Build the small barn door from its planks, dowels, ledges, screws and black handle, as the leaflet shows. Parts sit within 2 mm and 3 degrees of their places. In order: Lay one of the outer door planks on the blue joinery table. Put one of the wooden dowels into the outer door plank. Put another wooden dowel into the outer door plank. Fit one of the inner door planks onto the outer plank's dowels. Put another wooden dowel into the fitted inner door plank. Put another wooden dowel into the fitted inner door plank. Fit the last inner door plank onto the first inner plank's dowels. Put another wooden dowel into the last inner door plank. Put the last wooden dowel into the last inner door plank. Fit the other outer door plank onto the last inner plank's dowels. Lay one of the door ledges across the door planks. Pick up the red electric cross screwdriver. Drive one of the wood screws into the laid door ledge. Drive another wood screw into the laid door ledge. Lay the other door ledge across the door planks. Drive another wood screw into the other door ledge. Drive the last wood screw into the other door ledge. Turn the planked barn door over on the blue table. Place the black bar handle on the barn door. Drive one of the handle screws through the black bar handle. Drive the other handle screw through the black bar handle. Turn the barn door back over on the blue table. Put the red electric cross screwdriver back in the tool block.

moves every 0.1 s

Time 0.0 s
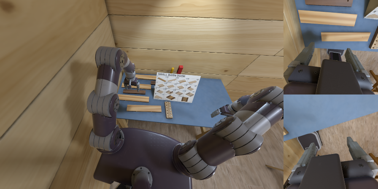C556 R645673313501600500598499478094e603568285 L477663371500600499597500477094e467555324 E513556

R499499499 L499499499500500500494
L499494499
L499485499
L499477499
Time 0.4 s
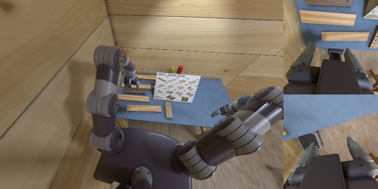C556 R645673313500600499598499478094e603568285 L477659371500600499597500477088e467553323 E513556

L499471499
L498472499
L498478499
L499487500
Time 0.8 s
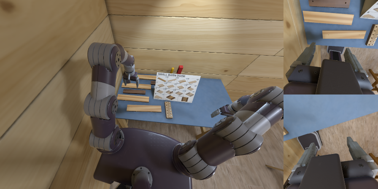C556 R645673313500600500598499478094e603568285 L477648371500600499597500477088e466548318 E513556

hold
hold
hold
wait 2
L498499498
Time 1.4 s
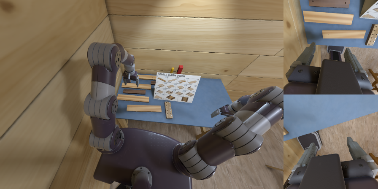C556 R645673313500600500598499478094e603568285 L477648371500600499597500477088e466548317 E513556

L497499498
hold
hold
L499499499
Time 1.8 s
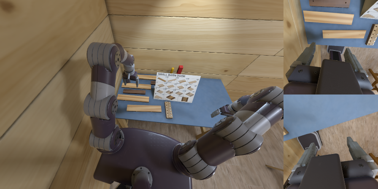C556 R645673313500600500598499478094e603568285 L477648370500600499597500477088e466548317 E513556

B503499499
B509495496
B518491493
B527487489
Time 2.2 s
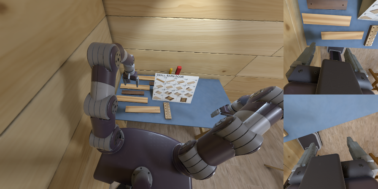C555 R646673314501600500598499478094e603568286 L477647371500600499597499477088e466548318 E513556

B535482485
B542478482
B549475480
B553472478
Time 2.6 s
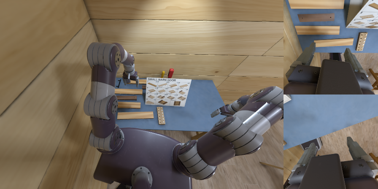C556 R645673313501600500598499478094e601568284 L477648371500600499597500477088e464548315 E513556

B557470477
B559470475
B560469475
B559469475
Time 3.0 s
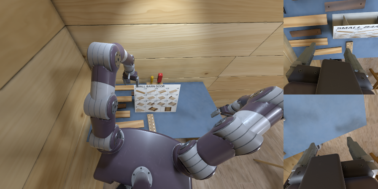C556 R645673313501600499598499478094e601568283 L477648370500600499597500477088e463548314 E513556

B558470476
B554472477
B549475480
B544478482
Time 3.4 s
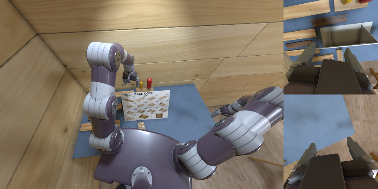C556 R645674312500600499598500478094e602567284 L476648370500600499597500477088e465548316 E513556

R497497498 B537481484
B529485488
B520490492
B511494495
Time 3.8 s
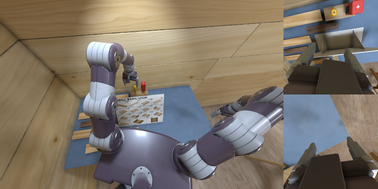C556 R644674312500600499598500478094e601567283 L476648370500600499597500477088e464547315 E513556

hold
hold
hold
hold
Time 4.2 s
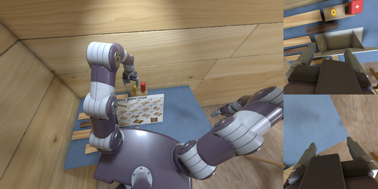C556 R645673313501600500598499478094e604567285 L477647371500600499597500477088e466548318 E513556

hold
hold
hold
hold
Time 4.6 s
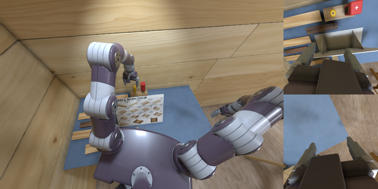C556 R645673313500600499598499478094e603568285 L477648370500600499597500477088e466548317 E513556

L488501496500504500500
L476504495500508500500
L465508494500513500500
L456511493500517500500
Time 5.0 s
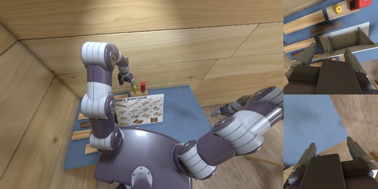C556 R645673313500600500598500478094e603568285 L468650369500600499594499466088e462547317 E513556

L452517494500519500500
L452522497500520500500
L455528501500521501500
L458533506501522501500
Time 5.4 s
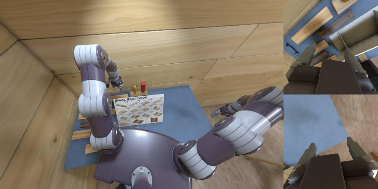C556 R645673313500600500598499478094e603568285 L446661369501600499577499436088e452552321 E513556

L461539511501522501500
L464543514500521501500
L467546516500521501500
L468547517501522501500
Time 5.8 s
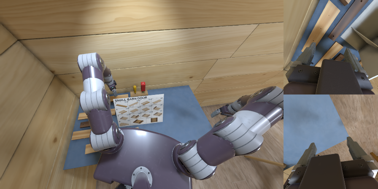C556 R645673313501600500598499478094e603568285 L432680375501600498552498415088e442566332 E513556

L468547517502522501500
L469547517502521501500
L472542515501519501500
L475536513501516501500
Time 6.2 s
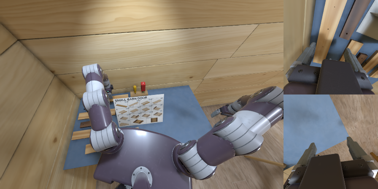C556 R645673313501600500598499478094e604568284 L419699383501600498524498403088e433587340 E513556

L482527510501512501500
L488518507501508501500
L494508503
L498502500501501500500
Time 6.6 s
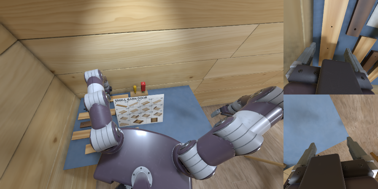C556 R645673313501600500598499478094e604568284 L415706385500600499514499401088e430597342 E513556

hold
hold
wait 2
L501499500
hold
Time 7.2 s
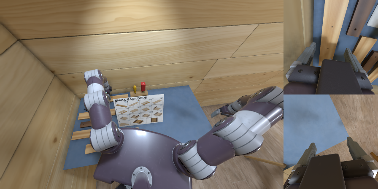C556 R645673313501600500598499478094e604568285 L415706385500600499514499401088e430597342 E513556

hold
hold
E493499
E474497
E454494
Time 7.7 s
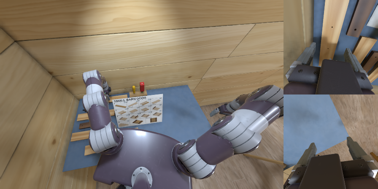C556 R642673318501600500598499482094e602568288 L410706383500600499518499402088e426597340 E511555

E448494
E462495
hold
hold
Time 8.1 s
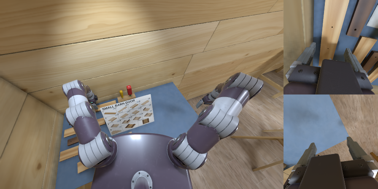C554 R625674341501600500600499499094e590568305 L385707365500600499534499406088e409598326 E501554

hold
hold
hold
hold
L501509500501500500497
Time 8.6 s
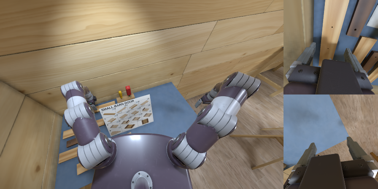C554 R624674343501600500600499500094e589568306 L383707364500600499535499406088e407598324 E500554

L501519501
L500525502
L500525502
L500522501
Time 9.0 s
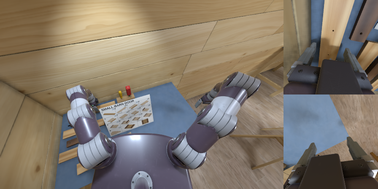C554 R624674343501600500600499500094e589568306 L383718364501600500535499406085e407607325 E500554

L500517500501500501500
L500514499
L501514499
L500512499
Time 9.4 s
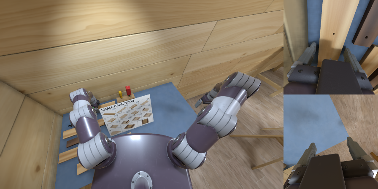C554 R624674343501600500600499500094e589568306 L383725365500600500535500406085e407614326 E500554

L500509499
L500506499
L500504499
L500502499
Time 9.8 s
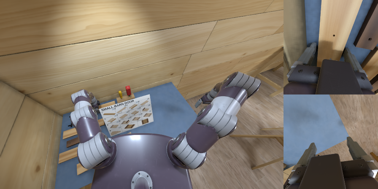C554 R624674343501600500600499500094e589568306 L383728365500600500535500406085e407618325 E500554

hold
hold
L500499499500500500460
L500499499500500500460
L500499499500500500460
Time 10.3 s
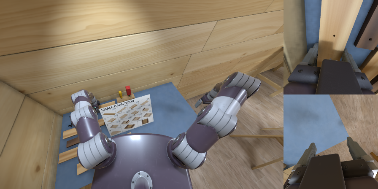C554 R624674343501600500600499500094e589568306 L383728365500600500535501406069e407618325 E500554

L500499499500500500490
L500498499500500500490
L500492499500500500490
L500485499
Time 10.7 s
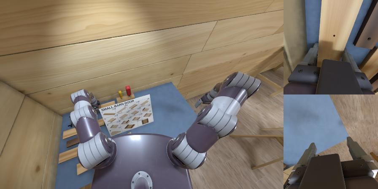C554 R624674343501600500600499500094e589568306 L383726364500600500535500407069e407617325 E500554

L500479499
L500476499
L500479499
L500485499
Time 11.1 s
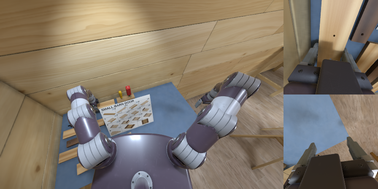C554 R624674343501600500600499500094e589568306 L383718365500600500535500407069e407608325 E500554

L500492499
hold
hold
L501487497
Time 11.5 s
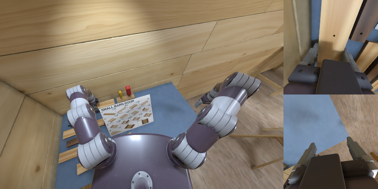C554 R624674343501600500600499500094e589568306 L383717365500600500535500406069e407607325 E500554

L503474494502500501500
L504459491503500502500
L506448487502500502500
L506440486502500501500
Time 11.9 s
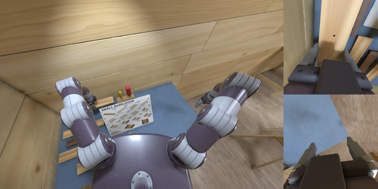C554 R624674343501600500600499500094e589568306 L385698360497600504535505407069e409589322 E500554

L507438486503500501500
L507437485503500502500
L506437485502500502500
L506437485502500502500
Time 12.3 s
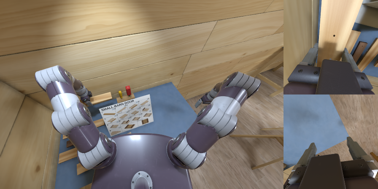C554 R624674343501600500600499500094e589568306 L388674355494599509535511407069e415564312 E500554

L506437485503500502500
L506437485503500502500
L507438486503500501500
L511443491503500501500
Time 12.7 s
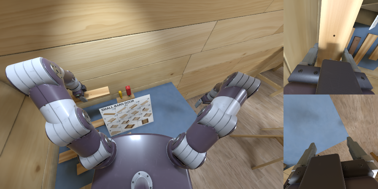C554 R624674343501600500600499500094e589568306 L391648349491599514535517408069e425546296 E500554

L515451498503500501500
L521460508504499500500
L526470517505499499500
L533481527506499499500
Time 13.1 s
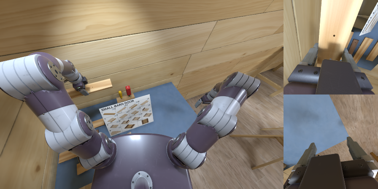C554 R623674343501600500600499500094e589568307 L401630354490597521536523410069e433539288 E500554

L539489535507499498500
L543496541508499497500
L545499544508499496500
L547501544508498496500
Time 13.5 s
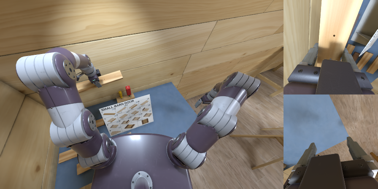C554 R623674343501600500600499500094e589568306 L420629371492595530540531413069e439541294 E500554

L548502541508498496500
L548504531506499496500
L549506520504499497500
L549509507502499497500
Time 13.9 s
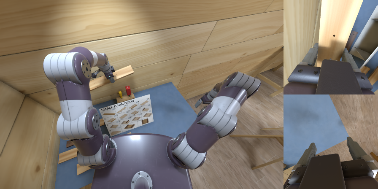C554 R623674343501600500600499500094e589568306 L438631383495593536543535417069e446544301 E500554

L550512495500500497500
L551515483498500498500
R499499499 L552516474496500498500
L552518468494500498500
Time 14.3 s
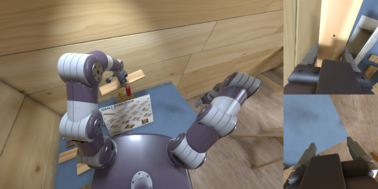C554 R623674343501600500600499500094e589568306 L463639375497595532545530416069e454545301 E500554

L552519465494500498500
L552519464494500498500
L551519465494499498500
Re500502501 L551519465493499499500e527504502
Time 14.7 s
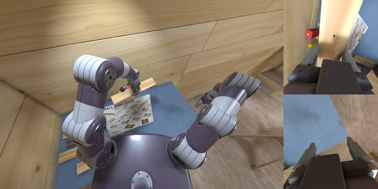C554 R623674343501600500600499500094e588568306 L482647362497597525547523415069e464546299 E500554

L552519464493500499500
L552519464493500498500
L552519464494500498500
L551519464494500498500
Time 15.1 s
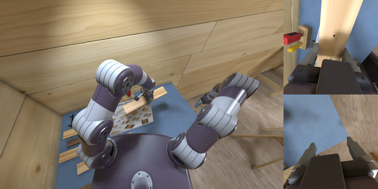C554 R623675343501600500600499500094e588569306 L505656347497599516547515413069e477550298 E500554

L551519464494500498500
L552519464493499498500
L551518464493499498500
L547517467494500498500
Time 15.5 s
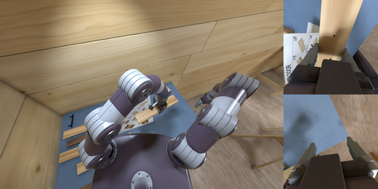C554 R623675343501600500600499500094e588569306 L527665332498600506549506413069e491557296 E500554

L541515471495500498500
L531510477496500498500
L521506485
L510502492499500499500
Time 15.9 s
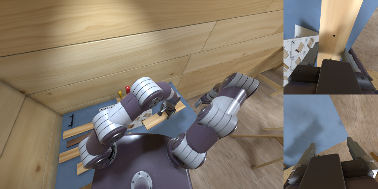C554 R623675343501600500600499500094e588569306 L541670323499600501549501413069e500563294 E500554

hold
hold
L499499499
hold
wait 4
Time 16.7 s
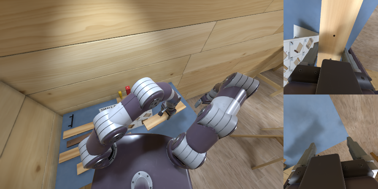C554 R623675343501600500600499500094e588569306 L542670322500600500549500413069e500564294 E500554

B501497498
B503487492
L500499499 B506474483
B509462476
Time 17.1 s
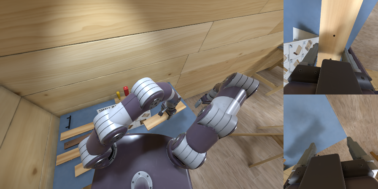C554 R625674343501600500600499500094e591569307 L543670322501600500549500413069e504564295 E500554

B511454471
B511450468
B511450469
B510456472
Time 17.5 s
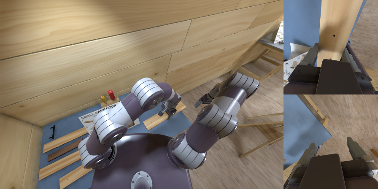C554 R623675343500600500600500500094e587569306 L541671322499600500549500413069e499564293 E500554

B508466478
B505478486
hold
hold
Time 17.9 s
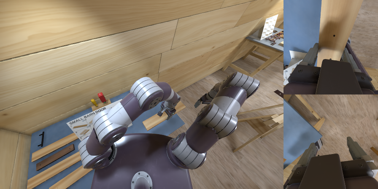C554 R621675343500600500600500500094e585568306 L540670322499600500549501413069e498563294 E500554

hold
hold
hold
hold
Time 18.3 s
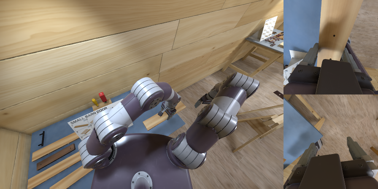C554 R623675343501600500600499500094e589569306 L542670322500600500549500413069e501564294 E500554

hold
hold
L497500499
L499511499
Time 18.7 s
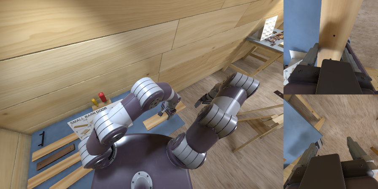C554 R623674343501600500600499500094e588569306 L542671322500600500549500413069e501564294 E500554

L500524499
L500540499
R500499499 L499551499
L498559498
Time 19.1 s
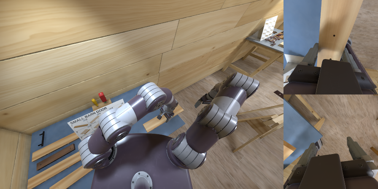C554 R623675343501600500600499500094e588569306 L542687322499600500549500413069e506575298 E500554

L498561499
L498559499
L498552499
L498539498
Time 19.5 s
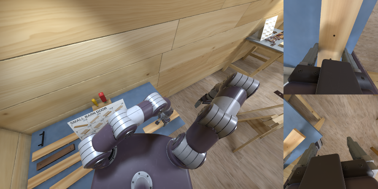C554 R623675343501600500600499500094e588569306 L541713322499600500549500413069e511596302 E500554

L498524498
L499511499
hold
hold
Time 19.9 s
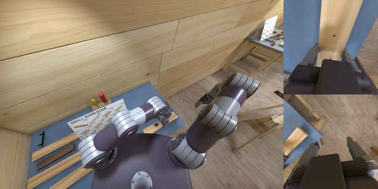C554 R623675343501600500600499500094e588569306 L541720322500600500549501413069e512602302 E500554

hold
L499505499
L499512499
L499514499
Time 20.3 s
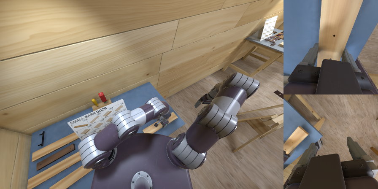C554 R623675343501600500600499500094e588569306 L541724322499600500549501413069e512605302 E500554

L499511499
L499506499
hold
hold
hold
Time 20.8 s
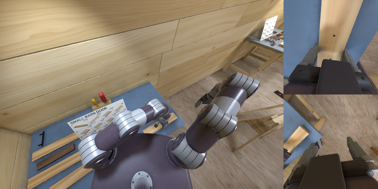C554 R623675343501600500600499500094e588569306 L541727322500600500549501413069e512609302 E500554

L499500499
L499502499
L499503499
L499504499
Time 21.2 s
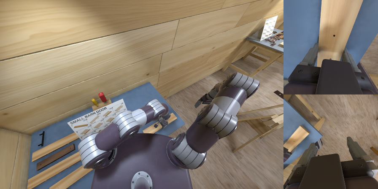C554 R623675343501600500600499500094e588569306 L541728322499600500549501413069e512610302 E500554

L499504499
L500505499
L499498499
hold
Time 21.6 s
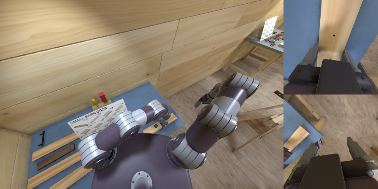C554 R623675343501600500600499500094e588569307 L541728322499600500549501413069e513611303 E500554

L500499500
hold
hold
hold
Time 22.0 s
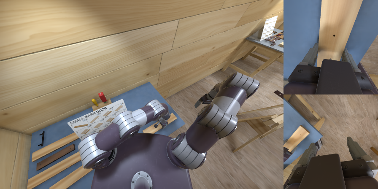C554 R623675343501600500600499500094e588569306 L541729322499600500549501413069e512611302 E500554

L500499499500500499510
hold
hold
hold
L499496499
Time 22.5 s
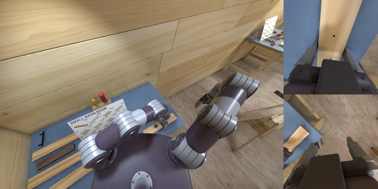C554 R623675343501600500600499500094e588569306 L541729322500600500549500413079e512611303 E500554

L499489499
L499482500
L498478499
L499477499
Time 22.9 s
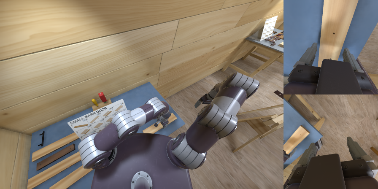C554 R623675343501600500600499500094e588569306 L541723322500600500549500413079e512604302 E500554

L499480499
L499486499
hold
hold
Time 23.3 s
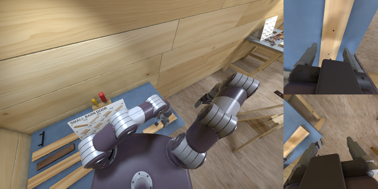C554 R623675343501600500600499500094e588569306 L541716322500600500549500413079e511599302 E500554

hold
hold
B498496503
B495489510
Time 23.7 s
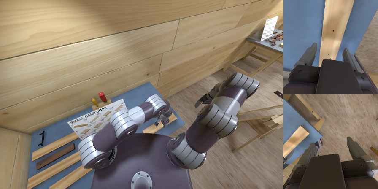C554 R624674343501600500600499500094e589569306 L542716322500600500549500413079e512599302 E500554

B491480518
B486471526
B482463534
B480456540
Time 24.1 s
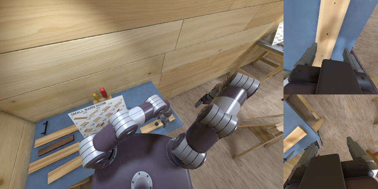C554 R624675342501600500600499500094e589569306 L542716321500600500549500413079e513599301 E500554

B478449545
B475445550
L500499500 B474442553
B474439555
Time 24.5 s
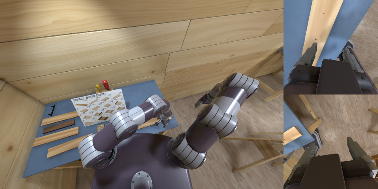C554 R623675343501600500600499500094e588569306 L542716322500600500549500413079e512599302 E500554

B474439555
B474440554
B474443551
B476447548
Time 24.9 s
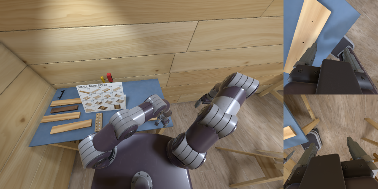C554 R623675343500600500600500500094e587569307 L541716322500600500549500413079e511599302 E500554

B479452543
B482459537
B485467530
B488475523
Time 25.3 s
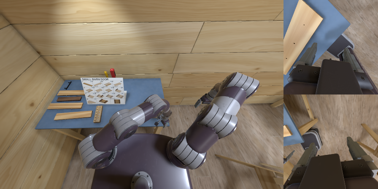C554 R622675343500600500600500500094e586569307 L540716322500600500549500413079e510599303 E500554

B492484515
B496493506
hold
hold
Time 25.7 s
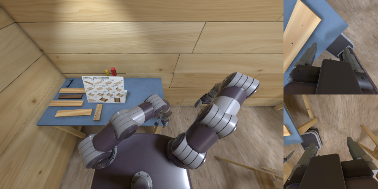C554 R623674343501600500600499500094e587569307 L541716322500600500549500413079e511599302 E500554

hold
hold
hold
hold
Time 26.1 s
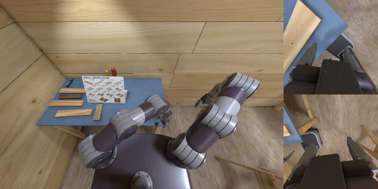C554 R623675343500600500600500500094e588569306 L541716322500600500549500413079e511599302 E500554

hold
hold
L487497503500498500460
L474496507500495500460
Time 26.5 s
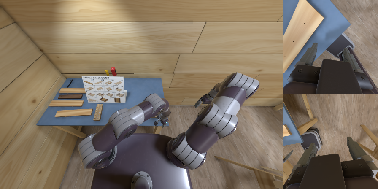C554 R623675343501600500600499500094e588569306 L538715323500600500551500414061e510598303 E500554

L459494512500492500460
L448492515500490500476
L441491517500488500500
L437491518500487500500
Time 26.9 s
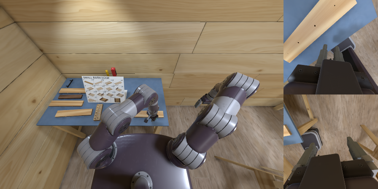C554 R623675343500600500600500500094e588569306 L519713329501600500562500422022e500591311 E500554

L436491518500487501500
L436491518501487501500
L436490518501487501500
L435490518500487501500
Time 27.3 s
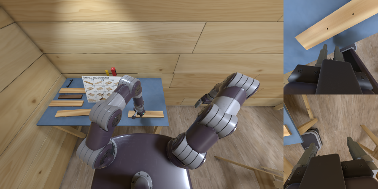C554 R623675343500600500600500500094e588569306 L488708338501600501578500437022e482584320 E500554

L435492517500487501500
L435493514500487501500
L435495510500487501500
L434497506500487501500
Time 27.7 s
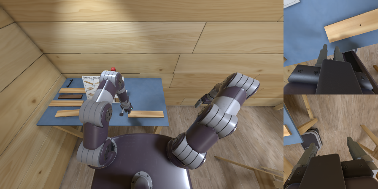C554 R623675343500600500600500500094e588569306 L461706344501600501588500453022e461581326 E500554

L434499501500487501500
L433501497500487501500
L433504493500488501500
L433506490500488500500
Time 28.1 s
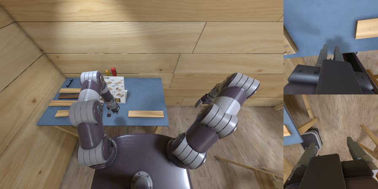C554 R624675343500600500600500500094e589569306 L434707343501600501596499471022e438582326 E500554

L433506488500487501500
L432505488500487501500
L433506488500487501500
L434506488500487501500
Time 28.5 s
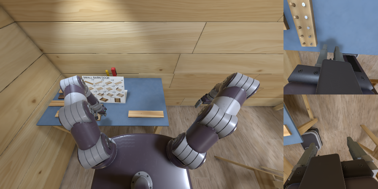C554 R624675343501600500600499500094e589569306 L405710339502600501599499490022e417585321 E500554

L438505488500488501500
L444504489500489501500
L458503492500492501500
L472502495500495502500
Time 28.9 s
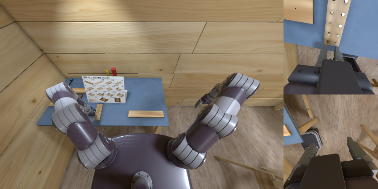C554 R624674343501600500600499500094e589569306 L385712335502600501600498504022e402590314 E500554

L486501497
L496500498500499501500
L500499499
hold
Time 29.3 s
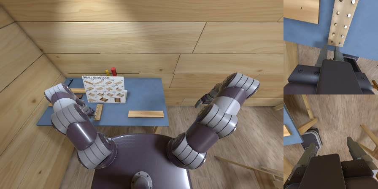C554 R624675343501600500600499500094e589569306 L382712335500600501600500505022e400591313 E500554

hold
hold
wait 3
L502508501499500500500
L503515503
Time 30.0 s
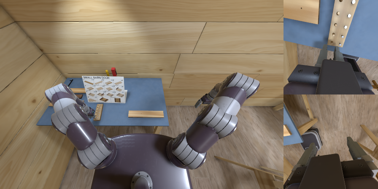C554 R624675343501600500600499500094e589569306 L383713335500600501600500506022e401592314 E500554

L502515503
L501512502
L501511500500500500500
L500509499
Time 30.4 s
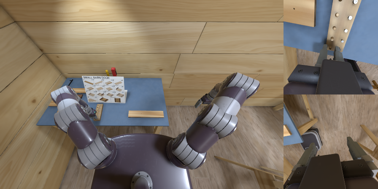C554 R624675343501600500600499500094e589569306 L384720336500600500600500505022e401598315 E500554

L500507499
L500505499
hold
hold
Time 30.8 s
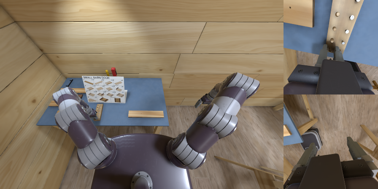C554 R624675343501600500600499500094e589569306 L384722336500600500600500505022e400601316 E500554

L500499500500500500478
hold
hold
hold
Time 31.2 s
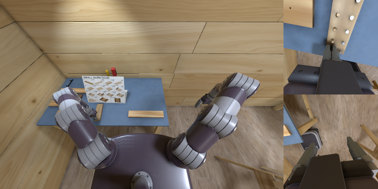C554 R624675343501600500600499500094e589569306 L384722337500600500600500505006e400601316 E500554

hold
hold
hold
hold
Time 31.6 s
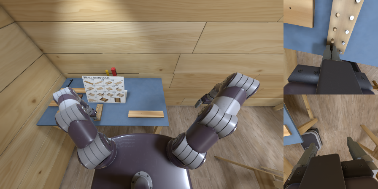C554 R624675343501600500600499500094e589569306 L384722337500600500600500505006e400601316 E500554

hold
hold
hold
hold
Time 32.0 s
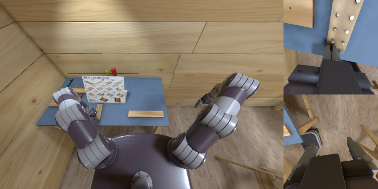C554 R624675343501600500600499500094e589569306 L384722337500600500600500505006e400601316 E500554

hold
hold
R488501498500505502460 L500491499
R474504498500510505460 L500482499
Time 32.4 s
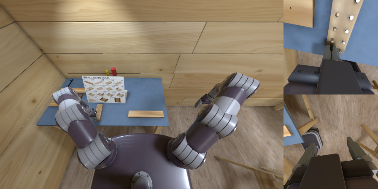C554 R622675343499600500600501497079e588569306 L384721337500600500600500505006e401599316 E500554

R459507498499515508460 L503480499
R446509498498520510476 L508481501500500498500
R439510498498523511500 L521480506500500495500
R435510498497524512500 L533477511500501492500
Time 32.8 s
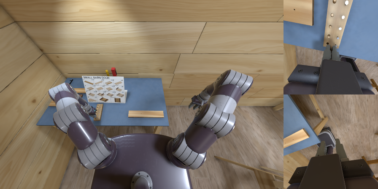C554 R600679343486599500594513470030e583567309 L388712338503600500600497506006e404591316 E500554

R435511498495524513500 L544473515500501490500
R435511498494524513500 L551470517500501488500
R435510498493524513500 L554469517500501487500
R434510497493524514500 L555468517500501487500
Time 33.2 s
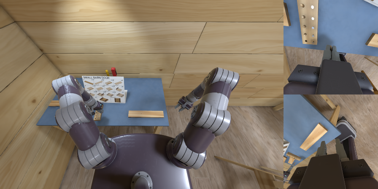C554 R571684342469595499574524437030e574568314 L409700345518598499598482504006e414581318 E500554

R434510497492523514500 L555469516500501487500
R435510498490523513500 L555471515500501487500
R435510498489522513500 L555477512501501487500
R434510498489522513500 L556484507501501486500
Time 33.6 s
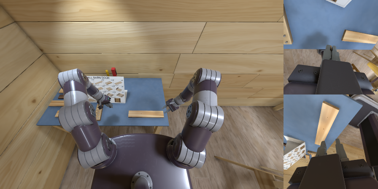C554 R546689342453588499547524415030e564574320 L430689351532595499595468503006e425574320 E500554

R435510498488521513500 L557492502501501486500
R436509498487520513500 L559498497501501487500
R441508499487519512500 L560505492501501487500
R448508499488516511500 L560512489501501487500
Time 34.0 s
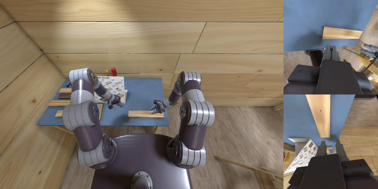C554 R514694342437577500512509401030e550582325 L458687350551586499586449501006e435575322 E500554

R461505499492512509500 L560515487501501487500
R474503499495508506500 L560516485501501488500
R487501499497504504500 L555515486501501489500
L548513488501500490500
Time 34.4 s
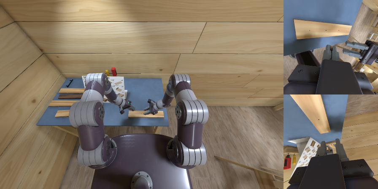C554 R502696342430571500499500400030e543587327 L483694345564577498577436500006e446584325 E500554

L536509490501500492500
L523506493501500494500e512512505
L511503496
hold
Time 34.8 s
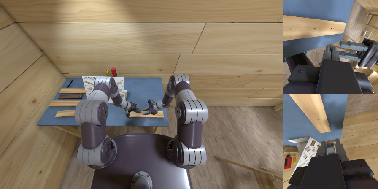C554 R502697342429571500499500400030e543588328 L494698342571571499571429499006e451590326 E500554

hold
hold
hold
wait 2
R500498499
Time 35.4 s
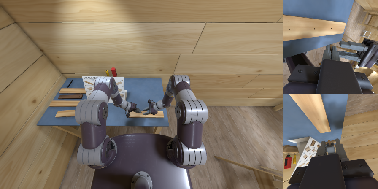C554 R502697342429571500499500400030e543588327 L494699342571571499571429499006e451590326 E500554

hold
hold
hold
R495504501
R490509504
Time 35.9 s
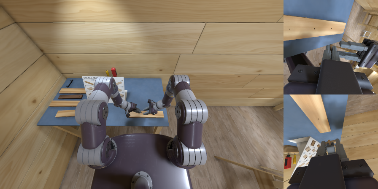C554 R501697342429571500499500400030e543589328 L494698342571571499571429499006e451590327 E500554

R488510504
R490508502 L500499499
R492507500
R493506499
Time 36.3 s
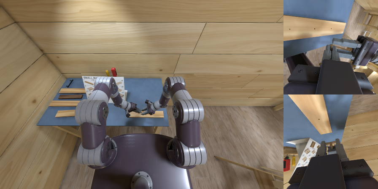C554 R496701343429571500499500400030e539593329 L494698342571571499571429499006e452590326 E500554

R496504499
hold
R500499499
R500499499500501500470
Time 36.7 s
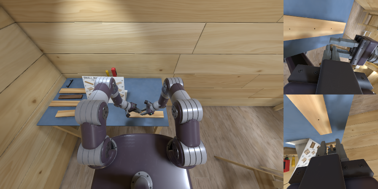C554 R495702343429571500499500400030e538594329 L494698342571571499571429499006e452590326 E500554

R500499499
hold
hold
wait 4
L500499499500500500514
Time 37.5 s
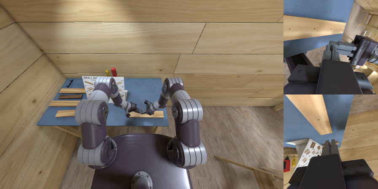C554 R495702343429571501498499400006e538594329 L494698342571571499571429499006e451590326 E500554

hold
hold
hold
L497496499
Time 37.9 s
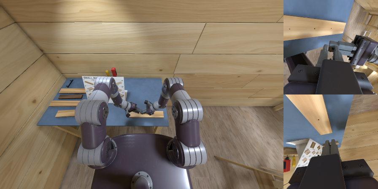C554 R495702343429571501498499400006e538594329 L494698342571571499571429499020e451590326 E500554

L492491499
L488488499
L488488499
R500499500502498498500 L492491499
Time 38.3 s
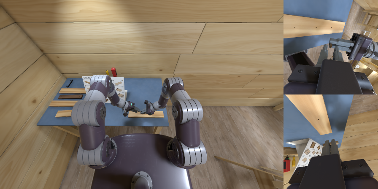C554 R495702344429571501499500400006e538594329 L489694342571571499571429499020e448586325 E500554

R501500502506494496500
R502501504510489493500 L497503498500500500480
R503502506513485490500 L494512496500500501500
R503502507514481488500 L488522493500500503500
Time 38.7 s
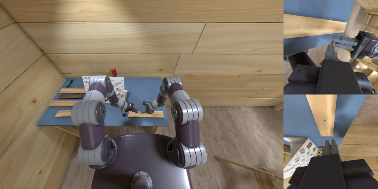C554 R496703346438579501518515403006e535591328 L487697341570571499571430499000e446588326 E500554

R503502507515479487500 L483532489500500504500
R504501508515477486500 L481536489500500504500
R504501508514476486500 L481535489500500504500
R504501508512475486500 L484530490501500504500
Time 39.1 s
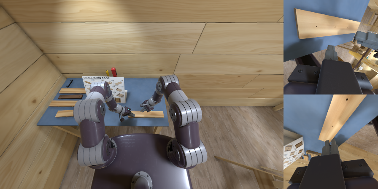C554 R498704350456590500554527421006e530588326 L479712337566575498575434499000e442599327 E500554

R504502508511475486500 L489521493501500503500
R504502508510475486500 L494512496
R504501508509474486500
R504501508507474486500 L500500499
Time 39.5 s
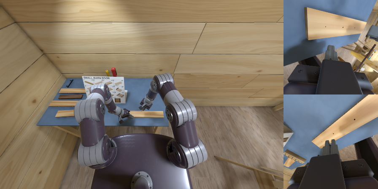C554 R500705354476597500585522452006e523586327 L476717336565576498576435499000e439605327 E500554

R504501508505474487500 L501499499500500501500
R504500507504474487500 L500499499
R504500507503476488500
R504501505502481490500
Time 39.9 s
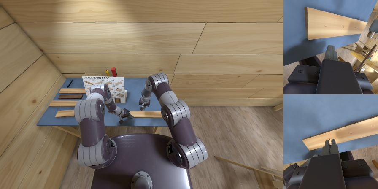C554 R501706358494600500599506487006e517586328 L476717335564576498576436499000e440604327 E500554

R503500503501486493500 L501499499
R502499501501491496500
hold
hold
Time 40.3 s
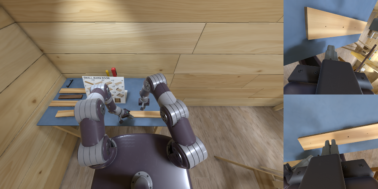C554 R502706358499600501600501498006e515587327 L476717335564576498576435499000e440604327 E500554

hold
hold
R495507504 L511505500
R489515510 L522510501
R483524517 L529514501
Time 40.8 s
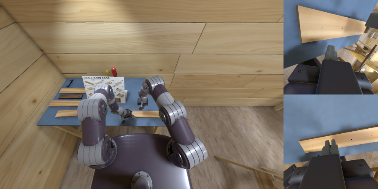C554 R498711362500600500600500498006e513592329 L482720336564577498576436499000e444607328 E500554

R479529522500499500500 L529515502
R480529520 L521513501
R483525515 L511510500
R489520508 L504508500
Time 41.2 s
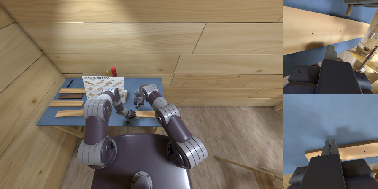C554 R491722369501600499600499499006e509610329 L489726336564577498577436499000e451613327 E500554

R494516502 L502508500
R498514498 L501505499
R500513496 L501501499
R501509497
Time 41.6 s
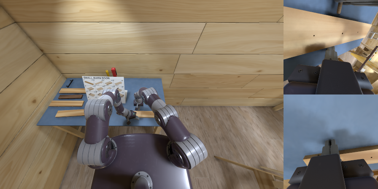C554 R489729369500600500600500499006e509617329 L490728337564576498576436499000e452615328 E500554

R501505497
R501503498
R500502499
hold
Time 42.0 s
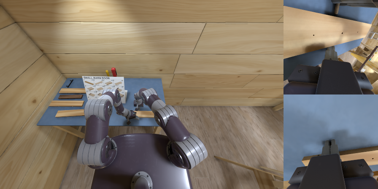C554 R489730369500600500600500499006e509619329 L490728337564576498576436499000e452615328 E500554

hold
R501499499
R501498498
R501497497 L500499500
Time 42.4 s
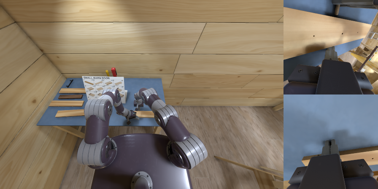C554 R490730369500600500600500499006e509618329 L490728337564576498576436499000e452615328 E500554

R501497496 L500499500
R500498495 L501499501
R500499495 L501499501
R501499495 L500499501
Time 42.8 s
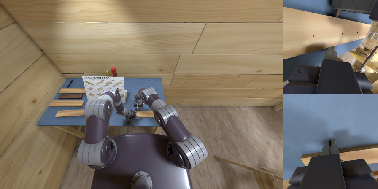C554 R489730367500600500600500499006e509617329 L490728337564576498576436499000e452615328 E500554

R501500493 L500499502
R501500491
R501501490 L501499502501499500500
R501501491
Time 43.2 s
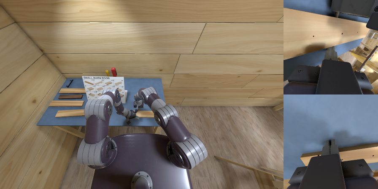C554 R489729366500600502600500499006e508615329 L490728337565576498576435499000e452615328 E500554

hold
L500499504
hold
R502501494498501499510
R502500496 L500499502
R501498502499500500500 L500500498
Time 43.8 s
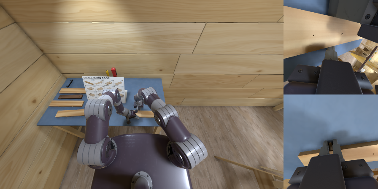C554 R490730364501600500600499499016e508616329 L490728338565576498576435499000e452615328 E500554

L501500496
R501499501 L501499498
R501499506
R501499511
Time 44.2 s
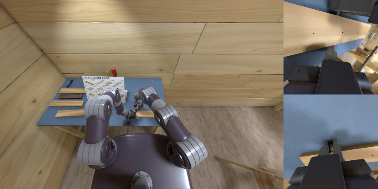C554 R490730367501600500600499499016e508617329 L490728337564576499576436499000e452615328 E500554

R501500510
R503500507
R507499503
R510500500
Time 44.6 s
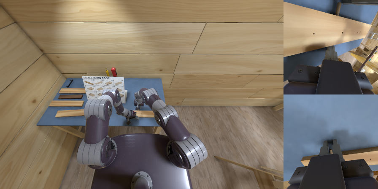C554 R491730370501600500600499499016e510619330 L490728337564576499576436499000e452615328 E500554

hold
hold
hold
R501499498 L500499500
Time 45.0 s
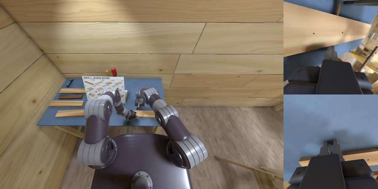C554 R493730370501600500600499499016e511619330 L490728337564576499576436499000e452615328 E500554

R501499496 L500499501
R501499494 L501499502
R501499494 L501499503501499500500
R501500493 L500499504
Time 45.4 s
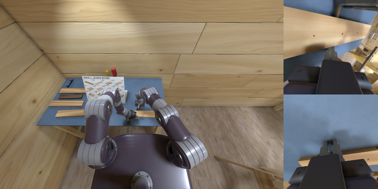C554 R493730369500600501600500499016e511618330 L490728337565576499576435499000e452615328 E500554

R501501491498500500500 L500498505
R502502488 L500498507502499500500
R503502487497500499500 L501498509
R503502486 L500498511
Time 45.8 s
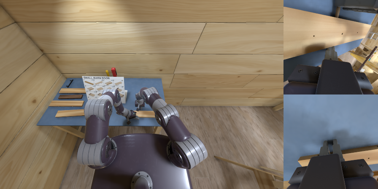C554 R493730368500600501600500498016e510617330 L490728337565576499576435499000e452616328 E500554

R503503485496499499500 L500498512503498500500
R504503484 L500498513
R504504482 L500498515
R504504481495500498500 L500498516504497501500
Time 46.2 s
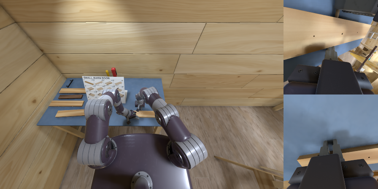C554 R493730367500600501600500498016e510616330 L490728338565576498576435499000e451616328 E500554

R501499499500500500500 L501499499500500500500
hold
hold
hold
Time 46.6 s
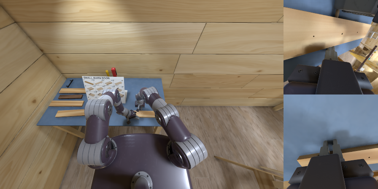C554 R493730367500600501600500498016e510616329 L490728337565576497576435499000e451616328 E500554

hold
hold
R500499500 L500499499
R500497505 L499497495
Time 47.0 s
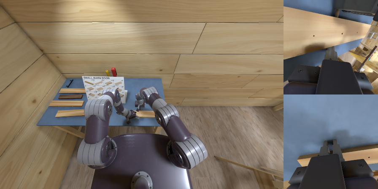C554 R493730367500600501600500498016e510616330 L490728337565576498576435499000e451616328 E500554

R501492510 L497494492
R501483509 L491487494
R500475505 L483480496
R500473502 L471475500500500502500
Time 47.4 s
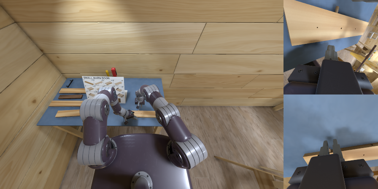C554 R492723371500600501600500498016e511612330 L485723335565576498576435499000e447610327 E500554

R500478501 L461472504500500504500
R500487501 L453476512499500508500
L447481518499499511522
L444484520499499513500
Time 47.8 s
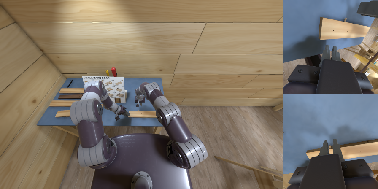C554 R493717372500600501600500498016e511607330 L463712341555583499583445501021e435597326 E500554

L443485520499499514500
L442487517500499514500
L441490512500499514500
L441494507499499514500
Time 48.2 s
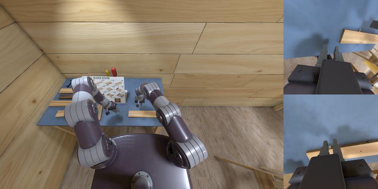C554 R493717372500600501600500498016e511607330 L441707348540591500591460502022e425589325 E500554

L440498504499499514500
R501499499 L439502500500499514500
L438504495500499514500
L437506492500499514500
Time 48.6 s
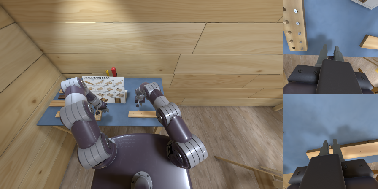C554 R493717372500600501600500498016e511607330 L411708348520598500598480504022e415589322 E500554

L438507490500499514500
L443507491500499513500
L451506492500499512500
L463504494500499509500
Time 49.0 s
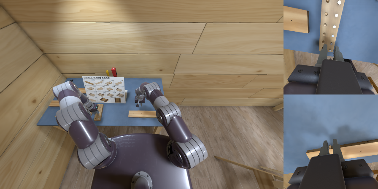C554 R493717372500600501600500498016e512607330 L390711345506600500600494505022e406592318 E500554

L476503495500499507500
L488501497
L497499499
hold
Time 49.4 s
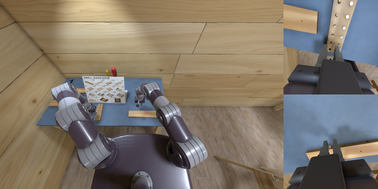C554 R493717372500600501600500498016e512607330 L383712344500600500600500505022e404594317 E500554

hold
hold
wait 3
L502498499
hold
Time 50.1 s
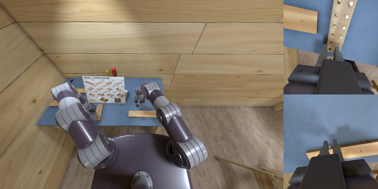C554 R493717372500600501600500498016e512607330 L384712344500600500600500506022e404593317 E500554

hold
hold
L501508498
L501516498500499500500
L501516499
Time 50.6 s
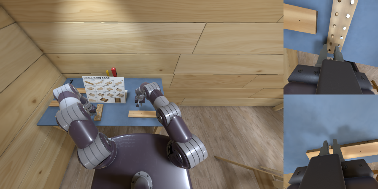C554 R493717372500600501600500498016e511607330 L384716344500600500600500506022e404597318 E500554

L502513499
L502510500
L501508499
L501507499
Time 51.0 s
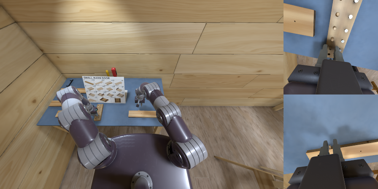C554 R493717372500600501600500498016e512607330 L384722344500600500600500506022e403602318 E500554

L500505499
hold
hold
L501498499500500500478
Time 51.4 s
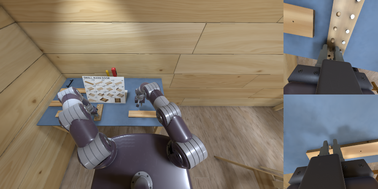C554 R493717372500600501600500498016e512607330 L384723344500600500600500506022e403603318 E500554

hold
L501499500
hold
hold
L501499499
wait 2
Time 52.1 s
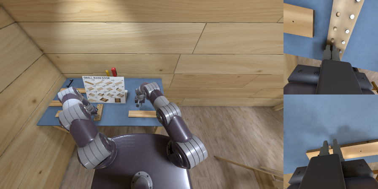C554 R493717372500600501600500498016e512607330 L384723344500600500600500506006e403603318 E500554

R498496495499505503514 L501491499
R495493491498511506500 L501482499
R493490486497517509500 L504479499500500499500
R490488483495521512500 L509479500501499498500
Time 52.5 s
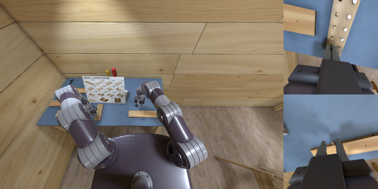C554 R490715368492600499598507483030e513603330 L384717344500600500600500506006e404598318 E500554

R489487481493524514500 L520476502501498495500
R488485480491526514500 L532473504502498491500
R487485480489526514500 L543468506503498487500
R487485479487525514500 L550463507503497485500
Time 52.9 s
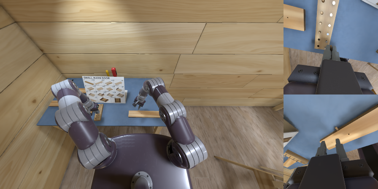C554 R484710360471595493582521446030e516596330 L397706346512599503599488509006e408587317 E500554

R487484479486524514500 L552462507503497484500
R487484478485524514500 L553464507503497484500
R487484478483523513500 L554471504503497483500
R487484480482522513500 L554479501503497483500
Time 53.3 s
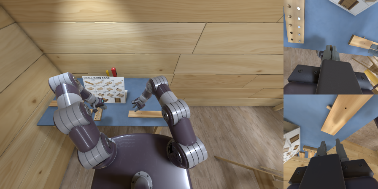C554 R478703351449585488552519417030e519592329 L419691348533594508593467513006e416575316 E500554

R487485481482520512500 L554489498503497484500
R489487483483517510500 L555497495502497484500
R492489487487512508500 L557507491502497483500
R496493490491508506500 L557514488503497484500
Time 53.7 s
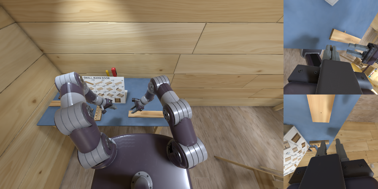C554 R473698345435574484529505405030e521591329 L440689347550586512584448516006e422577317 E500554

R498496495495504503500 L552517488503497485500
L545517488502498487500
L533513490501499490500
L522509493501499494500
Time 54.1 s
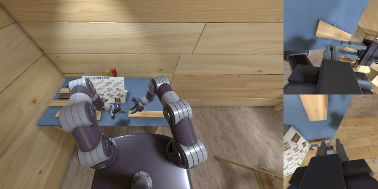C554 R472697344432571483524500403030e521592329 L461697342567573516571431517006e427587319 E500554

L511504496501499497500
L504501498
hold
hold
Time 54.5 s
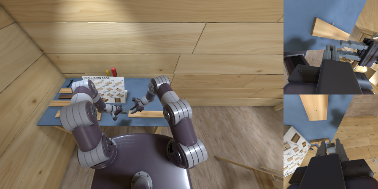C554 R472697344432571483524500403030e521592329 L464698341568571517569429517006e428589320 E500554

R495503499 L501499499
R489507500
R487508499
R489507498
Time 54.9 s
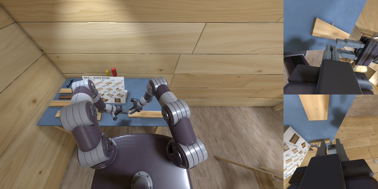C554 R468699344432571482525500403030e518595329 L464698341568571517569429517006e428589320 E500554

R492506498
R494506497
R497504498
hold
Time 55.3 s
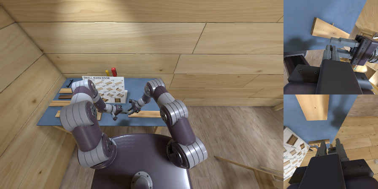C554 R465702343432571482525500403030e516598329 L464698341568571517569429517006e428589320 E500554

hold
R501499499500500500470
hold
R501499499
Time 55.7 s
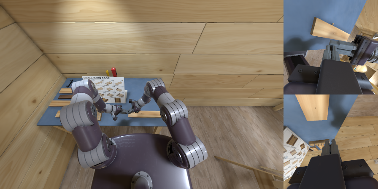C554 R465702343432571482525500403007e516598329 L464698341568571517569429517006e428589320 E500554

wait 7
R502499499
hold
hold
hold
L500499499500500500514
hold
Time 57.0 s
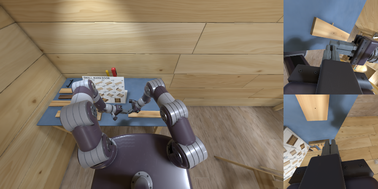C554 R465702343432571482525500403006e516598329 L464698341569571517569429517006e428590320 E500554

hold
hold
L498496498
L493490497
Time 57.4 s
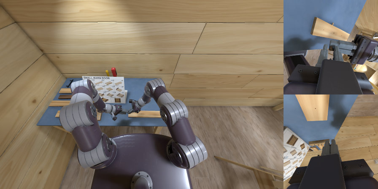C554 R466702343432571482525500403006e516598329 L463697341569571517569429517020e427589319 E500554

L490487496
L489488496
R504499500503498499500 L492491497
R510500502506495497500
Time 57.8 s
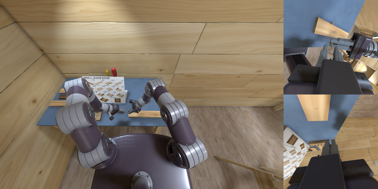C554 R467702344433572483527502404006e516597329 L459693340569571517568429517020e424585317 E500554

R518501505510490495500
R525501508515485492500
R530502509517481490500 L507501499500501501480
R533502510518478489500 L517505498500502501500
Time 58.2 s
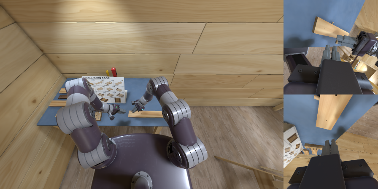C554 R476703347444581486546516413006e519593329 L460694340568571517569430517008e425585317 E500554

R535502511517477488500 L530511497500503501500
R535502511516476487500 L542517497500505502500
R535502511515475486500 L551520496500507502500
R535501511514475486500 L556522496500507503500
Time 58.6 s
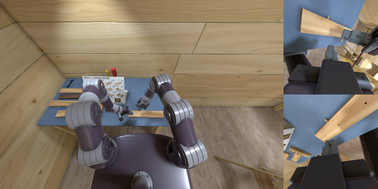C554 R493705353467594491580523444006e521589328 L479702339567573510572432511000e438590322 E500554

R534501511512474486500 L558523496500507503500
R534501510510474486500 L558523495500507502500
R533501510508475486500 L555521495500507501500
R530501510507476486500 L550519496501506501500
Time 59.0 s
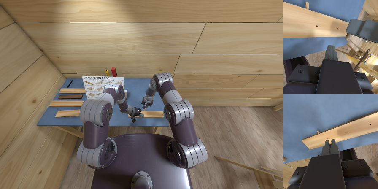C554 R507706358488599496598511481006e523586329 L503712337565576502576435503000e460600324 E500554

R524500508505480488500 L540515497501505501500
R517500505503486491500 L528510497500504501500
R510500502502492495500 L517506498
hold
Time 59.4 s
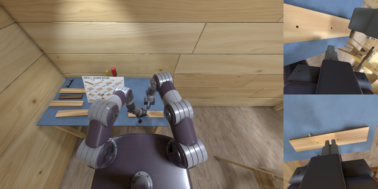C554 R513706360499600499600501499006e523586329 L514717336564577499577436500000e471605322 E500554

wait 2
R500499499
hold
R500499499
L499499500
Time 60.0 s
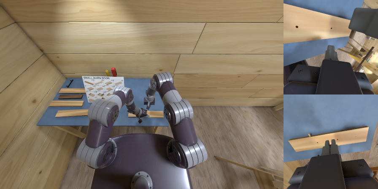C554 R513706360499600500600501499006e523586329 L514717336564576499576436500000e471605322 E500554

hold
hold
hold
R505506503 L510506498500501500500
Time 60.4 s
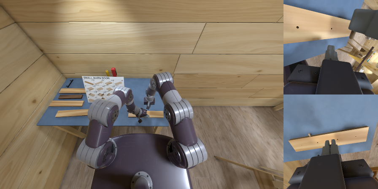C554 R514706360499600500600501499006e523586329 L514717337565576499576435500000e471605323 E500554

R512515509500500499500 L520512497
R519524515 L526515498
R523529518 L527515499501501500500
R522529517 L519513498
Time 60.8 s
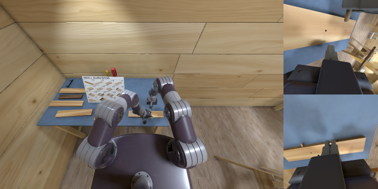C554 R522717367500600498600500499006e527597333 L525724336564577498577436498000e478612321 E500554

R518525514 L510510499
R511519507 L503509500
R505515500 L500508500500500500500
R502512497 L499504500
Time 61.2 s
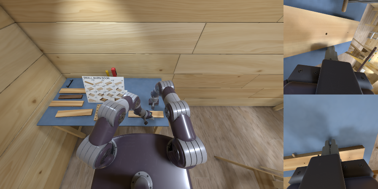C554 R526726369500600499600500499006e531607336 L526728336564577498577436498000e480617320 E500554

R500510496
R500508497501500500500 L500499499
R500505498
R500502499
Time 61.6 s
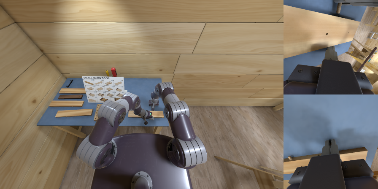C554 R527729369500600500600500499006e531610336 L526728336564577498577436498000e480617320 E500554

hold
R499499499
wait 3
R500499498
R501499496
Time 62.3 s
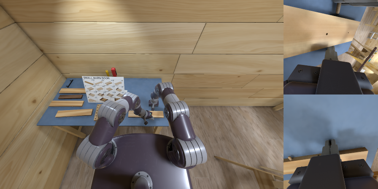C554 R526729368500600500600500499006e531610336 L526728336564577498577436498000e480617320 E500554

R501499496 L500499500
R500499496 L500499501
R499499496 L499499501
R499499496 L499499501
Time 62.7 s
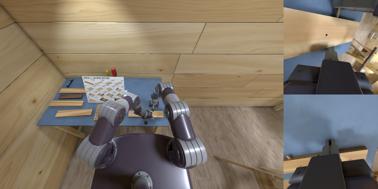C554 R527729367500600500600500499006e531610335 L526728337564577498577436498000e480617321 E500554

R500499494 L500499501
R500500493 L500499501
R500500492
R500500491 L500499502
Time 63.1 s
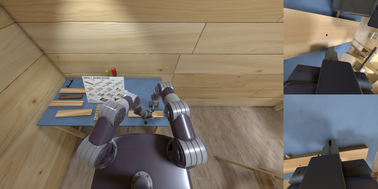C554 R527729366500600501600500499006e531609335 L526728337564577498577436498000e480617321 E500554

R500500492 L500499502
hold
hold
R500500496498500500510 L500499501
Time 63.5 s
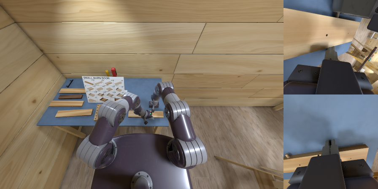C554 R527729365500600501600500499006e531609335 L526728336564577497577436498000e480617321 E500554

R500499498 L500499499
hold
R500498502
R500499506
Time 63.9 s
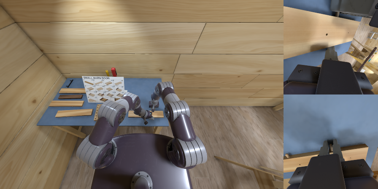C554 R527729366500600500600500499016e531609335 L526728337564577498577436498000e480617321 E500554

R500499511
R500500510
R502499507
R506499503
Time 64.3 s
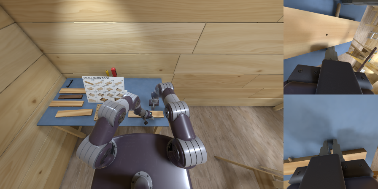C554 R527729370500600500600500499016e532611336 L526728336564577498577436498000e480617320 E500554

R509500500
R506500499
R502500499
hold
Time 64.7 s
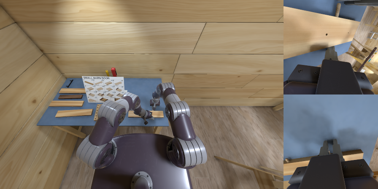C554 R530730370500600500600500499016e534611336 L526728337564577498577436498000e480617320 E500554

hold
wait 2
R500499498 L500499500
R500499496 L500499501
R500499494 L500498502501499500500
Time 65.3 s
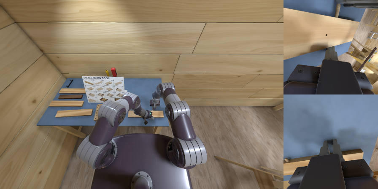C554 R530730370500600500600500499016e534611336 L526728337564577498577436498000e480617321 E500554

R499499493 L500498503
R499500492 L500498504
R500500490498500499500 L501498506501499499500
R500501488 L501498507
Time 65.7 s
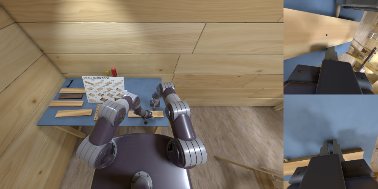C554 R530730369501600501600499498016e533610336 L526728337564577498577436499000e480617321 E500554

R500502487 L501497509502498500500
R501502485496500500500 L502497510
R501502484 L502497511503498499500
R501503483495499500500 L502496513
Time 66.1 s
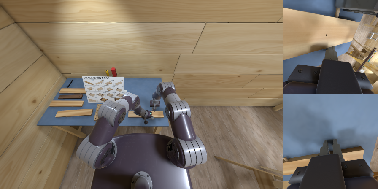C554 R530730368501600501600499498016e533610336 L526728337565576498576435499000e480618321 E500554

R501503481 L502496514503497499500
R501503479494499499500 L502496515
R501504478 L502496516
R500499500500500500500 L500499499500500500500
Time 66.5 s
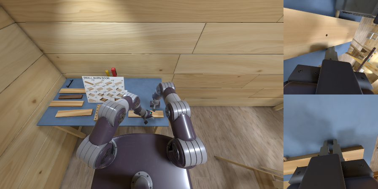C554 R530730367501600501600499497016e533610336 L526728337565576498576435499000e480618321 E500554

hold
hold
hold
hold
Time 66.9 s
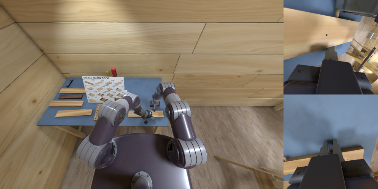C554 R530730367501600501600499497016e533610336 L527728337565576498576435500000e480618321 E500554

hold
R499497505 L498497495
R499494510 L496493492
R500487508 L489486493
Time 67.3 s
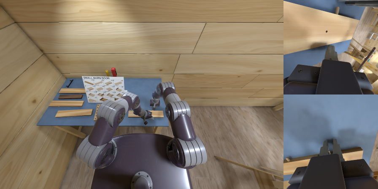C554 R530728370501600501600499497016e533610336 L525726335565576498576435499000e479616320 E500554

R501478504 L482478495
R506469502 L479466497502502501500
R513464502500501500500 L479455498504505503500
R527464500500502500500 L485449498506509505500
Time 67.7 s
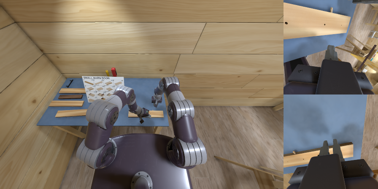C554 R535715371501600501600499496016e536599335 L517710335562578499578438493000e474601319 E500554

R539467498500503501500 L487449499509512506540
R541471497499503501500 L477461500509514507540
R535476497499503500500 L463476500509514508540
R525482498 L448491501509514508540
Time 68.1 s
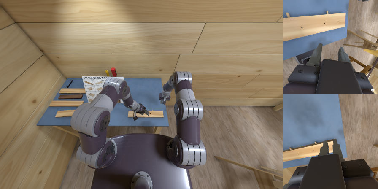C554 R550703371499600501600501492016e547587333 L504696335554584500580449469064e467582316 E500554

R516488499499501499500 L437500502508515508537
R507493499e504499499 L433504502508515508500e463495509
R502497499e502499500 L434505501507515508500e480497506
Re500500500 L434505501507515508500e462498504
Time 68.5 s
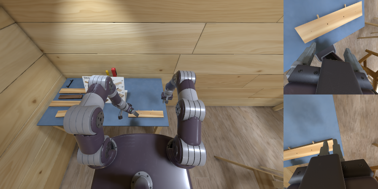C554 R554701370500600500600500492016e551586332 L480697336546589499576460449086e452579317 E500554

L433504502507515508500
L433504500506515509500
L434504501506515509500
L434504502506515509500
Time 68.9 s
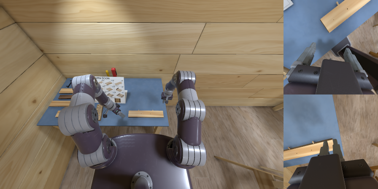C554 R554701370500600500600500492016e551586332 L452699337536593499566474429086e435579317 E500554

L434504501505516509500
L434503501505516509500
L433503501505516509500
L433503501504516509500
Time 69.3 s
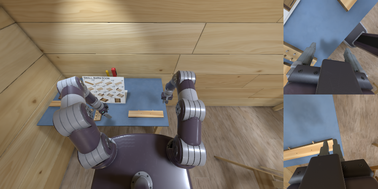C554 R554701370500600500600500492016e551586332 L420701339525597500546488412086e420581315 E500554

L434504501503516509500
L434503501503516510500
L434503501503516510500
L434503501502516509500
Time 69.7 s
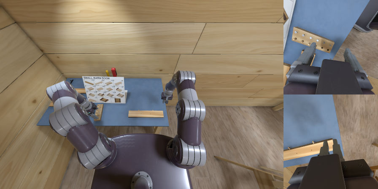C554 R554701370500600500600500492016e551586332 L392703340514599500525497403086e408585312 E500554

L435502501501516509500
L439502500501515509500
L447501500501513508500
L460500500500510506500
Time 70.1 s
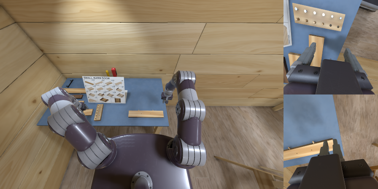C554 R554701370500600500600500492016e551586332 L370704341505600500506500400086e399593309 E500554

L474500500500507505500
L487500500
hold
L500498499
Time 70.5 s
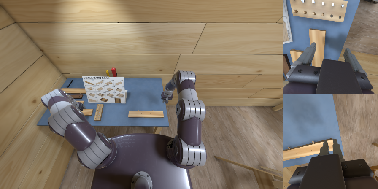C554 R554701370500600500600500492016e551586332 L363704341501600500500500400086e396595309 E500554

hold
hold
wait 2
L502499499
hold
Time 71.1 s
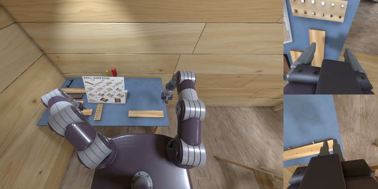C554 R554701370500600500600500492016e551586332 L363704341501600500500500400086e396595308 E500554

hold
hold
B501502500
B505509500
B511519500
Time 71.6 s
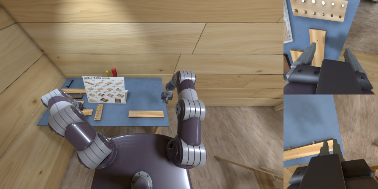C554 R554701371500600500600500492016e549586333 L362704341500600500500500400086e395595309 E500554

B516529499
B521538499
B525545499
B528551499
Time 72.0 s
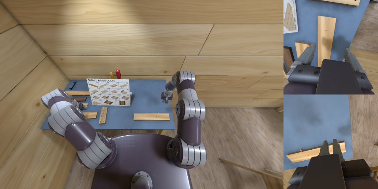C554 R554701371500600500600500492016e550586332 L362704341500600500500500400086e396595309 E500554

B530555499
B531557499
B531557498
B531555498
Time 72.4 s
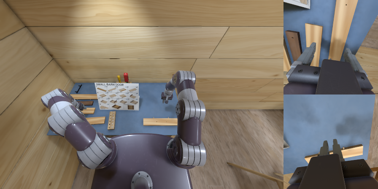C554 R554701370500600500600500492016e548586333 L363704341501600500500500400086e393595310 E500554

B529552499
B526547499
B522540499
L502497498 B518532500
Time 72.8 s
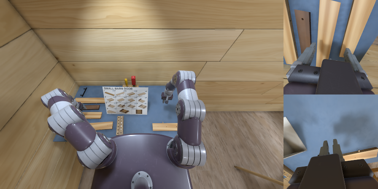C554 R555701370501600500600499492016e552586331 L364705340501600500500500400086e398595308 E500554

B513523500
B507513500
hold
hold
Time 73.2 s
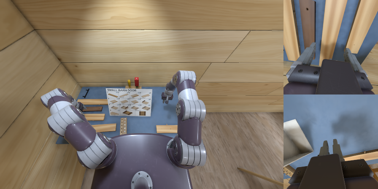C554 R555701370500600500600500492016e553585331 L364704340501600500500500400086e398594307 E500554

hold
hold
hold
hold
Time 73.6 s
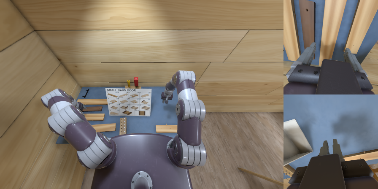C554 R554701371500600500600500492016e551586332 L363704341501600500500500400086e396595309 E500554

hold
hold
L499509500
L495521501
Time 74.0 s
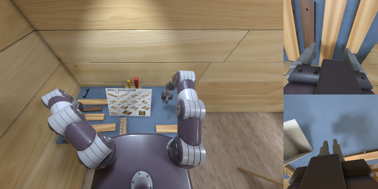C554 R554701370500600500600500492016e551586332 L362706341500600500500500400086e396597309 E500554

L493531501
L492535502
L493530502501500501500
L496522500
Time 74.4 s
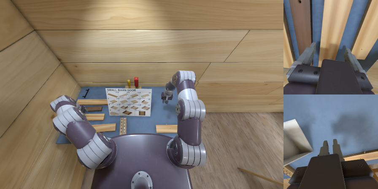C554 R554701370500600500600500492016e551586332 L359720342501600499500499400086e394612310 E500554

L499516499
L500514499
L500513499
L500512500
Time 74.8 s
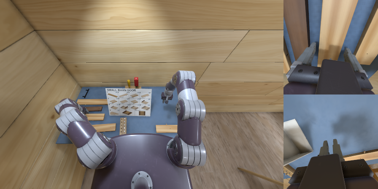C554 R554701370500600500600500492016e551586332 L358727342501600500500500400086e393619310 E500554

L501509500
L501506499
hold
hold
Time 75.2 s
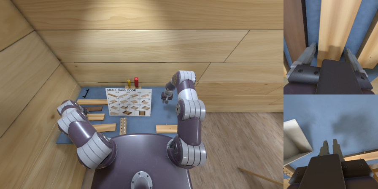C554 R554701370500600500600500492016e551586332 L358730342500600500500500400086e394623309 E500554

L501498499500500501460
L501499499500500501460
L501499499500500500460
hold
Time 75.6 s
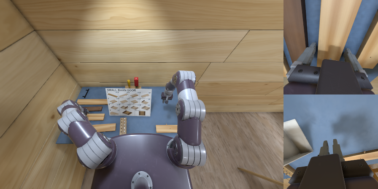C554 R554701370500600500600500492016e551586332 L358730342500600500500500400086e394622310 E500554

hold
L501498499500500500460
L501497499500500500490
L501491499500500500490
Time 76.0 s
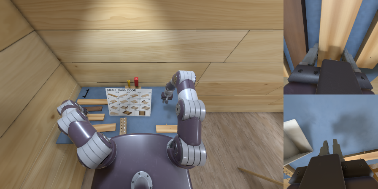C554 R554701370500600500600500492016e551586332 L358730342500600500500500400069e394622309 E500554

L501484499500500500490
L501479499
L501476499
L501479499
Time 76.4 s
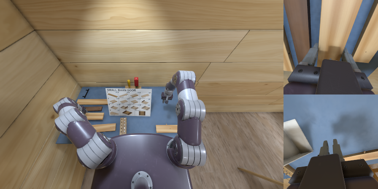C554 R554701370500600500600500492016e551586332 L358724342500600500500500400069e394614310 E500554

L501485499
L501492499
L501496499
hold
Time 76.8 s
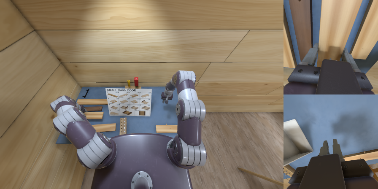C554 R554701370500600500600500492016e551586332 L358719342500600500500500400069e394611310 E500554

hold
R496502490499498504484 L507491494
R489506479498495508500 L515482487
R483509467497492512500 L524473479
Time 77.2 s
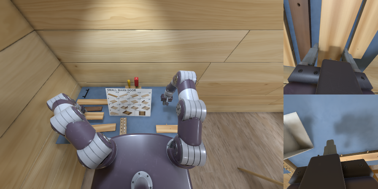C554 R551703364492600498600507497000e552585331 L363714339499600500500500400069e395605308 E500554

R478512457496490516500 L530467473
R474513451496489519500 L534462469
R472514448496488521500 L537460467
R470514447497487522500 L538460466
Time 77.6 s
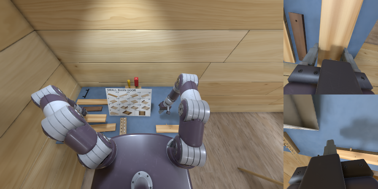C554 R540709347470595489594531510000e555589330 L375700328499600501500501400069e401583303 E500554

R470514448498488522500 L537461467
R473511453499490520500 L534464470
R477509458499492518500 L530468473
R483507469499494514500 L522476480
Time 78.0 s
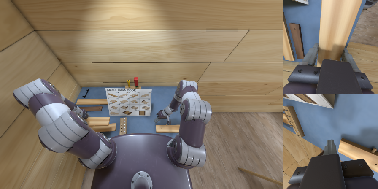C554 R528714327446582481579557523000e558598328 L389685315499600501500501400069e411565294 E500554

R489505479500496510500 L515484486
R494502489500498505500 L508492493
L503497497
hold
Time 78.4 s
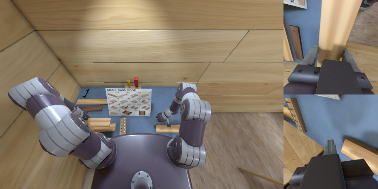C554 R525716321440577478572564526000e559602327 L393681312500600500500500400069e414561292 E500554

L500498499
B500499499
B500493491
B499480475
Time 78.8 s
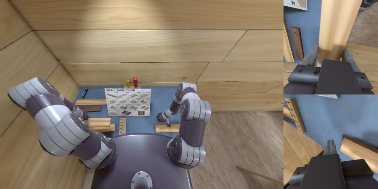C554 R526715321440577478573564526000e559602328 L394682312501600500500500400069e415561291 E500554

B498467459
B498457446
B497450438
B496447435
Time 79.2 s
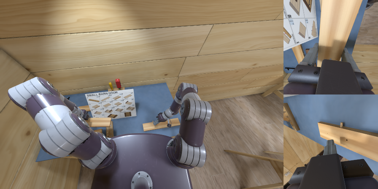C554 R525716321440577478572564526000e554603328 L393681311500600499500499400069e410560288 E500554

B496450438
B497457447
B498467459
B499481475
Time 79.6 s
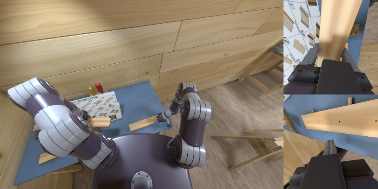C554 R523716321439576478572564526000e555602328 L391681311499600500500500400069e410561291 E500554

hold
hold
hold
hold
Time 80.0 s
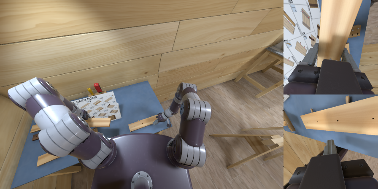C554 R525715321440577478573564526000e560602327 L393682312500600500500500400069e415561291 E500554

hold
R505502498 L514496503
R505505497 L524497508500499500500
L536496514500498500500
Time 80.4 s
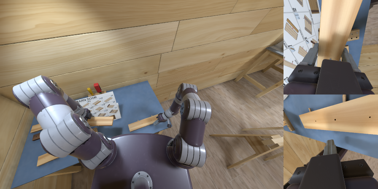C554 R526717321440577478572564526000e560604327 L399681314499600499501499400069e417560293 E500554

L547496518501497500500
L555495520501497499500
L559494521501497498500
L560494522501497499500
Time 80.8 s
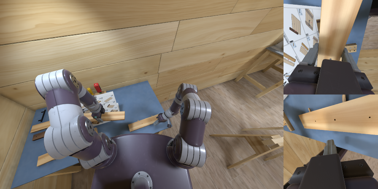C554 R526717321440577478572564526000e560604327 L419679322499600500506500400069e431557298 E500554

L560495522500497499500
L559495522500497498500
L559495522501496498500
L560494522501496498500
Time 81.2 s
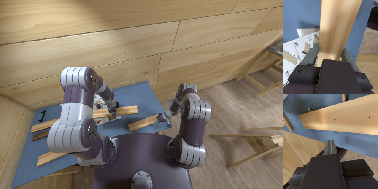C554 R526717321440577478572564526000e559604327 L444678331498600499512500401069e447557302 E500554

L560494522501497498500
L560495522501497498500
L560495522500497498500
L559495521500497499500
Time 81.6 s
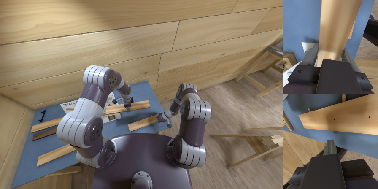C554 R525717321440577478572564526000e559604327 L473676342498600499517499402069e461559306 E500554

L557496521501497499500
L553501519501497498500
L547508517500497498500
L538518514500496499500
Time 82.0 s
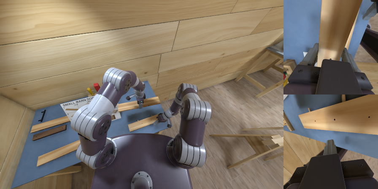C554 R525717321440577478572564526000e559604327 L492677349499600499522499402069e474566310 E500554

L529528511501496499500
L519539507501497499500
L511547504501497499500
L505554501501496499500
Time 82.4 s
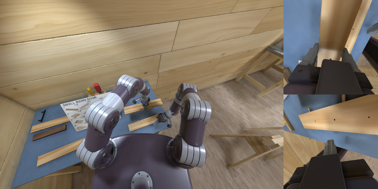C554 R525717320440577478572564526000e559604326 L502694353499600499527499404069e482581317 E500554

L501558499501496499500
L500555499501497499500
L499548499501498499500
L499536499501498499500
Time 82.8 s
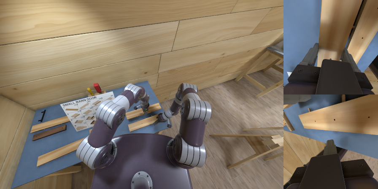C554 R525717320440577478572564526000e559604326 L502720353499600499532499405069e485601322 E500554

L499523499
L499510499501499500500
hold
hold
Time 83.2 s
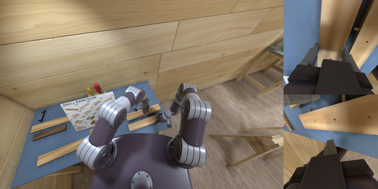C554 R525717320440577478572564526000e559604326 L502724353499600500533500406069e485607322 E500554

hold
hold
hold
L498499499
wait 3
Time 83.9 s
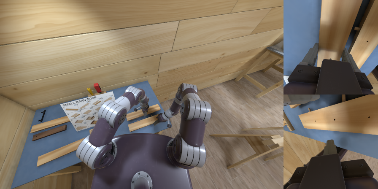C554 R525717320440577478572564526000e559604326 L502725353499600500533500406069e485607322 E500554

R490505497 L499503496
R480511495 L499507492499500500500
R475514493 L499508491
R474515493500500501500 L499507492499501500500
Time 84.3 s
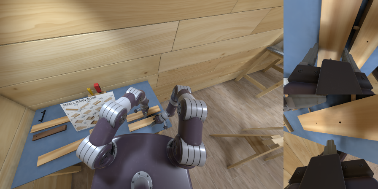C554 R517722319440577478572564526000e553608327 L502728350499600499533499406069e485609322 E500554

R481513495 L500505494
R490510498501500500500 L500502497
R496509500 L501501498
R498509499 L500502497
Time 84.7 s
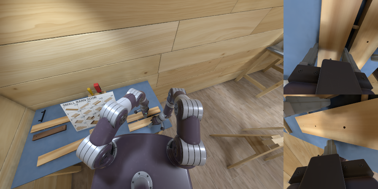C554 R513727318439576478572565526000e548613327 L502730349499600498532498405069e486611322 E500554

hold
hold
hold
hold
L500500499500500500510
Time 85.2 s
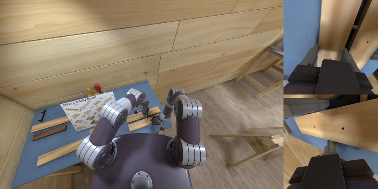C554 R513728318439576478572564527000e548615327 L502730349499600498532499405069e486611322 E500554

R499500500 L500500499500500500506
L499498499
L499490499
L499482499
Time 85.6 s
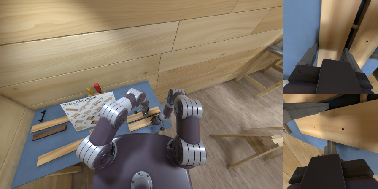C554 R513728318439576478572565526000e548615327 L502729349499600498532499405075e486609322 E500554

L499483501
L498489504500499500500
L494495513
L490498521501499499460
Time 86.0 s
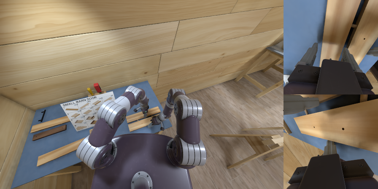C554 R513728319439576478572565527000e548615327 L501724352499600498533499406075e484606323 E500554

L489500522501499499460
L491500519501500499460
L494503511501500500465
L497507504
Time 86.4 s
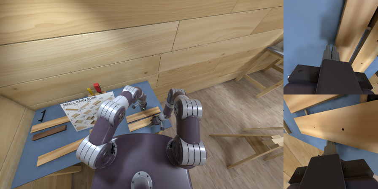C554 R513728318439576478572564527000e548615327 L498725360500600499534499406000e481609326 E500554

L499510501
L500510499
R499499499 L500509499
L500506499
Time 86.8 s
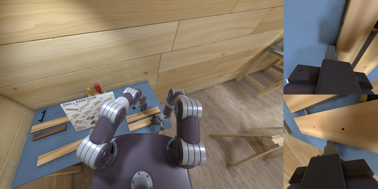C554 R513728318439576478572564527000e548615327 L498729360500600499534499406000e481613326 E500554

L499503499
L500500498
R499499503 L500500494499500500500
R499500506501501500500 L501501489
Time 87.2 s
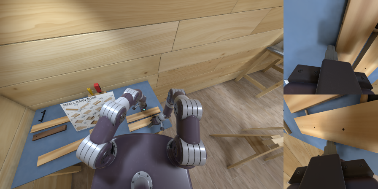C554 R513728319439576478572565526000e548615327 L498730359500600499534499406000e481614326 E500554

R499500508 L501501486499500500500
R499500510502501500500 L501501484498500501500
R498500514503502500500 L501502481496500501500
R498500517 L500503478
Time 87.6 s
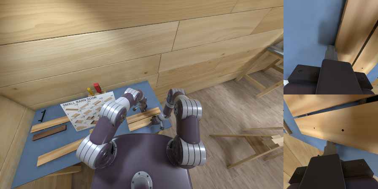C554 R513728319439576478572565526000e548615327 L499730357500600500534500406000e482613325 E500554

R498500518 L500503479
R498500518504503499500 L499503480495500501500
hold
R498500518505503500500
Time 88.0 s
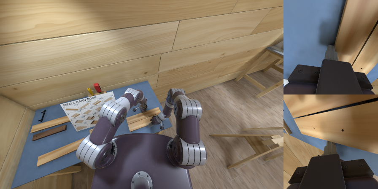C554 R513728319440576477572565525000e548615328 L499730356499600501534501406000e483612324 E500554

hold
hold
R498499512504502500500 L499502488495500500500
R499499506503501500500 L498501494496500500500
R500499501502500500500 L498500499498499499500
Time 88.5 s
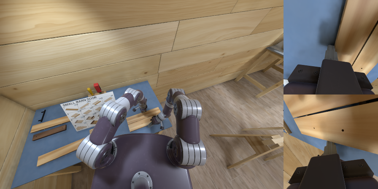C554 R513728319440576477572565526000e548615328 L498730356499600501534501406000e483613325 E500554

R500498496501500500500 L498499503
L499498503
R501499498 L501498502
R509500502 L509499503500500500500
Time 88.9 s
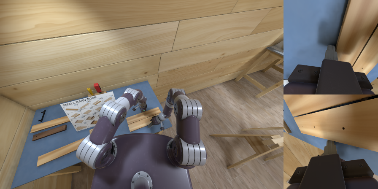C554 R513728318440577477572564527000e548615327 L498730357500600499535499406000e482613325 E500554

R519500506 L519499506
R527499510 L528499509
R531499511 L532499511
R527500509 L527499509
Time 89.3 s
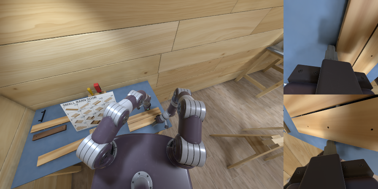C554 R524728322439576478572564527000e558615327 L509730361500600499535499406000e487619324 E500554

R518500506500499500500 L519499506
R508499503 L509499503
hold
R498499501 L500499498
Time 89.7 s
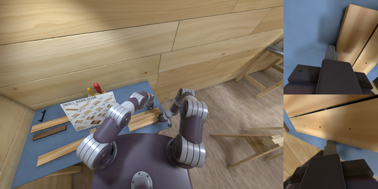C554 R529728324439576477571565527000e562615327 L514730363500600499535499406000e489622323 E500554

R498500502 L500499495
R499500504501501500500 L501500492
R499499506 L501501490499500500500
R500499510502502499500 L501503486497500500500
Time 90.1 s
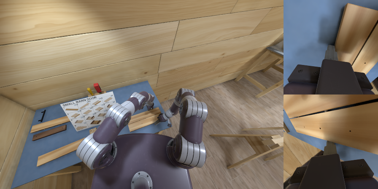C554 R529728325439576477571565527000e562616327 L515730362500600500535500406000e490621323 E500554

R500500515503503499500 L501504482496499501500
R500500516 L501504481
hold
hold
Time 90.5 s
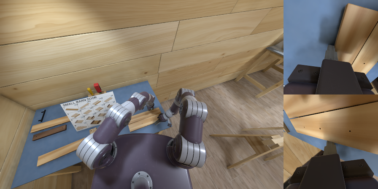C554 R530728325440576476572565526000e562616328 L516730361500600501535501407000e491621322 E500554

L500504483494500500500
hold
hold
R500500511504502500500 L499503489496500500500
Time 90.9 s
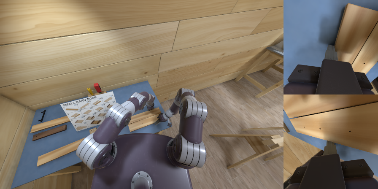C554 R530728325440576476571565526000e562616328 L516730362500600501535501406000e491621322 E500554

R500499505503501500500 L498502495497500500500
R500499501 L498500500498500499500
R499499497501501500500 L497499504499500499500
R499499496 L497499504
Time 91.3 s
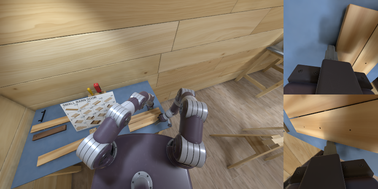C554 R529728324440576477571565527000e562616327 L515730363500600500535500406000e489621323 E500554

R497499496 L496499500
R488499494 L488499495
R476499490 L476499490
R462499485 L461499485
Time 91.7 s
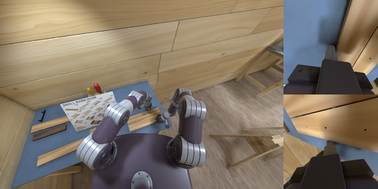C554 R522728322440576477571564527000e557615327 L507730360500600500535500406000e487618324 E500554

R452499481 L450499481
R449499479500500500500 L447499480
R453498480 L451499481
R464499485 L462499485
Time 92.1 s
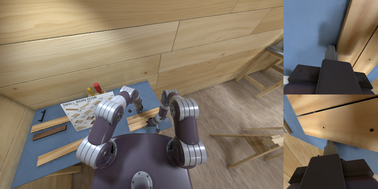C554 R502728314440577477572564527000e539615325 L487730353501600500535499406000e477610326 E500554

R476499490500500500500 L475499489
R488499494 L488500494
R496499498
R499499501 L500499498
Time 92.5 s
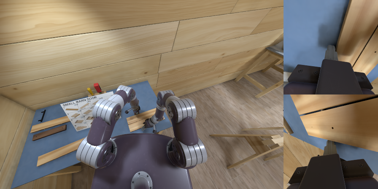C554 R497728312440577477572564527000e532615324 L482730351501600500535499406000e473608326 E500554

R499499503 L501499496
R498500506501501501500 L501500491499501501500
R497500508502501501500 L500501488498501501500
R497500513503502501500 L499502484497500501500
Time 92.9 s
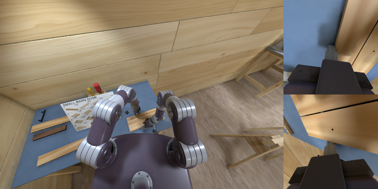C554 R496728313439576477571565527000e532615324 L482730349500600500535500406000e474608326 E500554

R496499518504503501500 L499503480495500501500
R496499519504503500500 L499503479
hold
hold
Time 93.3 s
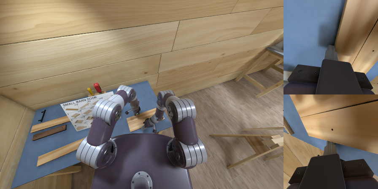C554 R497728313440576477571565526000e533615324 L482730349500600500535500406000e474607326 E500554

hold
hold
R497499512504502500500 L499503487496500501500
R498499506503501500500 L498502494498500500500
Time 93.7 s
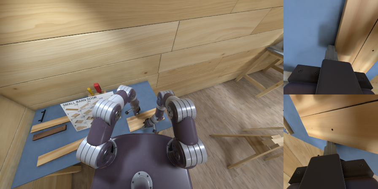C554 R496728313440576476571565527000e532615324 L482730349500600499535499406000e474607326 E500554

R499499500502500500500 L498501499500500500500
R501499496501500500500 L499499503501500500500
R501499495 L499499504
R502499498 L501499502
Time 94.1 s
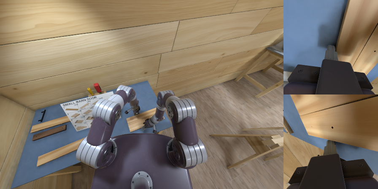C554 R497728312440577477571564528000e532615323 L482730350500600500535500406000e473608326 E500554

R511499502500500500500 L511499504
R523499507e523501510 L524499508e506503501
R537499514 L539499514
R548499518 L550499518
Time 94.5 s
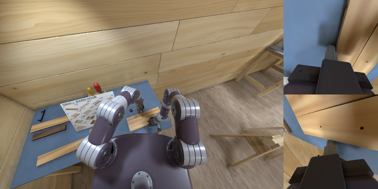C554 R507727316440577477571564528000e542614326 L492729354500600499535499406000e479610326 E500554

R551500519500500501500 L553498519
R547500518 L548499517
R536500513 L536499513
R524500508 L523499509
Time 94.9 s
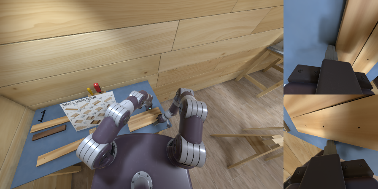C554 R527727323439576477571565528000e559615327 L512729361499600499535499406000e488618323 E500554

R511500504 L511499504
R502499501
R499499502 L500499498
R498499503 L501499496
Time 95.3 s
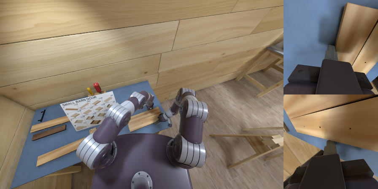C554 R530727325440576477571565527000e562615327 L515729362500600499535499406000e490620323 E500554

R498500504501500500500 L502500493500499500500
R499500506502501499500 L501501491499499500500
R499500511502502499500 L501503486497500500500
R499500516503503499500 L501504483496500500500
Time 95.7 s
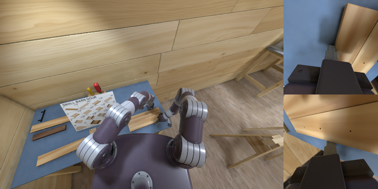C554 R529727325440576476571565527000e562615328 L516729361500600500536500407000e490620323 E500554

R499500517 L500504483
L500504483
L500504483495500500500
hold
hold
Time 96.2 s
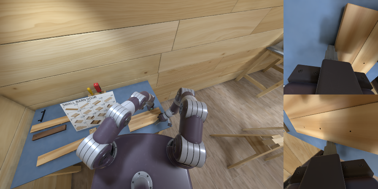C554 R529727325440576476572565527000e562615328 L516729361500600501536501407000e491619323 E500554

R500498508503502500500 L499502492496500500500
R501496500501501500500 L497499499498500500500
R503494497500500500500 L496495503499499499500
R506490496 L497489507500499499500
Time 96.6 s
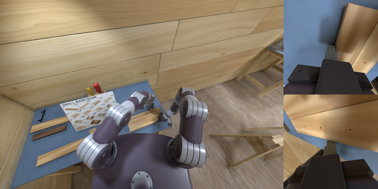C554 R530726324441576475572565527000e562614328 L515729362500600500537500407000e490619323 E500554

R512483500 L497480505
R518477504 L497474503
R517478504 L498476502
R513483503 L499481501
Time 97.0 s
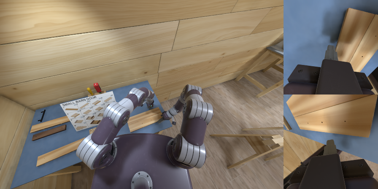C554 R537718326440576476572564527000e567606326 L514720364500600501537500407000e489611324 E500554

R507491502 L498489500
L498496500
hold
hold
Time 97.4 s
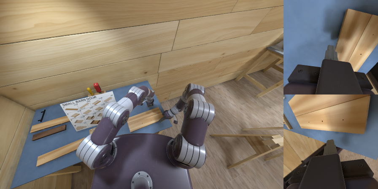C554 R539716326440576475572564527000e569604326 L514717364500600500537500407000e489609324 E500554

R499499499
hold
hold
R498499499
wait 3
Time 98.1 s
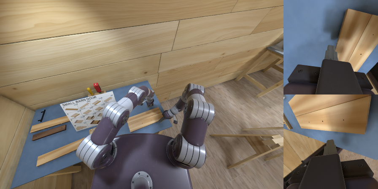C554 R539716326440576475572564527000e568604326 L514717364500600500537500407000e489609324 E500554

B498499504
B493494516
B486487533
B480481549
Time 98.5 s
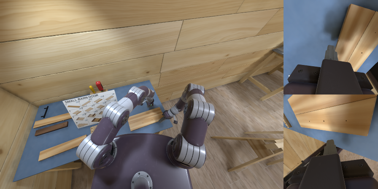C554 R539716325441577475572564527000e569604325 L515717364500600500537500407000e490609322 E500554

B476477559
B474475564
B474476564
B476478559
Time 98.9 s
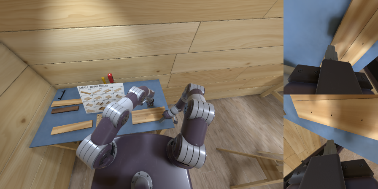C554 R539716326440576476572564527000e567604327 L514717365500600500537500407000e488609323 E500554

B481482547
B487488532
B494495515
hold
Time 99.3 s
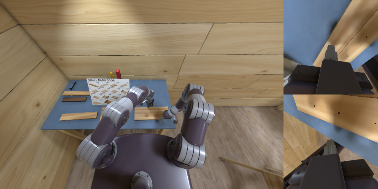C554 R538716327440576475572564527000e567604327 L514717365500600500537500407000e488609325 E500554

hold
hold
hold
hold
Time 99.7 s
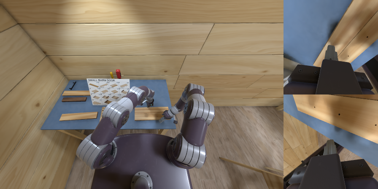C554 R539716326440576475572564527000e569604326 L514717364500600500537500407000e489609323 E500554

hold
hold
hold
L487498497500496500522
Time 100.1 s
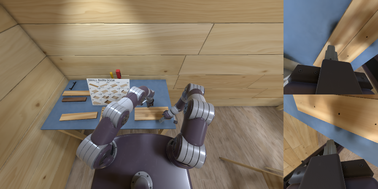C554 R539716326440576475572564527000e568604326 L514717364500600500537500407000e489609324 E500554

L474498494500492500500
L460498491500488500500
L449497489500484500500
L441496488500482500500
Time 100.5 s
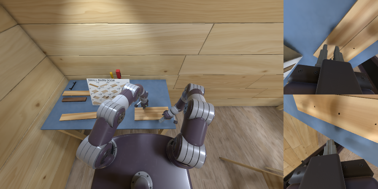C554 R539716326440576475572565527000e568604326 L501716362500600500550500413022e480602325 E500554

L437497488500481500500
L436497487499480500500
L436497487499480500500
L436497487500480500500
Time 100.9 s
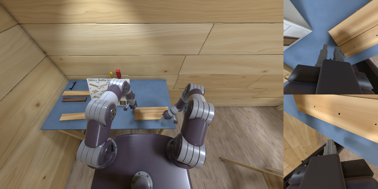C554 R539716326440576475572565527000e569604326 L475715357501600500573499431022e464595327 E500554

L436497487500480501500
L436497487499480501500
L436497486499480501500
L436496487500480501500
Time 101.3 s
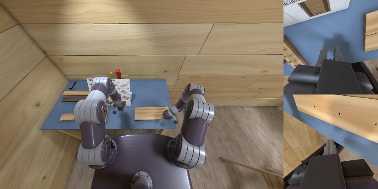C554 R539716326440576475572564527000e569604326 L444714352501600500591499459022e444591327 E500554

L436497487500480501500
L436497487499480501500
L436497487499480501500
L441497488500482501500
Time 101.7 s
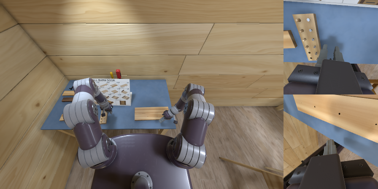C554 R539716326440576475572564527000e569604326 L420713347501600500599499485022e425590322 E500554

L448497489500484501500
L461497492500487501500
L474498495500492501500
L487498497500496501500
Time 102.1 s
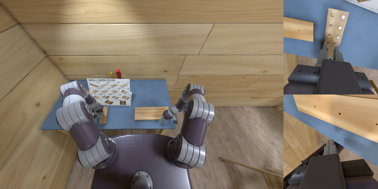C554 R539716326441577475572564527000e569604326 L401712344502600501600498507022e414591318 E500554

L496499498
hold
hold
hold
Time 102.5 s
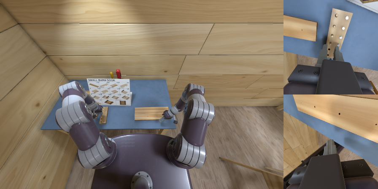C554 R539716326441577475572564527000e569604326 L399712343501600501600499509022e413591318 E500554

hold
L501499500
hold
L501499499
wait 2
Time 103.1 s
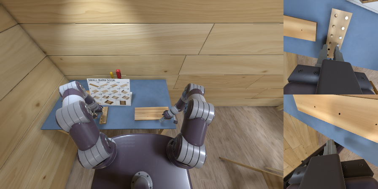C554 R539716326441577475572564527000e569604326 L399712343501600500600499509022e413591318 E500554

L500507498499501500500
L500515498499501501500
L500516498
L500513498
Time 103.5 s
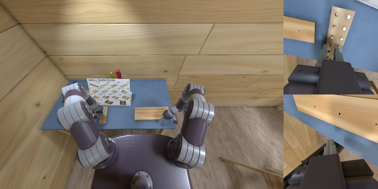C554 R539716326441577475572564527000e569604326 L399717343500600499600500508022e413596319 E500554

L500511498
L500509499
L500507499
L500505499
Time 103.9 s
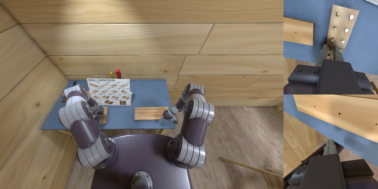C554 R539716326441577475572564527000e569604326 L399721343500600499600500508022e412600320 E500554

hold
hold
L500499500500500500478
hold
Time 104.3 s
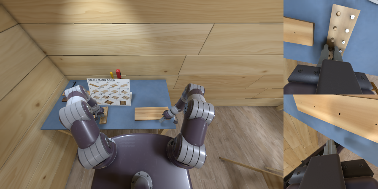C554 R539716326441577475572564527000e569604326 L399723343500600499600500508016e412601320 E500554

hold
hold
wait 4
R495497501497504499530 L500491499
R488495504494510498500 L501482499
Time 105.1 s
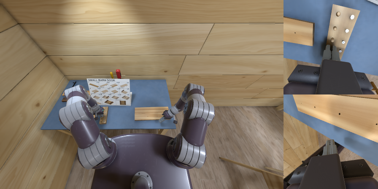C554 R539716326440576475572564526000e568604326 L399722343500600499600500508006e412600319 E500554

R481493506491515497500 L504479499500501499500
R476491508489519497500 L508480501500501497500
R473489510487523496500 L520479505500501493500
R471489512486525496500 L533477508500501489500
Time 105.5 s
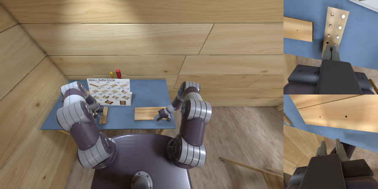C554 R528712331438576480579561492030e561600328 L403712344505600500600496507006e415592319 E500554

R469489511485525497500 L545473511500501486500
R470488512485525498500 L552469512500502483500
R470488512484525498500 L556470512501502481500
R470488512484524499500 L557475510501502480500
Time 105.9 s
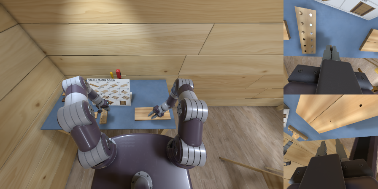C554 R516708335436575485572553455030e551596330 L421702348523597499597477505006e422583319 E500554

R469488511484524499500 L558481507501502480500
R469488512485525499500 L560487504501502481500
R469488512484525499500 L562494500501502481500
R470488512484524500500 L561500498501501481500
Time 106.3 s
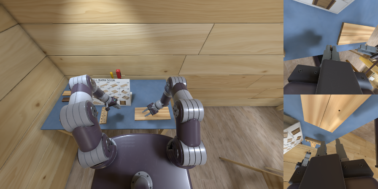C554 R502703341433574491550536421030e541593330 L446695351548588499588452502006e429584321 E500554

R469488512484524501500 L557504496501501482500
R470489511484524501500 L550506495502501485500
R473490511485522501500 L537505495502500489500
R476490509487519502500 L525503496501500492500
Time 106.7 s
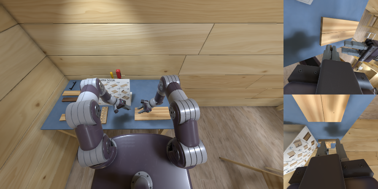C554 R488698347431572497515510402030e532590329 L470697349568574499574432500006e436591323 E500554

R482492507490514502500 L513501498
R488495504494510501500 L505500499500500498500
R494497502497505500500 L501499499
hold
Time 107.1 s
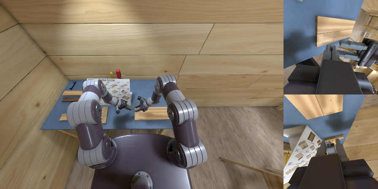C554 R482696349429571500500500400030e528589329 L474698349571571499571429500006e437593324 E500554

hold
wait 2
R501499499
R502499499
hold
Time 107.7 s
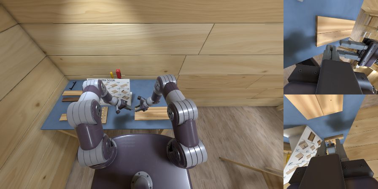C554 R482696349429571500500499400030e528589329 L474697349571571499571429500006e437593324 E500554

hold
R501500499
hold
R500500499
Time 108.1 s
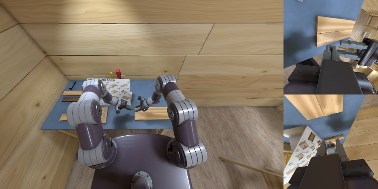C554 R482696349429571500500499400030e528589329 L474697349571571499571429500006e437593324 E500554

R494502501
R488505503
R488507503
R489507502
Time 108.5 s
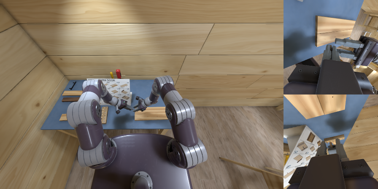C554 R478699350429571499500499400030e525592329 L474697349571571499571429500006e437592324 E500554

R492506501
R494506499
R496503499
R499500499
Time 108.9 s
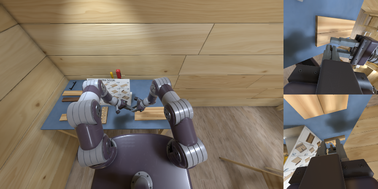C554 R475701351429571499500499400030e523595329 L474697349571571499571429500006e437592324 E500554

hold
hold
hold
R501499499500500500470
hold
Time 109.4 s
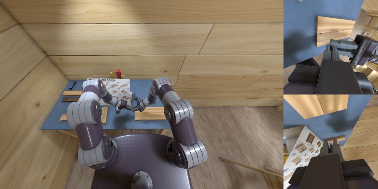C554 R475701351429571499500499400007e523595329 L474697349571571499571429500006e437593324 E500554

hold
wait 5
L501499499500500500514
hold
hold
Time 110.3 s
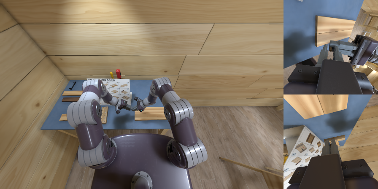C554 R475701351429571499500499400006e523595329 L474697349571571499571429500020e437593324 E500554

hold
L497496499
L491491499
L488487499
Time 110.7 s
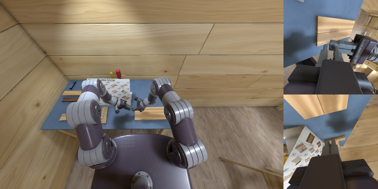C554 R475701351429571499500499400006e523595329 L472696349571571499571429500020e436591323 E500554

L489487499
R503500500502498499500 L493491499
R507500503506495497500
R513500506510490493500 L503502496500500501480
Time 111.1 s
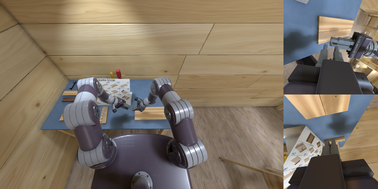C554 R476701351431572500503503400006e524594329 L468692349571571499571429500020e434588322 E500554

R518500508513484490500 L510508491
R521501509515480488500 L517515485500500502500
R523501510516478487500 L524522479501499502500
R524500510515477486500 L529527474501499503500
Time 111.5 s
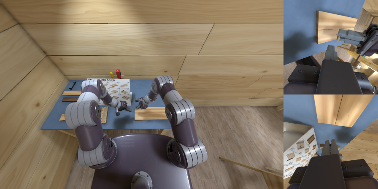C554 R484702355442581500528520406006e525591329 L474697345569572499572431500000e438592322 E500554

R525500511514476486500 L532530471500499503500
R525501511513475486500 L532529472500499503500
R524501511511474486500 L529526475501499503500
R524500511510473486500 L522521479501499503500
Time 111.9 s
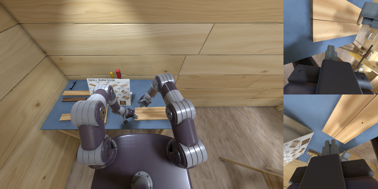C554 R494703360460592500564528428006e526588330 L487710333566575500575434501000e449600320 E500554

R524500511509473486500 L515515485
R524500510508473486500 L509508491
R524500510506473486500 L504503496
R523500510504473486500
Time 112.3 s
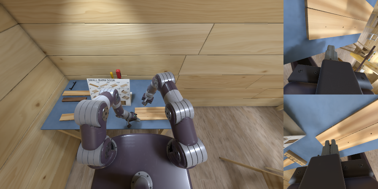C554 R506703366482598499593517469006e526587331 L492716328564576501576436501000e454604319 E500554

R521500510503475487500
R518500507502480489500
R513500504501486492500
R507499502501491495500
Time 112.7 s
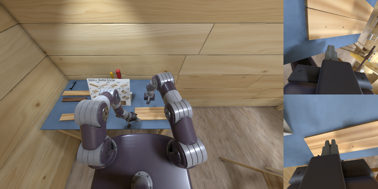C554 R513703370497600499600503497006e525589331 L492717328564576501576436501000e454604318 E500554

R503499500
hold
hold
R496508503 L511504500
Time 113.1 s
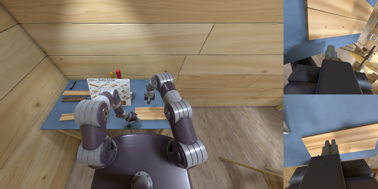C554 R515703370500600500600500502006e525589331 L492716328564576501576436501000e454604318 E500554

R491518508 L522510501500499500500
R486527514500499500500 L529514502
R483533518 L530515502500499500500
R483533517 L522513501
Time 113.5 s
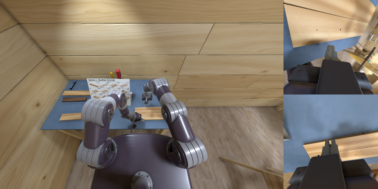C554 R509714376501600498600499503006e521603334 L503722329564577502577436502000e463610318 E500554

R485529513 L511510500
R490522506 L504509500
R495516500501499501500 L501508500
R498513498 L500505500
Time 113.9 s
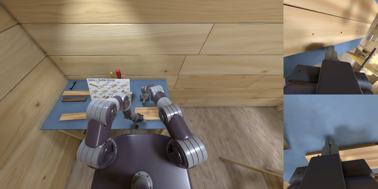C554 R505724380500600499600500503006e520617333 L506727329564577502577436502000e466614317 E500554

R500511496
R501508497
R500505498
R500502499
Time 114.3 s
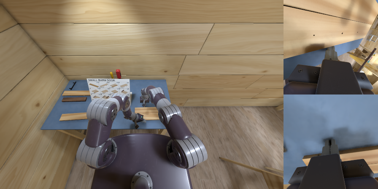C554 R505729379500600499600500504006e520621333 L506727329564577502577436502000e465615318 E500554

hold
hold
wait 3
R500498499
hold
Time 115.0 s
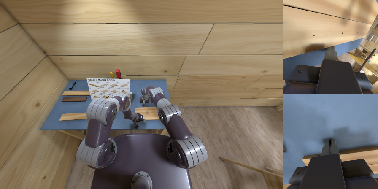C554 R505729379500600499600500504006e520621333 L506727329564577502577436502000e465615318 E500554

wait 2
R500499498
R500500496
R500499495
R500499496 L500499500
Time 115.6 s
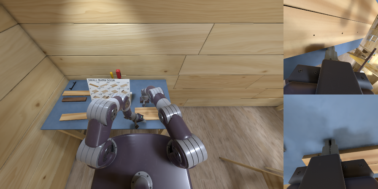C554 R504729378500600500600500504006e519620333 L506727329564577502577436502000e465615318 E500554

R501499496 L500499501
R501500495 L500499502
R501499495
R501500493 L501499502
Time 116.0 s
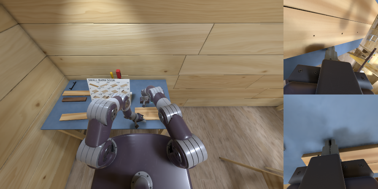C554 R504729377499600500600500504006e519619333 L506727330564577502577436502000e465615318 E500554

R501501491
R501501491499500499500
R501501491
hold
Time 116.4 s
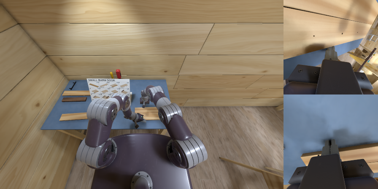C554 R504729376500600502600500504006e519617333 L506727330564577501577436502000e465615318 E500554

L500499503
hold
R501501494498500500510
R501501496 L500499501
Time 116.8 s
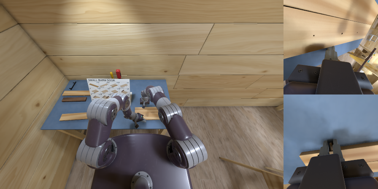C554 R505729375500600500600500504016e519618333 L506727330564576502576436502000e465615318 E500554

R500498502 L500499497
R500498502
R500499502 L501500498
R500499506
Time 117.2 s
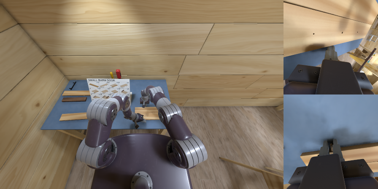C554 R505729376500600500600500504016e519619333 L506727330564577502577436502000e466615318 E500554

R500499511
R501499510
R503500507
R506500504 L500499499
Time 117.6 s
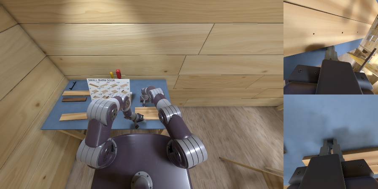C554 R506729380500600499600500504016e520623333 L506728330564577502577436502000e466615318 E500554

R509500500
R506499500
hold
hold
hold
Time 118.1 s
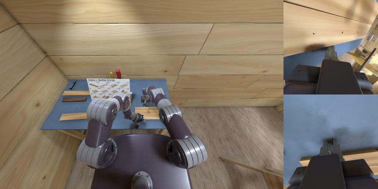C554 R507729381500600500600500504016e521623334 L506727330564577502577436502000e466615318 E500554

R500499497 L500499500
R501499495 L500499501
R501499494 L500499502500499500500
R501499494 L500499503
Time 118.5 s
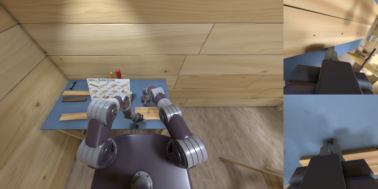C554 R508729380500600500600500504016e521621334 L506727330564577502576436503000e465615318 E500554

R501500492499500500500 L500499504501499500500
R501501490 L500498505
R501502488497500499500 L500498507502498500500
R502502487 L500498509
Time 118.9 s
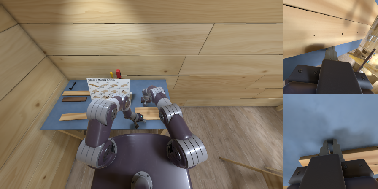C554 R507729379500600501600500503016e521620334 L506728330564576502576436503000e465615318 E500554

R502502486496500499500 L500498510
R502503484 L500498512
R502504483495499499500 L500498513503497500500
R503504482 L500498515504497500500
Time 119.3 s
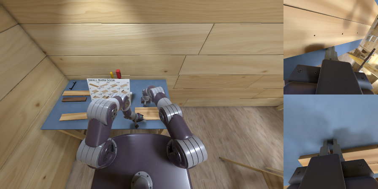C554 R507729378500600500600500502016e521620334 L506728330565576502576435504000e465615318 E500554

R503504480 L500497516
R500499499500500500500 L500499499500500500500
hold
hold
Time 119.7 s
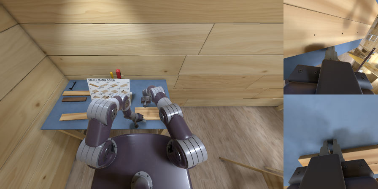C554 R508729378500600501600500502016e521619333 L506727330565576500576435503000e465615318 E500554

hold
R500499499
hold
hold
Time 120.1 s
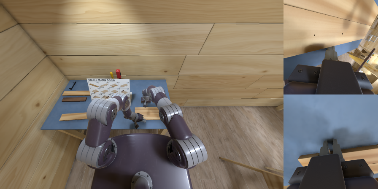C554 R508729378500600500600500502016e521620334 L506727330565576502576435503000e465615318 E500554

R500497503 L499498497
R500495508 L499496493
R500487509 L494490492
R500477507 L486482494
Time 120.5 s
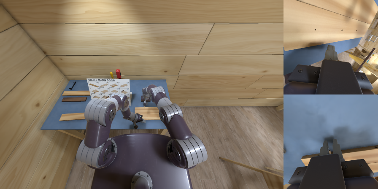C554 R507725381500600500600500502016e521619334 L504724328565576502576435503000e464613317 E500554

R499473504 L475476496500500501500
R499475501 L464472499500500503500
R500483500 L453474502499500506500
R501492500 L445479506499500510522
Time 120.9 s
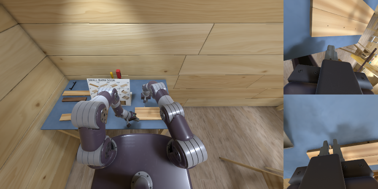C554 R507717382500600500600500502016e521611334 L487713328560580502580440504000e453600317 E500554

L441483509499500513500
L440484509499500513500
L439487510499500513500
L439490511499499514500
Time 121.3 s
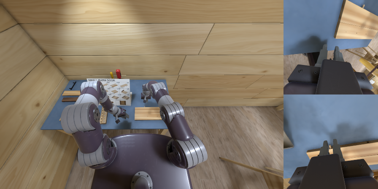C554 R508717382500600500600500502016e522611334 L461707333545589502589455505022e439588317 E500554

L439494512499499514500
L439498514499499514500
L438502515499499514500
L438505516499500514500
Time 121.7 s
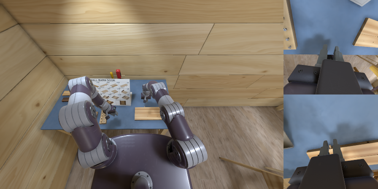C554 R508717382500600500600500502016e522611334 L435707339527596501596473506022e427585319 E500554

L438507516499500514500
L438508517499499515500
L442508516500499514500
L448506514500499512500
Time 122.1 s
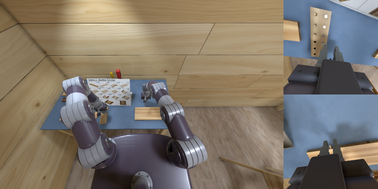C554 R508717382500600500600500502016e522610334 L409711347509600500599491507022e417588322 E500554

L459504511500499510500
L471503508500499508500
L483501504500500505500
L493500501
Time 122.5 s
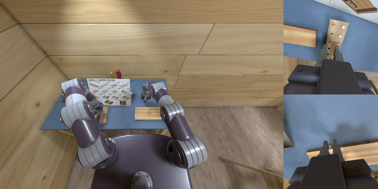C554 R508717382500600500600500502016e522610334 L398712350501600500600499507022e413592323 E500554

hold
hold
L501500500
L501507500500500501500
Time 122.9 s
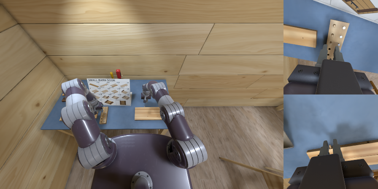C554 R508717382500600500600500502016e522611334 L398713350500600500600500507022e413592323 E500554

L501514500
L501515500
L501513500501500501500
L501510499
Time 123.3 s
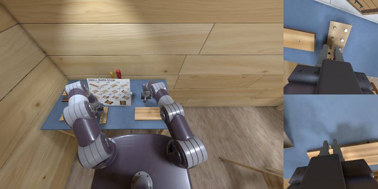C554 R508717382500600500600500502016e522610334 L398719350500600500600500507022e413598324 E500554

L502509498
L501506499
L501504499
L501502499
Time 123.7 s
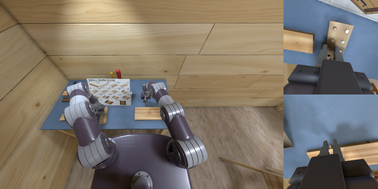C554 R508717382500600500600500502016e522610334 L398722350499600500600501507022e413601324 E500554

hold
hold
L501499499500500500478
hold
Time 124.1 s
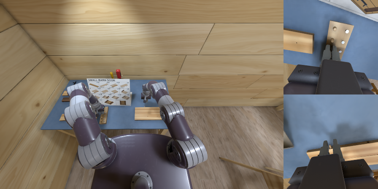C554 R508717382500600500600500502016e522611334 L398723350499600500600501507006e413601325 E500554

hold
hold
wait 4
R496497494499505503514 L500490499
R490494488498511506500 L501481499
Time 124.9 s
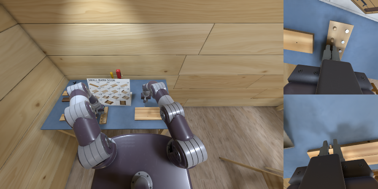C554 R507717382500600500600500501017e522610334 L398722350499600500600501507006e413600324 E500554

R485489481497517509500 L505478499500499499500
R481487476495522512500 L511478499501499496500
R478486474492525514500 L525476499502498491500
R477485472490526514500 L539473500503497487500
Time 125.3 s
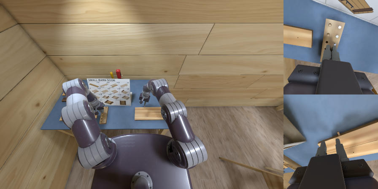C554 R500713374484599496595514474030e522601333 L402713350503600502600497509006e414591323 E500554

R477484471488526514500 L550469500504497483500
R476484471487526514500 L557466499504496480500
R476484471486526513500 L560470497504496478500
R476484471484525513500e501495497 L561476494504496477500e509489496
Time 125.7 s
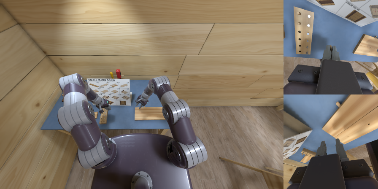C554 R489706362462592490573523436030e522594331 L423700350527596508595473514006e420580319 E500554

R476484472482524513500e501494496 L561485490504496477500
R476484472482523513500e499495498 L561493487504496478500
R478485473482520511500 L558501485503496480500
R480485477483517510500 L552505484502497482500
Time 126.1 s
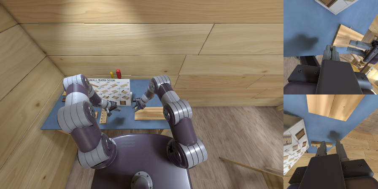C554 R477699349440579484539511409030e521591329 L452695345557581515579441518006e425582319 E500554

R485489482486513508500 L539505487502498486500
R490492487491508506500 L526503491502499490500
R495495493495504503500 L513502494
hold
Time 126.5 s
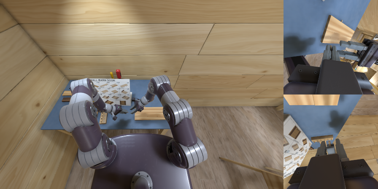C554 R472696343432571482525500403030e520591329 L463697341567572518569430518006e428588320 E500554

hold
hold
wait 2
R502500499
hold
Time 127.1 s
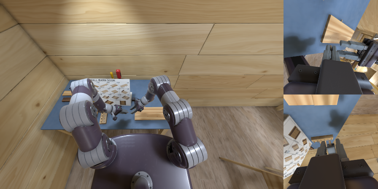C554 R472696343432571482525500403030e521591329 L464697341568571518569430518006e427588320 E500554

hold
hold
R494503499
R488506500
R487507499
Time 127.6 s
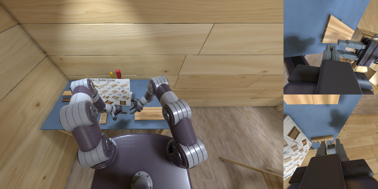C554 R469698343432571482526499403030e519593329 L463697341568571518569430518006e427588320 E500554

R489507499
R491507498
R493506497
hold
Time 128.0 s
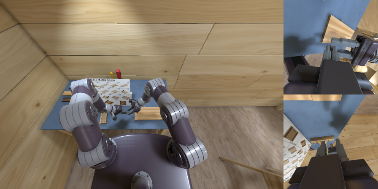C554 R465701343432571482526499403030e516597328 L464697341568571518569430518006e428588320 E500554

hold
hold
hold
R501499499500500500470
hold
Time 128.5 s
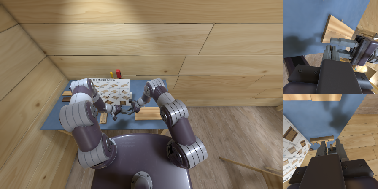C554 R465701343432571482525500403022e515597328 L464697341568571518569430518006e428588320 E500554

hold
hold
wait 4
L501499499500499500514
hold
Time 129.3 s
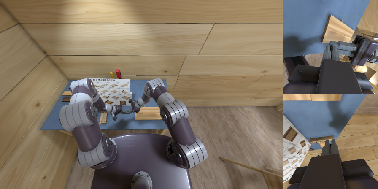C554 R465701343432571482526499403006e515597328 L464698341568571518569430519006e428588320 E500554

hold
hold
hold
hold
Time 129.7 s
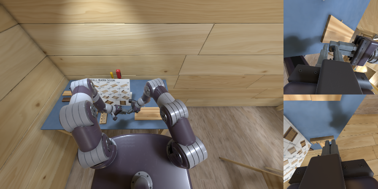C554 R465701343432571482525499403006e515597328 L464697341568571518569430519020e428588319 E500554

hold
hold
L498496498
L493490497
L490487496
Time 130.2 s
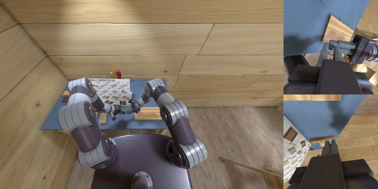C554 R465701343432571482525499403006e515597328 L462696340568571518569430519020e426586318 E500554

L489487496
R504500501503498499500 L493491497
R511500505507494498500 L498496499500501500500
R521500510511489495500 L507501498500501500480
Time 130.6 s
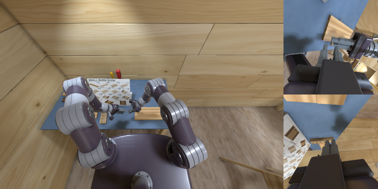C554 R467701344434573483529504405006e516596329 L459692340568571518569430518020e424583317 E500554

R530501515515485492500 L519505497500502500500
R536501517517481490500 L533509496500503501500
R539501519518478489500 L546513494500504502500
R540501519518476488500 L555516493500504502500
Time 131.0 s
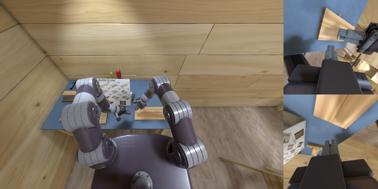C554 R483702353451586487559522422006e521592329 L475697338567573514571431515000e434586320 E500554

R540500520517475487500 L560518492500505502500
R540500520515475487500 L562519491500505501500e554517507
R540501520514474487500 L562519491500505501500e556518505
R540501521513474486500 L562519492500505501500
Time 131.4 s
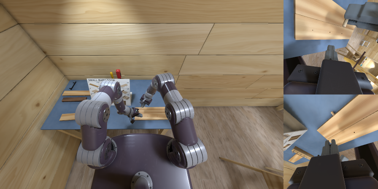C554 R501703362472596492587522456006e526588330 L501706335566575508574433510000e458593322 E500554

R540500520511473485500 L562519492501505501500
R538499519509474486500 L559517491501505501500
R535499518507476487500 L554516492500504501500
R528499515505480488500 L544513494500503501500
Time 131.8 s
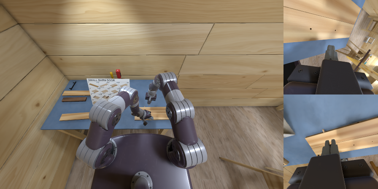C554 R516703370493600498599507493006e528588332 L525714332565576504576435505000e479601319 E500554

R520500510503485491500 L531509495500503500500
R512499506502491494500 L517504497
L507501498
L501499499501500500500
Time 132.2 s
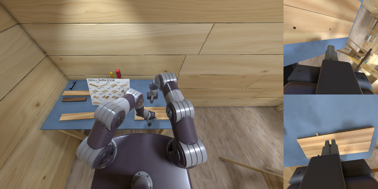C554 R521703372500600499600500504006e529589332 L532716331565576502576435504000e485605316 E500554

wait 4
R499499499
hold
R499499499
hold
hold
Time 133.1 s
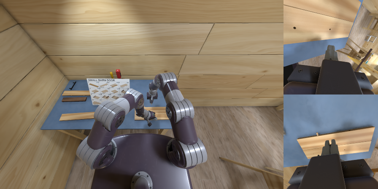C554 R521703373500600499600500504006e529589332 L532716331565576503576435503000e485604316 E500554

R508507502 L509506498500501500500
R517515507 L518512498
R527525512501501500500 L523516498500501500500
R535531515 L523516498500502500500
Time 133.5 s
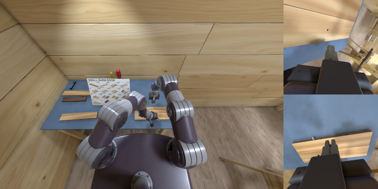C554 R526707375500600499600500504006e533596335 L537720331565576502576435502000e490610315 E500554

R535532514 L516513498
R531529513 L507510499
R521523507502501499500 L502509500500500500500
R511517501 L499508500
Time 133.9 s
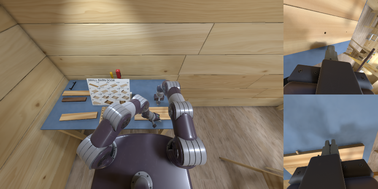C554 R540722381500600500600500503006e541610337 L543726330564577500577436501000e492616314 E500554

R504513498
R501512496 L499500499
R500509497 L500499500
R499506497
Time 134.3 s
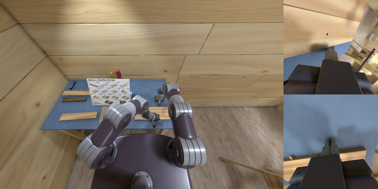C554 R542727380500600500600500502006e542615337 L543728330564577500577436501000e492617314 E500554

R499502499
R499500499
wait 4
L499499499
hold
hold
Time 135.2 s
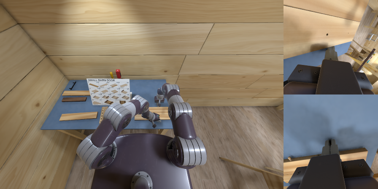C554 R542729380500600500600500502006e542616337 L543728330564577500577436501000e492617314 E500554

R500499497 L499499499
R500499496
R500498496 L499499500
R499498496
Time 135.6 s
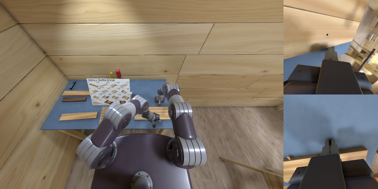C554 R542729379500600501600500502006e542615337 L542728331564577500577436501000e492617314 E500554

R499499495 L499499501
R499500495 L499499501
R500499495 L499499501
R500500493 L499499502
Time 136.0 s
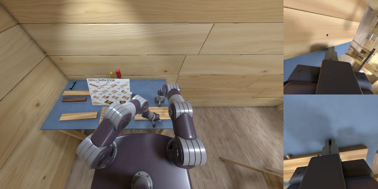C554 R542729378500600501600500502006e542614337 L542728331564577500577436501000e492617315 E500554

R500501491
R500501490
hold
hold
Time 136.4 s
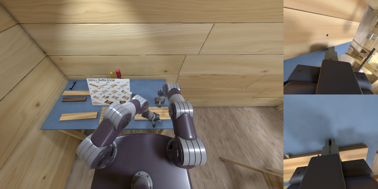C554 R542728377500600502600500502006e542613337 L542728331564576499576436501000e492617315 E500554

R500501495498500500510 L499499500
R499500498 L499499499
L500499498
R499498502
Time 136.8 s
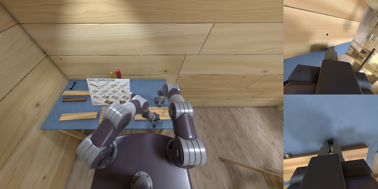C554 R542729377500600501600500502016e542614337 L543728330564577500577436501000e492617314 E500554

R500499506
R500499511
R500499510500500500500
R502499506
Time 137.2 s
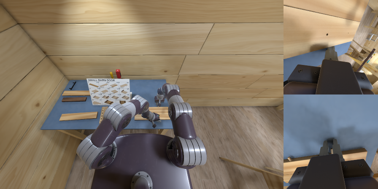C554 R542729381500600500600500502016e543617337 L543728330564577500577436501000e492617314 E500554

R506499503
R508500501 L499499499
R505500500
hold
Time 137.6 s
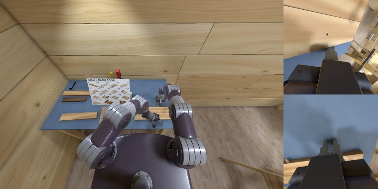C554 R545729382500600500600500502016e544618337 L542727330564577500577436501000e492617314 E500554

hold
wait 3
R500499497 L499499500
R500499494 L500499502
R500499493 L500498503501499500500
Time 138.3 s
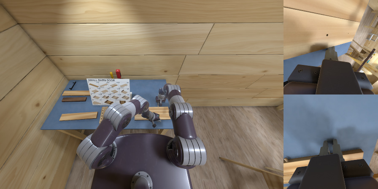C554 R545729381500600500600500502016e544617337 L543728331564577500577436501000e492617314 E500554

R499499493499500500500 L499498503
R499500491 L500497504501499499500
R499501489 L500497506
R499502487497500500500 L500497507501498499500
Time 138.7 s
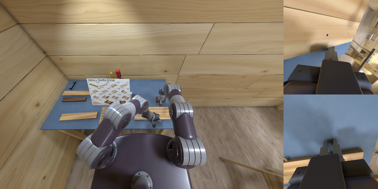C554 R545729380500600502600500502016e544616337 L542728331565576500576436502000e492617314 E500554

R499502485496500500500 L500496508
R500502484496499500500 L501496510
R500503483495499500500 L502496512503498499500
R499504482 L501496513503497499500
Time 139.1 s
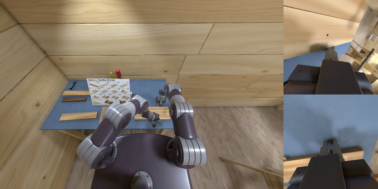C554 R545729379500600501600500501016e545616337 L542728331565576500576435502000e492617315 E500554

R499504480494499500500 L501495514
R499505478 L502495515
R499499500500500500500 L499499499500500500500
hold
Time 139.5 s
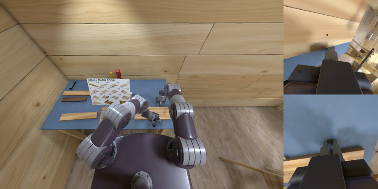C554 R545729378500600501600500501016e545615337 L542727331565576498576435503000e492617315 E500554

hold
hold
hold
hold
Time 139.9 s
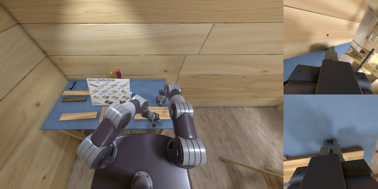C554 R545729379500600501600500501016e545616337 L542728331565576499576435503000e491617315 E500554

R499496505 L498496495
R499492510 L496492492
R499483508 L488485493
R499474505 L481476495
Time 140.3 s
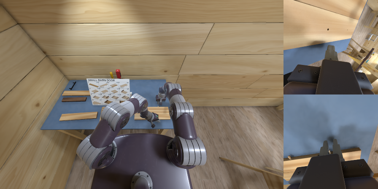C554 R545726382500600501600500501016e544614337 L540724329565576500576435503000e490613314 E500554

R499472503 L479462496502502501500
R499477501 L480452497504505503500
R499487500 L483448498506508505500
L483451499507511506540
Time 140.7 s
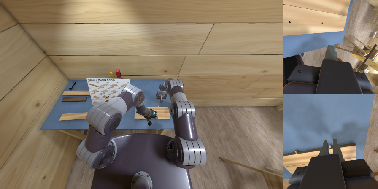C554 R545717383500600501600500501016e545606337 L531702328561579501579439492000e485593313 E500554

L470466500507512507540
L454482501507512507540
L441495501507512507540
Re500501499 L434501500507512508530e464491510
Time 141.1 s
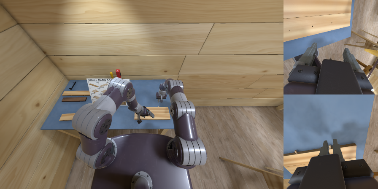C554 R545717383500600501600500501016e544607337 L510696329553585500581449471085e474580312 E500554

L432504500507512508500e461494510
L432504500507512508500
L432504500506512508500
L432504500506513508500
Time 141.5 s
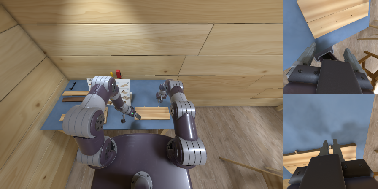C554 R545718383500600501600500501016e545608337 L485698330545589500579460454085e456578315 E500554

L432504500506513508500
L432504500505512508500
L432504500504513509500
L432504500504513509500
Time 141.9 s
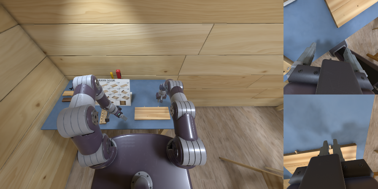C554 R545717383500600501600500501016e545608337 L452700331535594500571473434085e437578315 E500554

L432504500504513509500
L432504500504513509500
L432503500504513508500
L432503500503513508500
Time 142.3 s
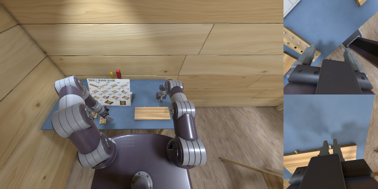C554 R545717383500600501600500501016e545608337 L423701331526597500559485420085e420579313 E500554

L432503500502514509500
L432503500502514509500
R501499499 L432503500502513509500
L432502499502513509500
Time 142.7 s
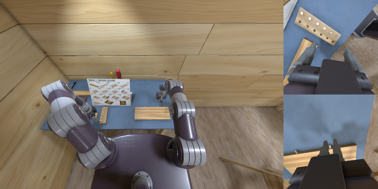C554 R546717383500600501600500501016e545607337 L398703332517599500544492411085e406582310 E500554

L432502500502514509500
L433502500501514509500
L437502499500512508500
L444501499500511507500
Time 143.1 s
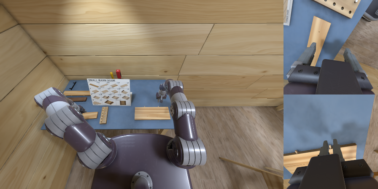C554 R546717383500600501600500501016e545607337 L367704333506600500524498403085e396590306 E500554

L458500499500509506500
L472500499500506505500
L486499499
hold
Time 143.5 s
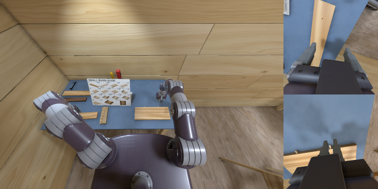C554 R546717383500600501600500501016e546608337 L356704333501600499517499401085e392594304 E500554

hold
hold
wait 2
R501499499 L502499499
hold
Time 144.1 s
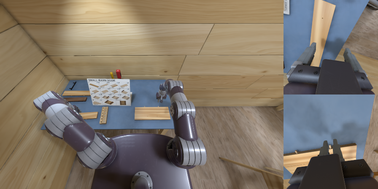C554 R546717383500600501600500501016e545608337 L356704333501600500517499401085e392594304 E500554

hold
hold
R501499499 B502502499
B507508497
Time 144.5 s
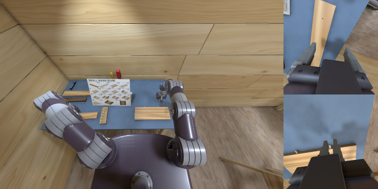C554 R545717383500600501600500501016e545608337 L356704333500600500517500401085e391594305 E500554

B514515494
B521523491
B527531489
B533538486
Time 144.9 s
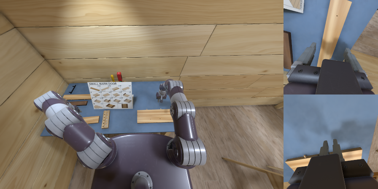C554 R545717384500600501600500501016e546608336 L356704334500600500517500401085e393594303 E500554

B538542484
B542546482
B544548481
B545549481
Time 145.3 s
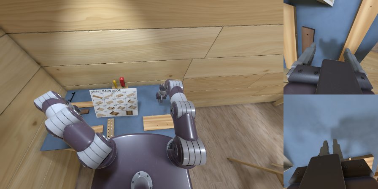C554 R546717383500600501600500501016e548608335 L357705333501600499517499401085e394594302 E500554

B544548482
B543547482
B540544483
B535539485
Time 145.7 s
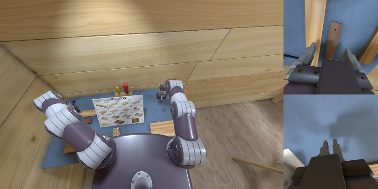C554 R546717383500600501600500501016e548607334 L357705333501600499517499401085e394594301 E500554

B529532488
B523526490
B517519493
B509510496
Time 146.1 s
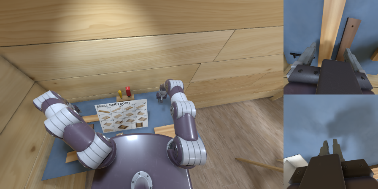C554 R547717382500600501600500501016e547607335 L357705332501600499517499401085e393594303 E500554

hold
hold
L498508498
L492521500
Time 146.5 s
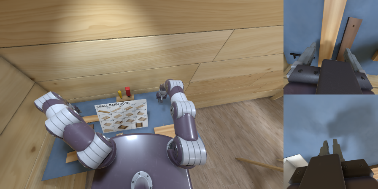C554 R546717383500600501600500501016e545607337 L355707333501600500517499401085e390596305 E500554

L488532502
L488534502501501501500
L492529500
L496520499
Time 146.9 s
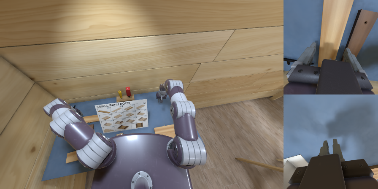C554 R546717383500600501600500501016e546607336 L352720333501600500516499401085e389610304 E500554

L498515499
L499513499
L500513499
L500512499
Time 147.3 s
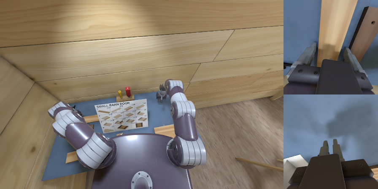C554 R546717383500600501600500501016e545607337 L351726333500600500516500401085e388618305 E500554

L501509499
L501505499
L501501500
hold
L501499499
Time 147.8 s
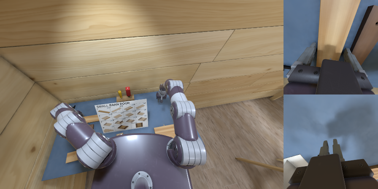C554 R546717383500600501600500501016e545607337 L351730334500600500516500401085e388621304 E500554

L501499499500500500460
L501499499500500500460
L501499498500500500460
L501499499500500500490
L501498499500500500490
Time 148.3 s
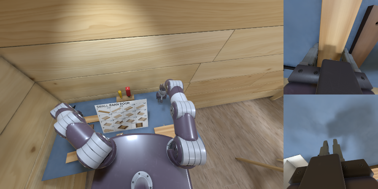C554 R546717383500600501600500501016e545607337 L351730333500600500516500401069e388621304 E500554

L501492499500500500490
L501484499
L501478499
L501476499
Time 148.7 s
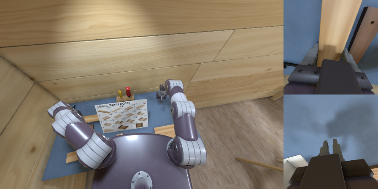C554 R546717383500600501600500501016e546607337 L351726333500600500516500401069e389616304 E500554

L501479499
L501484499
hold
L501496499
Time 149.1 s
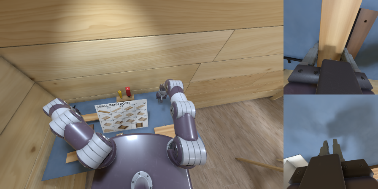C554 R546717383500600501600500501016e546607337 L351719333500600500516500401069e388610305 E500554

hold
hold
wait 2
L500497500
hold
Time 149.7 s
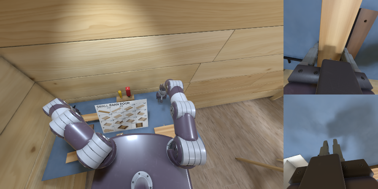C554 R546717383500600501600500501016e546607337 L351718333500600500516500401069e388610305 E500554

hold
hold
L501486500501500501500
L500472500502500502500
L499456500502500503500
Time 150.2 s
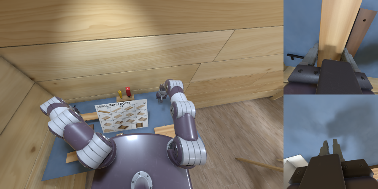C554 R546717383500600501600500501016e546607336 L351715334499600501516501401069e389604304 E500554

L499445500502500504500
L499437501503500504500
L498434502503500503500
L498433501503500503500
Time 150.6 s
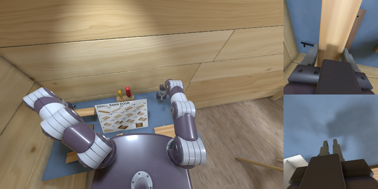C554 R546717383500600501600500501016e546608337 L350691335493600505516507402069e394582301 E500554

L498434501503500504500
L500437499502500503500
L504441497501500502500
L511451492
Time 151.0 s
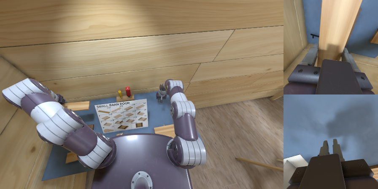C554 R546717383500600501600500501016e546608337 L349661335487599510516512402069e402564295 E500554

L518462486
L528476479498500497500
L535487473496500494500
L539498470495500493500
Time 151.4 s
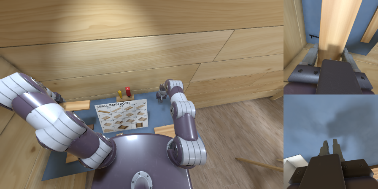C554 R546717383500600501600500501016e545608337 L360650327490599507516509402069e410553288 E500554

L540505470494500493500
L533506476495500494500
L524504483497500495500
L513502490498500497500
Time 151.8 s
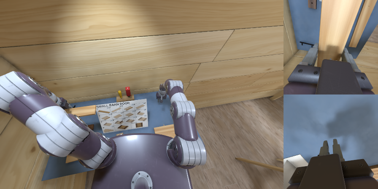C554 R546717383500600501600500501016e545608337 L373653317499600501516501401069e415549285 E500554

hold
hold
hold
B500500499
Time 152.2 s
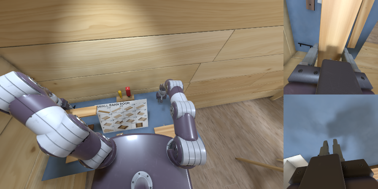C554 R546717383500600501600500501016e545608337 L374653316500600500517500401069e416549284 E500554

B498494494
B494482484
B488470472
B483460462
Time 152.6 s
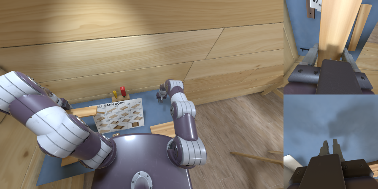C554 R548717382501600500600499501016e545607337 L376654315500600500517500401069e416549283 E500554

B479451454
B477445449
B476443447
B476444448
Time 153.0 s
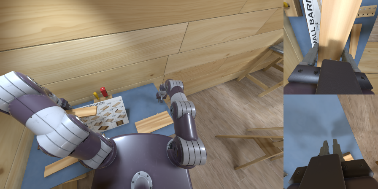C554 R546717383500600501600500501016e540607339 L374653316500600500516500401069e411549284 E500554

B478449451
B481455457
B485464466
B490475477
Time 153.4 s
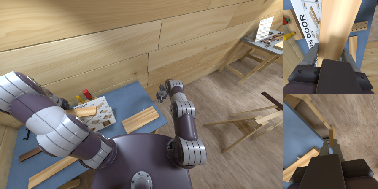C554 R545717383499600501600501501016e541607338 L373652316499600500517500401069e412549285 E500554

B495488489
hold
hold
hold
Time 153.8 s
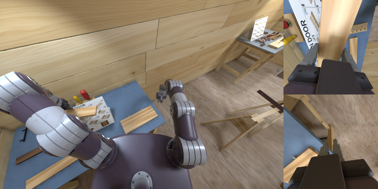C554 R546717383500600501600500501016e546608337 L374654316500600500517500401069e416549284 E500554

hold
hold
hold
hold
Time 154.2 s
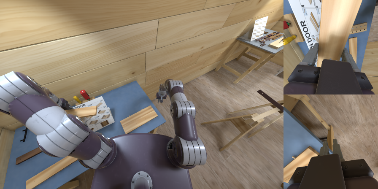C554 R546717383500600501600500501016e545608337 L374653316500600500517500401069e415549285 E500554

hold
R494499488498497503484 L511498505501499500500
R488499475496494507500 L525496511
R481499461495491512500 L539494519502498500500
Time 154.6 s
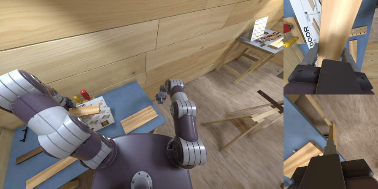C554 R542717376493600497600507507000e546605336 L381653320499600501518501402069e419548285 E500554

R476499450493488516500 L549494525504497499500
R472498444492486518500 L556494528504497498500
R469498440492485520500 L558494530504497498500
R467498439493485521500 L559494531504497498500
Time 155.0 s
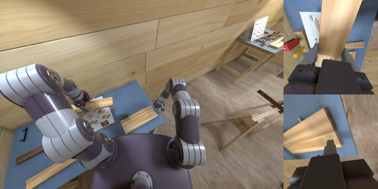C554 R528717352469594482590534526000e546600334 L404651332500600505523505403069e430545287 E500554

R468497440494486521500 L560494530504497497500
R471497444495488521500 L560493530504497497500
R474497450496490519500 L559493531505497498500
R480497462498492515500 L560493531505497498500
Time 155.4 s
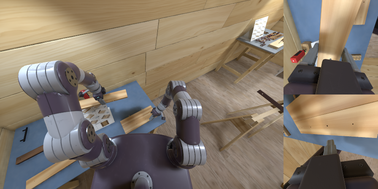C554 R517717332451582471574557536000e546602331 L427649344501599510528509404069e440544290 E500554

R487498475499495510500 L560494530504497497500
R494499487499498506500 L559494530504497497500
R498499495 L559495530504497497500
L556497529504497497500
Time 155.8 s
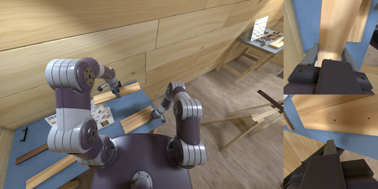C554 R513716325445577468566564539000e546604331 L455647358502599516534514407069e450545295 E500554

L552503526503497498500
L543513521502497498500
L534523517501497498500
L524535512499497499500
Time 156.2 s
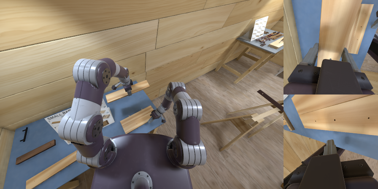C554 R513716325444577468566564539000e545604331 L472655367503599516539514409069e458552305 E500554

L516545507498497499500
L508554502497496499500
L502561499496496500500
L500564498496497501500
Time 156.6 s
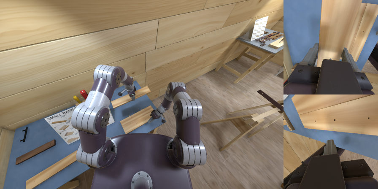C554 R513716325444577468566564539000e545604330 L475680368502599510544508411069e463567317 E500554

L499564498496497501500
L499564498496496500500
L499563497496496500500
L499558497497497501500
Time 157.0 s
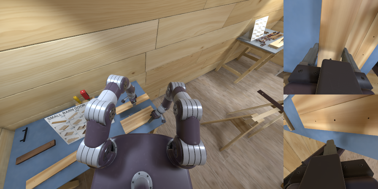C554 R513716325444577468566564539000e545604330 L475708367500600503549502413069e465589328 E500554

L499552498498497501500
L499539498498498500500
L499525498499499500500
L499512499
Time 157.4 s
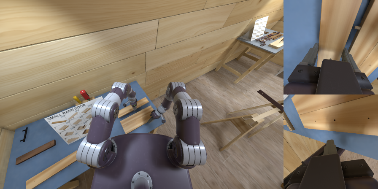C554 R513716325444577468566564539000e546604330 L475724367500600500551500414069e466606331 E500554

hold
hold
hold
R491505495 L501503496
R482511490 L503507493500501500500
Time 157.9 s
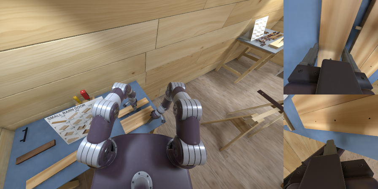C554 R513717325444576468566564539000e544605330 L475724367500600500551500414069e466608331 E500554

R476515488500499499500 L504508492
R475516488 L503507493500501500500
R483514491 L502505495
R491511496 L502503497
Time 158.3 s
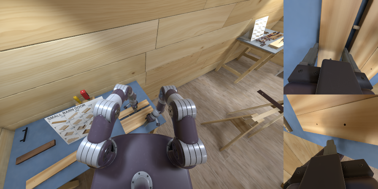C554 R503724320445577466566564539000e536611329 L476728364499600500550500413069e468610331 E500554

R496509499 L502502498
R499508500 L501501498
R500505500
hold
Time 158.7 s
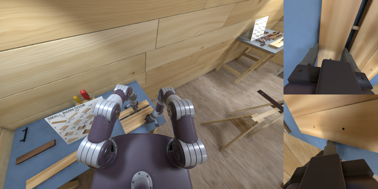C554 R501728320445577467566564539000e535615329 L477730364499600500549500413069e468611331 E500554

L500500499
hold
L500500499
hold
L500501499501500500510
L500501499501500500506
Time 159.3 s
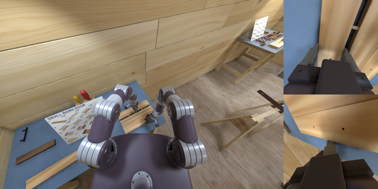C554 R501728320445577467566564539000e535615329 L477730364499600499549500413069e468611331 E500554

hold
hold
L500497499
R499499499 L500489499
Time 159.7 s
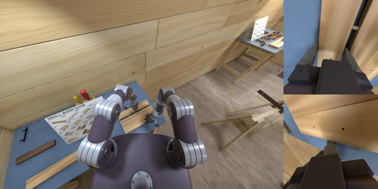C554 R501728320445577467566564539000e535615329 L477730364499600500549500413075e468611331 E500554

L499482500
L498483501
L497489503
L492495511500499499500
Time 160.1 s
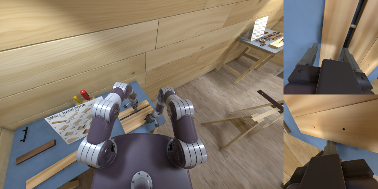C554 R501728320445577467566564539000e535615329 L476724365499600500549501413075e468606331 E500554

L486498518500499499460
L484499520500500500460
L486500517500500500460
L492504510501500500465
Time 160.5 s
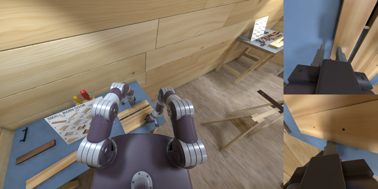C554 R501728320445577467566564539000e535615329 L471723372500600500550500413035e463609333 E500554

L497507504
L499510500
L500510499
L500509499
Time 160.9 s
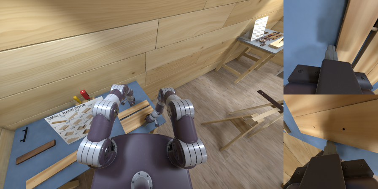C554 R501728320445577467566564539000e535615329 L470728374500600500550500413000e462614333 E500554

L500506499
L500502500
R500499500 L501501498
R499499503501501500500 L502500494499500500500
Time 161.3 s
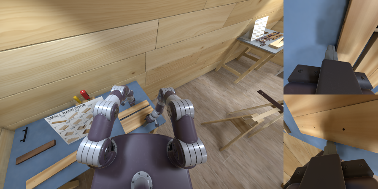C554 R501728320445577467566564539000e535615329 L470730374500600501550500413000e462616333 E500554

R498500506501502500500 L503500491
R498500508502502500500 L503500490499499500500
R497499509 L503501489498499500500
R496499512502502501500 L504502486
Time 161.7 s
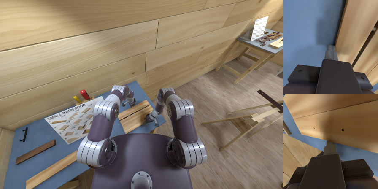C554 R501728322445577468567564539000e534615329 L471730372500600500550500414000e463615333 E500554

R496499515503503501500 L505503483497500500500
R496499515 L506503480496500500500
L506504478495500500500
L505505479
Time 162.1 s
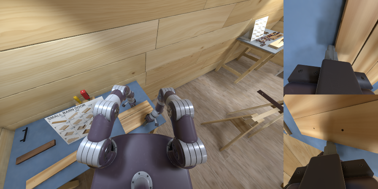C554 R501728322445577468567564538000e535615329 L472730370500600500550500414000e464614333 E500554

L505505480
hold
hold
hold
R496499511504502501500 L502503488497500500500
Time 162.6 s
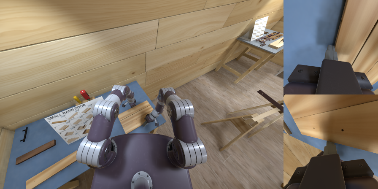C554 R501728321445577467567564538000e535615329 L472730370500600500550500414000e464614333 E500554

R498499505503501501500 L500502494498500500500
R500499500502500501500 L498500499499500501500
R501499496501500500500 L497499503500500500500
R501499496500500500500 L498498504
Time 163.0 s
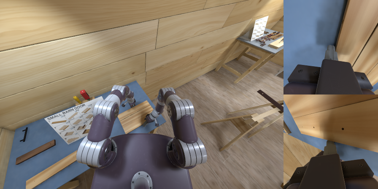C554 R501728321445577467566564539000e535615329 L471730371500600500550500413000e463614333 E500554

R502499498 L501498502
R509499504 L509499504
R517499509 L518499509
R525500514 L526499515
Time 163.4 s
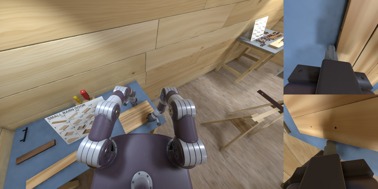C554 R507728324445577467566564539000e539615330 L476730374500600500550500414000e466616333 E500554

R529500516 L530499517
R525500514 L526499514501500500500
R517500509 L518499509
R508499504 L509499504
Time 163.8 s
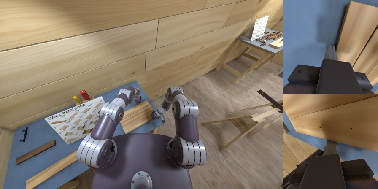C554 R516728329445577467566564539000e547616331 L486730380500600500550500414000e471623332 E500554

hold
R498499500 L500499498
R497500502 L501499496
R498500504501501500500 L503500493499500500500
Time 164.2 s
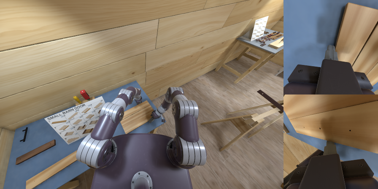C554 R516728330445577467566564539000e547616331 L487730379500600501550500414000e472623332 E500554

R498499505 L503501491498499500500
R498499509502502500500 L504502487497499500500
R497499514503503500500 L505504483
R497499515 L505504482496499500500
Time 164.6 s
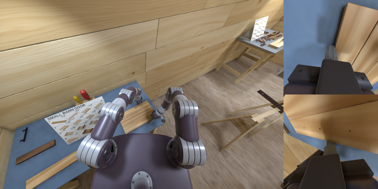C554 R516728330445577467567564538000e548617331 L487730378500600501550501414000e473623332 E500554

hold
hold
hold
R496499516505503501500
hold
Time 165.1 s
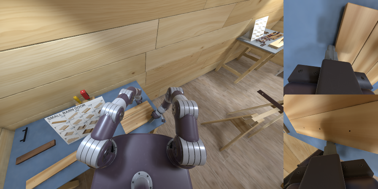C554 R516728330445577466567564538000e548617331 L487730378500600500550501414000e473623332 E500554

hold
R498499510504502501500 L502503489497500499500
R499499505503501501500 L500501495498500499500
R500499500502500500500 L498500500499499500500
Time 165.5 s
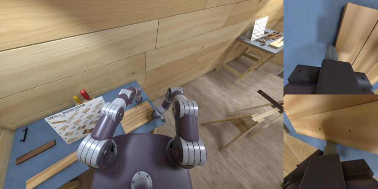C554 R516728330445577467566564539000e547617332 L487730379500600500550500414000e472623332 E500554

R501499497501500500500 L497499503500499500500
R501499496 L497498504
R498499496 L497498500
R489499492 L489499493
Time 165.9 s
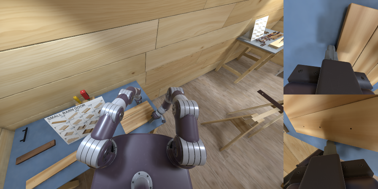C554 R516728329445577467566564539000e548616331 L486730380500600500551500414000e471623332 E500554

R479499486 L478499486
R465499479 L465499479
R456499473 L454499473
R454498471500500500500 L451499471
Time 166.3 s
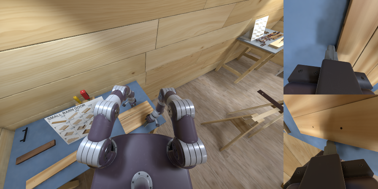C554 R500728319445577467566564539000e536615329 L469730370500600501551500414000e464615333 E500554

R457498473 L455499472
R467499479 L466499478
R478500486 L478499486
R489499493 L489499493
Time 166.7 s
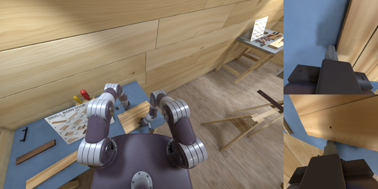C554 R487728312445577467566564539000e522615324 L457730363501600501551500414000e455609333 E500554

hold
R499499501500500500500 L502499497
R498499503 L503499495
R497499505501500500500 L503500492499501500500
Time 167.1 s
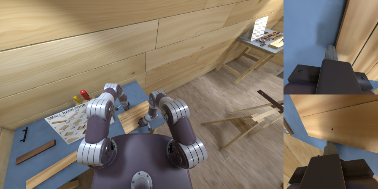C554 R486728312445577467566564539000e521615324 L457730361500600500551500414000e454609332 E500554

R497499506501501501500 L503501489498501500500
R496499511502502501500 L504503484497500500500
R494499515504503501500 L505504480495500500500
R494499516 L505504480
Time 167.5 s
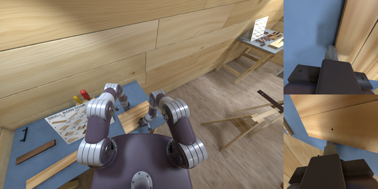C554 R486728312445577467566564538000e521615324 L457730360500600500551500414000e455609332 E500554

hold
hold
hold
hold
R496499510503502501500 L502503488496500499500
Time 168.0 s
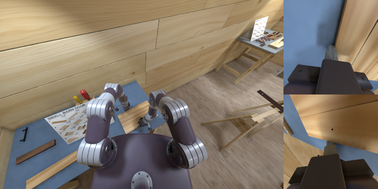C554 R486728312445577467566564539000e521615324 L457730360499600501550501414000e455608332 E500554

R498499504502501501500 L500501494497500499500
R500499500502500501500 L498500499498500499500
R502499496501500500500 L497499504500499499500
R502499495 L497499504
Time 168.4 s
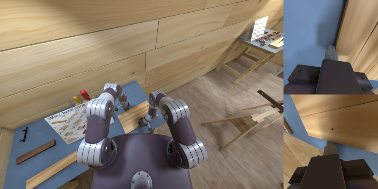C554 R486728312445577467566564539000e521615323 L456730361500600500551500414000e454609332 E500554

R503499498 L501499502500500500500
R511500504 L511499506
R522500511 L523499513
R535500521500500501500 L536499520
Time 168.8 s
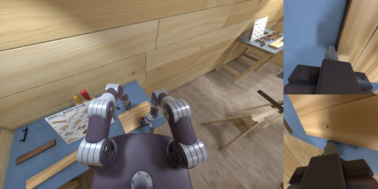C554 R491728314445577467566564539000e526615325 L461730365500600500551500414000e458611333 E500554

R544499527 L546498526
R547500527 L548499527
R544500525 L545499525
R534500519 L535499519
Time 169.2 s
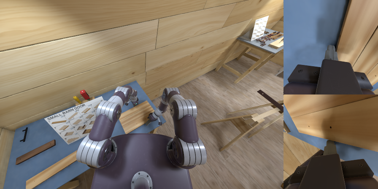C554 R510728325444576467565565539000e543616330 L480730376499600500551500414000e468619332 E500554

R522500512 L523499512
R511499506 L510499506
R503499502 L502499501
R498499501 L500499498
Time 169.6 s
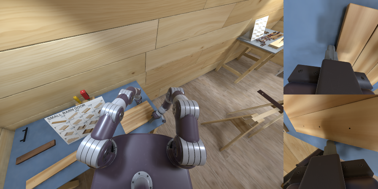C554 R517728329445577467566564539000e548616331 L486730379500600500551500414000e471623332 E500554

R497500502 L502499496
R498500505501501500500 L503500493499500500500
R498499507 L503502489498500500500
R497499511502502500500 L504503486497499500500
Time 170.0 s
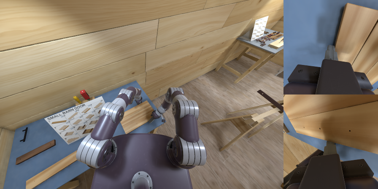C554 R516728330445577467566564539000e547617331 L487730378500600500551500414000e472623332 E500554

R496499515504503500500 L506505481496499500500
R496499516 L505505481
R496499517 L505505481495500499500
hold
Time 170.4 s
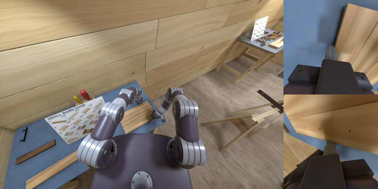C554 R516728330445577467566564539000e548617331 L488730378499600501552502415000e473622332 E500554

hold
hold
R498498508503502500500 L501503491496500499500
R501496500501501500500 L498500499498500499500
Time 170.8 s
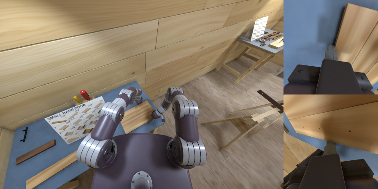C554 R516728330446577466567564539000e547617331 L488730378499600501552501414000e473622332 E500554

R503494498 L496495503500500499500
R505492497500500501500 L496489506501499499500
R510486501500500500500 L496477504
R516478506 L497468499500498500500
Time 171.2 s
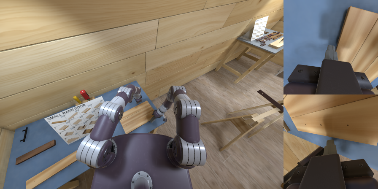C554 R520723330446577466566564539000e550613331 L486723380500600502553502415000e472618332 E500554

R517471507 L497466485500493500500
R515467506 L496468468499487500500
R509471503 L496470455499483499500
R502478501 L496472449499480499522
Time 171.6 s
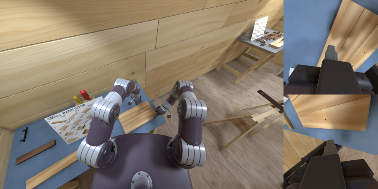C554 R526711333446577467567564539000e554602330 L484710366500600503569502428000e472597329 E500554

R499488500 L495475451498481500500
L496479457498484500500
L497485468498488500500
L498490478498492500500
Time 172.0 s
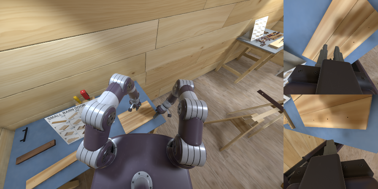C554 R526709333446577466567564539000e554599330 L483702351500600502582501443022e472582322 E500554

L499495488499495500500
L499498495
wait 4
R499499499
L499500498
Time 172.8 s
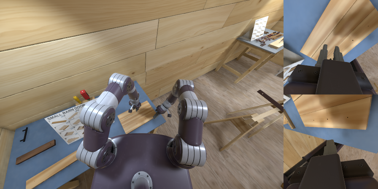C554 R526709333446577466567564539000e554599330 L483701348500600501585501447022e472581320 E500554

hold
hold
hold
B499500503
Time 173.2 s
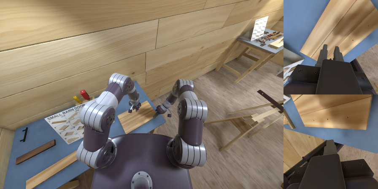C554 R525709333446577466567564539000e554599330 L483701348500600501585501447022e472581320 E500554

B498500511
B496501523
B494502536
B492502547
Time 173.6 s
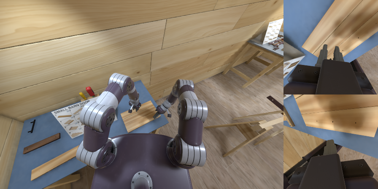C554 R525709333446577466566564539000e553599330 L482701348500600501585501447022e472581320 E500554

B490502557
B488502565
L500499499 B487503571
B487503574
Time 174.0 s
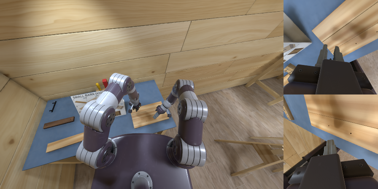C554 R525709333446577466566564539000e556599329 L483701348500600501585501447022e474581321 E500554

B486502576
B486502576
B487503573
B488503568
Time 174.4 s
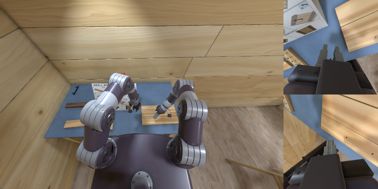C554 R525709333446577466567564539000e554599330 L483701348500600501585501447022e472581320 E500554

B489502561
B491502552
B493501542
B495501531
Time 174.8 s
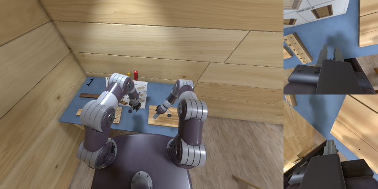C554 R526709333446577466567564539000e554599330 L483701348500600501585501447022e473581320 E500554

B497501519
hold
hold
hold
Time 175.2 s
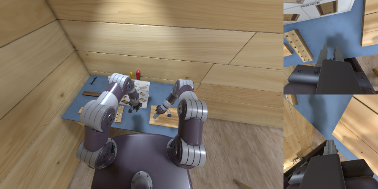C554 R525709333446577466567564539000e554599330 L483701348500600501585501447022e472581320 E500554

hold
hold
hold
L488502502500497500500
L475505506500493500500
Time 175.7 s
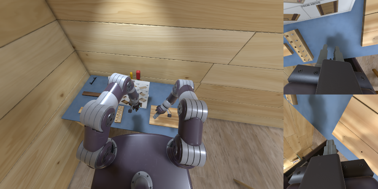C554 R525709333446577466567564539000e554599330 L482701348500600501585501447022e471581321 E500554

L462509510500489500500
L451512513500485500500
L444514514500483500500
L441514515501483501500
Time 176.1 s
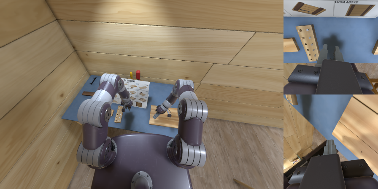C554 R525709333446577466567564539000e554599330 L462707354500600500594500467022e458586326 E500554

L444513514501484501500
L451511512501485501500
L463508509501489501500
L475505506500493501500
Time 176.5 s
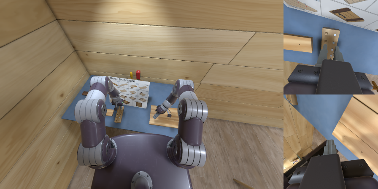C554 R526709333446577466567564539000e554599330 L441712360500600501599500488022e444592329 E500554

L488502502500496501500
hold
hold
L500499499
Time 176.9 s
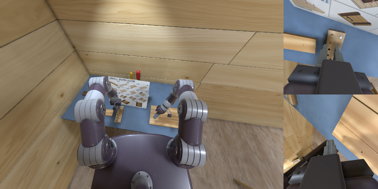C554 R526709333446577466567564539000e554599330 L438713361499600501600501491022e442593329 E500554

L499500499
L499507499
L499514499500501499500
L500515499
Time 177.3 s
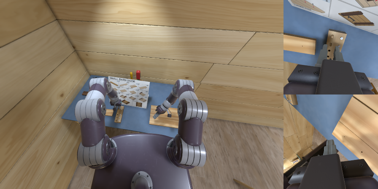C554 R526709333446577466567564539000e554599330 L438716361500600500600500491022e441596330 E500554

L500512499
L500510499
L500509499
L500507499
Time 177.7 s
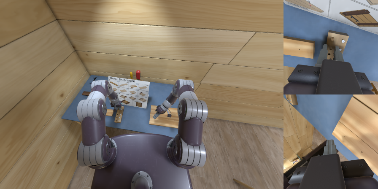C554 R526709333446577466567564539000e554599330 L438722361500600500600500490022e441601331 E500554

L500504499
L500502499
hold
hold
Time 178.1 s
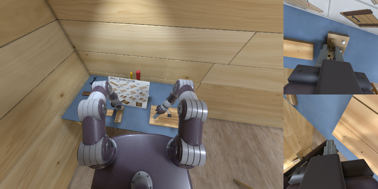C554 R526709333446577466567564539000e554599330 L438723361500600500600500490022e441603331 E500554

L500499499500500500478
hold
hold
hold
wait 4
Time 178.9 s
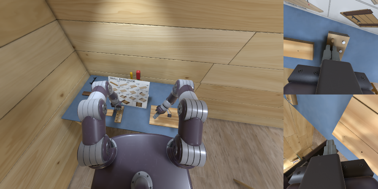C554 R526709333446577466567564539000e554599330 L438723361500600500600500490006e441603331 E500554

R497498501498505499530 L500490499
R493497504495511497500 L501482499
R489495507492517495500 L503479499500500499500
R485493509489522494500 L507478499499500496500
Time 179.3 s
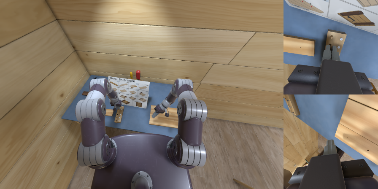C554 R523708335444577469574563523000e553598330 L438717361500600501600500490006e441597330 E500554

R484493511487525494500 L518474499499499490500
R483493511486527495500 L529468499499498483500
R483492512486527495500 L539463498499497478500
R483491512486527495500 L547462497499497474500
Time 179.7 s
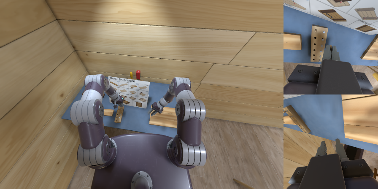C554 R514705341440576477580555474030e549596331 L452702360526597500596474494006e441587327 E500554

R482492511486527496500 L552469496499498472500
R483492512486527497500 L554480495499498472500
R483492512485527498500 L553493494499498474500
R483493512484527498500 L548502493499498477500
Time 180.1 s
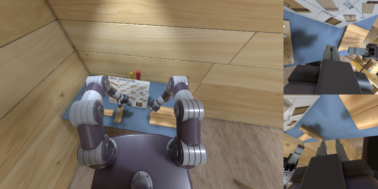C554 R506701347435575485562540433030e545593331 L475696358559580499580441498006e443587325 E500554

R483493512484526499500 L536505493499498482500
R483492512485526500500 L524504494500499488500
R483492511484527500500 L513502496
R483492511484526500500 L504501497500500498500
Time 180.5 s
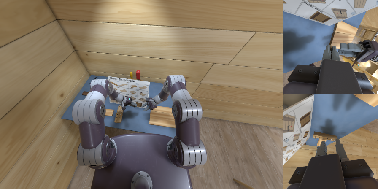C554 R499698352432573493530519406030e541592331 L484697357570571500571430499006e444594326 E500554

R484493510485524501500
R486494509487521501500 L500499499
R490495507490516501500
R493495504493510502500
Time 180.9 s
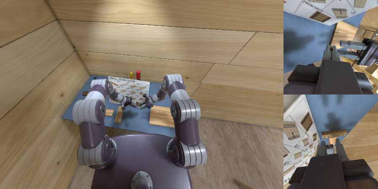C554 R493696356430571499502501400030e537591331 L484697357571571499571429499006e444594326 E500554

R497497501497505501500
hold
hold
R494503502
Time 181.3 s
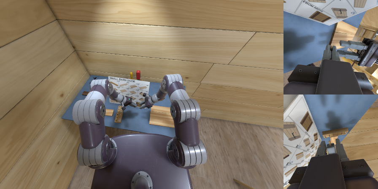C554 R492696357429571500499499400030e537591331 L484697357571571499571429499006e444594326 E500554

R488506504
R487507503
R489507501
R492507501
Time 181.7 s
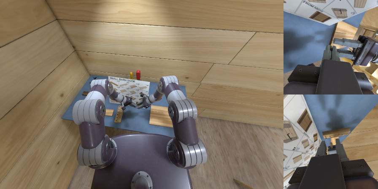C554 R487699358429571500500499400030e533594331 L484697357571571499571429499006e445594326 E500554

R494506499
R496503499
hold
hold
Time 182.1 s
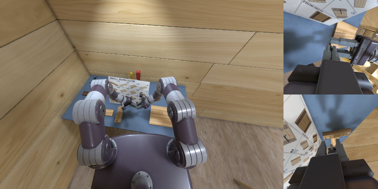C554 R485701358429571500500499400030e531596332 L484697357571571499571429499006e444594326 E500554

R501499499500500500470
hold
hold
hold
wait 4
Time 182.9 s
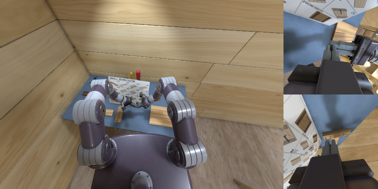C554 R485701358429571500500499400006e532596332 L484697357571571499571429499006e444594326 E500554

L500500499500500500514
hold
hold
hold
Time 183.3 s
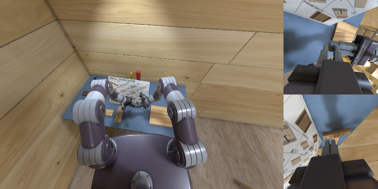C554 R485701358429571500500499400006e532596332 L484698357571571499571429499020e444595326 E500554

L498495499
L492490499
L488487499
L489487499
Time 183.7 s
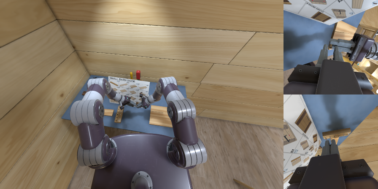C554 R485701358429571500500499400006e532596332 L480694357571571500571429499020e442592325 E500554

R504500500502498499500 L492491499
R512500501505495497500
R523500503508491493500 L504501496500500500480
R532501505511487490500 L512505490500501501500
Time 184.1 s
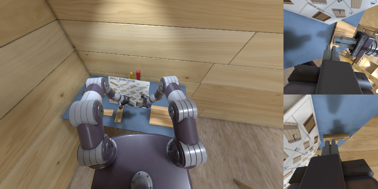C554 R491701359433574500507506400006e534595332 L479692356571571500571429499005e442590325 E500554

R539501506513483488500 L521509482500502501500
R543501506514480487500 L530513475501502501500
R545501507514478486500 L536517470501503502500
R546501508513477485500 L540519466500504502500
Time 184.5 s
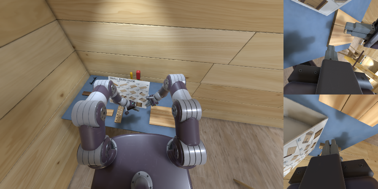C554 R511702363450587499542523412006e541591332 L493700345569573497573431496000e450592323 E500554

R545501508512477485500 L542520465500503502500
R545500508511477485500 L542520465500503502500
R545500508509476485500 L541520464501504501500
R545500508508475485500 L541520464501504501500
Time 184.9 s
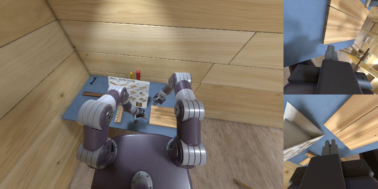C554 R531703366470595499574523436006e546588332 L511709329566575493574434492000e465598318 E500554

R546500508507475486500 L539519467500503501500
R545500508505475486500 L535517470500503501500
R542500507504476486500 L528513476500502501500
R538500506503478487500 L519508483500502501500
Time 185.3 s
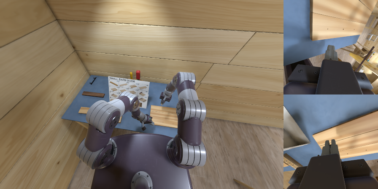C554 R548703370487599499593512465006e551588332 L523716319564576491576436489000e479604312 E500554

R530499505502483489500 L510504489
R521499504501488492500 L504501495
R512499502500492494500
R505499500
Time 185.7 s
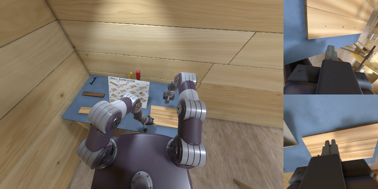C554 R558703372499600499599501484006e553589332 L526717316563577490576436488000e481605310 E500554

hold
hold
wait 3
R498499499
hold
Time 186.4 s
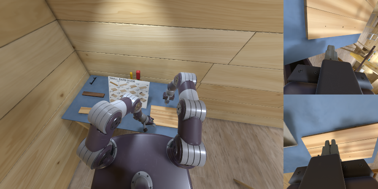C554 R558703372500600499599500485006e553589332 L527717316563577490576436488000e481605310 E500554

hold
hold
R496507505 L510505499
R492517511501500500500 L521511498
R489527516 L526514497
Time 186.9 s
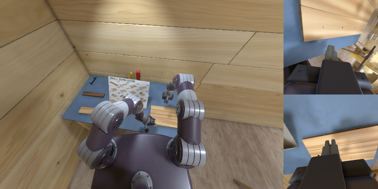C554 R557707374500600499599500485006e552593334 L531720316563577490576436488000e485608309 E500554

R487533521501499500500 L527515498501499499500
R486533520 L520513499
R488528516 L509510499
R491521508502500501500 L503508499
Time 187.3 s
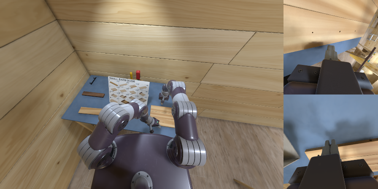C554 R552721382500600499599499485006e548611336 L540726315564576490576436488000e490615306 E500554

R495516501 L500508500500500500500
R498513498 L500505500
R499511496
R499507497
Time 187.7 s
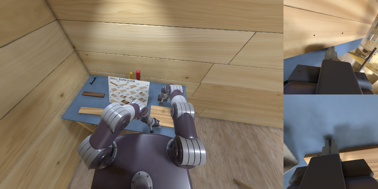C554 R550728382499600500599501485006e548618336 L540728316564577490576436489000e490618307 E500554

R499505498
hold
L499499499
hold
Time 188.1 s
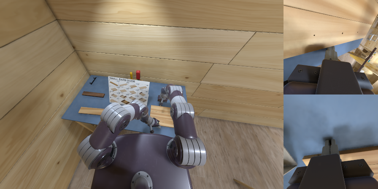C554 R550729382499600500599501485006e548619336 L540728316564576490576436488000e490618307 E500554

hold
R499499498
R499499496
R499499496 L499499500
R499499496 L499499501
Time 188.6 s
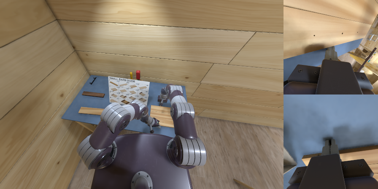C554 R550729381499600500599501485006e548618336 L540728316564576490576436488000e490618307 E500554

R499499496 L500499501
R499499495 L500499501
R498499494 L500499502
R499500493
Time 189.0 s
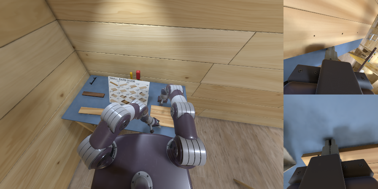C554 R550729380499600501599501485006e548617336 L540728316564577490576436488000e490618307 E500554

R498500492 L500499502
R498501491
R498501491
hold
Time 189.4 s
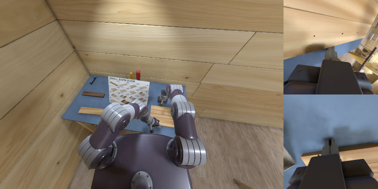C554 R550729379500600502599501485006e548616336 L540728316564576489576436488000e490618307 E500554

hold
R499500495498500500510 L499499500
R500499498 L499499499
R500498502
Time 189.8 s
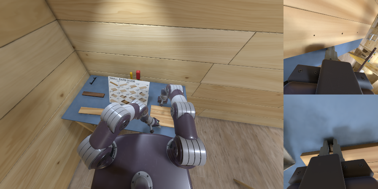C554 R550729379499600501599501485016e548616336 L540728316564576490576436489000e490618307 E500554

R500499502
R500499506
R501499511
R502499510
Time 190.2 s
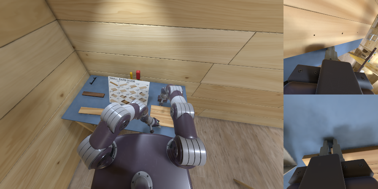C554 R551730382499600500599501485016e548619336 L540728316564576490576436488000e490618307 E500554

R503499505
R506500501
R508499500
R505499499
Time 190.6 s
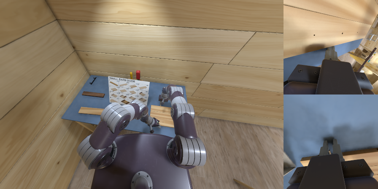C554 R553730383499600500599501485016e550621336 L540728316564576490576436488000e490618307 E500554

hold
hold
hold
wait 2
R499499496 L500499500
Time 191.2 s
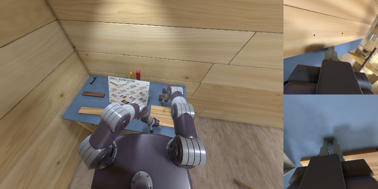C554 R554730383500600500599501485016e550621336 L540728316564576490576436489000e490618307 E500554

R499499494 L500499501500499500500
R499499494 L500498502
R499500493 L500498503501499499500
R498500492499500500500 L500498505
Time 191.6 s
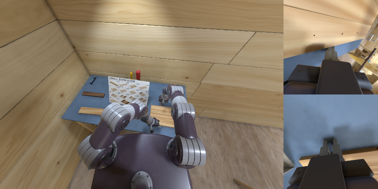C554 R554730382500600501599501485016e550619336 L540728316564577490576436489000e490618307 E500554

R498501489497500500500 L500498506
R498502487 L501497508502498499500
R498502486496499500500 L501497509
R497503484 L502497510
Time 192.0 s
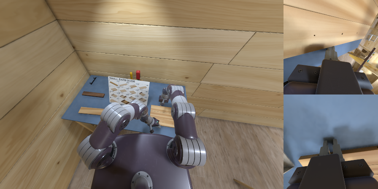C554 R553730381500600501599500485016e550619336 L540728317564576490575435489000e489618307 E500554

R497503483 L502496511
R497504481495499500500 L503496513503497499500
R497504480494499501500 L503496514
R497505478 L504496515504496499500
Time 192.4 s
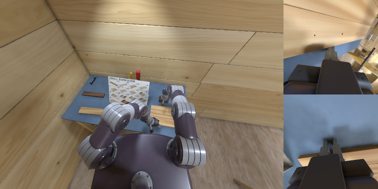C554 R553730380500600501599501485016e550618336 L540728317564576490575435490000e489618308 E500554

R499499499500500500500 L499499499500500500500
hold
hold
hold
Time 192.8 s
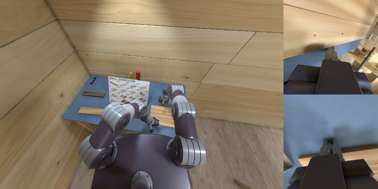C554 R553730380500600502599501484016e550618336 L540728317564576489575435490000e489618308 E500554

hold
hold
R500496505 L498497496
R501492510 L494493492
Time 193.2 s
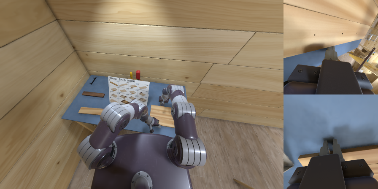C554 R553730380500600501599501484016e550618336 L540728317564576490575435490000e489617307 E500554

R501483509 L487485494
R500474505 L479478499
R499472503 L466474504500500502500
R499477501 L454474509500499505500
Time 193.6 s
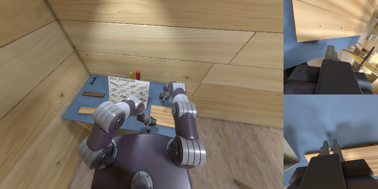C554 R554720384500600501599501485016e550611337 L530719316563577490576436490000e483608308 E500554

R499487500 L446478514500498508500
L440483518499498510522
L438486520499498511500
R500499500 L438486521500498512500
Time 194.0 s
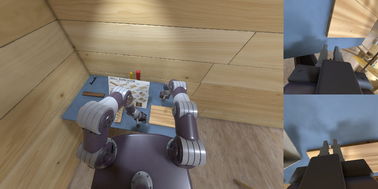C554 R554717385500600501599501485016e550609336 L506711324554584492584446492022e469595314 E500554

L437487520500497512500
L436488519500497512500
L436491519500497512500
L436494518500497513500
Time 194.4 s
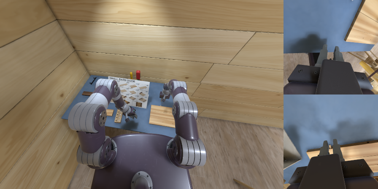C554 R554717385500600501599501485016e550609337 L479706333540592495592460496022e454586319 E500554

L435498517500497513500
L434501516500497512500
L433505515501497512500
L433507515501497513500
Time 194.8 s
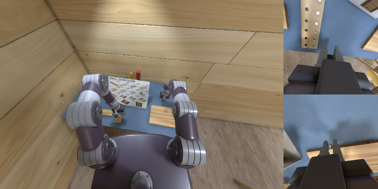C554 R554717385500600501599500485016e550609336 L451706340524597497597476500022e439583323 E500554

L433508514501496513500
L434508514502496512500
L439507513502497511500
L446506511501498511500
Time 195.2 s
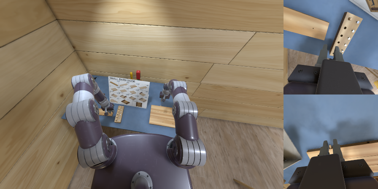C554 R554717385500600501599500485016e551609336 L424710347509600499599491504022e426586326 E500554

L459505508501498509500
L472503505501498506500
L486500502
L495499500
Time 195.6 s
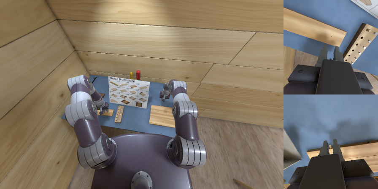C554 R554717385500600501599500485016e551609336 L411711350501600500600499507022e420589326 E500554

hold
hold
hold
hold
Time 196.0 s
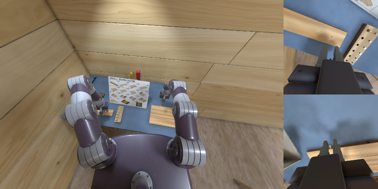C554 R554717385500600501599500484016e551609336 L411711350501600500600499507022e420589326 E500554

R501499499 L501499499
hold
hold
R501499498
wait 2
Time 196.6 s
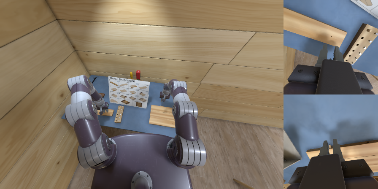C554 R555717384500600501599500485016e551609336 L411711350500600500600500507022e420589326 E500554

B501498495
B505493481
B510486464
L504498501500500501500 B512482453
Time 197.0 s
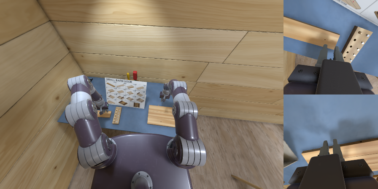C554 R556716385500600501599500485016e555609337 L412712350501600501600499507022e425589329 E500554

R504502501 B512482453
B510485463
B506492481
hold
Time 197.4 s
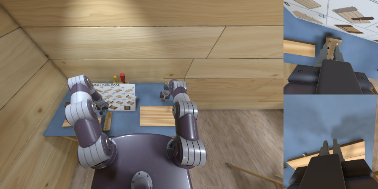C554 R554718384499600501599501485016e549608335 L410711349500600500600500507022e419588325 E500554

hold
hold
hold
hold
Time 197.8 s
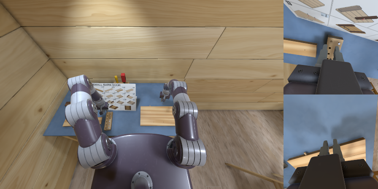C554 R555717385500600501599500484016e552609337 L411711350500600500600500507022e421589326 E500554

L502499500
hold
hold
hold
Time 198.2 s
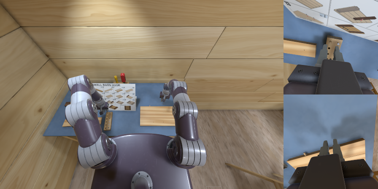C554 R555717384500600501599500485016e551609336 L411711350500600500600500507022e420589326 E500554

L500508499
L500517500
L500519500
L500515499500500500500
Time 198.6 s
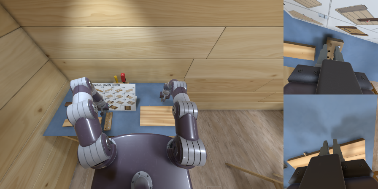C554 R555717385500600501599500485016e551609336 L411716350500600500600500507022e420594327 E500554

L500512499
L500510499
L500507499
L500505499
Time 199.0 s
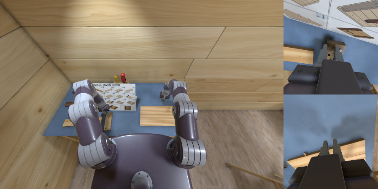C554 R555717384500600501599500485016e551609336 L411722350500600500600500507022e420599328 E500554

hold
hold
L501499499500500500478
L501499499
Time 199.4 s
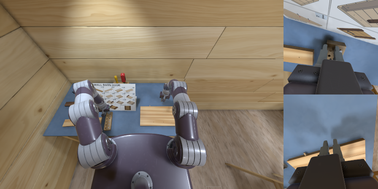C554 R555717384500600501599500485016e551609336 L411723350500600500600500507022e420600328 E500554

hold
hold
hold
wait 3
R495497493500505503514 L500490499
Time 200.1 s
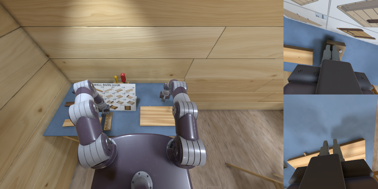C554 R555717384500600501599500485016e551609336 L411723350500600500600500507006e420600328 E500554

R488494487500510505500 L501482499
R481491480499515508500 L504479498500500499500
R475489474498520511500 L509479499500500497500
R472488470496523513500 L522476500500501494500
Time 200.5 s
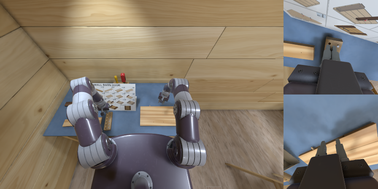C554 R547714377488599501592511463030e550601335 L413715350502600500600498507006e421592327 E500554

R470487468495524514500 L535472500500501491500
R469487467494525515500 L545467500500501487500
R468487467492524515500 L552463500500502485500
R468486467491524515500 L555462500500502484500
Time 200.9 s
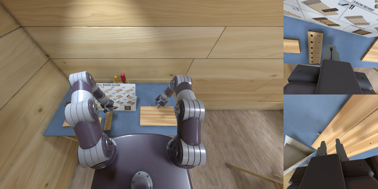C554 R533709363468595501569524432030e549592331 L431701350518598500598482505006e428580325 E500554

R468486467490524515500 L555464498500502484500
R468486467489523515500 L555471496500502483500
R467486467488522516500 L555480493500501483500
R467486468486521516500 L555490488500501483500
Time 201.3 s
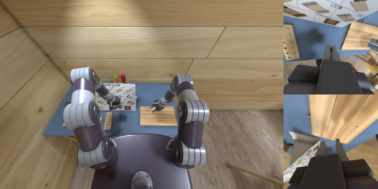C554 R520704351451587501540523411030e548588327 L451690349537593500593463503006e436572322 E500554

R468486468485520515500 L556498485501502484500
R471487471486518513500 L556508481501502484500
R475488475487516512500 L555515478501501484500
R482491481490511510500 L551518478501500485500
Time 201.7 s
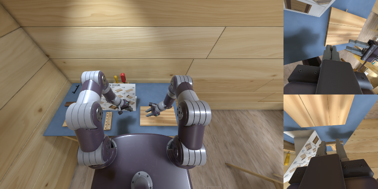C554 R506698338434575501506506400030e545587325 L478692341559581499581441501006e445579322 E500554

R488494486493507507500 L544517479501501487500
R493496493 L533513484501501490500
R497498497499501501500 L522509489501500493500
L511504494
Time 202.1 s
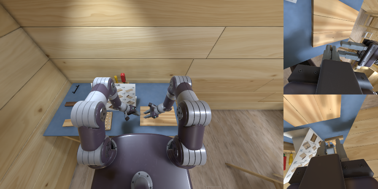C554 R503697334429571501499500400030e544587325 L493698335570571499571430499006e451589323 E500554

hold
hold
hold
hold
R494503502
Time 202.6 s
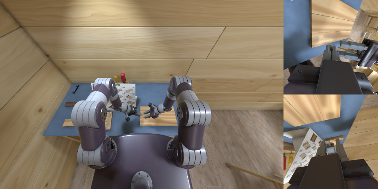C554 R503697334429571500499500400030e544587325 L494698334571571500571429499006e452589323 E500554

R489507505
R488508505
R489507504
R491507501
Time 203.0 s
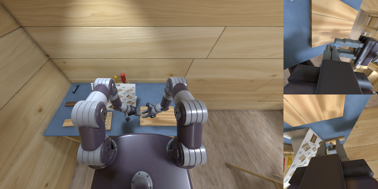C554 R498700336429571500500500400030e540591326 L494698334570571500571430499006e452589323 E500554

R493506499
R496503499
hold
R500499499
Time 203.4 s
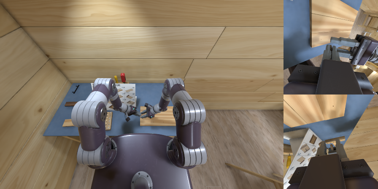C554 R496702337429571500499500400030e538593326 L494698334571571500571429499006e452589323 E500554

R500499499500500500470
hold
hold
hold
hold
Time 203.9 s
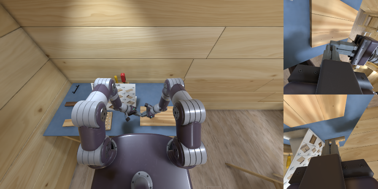C554 R496702336429571500500500400006e538593326 L494698334570571499571430499006e452589323 E500554

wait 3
L500500498500500499514
hold
L500499499
hold
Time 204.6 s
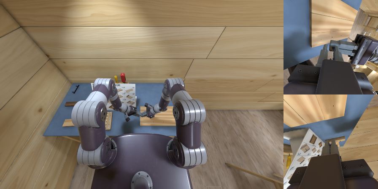C554 R496702337429571500499500400006e538593326 L494698334571570499570429500020e451590323 E500554

L497496499
L492491499
L488487499
L488487499
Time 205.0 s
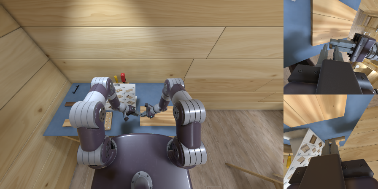C554 R496702337429571500499500400006e538593326 L491696334571570500570429500020e449587322 E500554

R502500501502498499500 L492491499
R507500506506494496500
R513500511510489493500 L506502498500500501480
R518500516513485490500 L517507494
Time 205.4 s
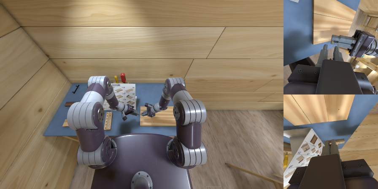C554 R499702339433574500509508401006e539591326 L490694334571571500571429500011e448585322 E500554

R521501520515481488500 L531511489500500501500
R523501522515478487500 L544516485500499502500
R525501523515477486500 L552520482500499502500
R525500523515476486500 L556522480500499502500
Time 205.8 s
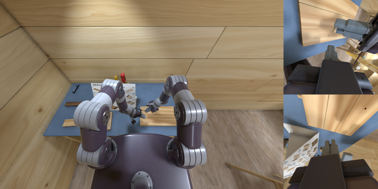C554 R508703349448586500541525412006e540588327 L507701328569573499573431500000e464590320 E500554

R524500523513475486500 L558523480501499502500
R523500523511474485500 L558523479501499502500
R523500523510473485500 L556521480500499502500
R523500523509473486500 L552519482500499501500
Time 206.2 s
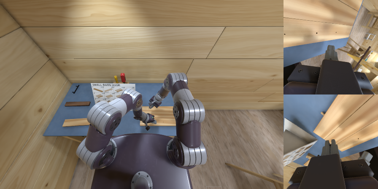C554 R519703359468595499576526441006e539586329 L532711320566575500575434501000e486600311 E500554

R523500523508473486500 L542516485500499501500
R523500523506472486500 L529511488
R522500522505473486500 L517506493
R520499520503476487500 L506502497
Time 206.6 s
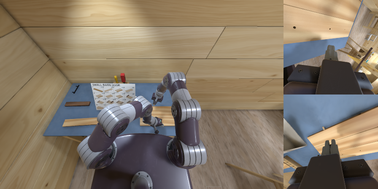C554 R528703368485599499595514474006e539588332 L545717316565576501576435502000e496606304 E500554

R516499516502480489500
R512499511501485492500
R507499505501491495500
L500499499
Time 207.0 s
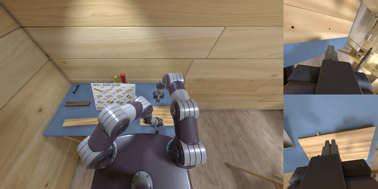C554 R535703375499600500600501501006e538590333 L546717315565576501576435502000e496606304 E500554

hold
hold
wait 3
R499499499 L498499499
hold
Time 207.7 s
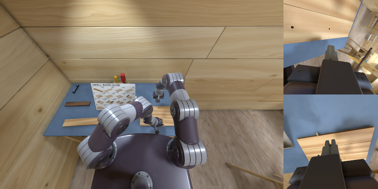C554 R535703375500600500600500502006e538590333 L546717315565576501576435502000e496606304 E500554

hold
hold
R507507503 L508506499
R517516507 L517512498500501501500
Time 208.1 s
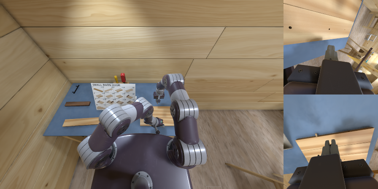C554 R538706376500600500600500502006e539592334 L548719315565576501576435502000e497607304 E500554

R527525512500501500500 L522515498500502501500
R534530515 L521516498
R535532514 L514513499501501500500
R531529513502501499500 L506509500
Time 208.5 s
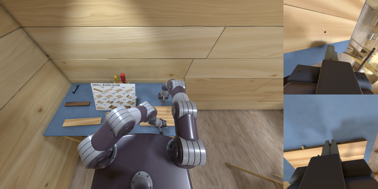C554 R552719382499600498600501501006e547607336 L555726315564577499577436500000e501615302 E500554

R521522507 L502508499
R510517501 L499508499
R504514498 L499504500
R501512496
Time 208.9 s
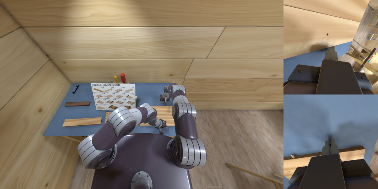C554 R557727383500600500600500500006e551617336 L556729315564577500577436500000e501618302 E500554

R499509497
R499506498
L499499499
hold
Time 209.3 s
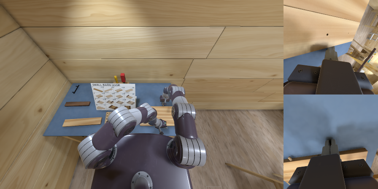C554 R557729382500600500600500500006e551620336 L556729315564577500577436500000e501618302 E500554

hold
R499499497
R500499495
R500499495 L499499500
R499498496
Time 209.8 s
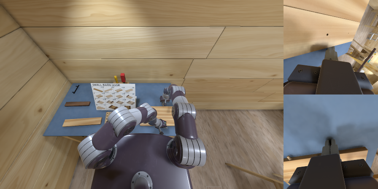C554 R557730381500600500600500500006e552619336 L556729315564577500577436500000e501618302 E500554

R499498497 L499499501
R499499496 L500499501
R499500494 L500499502
R499500493 L499499502
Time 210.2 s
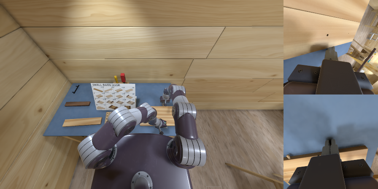C554 R557729380500600501600500500006e552618336 L556729316564577499577436500000e501619303 E500554

R499501491499500500500
R499502490
hold
hold
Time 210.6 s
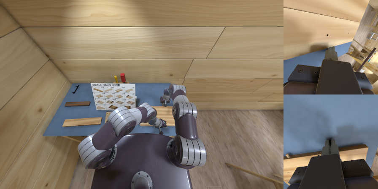C554 R557729379500600502600500500006e552616336 L556729316564577499577436499000e501619303 E500554

R499501495498500500510 L499499500
R499501498 L499499499
R499500500
R499498502
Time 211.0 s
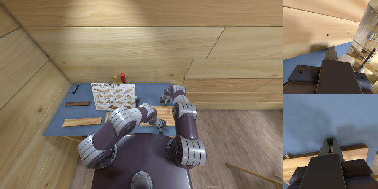C554 R557730379500600500600500500016e552617336 L556729316564577500577436500000e501618302 E500554

R499498506 L500499498
R499498511
R501499509 L499499499
R502500506500500500500
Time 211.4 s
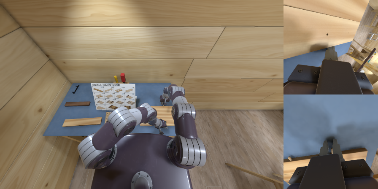C554 R557729382500600500600500500016e552621336 L556729315564577500577436500000e501618302 E500554

R506500503
R508499501
R506499500
hold
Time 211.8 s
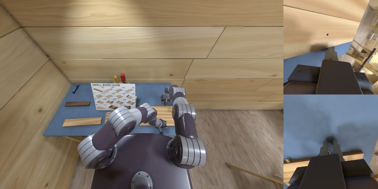C554 R560730384500600500600500500016e553622336 L556729315564577500577436500000e501618302 E500554

hold
hold
R499499497 L500499500
R499499495 L500498501
R499499494 L500498502
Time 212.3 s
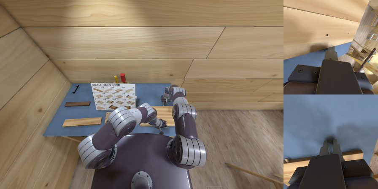C554 R560730383500600500600500500016e553622336 L556729316564577500577436500000e501618302 E500554

R499499494 L500498503500499499500
R499500492499500500500 L500498504
R499500490498500500500 L500498505
R499501488497500500500 L501498507502498500500
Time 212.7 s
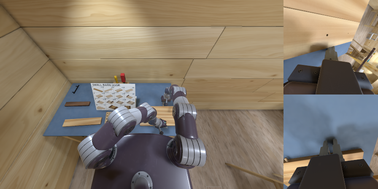C554 R560730382500600501600500500016e553620336 L556728316565576499576435500000e501619303 E500554

R499502487496499500500 L501497508
R499502485 L501497509502498499500
R498503484496500500500 L502496510
R498504482495500500500 L502496512502497499500
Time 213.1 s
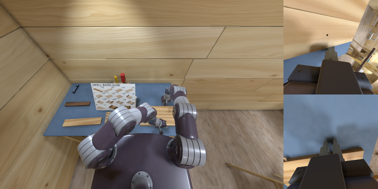C554 R560730381500600501600500499016e553620336 L556728316565576499576435500000e501619303 E500554

R498504481494499500500 L503496513
R498505479 L503496514503496499500
R499499500500500500500 L499499499500500500500
R499499500500500500500
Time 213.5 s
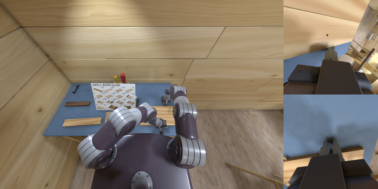C554 R560730381500600501600500498016e554619336 L556728316565576498576435501000e501618303 E500554

hold
hold
R499498499
hold
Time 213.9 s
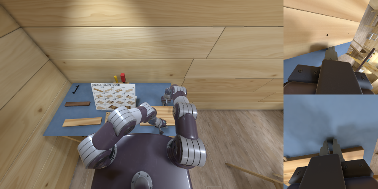C554 R560730381500600501600500499016e553619336 L556728316565576498576435501000e501619303 E500554

R500498502 L499498498
R499496507 L498495494
R499490510 L494490492
R499479507 L485483493
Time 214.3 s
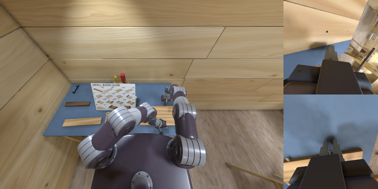C554 R560728384500600501600500499016e553620336 L555726314564576499576436501000e501616302 E500554

R499473504 L480472496
R499474502 L481459498
R499480501 L482453502
R499489500 L481460510501501501500
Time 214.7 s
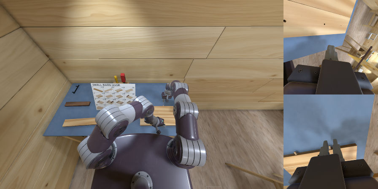C554 R560718385500600501600500499016e553611336 L547710314565576499576435501000e496599302 E500554

R500496500 L476474521501502501540
L464490533501503501540
L454502541502503502540
L449506543502503502540
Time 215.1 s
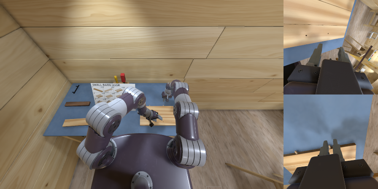C554 R560717386500600501600500499016e553611336 L532704327563577499577437496049e484593312 E500554

L449506542503503502537
L449506542503503503500
L450504542502502503500
R499499499 L453498540502502502500
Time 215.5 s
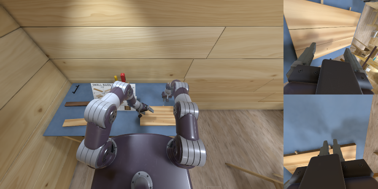C554 R560717385500600501600500499016e554610336 L512707346562579499578439491086e468596324 E500554

L458487538502502502500
L464471534502502502500
L467463526502502502500
L463467515504504504500
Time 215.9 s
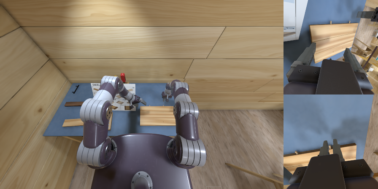C554 R560717385500600501600500499016e554610336 L496696360560580499579440486086e457589328 E500554

L455477504506508506500
L445491494508512507500
L438502486509515508500
L435507482509516509500
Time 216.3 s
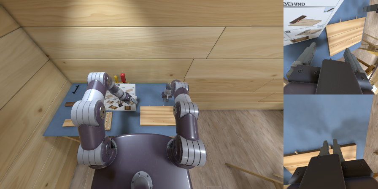C554 R560717385500600501600500499016e554611336 L474691359553585500580450467086e444582325 E500554

L435508482509517510500
L435508481508517510500
L434507481508517510500
L434507481507518510500
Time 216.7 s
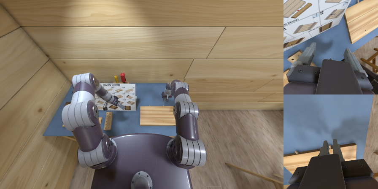C554 R560717385500600501600500499016e554611336 L450694353543590500575464445086e430581321 E500554

L434508481506518510500
L434508481506518511500
L434507481506518511500
L434507481505518510500
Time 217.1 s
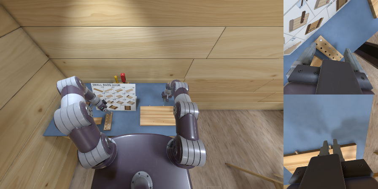C554 R560717385501600501600499499016e554611336 L421698345531595500561480423086e417582315 E500554

L434507481504518511500
L434507481503519511500
L434506481503519511500
L434506481502519510500
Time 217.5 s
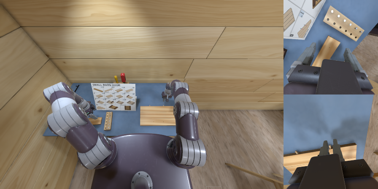C554 R560717385501600501600499499016e554611336 L393701338518598500539493408086e405586309 E500554

L437506481501518510500
L441506482501517510500
L450505485501514509500
L463502489500510507500
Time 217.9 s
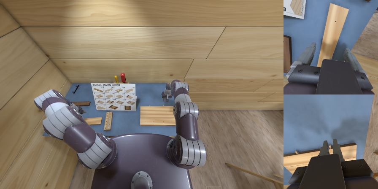C554 R561717386501600501600499499016e554611336 L365704331505600500512499401086e395592303 E500554

L477501492500507505500
L489500496
hold
hold
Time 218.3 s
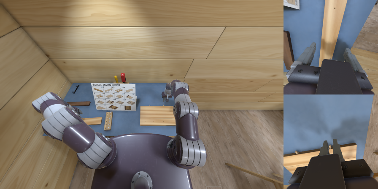C554 R561717386501600501600499499016e554611336 L359705329501600500506500400086e393593302 E500554

hold
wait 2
R502499499 L502498499
hold
hold
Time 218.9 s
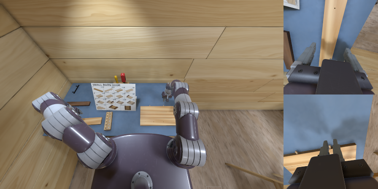C554 R561717386501600501600499499016e554611336 L359705329501600500506500400086e393593302 E500554

hold
L498509500
L494521501
L491530501
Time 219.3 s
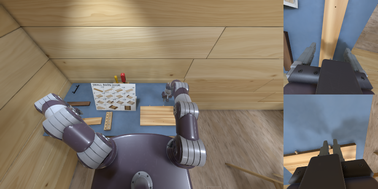C554 R561717386501600501600499499016e554611336 L358709330501600500506500400086e392598303 E500554

L490534501
L492529501
L495521500
L498516500
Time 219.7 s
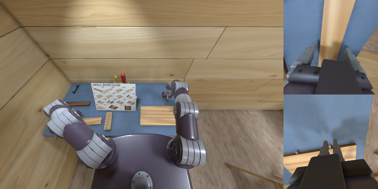C554 R561717385501600501600499499016e555611336 L355721330501600499506499400086e390611303 E500554

L500514499
L500512499
L500511499
L501509500
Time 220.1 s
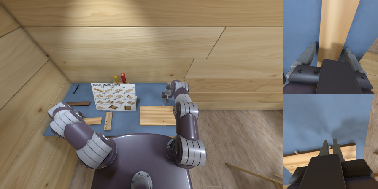C554 R561717386501600501600499499016e554611336 L354728330501600500506500400086e389618303 E500554

L501506499
hold
L501500499
hold
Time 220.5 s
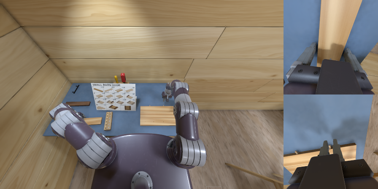C554 R561717386501600501600499499016e554611336 L354730330501600500506500400086e389620303 E500554

hold
L501498499500500501460
L501498499500500501460
L501498499500500500460
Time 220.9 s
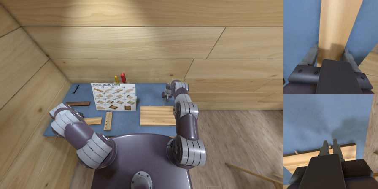C554 R561717386501600501600499499016e554611336 L354730330500600500506500400069e390619303 E500554

L501499499500500500490
L501498499500500500490
L501492499500500500490
L500484499
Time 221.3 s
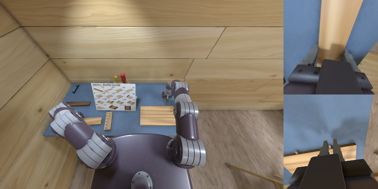C554 R561717385501600501600499499016e555611336 L354728330500600500506500400069e390618303 E500554

L500478500
L501476499
L501479499
L501485499
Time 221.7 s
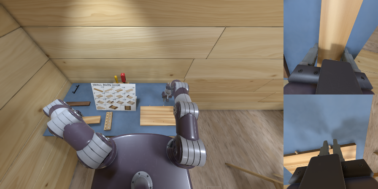C554 R561717386501600501600499499016e554611336 L354720330500600500506500400069e390610303 E500554

L501491499
hold
hold
hold
R492499489499498502484 L501486500500498500500
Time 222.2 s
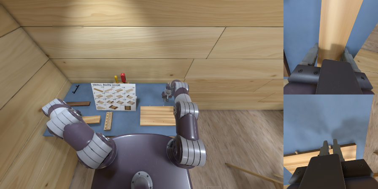C554 R561717385501600501600499499016e555611336 L354719330500600500506500400069e390608303 E500554

R482499478497496505500 L501472500500497500500
R471498467496493508500 L504460499500496500500
R462498458495491511500 L510455499500494500500
R456498452494490512500 L520457500500493499500
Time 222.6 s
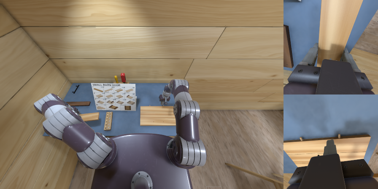C554 R548717373490599495599510508000e551603335 L356704330499600500513500401069e393594302 E500554

R454499450494490513500 L529465501500493499500
R453499450494489514500 L540476503500493499500
R453498449495489515500 L549485504500493499500
R453497449495490515500 L558494504500493499500
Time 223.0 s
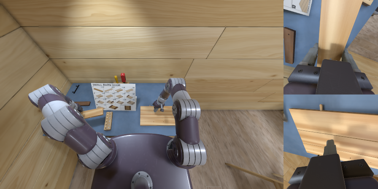C554 R530717354475596485594528521000e544599333 L369694331500600500522500403069e402580303 E500554

R453497449496490515500 L564501504500494499500
R452498449496490516500 L567504504500494499500
R453497449496491516500 L567504504500493499500
R457497453497492515500 L567504504500493499500
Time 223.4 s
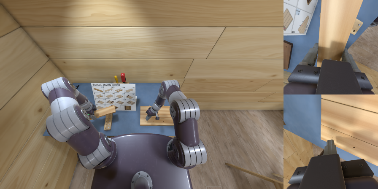C554 R506716330456586474580551533000e534600329 L399695334499600500534500406069e416575308 E500554

R462497458498493514500 L568504504500493498500
R471498468499494512500 L568504504501493498500
R481498479500496508500 L567504504501493499500
R491498489 L562503504500494499500
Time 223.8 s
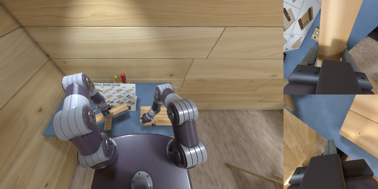C554 R493716317446578468568562538000e527603324 L424697335499600500543501410069e434574314 E500554

R498499496499500502500 L556503503500495499500
L543502501500496498500
R500499499500500501500 L528501500
L514500499500499499500
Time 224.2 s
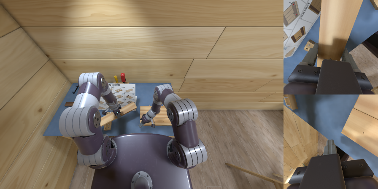C554 R492716316445577467567564538000e527603324 L444698336500600500550500413069e446574316 E500554

L505500499
hold
hold
B500500499
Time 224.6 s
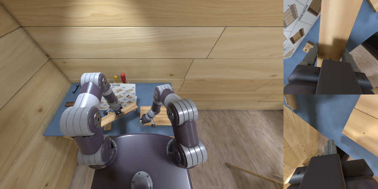C554 R492716316445577468566564538000e527603324 L446699337500600500550500413069e447575316 E500554

B498497490
B494491473
B490485456
B487482445
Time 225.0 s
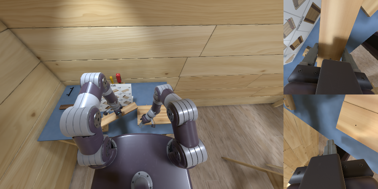C554 R493716315445577468567564538000e529603323 L447699336501600500550499414069e449575315 E500554

B486481441
B487482443
B489485453
B493490469
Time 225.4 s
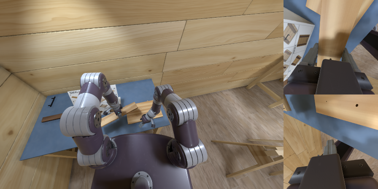C554 R491716316444576468566564538000e526603325 L446699337500600500550500414069e446575316 E500554

B498496486
B506498486
B516497472
B525495456
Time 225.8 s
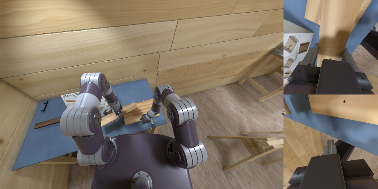C554 R492715317445577468567564539000e528603326 L447699338501600500550500413069e448575318 E500554

B531493445
B533492441
B531493444
B525494454
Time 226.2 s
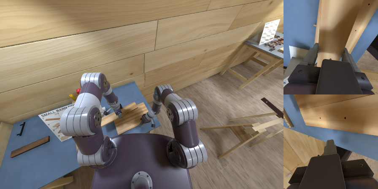C554 R491716315444576467566564538000e527603323 L446699336500600499550499413069e446575315 E500554

B516496471
B506499489
hold
hold
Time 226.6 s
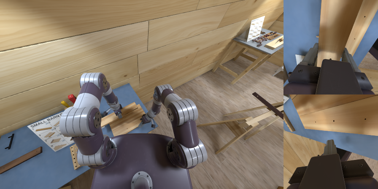C554 R491715315444577468566564539000e527603323 L446699336500600500550500413069e446574315 E500554

hold
hold
hold
hold
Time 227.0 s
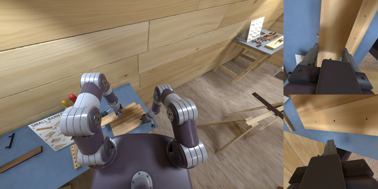C554 R492716316444577468566564538000e527603324 L446699336500600500550500414069e447575316 E500554

hold
hold
hold
R501501498 L501486500
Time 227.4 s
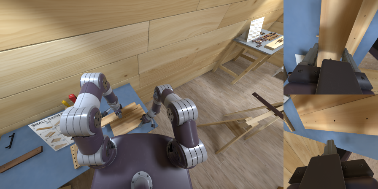C554 R492716316445577468566564538000e527603324 L446699337500600500550500413069e447575316 E500554

R501503496 L501471500
L500456499
L500445498
L500438500
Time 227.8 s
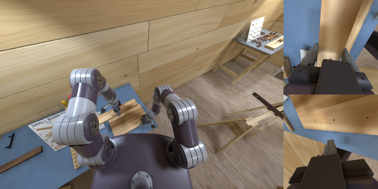C554 R492717315444577468566564538000e527604324 L446681337500600501550500414069e447561307 E500554

L500438503500500500500
L500446512501500500500
L499456523503500500500
R500500500 L498469538506500501500
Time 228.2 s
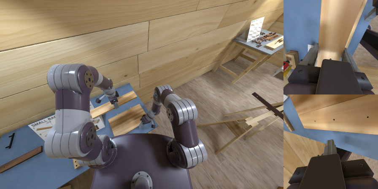C554 R492716315444577468566564538000e527604325 L446659342500600503550502414069e448548296 E500554

L498481550508500501500
L498496554509500500500
L497508552509500500500
L498522541
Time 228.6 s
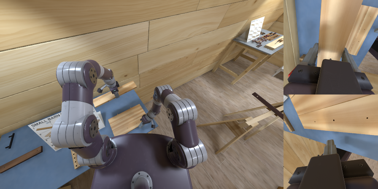C554 R492717315444577468566564538000e527604324 L445656365500599514550512414069e447553305 E500554

L499535529503500500500
L500548516501500500500
L500558505498500500500
L500563499496500500500
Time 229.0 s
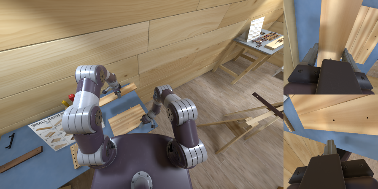C554 R492717315445577468566564538000e527604324 L445673373500599514550512414069e447568318 E500554

L501564497496500500500
L501565497496500500500
L501564497495500500500
L500560496496500500500
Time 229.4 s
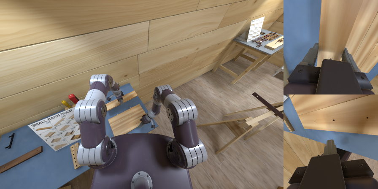C554 R492717315445577468566564538000e527604324 L445705373500600504550504414069e446591329 E500554

L500553497497500500500
L501540497498500500500
L501526497499500500500
L501512497
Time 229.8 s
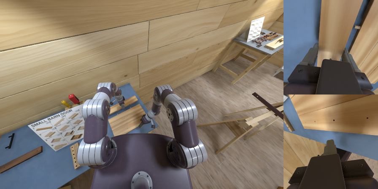C554 R492717314445577468566564538000e527604324 L445724372500600500550500414069e446608333 E500554

L500503499500500500500
L500499499
hold
R499500498 L501499498
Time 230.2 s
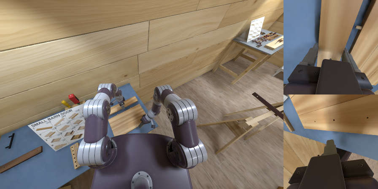C554 R492717315444577468566564538000e527604324 L445725372500600500550500413069e446610333 E500554

R492505495 L503502496
R483510491 L504505493499500501500
R476513488500499500500 L504507492
R475515488 L504507493
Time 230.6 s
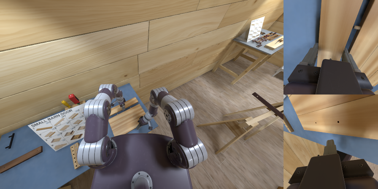C554 R486720312445577467566564538000e520608322 L445727370500600499550499414069e447611333 E500554

R482513491 L503505495500501501500
R491510496501500501500 L502502496
R497509499 L502501497
R500508499 L502501498
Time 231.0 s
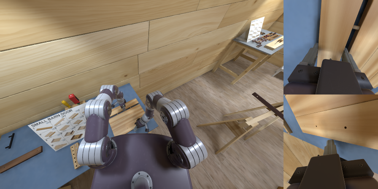C554 R479726310445576467565565539000e516614320 L447730368499600499550500413069e448613333 E500554

R500505500
hold
R501499499
hold
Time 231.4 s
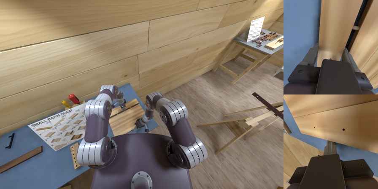C554 R479728310444576467565565539000e516615320 L447730368499600499549500413069e448613333 E500554

hold
hold
L500499499500500500510
L500499499500500500506
hold
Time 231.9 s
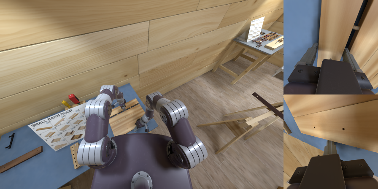C554 R479727310444576467565565539000e516615320 L447730368499600499549499413075e448613333 E500554

hold
L501494498
L501486499
R500499499 L500482500
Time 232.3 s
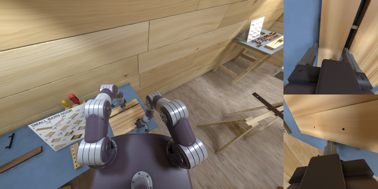C554 R479728310444576467565565539000e516615320 L447727368499600499549500413075e448610332 E500554

L499486501
L496492507
L492496516
L489498521501501499460
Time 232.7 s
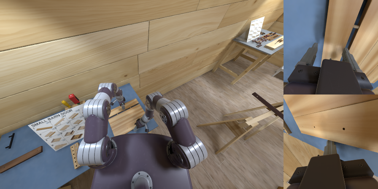C554 R479727310444576467565565539000e516615320 L445724371499600499550500413075e447609333 E500554

L489499521501501499460
L492502515501501500460
L497505507501500500463
L500508502
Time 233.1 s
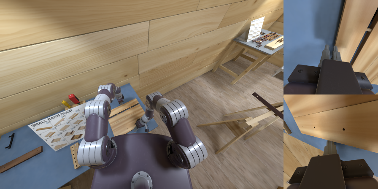C554 R479727310444576467565565539000e516615320 L442725379500600500549500413000e444614334 E500554

L501510499
L500510499
L500508499
L501504499
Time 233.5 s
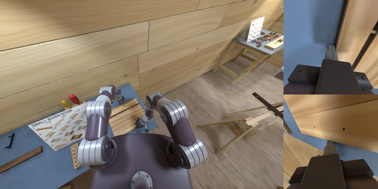C554 R479727310444576467565565539000e516615320 L441730379500600500549500413000e444619334 E500554

L501501499
R500499501 L502500496
R499499503501501500500 L503500492499500500500
R498500505 L504500490498500500500
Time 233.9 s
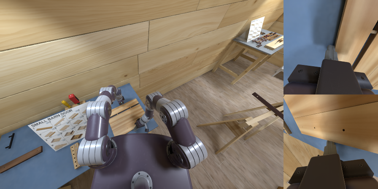C554 R479727310444577468566564539000e516615320 L442730378500600499549499413000e444619334 E500554

R497499507501501501500 L505501489498500500500
R496499509502502501500 L506502486498500500500
R494499512 L507503483497500500500
R493499515503502501500 L507504480495500499500
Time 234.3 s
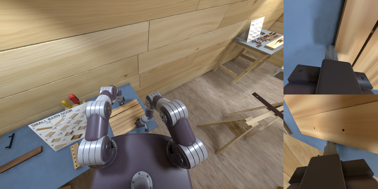C554 R479728311444576467566565539000e516615320 L443730376500600500549500413000e445617334 E500554

R492499518504503501500 L508504477
R491499519 L508505477494500499500
L508505478
R491499520
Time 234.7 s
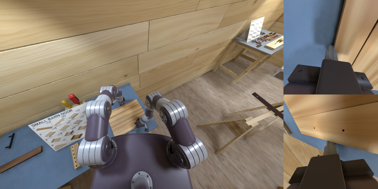C554 R479728311445576467566565538000e516615320 L443730375499600501549501413000e446617334 E500554

L507505479
hold
hold
R494499513504502502500 L504503486495500499500
R497499507503501501500 L501501493496500499500
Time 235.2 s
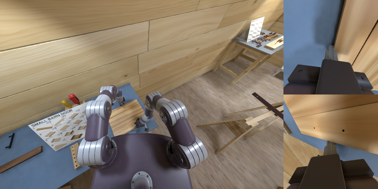C554 R479728311445576466566565539000e516615321 L443730375499600501549501413000e446616334 E500554

R499499502502500501500 L499500498497499499500
R501499498502499500500 L498498502499499499500
R501499497501500500500 L498498502
R502499498 L501498502500500500500
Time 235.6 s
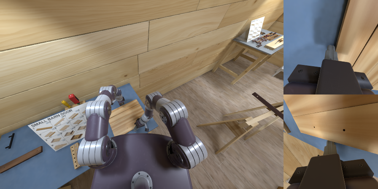C554 R479728310446577466565564540000e516615320 L442730376500600500550500413000e445617334 E500554

R510499503 L509499504
R519499509 L518499509
R527500515 L527498515
R531500517 L531499516
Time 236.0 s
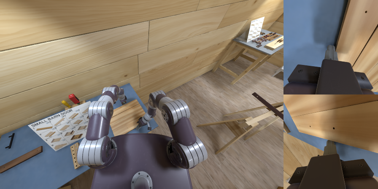C554 R487727314445577466565564540000e522615323 L450730381500600500550500413000e450620335 E500554

R527500515 L526499513
R519500510 L518499509
R509499504 L509499504
R503499500
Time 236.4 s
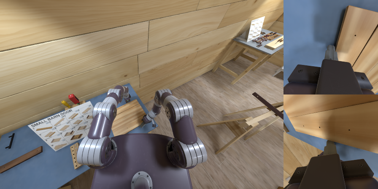C554 R495727319445577466565564540000e529615326 L457730385500600500550500413000e454624334 E500554

R499500500 L501498498
R498500503 L502499495
R498499505501500501500 L504500492499500500500
R498499507502501501500 L504502489498500500500
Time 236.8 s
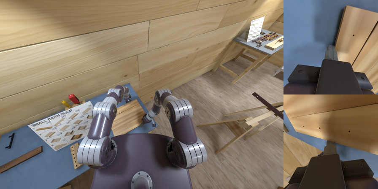C554 R495728319445576466565564540000e530616326 L458730384500600500550500413000e455623335 E500554

R497499512503502500500 L506504484496500499500
R496499516503503500500 L507505480495499499500
R495499517504503501500 L506506480
hold
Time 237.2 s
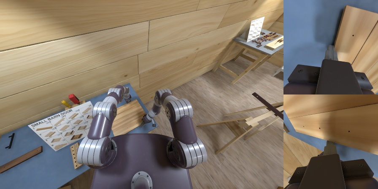C554 R495728319445576466565565540000e530616326 L459730384499600501551501414000e455623335 E500554

hold
hold
hold
R497499512503502500500 L503504488495500499500
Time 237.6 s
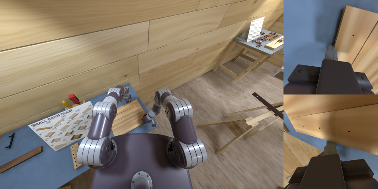C554 R495728320445576466565565540000e530616326 L459730384499600501551502414000e455622335 E500554

R499499506 L501502494496501499500
R500499501502501501500 L499501499498501499500
R501499498501500501500 L498500503499500499500
R501499497 L498499503
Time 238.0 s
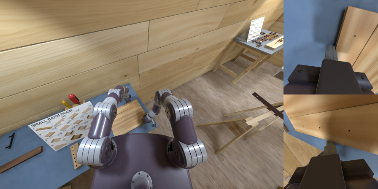C554 R495728319445576466565564541000e530615326 L458730385500600500550500413000e455624335 E500554

R499499496 L497498500
R490499492 L489498493
R479499487 L478499486
R466499480500500499500 L465499478
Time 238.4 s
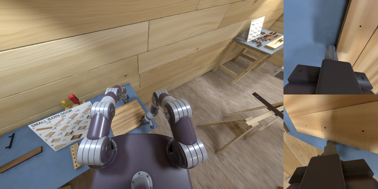C554 R490728316445576466565564541000e525615324 L453730382500600500550500413000e451622334 E500554

R456500474 L455499473
R453500472 L452499471
R456499474 L455499473
R467499479 L466499479500500501500
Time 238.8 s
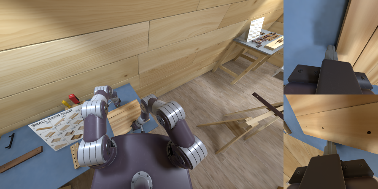C554 R469728304446577466566564541000e509615315 L432730370501600500550500413000e439615333 E500554

R479499486 L478499486
R491498494 L490499493
R498498498 L498499497
R499499501 L501499498
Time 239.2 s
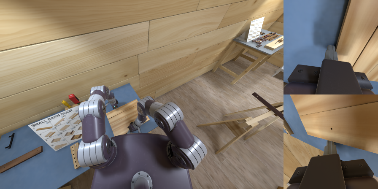C554 R465727302445577466565564540000e504615312 L428730368500600500550500413000e435613332 E500554

R498500503 L502499496
R497499505501501501500 L503499494499500500500
R495499509502502501500 L504500492
R492498513503503502500 L505501488497500499500
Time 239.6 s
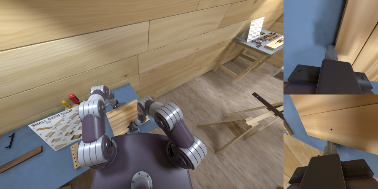C554 R464728303445577466565564540000e504616312 L428730367500600501550501413000e435613331 E500554

R490497517503504502500 L507503482495500499500
R490497517503503502500 L509504478494500499500
L510505474493500498500
L510506474
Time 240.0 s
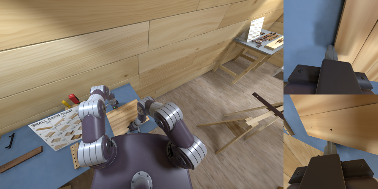C554 R464728303445576466566565539000e505616312 L428730366499600501550501413000e435612331 E500554

hold
hold
hold
hold
R493498511504502502500 L506504484494500498500
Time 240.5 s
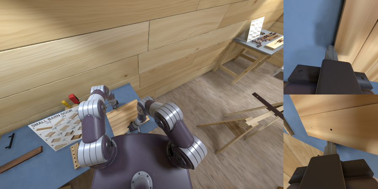C554 R464728303445576466565565539000e505616312 L428730366499600501550502413000e435612331 E500554

R496498506503501501500 L502502491495500498500
R499498501502500501500 L500500498497500499500
R501499498501500500500 L498499503499500499500
R501499497 L498499503
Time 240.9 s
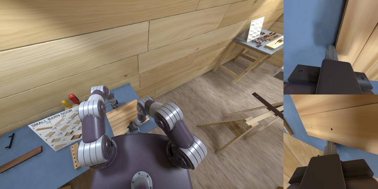C554 R464727303445577466565564540000e504615312 L427730367500600500550500413000e434613331 E500554

R503499498500500500500 L501498503500500500500
R512499505 L511499506
R523499512 L523499512
R536499519 L537499520
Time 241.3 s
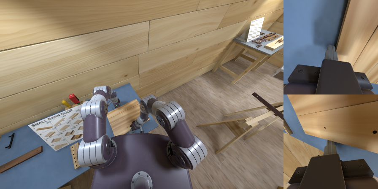C554 R470727305445577466565564540000e509615315 L432730371500600500550500413000e438615333 E500554

R545499524 L546498526
R547500526 L549498527
R544500525500500500500 L546499525
R534500518 L535499518
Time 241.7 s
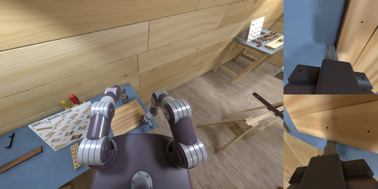C554 R488727316445576466565565540000e524615323 L451730382499600499550500413000e450621335 E500554

R523500512 L524499511
R511500505e509500508 L512499506
R503499502 L503499501
R499499501 L501498498
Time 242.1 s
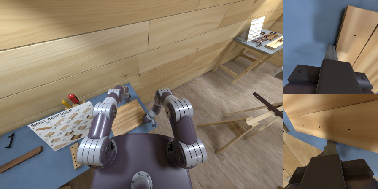C554 R495727319445577466565564540000e530615326 L458730385500600500550500413000e454624335 E500554

R498499503 L502499495
R498500505501500500500 L503500492499500500500
R498500507502501501500 L504502489498499500500
R496499512503502501500 L505504485496499499500
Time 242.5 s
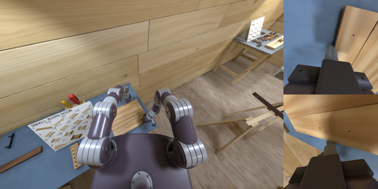C554 R495727320445576466565564540000e530615326 L458730384500600500550501414000e455623335 E500554

R496499516503503500500 L507505481495500499500
R495499517504503500500 L506505480
hold
hold
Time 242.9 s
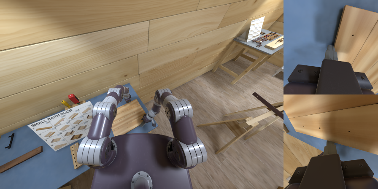C554 R495727320445577466565564540000e529615327 L459730384499600501550502414000e455622335 E500554

hold
hold
R498498508503502501500 L502502491496500499500
R501496500501501500500 L498498499498500500500
R504493498 L497493503499499500500
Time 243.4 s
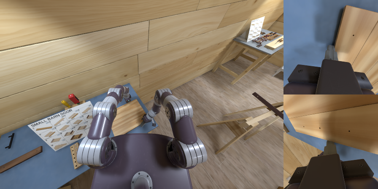C554 R495727320446577466566564540000e529614327 L458729384499600501550501413000e455622335 E500554

R507490498500500500500 L496486505500499500500
R513483503 L497474505501499499500
R519474507 L496464502500497499500
R517461507 L493454496500489500500
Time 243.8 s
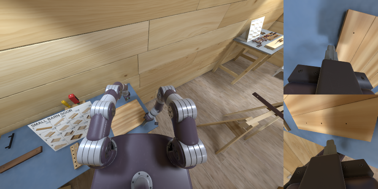C554 R500719321446577466566564540000e534607327 L457719386499600502552502415000e454613335 E500554

R512449505 L490448490499479500500
R506442502 L487445486499473499500
R502440500 L485445484499471499540
R499443499499500501500 L485446484499471499540
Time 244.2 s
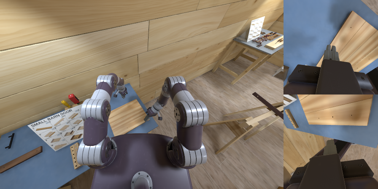C554 R504696323446577466566563540000e537585323 L451697382499600502579502439018e450590331 E500554

R499450499 L485445484499470499540
R500463499 L485445484499470500528
R500475499 L486446485499471500500
R500487499 L487451486498473499500
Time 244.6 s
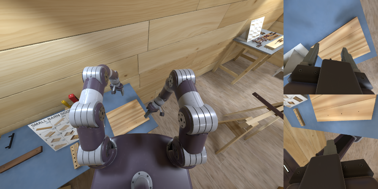C554 R504679323445577466566564539000e538571317 L445673376500600502598501479068e447570322 E500554

L488457487498476499500
R500499499 L491468491499482500500
L495479493499488500500
L497489496
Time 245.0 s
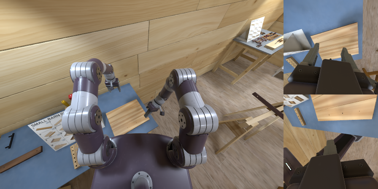C554 R504678323446576466566564539000e538570317 L441659372500600501600500507068e445561315 E500554

L499495498
hold
hold
B499499500
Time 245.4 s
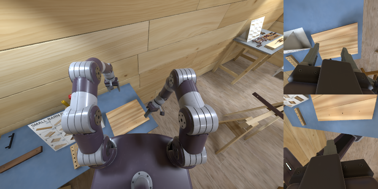C554 R504678323446576465566564539000e538570317 L441658371500600500600500508068e445560315 E500554

B493496500
B483490500
B477486500
B480488500
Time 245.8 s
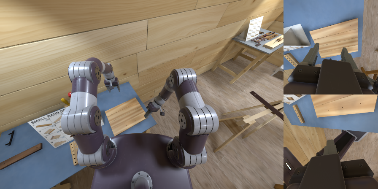C554 R504678323446576466566564539000e538570317 L441658371500600500600500508068e445560315 E500554

B491496500
B500506502
B504517504
B505527506
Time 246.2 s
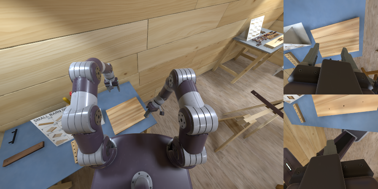C554 R503678323445576465565565539000e538570316 L440659371500600500600500508068e445561314 E500554

B507536509
B508544511
B508551513
B509557515
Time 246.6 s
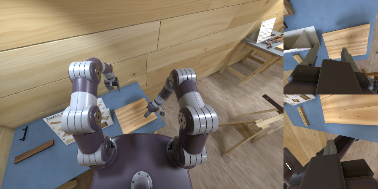C554 R503678323445576466565565539000e537570317 L440658372500600500600500508068e444560315 E500554

B511562516
B512565516
B511567517
B511566517
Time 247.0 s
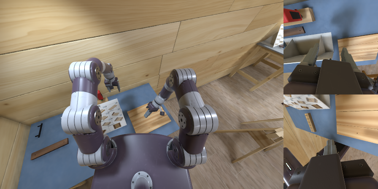C554 R504678323445576465566565539000e543570315 L441658371500600500600500508068e449560314 E500554

B511564516
B510561515
B509556514
B508549513
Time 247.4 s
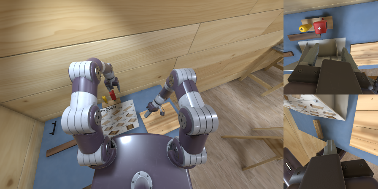C554 R504678323446577465566564539000e539570317 L441658371500600500600500508068e446560315 E500554

B507542511
B506533508
B504523506
B503513504
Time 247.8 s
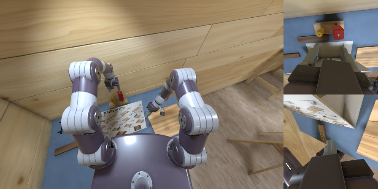C554 R505678323446577465566564539000e541570316 L442658371500600500600500508068e448560315 E500554

hold
hold
hold
hold
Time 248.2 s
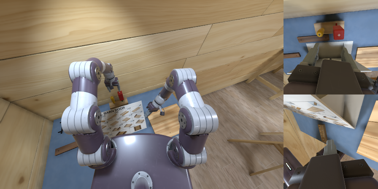C554 R504678323445576465565565539000e538570317 L441658371500600500600500508068e444560315 E500554

hold
hold
hold
hold
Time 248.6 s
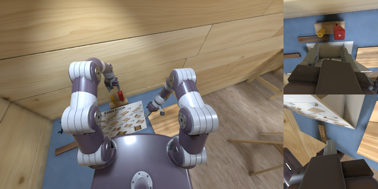C554 R504678323446576465566564539000e539570317 L441658371500600500600500508068e445561315 E500554

L493503495500495500500
L484507490500489500500
L474512485500482500500
L467516482500477500500
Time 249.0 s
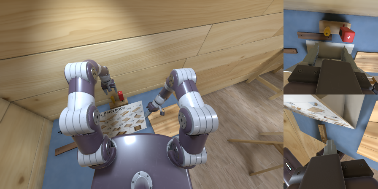C554 R504678323445576466565565539000e538570317 L432663367500600500596500528068e441561314 E500554

L462518479500474500500
L459519478501472500500
L458520477501471501500
L458520477500471501500
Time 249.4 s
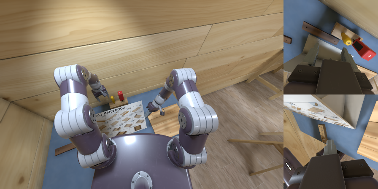C554 R504678323445576466566565539000e539570317 L414672358500600500576500565068e432563313 E500554

L459520476500471501500
L459520477500471501500
L459521477500472501500
L461521477500472501500
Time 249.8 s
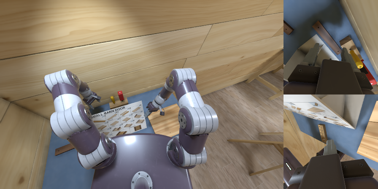C554 R504678323445576466566564539000e539570317 L397681349500600500541500591068e420569311 E500554

L466524477500471501500
L472527478500471501500
L480531479501471501500
L488534479501472501500
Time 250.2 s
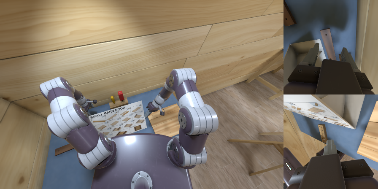C554 R504678323446576466566564539000e539570317 L386694340500600500498500600068e410577310 E500554

L495534481500474501500
L500531484500477501500
L503524488501483501500
L503516492501490501500
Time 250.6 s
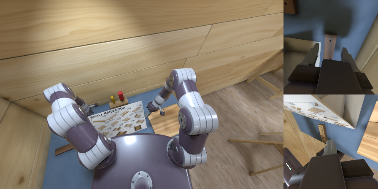C554 R504678323446576466566564539000e539570317 L385707334500600500468500595068e406586310 E500554

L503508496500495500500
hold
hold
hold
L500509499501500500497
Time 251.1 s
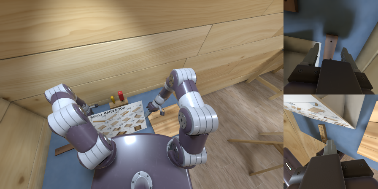C554 R504678323446576466566564539000e539570317 L385708333500600500466500594068e405588310 E500554

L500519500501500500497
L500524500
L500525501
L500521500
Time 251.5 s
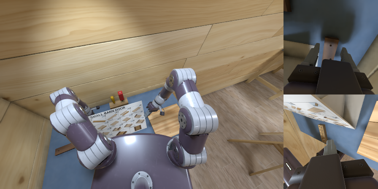C554 R504678323446576466566564539000e539570317 L385717334500600500466500594065e403597312 E500554

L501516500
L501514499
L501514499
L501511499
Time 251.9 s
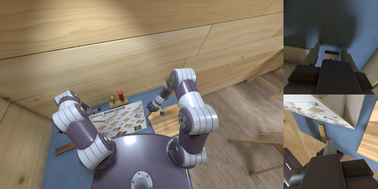C554 R504678323446576466566564539000e539570317 L385725334500600500466500594065e403604313 E500554

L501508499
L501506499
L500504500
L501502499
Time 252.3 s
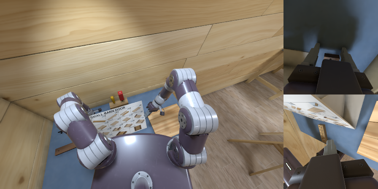C554 R504678323446576466566564539000e539570317 L385729334500600500466500594065e402607313 E500554

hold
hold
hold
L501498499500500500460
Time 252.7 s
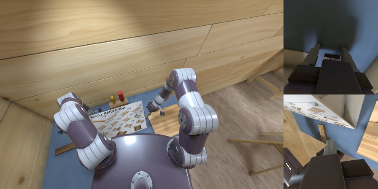C554 R504678323446576466566564539000e539570317 L385729334500600500466500594065e402608313 E500554

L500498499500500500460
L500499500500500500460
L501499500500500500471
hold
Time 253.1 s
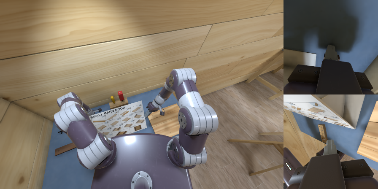C554 R504678323446576466566564539000e539570317 L385729334500600500466500594000e402608313 E500554

hold
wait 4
L500488500500499501540
L501479502500499501540
L508479505500499500540
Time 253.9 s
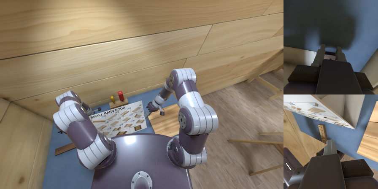C554 R504678323446576465566564539000e539570317 L385725335499600500465499594040e403603313 E500554

L517485507500499499521
L530492513
L540497518
L541498518
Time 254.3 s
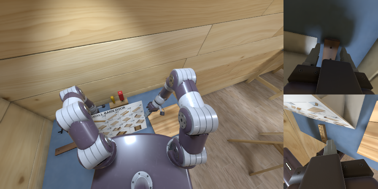C554 R504678324446576465566564539000e539570317 L397721340500600500464500593061e411599318 E500554

L536499515
L524503509
L512507504
L505510501
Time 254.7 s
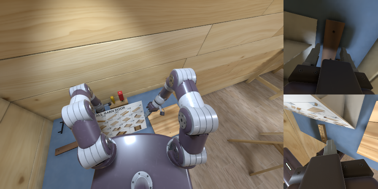C554 R504678323446576466566564539000e538570317 L407723345500600500464500593061e418600322 E500554

L502512500
L501512499
L500509500
L500506499
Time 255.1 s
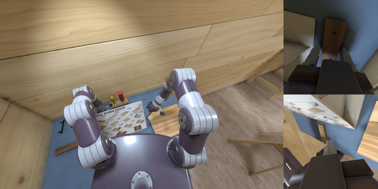C554 R504678323446576466566564539000e539570317 L407728345500600500464500593061e418605323 E500554

L500504499
hold
hold
L501499499501500500460
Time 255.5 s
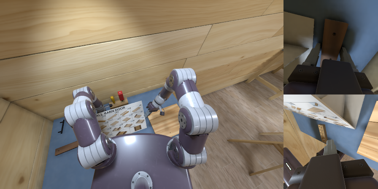C554 R504678323446576466566564539000e539570317 L407729345500600500464500593061e418606323 E500554

L501499499500500500460
L501499499500500500460
L501499500500500500490
L500499499500500501490
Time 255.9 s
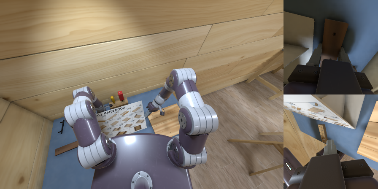C554 R504678323446576466566564539000e539570317 L407729345500600500464500593049e418606323 E500554

L500499499500500501490
L501498499
L501492498
L501484497
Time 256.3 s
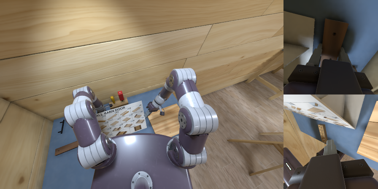C554 R504678323446576465566564539000e539570317 L407728344499600500464499593049e418605323 E500554

L502480496
L502479496
L502481497
L501485497
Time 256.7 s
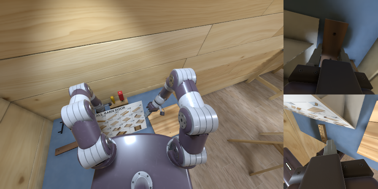C554 R504678323446576465566564539000e539570317 L408720344499600500464499593049e419597321 E500554

L501491498
hold
hold
hold
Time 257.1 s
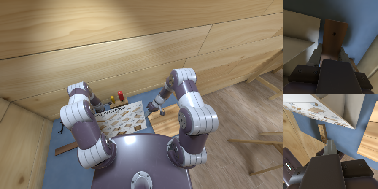C554 R504678323446576465566564539000e539570317 L408718343499600500464500593049e419595321 E500554

R510491501500503496500 L501487498
R520482504501506491500 L502475496
R531473506502509486500 L503468494
R539465508502512482500 L503465493
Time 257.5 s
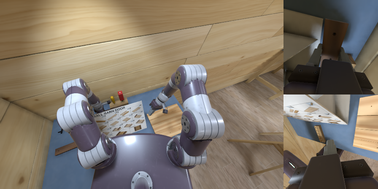C554 R514669326455585473579552532000e541561311 L408708342499600501464499593049e420587318 E500554

R545460511503515479500 L503458494
R548458512504517478500 L503451493
R549457512505517479500 L503443492
R548456512505517479500 L503437492
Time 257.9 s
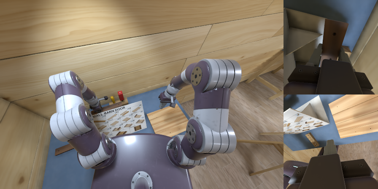C554 R534651331478597488596524512000e545545294 L409686339499600501464499593049e424569310 E500554

R545459511506517481500 L503433493
R540464510507515484500 L505435494499500499500
R531472508505511488500 L515446497500505499500
R521481505503507491500 L529460502501512499500
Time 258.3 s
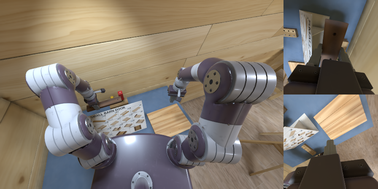C554 R549637336496600498600503493000e546538283 L414661338499600502469498595049e431551297 E500554

R512491503502504495500 L547476507501519498500
L561488510502525498500
R501499500 L567493511504528498500
L568493510504528497500
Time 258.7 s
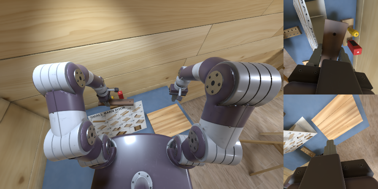C554 R551636336499600500600501490000e546537280 L439655342501600505506495600049e443546293 E500554

L568493510504528497500
L568493510504528498500
L568493510504529498500
L568493510505529498500
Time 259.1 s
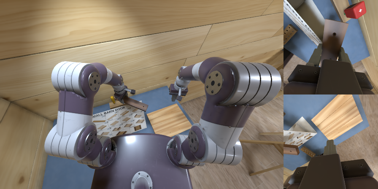C554 R551636336499600500600500490000e546537281 L464653346505600509542490590049e454546293 E500554

L568492510505528499500
L568492510505528500500
L567494509506528500500
L564497508505526499500
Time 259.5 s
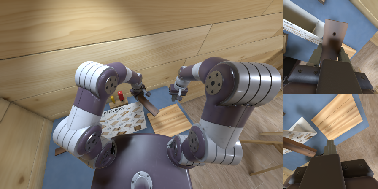C554 R551636336499600500600500490000e546537281 L496651350508599514578485560049e466548295 E500554

L558505504504523500500
L551514501503520501500
L541526496501515501500
L532536491500511501500
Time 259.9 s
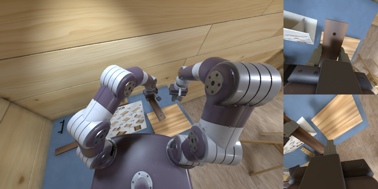C554 R551636336499600500600501490000e546537280 L516659350509599514592486538049e478555300 E500554

L524547487498507501500
L517556483497503502500
L513561481496501502500
L512562480496501502500
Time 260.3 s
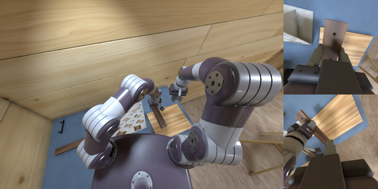C554 R551636336499600500600501490000e546537280 L523684344506599509594492534049e490570305 E500554

L511562480496500502500
L510562479496500502500
L509558481496500502500
L508551483496500501500
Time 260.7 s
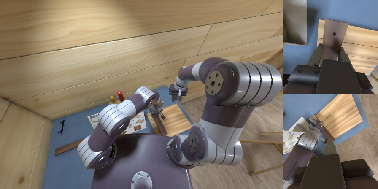C554 R551636336499600500600501490000e545537280 L527707337501600504594497535049e499591309 E500554

L506539486497501500500
L504526490498501500500
L502512495499500500500
L500503498
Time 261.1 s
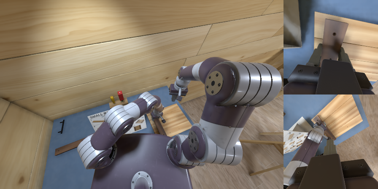C554 R551636336499600500600501490000e545537280 L530720333500600500594499534049e503602309 E500554

hold
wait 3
R498499499 L498499499
R497499499
L498499499
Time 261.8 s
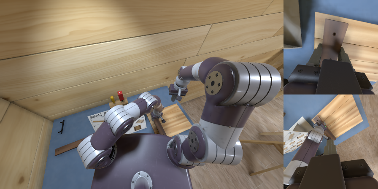C554 R550636336499600500600501490000e545537280 L529720333501600500594499534049e503602309 E500554

hold
hold
hold
L498504498
L497508498
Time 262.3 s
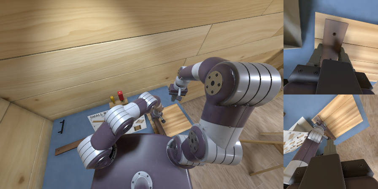C554 R550636336499600500600501490000e545537280 L529721333500600500594499534049e503603309 E500554

L497508498499500501500
L498506498
L499505498
L499503499
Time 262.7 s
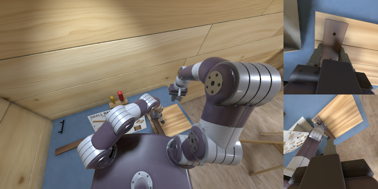C554 R550636336499600500600501490000e545537280 L528724332499600500594501534049e503606309 E500554

hold
hold
hold
L499499499
L498500499
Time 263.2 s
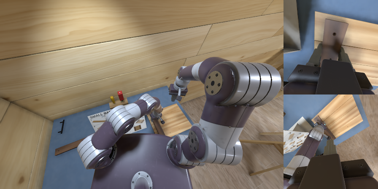C554 R550636336499600500600501490000e545537280 L528725332500600499594501534049e503607309 E500554

hold
hold
hold
L499499499
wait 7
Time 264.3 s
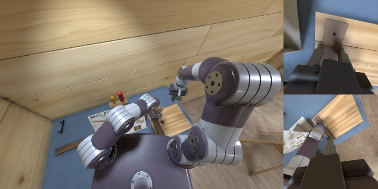C554 R550636336499600500600501490000e545537280 L528725332499600499594501534049e503607310 E500554

L499499499500500500515
hold
hold
hold
L499497499
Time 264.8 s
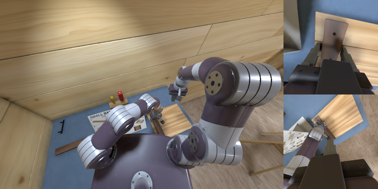C554 R550636336499600500600501490000e545537280 L528725332499600499594501534064e503607310 E500554

L499488499
L499478501501500500500
L499471504
L499467509501500499500
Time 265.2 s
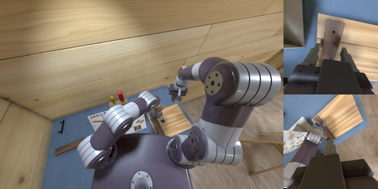C554 R550636336499600500600501490000e545537280 L528718333500600500594500534064e502599309 E500554

L499461520503500498500
L498455531504500497500
L497451536505499497500
L497449537505499497500
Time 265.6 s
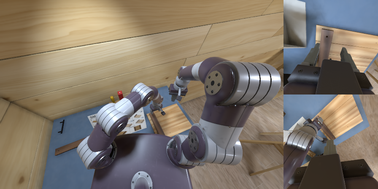C554 R550636336499600500600501490000e545537281 L528698345504600506594494534064e496586311 E500554

L498448537505500497500
L496449536505500497500
L490454534504500498500
L483460531503500499500
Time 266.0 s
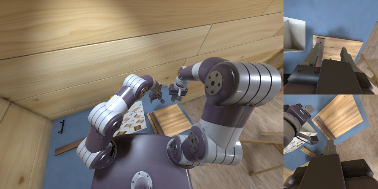C554 R550636336499600500600501490000e545537280 L526677361509599512593487534064e489575312 E500554

L475468526
L466475521
L455483515499500501500
L447490511498500502500
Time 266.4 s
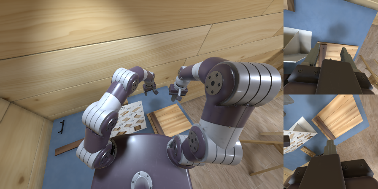C554 R550636336499600500600501490000e545537280 L512666371510599513593486533064e479568314 E500554

L441496507497500503500
L437499505497500503500
L435500505496500503500
L435501504496500504500
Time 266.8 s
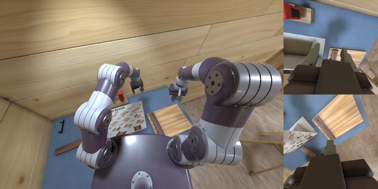C554 R550636336499600500600501490000e546537280 L486665375507599508594491534064e466565317 E500554

L435501504496499504500
L437500504496499504500
L442500504496500503500
L449500503497500503500
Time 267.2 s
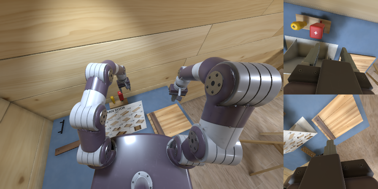C554 R551636336499600500600501490000e546537280 L459665377503600503594496534064e454566320 E500554

L462500502498500503500
L476500501
L489500500499500501500
hold
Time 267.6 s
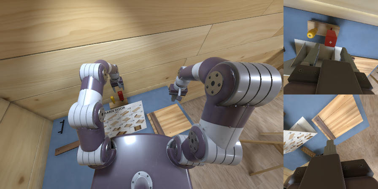C554 R551636336499600500600501490000e546537280 L448665378501600500594499534064e448567321 E500554

hold
L500500499
hold
L499502499
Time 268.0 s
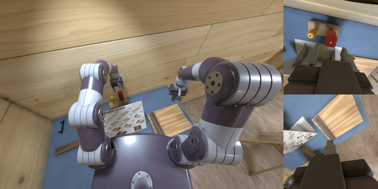C554 R550636336499600500600501490000e546537280 L448665378501600500594499534064e448567322 E500554

L499512500500501501500
L499522501499501501500
L500526501
L500526499
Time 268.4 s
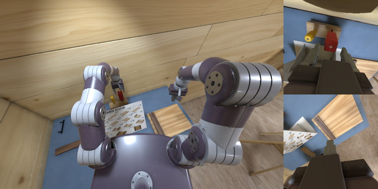C554 R550636336499600500600501490000e546537280 L447673379500600499594501534064e448573325 E500554

L500526499
L499526498
R500499498 L499526498
L500525499
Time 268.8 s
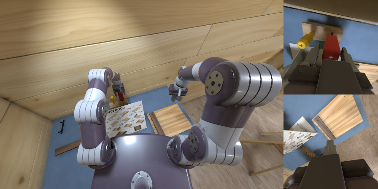C554 R551636336499600500600501490000e546537280 L447685379500600499594501534064e448581328 E500554

L500523499
L500518499
L500509498
hold
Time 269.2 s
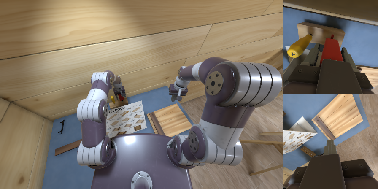C554 R551636335499600500600501490000e546537280 L447693378500600499594501534064e448586330 E500554

hold
L500499499
L500500499500500500460
L500499499500500500460
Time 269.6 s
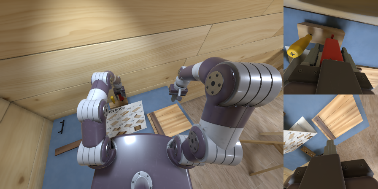C554 R551636336499600500600501490000e546537280 L447693378500600499594501534064e448586330 E500554

L500499499500500500460
L500499499500500500490
L500497499500500500490
L500488499500500500490
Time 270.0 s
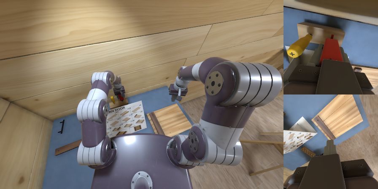C554 R551636335499600500600501490000e546537280 L447693378500600499594501534046e448586330 E500554

L500479499
L500472499
L500470499
L500468499
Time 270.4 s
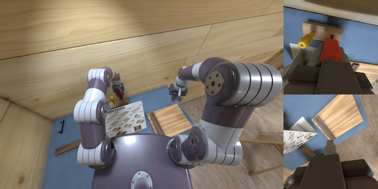C554 R551636335499600500600501490000e546537280 L447682378500600499594501534046e448579327 E500554

L500468500
L500469500
L500471499
L500475499
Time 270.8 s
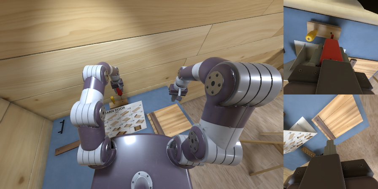C554 R551636335499600500600501490000e546537280 L447669378500600499594501534046e448571324 E500554

L500481499
L500489499
hold
hold
hold
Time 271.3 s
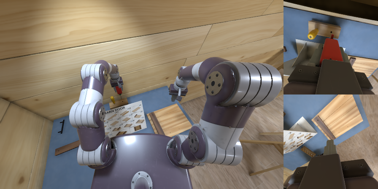C554 R551636335499600500600501490000e546537280 L447666378500600499594501533046e448568322 E500554

hold
hold
L501498498
hold
hold
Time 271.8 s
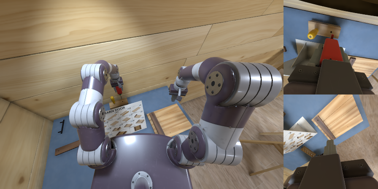C554 R551636335499600500600501490000e546537280 L447666378500600499594501533046e448568322 E500554

L500496498501501500500
L499489495503502500500
L498479490505503500500
L496467485507504501500
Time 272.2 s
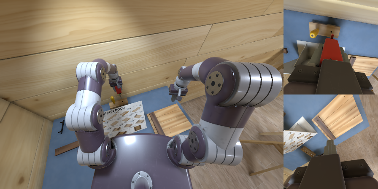C554 R551636335499600500600501490000e546537279 L447662376500600503595499531046e448563318 E500554

L495458481509506501500
L495452477511507502500
L494449476512508503500
L494447476512508503500
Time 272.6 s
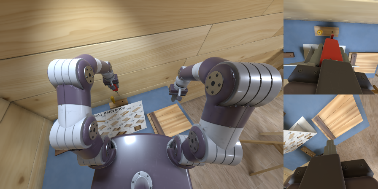C554 R551636336499600500600501490000e546537280 L444643368498598521598498521046e448547299 E500554

L494447476512507503500
L494452478510506503500
L495459481509506503500
L496469486507504502500
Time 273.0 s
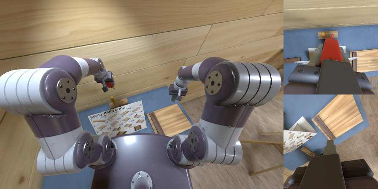C554 R551636336499600500600501490000e546537281 L442621358497592538600499510046e448537277 E500554

Re500501500 L498479491504503501500e501490481
L499489496
hold
L500499499
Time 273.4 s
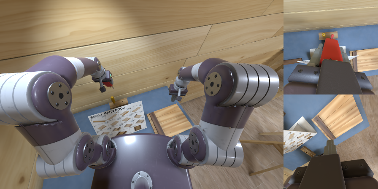C554 R551636336499600500600501490000e546538280 L441618357497592540600499508046e448535271 E500554

hold
L500497498501500500500
B496494500
B490485500
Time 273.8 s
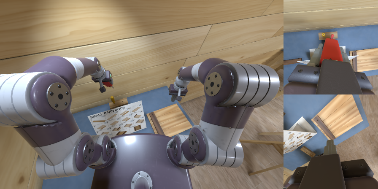C554 R551636335500600499600500490000e547538280 L442619356498591540600499508046e449535270 E500554

B483474501
B477464501
B472456501
B468451502
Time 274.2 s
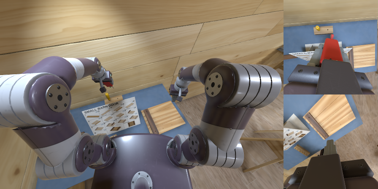C554 R551636335499600500600500490000e547538279 L442618356497591541600499508046e449535270 E500554

B466448502
B466448501
B467449501
B469453502
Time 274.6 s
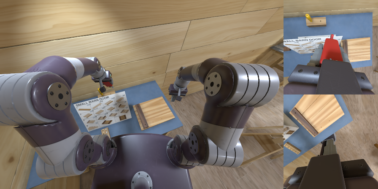C554 R550636336499600500600501490000e543538282 L441618357497591541600499508046e445535273 E500554

L500499499 B473459502
B479468501
L497500501500500500500 B486478500
B493488500
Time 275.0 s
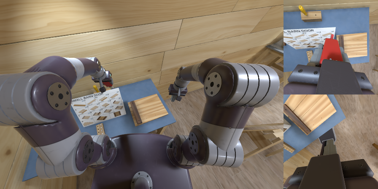C554 R550636336499600500600501490000e544538282 L440617357497591541600500508046e446535273 E500554

hold
hold
hold
hold
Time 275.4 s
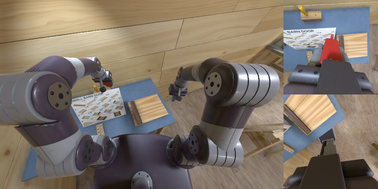C554 R551636336500600500600500490000e547538280 L442618357497591540600500508046e449535271 E500554

hold
L496507491498499500500
Re500501500 L487519486496498499500e497497507
Re500502500 L478530481494496498500e494497512
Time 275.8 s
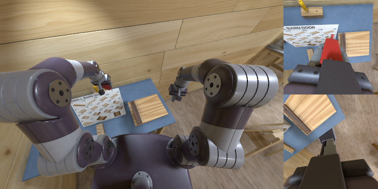C554 R550636336499600500600501490000e545538281 L438623354497593538600499509046e447535273 E500554

L471539475492495498500
L468545470491494498500
L468547467490494498500
L468547466490494498500
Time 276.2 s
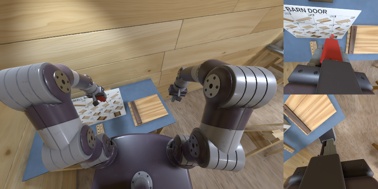C554 R551637336499600500600501490000e546539280 L424645341499597523598497518046e442539281 E500554

L467548467490494499500
L466548467490494499500
L467547467489494499500
L470543469490494500500
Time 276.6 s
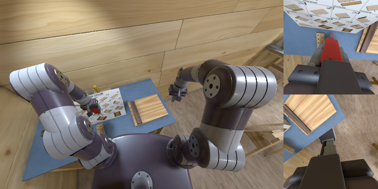C554 R551637336499600500600501490000e546539280 L411664329500599510596497527046e430547292 E500554

L474538473492494500500
L480528479494496500500
L487517485496497501500
L494507492498498501500
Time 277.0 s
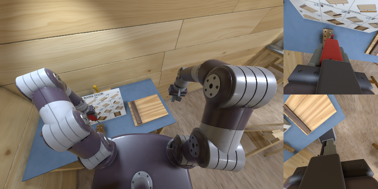C554 R551637336499600500600501490000e546539280 L402678320500600501594499534046e420556297 E500554

hold
hold
L501498499
hold
hold
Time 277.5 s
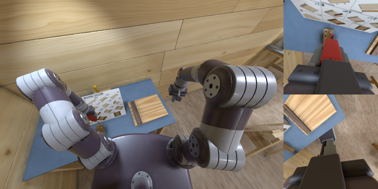C554 R551637336499600500600501490000e546539280 L402678320500600500594500534046e419557298 E500554

Re500506496 L500507500e500509501
L500516500
L500516499
L499511499500500501500
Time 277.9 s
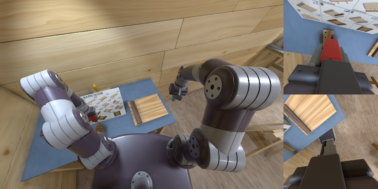C554 R551635336499600500600501490000e546538279 L401682320500600500594500534046e417560300 E500554

L500506499
hold
hold
hold
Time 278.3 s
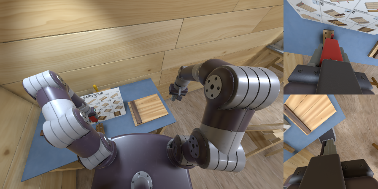C554 R551635336499600500600501490000e546538279 L401684320499600500594501534046e417561301 E500554

hold
L501501500
L501504500
L501504499
L501503499
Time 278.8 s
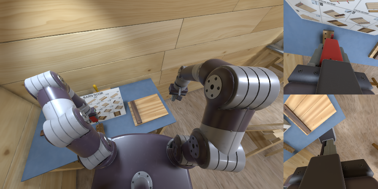C554 R551635336499600500600501490000e546538279 L401685321499600500594501534046e416562301 E500554

L501503498
hold
hold
hold
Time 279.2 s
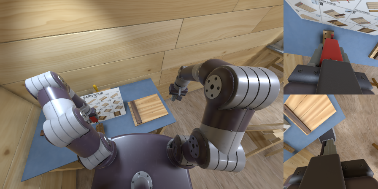C554 R551635336499600500600501490000e546538279 L401686321499600500594501534046e416563302 E500554

hold
hold
L501501499
hold
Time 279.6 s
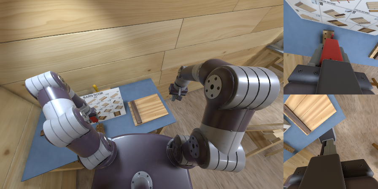C554 R551635336499600500600501490000e546538279 L401686321499600500594501534046e416563302 E500554

hold
hold
L501492499
L500483499
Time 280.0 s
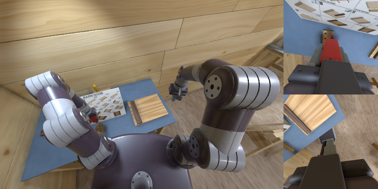C554 R551635336499600500600501490000e546538279 L402685320499600500594501534046e417562301 E500554

L500477499
L501475498
L501469499
L505464500
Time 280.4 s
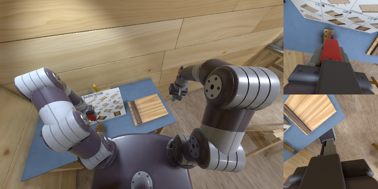C554 R551635336500600500600500490000e546538279 L402674320499600500594501534046e421554296 E500554

L520470502
L538480504
L553489507
L562496508
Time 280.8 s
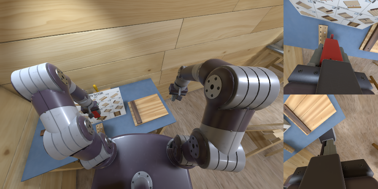C554 R551635336500600500600500490000e546538279 L416665322498600500594502534046e432547292 E500554

L566499508
L566499507
L566498507
L566499507
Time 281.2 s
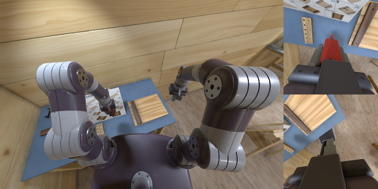C554 R551635336500600500600500490000e546538279 L443665326497600499594503534046e447546294 E500554

L566499507
L566499507500500497500
L566498507
L564500507
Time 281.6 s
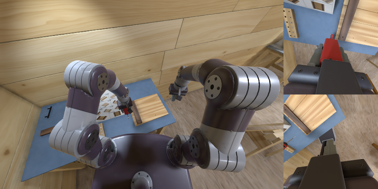C554 R550635336500600500600500490000e546538279 L471665329498600499594502534046e461548296 E500554

L554505505
L540511503
L523515502
L509516501
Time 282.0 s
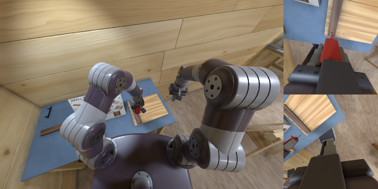C554 R550635336499600500600501490000e545538279 L488669331499600499594502534046e471553300 E500554

L502510499
hold
hold
hold
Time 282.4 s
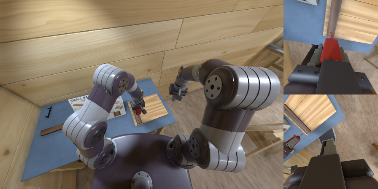C554 R550635336499600500600501490000e546538279 L490673331500600499594501534046e473555301 E500554

L500504497
L500510495501501499500
L500510495
L499506496
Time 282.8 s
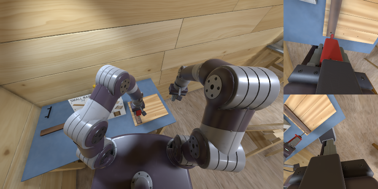C554 R550635336499600500600501490000e545538279 L490676329500600500594500533046e474557302 E500554

L499502498
hold
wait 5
L499499499
hold
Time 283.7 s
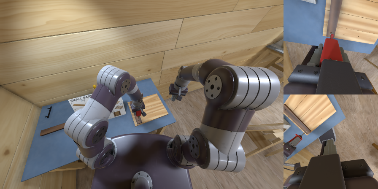C554 R550635336499600500600501490000e546538279 L489677329500600500594500533046e474557303 E500554

hold
L500498499
L500500499
L500503499
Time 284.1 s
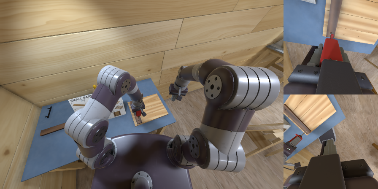C554 R550635336499600500600501490000e546538279 L490678329500600500594500533046e474558303 E500554

L500505498
L499506498
L499507498
L499508498
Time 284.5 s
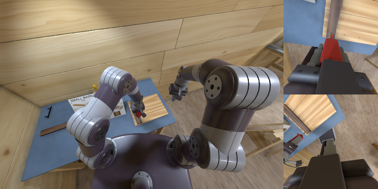C554 R550635336499600500600501490000e546538279 L490682329500600500594500533046e475560305 E500554

L499508497
L499508498
L498510497
L497510497499500501500
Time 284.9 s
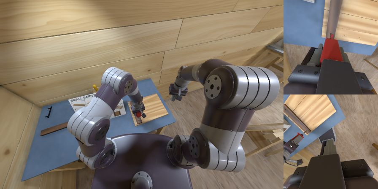C554 R550635336499600500600501490000e545539280 L490683330501600502594499533046e475561306 E500554

hold
hold
hold
hold
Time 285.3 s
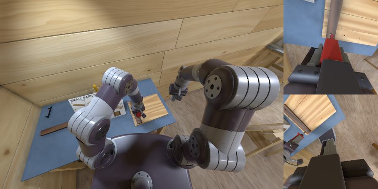C554 R550635336499600500600501490000e545538280 L490683330501600501594499533046e476562306 E500554

hold
hold
L498508497
L498509497
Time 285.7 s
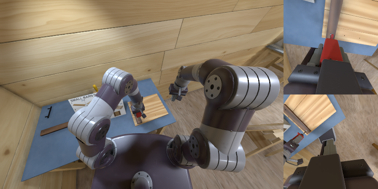C554 R550635336499600500600501490000e545538280 L490684330500600501594499533046e476562306 E500554

L497511496
hold
L497511496
L497511496
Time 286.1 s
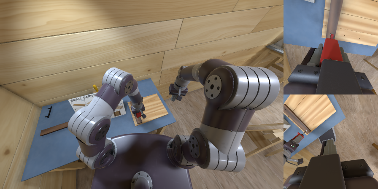C554 R550635336499600500600501490000e545538280 L490684330501600502594499534046e476562307 E500554

L497512496
hold
hold
hold
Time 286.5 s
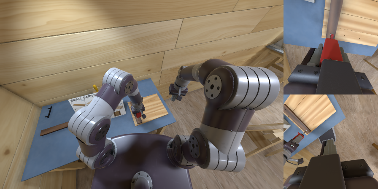C554 R550635336499600500600501490000e545538280 L490684330501600502594499534046e476562307 E500554

L497512497
hold
hold
L497512496
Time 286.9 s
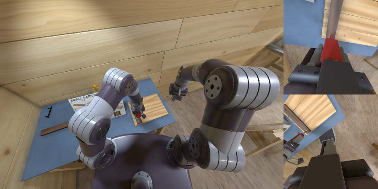C554 R550635336499600500600501490000e545538280 L490685330501600502594499534046e476563307 E500554

hold
hold
L497512497
hold
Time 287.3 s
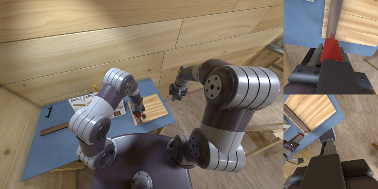C554 R550635336499600500600501490000e545538280 L490685330501600502594499534046e476563307 E500554

hold
L497512497
hold
hold
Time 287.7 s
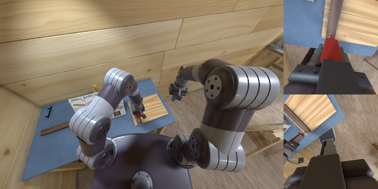C554 R550635336499600500600501490000e545538280 L490686330501600501594499534046e476563308 E500554

L497511497
L497512497
hold
hold
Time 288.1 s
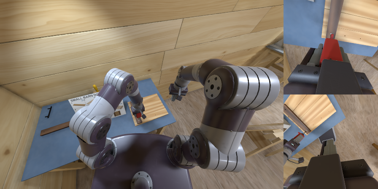C554 R550635336499600500600501490000e545538280 L490686330501600501594499534046e476564308 E500554

hold
hold
hold
hold
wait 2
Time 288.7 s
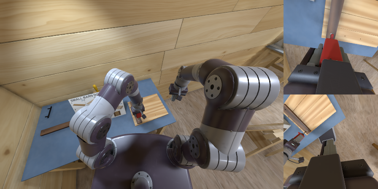C554 R550635336499600500600501490000e545538280 L490686330501600501594499535046e476564308 E500554

hold
L497511497
hold
L497512497
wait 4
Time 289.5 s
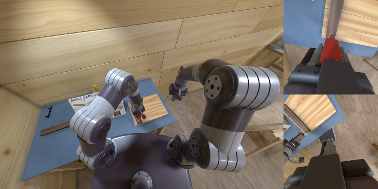C554 R550635336499600500600501490000e545538280 L490687329501600501594499535046e477564308 E500554

L498501499499501501500
L498491499500500500500
L497480499
L494475498501500500500
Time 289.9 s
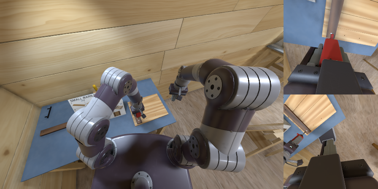C554 R550635336499600499600501490000e545538278 L489681328501600501594498535046e475561304 E500554

L484483495
L471492494
L457497493
L446499491500500501500
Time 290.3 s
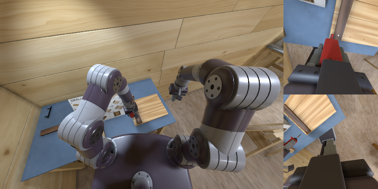C554 R550635336499600500600501490000e545538279 L477678327502600502594498535046e467556303 E500554

L441498489
L440498487
L440498487499501502500
L439498487
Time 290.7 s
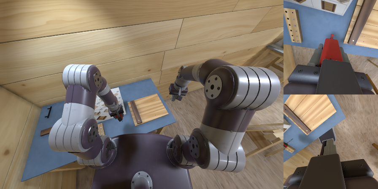C554 R551635336499600500600501490000e546538279 L450678322502600501594498534046e451554302 E500554

L439498488
L439498488
L439498487
L440498487499500502500
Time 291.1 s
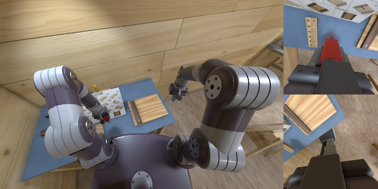C554 R551635336499600500600501490000e546538279 L427678318502600501594497534046e433554298 E500554

L445498488
L452498490
L465498492
L477498494500501502500
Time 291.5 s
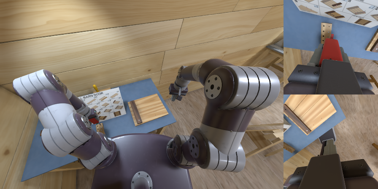C554 R551635336499600500600501490000e546538279 L406677314502600501594498534046e422555294 E500554

L489498497
L497498498
L500498499
hold
hold
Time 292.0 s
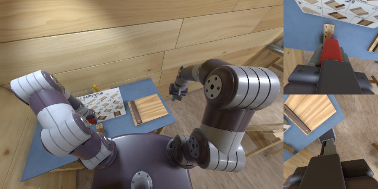C554 R551635336499600500600501490000e546538279 L404677314500600501594499533046e420555294 E500554

hold
hold
L502498500
hold
L501498499
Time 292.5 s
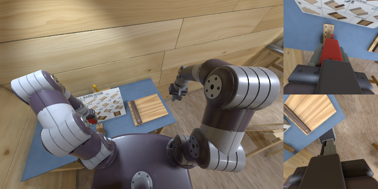C554 R551635336499600500600500490000e546538279 L404677314500600501594499533046e420555294 E500554

hold
hold
L501507498499499500500
L501515498498499500500
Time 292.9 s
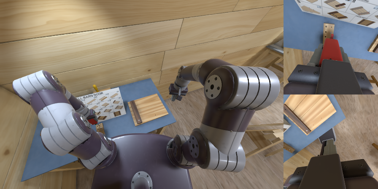C554 R551635336499600500600501490000e546538279 L404680314501600499594500534046e420556295 E500554

L501516499
L501511499499500501500
L501505498
hold
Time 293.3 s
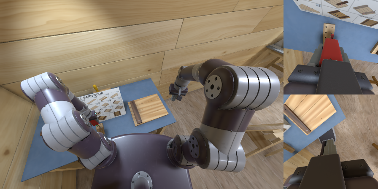C554 R551635336499600500600500490000e546538279 L404685313500600498594501534046e418561298 E500554

hold
hold
L501501500
L501504501
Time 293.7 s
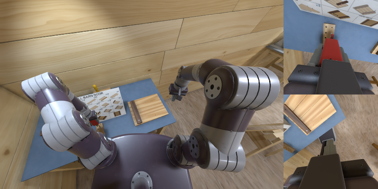C554 R551635336499600500600501490000e546538279 L405685314500600498594501534046e418561298 E500554

L501505500
L501503499
L501504499
hold
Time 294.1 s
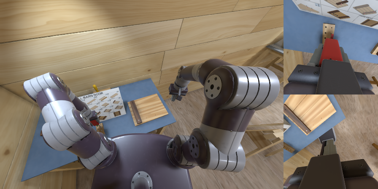C554 R550635336499600500600501490000e546538280 L404686314500600498594501534046e417562300 E500554

hold
hold
hold
hold
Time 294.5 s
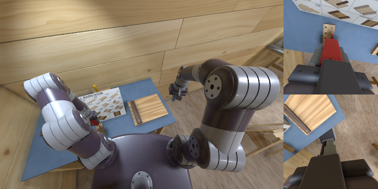C554 R551635336499600500600501490000e546538279 L404686314499600498594501534046e417562300 E500554

hold
hold
hold
hold
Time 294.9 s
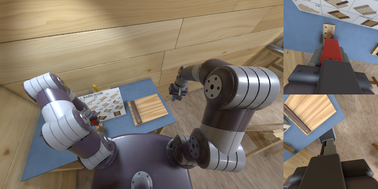C554 R551635336499600500600501490000e546538279 L404686314499600498594501534046e417562300 E500554

hold
hold
L501493499
L501484499500500499500
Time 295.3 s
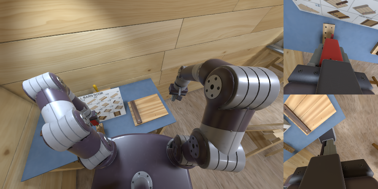C554 R551635336499600500600500490000e546538279 L405685314500600498594501534046e418562299 E500554

L499477498
L499475495
L497470486
L494464477
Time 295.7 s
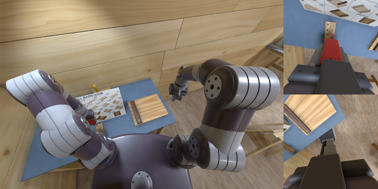C554 R551635336499600500600500490000e546538279 L403673310500600498594500534046e421553292 E500554

L492457469
L491452466
L496453472500500500500
L504458484501500500500
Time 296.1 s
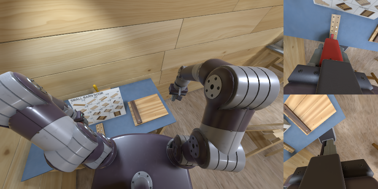C554 R551635336500600500600500490000e546538280 L401654299501600500594499534046e431541275 E500554

Re500501500 L514466500502500500500e525483482
Re500502500 L523473516503500499500e520485490
L532481532505500499500
L539487543506500498500
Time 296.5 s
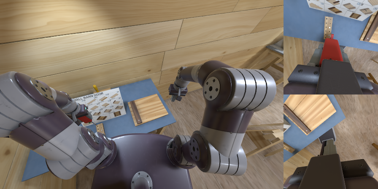C554 R551636336500600500600500490000e546540279 L412645307501600505594498534046e441536269 E500554

L543488548507500497500
L545488550508500497500
L546489551509500497500
L546489551509501497500
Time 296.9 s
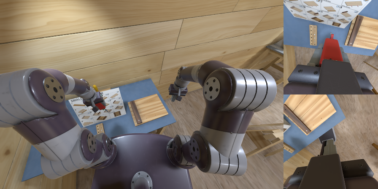C554 R551636336500600500600500490000e546540279 L431641329503599514594492534046e445535272 E500554

L546489551508501497500
L545488551508500497500
L545488550508500497500
L546489550508500497500
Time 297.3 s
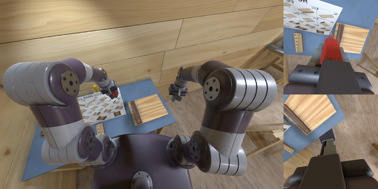C554 R551636336500600500600500490000e546540279 L450637350505597524594487532046e448537281 E500554

L546489549508500498500
L544491548507500498500
L539498544505501498500
L532508537502501499500
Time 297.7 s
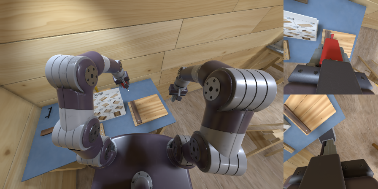C554 R550636336500600500600500490000e545540279 L467636370507595530594483531046e454541294 E500554

L524520529498500500500
L517532522494500501500
L508545514490500502500
L501554508487500502500
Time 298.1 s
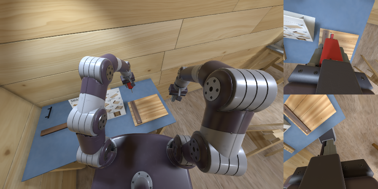C554 R550636336499600500600501490000e545540278 L473652378504598517594490533046e459553310 E500554

L497556504486500503500
L496552501487500503500
L496539500491500502500
L497526499494500502500
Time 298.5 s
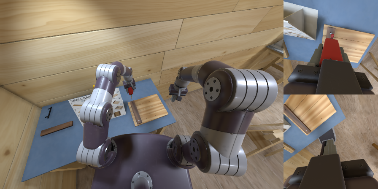C554 R550636335499600500600501490000e546540278 L472672379501600500594499534046e461571324 E500554

L499512498497500501500
hold
hold
hold
hold
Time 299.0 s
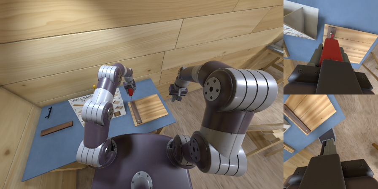C554 R550636335499600500600501490000e546540278 L472675379500600498594500534046e462574327 E500554

hold
L499498499
hold
L499498499
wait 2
Re500505498 L502504498
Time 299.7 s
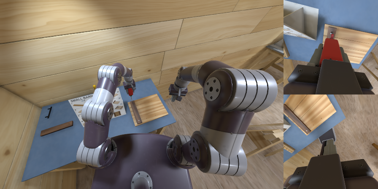C554 R550636335499600500600501490000e546540278 L472675379500600498594500534046e461574327 E500554

L503509496
L503510496
L502506498
hold
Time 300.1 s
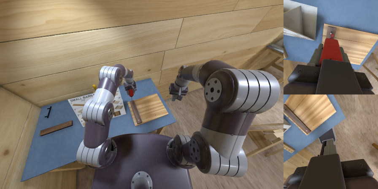C554 R550634335499600500600501490000e545539277 L473677379500600498594501534046e462576327 E500554

L500500499
hold
hold
L500501499
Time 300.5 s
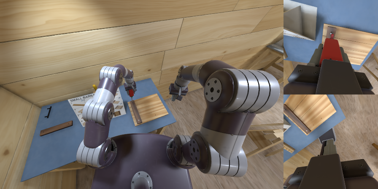C554 R551635335499600500600501490000e546539277 L473678379500600498594500534046e462576327 E500554

L500504499
L500506499
L500506499
L500507499
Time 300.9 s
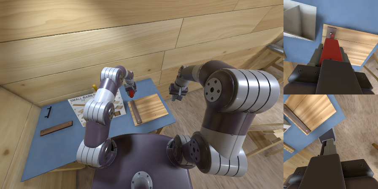C554 R550635335499600500600501490000e545539277 L473681379500600498594501534046e463578328 E500554

L500509498
L500509497
L499508498
L499509498
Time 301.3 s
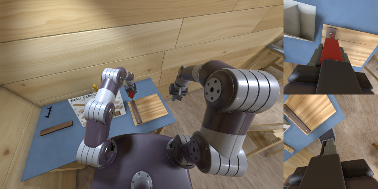C554 R550634336499600500600501490000e545539278 L473684379500600498594500534046e463580330 E500554

hold
hold
hold
hold
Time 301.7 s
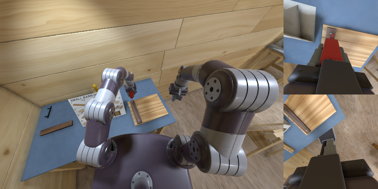C554 R550635336499600500600501490000e545539279 L473684380500600499594500534046e463580330 E500554

hold
L499509497
L499511496
L499513496
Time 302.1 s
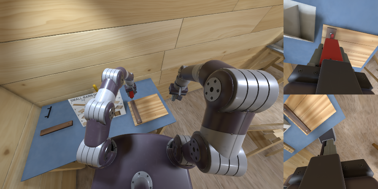C554 R550634336499600500600501490000e545539279 L473684380500600499594500534046e463580330 E500554

L499514496498501499500
L499514495
L499515495
L499515495
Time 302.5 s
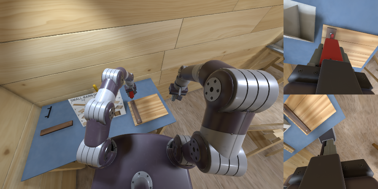C554 R550634336499600500600501490000e545539279 L473685380500600500594500534046e463581330 E500554

L499515495
L499515495
L499515495
L499515495
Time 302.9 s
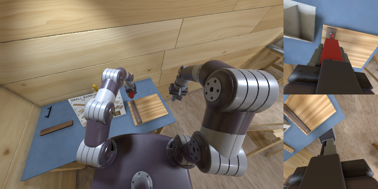C554 R550634336499600500600501490000e545539279 L473685380500600500594500534046e463581331 E500554

L499515495
L499515495
L499516495
hold
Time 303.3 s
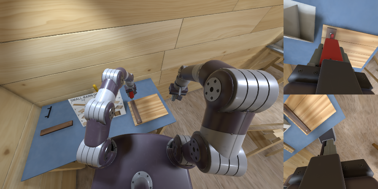C554 R550634336499600500600501490000e545539279 L473685380500600500594500534046e463581331 E500554

L499515495497501500500
L499516495
hold
L498516495497501499500
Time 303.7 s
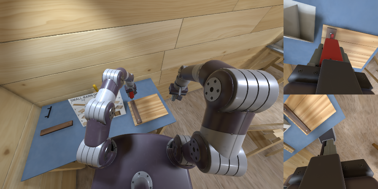C554 R550634336499600500600501490000e545539279 L473686380500600500594501535046e463581331 E500554

hold
hold
L499516495
hold
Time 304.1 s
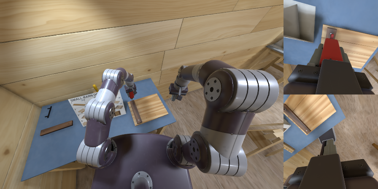C554 R550634336499600500600501490000e545539279 L473686380500600499594500535046e463582331 E500554

L499516494
hold
L499516495
L499516495
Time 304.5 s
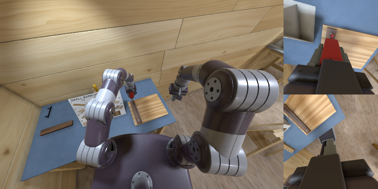C554 R550634336499600500600501490000e545539279 L473686380500600500594500535046e463582331 E500554

hold
hold
L499504496498501500500
L499493497499500500500
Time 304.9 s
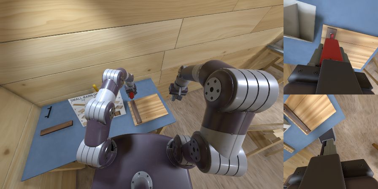C554 R550634336499600500600501490000e545539279 L473686379500600500593500537046e463581330 E500554

L498482496499499500500
L495473490
L489474474500497500500
L482478461500494500500
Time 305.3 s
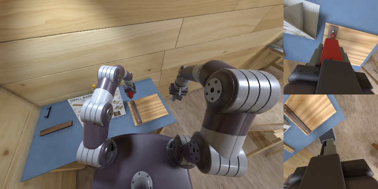C554 R550634335499600500600501490000e545539277 L471678373500600499592500539046e461572324 E500554

L476480452500492500500
L473479447500491500500
L471478445499491500500
L469478447499491501500
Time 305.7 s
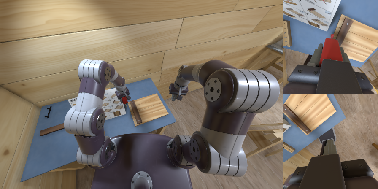C554 R551634336499600500600501490000e546539278 L459669352501600501587499550046e455556311 E500554

L467478454499492501500
L466480464499493500500
L471484476499494500500
L479489486499496501500
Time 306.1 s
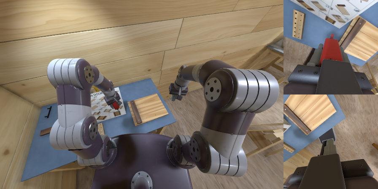C554 R551634336499600500600501490000e546539278 L446662337501600500581499559046e447546298 E500554

L489494493
hold
hold
hold
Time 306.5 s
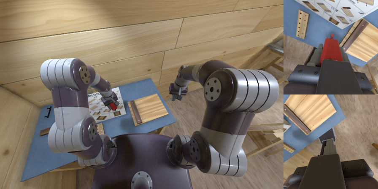C554 R551634336499600500600501490000e546539278 L443660335500600499580500560046e446545296 E500554

hold
B502503505
B506509515
L498499500 B510515526
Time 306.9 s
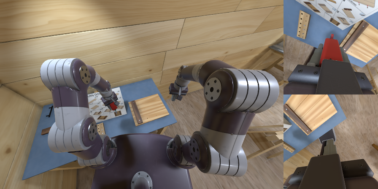C554 R550634336499600500600501490000e544539280 L443660335500600500580500560046e444545297 E500554

B514520536
B518526545
B521532553
B523536561
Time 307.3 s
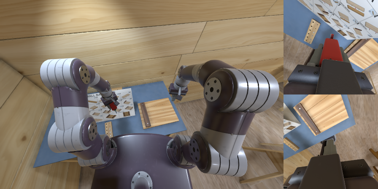C554 R550635336499600500600501490000e545539278 L443660335500600500580500560046e445545296 E500554

B525540568
B527543573
B528545576
B528547579
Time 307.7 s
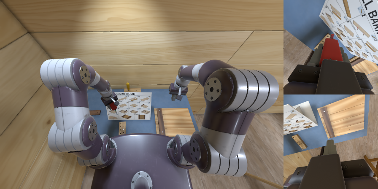C554 R550635336499600500600501490000e545539278 L443660335500600500580500560046e446545296 E500554

B529547580
B529546578
B528545576
B526543572
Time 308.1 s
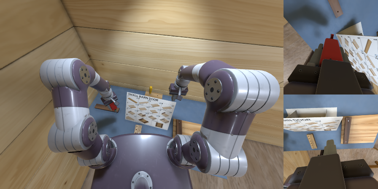C554 R551635335500600499600500490000e546539277 L443661335500600500580500560046e446545295 E500554

B525540567
B523536561
B520531553
B517526544
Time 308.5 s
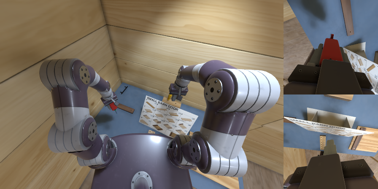C554 R551634335500600499600500490000e547539277 L443661334500600500580500560046e447545295 E500554

B514520535
B510514525
B505508514
hold
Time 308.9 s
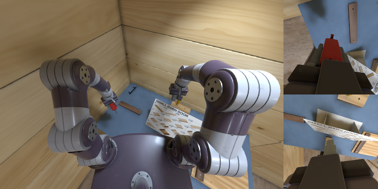C554 R551634335500600499600500490000e547539277 L444661334500600500580500560046e447545295 E500554

hold
hold
hold
hold
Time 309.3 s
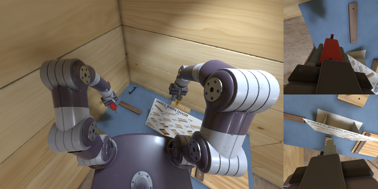C554 R550634336499600500600501490000e545539278 L443660335500600500580500560046e446545297 E500554

hold
hold
hold
R490501500502497501540
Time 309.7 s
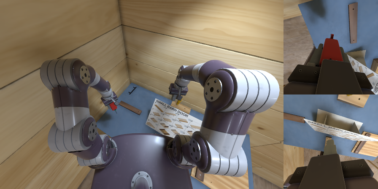C554 R551634336499600500600500490000e546539278 L443660335500600500580500560046e446545296 E500554

R477504503505493501540e495496500 Le500500499
R464508506508489501540e491494502 Le500500498
R454512508509486501526
R450517509508484501500
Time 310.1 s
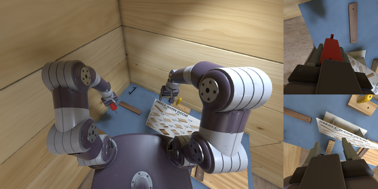C554 R536639339498600509600501506066e542539279 L443661335500600500580500560046e446547296 E500554

R450523510507482500500
R453529512505482500500
R457534512503482499500
R460540513501482499500
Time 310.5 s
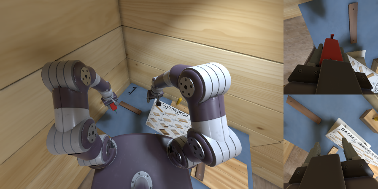C554 R516652344497599515595498532066e533545290 L443661335500600500580500560046e446546296 E500554

R462544514499481498500
R465546513498482498500
R465547513497482498500
R465547514497482499500
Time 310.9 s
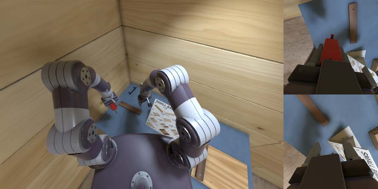C554 R500672351498600509583496556066e520561306 L443661335500600500580500560046e447546296 E500554

R465547514497481499500
R465548514497481499500
R466547514498482499500
R469543512498484500500
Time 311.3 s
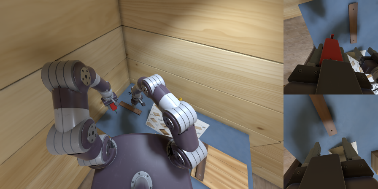C554 R485693357500600503564498577066e508582317 L443661335500600500580500560046e447546296 E500554

R473537510498486500500
R479528508499489500500
R486519505500492501500
R493509502500496501500
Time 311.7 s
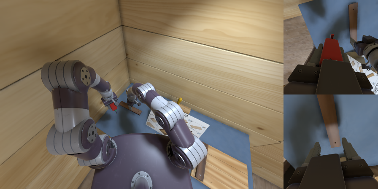C554 R475706361501600500550500587066e503599320 L443661335500600500580500560046e447546295 E500554

hold
hold
hold
hold
hold
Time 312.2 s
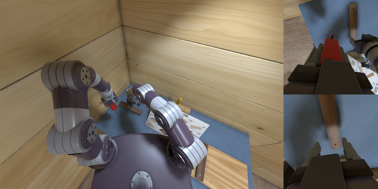C554 R475706361500600500549500587066e502600321 L443661335500600500580500560046e447546296 E500554

R503499500
hold
hold
hold
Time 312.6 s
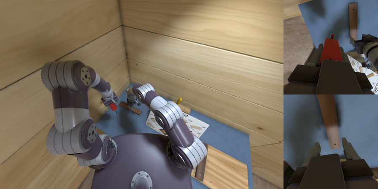C554 R475706362500600500549500587066e503600321 L443661335500600500580500560046e447546296 E500554

R500509501
R500520504
R500527506500499501500
R499529506
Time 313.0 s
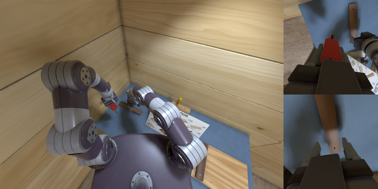C554 R475712363500600499549500587066e502608322 L443661335500600500580500560046e447546296 E500554

R500524504501499500500
R501518501
R500514500
R501513499
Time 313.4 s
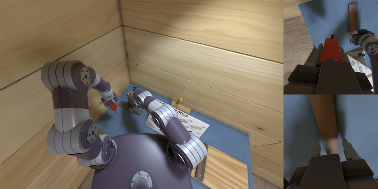C554 R475722365500600499548500588066e502618322 L443661335500600500580500560046e447546295 E500554

R501511499
R501510499
R501507499
R501504499
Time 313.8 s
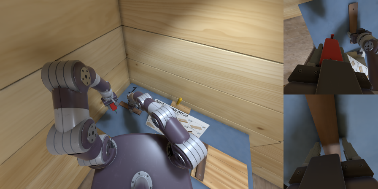C554 R475728365500600500548500588066e502623322 L443661335500600500580500560046e447546296 E500554

hold
hold
R500499499500500501460
R501499499500500501460
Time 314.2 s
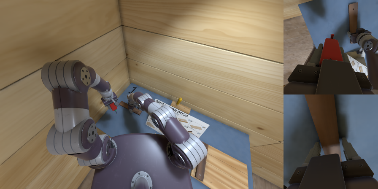C554 R474728365500600500548500588055e502623322 L443661335500600500580500560046e447546296 E500554

R501499500500500500460
R501499500500500500490
R501498499501500500490
R501492499501500500490
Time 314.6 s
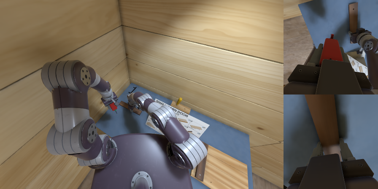C554 R475728365500600500548500588049e502623322 L443661335500600500580500560046e447546296 E500554

R501485499
R501479498
R501477499
R500480499
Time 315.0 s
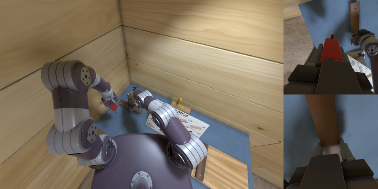C554 R475721365500600501548500588049e502615322 L443661335500600500580500560046e447546296 E500554

R501485499
R501491499
hold
hold
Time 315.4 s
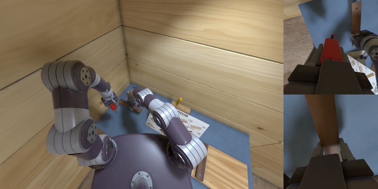C554 R475717365500600500548500588049e502611322 L443661335500600500580500560046e447546296 E500554

R503490496
R506479491
R509468486
R512459482
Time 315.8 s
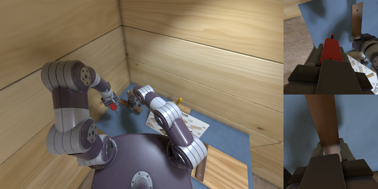C554 R476712362500600501548499588049e503601321 L443661335500600499580500560046e447546295 E500554

R514453479
R516452476
R519455472
R521461469
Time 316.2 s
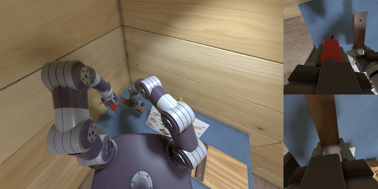C554 R483690352499600501548499588049e508579314 L443661335500600499580500560046e447546296 E500554

R522470468
R521479470
R517486476
R512491483
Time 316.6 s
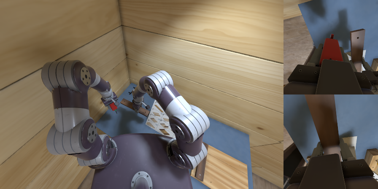C554 R491680340499600501548500588049e513566306 L443661335500600500580500560046e446546296 E500554

R506496490
hold
R501499499
hold
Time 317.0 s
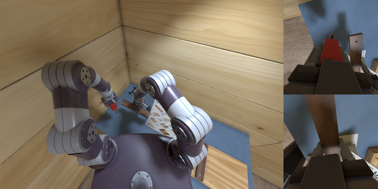C554 R492680338500600500548500588049e514565305 L443661335500600500580500560046e447546296 E500554

hold
B495498497
B486494492
B475490486
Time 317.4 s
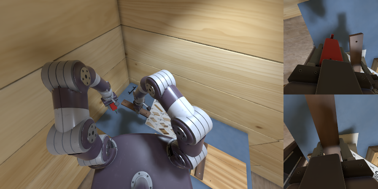C554 R493680337500600500548500588049e515564303 L444662334500600499580500560046e448546294 E500554

B466487480
B458484474
B450481470
B444479467
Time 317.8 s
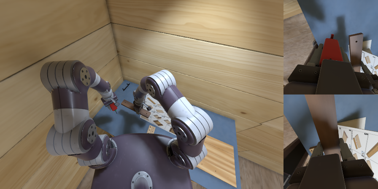C554 R492680337500600500548500588049e514564304 L443661334500600500580500560046e447546295 E500554

B441478465
B439477464
B438477463
B438477463
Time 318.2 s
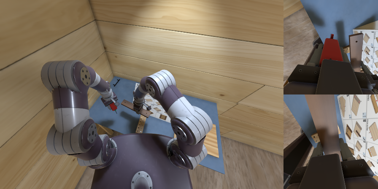C554 R492680338500600500548500588049e514564305 L443661335500600500580500560046e446546296 E500554

B441478465
B446480468
B453482472
B460484477
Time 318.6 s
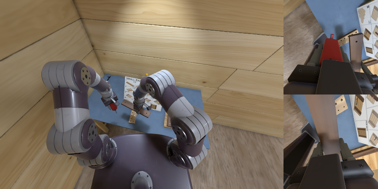C554 R492679339500600500548500588049e513565306 L443661336500600500580500560046e446546297 E500554

B469488482
B478492487
B488495493
B497495495
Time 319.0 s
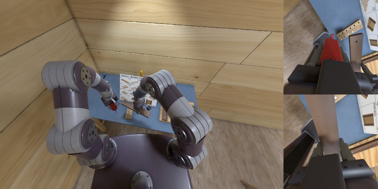C554 R492679339500600501548500588049e513565307 L443661336500600500580500560046e446546297 E500554

B503488490
B505476480
B505463470
B506453462
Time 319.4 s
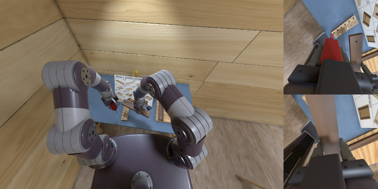C554 R494680338501600500548500588049e521564305 L445662335501600499580500560046e454546297 E500554

B507445455
B508439451
B508438450
B507440451
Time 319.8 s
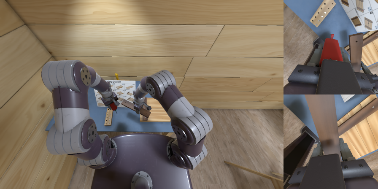C554 R492680338500600500548500588049e513564305 L443661335500600500580500560046e446546295 E500554

B506444454
B506451460
B505462468
B504473478
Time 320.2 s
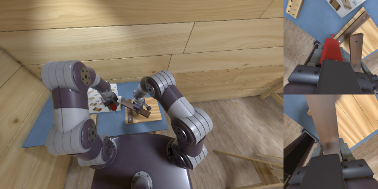C554 R491680338499600500548500588049e512564304 L442661334499600500580501560046e444546295 E500554

B502486488
hold
hold
hold
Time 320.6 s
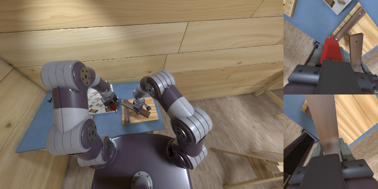C554 R492680338500600500548500588049e513564305 L443661335500600500580500560046e445546296 E500554

hold
hold
R509506503500505501500
R514515506500511500500
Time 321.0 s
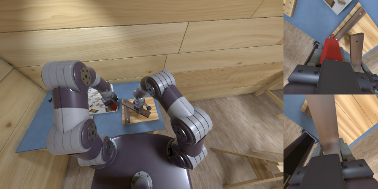C554 R493681339500600500550500586049e514565306 L443661335500600500580500560046e446546296 E500554

R521524511501517500500
R527531515501521500500
R532536517501525500500
R535539518501528500500
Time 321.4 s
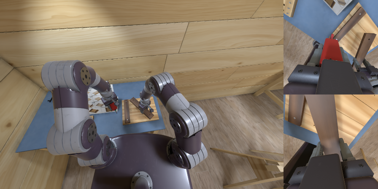C554 R504694345500600500574500567049e518575315 L443661335500600500580500560046e447546296 E500554

R536540519501528500500
R536540518501527500500
R532536517501525500500
R527530514501522500500
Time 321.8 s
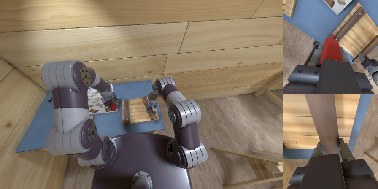C554 R518710352499600499593501536049e527591325 L443661335500600500580500560046e446546295 E500554

R521522510502516499500
R514514507502511499500
R507506503501506500500
hold
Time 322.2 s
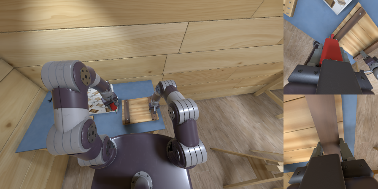C554 R526719356500600500599500514049e531598328 L443661335500600500580500560046e446546295 E500554

hold
hold
hold
R499502502
R497505505500499500500
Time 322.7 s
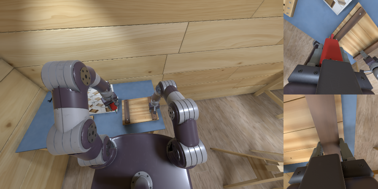C554 R525720357500600500599500514049e531599328 L443661335500600500580500560046e446546296 E500554

R496507506501499500500
R497507505501499500500
R498505503
R499503502
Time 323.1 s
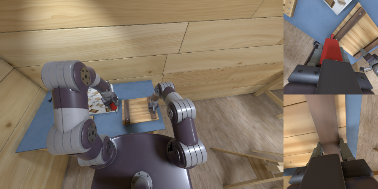C554 R524723359500600500599500516049e530603329 L443661335500600500580500560046e446546295 E500554

R500502500
R500502499
hold
hold
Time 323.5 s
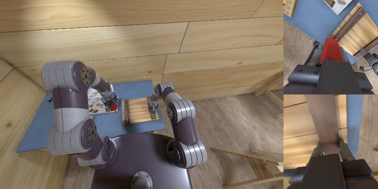C554 R524724360500600500599500516049e530604329 L443661335500600500580500560046e446546296 E500554

hold
R501499499
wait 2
R501500498
hold
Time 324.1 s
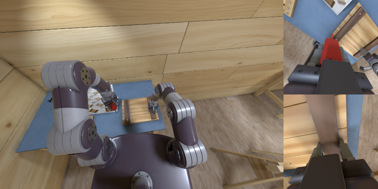C554 R524724360500600501599500516049e530604329 L443661335500600500580500560046e446546296 E500554

hold
R501500499
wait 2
R500499499
hold
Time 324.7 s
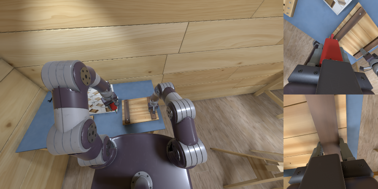C554 R524724359500600501599500516049e530604329 L443661335500600500580500560046e446546296 E500554

hold
hold
R501499499500500500515 L490500497500502500500
R501498499 L478503495500505500500
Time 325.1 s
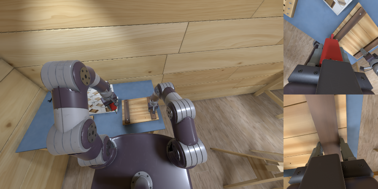C554 R524724359500600500599500516065e530604329 L441662334500600500581500559046e445546296 E500554

R500489499 L465507493500507500500
R500480499 L455509491500509501500
R500478499 L447511490500511501500
R501480499 L443511489499512501500
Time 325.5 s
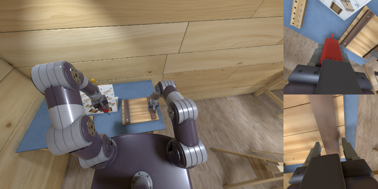C554 R524718359500600501599500516064e530598328 L423666332501600500588499548046e435549297 E500554

R501488499 L442512488499512501500
L442512489500513502500
L442512489500513502500
L443511489499512502500
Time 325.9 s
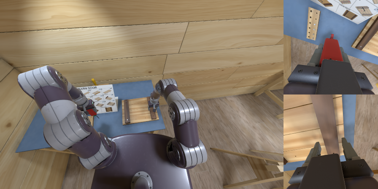C554 R524715359500600501599500516064e531595328 L398672328502600499595499530046e420556298 E500554

L448510490499511501500
L456508491500510501500
R501499499 L467505493500507502500
L479502495500504502500
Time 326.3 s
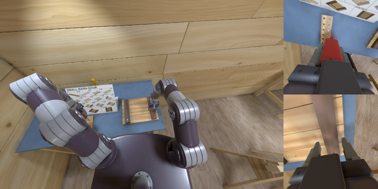C554 R524715359500600500599500516064e531595328 L379677325501600498599499516046e408562298 E500554

L490500497500503501500
hold
hold
hold
hold
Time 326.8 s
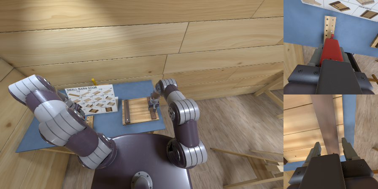C554 R524715359500600500599500516064e531595328 L376677324500600498599500514046e407563297 E500554

hold
L502498499
hold
L502497499
hold
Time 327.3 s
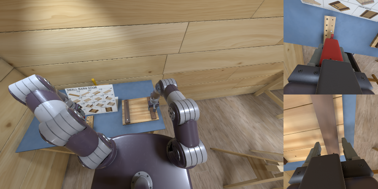C554 R524715359500600500599500516064e531595328 L377677324500600498599500514046e407563297 E500554

hold
L501507500
L502515501500499500500
L502516501
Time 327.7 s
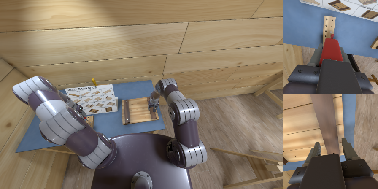C554 R524715359500600500599500516064e531595328 L377682325501600498599500515046e406566299 E500554

L501511501
L501505500
hold
L502498498
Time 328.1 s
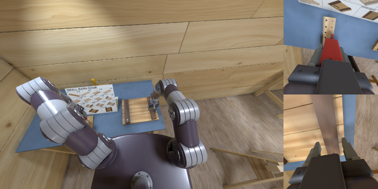C554 R524715359500600500599500516064e531595328 L377685325500600498599500515046e404569300 E500554

hold
hold
L501501499
L501504499
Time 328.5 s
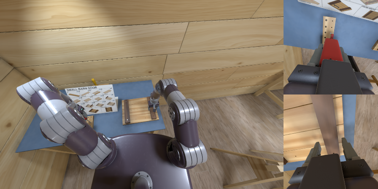C554 R524715359500600500599500516064e531595328 L377686325501600498599500515046e404569300 E500554

L501504499
L501502499
L501503499
hold
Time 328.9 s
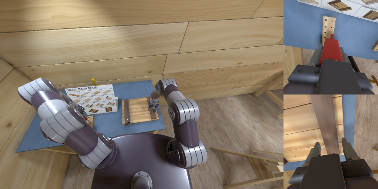C554 R524715360500600500599500516064e530595328 L376686326501600498599500515046e403570301 E500554

R500499500
hold
hold
hold
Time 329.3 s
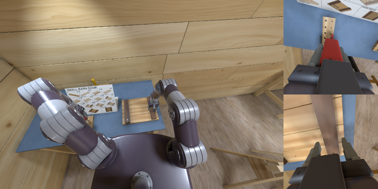C554 R524715360500600500599500516064e530595328 L377686326501600499599499515046e403570301 E500554

hold
hold
hold
hold
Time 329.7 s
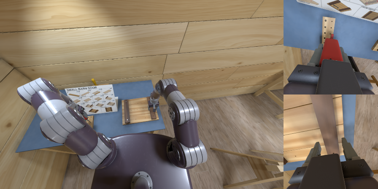C554 R524715360500600500599500516064e530595328 L377686326501600499599499515046e403570301 E500554

hold
hold
R509497494500503500500 L500494498
R520494488500507500500 L500485498
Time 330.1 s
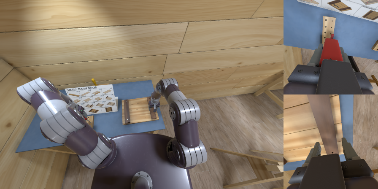C554 R527714358500600500599500512064e532594327 L377685325501600498599500515046e404569300 E500554

R532492481500510500500 L501477499
R541490475500513500500 L503474498
R547489472500515500500 L502468499
R550488471500517500500 L505465500
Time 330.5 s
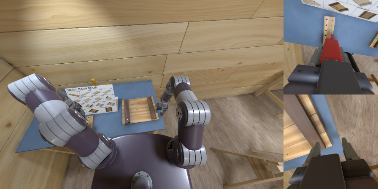C554 R545710348499600501600501492064e543587325 L377673325500600499599500515046e408562297 E500554

R551488470499517499500 L519470502
R551488470499517499500 L535479505501500499500
R552489470499517499500 L550488507502500498500
R551489471499517500500 L561495508502500498500
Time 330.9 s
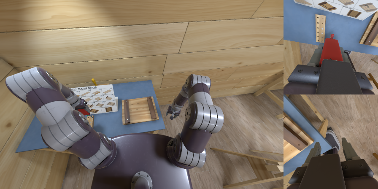C554 R567705335500600500594500467064e560581319 L394666328501600500599499515046e418554295 E500554

R546490473499515500500 L565498508502500498500
R540491476500513499500 L565499508502500497500
R530493482500510499500 L564499508503500496500
R519495488499507499500 L564499508
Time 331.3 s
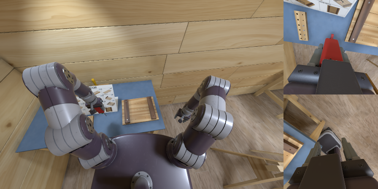C554 R581701326500600501587501451064e572577311 L421666331503600503599496515046e431550296 E500554

R510497494 L564498509502501497500
L565498509503501496500
L565499508
L564499507502500497500
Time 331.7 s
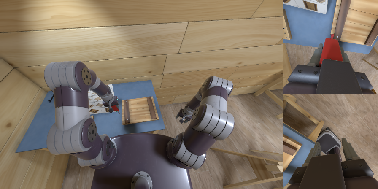C554 R583701325500600500586499450064e574576310 L449666335505600505599494514046e445548297 E500554

L564498508502500496500
L565498508502500496500
L565498508503500497500
L565498508503500497500
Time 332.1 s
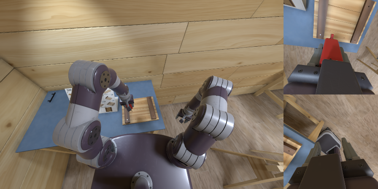C554 R583701325501600500586499450064e574576310 L476666339508599509599491514046e459549299 E500554

L564498508502500496500
L564498508502500496500
L564498508502501496500
L564498507502501497500
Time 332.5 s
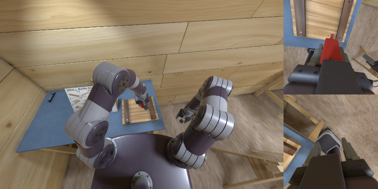C554 R583701325501600500586499450064e574576310 L504666342511599511598487514046e473553300 E500554

L561499507
L556502506500500499500
L541508503496500503500
L524514501492500506500
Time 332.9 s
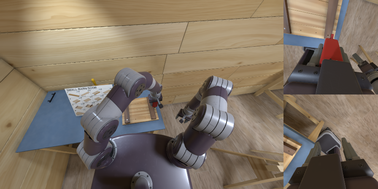C554 R583701325500600500586499450064e573576310 L524669344507600507599492514046e486561303 E500554

L510515499492500506500
L502511498494500505500
L499505498496500503500
L499500498499500501500
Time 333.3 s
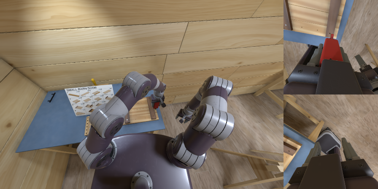C554 R583701325500600500586499450064e573576310 L526673344500600498599500515046e492568307 E500554

R499499498
L499499499
hold
hold
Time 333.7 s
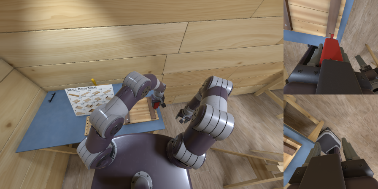C554 R583701325500600500586500450064e573576310 L526674344500600498599500515046e492568307 E500554

L498498499
R498499499 L497498499
hold
L498499499
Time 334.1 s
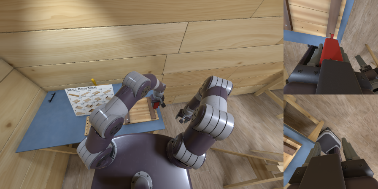C554 R583701325500600500586499450064e573576310 L525674344500600498599500515046e491568307 E500554

hold
hold
L487498497
L472498495
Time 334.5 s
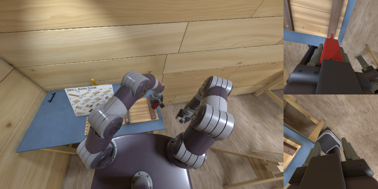C554 R582701325500600500586500450064e573576310 L523674344500600498599500515046e490567307 E500554

R498498499 L457498494
L445499492
L438500491
L435500490
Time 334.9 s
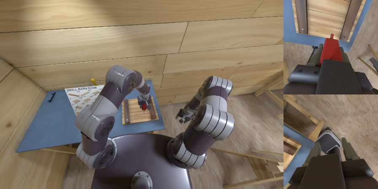C554 R583701325500600500586500450064e573576310 L498674341502600499599499515046e479561307 E500554

L434500490
L433500490
L433500490
L433500490
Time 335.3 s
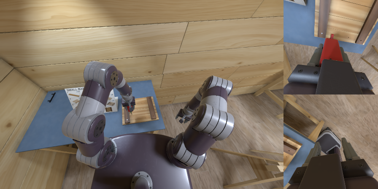C554 R583701325500600500586500450064e574576310 L473675338502600499599498515046e463556307 E500554

L433501490499500502500
L433500490
L433500491
L432500490
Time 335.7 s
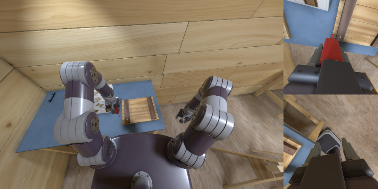C554 R583701325500600500586500450064e574576310 L442676334502600498599498515046e446555307 E500554

L432500490
L433500490500500502500
L433500490
L433500490
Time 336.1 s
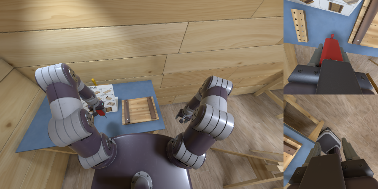C554 R583701325500600500586499450064e574576310 L417676330502600499599498515046e428556304 E500554

L434500490
L434500491
L438500491
L445499491
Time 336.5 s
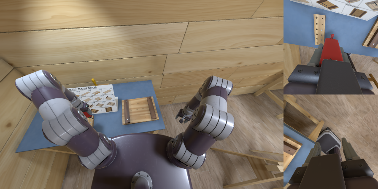C554 R583701325500600500586499450064e574576310 L389677327502600499599498515046e412560300 E500554

L459499493
L473498496
L487498498
hold
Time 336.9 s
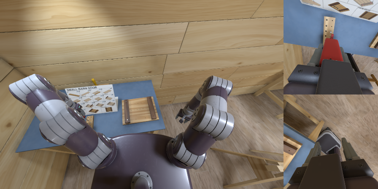C554 R583701325501600500586499450064e574576310 L376677325501600499599499515046e406564299 E500554

L500498499
hold
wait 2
L501498499
L502498499
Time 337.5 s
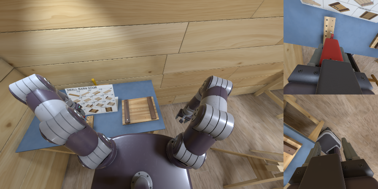C554 R583701325501600500586499450064e574576310 L376677325501600499599499515046e406564299 E500554

hold
hold
hold
L501506499
L501514499
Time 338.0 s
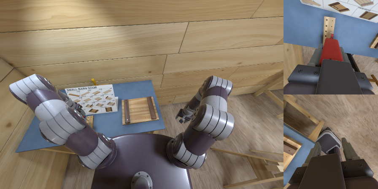C554 R583701325501600500586499450064e574576310 L376679325501600499599499515046e405564299 E500554

L501516499
L500512499
L501505498500500501500
hold
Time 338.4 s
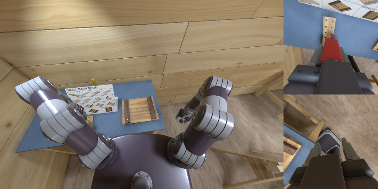C554 R583701325501600500586499450064e574576310 L377685325500600498599500515046e404568301 E500554

hold
hold
L500501500
L500504500
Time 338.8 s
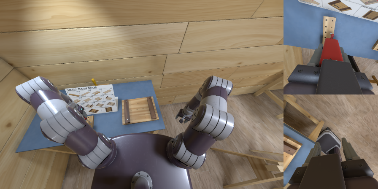C554 R583701325501600500586499450064e574576310 L377685325500600498599500515046e403569301 E500554

L500505500
L500503499
L501502498
hold
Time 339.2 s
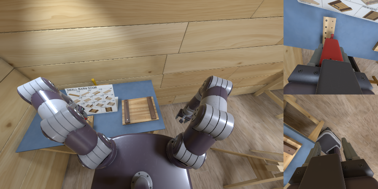C554 R583701325500600500586499450064e574576310 L376687326500600498599500515046e403570302 E500554

hold
hold
hold
hold
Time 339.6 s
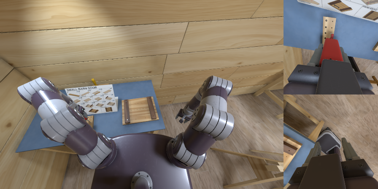C554 R583701325501600500586499450064e574576310 L376687325500600498599500515046e403570302 E500554

hold
hold
hold
hold
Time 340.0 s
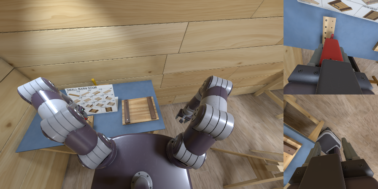C554 R583701325501600500586499450064e574576310 L376687325500600498599500515046e403570302 E500554

hold
hold
hold
hold
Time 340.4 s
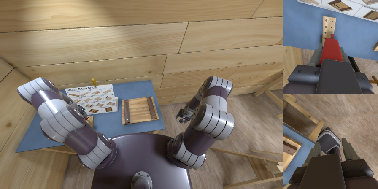C554 R583701325501600500586499450064e574576310 L376687325500600498599500515046e403570302 E500554

hold
hold
hold
hold
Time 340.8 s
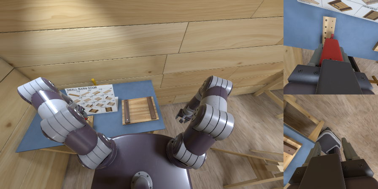C554 R583701325501600500586499450064e574576310 L376687325500600498599500515046e403570302 E500554

hold
hold
hold
hold
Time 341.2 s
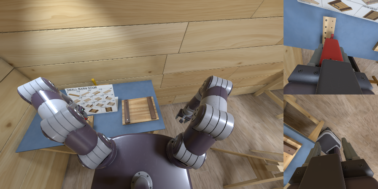C554 R583701325501600500586499450064e574576310 L376687325500600498599500515046e403570302 E500554

hold
hold
hold
hold
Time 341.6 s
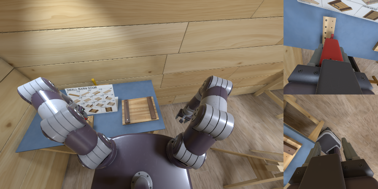C554 R583701325501600500586499450064e574576310 L376687325500600498599500515046e403570302 E500554

hold
hold
hold
hold
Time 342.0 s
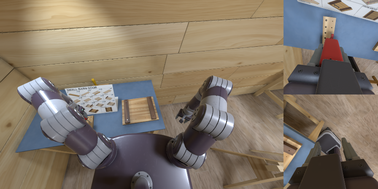C554 R583701325501600500586499450064e574576310 L376687325500600498599500515046e403570302 E500554

hold
hold
hold
hold
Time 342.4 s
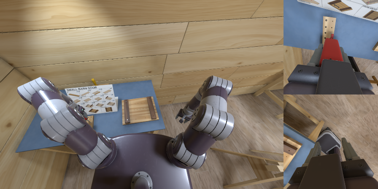C554 R583701325501600500586499450064e574576310 L376687325500600498599500515046e403570302 E500554

hold
hold
hold
hold
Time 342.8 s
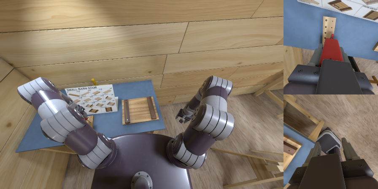C554 R583701325501600500586499450064e574576310 L376687325500600498599500515046e403570302 E500554

hold
hold
hold
hold
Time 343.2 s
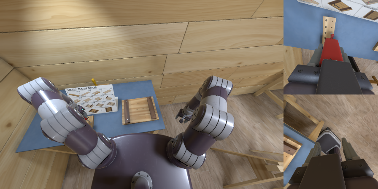C554 R583701325501600500586499450064e574576310 L376687325500600498599500515046e403570302 E500554

hold
hold
hold
hold
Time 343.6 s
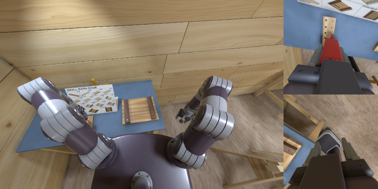C554 R583701325501600500586499450064e574576310 L376687325500600498599500515046e403570302 E500554

hold
L500494499
L500488499
L500483500
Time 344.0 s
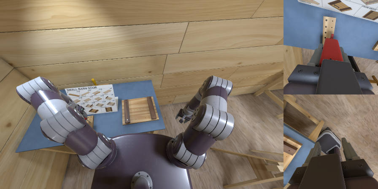C554 R583701325501600500586499450064e574576310 L377686325500600498599500515046e404568301 E500554

L501483499
L501484499
L501487499
L500492499
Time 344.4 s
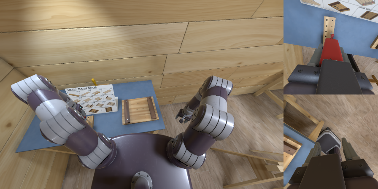C554 R583701325501600500586499450064e574576310 L377679325500600498599500515046e406564299 E500554

L500496499
hold
hold
L501486499
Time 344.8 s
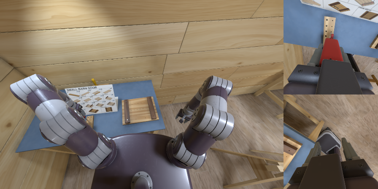C554 R583701325501600500586499450064e574576310 L376678325500600498599500515046e406564299 E500554

L502474499
L509469500
L520473502501500499500
L539483505
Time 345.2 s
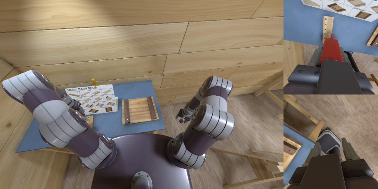C554 R583701325501600500586499450064e574576310 L380667326500600499599500515046e412556296 E500554

L556494507501500498500
L564498508502501497500
L567498509503501497500
L567498508503500497500
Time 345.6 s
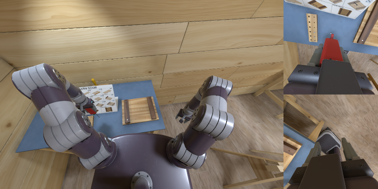C554 R583701325501600500586499450064e574576310 L406666330502600501599498514046e425550296 E500554

L567499508502500497500
L567499508502500497500
L567499508502500496500
L567498509503500496500
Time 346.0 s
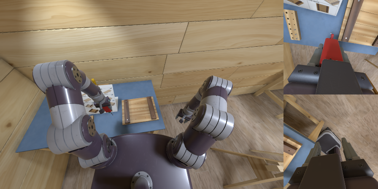C554 R583701325501600500586499450064e574576310 L435666333504600504599495514046e440548298 E500554

L567498509
L567498508502500496500
L567498508503500496500
L566498508502501496500
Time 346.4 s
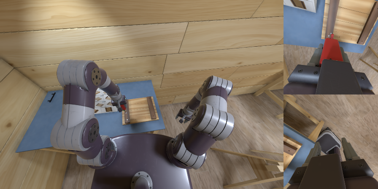C554 R583701325501600500586499450064e574576310 L463666337507600507599492514046e454548299 E500554

L567498508502501496500
L567497508502500497500
L567497508503500497500
L567498508503500496500
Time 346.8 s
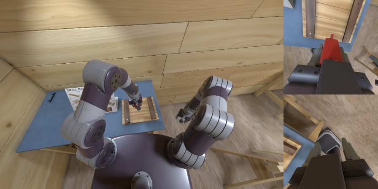C554 R583701325501600500586499450064e573576310 L491666341509599510598489514046e469551300 E500554

L566498508
L564499508501500497500
L559501507500501498500
L544508503497500502500
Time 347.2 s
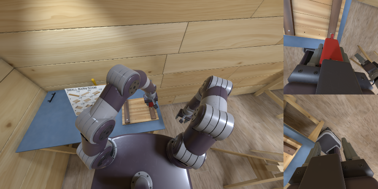C554 R583701325500600500586499450064e573576310 L519667344511599511598487513046e483557302 E500554

L526514500493500506500
L512515499492500507500
L503512499493500506500
L499506498496500503500
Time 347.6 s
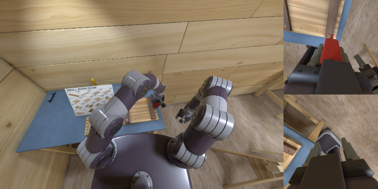C554 R582701325500600500586499450064e573576310 L526673344501600499599499514046e491567307 E500554

hold
hold
hold
hold
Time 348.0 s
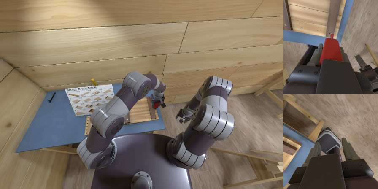C554 R582701325500600500586500450064e573576310 L526674344501600498599500514046e492568308 E500554

hold
L498498499
hold
L498498499
hold
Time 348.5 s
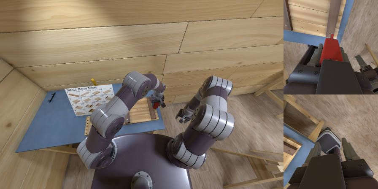C554 R582701325500600500586499450064e573576310 L526674344501600498599500514046e492568308 E500554

hold
L499504493
L499510488
L499510489
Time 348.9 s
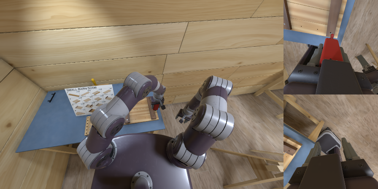C554 R582701325500600500586499450064e573576310 L525677341500600498599500514046e493569307 E500554

L499507493
hold
L498500499
hold
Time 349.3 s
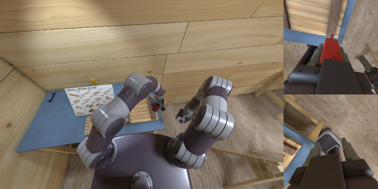C554 R582701325500600500586499450064e573576310 L525679340500600498599500514046e493570307 E500554

hold
L499501498
L499504498
L499506499
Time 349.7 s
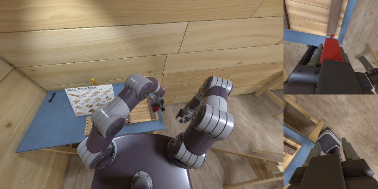C554 R582701325500600500586500450064e573576310 L525681340500600498599500514046e493570307 E500554

L499507499
L499508499
L499508499
L498508498
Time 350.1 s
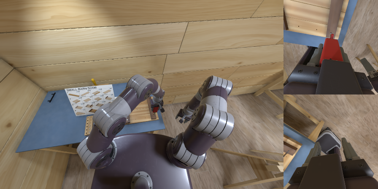C554 R582701325500600500586500450064e573576310 L525684340500600498599500514046e494573309 E500554

L498508497
L497509497
L497509497499501501500
hold
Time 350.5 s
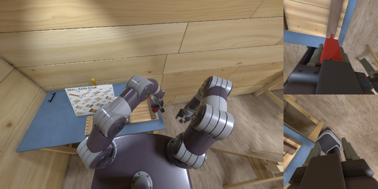C554 R583701326500600500586500450064e574576311 L526685341501600499599500514046e495574310 E500554

hold
hold
hold
L497508498
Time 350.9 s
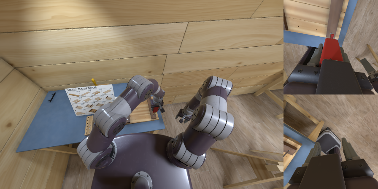C554 R583701326500600500586500450064e573576311 L526685341500600499599500514046e495574309 E500554

L497508498
L497510498
L497511497
L496512497
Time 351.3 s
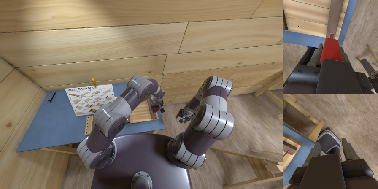C554 R583701326500600500586500450064e573576311 L526685341500600499599500514046e495574310 E500554

L496513497
L496513497498501501500
L496513496
L495514496
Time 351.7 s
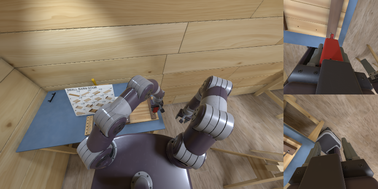C554 R583701326500600500586500450064e574576311 L526686341500600499599500514046e495575310 E500554

hold
hold
L496514496
hold
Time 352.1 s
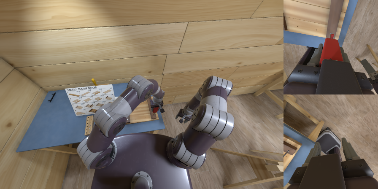C554 R583701326500600500586500450064e574576311 L526686341501600499599500515046e495575310 E500554

hold
L495514496
hold
L496514496
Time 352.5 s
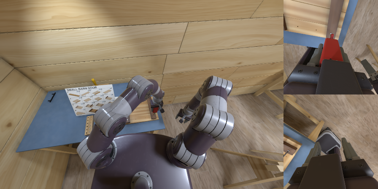C554 R583701326500600500586500450064e574576311 L526686341501600499599499515046e495575310 E500554

L496514496
hold
L495514496
L495514496
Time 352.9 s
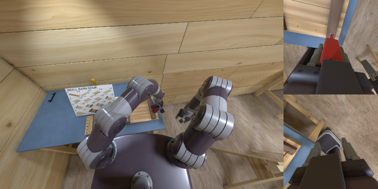C554 R583701326500600500586500450064e574576311 L526687341501600499599500515046e495575310 E500554

L495515496
hold
hold
L496514496
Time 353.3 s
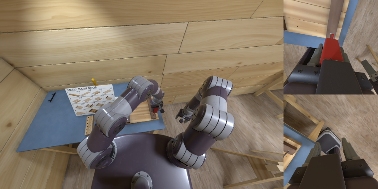C554 R583701326500600500586500450064e574576311 L525687341501600499599499515046e495575310 E500554

L496514496
hold
L495515496
hold
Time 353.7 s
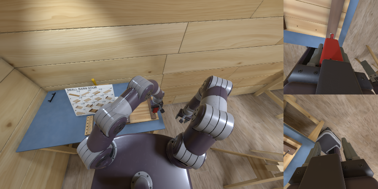C554 R583701326500600500586500450064e574576311 L526687341501600499599500516046e496576310 E500554

hold
L497504497499501501500
L498493498500500500500
L497483499
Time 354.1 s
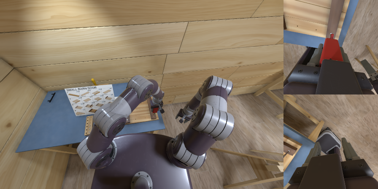C554 R582701325500600500586500450064e573576310 L525686340501600499599499516046e495574309 E500554

L493476498
L480482494
L466492493
L452498492
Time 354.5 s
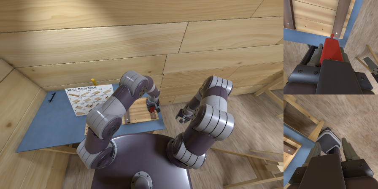C554 R582701325500600500586500450064e573576310 L514680338501600499599499516046e489567307 E500554

L442499491
L437498490
L436498489
L436499489500501502500
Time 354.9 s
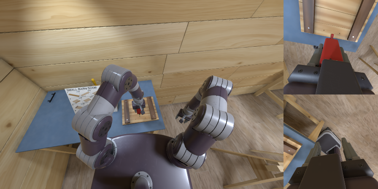C554 R583701325500600500586500450064e573576310 L492680335502600499599498516046e475560308 E500554

L435499489
L435499489
L435499489
L436498489
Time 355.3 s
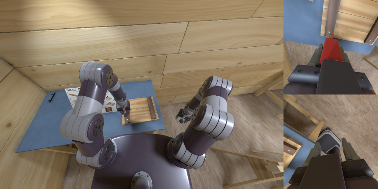C554 R583701325500600500586500450064e574576310 L461680330501600499599499515046e459557308 E500554

L436498489
L435499489
L435499489499500502500
L435499489
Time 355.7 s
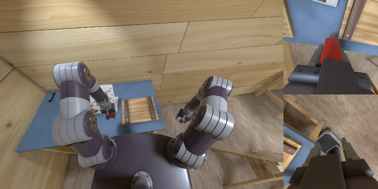C554 R583701325500600500586500450064e574576310 L434680326501600499599499515046e440556307 E500554

L435498489
L435498489
L435498488
L435498488
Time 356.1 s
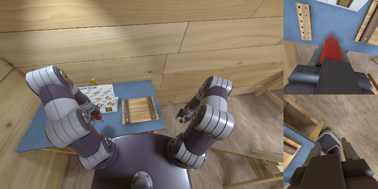C554 R583701325500600500586499450064e574576310 L406679322502600499599498515046e422557302 E500554

L436498489499501502500
L441498490
L448498491
L461498493
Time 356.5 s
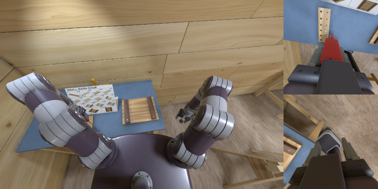C554 R583701325501600500586499450064e574576310 L383679319501600498599499514046e408561297 E500554

L474498495
L487498497
hold
hold
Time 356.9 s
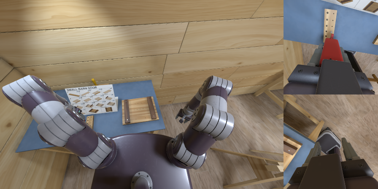C554 R583701325501600500586499450064e574576310 L378679318500600498599500514046e405562296 E500554

hold
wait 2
L502498499
hold
hold
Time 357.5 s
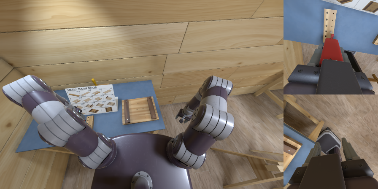C554 R583701325501600500586499450064e574576310 L378679318500600498599500514046e405562296 E500554

hold
L500504500
L500510500
L501511500
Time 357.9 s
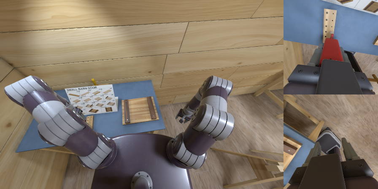C554 R583701325501600500586499450064e574576310 L378681318500600498599500514046e404564297 E500554

L501507499
L501503499
L500499499
hold
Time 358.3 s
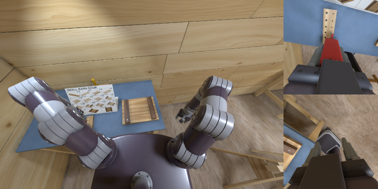C554 R583701325501600500586499450064e574576310 L378685318500600498599500514046e403566298 E500554

hold
L501501499
L501503499
L501504499
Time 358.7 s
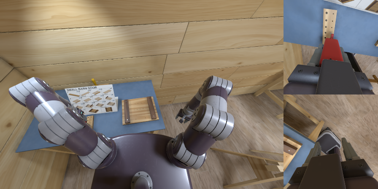C554 R583701325501600500586499450064e574576310 L378686318500600498599500514046e403567298 E500554

L501504499
hold
hold
hold
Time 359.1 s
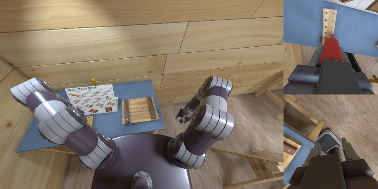C554 R583701325501600500586499450064e574576310 L378687318500600498599500514046e402568299 E500554

hold
hold
hold
hold
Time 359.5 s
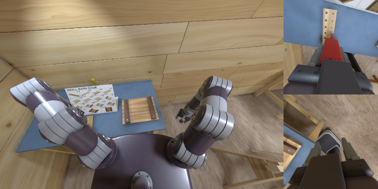C554 R583701325501600500586499450064e574576310 L378687318500600498599500514046e402567298 E500554

hold
L500493499
L500485499
L500480499
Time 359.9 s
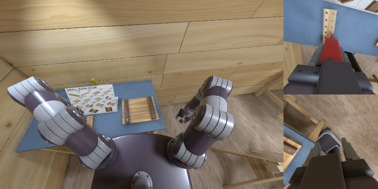C554 R583701325501600500586499450064e574576310 L378683318500600498599500514046e404565297 E500554

L501480499
L501483498
L501485499
L500490500
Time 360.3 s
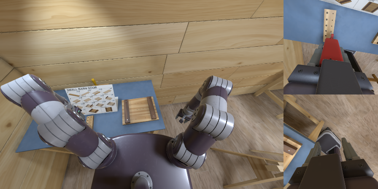C554 R583701325501600500586499450064e574576310 L378677318500600498599500514046e406561295 E500554

hold
hold
hold
L505488501501499500500
L511475503502497501500
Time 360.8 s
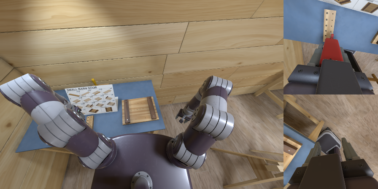C554 R583701325501600500586499450064e574576310 L379675318500600499599500515046e408559294 E500554

L519463508504495502500
L527455513505494502500
L532449517505493501500
L534446518505493501500
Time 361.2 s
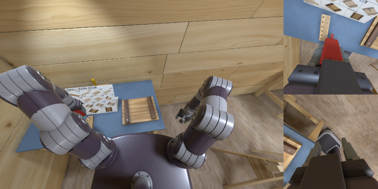C554 R583701325501600500586499450064e574576310 L389657324496600505597502524046e421546289 E500554

L534445518506493501500
L533447519506492501500
L533454520505492500500
L534464521504493499500
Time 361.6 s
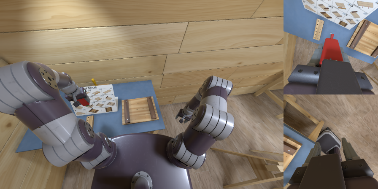C554 R583701325501600500586499450064e574576310 L401637331493599512594503533046e437537279 E500554

L533478524503493499500
L533492526502492498500
L534509529500492497500
L534523531499493496500
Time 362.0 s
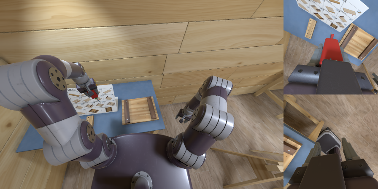C554 R583701326501600500586499450064e574576310 L416631342493599513590501544046e441537282 E500554

L533533532498493496500
L534539533496492496500
L535542533496492496500
L534542533497493496500
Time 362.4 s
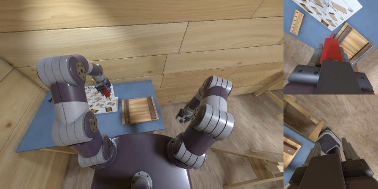C554 R583701325501600500586499450064e574576310 L431646356496600506584500554046e442547302 E500554

L531539530497493497500
L528535526497494497500
L521526520498495498500
L513517513499497498500
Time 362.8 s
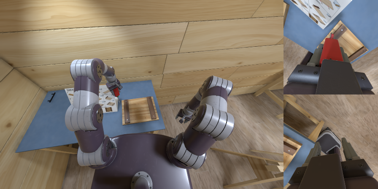C554 R583701325501600500586499450064e574576310 L443663369500600499578501562046e446560317 E500554

L507507505
L502501500501499500500
hold
L500498499500500500500
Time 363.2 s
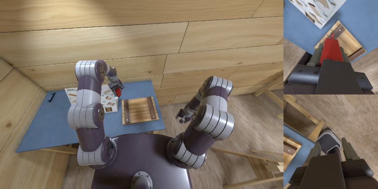C554 R583701325500600500586499450064e574576310 L446666371501600500577500564046e447563319 E500554

hold
hold
L499499499
hold
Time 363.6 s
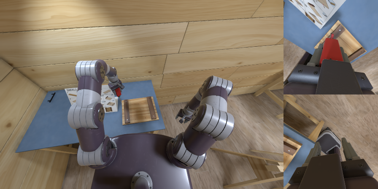C554 R583701325500600500586499450064e574576310 L446666371501600499577500564046e447563319 E500554

hold
L498498498
hold
hold
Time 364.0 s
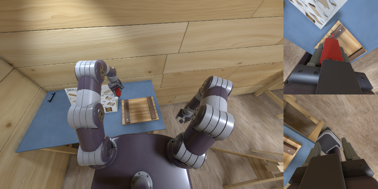C554 R583701325500600500586499450064e574576310 L446666371501600499577500564046e447563319 E500554

hold
B501500497
B502501487
B504502473
B506503460
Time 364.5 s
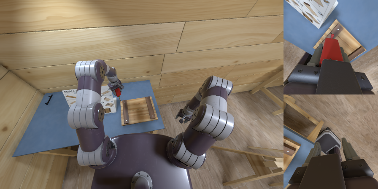C554 R583701325501600500586499450064e575576309 L446666371501600499577500564046e448563321 E500554

B509504449
B510504439
B511505432
B512505428
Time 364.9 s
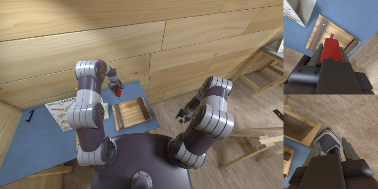C554 R583701325501600500586499450064e575576308 L446666371501600499577500564046e449563321 E500554

B512505427
B511505429
B511504433
B510504441
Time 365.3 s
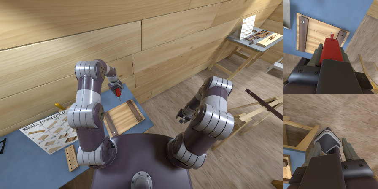C554 R583701325500600500586499450064e574576310 L446666371501600499577500564046e447563319 E500554

B508504451
B506503463
B504501476
hold
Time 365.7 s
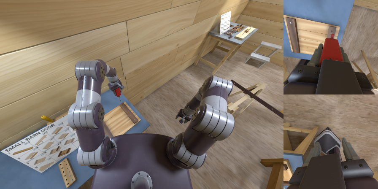C554 R583701325500600500586499450064e574576309 L446666371501600499577500564046e447563319 E500554

hold
hold
hold
hold
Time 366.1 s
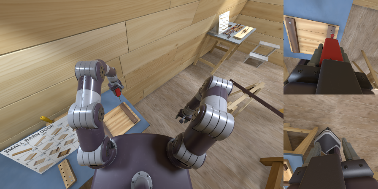C554 R583701325500600500586499450064e574576310 L446666371501600499577500564046e447563320 E500554

hold
hold
hold
L499506499
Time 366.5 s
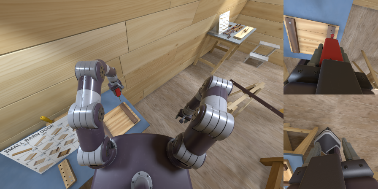C554 R583701325500600500586499450064e574576310 L445667371501600499577500564046e447563319 E500554

L498514499
L498516499
L499513499
L499507499
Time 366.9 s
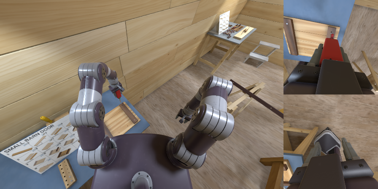C554 R583701325501600500586499450064e574576310 L445673371501600499577500564046e446567322 E500554

hold
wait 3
L500498499
hold
L501497499
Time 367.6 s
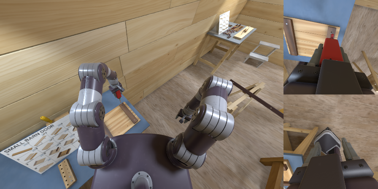C554 R583701325500600500586499450064e574576310 L445674371501600499577500564046e446567322 E500554

hold
hold
hold
L501504498
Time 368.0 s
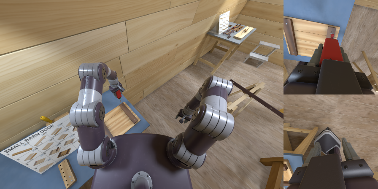C554 R583701325500600500586499450064e574576310 L445674371501600499577500564046e446567322 E500554

L502510497
L502510498
L501507498
L501503498
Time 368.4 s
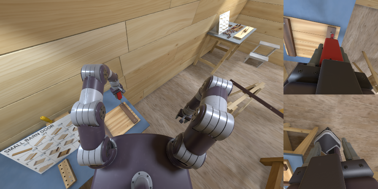C554 R583701325500600500586499450064e574576310 L446678371501600499577500564046e447570324 E500554

hold
hold
hold
L499501499
L499505498
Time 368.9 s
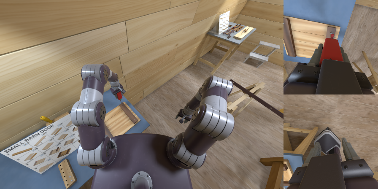C554 R583701325500600500586499450064e574576310 L446679371501600499577500564046e447570324 E500554

L500506498
L500506499
L500508499
L500509499
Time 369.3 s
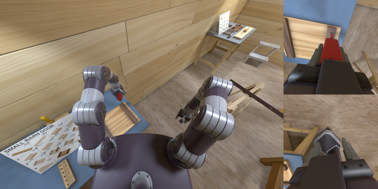C554 R583701325500600500586499450064e574576310 L446683370501600499577500564046e447573325 E500554

L500508498500500499500
L500507497
L499508497
L499508497499500500500
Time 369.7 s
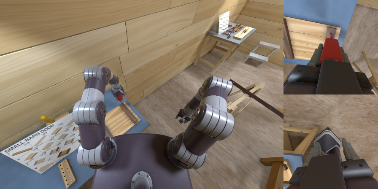C554 R583701326500600500586500450064e574576311 L446685371501600500576499564046e446574327 E500554

hold
L500507497
hold
hold
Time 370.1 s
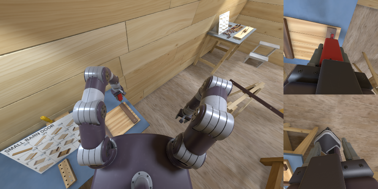C554 R583701326500600500586500450064e573576311 L446685371500600499576500565046e447574327 E500554

hold
hold
L500508496
L500511496
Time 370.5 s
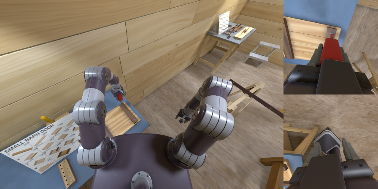C554 R583701326500600500586500450064e574576311 L446685371500600499576500565046e447575327 E500554

L500512495
L500513495
L499514495498500499500
L499514495
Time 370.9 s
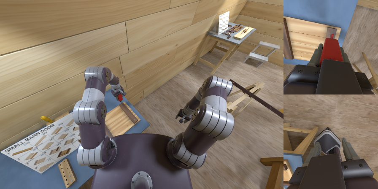C554 R583701326500600500586500450064e573576311 L446685372500600500576500565046e447575328 E500554

hold
L500514495
L500515495497501499500
hold
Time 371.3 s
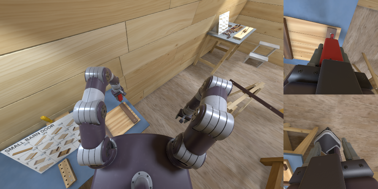C554 R583701326500600500586500450064e573576311 L446686372500600500576500565046e447575328 E500554

hold
hold
L499515494
hold
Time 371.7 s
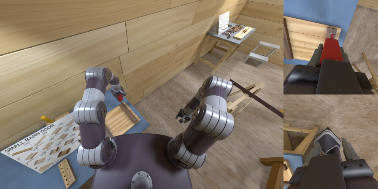C554 R583701326500600500586500450064e573576311 L446686372500600500576500565046e447575328 E500554

hold
hold
L500515495
hold
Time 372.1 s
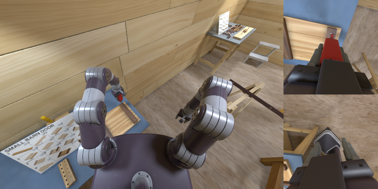C554 R583701326500600500586500450064e573576311 L446686372500600500576500566046e447576328 E500554

L499515494
hold
hold
L500515495
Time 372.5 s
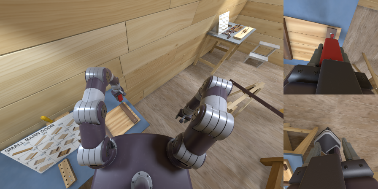C554 R583701326500600500586500450064e573576311 L446687372500600500576500566046e446576328 E500554

hold
L500515494
L499515494
hold
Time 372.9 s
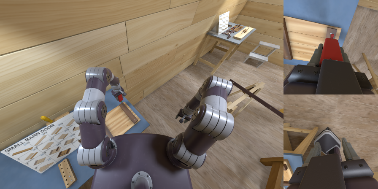C554 R583701326500600500586500450064e573576311 L446687372500600500575500566046e447576328 E500554

hold
R487500503500496500500 L500504496499502499500
R473500506500492500500 L500492498500500500500
R458500509500488500500 L499478500500501500500
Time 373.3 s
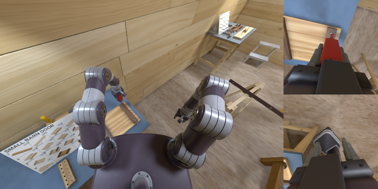C554 R577701326500600500589499455064e570576312 L446686370500600501575500567046e447574326 E500554

R447499510500485500500 L498466499501504499500
R440500510500482500500 L495455498504512500500
R436501510501481500500 L493447499506520502500
R435501511501481501500 L492441500507524503500
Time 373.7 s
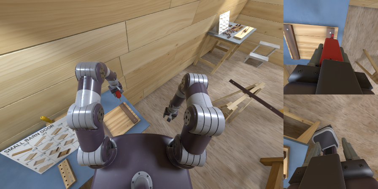C554 R553702332502600500598498479064e550576316 L445668370500600506585497552046e447562318 E500554

R435502513500481501500 L492439501508526504500
R435502513500481501500 L492441501507525504500
R435502513500481501500 L493448500506522504500
R434502513500481502500 L495460500505516504500
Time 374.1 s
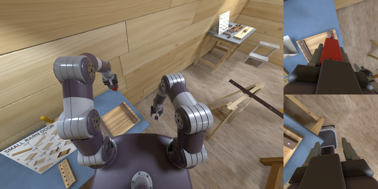C554 R525702338502600500600498507064e529578318 L442644371499598518598497518046e446548304 E500554

R434502513500480502500 L497473499503510503500
R435502513500480502500 L499486500501505502500
R435501513500481502500 L500494500501502501500
R434501514500481502500
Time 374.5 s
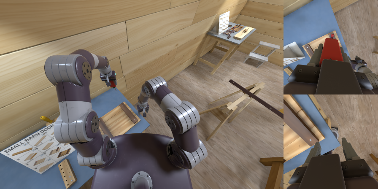C554 R500703343502600500595498532064e511584316 L441637372498598520600500509046e447545300 E500554

R435502513500481502500
R440502512501482502500
R447501511501484501500
R459500508500488501500
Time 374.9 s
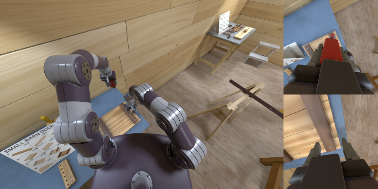C554 R471704350502600500581499558064e498593315 L441637371498598521600500508046e447545300 E500554

R473500505500492502500
R487500502
R496499500501499501500
hold
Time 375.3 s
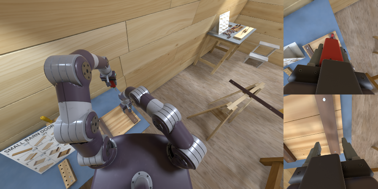C554 R463704351501600500577499564064e495597314 L441637371498598521600500508046e447545300 E500554

hold
hold
hold
R502499499
R503499499
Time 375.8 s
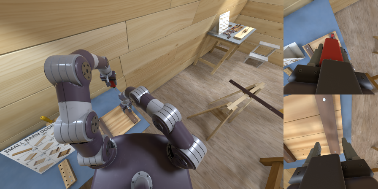C554 R463704351501600500577499564064e495597314 L441638372498598521600500508046e447545300 E500554

hold
hold
hold
R500511502500499500500
R499523505
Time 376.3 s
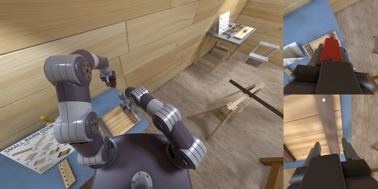C554 R463704351500600501577499564064e495599315 L441637372498598521600500508046e447545300 E500554

R498528505500499501500 L502499499
R498526504500499501500
R500521501
R500516500
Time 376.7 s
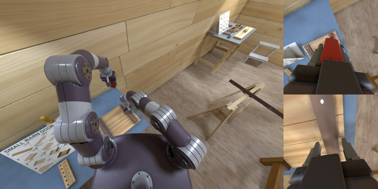C554 R462717353500600499576500565064e494611316 L441638371498598521600500508046e447545300 E500554

R500514499
R501514499
R501511499
R501507499
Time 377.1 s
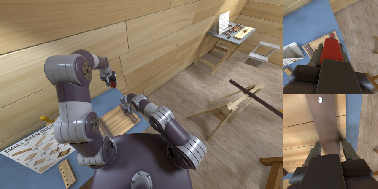C554 R462723354500600500576500565064e494617316 L441638371498598521600500508046e447545300 E500554

hold
hold
hold
hold
R501499499500500500460
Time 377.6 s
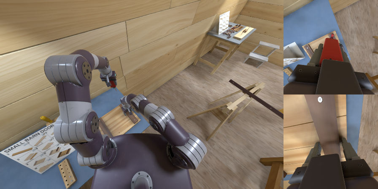C554 R462724354500600500576500565064e494617316 L441638371498598521600500508046e447545300 E500554

R501499499500500500460
R501499499500500500460
R501499499500500500490
R501499499500500500490
R501499499500500500490
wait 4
R509499491
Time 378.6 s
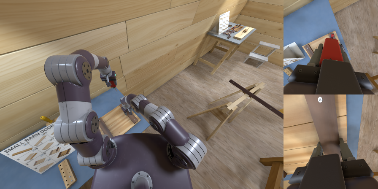C554 R462724354500600500576500565049e494618316 L441638372498598521600500508046e447545300 E500554

R517499482
R524499474 L501497498500500500500
R527499470
R527498470499499499500
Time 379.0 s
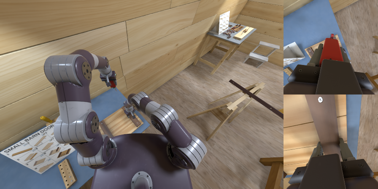C554 R471724344499600501576500565050e496609314 L441638371498598520600500508046e447545300 E500554

R526498471
R525498472
R525498472
R526498472
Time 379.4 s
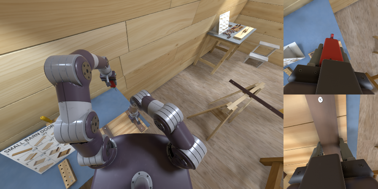C554 R481724332499600501577500564049e498602312 L441638371498598520600500508046e447545300 E500554

R525498473
R522497476
R517497482
R509497490499500499500
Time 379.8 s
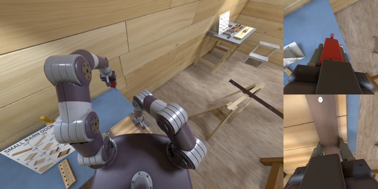C554 R490725323499600501576500565049e500599311 L441637371498598521600500508046e447545300 E500554

R503497496
hold
hold
R501499499500500500500
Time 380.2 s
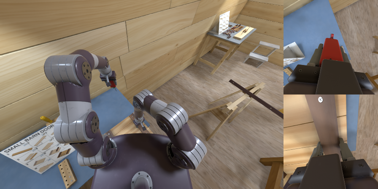C554 R490725322500600501576500565049e500599310 L441638371498598520600500508046e447545300 E500554

hold
hold
hold
hold
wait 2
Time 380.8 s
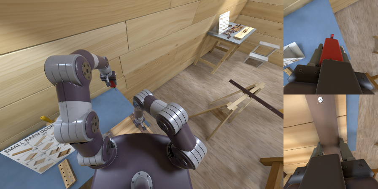C554 R490725322500600501576500564049e500599310 L441638372498598521600500508046e447545300 E500554

hold
R501499499500500500515
hold
hold
hold
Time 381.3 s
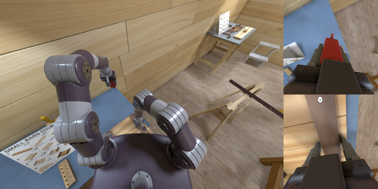C554 R490724323500600501576500564064e500599311 L441638372498598521600500508046e447545300 E500554

hold
R501492499
R501481498499500500500
R500472499
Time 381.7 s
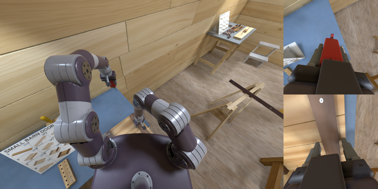C554 R491721322500600500576500564064e501595310 L441638372498598520600500508046e447545300 E500554

R500468499500500500474
R501470499
R501475499
R501483499
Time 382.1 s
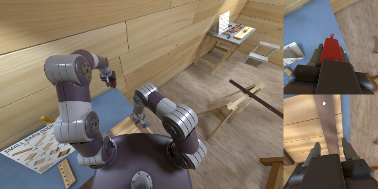C554 R490708322499600500576500564064e503584307 L441638372498598521600500508046e447545300 E500554

hold
hold
hold
hold
hold
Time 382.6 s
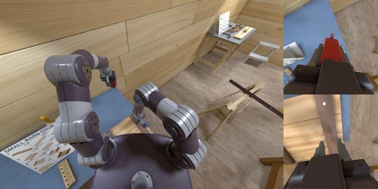C554 R490707322500600500576500564038e503582307 L441638372498598521600500508046e447545300 E500554

B499500501
B494502506
B484506515
B474510525
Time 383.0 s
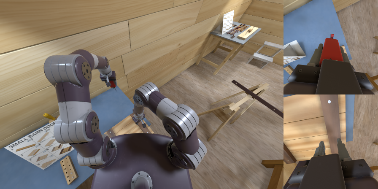C554 R490707321499600500576501564038e503582306 L441638370498598520600500508046e446545300 E500554

B464513535
B455516544
B447518550
B442519555
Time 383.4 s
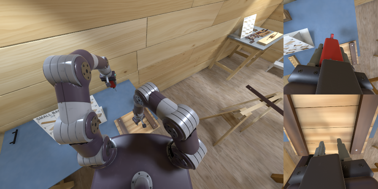C554 R490707321500600500576500564038e503582306 L441638371498598520600500508046e447545299 E500554

B439520558
B438521560
B438521560
B440520558
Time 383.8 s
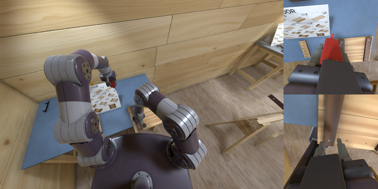C554 R491707322500600500576500564038e507582310 L441638371499598521600500508046e450545305 E500554

B444518554
B450516547
B458515540
B468512532
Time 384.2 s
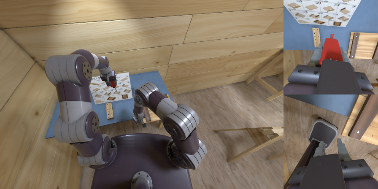C554 R491707323500600501576500564038e505582310 L442637372498598521600500508046e449545305 E500554

B477508522
R501500502499500500500 B488504512
hold
hold
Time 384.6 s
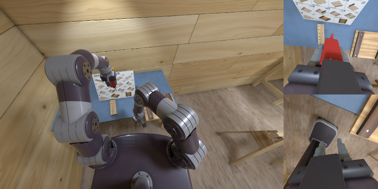C554 R491707323500600500576500564038e504582308 L442637372498598521600500508046e447545301 E500554

hold
hold
hold
hold
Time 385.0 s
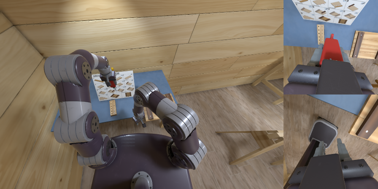C554 R490707322500600500576500564038e503582307 L441637372498598521600500508046e447545300 E500554

hold
hold
R510502498502495502500
R521504495505490503500
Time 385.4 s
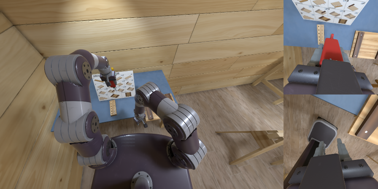C554 R493708322498600502573500568038e504582307 L441638372498598520600500508046e447545300 E500554

R534509494507487503500
R546514494508487503500
R555518495509489502500
R558521496510492500500
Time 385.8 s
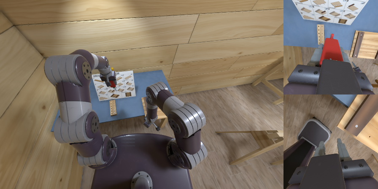C554 R510713320493599511561496579038e515587312 L441637372498598521600500508046e447545301 E500554

R558525496511496500500 L501498499
R556529495512498502500
R550531499517500505500
R544530503523501508500
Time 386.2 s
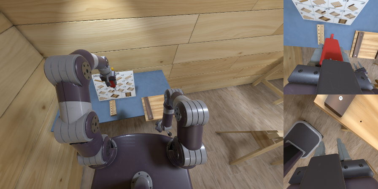C554 R536728320486593533558481579038e540604318 L441638371498598521600500508046e446545300 E500554

R537521508528500507500
R531510513531500503500
R529501516531501498500
R530495515531502493500
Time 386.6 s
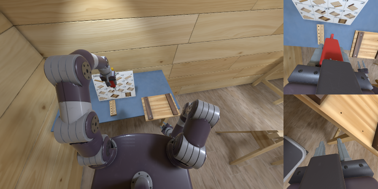C554 R549732326484570570559450564038e568625307 L441637371498598521600500508046e446545300 E500554

R531490512529502489500
R532486509528502485500
R531483505526502482500
R529480501524503479500
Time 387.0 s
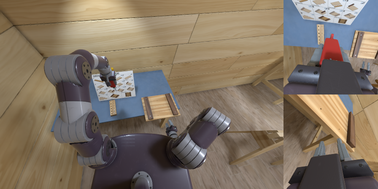C554 R563726329499539592543417536038e580637291 L441637372498598520600500508046e446545301 E500554

R527478498521504477500
R525477496519504476500
R522478495517505477500
R519481495515506479500
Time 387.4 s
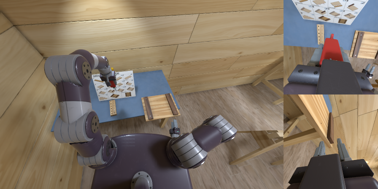C554 R572717328512515598516402512038e582643279 L441637372498598521600500508046e446545301 E500554

R515485496511505484500
R510490497507503490500
R504495498504502495500
hold
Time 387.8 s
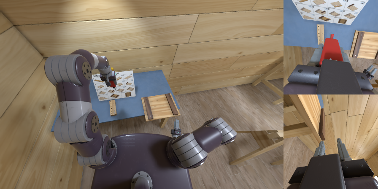C554 R577713327518500598500400501038e581647276 L441637372498598521600500508046e446545301 E500554

R500499499
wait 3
R499499499
R498499499
hold
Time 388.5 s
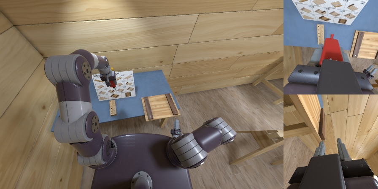C554 R577713327519500598500400500038e581647277 L441637372498598520600500508046e446545301 E500554

hold
hold
B499500504
B495498516
B490495533
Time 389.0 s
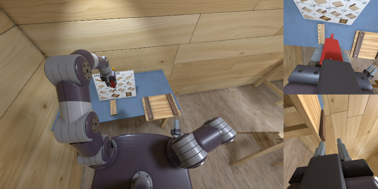C554 R577713327518500598500400500038e581647276 L441638371498598520600500508046e446545300 E500554

B485493548
B481492558
B480491565
B480491566
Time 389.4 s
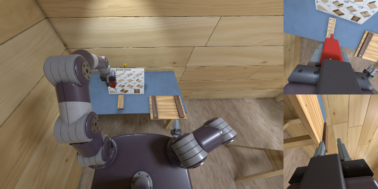C554 R577713327519500598500400500038e581647277 L441637371498598521600500508046e445545298 E500554

B481492562
B483493554
B487494541
R500499499 B493497524
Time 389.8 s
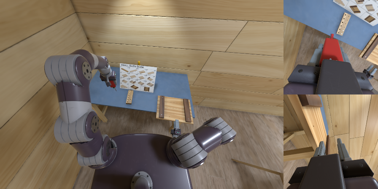C554 R577713328519500598500400500038e581647277 L441637372498598521600500508046e446545301 E500554

hold
hold
hold
hold
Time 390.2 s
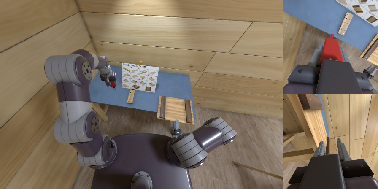C554 R577713327519500598500400500038e581647276 L441638372498598520600500508046e446545300 E500554

hold
R496501490
R493505483
R491509480
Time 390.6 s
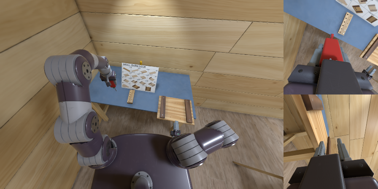C554 R575714324519500598500400500038e582648272 L441637372498598521600500508046e446545301 E500554

R492512481
R496516489501501500500
R502519498
R507520509499500500500
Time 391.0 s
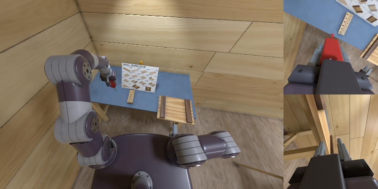C554 R574721319519499598499400499038e579656264 L441637372498598521600500508046e446545301 E500554

R511518516
R510513516
R508509512
R504504506
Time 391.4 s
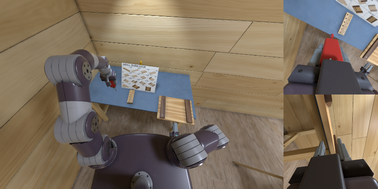C554 R578728325519500598499400500038e577660272 L441638372498598520600500508046e446545300 E500554

hold
hold
hold
R502501508
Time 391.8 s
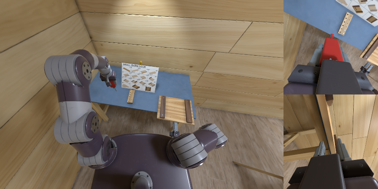C554 R578728326520500598500400500038e577660273 L441637372498598521600500508046e446545301 E500554

R505502517
R505501521500501500500
R505500522
R505499522
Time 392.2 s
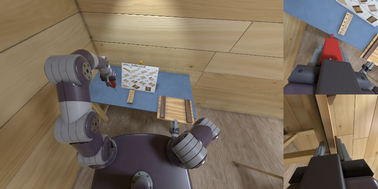C554 R581729335520500598500400500038e574661281 L441638372498598521600500508046e446545301 E500554

R505499522
R504499520
R503499517
R502499513
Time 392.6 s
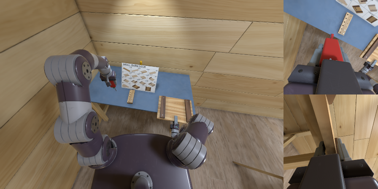C554 R582729344520500598500400500038e572660288 L441637372498598521600500508046e446545300 E500554

R502499510
hold
hold
R500499499
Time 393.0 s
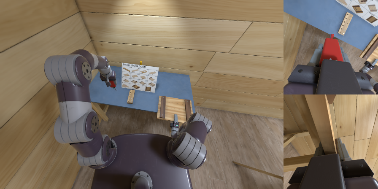C554 R583728347520500598500400500038e571660290 L441637372498598521600500508046e446545300 E500554

R500499499500500500462
hold
hold
hold
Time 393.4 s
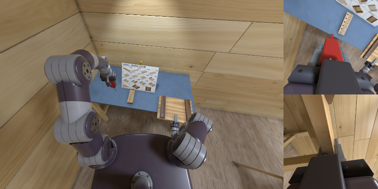C554 R584728348520500598500400500022e572660291 L441638372498598521600500508046e446545301 E500554

hold
hold
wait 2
R500491500496500501500
R500478501491500502500
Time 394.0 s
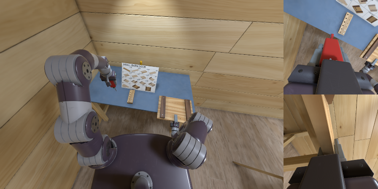C554 R583727347521502598500400502022e572657291 L441637372498598521600500508046e446545301 E500554

R501462502487500503500e520438527 Le500500499
R501452502485501504500e520425533 Le500501499
R502447504483504505500
R503448508483506505500
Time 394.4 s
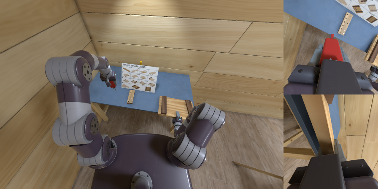C554 R583711347523533591508406532023e578624304 L441638371498598520600500508046e446546300 E500554

R503450512483507506500
R503452514482507506500
R503454516481507507500
R504456517481506507500
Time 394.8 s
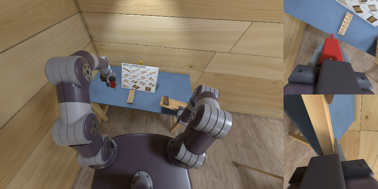C554 R585693352527566570524425562023e569585309 L441638371498598520600500508046e446546299 E500554

R503459519481503508500
R502463522480500509500
R502467524480499509500
R503472526481499509500
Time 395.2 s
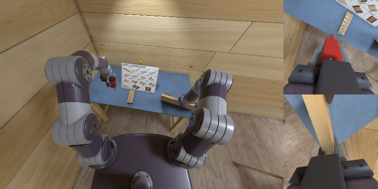C554 R586679359516591538535459584023e564565308 L441638371498598521600500508046e446546300 E500554

R503477528480498509500
R504483527480499508500
R503487523486504507500
R503491517492511504500
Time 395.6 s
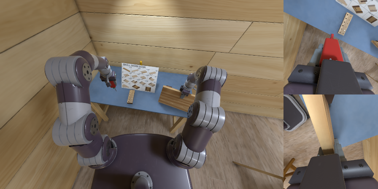C554 R587674368502600505538495592022e567570318 L441638371498598521600500508046e446546299 E500554

R502493509498519501500
R499494502500524500500
R498493499501526501500
R498494498501526501500
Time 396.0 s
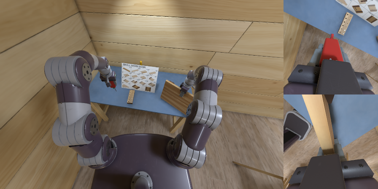C554 R588673371501600499566500575022e567573320 L441638371498598521600500508046e446546299 E500554

R499495499501526500500
R499495499500526500500
R499494499500525500500
R499494499501525500500
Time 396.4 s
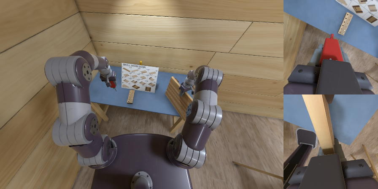C554 R588673371500600499591500540022e567573320 L441638371498598520600500508046e446546299 E500554

R498495499500526500500
R498495498500526501500
R499495499501526500500
R499495499501526500500
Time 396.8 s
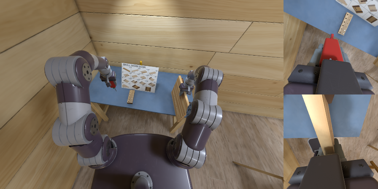C554 R588673372500600499600500499022e568573320 L441638371498598520600500508046e446546299 E500554

R499494498500526500500
R498494498500526500500
R499495499500525500500
R499495499501525500500
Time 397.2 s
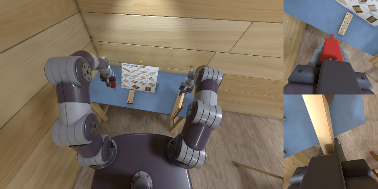C554 R588673372500600499588500452022e568573320 L441638371498598521600500508046e446546299 E500554

R499495499501526500500
R498494498500526500500
R498494498500526500500
R499495499501526500500
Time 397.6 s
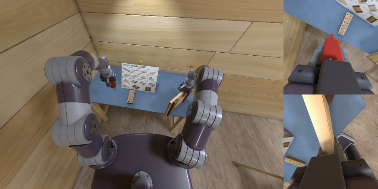C554 R588673372500600500559500420022e568573320 L441638371498598520600500508046e446546299 E500554

R499495499500526500500
R499495498499526500500
R499495499500525500500
R498495498501525500500
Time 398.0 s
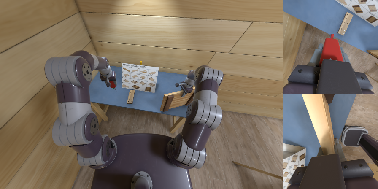C554 R588673372500600499521499402022e568573320 L441638371498598520600500508046e446546299 E500554

R499494498500526500500
R499494498500526500500
R499495498501525499500
R498495497503522499500
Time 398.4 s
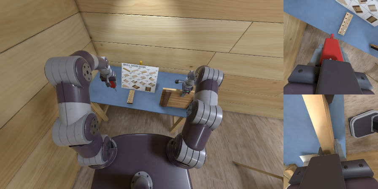C554 R588673372500600500483500401022e568572320 L441638371498598520600500508046e446546299 E500554

R498495496502513500500
R498495497501504500500
hold
R499494499
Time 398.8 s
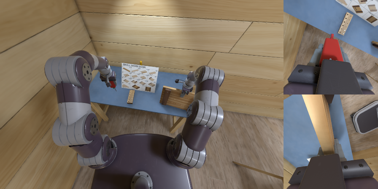C554 R588673371501600503466503406022e567571319 L441638371498598521600500508046e446546299 E500554

hold
hold
R499495498500500500500
hold
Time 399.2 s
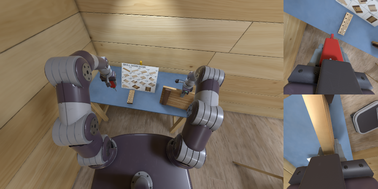C554 R588673371501600503467503406022e567571319 L441638371498598520600500508046e446546299 E500554

R499496493507502496500
R498498487517503492500
R496500480521503492500
R497504476521503492500
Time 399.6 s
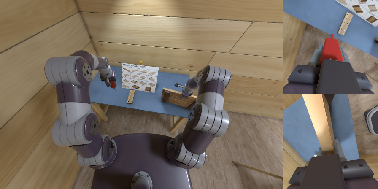C554 R587675367511596527465529411023e565565311 L441638371498598520600500508046e446546299 E500554

R497510478522501491500
R498514480523501490500e499515491 Le500501501
R500518482525500489500
R499522484526498489500
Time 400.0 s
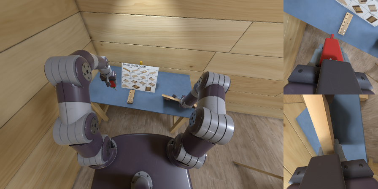C554 R587682360524578558471563428023e565571308 L441637371498598520600500508046e446546300 E500554

R497525486527495490500
R496525486527493490500
R495528488527491491500
R496532491528491492500
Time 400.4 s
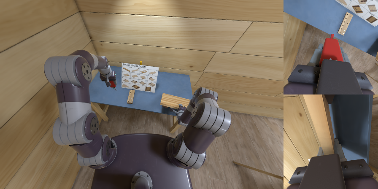C554 R585696356524548584487588454023e574599310 L441637371498598521600500508046e446545299 E500554

R496531491525493494500
R497526491520496495500
R497522494516498496500
R498520495514499497500
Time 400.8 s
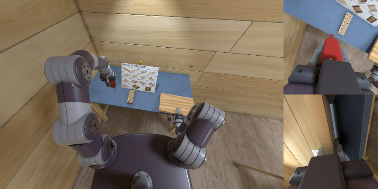C554 R584709354518523595495597477023e578629303 L441637371498598521600500508046e445545299 E500554

R498519496512500497500
R498520497511500497500
R498519497510500498500
R499516496509500498500
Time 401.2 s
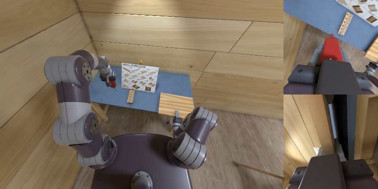C554 R584720353518506598499600494022e576648299 L441637371498598521600500508046e446546300 E500554

R499511497505500499500
R499506498502500500500
R499503498
hold
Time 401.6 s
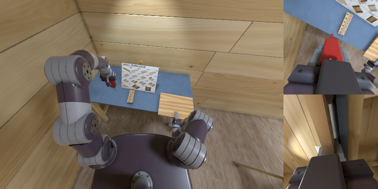C554 R584723353518499598500600501022e574655296 L441637371498598521600500508046e446546300 E500554

hold
hold
R500497499500500500500
hold
hold
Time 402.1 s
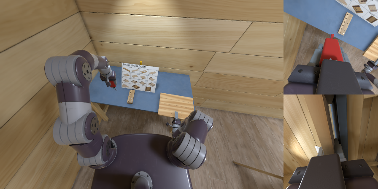C554 R584723353518500598500600500022e574655296 L441637371498598520600500508046e446546300 E500554

hold
hold
R499497499
hold
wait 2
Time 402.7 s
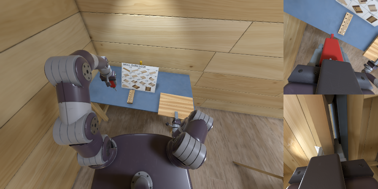C554 R584723353518500598500600500022e574655296 L441637371498598521600500508046e446546300 E500554

R500499499500500500510 L494498487500496499500
R499499497500500500506 L487498475499491498500
R497500487 L481498461499486497500
R494502475 L476498451498483496500
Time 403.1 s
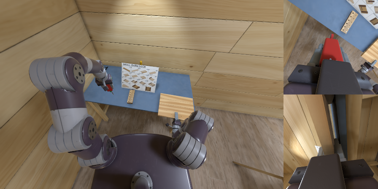C554 R584723350518500598500600500026e575655295 L435638359499598520597497524046e444542293 E500554

R492502463 L473498443497480496500
R492500458 L471498440497479496500
R493500461500501501500 L471499440497479497500
R494500467499501502500 L471499441496478497500
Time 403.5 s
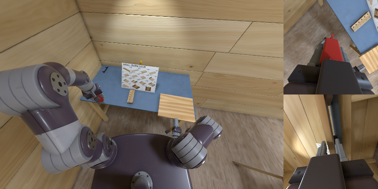C554 R581724334519501598500600499028e579656285 L423637335499599516585492553046e443537278 E500554

R500501479494501505500 L471499441496478497500
R506502489488502509500 L471499440496478497500
R511503494482505514500 L471499440496478498500
R514503493478507517512 L471499440496478498500
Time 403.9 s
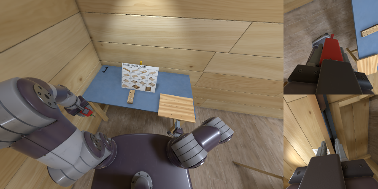C554 R583725329522519596487598484028e586648281 L412637313500599513566491575046e445535265 E500554

R516501491476508516500 L470499440496477498500
R518497488475509514500 L470499440496477498500
R520489483473510510500 L471499440496478499500
R524481479471509506500 L471499439495478499500
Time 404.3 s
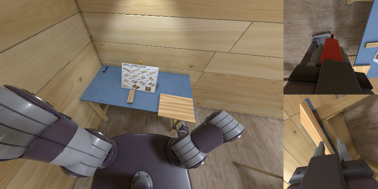C554 R592722322527561574462578450040e593625288 L397637285500600509533492594046e446535261 E500554

R529472478470507501500 L471499439495478499500
R533463479471505497500 L471499439495478499500
R536457484473502494500 L471499440496478499500
R538453492476499492500 L471499441496478499500
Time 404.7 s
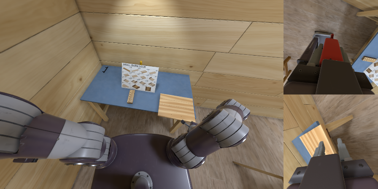C554 R606708315534582547462557427040e592592292 L386637262500600505504495600046e439535259 E500554

R535452506480494493500 L474499445496479499500
R532455520482489496500 L477498451496482500500
R527466534483483501500 L483498463497487500500
R521479544483479506500 L489499476497491500500
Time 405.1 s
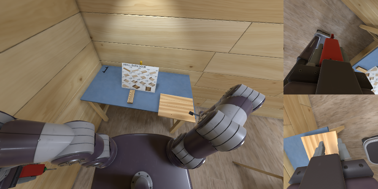C554 R621689325531591527482534408040e587571294 L376638241501600501476499597046e429537255 E500554

R513497545482477510500 L494498488498495501500
R507513543483478512500
R506527542484479512500
R506535541485479512500
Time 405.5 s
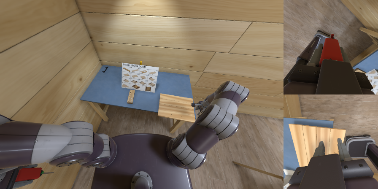C554 R624696343508599508510507401040e590580306 L375637239500600500474500596046e427538253 E500554

R507537538490482509500 L500499500
R509534535495487505500
R508526526498491502500
R505517517500494501500
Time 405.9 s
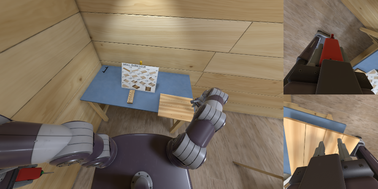C554 R627708355500600499527499404040e594604316 L375637239500600500474500596046e427538253 E500554

R502508508
R501502502
hold
hold
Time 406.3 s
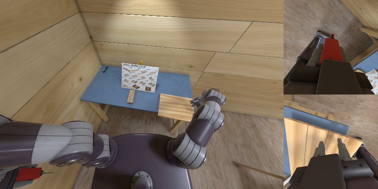C554 R628710358500600500529500404040e594608318 L375638239500600500474500596046e427538253 E500554

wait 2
R500499500 L499499500
R501499501
Le493493498
hold
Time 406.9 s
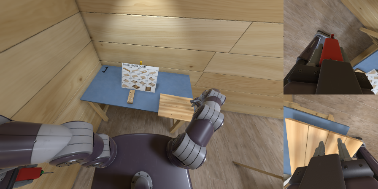C554 R628710358500600500529500404040e594608318 L375638239500600500474500596046e427538253 E500554

hold
B501502502
B503506508
B507513518
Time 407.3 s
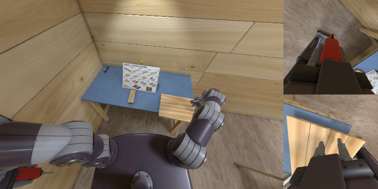C554 R628711358499600500529500404040e593608318 L374637239500600500474500596046e426538254 E500554

B510521527
B514529536
B517535544
B519541552
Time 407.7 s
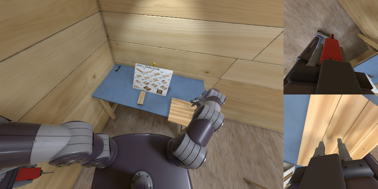C554 R628710358500600500529500404040e597608314 L374638239500600500474500596046e429538253 E500554

B521547559
L499499499 B523552565
B524556571
B526559575
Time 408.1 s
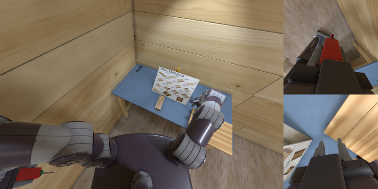C554 R628711358499600500529500404040e593608317 L374637239500600500474500596046e426538253 E500554

B527561577
B527563580
B527565581
B527564580
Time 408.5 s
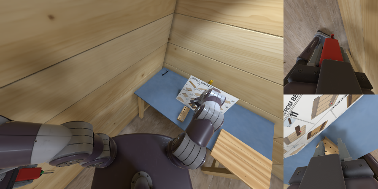C554 R628711357500600500529500404040e593608317 L374637239500600500474500596046e427538252 E500554

B527563579
B527561577
B526558573
B524554569
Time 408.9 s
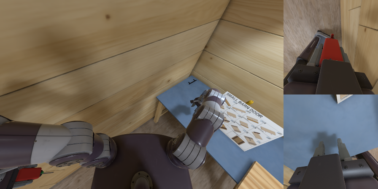C554 R629710357500600500529500404040e599608312 L375638239500600500474500596046e431538252 E500554

B522550563
B520545556
B517539549
B515532541
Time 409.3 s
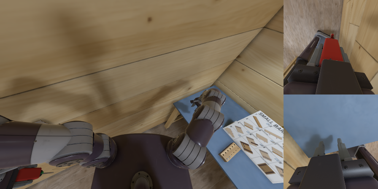C554 R629710357500600500529500404040e598608314 L375638239500600500474500596046e430538253 E500554

B512525533
B509518524
B506511515
hold
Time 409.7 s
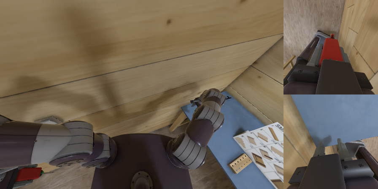C554 R629710358500600500529500404040e595608317 L375638239500600500474500596046e429538253 E500554

B502496500
B504487499
B508479500
B511471500
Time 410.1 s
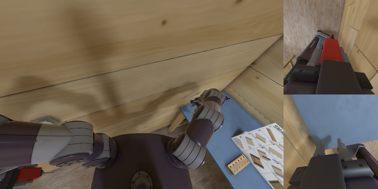C554 R629710358500600500529500404040e594609318 L375638240500600500474500596046e427538254 E500554

B513464500
B516457500
B519451500
B520446501
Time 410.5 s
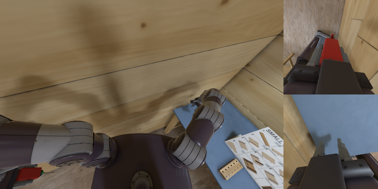C554 R629710358500600500529500404040e592608317 L375638239500600500474500596046e425538252 E500554

B522442501
B523438500
B524436500
B524435501
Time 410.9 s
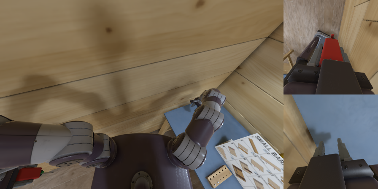C554 R628710358500600500529500404040e591608316 L375638239500600500474500596046e424538252 E500554

B525435501
B524436501
B523438500
R499499499 B522441500
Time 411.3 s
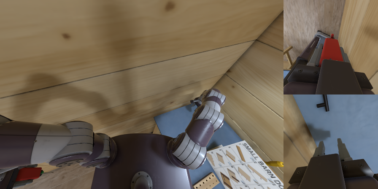C554 R628711358500600500529500404040e590608316 L374638239500600500474500596046e423538252 E500554

B521445501
B519450501
B517456500
B514462500
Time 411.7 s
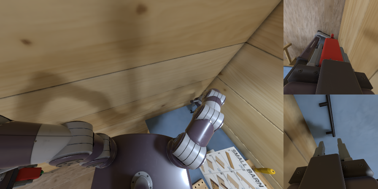C554 R628711358499600500529500404040e591608316 L374637239500600500474500596046e424538252 E500554

B511469500
B509477500
B506486500
hold
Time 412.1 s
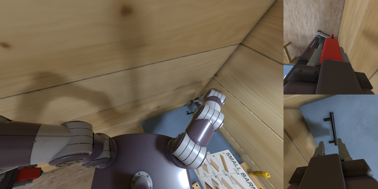C554 R627711358499600500529500404040e592608317 L374637239500600500474500596046e425538252 E500554

hold
hold
hold
hold
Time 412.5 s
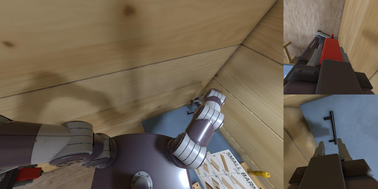C554 R629710358500600500529500404040e595608318 L375638239500600500474500596046e428538253 E500554

hold
hold
hold
hold
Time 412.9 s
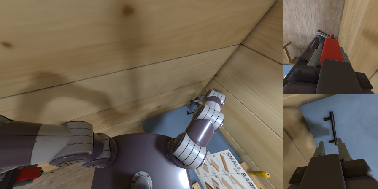C554 R628710358500600500529500404040e594608317 L375638239500600500474500596046e427538253 E500554

R498508495500500500496
R497519491500501500500
R497524489
R497524490
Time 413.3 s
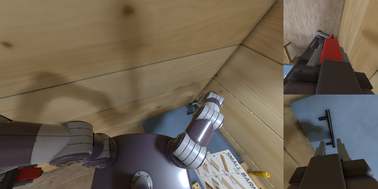C554 R627719354500600500528500404036e594612317 L375638239500600500474500596046e427538253 E500554

R497520493
R499515497500501499500
R500513499
R499512499
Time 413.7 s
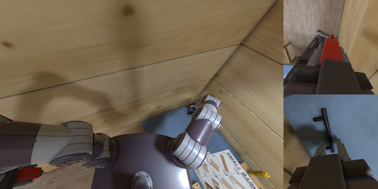C554 R627726353500600500528500404036e594619317 L375638239500600500474500596046e427538253 E500554

R500508500
R500505500
R500503500
R500503499
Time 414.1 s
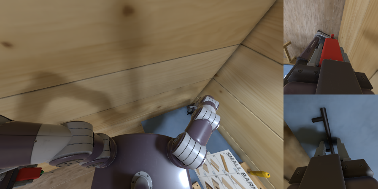C554 R627728353500600500528500404036e594622316 L375638239500600500474500596046e427538253 E500554

hold
hold
R500499500500500500464
hold
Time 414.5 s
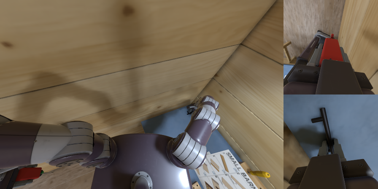C554 R627729353500600500528500404011e594622316 L375638239500600500474500596046e427538253 E500554

hold
hold
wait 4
R500488499
R500477499
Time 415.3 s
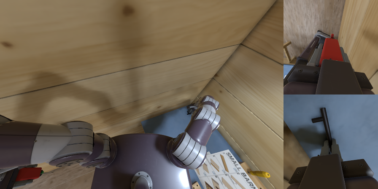C554 R626727353500600500528500404011e594620316 L375638239500600500474500596046e427538253 E500554

R498469498
R495465494
R491457489
R486450484
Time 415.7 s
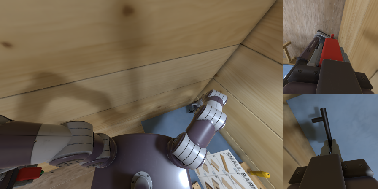C554 R625715351501600500528500404011e593603315 L375638239500600500474500596046e427538253 E500554

R483445480
R482443479
R482443478
R482443479
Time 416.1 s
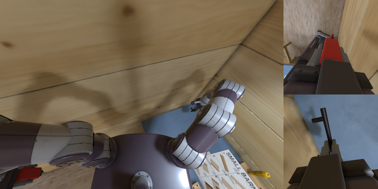C554 R617688342501600501528500404011e587577309 L375638239500600500474500596046e427538253 E500554

R482443479
R482443479
R484447481
R486454483
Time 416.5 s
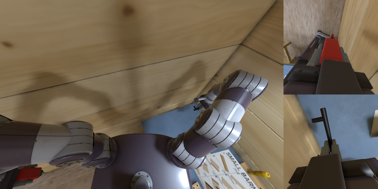C554 R610664334501600501528500404011e578557297 L375638239500600500474500596046e427538253 E500554

R489466488
R493477492
R497488496
R500496499
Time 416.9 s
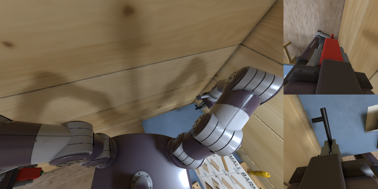C554 R606654330501600500528500404011e572550291 L375638239500600500474500596046e427538254 E500554

hold
hold
hold
B498499497
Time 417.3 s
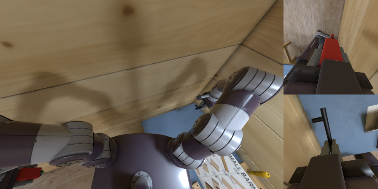C554 R606654330500600500528500404011e572550291 L375638239500600500474500596046e427538253 E500554

B495497490
B491494483
B487491477
B483489470
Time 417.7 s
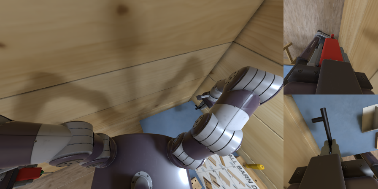C554 R606654329501600499528499404011e573550291 L375638239500600500474500596046e428538253 E500554

B479488463
B475486457
B472484451
B469482445
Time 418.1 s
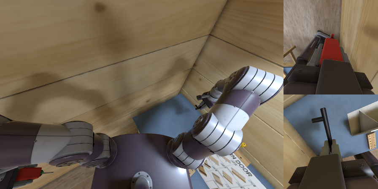C554 R606654330500600500528499404011e573550291 L375638239500600500474500596046e428538253 E500554

B466480440
B463479436
B461478432
B459477427
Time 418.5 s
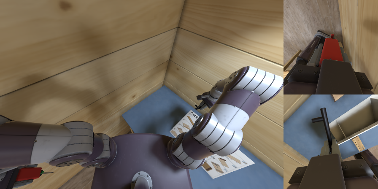C554 R606654330500600500528500404011e572550291 L375638239500600500474500596046e427538253 E500554

B456476424
B454475421
B454475420
B453474418
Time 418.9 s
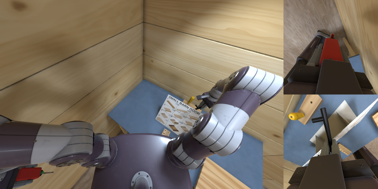C554 R606654330500600500528500404011e575550286 L375638239500600500474500596046e429538253 E500554

B452474417
B452474416
B452474416
B452474417
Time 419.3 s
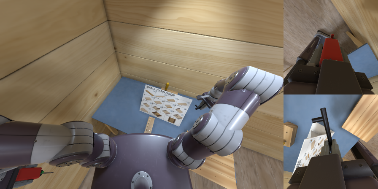C554 R606654330500600500528500404011e572550291 L375638239500600500474500596046e427538253 E500554

B453474419
B454475420
B455476422
B457477426
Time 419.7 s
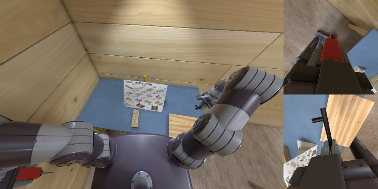C554 R606654330500600500528500404011e572550291 L374637239500600500474500596046e427538253 E500554

B460477430
B463479434
B465480438
B467481442
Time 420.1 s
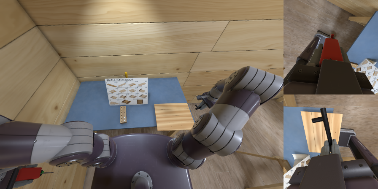C554 R606654330500600500528500404011e574550288 L374637239500600500474500596046e428538253 E500554

B470483448
B474485454
B478487460
B481488466
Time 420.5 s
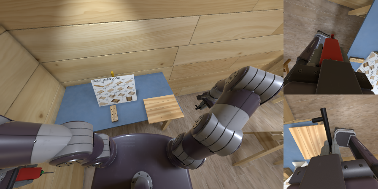C554 R606654330500600500528500404011e573550290 L374638240500600500474500596046e428538254 E500554

B485491473
B489493480
B492495487
B496498494
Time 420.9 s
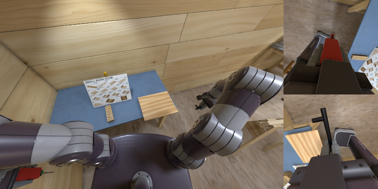C554 R606654330500600500528500404011e572550292 L375638239500600500474500596046e427538254 E500554

hold
hold
hold
hold
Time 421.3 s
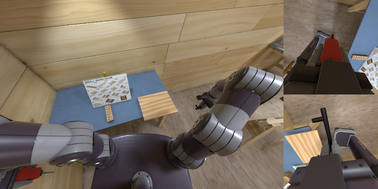C554 R606654330500600500528500404011e573550291 L375638239500600500474500596046e428538253 E500554

hold
L506502509500504500500
L511507521500510500500
L516512534500515500500
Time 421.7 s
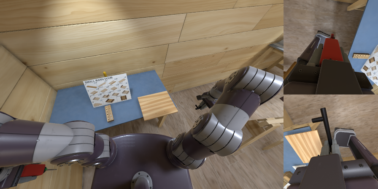C554 R606654330500600500528500404011e572550292 L376639242500600500478500598046e429538255 E500554

L521516543500519500500
Re500501500 L525519549501522500500e505497513
L526520552501524499500
L527520553501524499500
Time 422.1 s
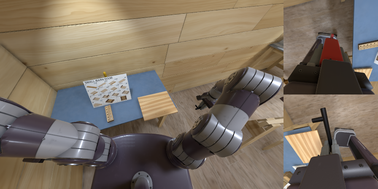C554 R606654330500600500528500404011e572551291 L387649264500600498512502599046e430538261 E500554

L527520553502524499500
L527520553502524499500
L528521553501524499500
L528521553501524499500
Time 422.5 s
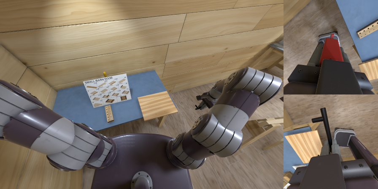C554 R606654330500600500528500404011e572551291 L399658286500600498547502588046e429540271 E500554

L528520554502524499500
L527520553502524499500
L528520553502524498500
L528520553502525498500
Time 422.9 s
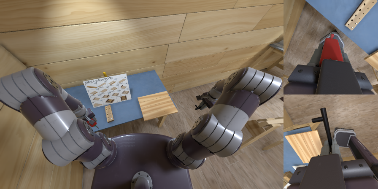C554 R606654330500600500528500404011e572551291 L411668309500600498575502566046e428547287 E500554

L527520551501524499500
L525519547501522499500
L523516542502519499500
L517511531502515499500
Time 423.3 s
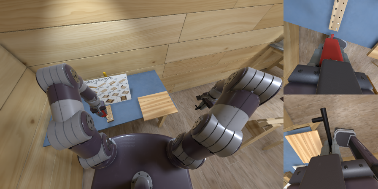C554 R606654329500600500528499404011e572551290 L421677329500600498593501538046e432556303 E500554

L511506520501510499500
L505502509
L501500502
hold
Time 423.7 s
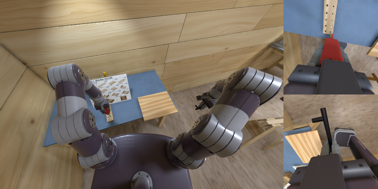C554 R606654329500600500528500404011e572551290 L425679335501600498596500530046e433558307 E500554

hold
Re498504498 L498505499500501500500e499507500
L498512498
L498512497
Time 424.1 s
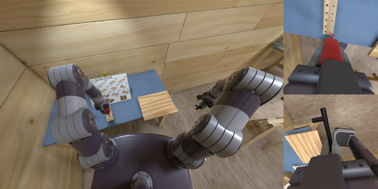C554 R606653329500600500528500404011e571550290 L424680335501600498596500529046e432559308 E500554

L498508498
L499504498
L500500499
hold
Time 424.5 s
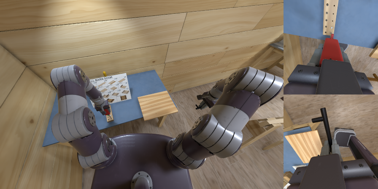C554 R606653329500600500528500404011e571550290 L424683334501600498596500529046e432561309 E500554

hold
L500501499
L500504499
L500505499
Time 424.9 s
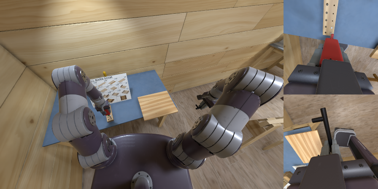C554 R606653329500600500528500404011e571550290 L424684334501600499596500529046e432562310 E500554

L500503499
L500503498
hold
hold
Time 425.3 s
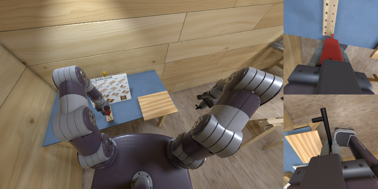C554 R606653330500600500528500404011e571550290 L424685335501600499596500529046e431563311 E500554

hold
L499501498500501500500
hold
hold
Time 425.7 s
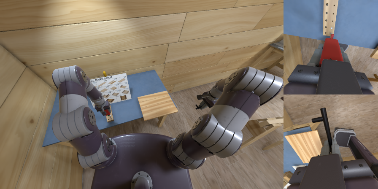C554 R606653330500600500528500404011e571550290 L424685335500600499596500528046e431563311 E500554

hold
hold
hold
hold
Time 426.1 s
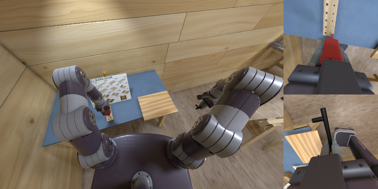C554 R606653330500600500528500404011e571550290 L424685335500600499596500528046e431563311 E500554

L500494499
L500487499
L499482499
L500481498
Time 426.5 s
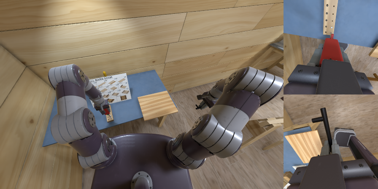C554 R606653329500600500528499404011e571550290 L424680334501600499596500528046e432560308 E500554

L500482498
L500484499
hold
L499496500
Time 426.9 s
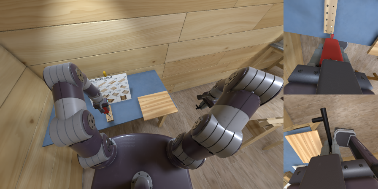C554 R606653330500600500528500404011e571550290 L424675334501600499596500528046e433556305 E500554

hold
hold
L500499498
hold
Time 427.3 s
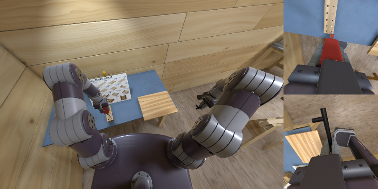C554 R606653329500600500528500404011e571550290 L424675334501600499596500528046e433556305 E500554

hold
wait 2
R495509499502502499500 L505492501
R490522499504504497500 L511484504502500500500
R486535498506506496500 L523478511503500499500
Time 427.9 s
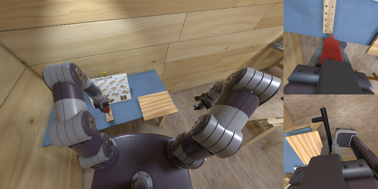C554 R605656330501600501526501403011e571551291 L425673335500600499596500528046e436554303 E500554

R482544497507508495500 L534474518504500498500
R479551495507509496500 L542470524506500498500
R477554493508509497500e508524524 L548468526507500498500e514492492
R477555491508509497500e511530529 L550466527507500498500e513494494
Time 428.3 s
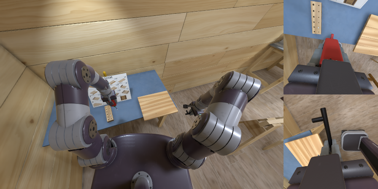C554 R596680329508599512513511401011e573560298 L443661345502600507596496528046e446548299 E500554

R477555490507509497500e511538531 L551467527507500498500e512495494
R478556491508509498500e508548528 L552473523506500498500e522496494
R478556493510508498500 L552480518e521499500
R479556496512508499500 L553490513502500499500e522503507
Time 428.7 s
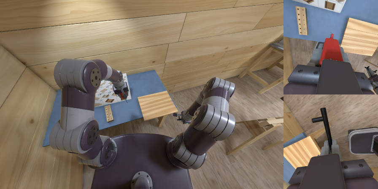C554 R586706326514597522500522402011e576580310 L465650355503599514596493528046e455546296 E500554

R479555501514507500500 L554499509501500499500
R475553508519505502500 L555510503499500499500
R471550514523503504500 L556519498497500499500
R467542519526500506500 L557525494496500499500
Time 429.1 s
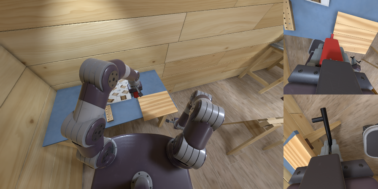C554 R576729330514588545491546412011e574610315 L489654357502599512596494529046e467551302 E500554

R464533521528497507500 L557527492495500500500
R462523520529494508500 L557528491495500500500
R461515518530491508500 L556528491495500500500
R463506513530489506500 L552526492495500499500
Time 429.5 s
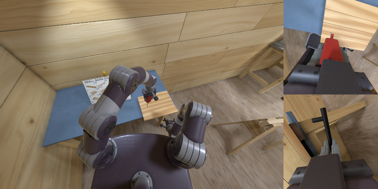C554 R560741340500563577491577437011e567638310 L514666353500600504596499529046e483563308 E500554

R465499509529489504500 L546523493496500499500
R467491504529489502500 L535517494497500499500
R469485499529488500500 L522511495
R474483496527490499500 L511504497
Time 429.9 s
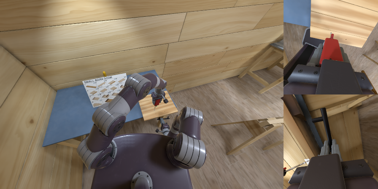C554 R546739343484526595496596473011e561657300 L529675351500600499596500529046e493574310 E500554

R478484495524492499500 L503500499500500500500
R483487495519494498500
R488491496513496499500e495516494 Le500500501
R494495497
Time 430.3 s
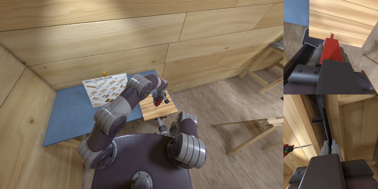C554 R539733341475499597499600501011e558667295 L530675351500600499596500529046e494575311 E500554

R498498498502499500500
hold
hold
hold
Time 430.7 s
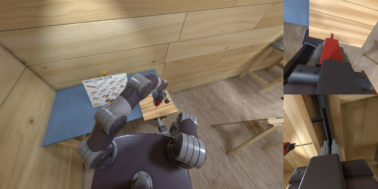C554 R539733341474497597498600503011e558667294 L530675351500600499596500529046e494574311 E500554

hold
R498499500 L498498499
hold
R498498499 L498498498
hold
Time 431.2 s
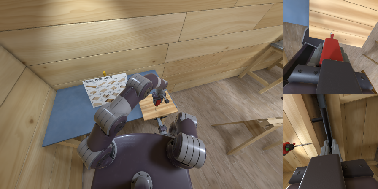C554 R538733341475497597498600503011e557667294 L530675351500600499596500529046e494574311 E500554

hold
hold
R503499507501499499500
R505498514501498499500
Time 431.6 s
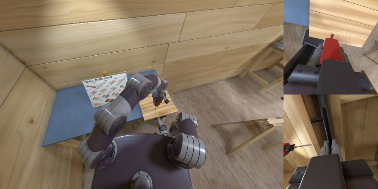C554 R539733343474496596499600503011e558667295 L530675351500600499596500529046e494574311 E500554

R502498517501498499500
R497498517
R494498517
R494498515
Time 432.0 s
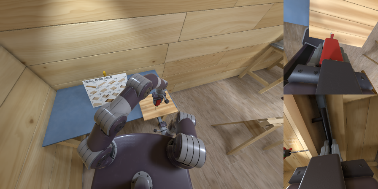C554 R539732350472496596500600504011e556666298 L530675351500600499596500529046e494574311 E500554

R496497509
R498496504
R499496501
R499495499
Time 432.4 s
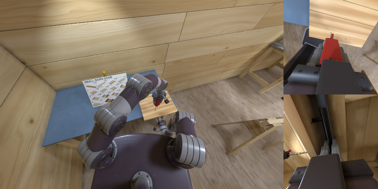C554 R538731353472497596500600503011e555665300 L530675351500600499596500529046e494574311 E500554

hold
R499496499
hold
hold
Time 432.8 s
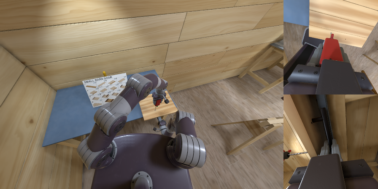C554 R538731353472497596500600503011e555665300 L530675351500600499596500529046e494574310 E500554

hold
R499499499
R499501498
R499500495
R499500492 L499498499
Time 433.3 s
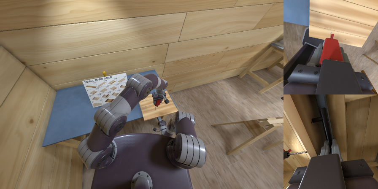C554 R538732352472496596500600504011e555666300 L530675351500600499596500529046e494574311 E500554

R499499493500499500500
R499497495
R499496497
R499496499
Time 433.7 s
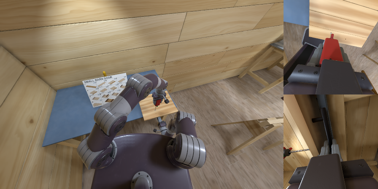C554 R538731350471497596500600503011e556665299 L530675351500600499596500529046e494574311 E500554

hold
R499496500
hold
hold
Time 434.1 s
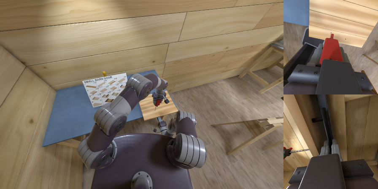C554 R538731350471497596500600503011e556665299 L530675351500600499596500529046e494574311 E500554

hold
L503500490
L506503483500501499500
L505503484
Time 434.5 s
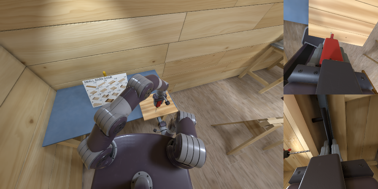C554 R538731350471497596499600503011e556665299 L531676348500600499596500529046e495574309 E500554

L503502490
hold
L499500498
hold
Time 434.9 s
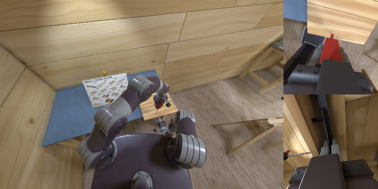C554 R537731350471497596499600503011e556665299 L532677345501600498596499529046e496574308 E500554

hold
hold
L499499499
L498501500
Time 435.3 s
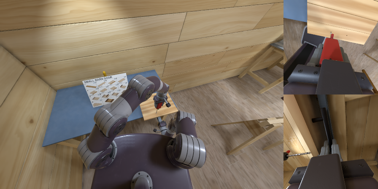C554 R538731350471497596499600503011e556665299 L532677345501600498596499529046e496574308 E500554

L498502499
L499501499
L499502498
L499503499
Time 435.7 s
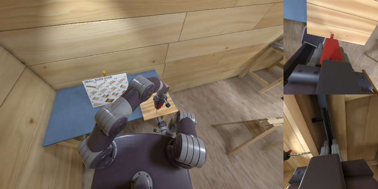C554 R538731350471497596499600503011e556665299 L532679345501600498596499529046e496575309 E500554

L499504499
L499503499
L498503498
L499504498
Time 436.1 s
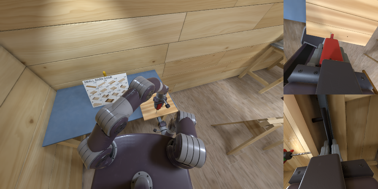C554 R538731350471497596499600503011e556665299 L532681345501600498596500529046e496577309 E500554

L499504499
L499503499
L499503499
R499498499501500500500 L499498498
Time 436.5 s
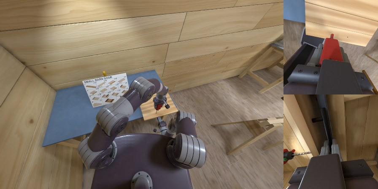C554 R537732350471498596500600502011e556665299 L532683346501600499596499529046e497578310 E500554

R499498499501500500500
R499498499 L499497499
hold
hold
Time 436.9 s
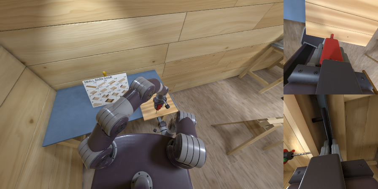C554 R538732350471497596500600503011e556665299 L532683345501600498596500529046e497578310 E500554

hold
hold
L498501498
L498504498
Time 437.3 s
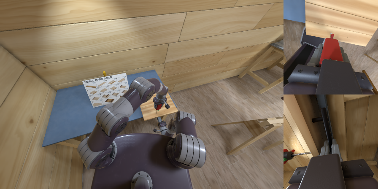C554 R538732350471497596500600503011e556665299 L532683345501600498596499529046e497578310 E500554

L498506498
hold
L497505497499500501500
hold
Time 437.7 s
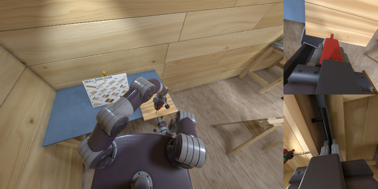C554 R537732350471498596501600502011e556665300 L532684346501600498596500529046e497578310 E500554

hold
L497505497
hold
L498506497
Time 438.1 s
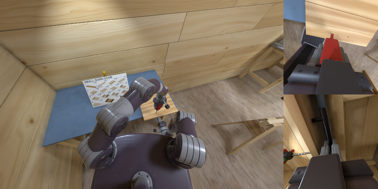C554 R538732350471498596501600502011e556665299 L532684346501600498596500529046e497578310 E500554

hold
hold
hold
hold
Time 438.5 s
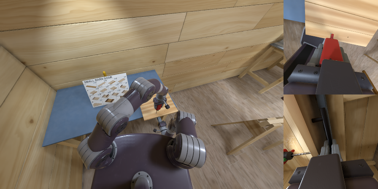C554 R538732350471498596501600502011e556665300 L532684345501600498596500529046e497579310 E500554

L497506497
hold
L497505497
hold
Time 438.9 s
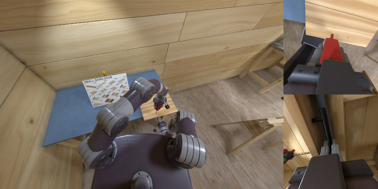C554 R538732350471498596501600502011e556665299 L532684346500600499596500529046e497579310 E500554

hold
L498506497
hold
hold
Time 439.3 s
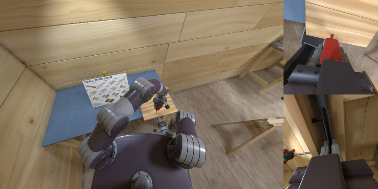C554 R538732350471498596501600502011e556665300 L532684346500600499596500529046e497579310 E500554

hold
hold
hold
hold
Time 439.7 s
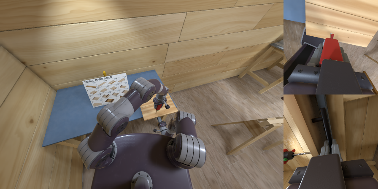C554 R538732350471498596501600502011e556665300 L532684346500600499596500529046e497579310 E500554

hold
L498506496
hold
hold
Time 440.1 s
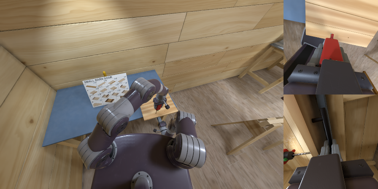C554 R538732350471498596501600502011e556665299 L532685346500600499596500529046e497579310 E500554

hold
hold
hold
hold
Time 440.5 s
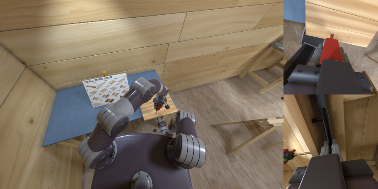C554 R538732350471498596501600502011e556665299 L532685346500600499596500529046e497579310 E500554

hold
hold
L498505497
hold
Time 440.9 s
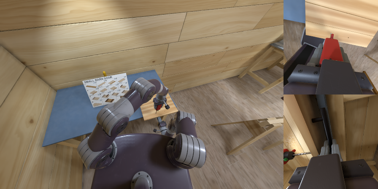C554 R538732350471498596501600502011e556665299 L532685346500600499596500529046e497579310 E500554

L498506497
hold
L497505497
hold
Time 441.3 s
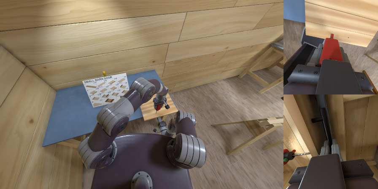C554 R538732350472498596500600502011e556665299 L532685345501600498596500529046e497579310 E500554

hold
hold
L497506497
hold
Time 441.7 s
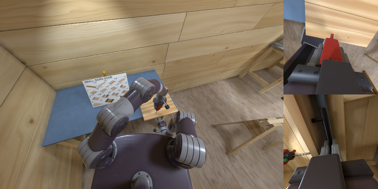C554 R538732350472498596500600502011e556665300 L532685345501600498596500529046e497579310 E500554

hold
hold
hold
hold
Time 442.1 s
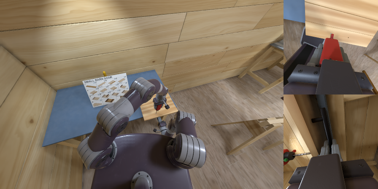C554 R538732351472498596500600502011e556665300 L532685346501600498596500529046e497579310 E500554

hold
L498502498
L498498498500500500500
L499495499
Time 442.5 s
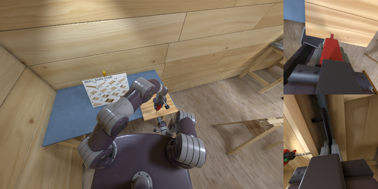C554 R537731350471497596500600503011e556665299 L532685345501600498596500529046e497579310 E500554

L499492499
R499499498 L499492499
R499500497
R500499497
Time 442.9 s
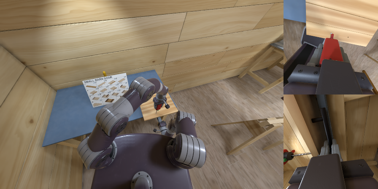C554 R538732350471497596500600503011e556665299 L532683345501600498596500529046e497578310 E500554

R499498497
R499497498
hold
R499498498
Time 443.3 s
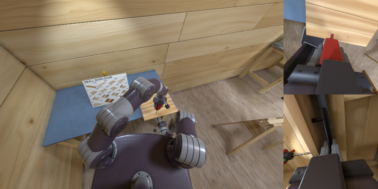C554 R537731350471497596500600503011e556665299 L532683345501600498596500529046e497578309 E500554

R499498498
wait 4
L499500499
L499502499
hold
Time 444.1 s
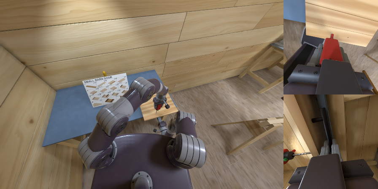C554 R538732350471497596500600503011e556665299 L532684345501600498596500529046e497578310 E500554

hold
L499498498
hold
hold
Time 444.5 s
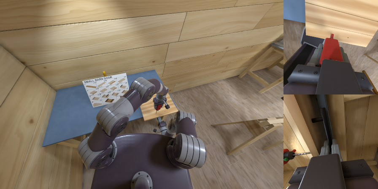C554 R538732350471497596500600503011e556665299 L532684345501600498596500529046e497578310 E500554

hold
L499499498
L498502498
L498505498
L498505498
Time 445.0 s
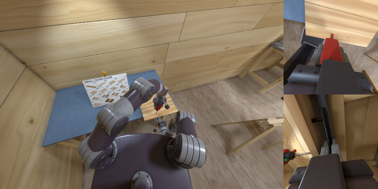C554 R538732350472498596500600503011e556665299 L532685345501600498596500529046e497579310 E500554

L498504498
hold
L497505498
hold
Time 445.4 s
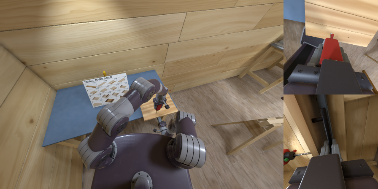C554 R538732350472497596500600503011e556665300 L532685345501600498596499529046e497579310 E500554

hold
hold
L498505498
L498505498500501501500
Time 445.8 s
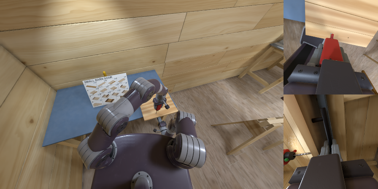C554 R538732350472497596500600503011e556665300 L532685346501600498595499530046e497579311 E500554

hold
hold
hold
hold
hold
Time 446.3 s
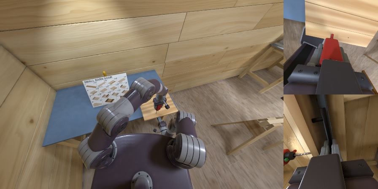C554 R538732350472497596500600503011e556665300 L532685346501600498595500530046e497579311 E500554

hold
hold
hold
hold
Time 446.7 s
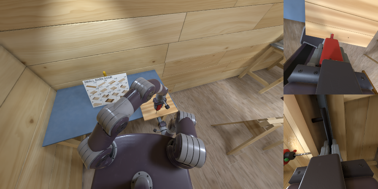C554 R538732350472497596500600503011e556665300 L532685346501600498596500530046e497579311 E500554

hold
hold
hold
L497506498
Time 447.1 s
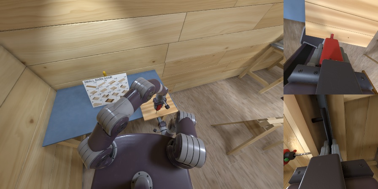C554 R538732350472497596500600503011e556665300 L532685346501600498596500530046e497579311 E500554

hold
L498505498
hold
hold
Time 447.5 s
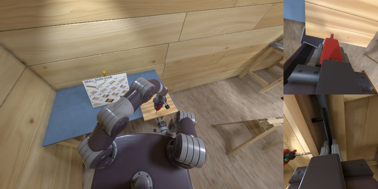C554 R538732350472497596500600503011e556665300 L532685346501600498596500530046e497579311 E500554

hold
hold
hold
L497507497
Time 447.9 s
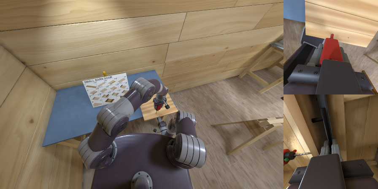C554 R538732350472497596500600503011e556665300 L532685346501600498595500530046e497579311 E500554

L497510497
L497512497
L496513497
L496514496
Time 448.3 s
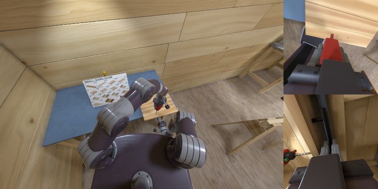C554 R538732351472497596500600503011e556665300 L533685346501600498595499531046e498580311 E500554

hold
L496514496499503501500
hold
hold
hold
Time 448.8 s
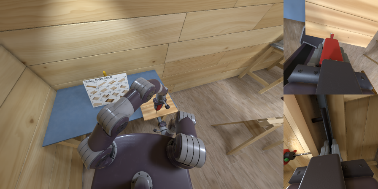C554 R538732351472497596500600503011e556665300 L533685346501600498595499530046e498579311 E500554

L496515496
hold
L496514496
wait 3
R499498499500499500513 L497503497500501501500
L497492498500500500500
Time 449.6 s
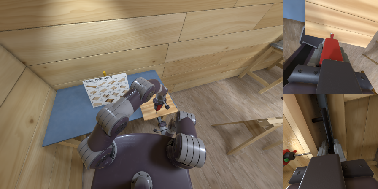C554 R538731351471498596500600502024e556665300 L532685345502600499595499531046e497579310 E500554

L496482499
R499498497501500500500 L491476498
R501499489 L477483497
R504500481 L462492497
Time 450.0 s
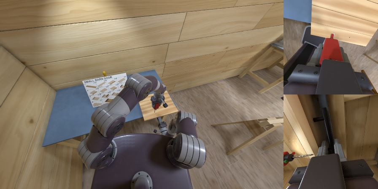C554 R538731348471497596499600503024e557665299 L527678345501600499595499530046e493572309 E500554

R506500476 L448497497
R507500474 L439498498500500501500
R506500477 L435498497
R504500482 L434498496
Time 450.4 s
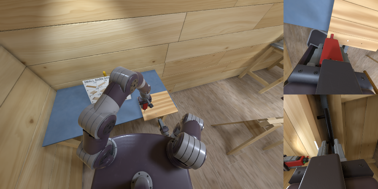C554 R541732338471497596500600503024e564666292 L503678344502600499595499530046e480564310 E500554

R502500490 L433498496500501501500
L433498496
L433499496
L434499497
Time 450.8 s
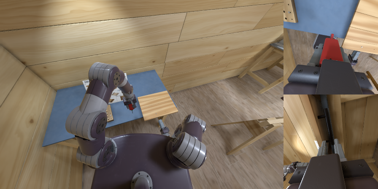C554 R542732336471497596500600503024e567666290 L475677343502600499596498529046e464560311 E500554

L434498496500500502500
L433497496
L433498495
L434498496
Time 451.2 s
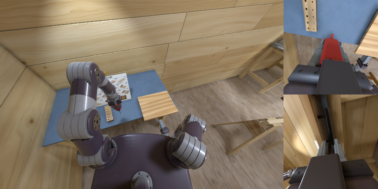C554 R542732336471497596500600503024e567666290 L443677342502600499596499529046e447558311 E500554

L439498496
L446498497500500502500
R500499499 L459498497
L473498498
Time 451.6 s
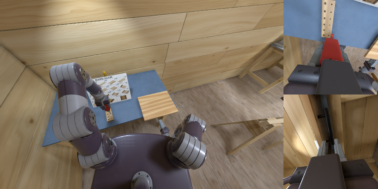C554 R542732336471497596500600503024e567666290 L423677341501600499596499529046e434559309 E500554

L486498499
hold
hold
hold
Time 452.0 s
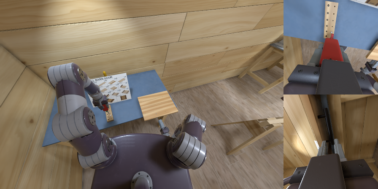C554 R542732336471497596500600503024e567666290 L421677341500600499596500529046e432559309 E500554

hold
hold
R501500499 L501499499
R502500499
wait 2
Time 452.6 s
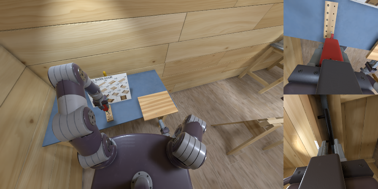C554 R543732336471497596500600503024e567667289 L421677341500600499596500529046e432559309 E500554

hold
L501504500500501500500
L501511500
L501511499
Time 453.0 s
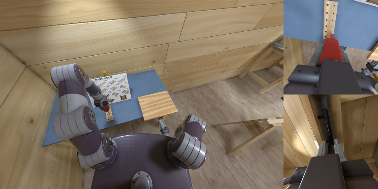C554 R543732336471497596500600503024e567667289 L421681341500600498596500528046e431561311 E500554

L501508499
hold
hold
L500498499
hold
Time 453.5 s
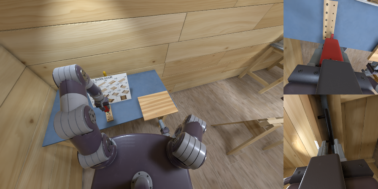C554 R543732336471497596500600503024e567667289 L422682341500600498596500528046e431563312 E500554

L500499499
L500501499
L500503499
L500504499
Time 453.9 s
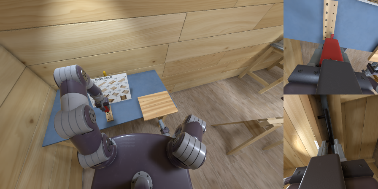C554 R543732336471497596500600503024e567667289 L421684341500600498596500528046e431564313 E500554

L500503499
L500501499
hold
hold
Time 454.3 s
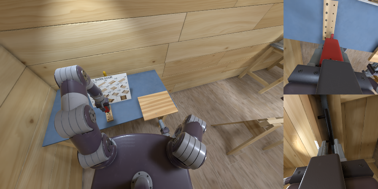C554 R543732336471497596500600503024e567667289 L421685341500600499596500528046e431564314 E500554

hold
hold
L500493499
L500486499
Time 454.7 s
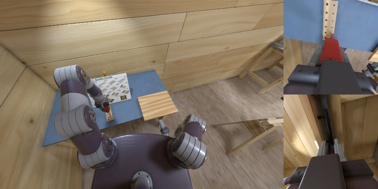C554 R543732336471497596500600503024e567667289 L421683341500600498596500528046e431564313 E500554

L500481499
L500481499
L500482499
L500485499
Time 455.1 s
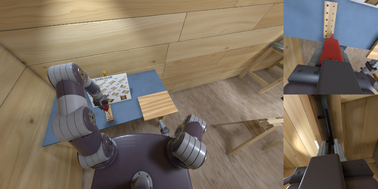C554 R543732336471497596500600503024e567667289 L421676341500600499596500528046e432559309 E500554

L500491499
L500496499
hold
hold
L500495499
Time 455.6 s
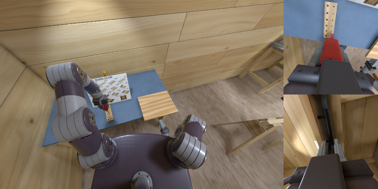C554 R543732336471497596500600503024e567667289 L421674341500600498596500528046e433557308 E500554

L500491499
hold
hold
hold
hold
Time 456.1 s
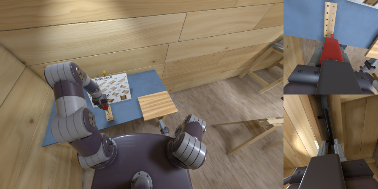C554 R543732336471497596500600503024e567667289 L421673341500600498596500528046e433556307 E500554

B500500499
B503501491
B508503477
B514505461
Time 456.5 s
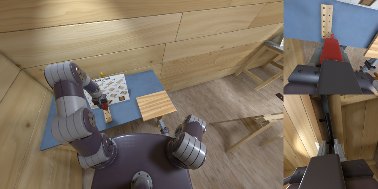C554 R543732337471497596500600503024e567667291 L421672342500600499596500528046e432556307 E500554

L500499502 B519506447
B522507437
B524507433
B524507433
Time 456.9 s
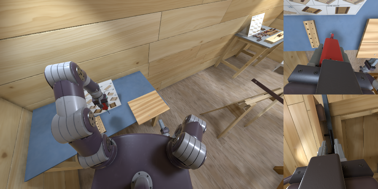C554 R543732336471497596500600503024e567667290 L422673342501600498596500528046e432556304 E500554

B522506437
B519506446
B514505459
B509503475
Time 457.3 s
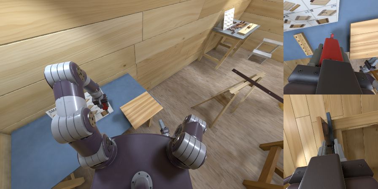C554 R543732335471497596500600503024e567666288 L421673341500600498596500528046e433556306 E500554

B504501490
hold
hold
hold
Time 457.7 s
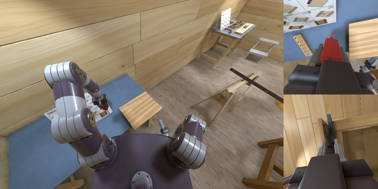C554 R543732336471497596500600503024e567667290 L421672341500600499596500528046e433556307 E500554

hold
L511498501501499500500
L524496502501498499500
L539495502502496498500
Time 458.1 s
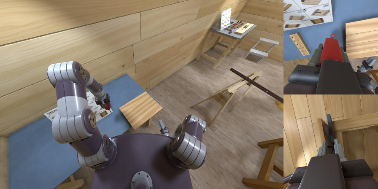C554 R543732336471497596500600503024e568667289 L426672342501600499595500530046e436556307 E500554

L550494503503495497500
L557494505503494497500
L561493506503494497500
L562493506503494496500
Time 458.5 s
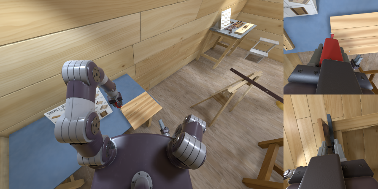C554 R543732336471497596500600503024e567667289 L453670345503600504592496539046e448553306 E500554

L562493505503494495500
L562493505503494495500
L562493506503494496500
L562493506502494496500
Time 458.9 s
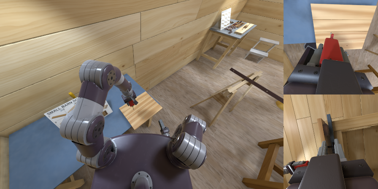C554 R543732336471497596500600503024e567667289 L476669347507599508588490546046e462553305 E500554

L562493506502494495500
L562493505503493495500
L561493505503493496500
L558496504501494497500
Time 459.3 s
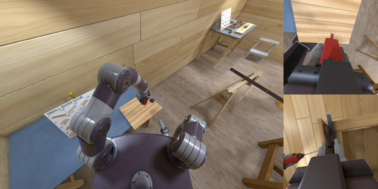C554 R542732336471497596500600503024e567666289 L506666350510599512582485555046e475556304 E500554

L552500503499495498500
L536509502495495502500
L521517500492495505500
L509517498492497505500
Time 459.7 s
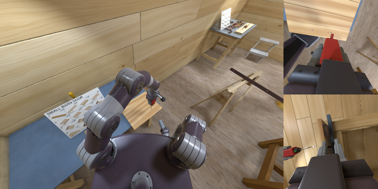C554 R542732336471497596500600503024e566666289 L519672350504600504578495562046e486565308 E500554

L501513497493498504500
L498507497
hold
L499498499
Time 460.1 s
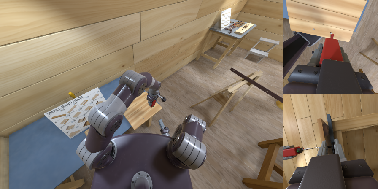C554 R542732336471497596500600503024e567666289 L519675350502600499577499563046e488569311 E500554

hold
L499499499500500501500
L500501497
L501503495
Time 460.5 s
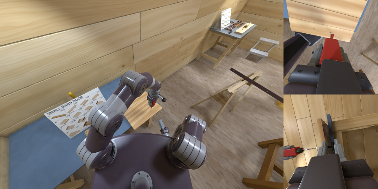C554 R542732336471497596500600503024e567667289 L520676350501600499577500563046e489570311 E500554

L501504495
L500503496
hold
hold
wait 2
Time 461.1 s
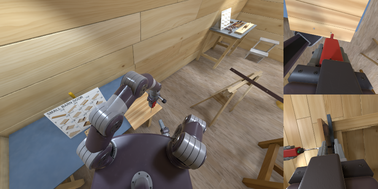C554 R542732336471497596500600503024e567667289 L520678348501600499577500563046e489571311 E500554

hold
hold
L498498499
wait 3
L500499499
L501500498
L500501498
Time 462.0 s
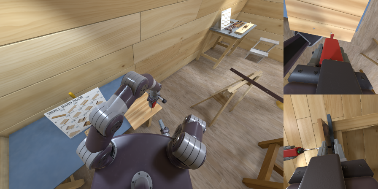C554 R542732336471497596500600503024e567667289 L520678348501600499577500563046e490571311 E500554

L499502499
L499502499
L499503499
L499503499
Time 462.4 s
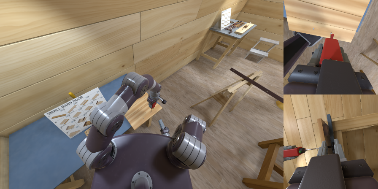C554 R542732336471497596500600503024e567667289 L520680348500600499577500563046e490572311 E500554

L499503499
L499503499
L499504499
L499504499
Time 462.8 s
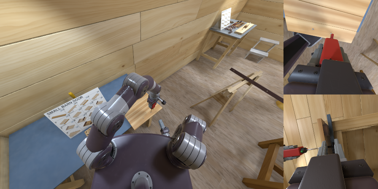C554 R542732336471497596500600503024e567667289 L520683348501600499577500563046e490574312 E500554

L499504499
L499504499
L499498498
hold
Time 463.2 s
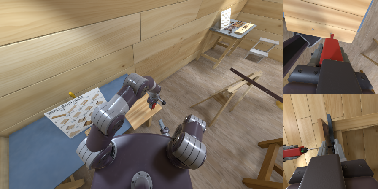C554 R542732336471497596500600503024e567667290 L520683348501600499577500563046e491574313 E500554

hold
hold
hold
hold
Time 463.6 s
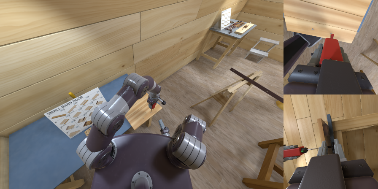C554 R542732336471497596500600503024e567666289 L520683348501600499577500563046e491574312 E500554

L499497499
L499496499
L499496499
hold
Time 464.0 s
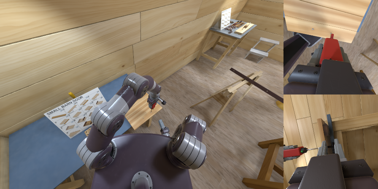C554 R542732336471497596500600503024e567667289 L520683348501600499577500563046e491574312 E500554

L498499500
L498500501
L498500500
L499499499
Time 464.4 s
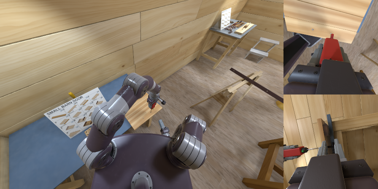C554 R542732336471497596500600503024e567667289 L520683349501600499577500563046e490574312 E500554

hold
hold
L499500499
L499502499
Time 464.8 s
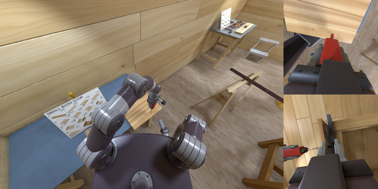C554 R542732336471497596500600503024e567667289 L520683349501600499577500563046e491574312 E500554

L498505498
L498506498
hold
L498505498499500500500
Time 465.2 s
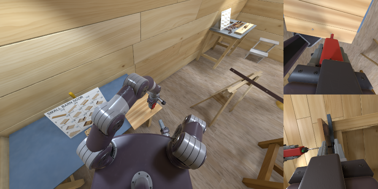C554 R542732336471497596500600503024e567667290 L520684349501600499577500563046e491575313 E500554

hold
hold
hold
hold
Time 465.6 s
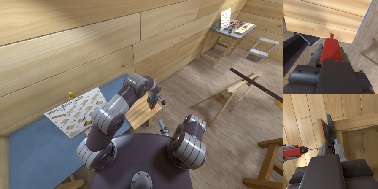C554 R542732336471497596500600503024e567667290 L520684349501600498577500564046e491575313 E500554

hold
L498505498
hold
hold
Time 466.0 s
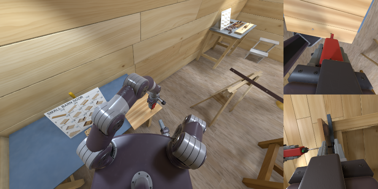C554 R542732336471497596500600503024e567667290 L520684349501600499577500564046e491575313 E500554

L497505499
hold
L498505498
L498505498
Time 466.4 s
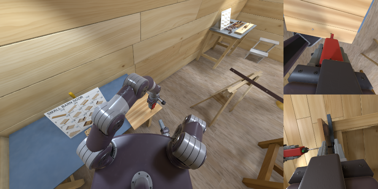C554 R542732336471497596500600503024e567667290 L520684349501600499577500564046e491575313 E500554

hold
hold
L498506499
hold
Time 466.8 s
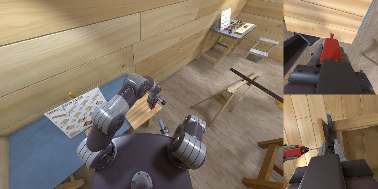C554 R542732336471497596500600503024e567667290 L520684349501600498577500564046e491575313 E500554

hold
L497505498
hold
hold
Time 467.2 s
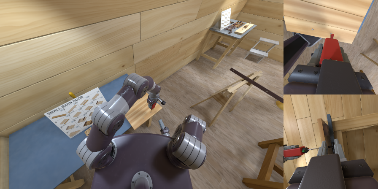C554 R542732336471497596500600503024e567667290 L520684349501600499577500564046e491575313 E500554

L498505499
hold
hold
L498505498
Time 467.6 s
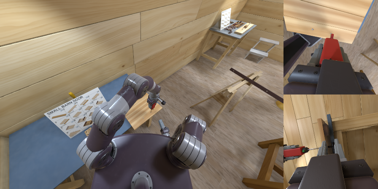C554 R542732336471497596500600503024e567667290 L520684349501600498577500564046e491575313 E500554

hold
hold
hold
hold
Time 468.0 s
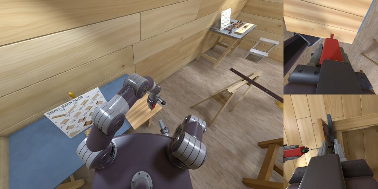C554 R542732336471497596500600503024e567667290 L520684349501600499577500564046e491575313 E500554

hold
hold
L498506498
L497508498
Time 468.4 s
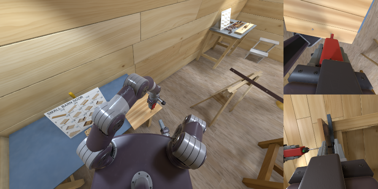C554 R542732336471497596500600503024e567667290 L520685349501600499577500564046e491575313 E500554

L497511498
L497512498
L497513497499501501500
L497514497
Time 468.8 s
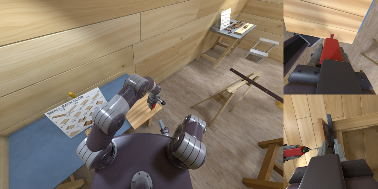C554 R543732336471497596500600503024e567667290 L520685349501600499577500563046e491576314 E500554

L496514497499500501500
hold
L496515497
hold
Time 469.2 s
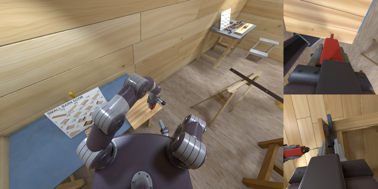C554 R543732336471497596500600503024e567667290 L520685349501600499577500563046e491576314 E500554

hold
hold
hold
hold
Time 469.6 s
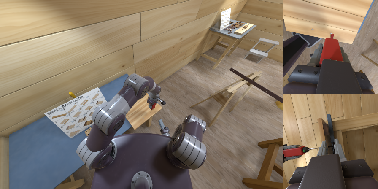C554 R543732336471497596500600503024e567667290 L520685349501600499577500564046e491576314 E500554

hold
L496514497
hold
L496515497
hold
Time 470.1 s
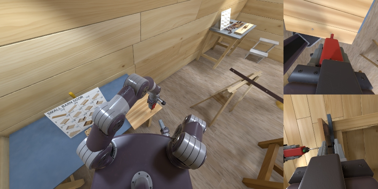C554 R543732336471497596500600503024e567667290 L520685349501600499576500565046e491576314 E500554

hold
hold
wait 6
Re504501505 Le503509503
hold
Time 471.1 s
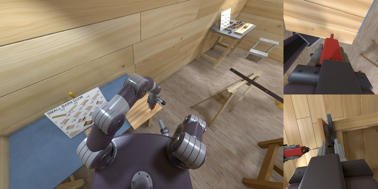C554 R543731336471497596500600503024e568666291 L520685349501600499576500565046e491576314 E500554

R499500500501500497504e504501504 L497510498e503508503
R498499498502499492500e503500500 L498499498499501500500
R496498495504499486500 L497487499500501500500
R494496491506498480500 L494475500
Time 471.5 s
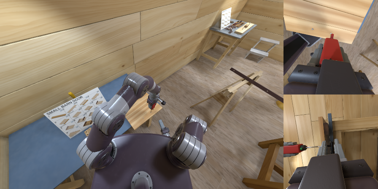C554 R542731334470497595511599506024e568666290 L520683348501600499576500564046e490573312 E500554

R493495487508497475500 L485468503503503501500
R493495486509497473500 L470466507505507501500
R493496487510497472500 L457465512506509501500
R492496488511497471500 L450464515507510502500
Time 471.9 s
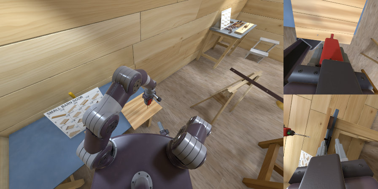C554 R539730330466498594544588518028e571665286 L511671351501600504581497559046e481561309 E500554

R492496488511497471500 L447463515508511503500
R493496487511497472500 L447461515508511503500
R493495487512497472500 L448460515508511504500
R493495487512497472500 L447461515508511504500
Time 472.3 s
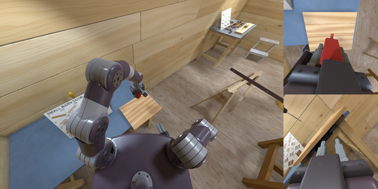C554 R537729324461498592575557533028e573663279 L489655358500599516589493544046e467549302 E500554

R493496488512497472500 L447461515508511504500
R492496490512497472500 L447461515508511505500
R492496492513497472500 L446461515508511506500
R492496495514496472500 L446460515507511506500
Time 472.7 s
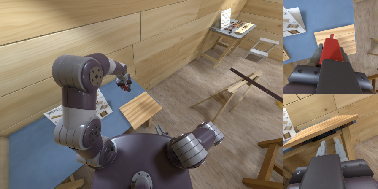C554 R533727319456499590589508544028e574661274 L464637366498596529597494525046e455541294 E500554

R491496498514496473500 L449461515507510505500
R491496502514497473500 L453465514507509505500
R491497504514497473500 L461470511506507505500
R491497506514497473500 L471477508505505504500
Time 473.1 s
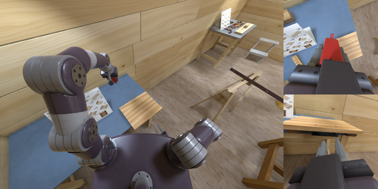C554 R530725320451499587583468546028e571659277 L447624372498593537599498512046e448538289 E500554

R491496508515497474500e489497519 L482485505503503502500
R490496508516497474500e493499524 Le498499499
R491497508516497474500e492498522 L498497499501501501500
R491497508516497474500e489497518 L500498499
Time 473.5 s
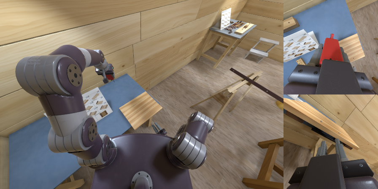C554 R525724324446500584555425536028e567658286 L441620373497591540600500508046e447538287 E500554

R490496508516497475500e487497515
R490496508517497475500e487496514
R491496508517497476500
R492497507515497478500
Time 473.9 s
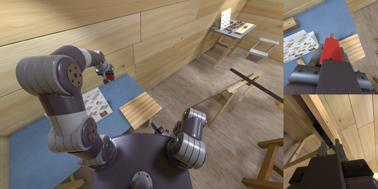C554 R522723328442500582526405518028e562656292 L441620374497591540600501507046e447538288 E500554

R494497506513497482500
R495498503510498487500
R497498501506499492500
hold
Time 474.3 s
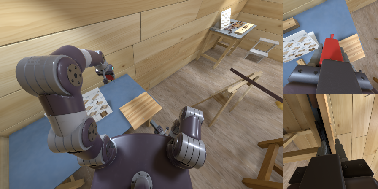C554 R519722330439500579500400500028e559655294 L441620373497591540600500507046e447538287 E500554

R500499500
hold
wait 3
L501498498
hold
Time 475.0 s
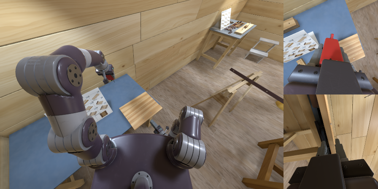C554 R519722331439500579500400500028e559655294 L441620373497591540600500507046e447538287 E500554

hold
hold
R495500508
R489501517
R485501521
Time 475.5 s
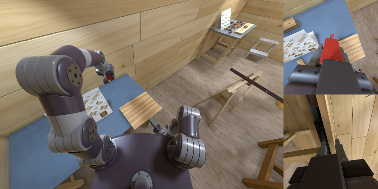C554 R516722335439500579500400500028e555655297 L441620373497591540600501507046e447538288 E500554

R484500521
R484499520500500499500
R484500518
R486500517
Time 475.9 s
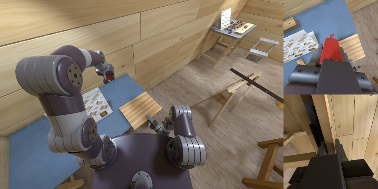C554 R509723344439500579500400500028e545654301 L441620373497591540600500507046e447538287 E500554

R487499515500500500500
R490499512
R493499508
R497499504
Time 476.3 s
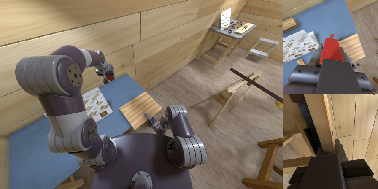C554 R505723349439500579500400500028e541654303 L441620373497591540600500507046e447538287 E500554

hold
hold
R500499499500500500472
hold
hold
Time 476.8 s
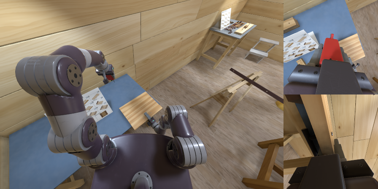C554 R504722350439500579500400500022e540654303 L441620373497591540600500507046e447538287 E500554

hold
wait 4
R501501499
Re500501511 Le500501500
Re499502519 Le500501501
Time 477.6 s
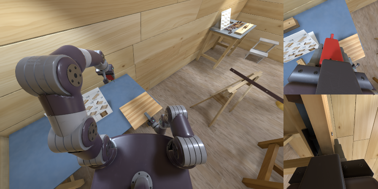C554 R505722350439500579500400500022e541654305 L441620373497591540600500507046e448537288 E500554

Re499502519 Le500500501
Re499502517 Le500499501
Re499503516 Le499499500
R501499499e499501515 Le500499500
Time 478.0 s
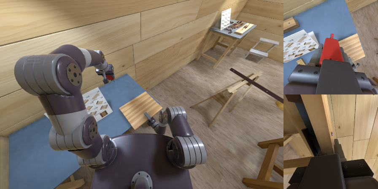C554 R504722350439500579500400500022e540654313 L441620373497591540600500507046e447537288 E500554

R500490499497500498500 Le500503500
R500478500493500495500
R500463501490500492500
R499453502488502491500
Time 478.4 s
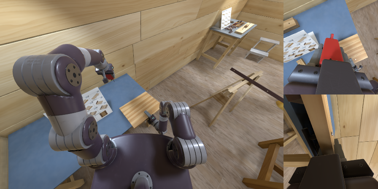C554 R505711349441520578488402515022e539639320 L441619373497591540600500507046e447537286 E500554

R498449504486505490500
R496450507486507491500
R494453509485508491500
R493456510484508490500
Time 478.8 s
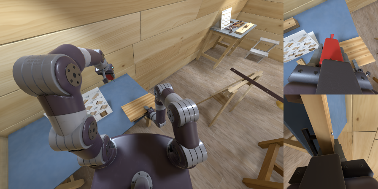C554 R504695351455550575475413543023e526600323 L441619373497591540600500507046e447537286 E500554

R493459511483508491500
R492461511483507492500 L501498498
R490459510482504492500
R488462511481500492500
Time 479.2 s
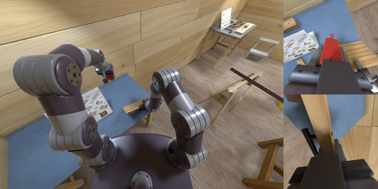C554 R501679355476582552467443575023e520567312 L441619373497591540600500507046e448537286 E500554

R489470511484499493500
R490479511489499495500e500483496
R492483511492499496500e495493506 Le500501502
R491484511491499496500e493496510 Le500504500
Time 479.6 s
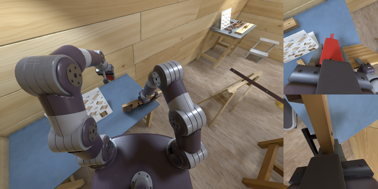C554 R498674359485594532460465585022e520558310 L441620373497591540600500507046e447537287 E500554

R487485511485498494500
R484485513483500493500
R489489514486504492500
R490492510490510496500
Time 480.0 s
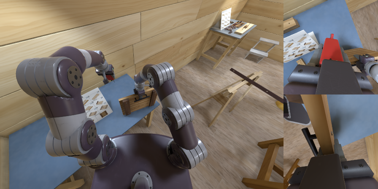C554 R493670364499600503460497592022e516564316 L441620373497591540600500507046e448538286 E500554

R494494505496518500500
R500494501500524500500
R502494497500525500500
R501494497499526501500
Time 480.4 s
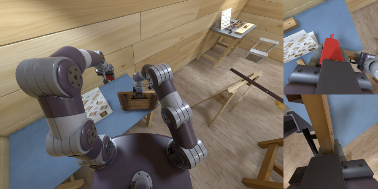C554 R491669365500600500500500600022e515566317 L441620373497591540600500507046e448538286 E500554

R500495499500526501500
R500495500500525500500
R501495499499525500500
R501495498499525500500
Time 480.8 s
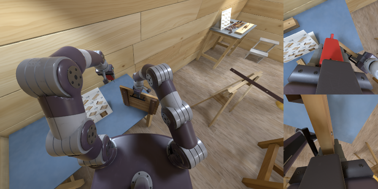C554 R492669365500600500536500593022e515567317 L441620373497591540600500507046e448538286 E500554

R501495498500525500500
R500494497500525501500
R500494497500525501500
R501495498500525500500
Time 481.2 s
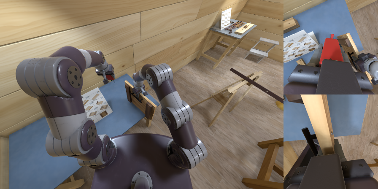C554 R492669365501600500575499567022e515566317 L441620373497591540600500507046e448538286 E500554

R501495499500525500500
R500495499500525501500
R500494498500525501500
R501494498500525501500
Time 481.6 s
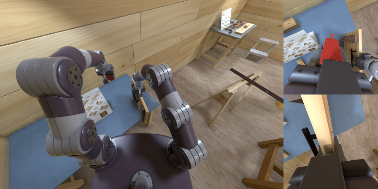C554 R492669365501600500595499530022e515567317 L441620373497591540600500507046e448538286 E500554

R501494498500525501500
R501495498500526501500
R500495499500526500500
R500495499500525500500
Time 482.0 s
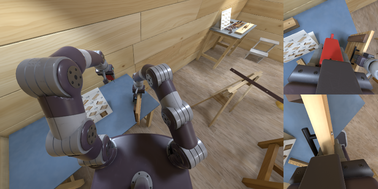C554 R492670365501600500599499488022e515567317 L441620373497591540600500507046e448538286 E500554

R500495498500525501500
R501494498500525501500
R501494498500525501500
R500495498500525501500
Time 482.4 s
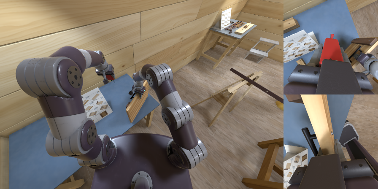C554 R492669365500600500586500449022e515567317 L441620373497591540600500507046e448538286 E500554

R500495498500525500500
R501495499500525500500
R501495498501525501500
R502495496502523502500
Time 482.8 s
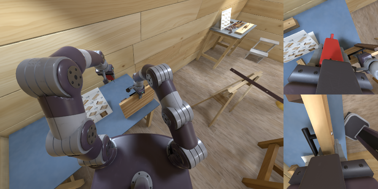C554 R492670365500600501557500418022e515567317 L441620373497591540600500507046e448538286 E500554

R505495493506519504500
R507495492508512505500
R505494493503505503500
hold
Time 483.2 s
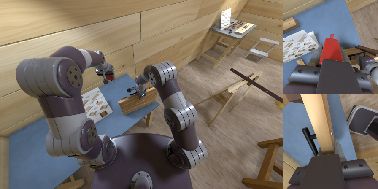C554 R493670363495600507544509410022e517562315 L441620373497591541600500507046e447538286 E500554

R501496500
hold
hold
hold
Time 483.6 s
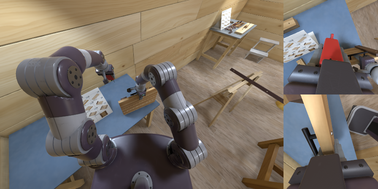C554 R493670363496600508543509410022e517563315 L441620373497591540600500507046e448538286 E500554

hold
R507498491512501506500
R515502485522502509500
R516502482518501508500
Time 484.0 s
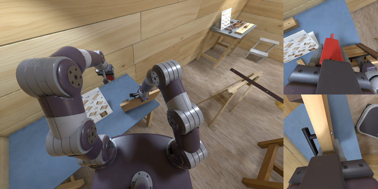C554 R496672360486595530541533415022e519558311 L441620373497591540600500507046e448538286 E500554

R513502486511501506500
R511504490511501504500e504507497 Le500500502
R509505491513501505500e502511499
R510512488517501508500e500522506 Le500499501
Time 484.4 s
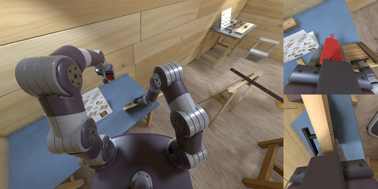C554 R500676357479585548535552422023e521559310 L441620373497591540600500507046e448538286 E500554

R513519485521501510500e499538515 Le500498501
R514525484523498510500e501557523 Le500499503
R511527486524494512500e508574528 Le499499502
R508531487523491512500e519585526 Le500499502
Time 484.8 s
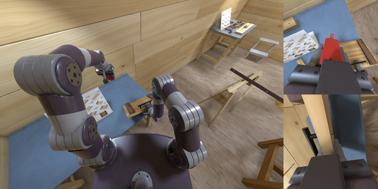C554 R505690352463561570528579446023e522582320 L441620373497591540600500507046e448537287 E500554

R507533488523490513500
R506533489522489514500
R505533489521489515500
R504529491518493513500
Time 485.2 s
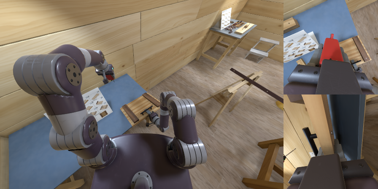C554 R506706348442531575519595475023e537619325 L441620373497591540600500507046e447537286 E500554

R503524492514496511500
R502521494511498509500
R502520496510500507500
R502520498509501507500
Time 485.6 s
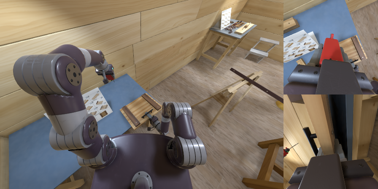C554 R507717347437514577509599489023e543641320 L441620373497591540600500507046e447537287 E500554

R501520497508500507500
R501517497508500506500
R501514497506500505500
R500509497505500503500
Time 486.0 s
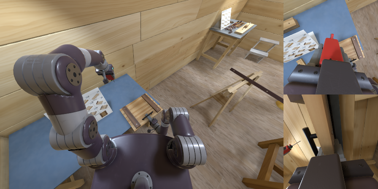C554 R507725347436502577501600499022e544655313 L441620373497591540600500507046e447537287 E500554

R500505497503500502500
R500502498
hold
hold
R500496499
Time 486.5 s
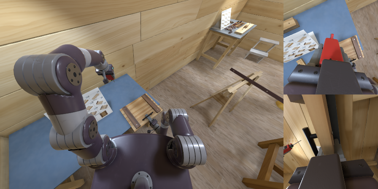C554 R507726347437500577500600500022e544659311 L441620373497591540600500507046e447537287 E500554

hold
hold
hold
R500500499501500501510
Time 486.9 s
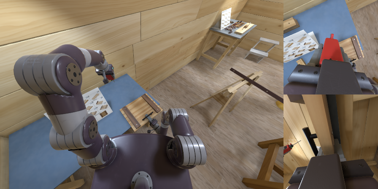C554 R507726347437501577501600500022e544658312 L441620373497591540600500507046e447537287 E500554

R500500499501500501506
R500499499500500500500
hold
hold
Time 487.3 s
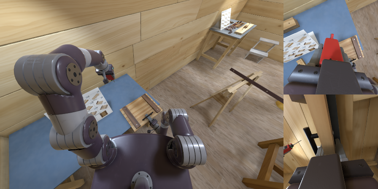C554 R507726347437500577500600501028e544659312 L441620373497591540600500507046e447537288 E500554

R505501492
R512501483
R519501475
R523499470
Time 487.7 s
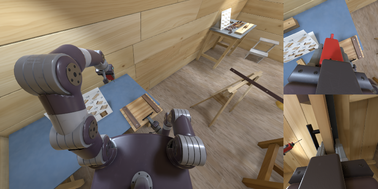C554 R510727342437500577501600500028e551660309 L441620373497591540600500507046e448537287 E500554

R520498472
R515498479
R509494487
R504487495
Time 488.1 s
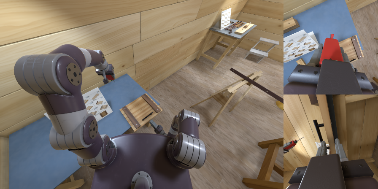C554 R518726331437500577501600500028e563660303 L441620373497591540600500507046e447537288 E500554

R500486500
R498490502
R496494504
R495497507
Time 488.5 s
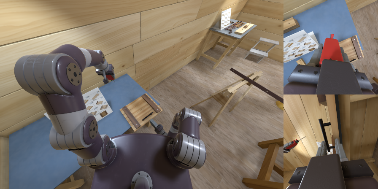C554 R518722332436500577501600500028e563656306 L441620373497591540600500507046e447537288 E500554

R492499510
R489500513
R486499518
R483499522
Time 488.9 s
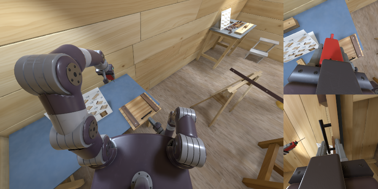C554 R514722337437500577500600500028e554656311 L441620374497591541600501507046e447537288 E500554

R482500522
R482499521
R484499519
R487499517
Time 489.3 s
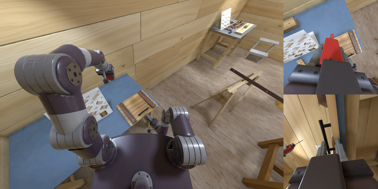C554 R506722348437500577500600500028e543654314 L441620373497591540600500507046e447537288 E500554

R492499511
R496499504
hold
hold
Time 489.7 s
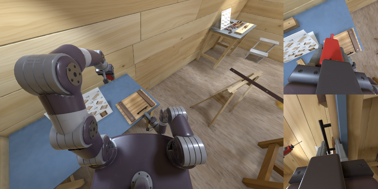C554 R504721351437500577500600500028e540654315 L441620373497591540600500507046e447537288 E500554

R506497492
R512494484
R516490478
R517485477
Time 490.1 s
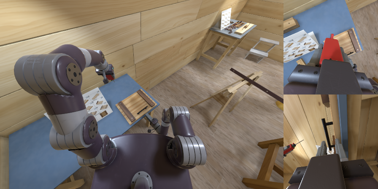C554 R508719345437500577501600500028e546653314 L441620373497591540600500507046e447537287 E500554

R512472484
R505459493
R501449498
R500444499
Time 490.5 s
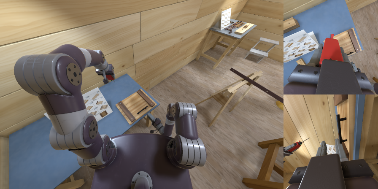C554 R511707341437501577501600500028e551639318 L441620373497591540600501507046e447537288 E500554

R499447499
R500454499
R500465499
R500476499
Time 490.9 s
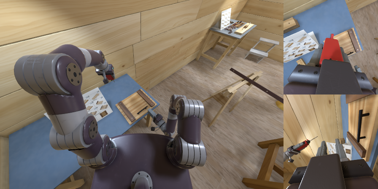C554 R511685341437501577501600499028e552621322 L441620373497591540600500507046e447537288 E500554

R500487499
hold
hold
hold
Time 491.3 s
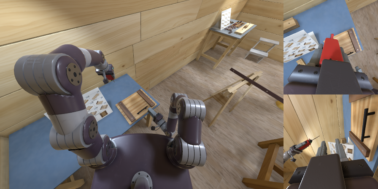C554 R511681341437500577500600500028e552619322 L441620373497591540600500507046e447537287 E500554

R500499499500500500500 B497497500
B489490500
B480484500
B479483500
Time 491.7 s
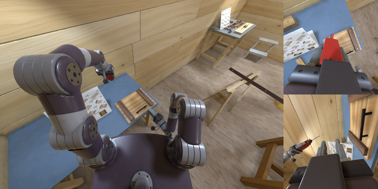C554 R512682340436501577501600500028e554619319 L441620372497592540600500507046e449537285 E500554

B487489500
B499498500
B511508500
B522517500
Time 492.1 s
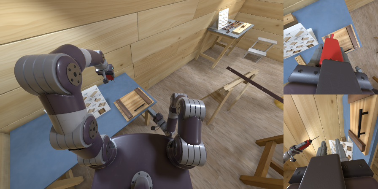C554 R510681342436499577500600501028e550619325 L440619374496591541600501507046e445537291 E500554

B530524500
B537529500
B543533500
B548536499
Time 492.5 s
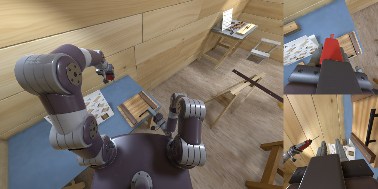C554 R511681341436500577500600500028e550619325 L441620374497591541600500507046e445537291 E500554

B550538499
B551539500
R499499499 B549538500
B545535499
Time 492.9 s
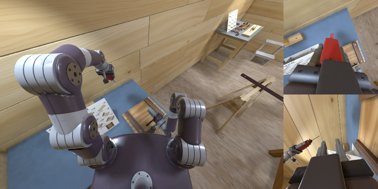C554 R511682341437500577500600500028e550619324 L441620373497591540600500507046e445537290 E500554

B539530499
B532525500
B524518500
B514511500
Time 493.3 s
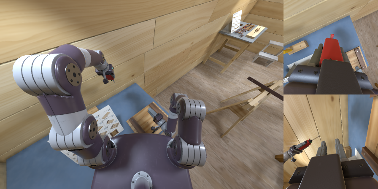C554 R512681340437500577501600500028e553619321 L441620373497591540600500507046e448537287 E500554

hold
hold
L494504493499498499500 B500500500
L483514492497496498500
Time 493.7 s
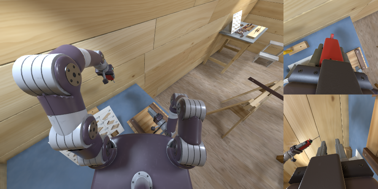C554 R511681341437500577500600500028e552619322 L439620373497592540600500508046e446537288 E500554

L471524491495493497500
L463530487493491496500
L459532481493489496500
L457534478492488497500
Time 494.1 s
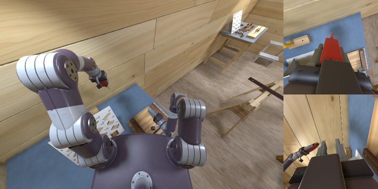C554 R511682341436500577500600500028e552619321 L425633367498595531598495521046e441540292 E500554

L456535478492488497500
L456536479492488497500
L456536479492487497500
L456535479492487498500
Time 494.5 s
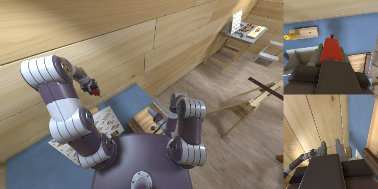C554 R511681341436500577500600500028e552619322 L406650359499598518592494539046e429548301 E500554

L456536479491488499500
L456535479491488499500
L461531481493489499500
L467527483494490500500
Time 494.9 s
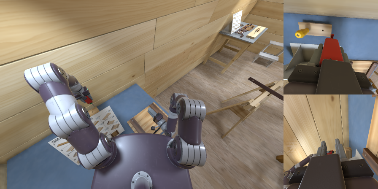C554 R512681341436500577500600500028e553619322 L388665351500600506583497555046e416559307 E500554

L475519487495493501500
L484512491497495501500
L493504495
hold
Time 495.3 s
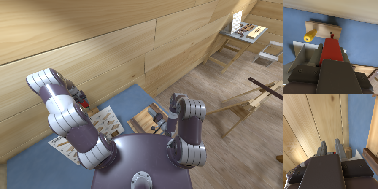C554 R512681341436500577500600500028e553619322 L379672347500600500579500562046e410565308 E500554

L501497499
hold
hold
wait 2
L502497499
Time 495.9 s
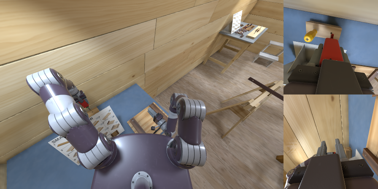C554 R512681341436500577500600500028e553619322 L379672347500600500579500562046e410565308 E500554

hold
L501497499499500500500
L501498499
hold
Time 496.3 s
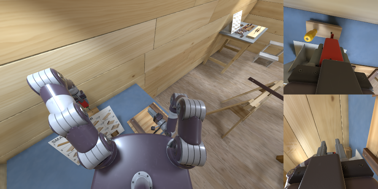C554 R511681341437500577500600500028e553619322 L379672347500600499579501562046e410565309 E500554

L501501500
L501505500500500499500
L501508500
L500507499
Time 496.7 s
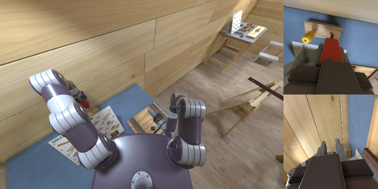C554 R511681341436500577500600500028e553619322 L379675348501600499579500562046e409568310 E500554

L500504499501499500500
hold
hold
hold
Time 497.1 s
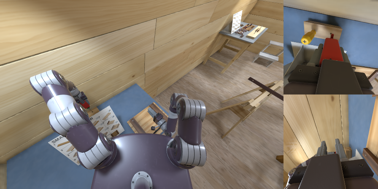C554 R512681341437500577500600500028e553619322 L379676348501600500578499562046e409568310 E500554

L502499499
L501501499
L501503499
L501503499
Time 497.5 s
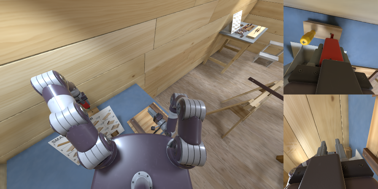C554 R511681341436500577500600500028e553619322 L379678348501600500578499562046e408569310 E500554

L501503499
L501503498
L501503498
L501503498
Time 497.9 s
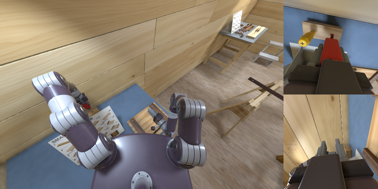C554 R511681341437500577500600500028e553619322 L379680347501600500578499562046e408571311 E500554

L501503499
L501504499
L502504499
L502503499
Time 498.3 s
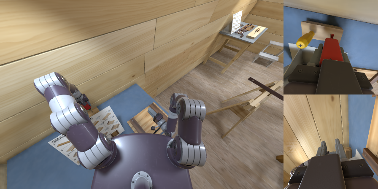C554 R512681341436500577500600500028e553619322 L379683347501600500578499562046e407573312 E500554

L501503499
L501503499
L501503499
L501504499
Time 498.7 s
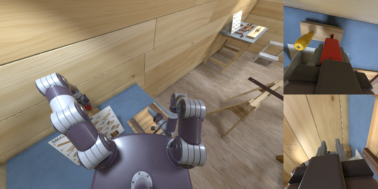C554 R512681341437500577500600500028e553619322 L379685348501600500578500562046e407574312 E500554

L501504499
L501503499
L501503499
L501503499
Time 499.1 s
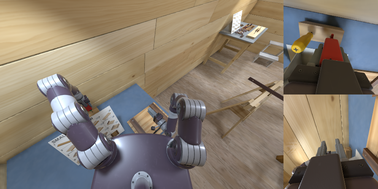C554 R512681341437500577500600500028e553619322 L379688348501600500578499562046e406576313 E500554

L501503499
L501503499
L501503499
L501503499
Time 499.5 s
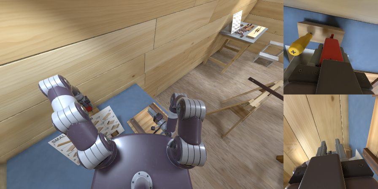C554 R512681341437500577500600500028e553619322 L379690348501600500578499562046e406578314 E500554

L501503499
L501503499
L501503499
L501502499
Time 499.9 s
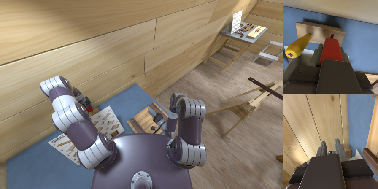C554 R511681341437500577500600500028e553619322 L379692348501600499578499562046e405580314 E500554

hold
hold
L501498499
hold
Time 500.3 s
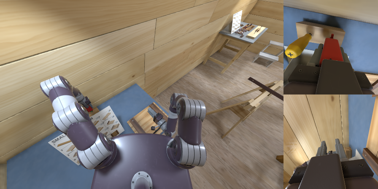C554 R511681341436500577500600500028e552619322 L379692348501600500578500562046e405580314 E500554

hold
hold
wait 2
R501499499500500500540 L501499499500500500518
R501499499500500500540
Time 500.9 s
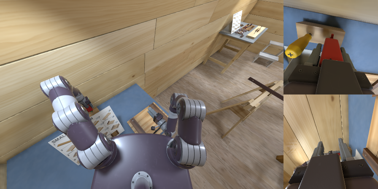C554 R511681341437500577500600500046e553619322 L379692348501600500578500562054e405580314 E500554

R501499499500500500540
R501499499500500500526
hold
hold
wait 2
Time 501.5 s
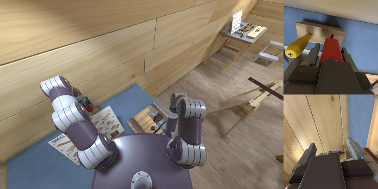C554 R511681341437500577501600500094e553618322 L379693348501600500578500562064e405580314 E500554

L501493499
L501482499
L501471499
L501463499
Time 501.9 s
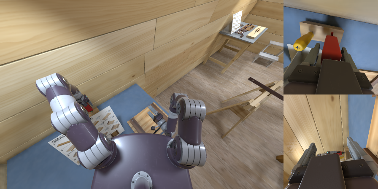C554 R512681341437500577501600500094e553618322 L379684348501600500578500562064e407575313 E500554

L501459499
L501457499
L501457499
L501458499
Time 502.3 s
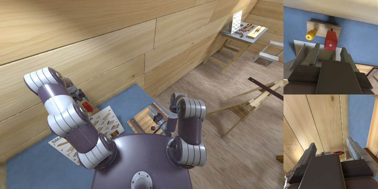C554 R511681341437500577501600500094e552618322 L379666348500600500578499562064e411563307 E500554

L501464499499500500530
L501472499
L501482499
hold
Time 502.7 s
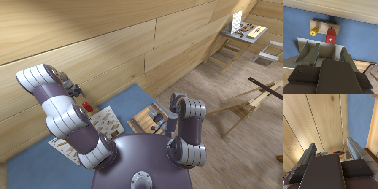C554 R511681341437500577501600500094e552618322 L379655348500600500578500562072e414557304 E500554

hold
L500499499
hold
hold
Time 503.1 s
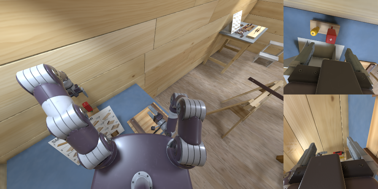C554 R511681341437500577501600500094e553618322 L379655348501600499578500562094e414557304 E500554

hold
hold
hold
hold
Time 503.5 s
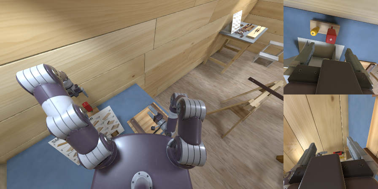C554 R511681341437500577501600500094e552618322 L379655348501600499578500562094e414557304 E500554

hold
hold
hold
hold
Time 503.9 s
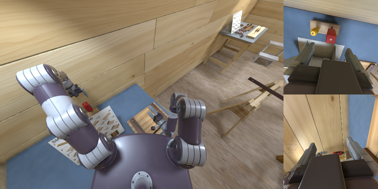C554 R511681341437500577501600500094e552618322 L379656348501600499578500562094e414557304 E500554

done
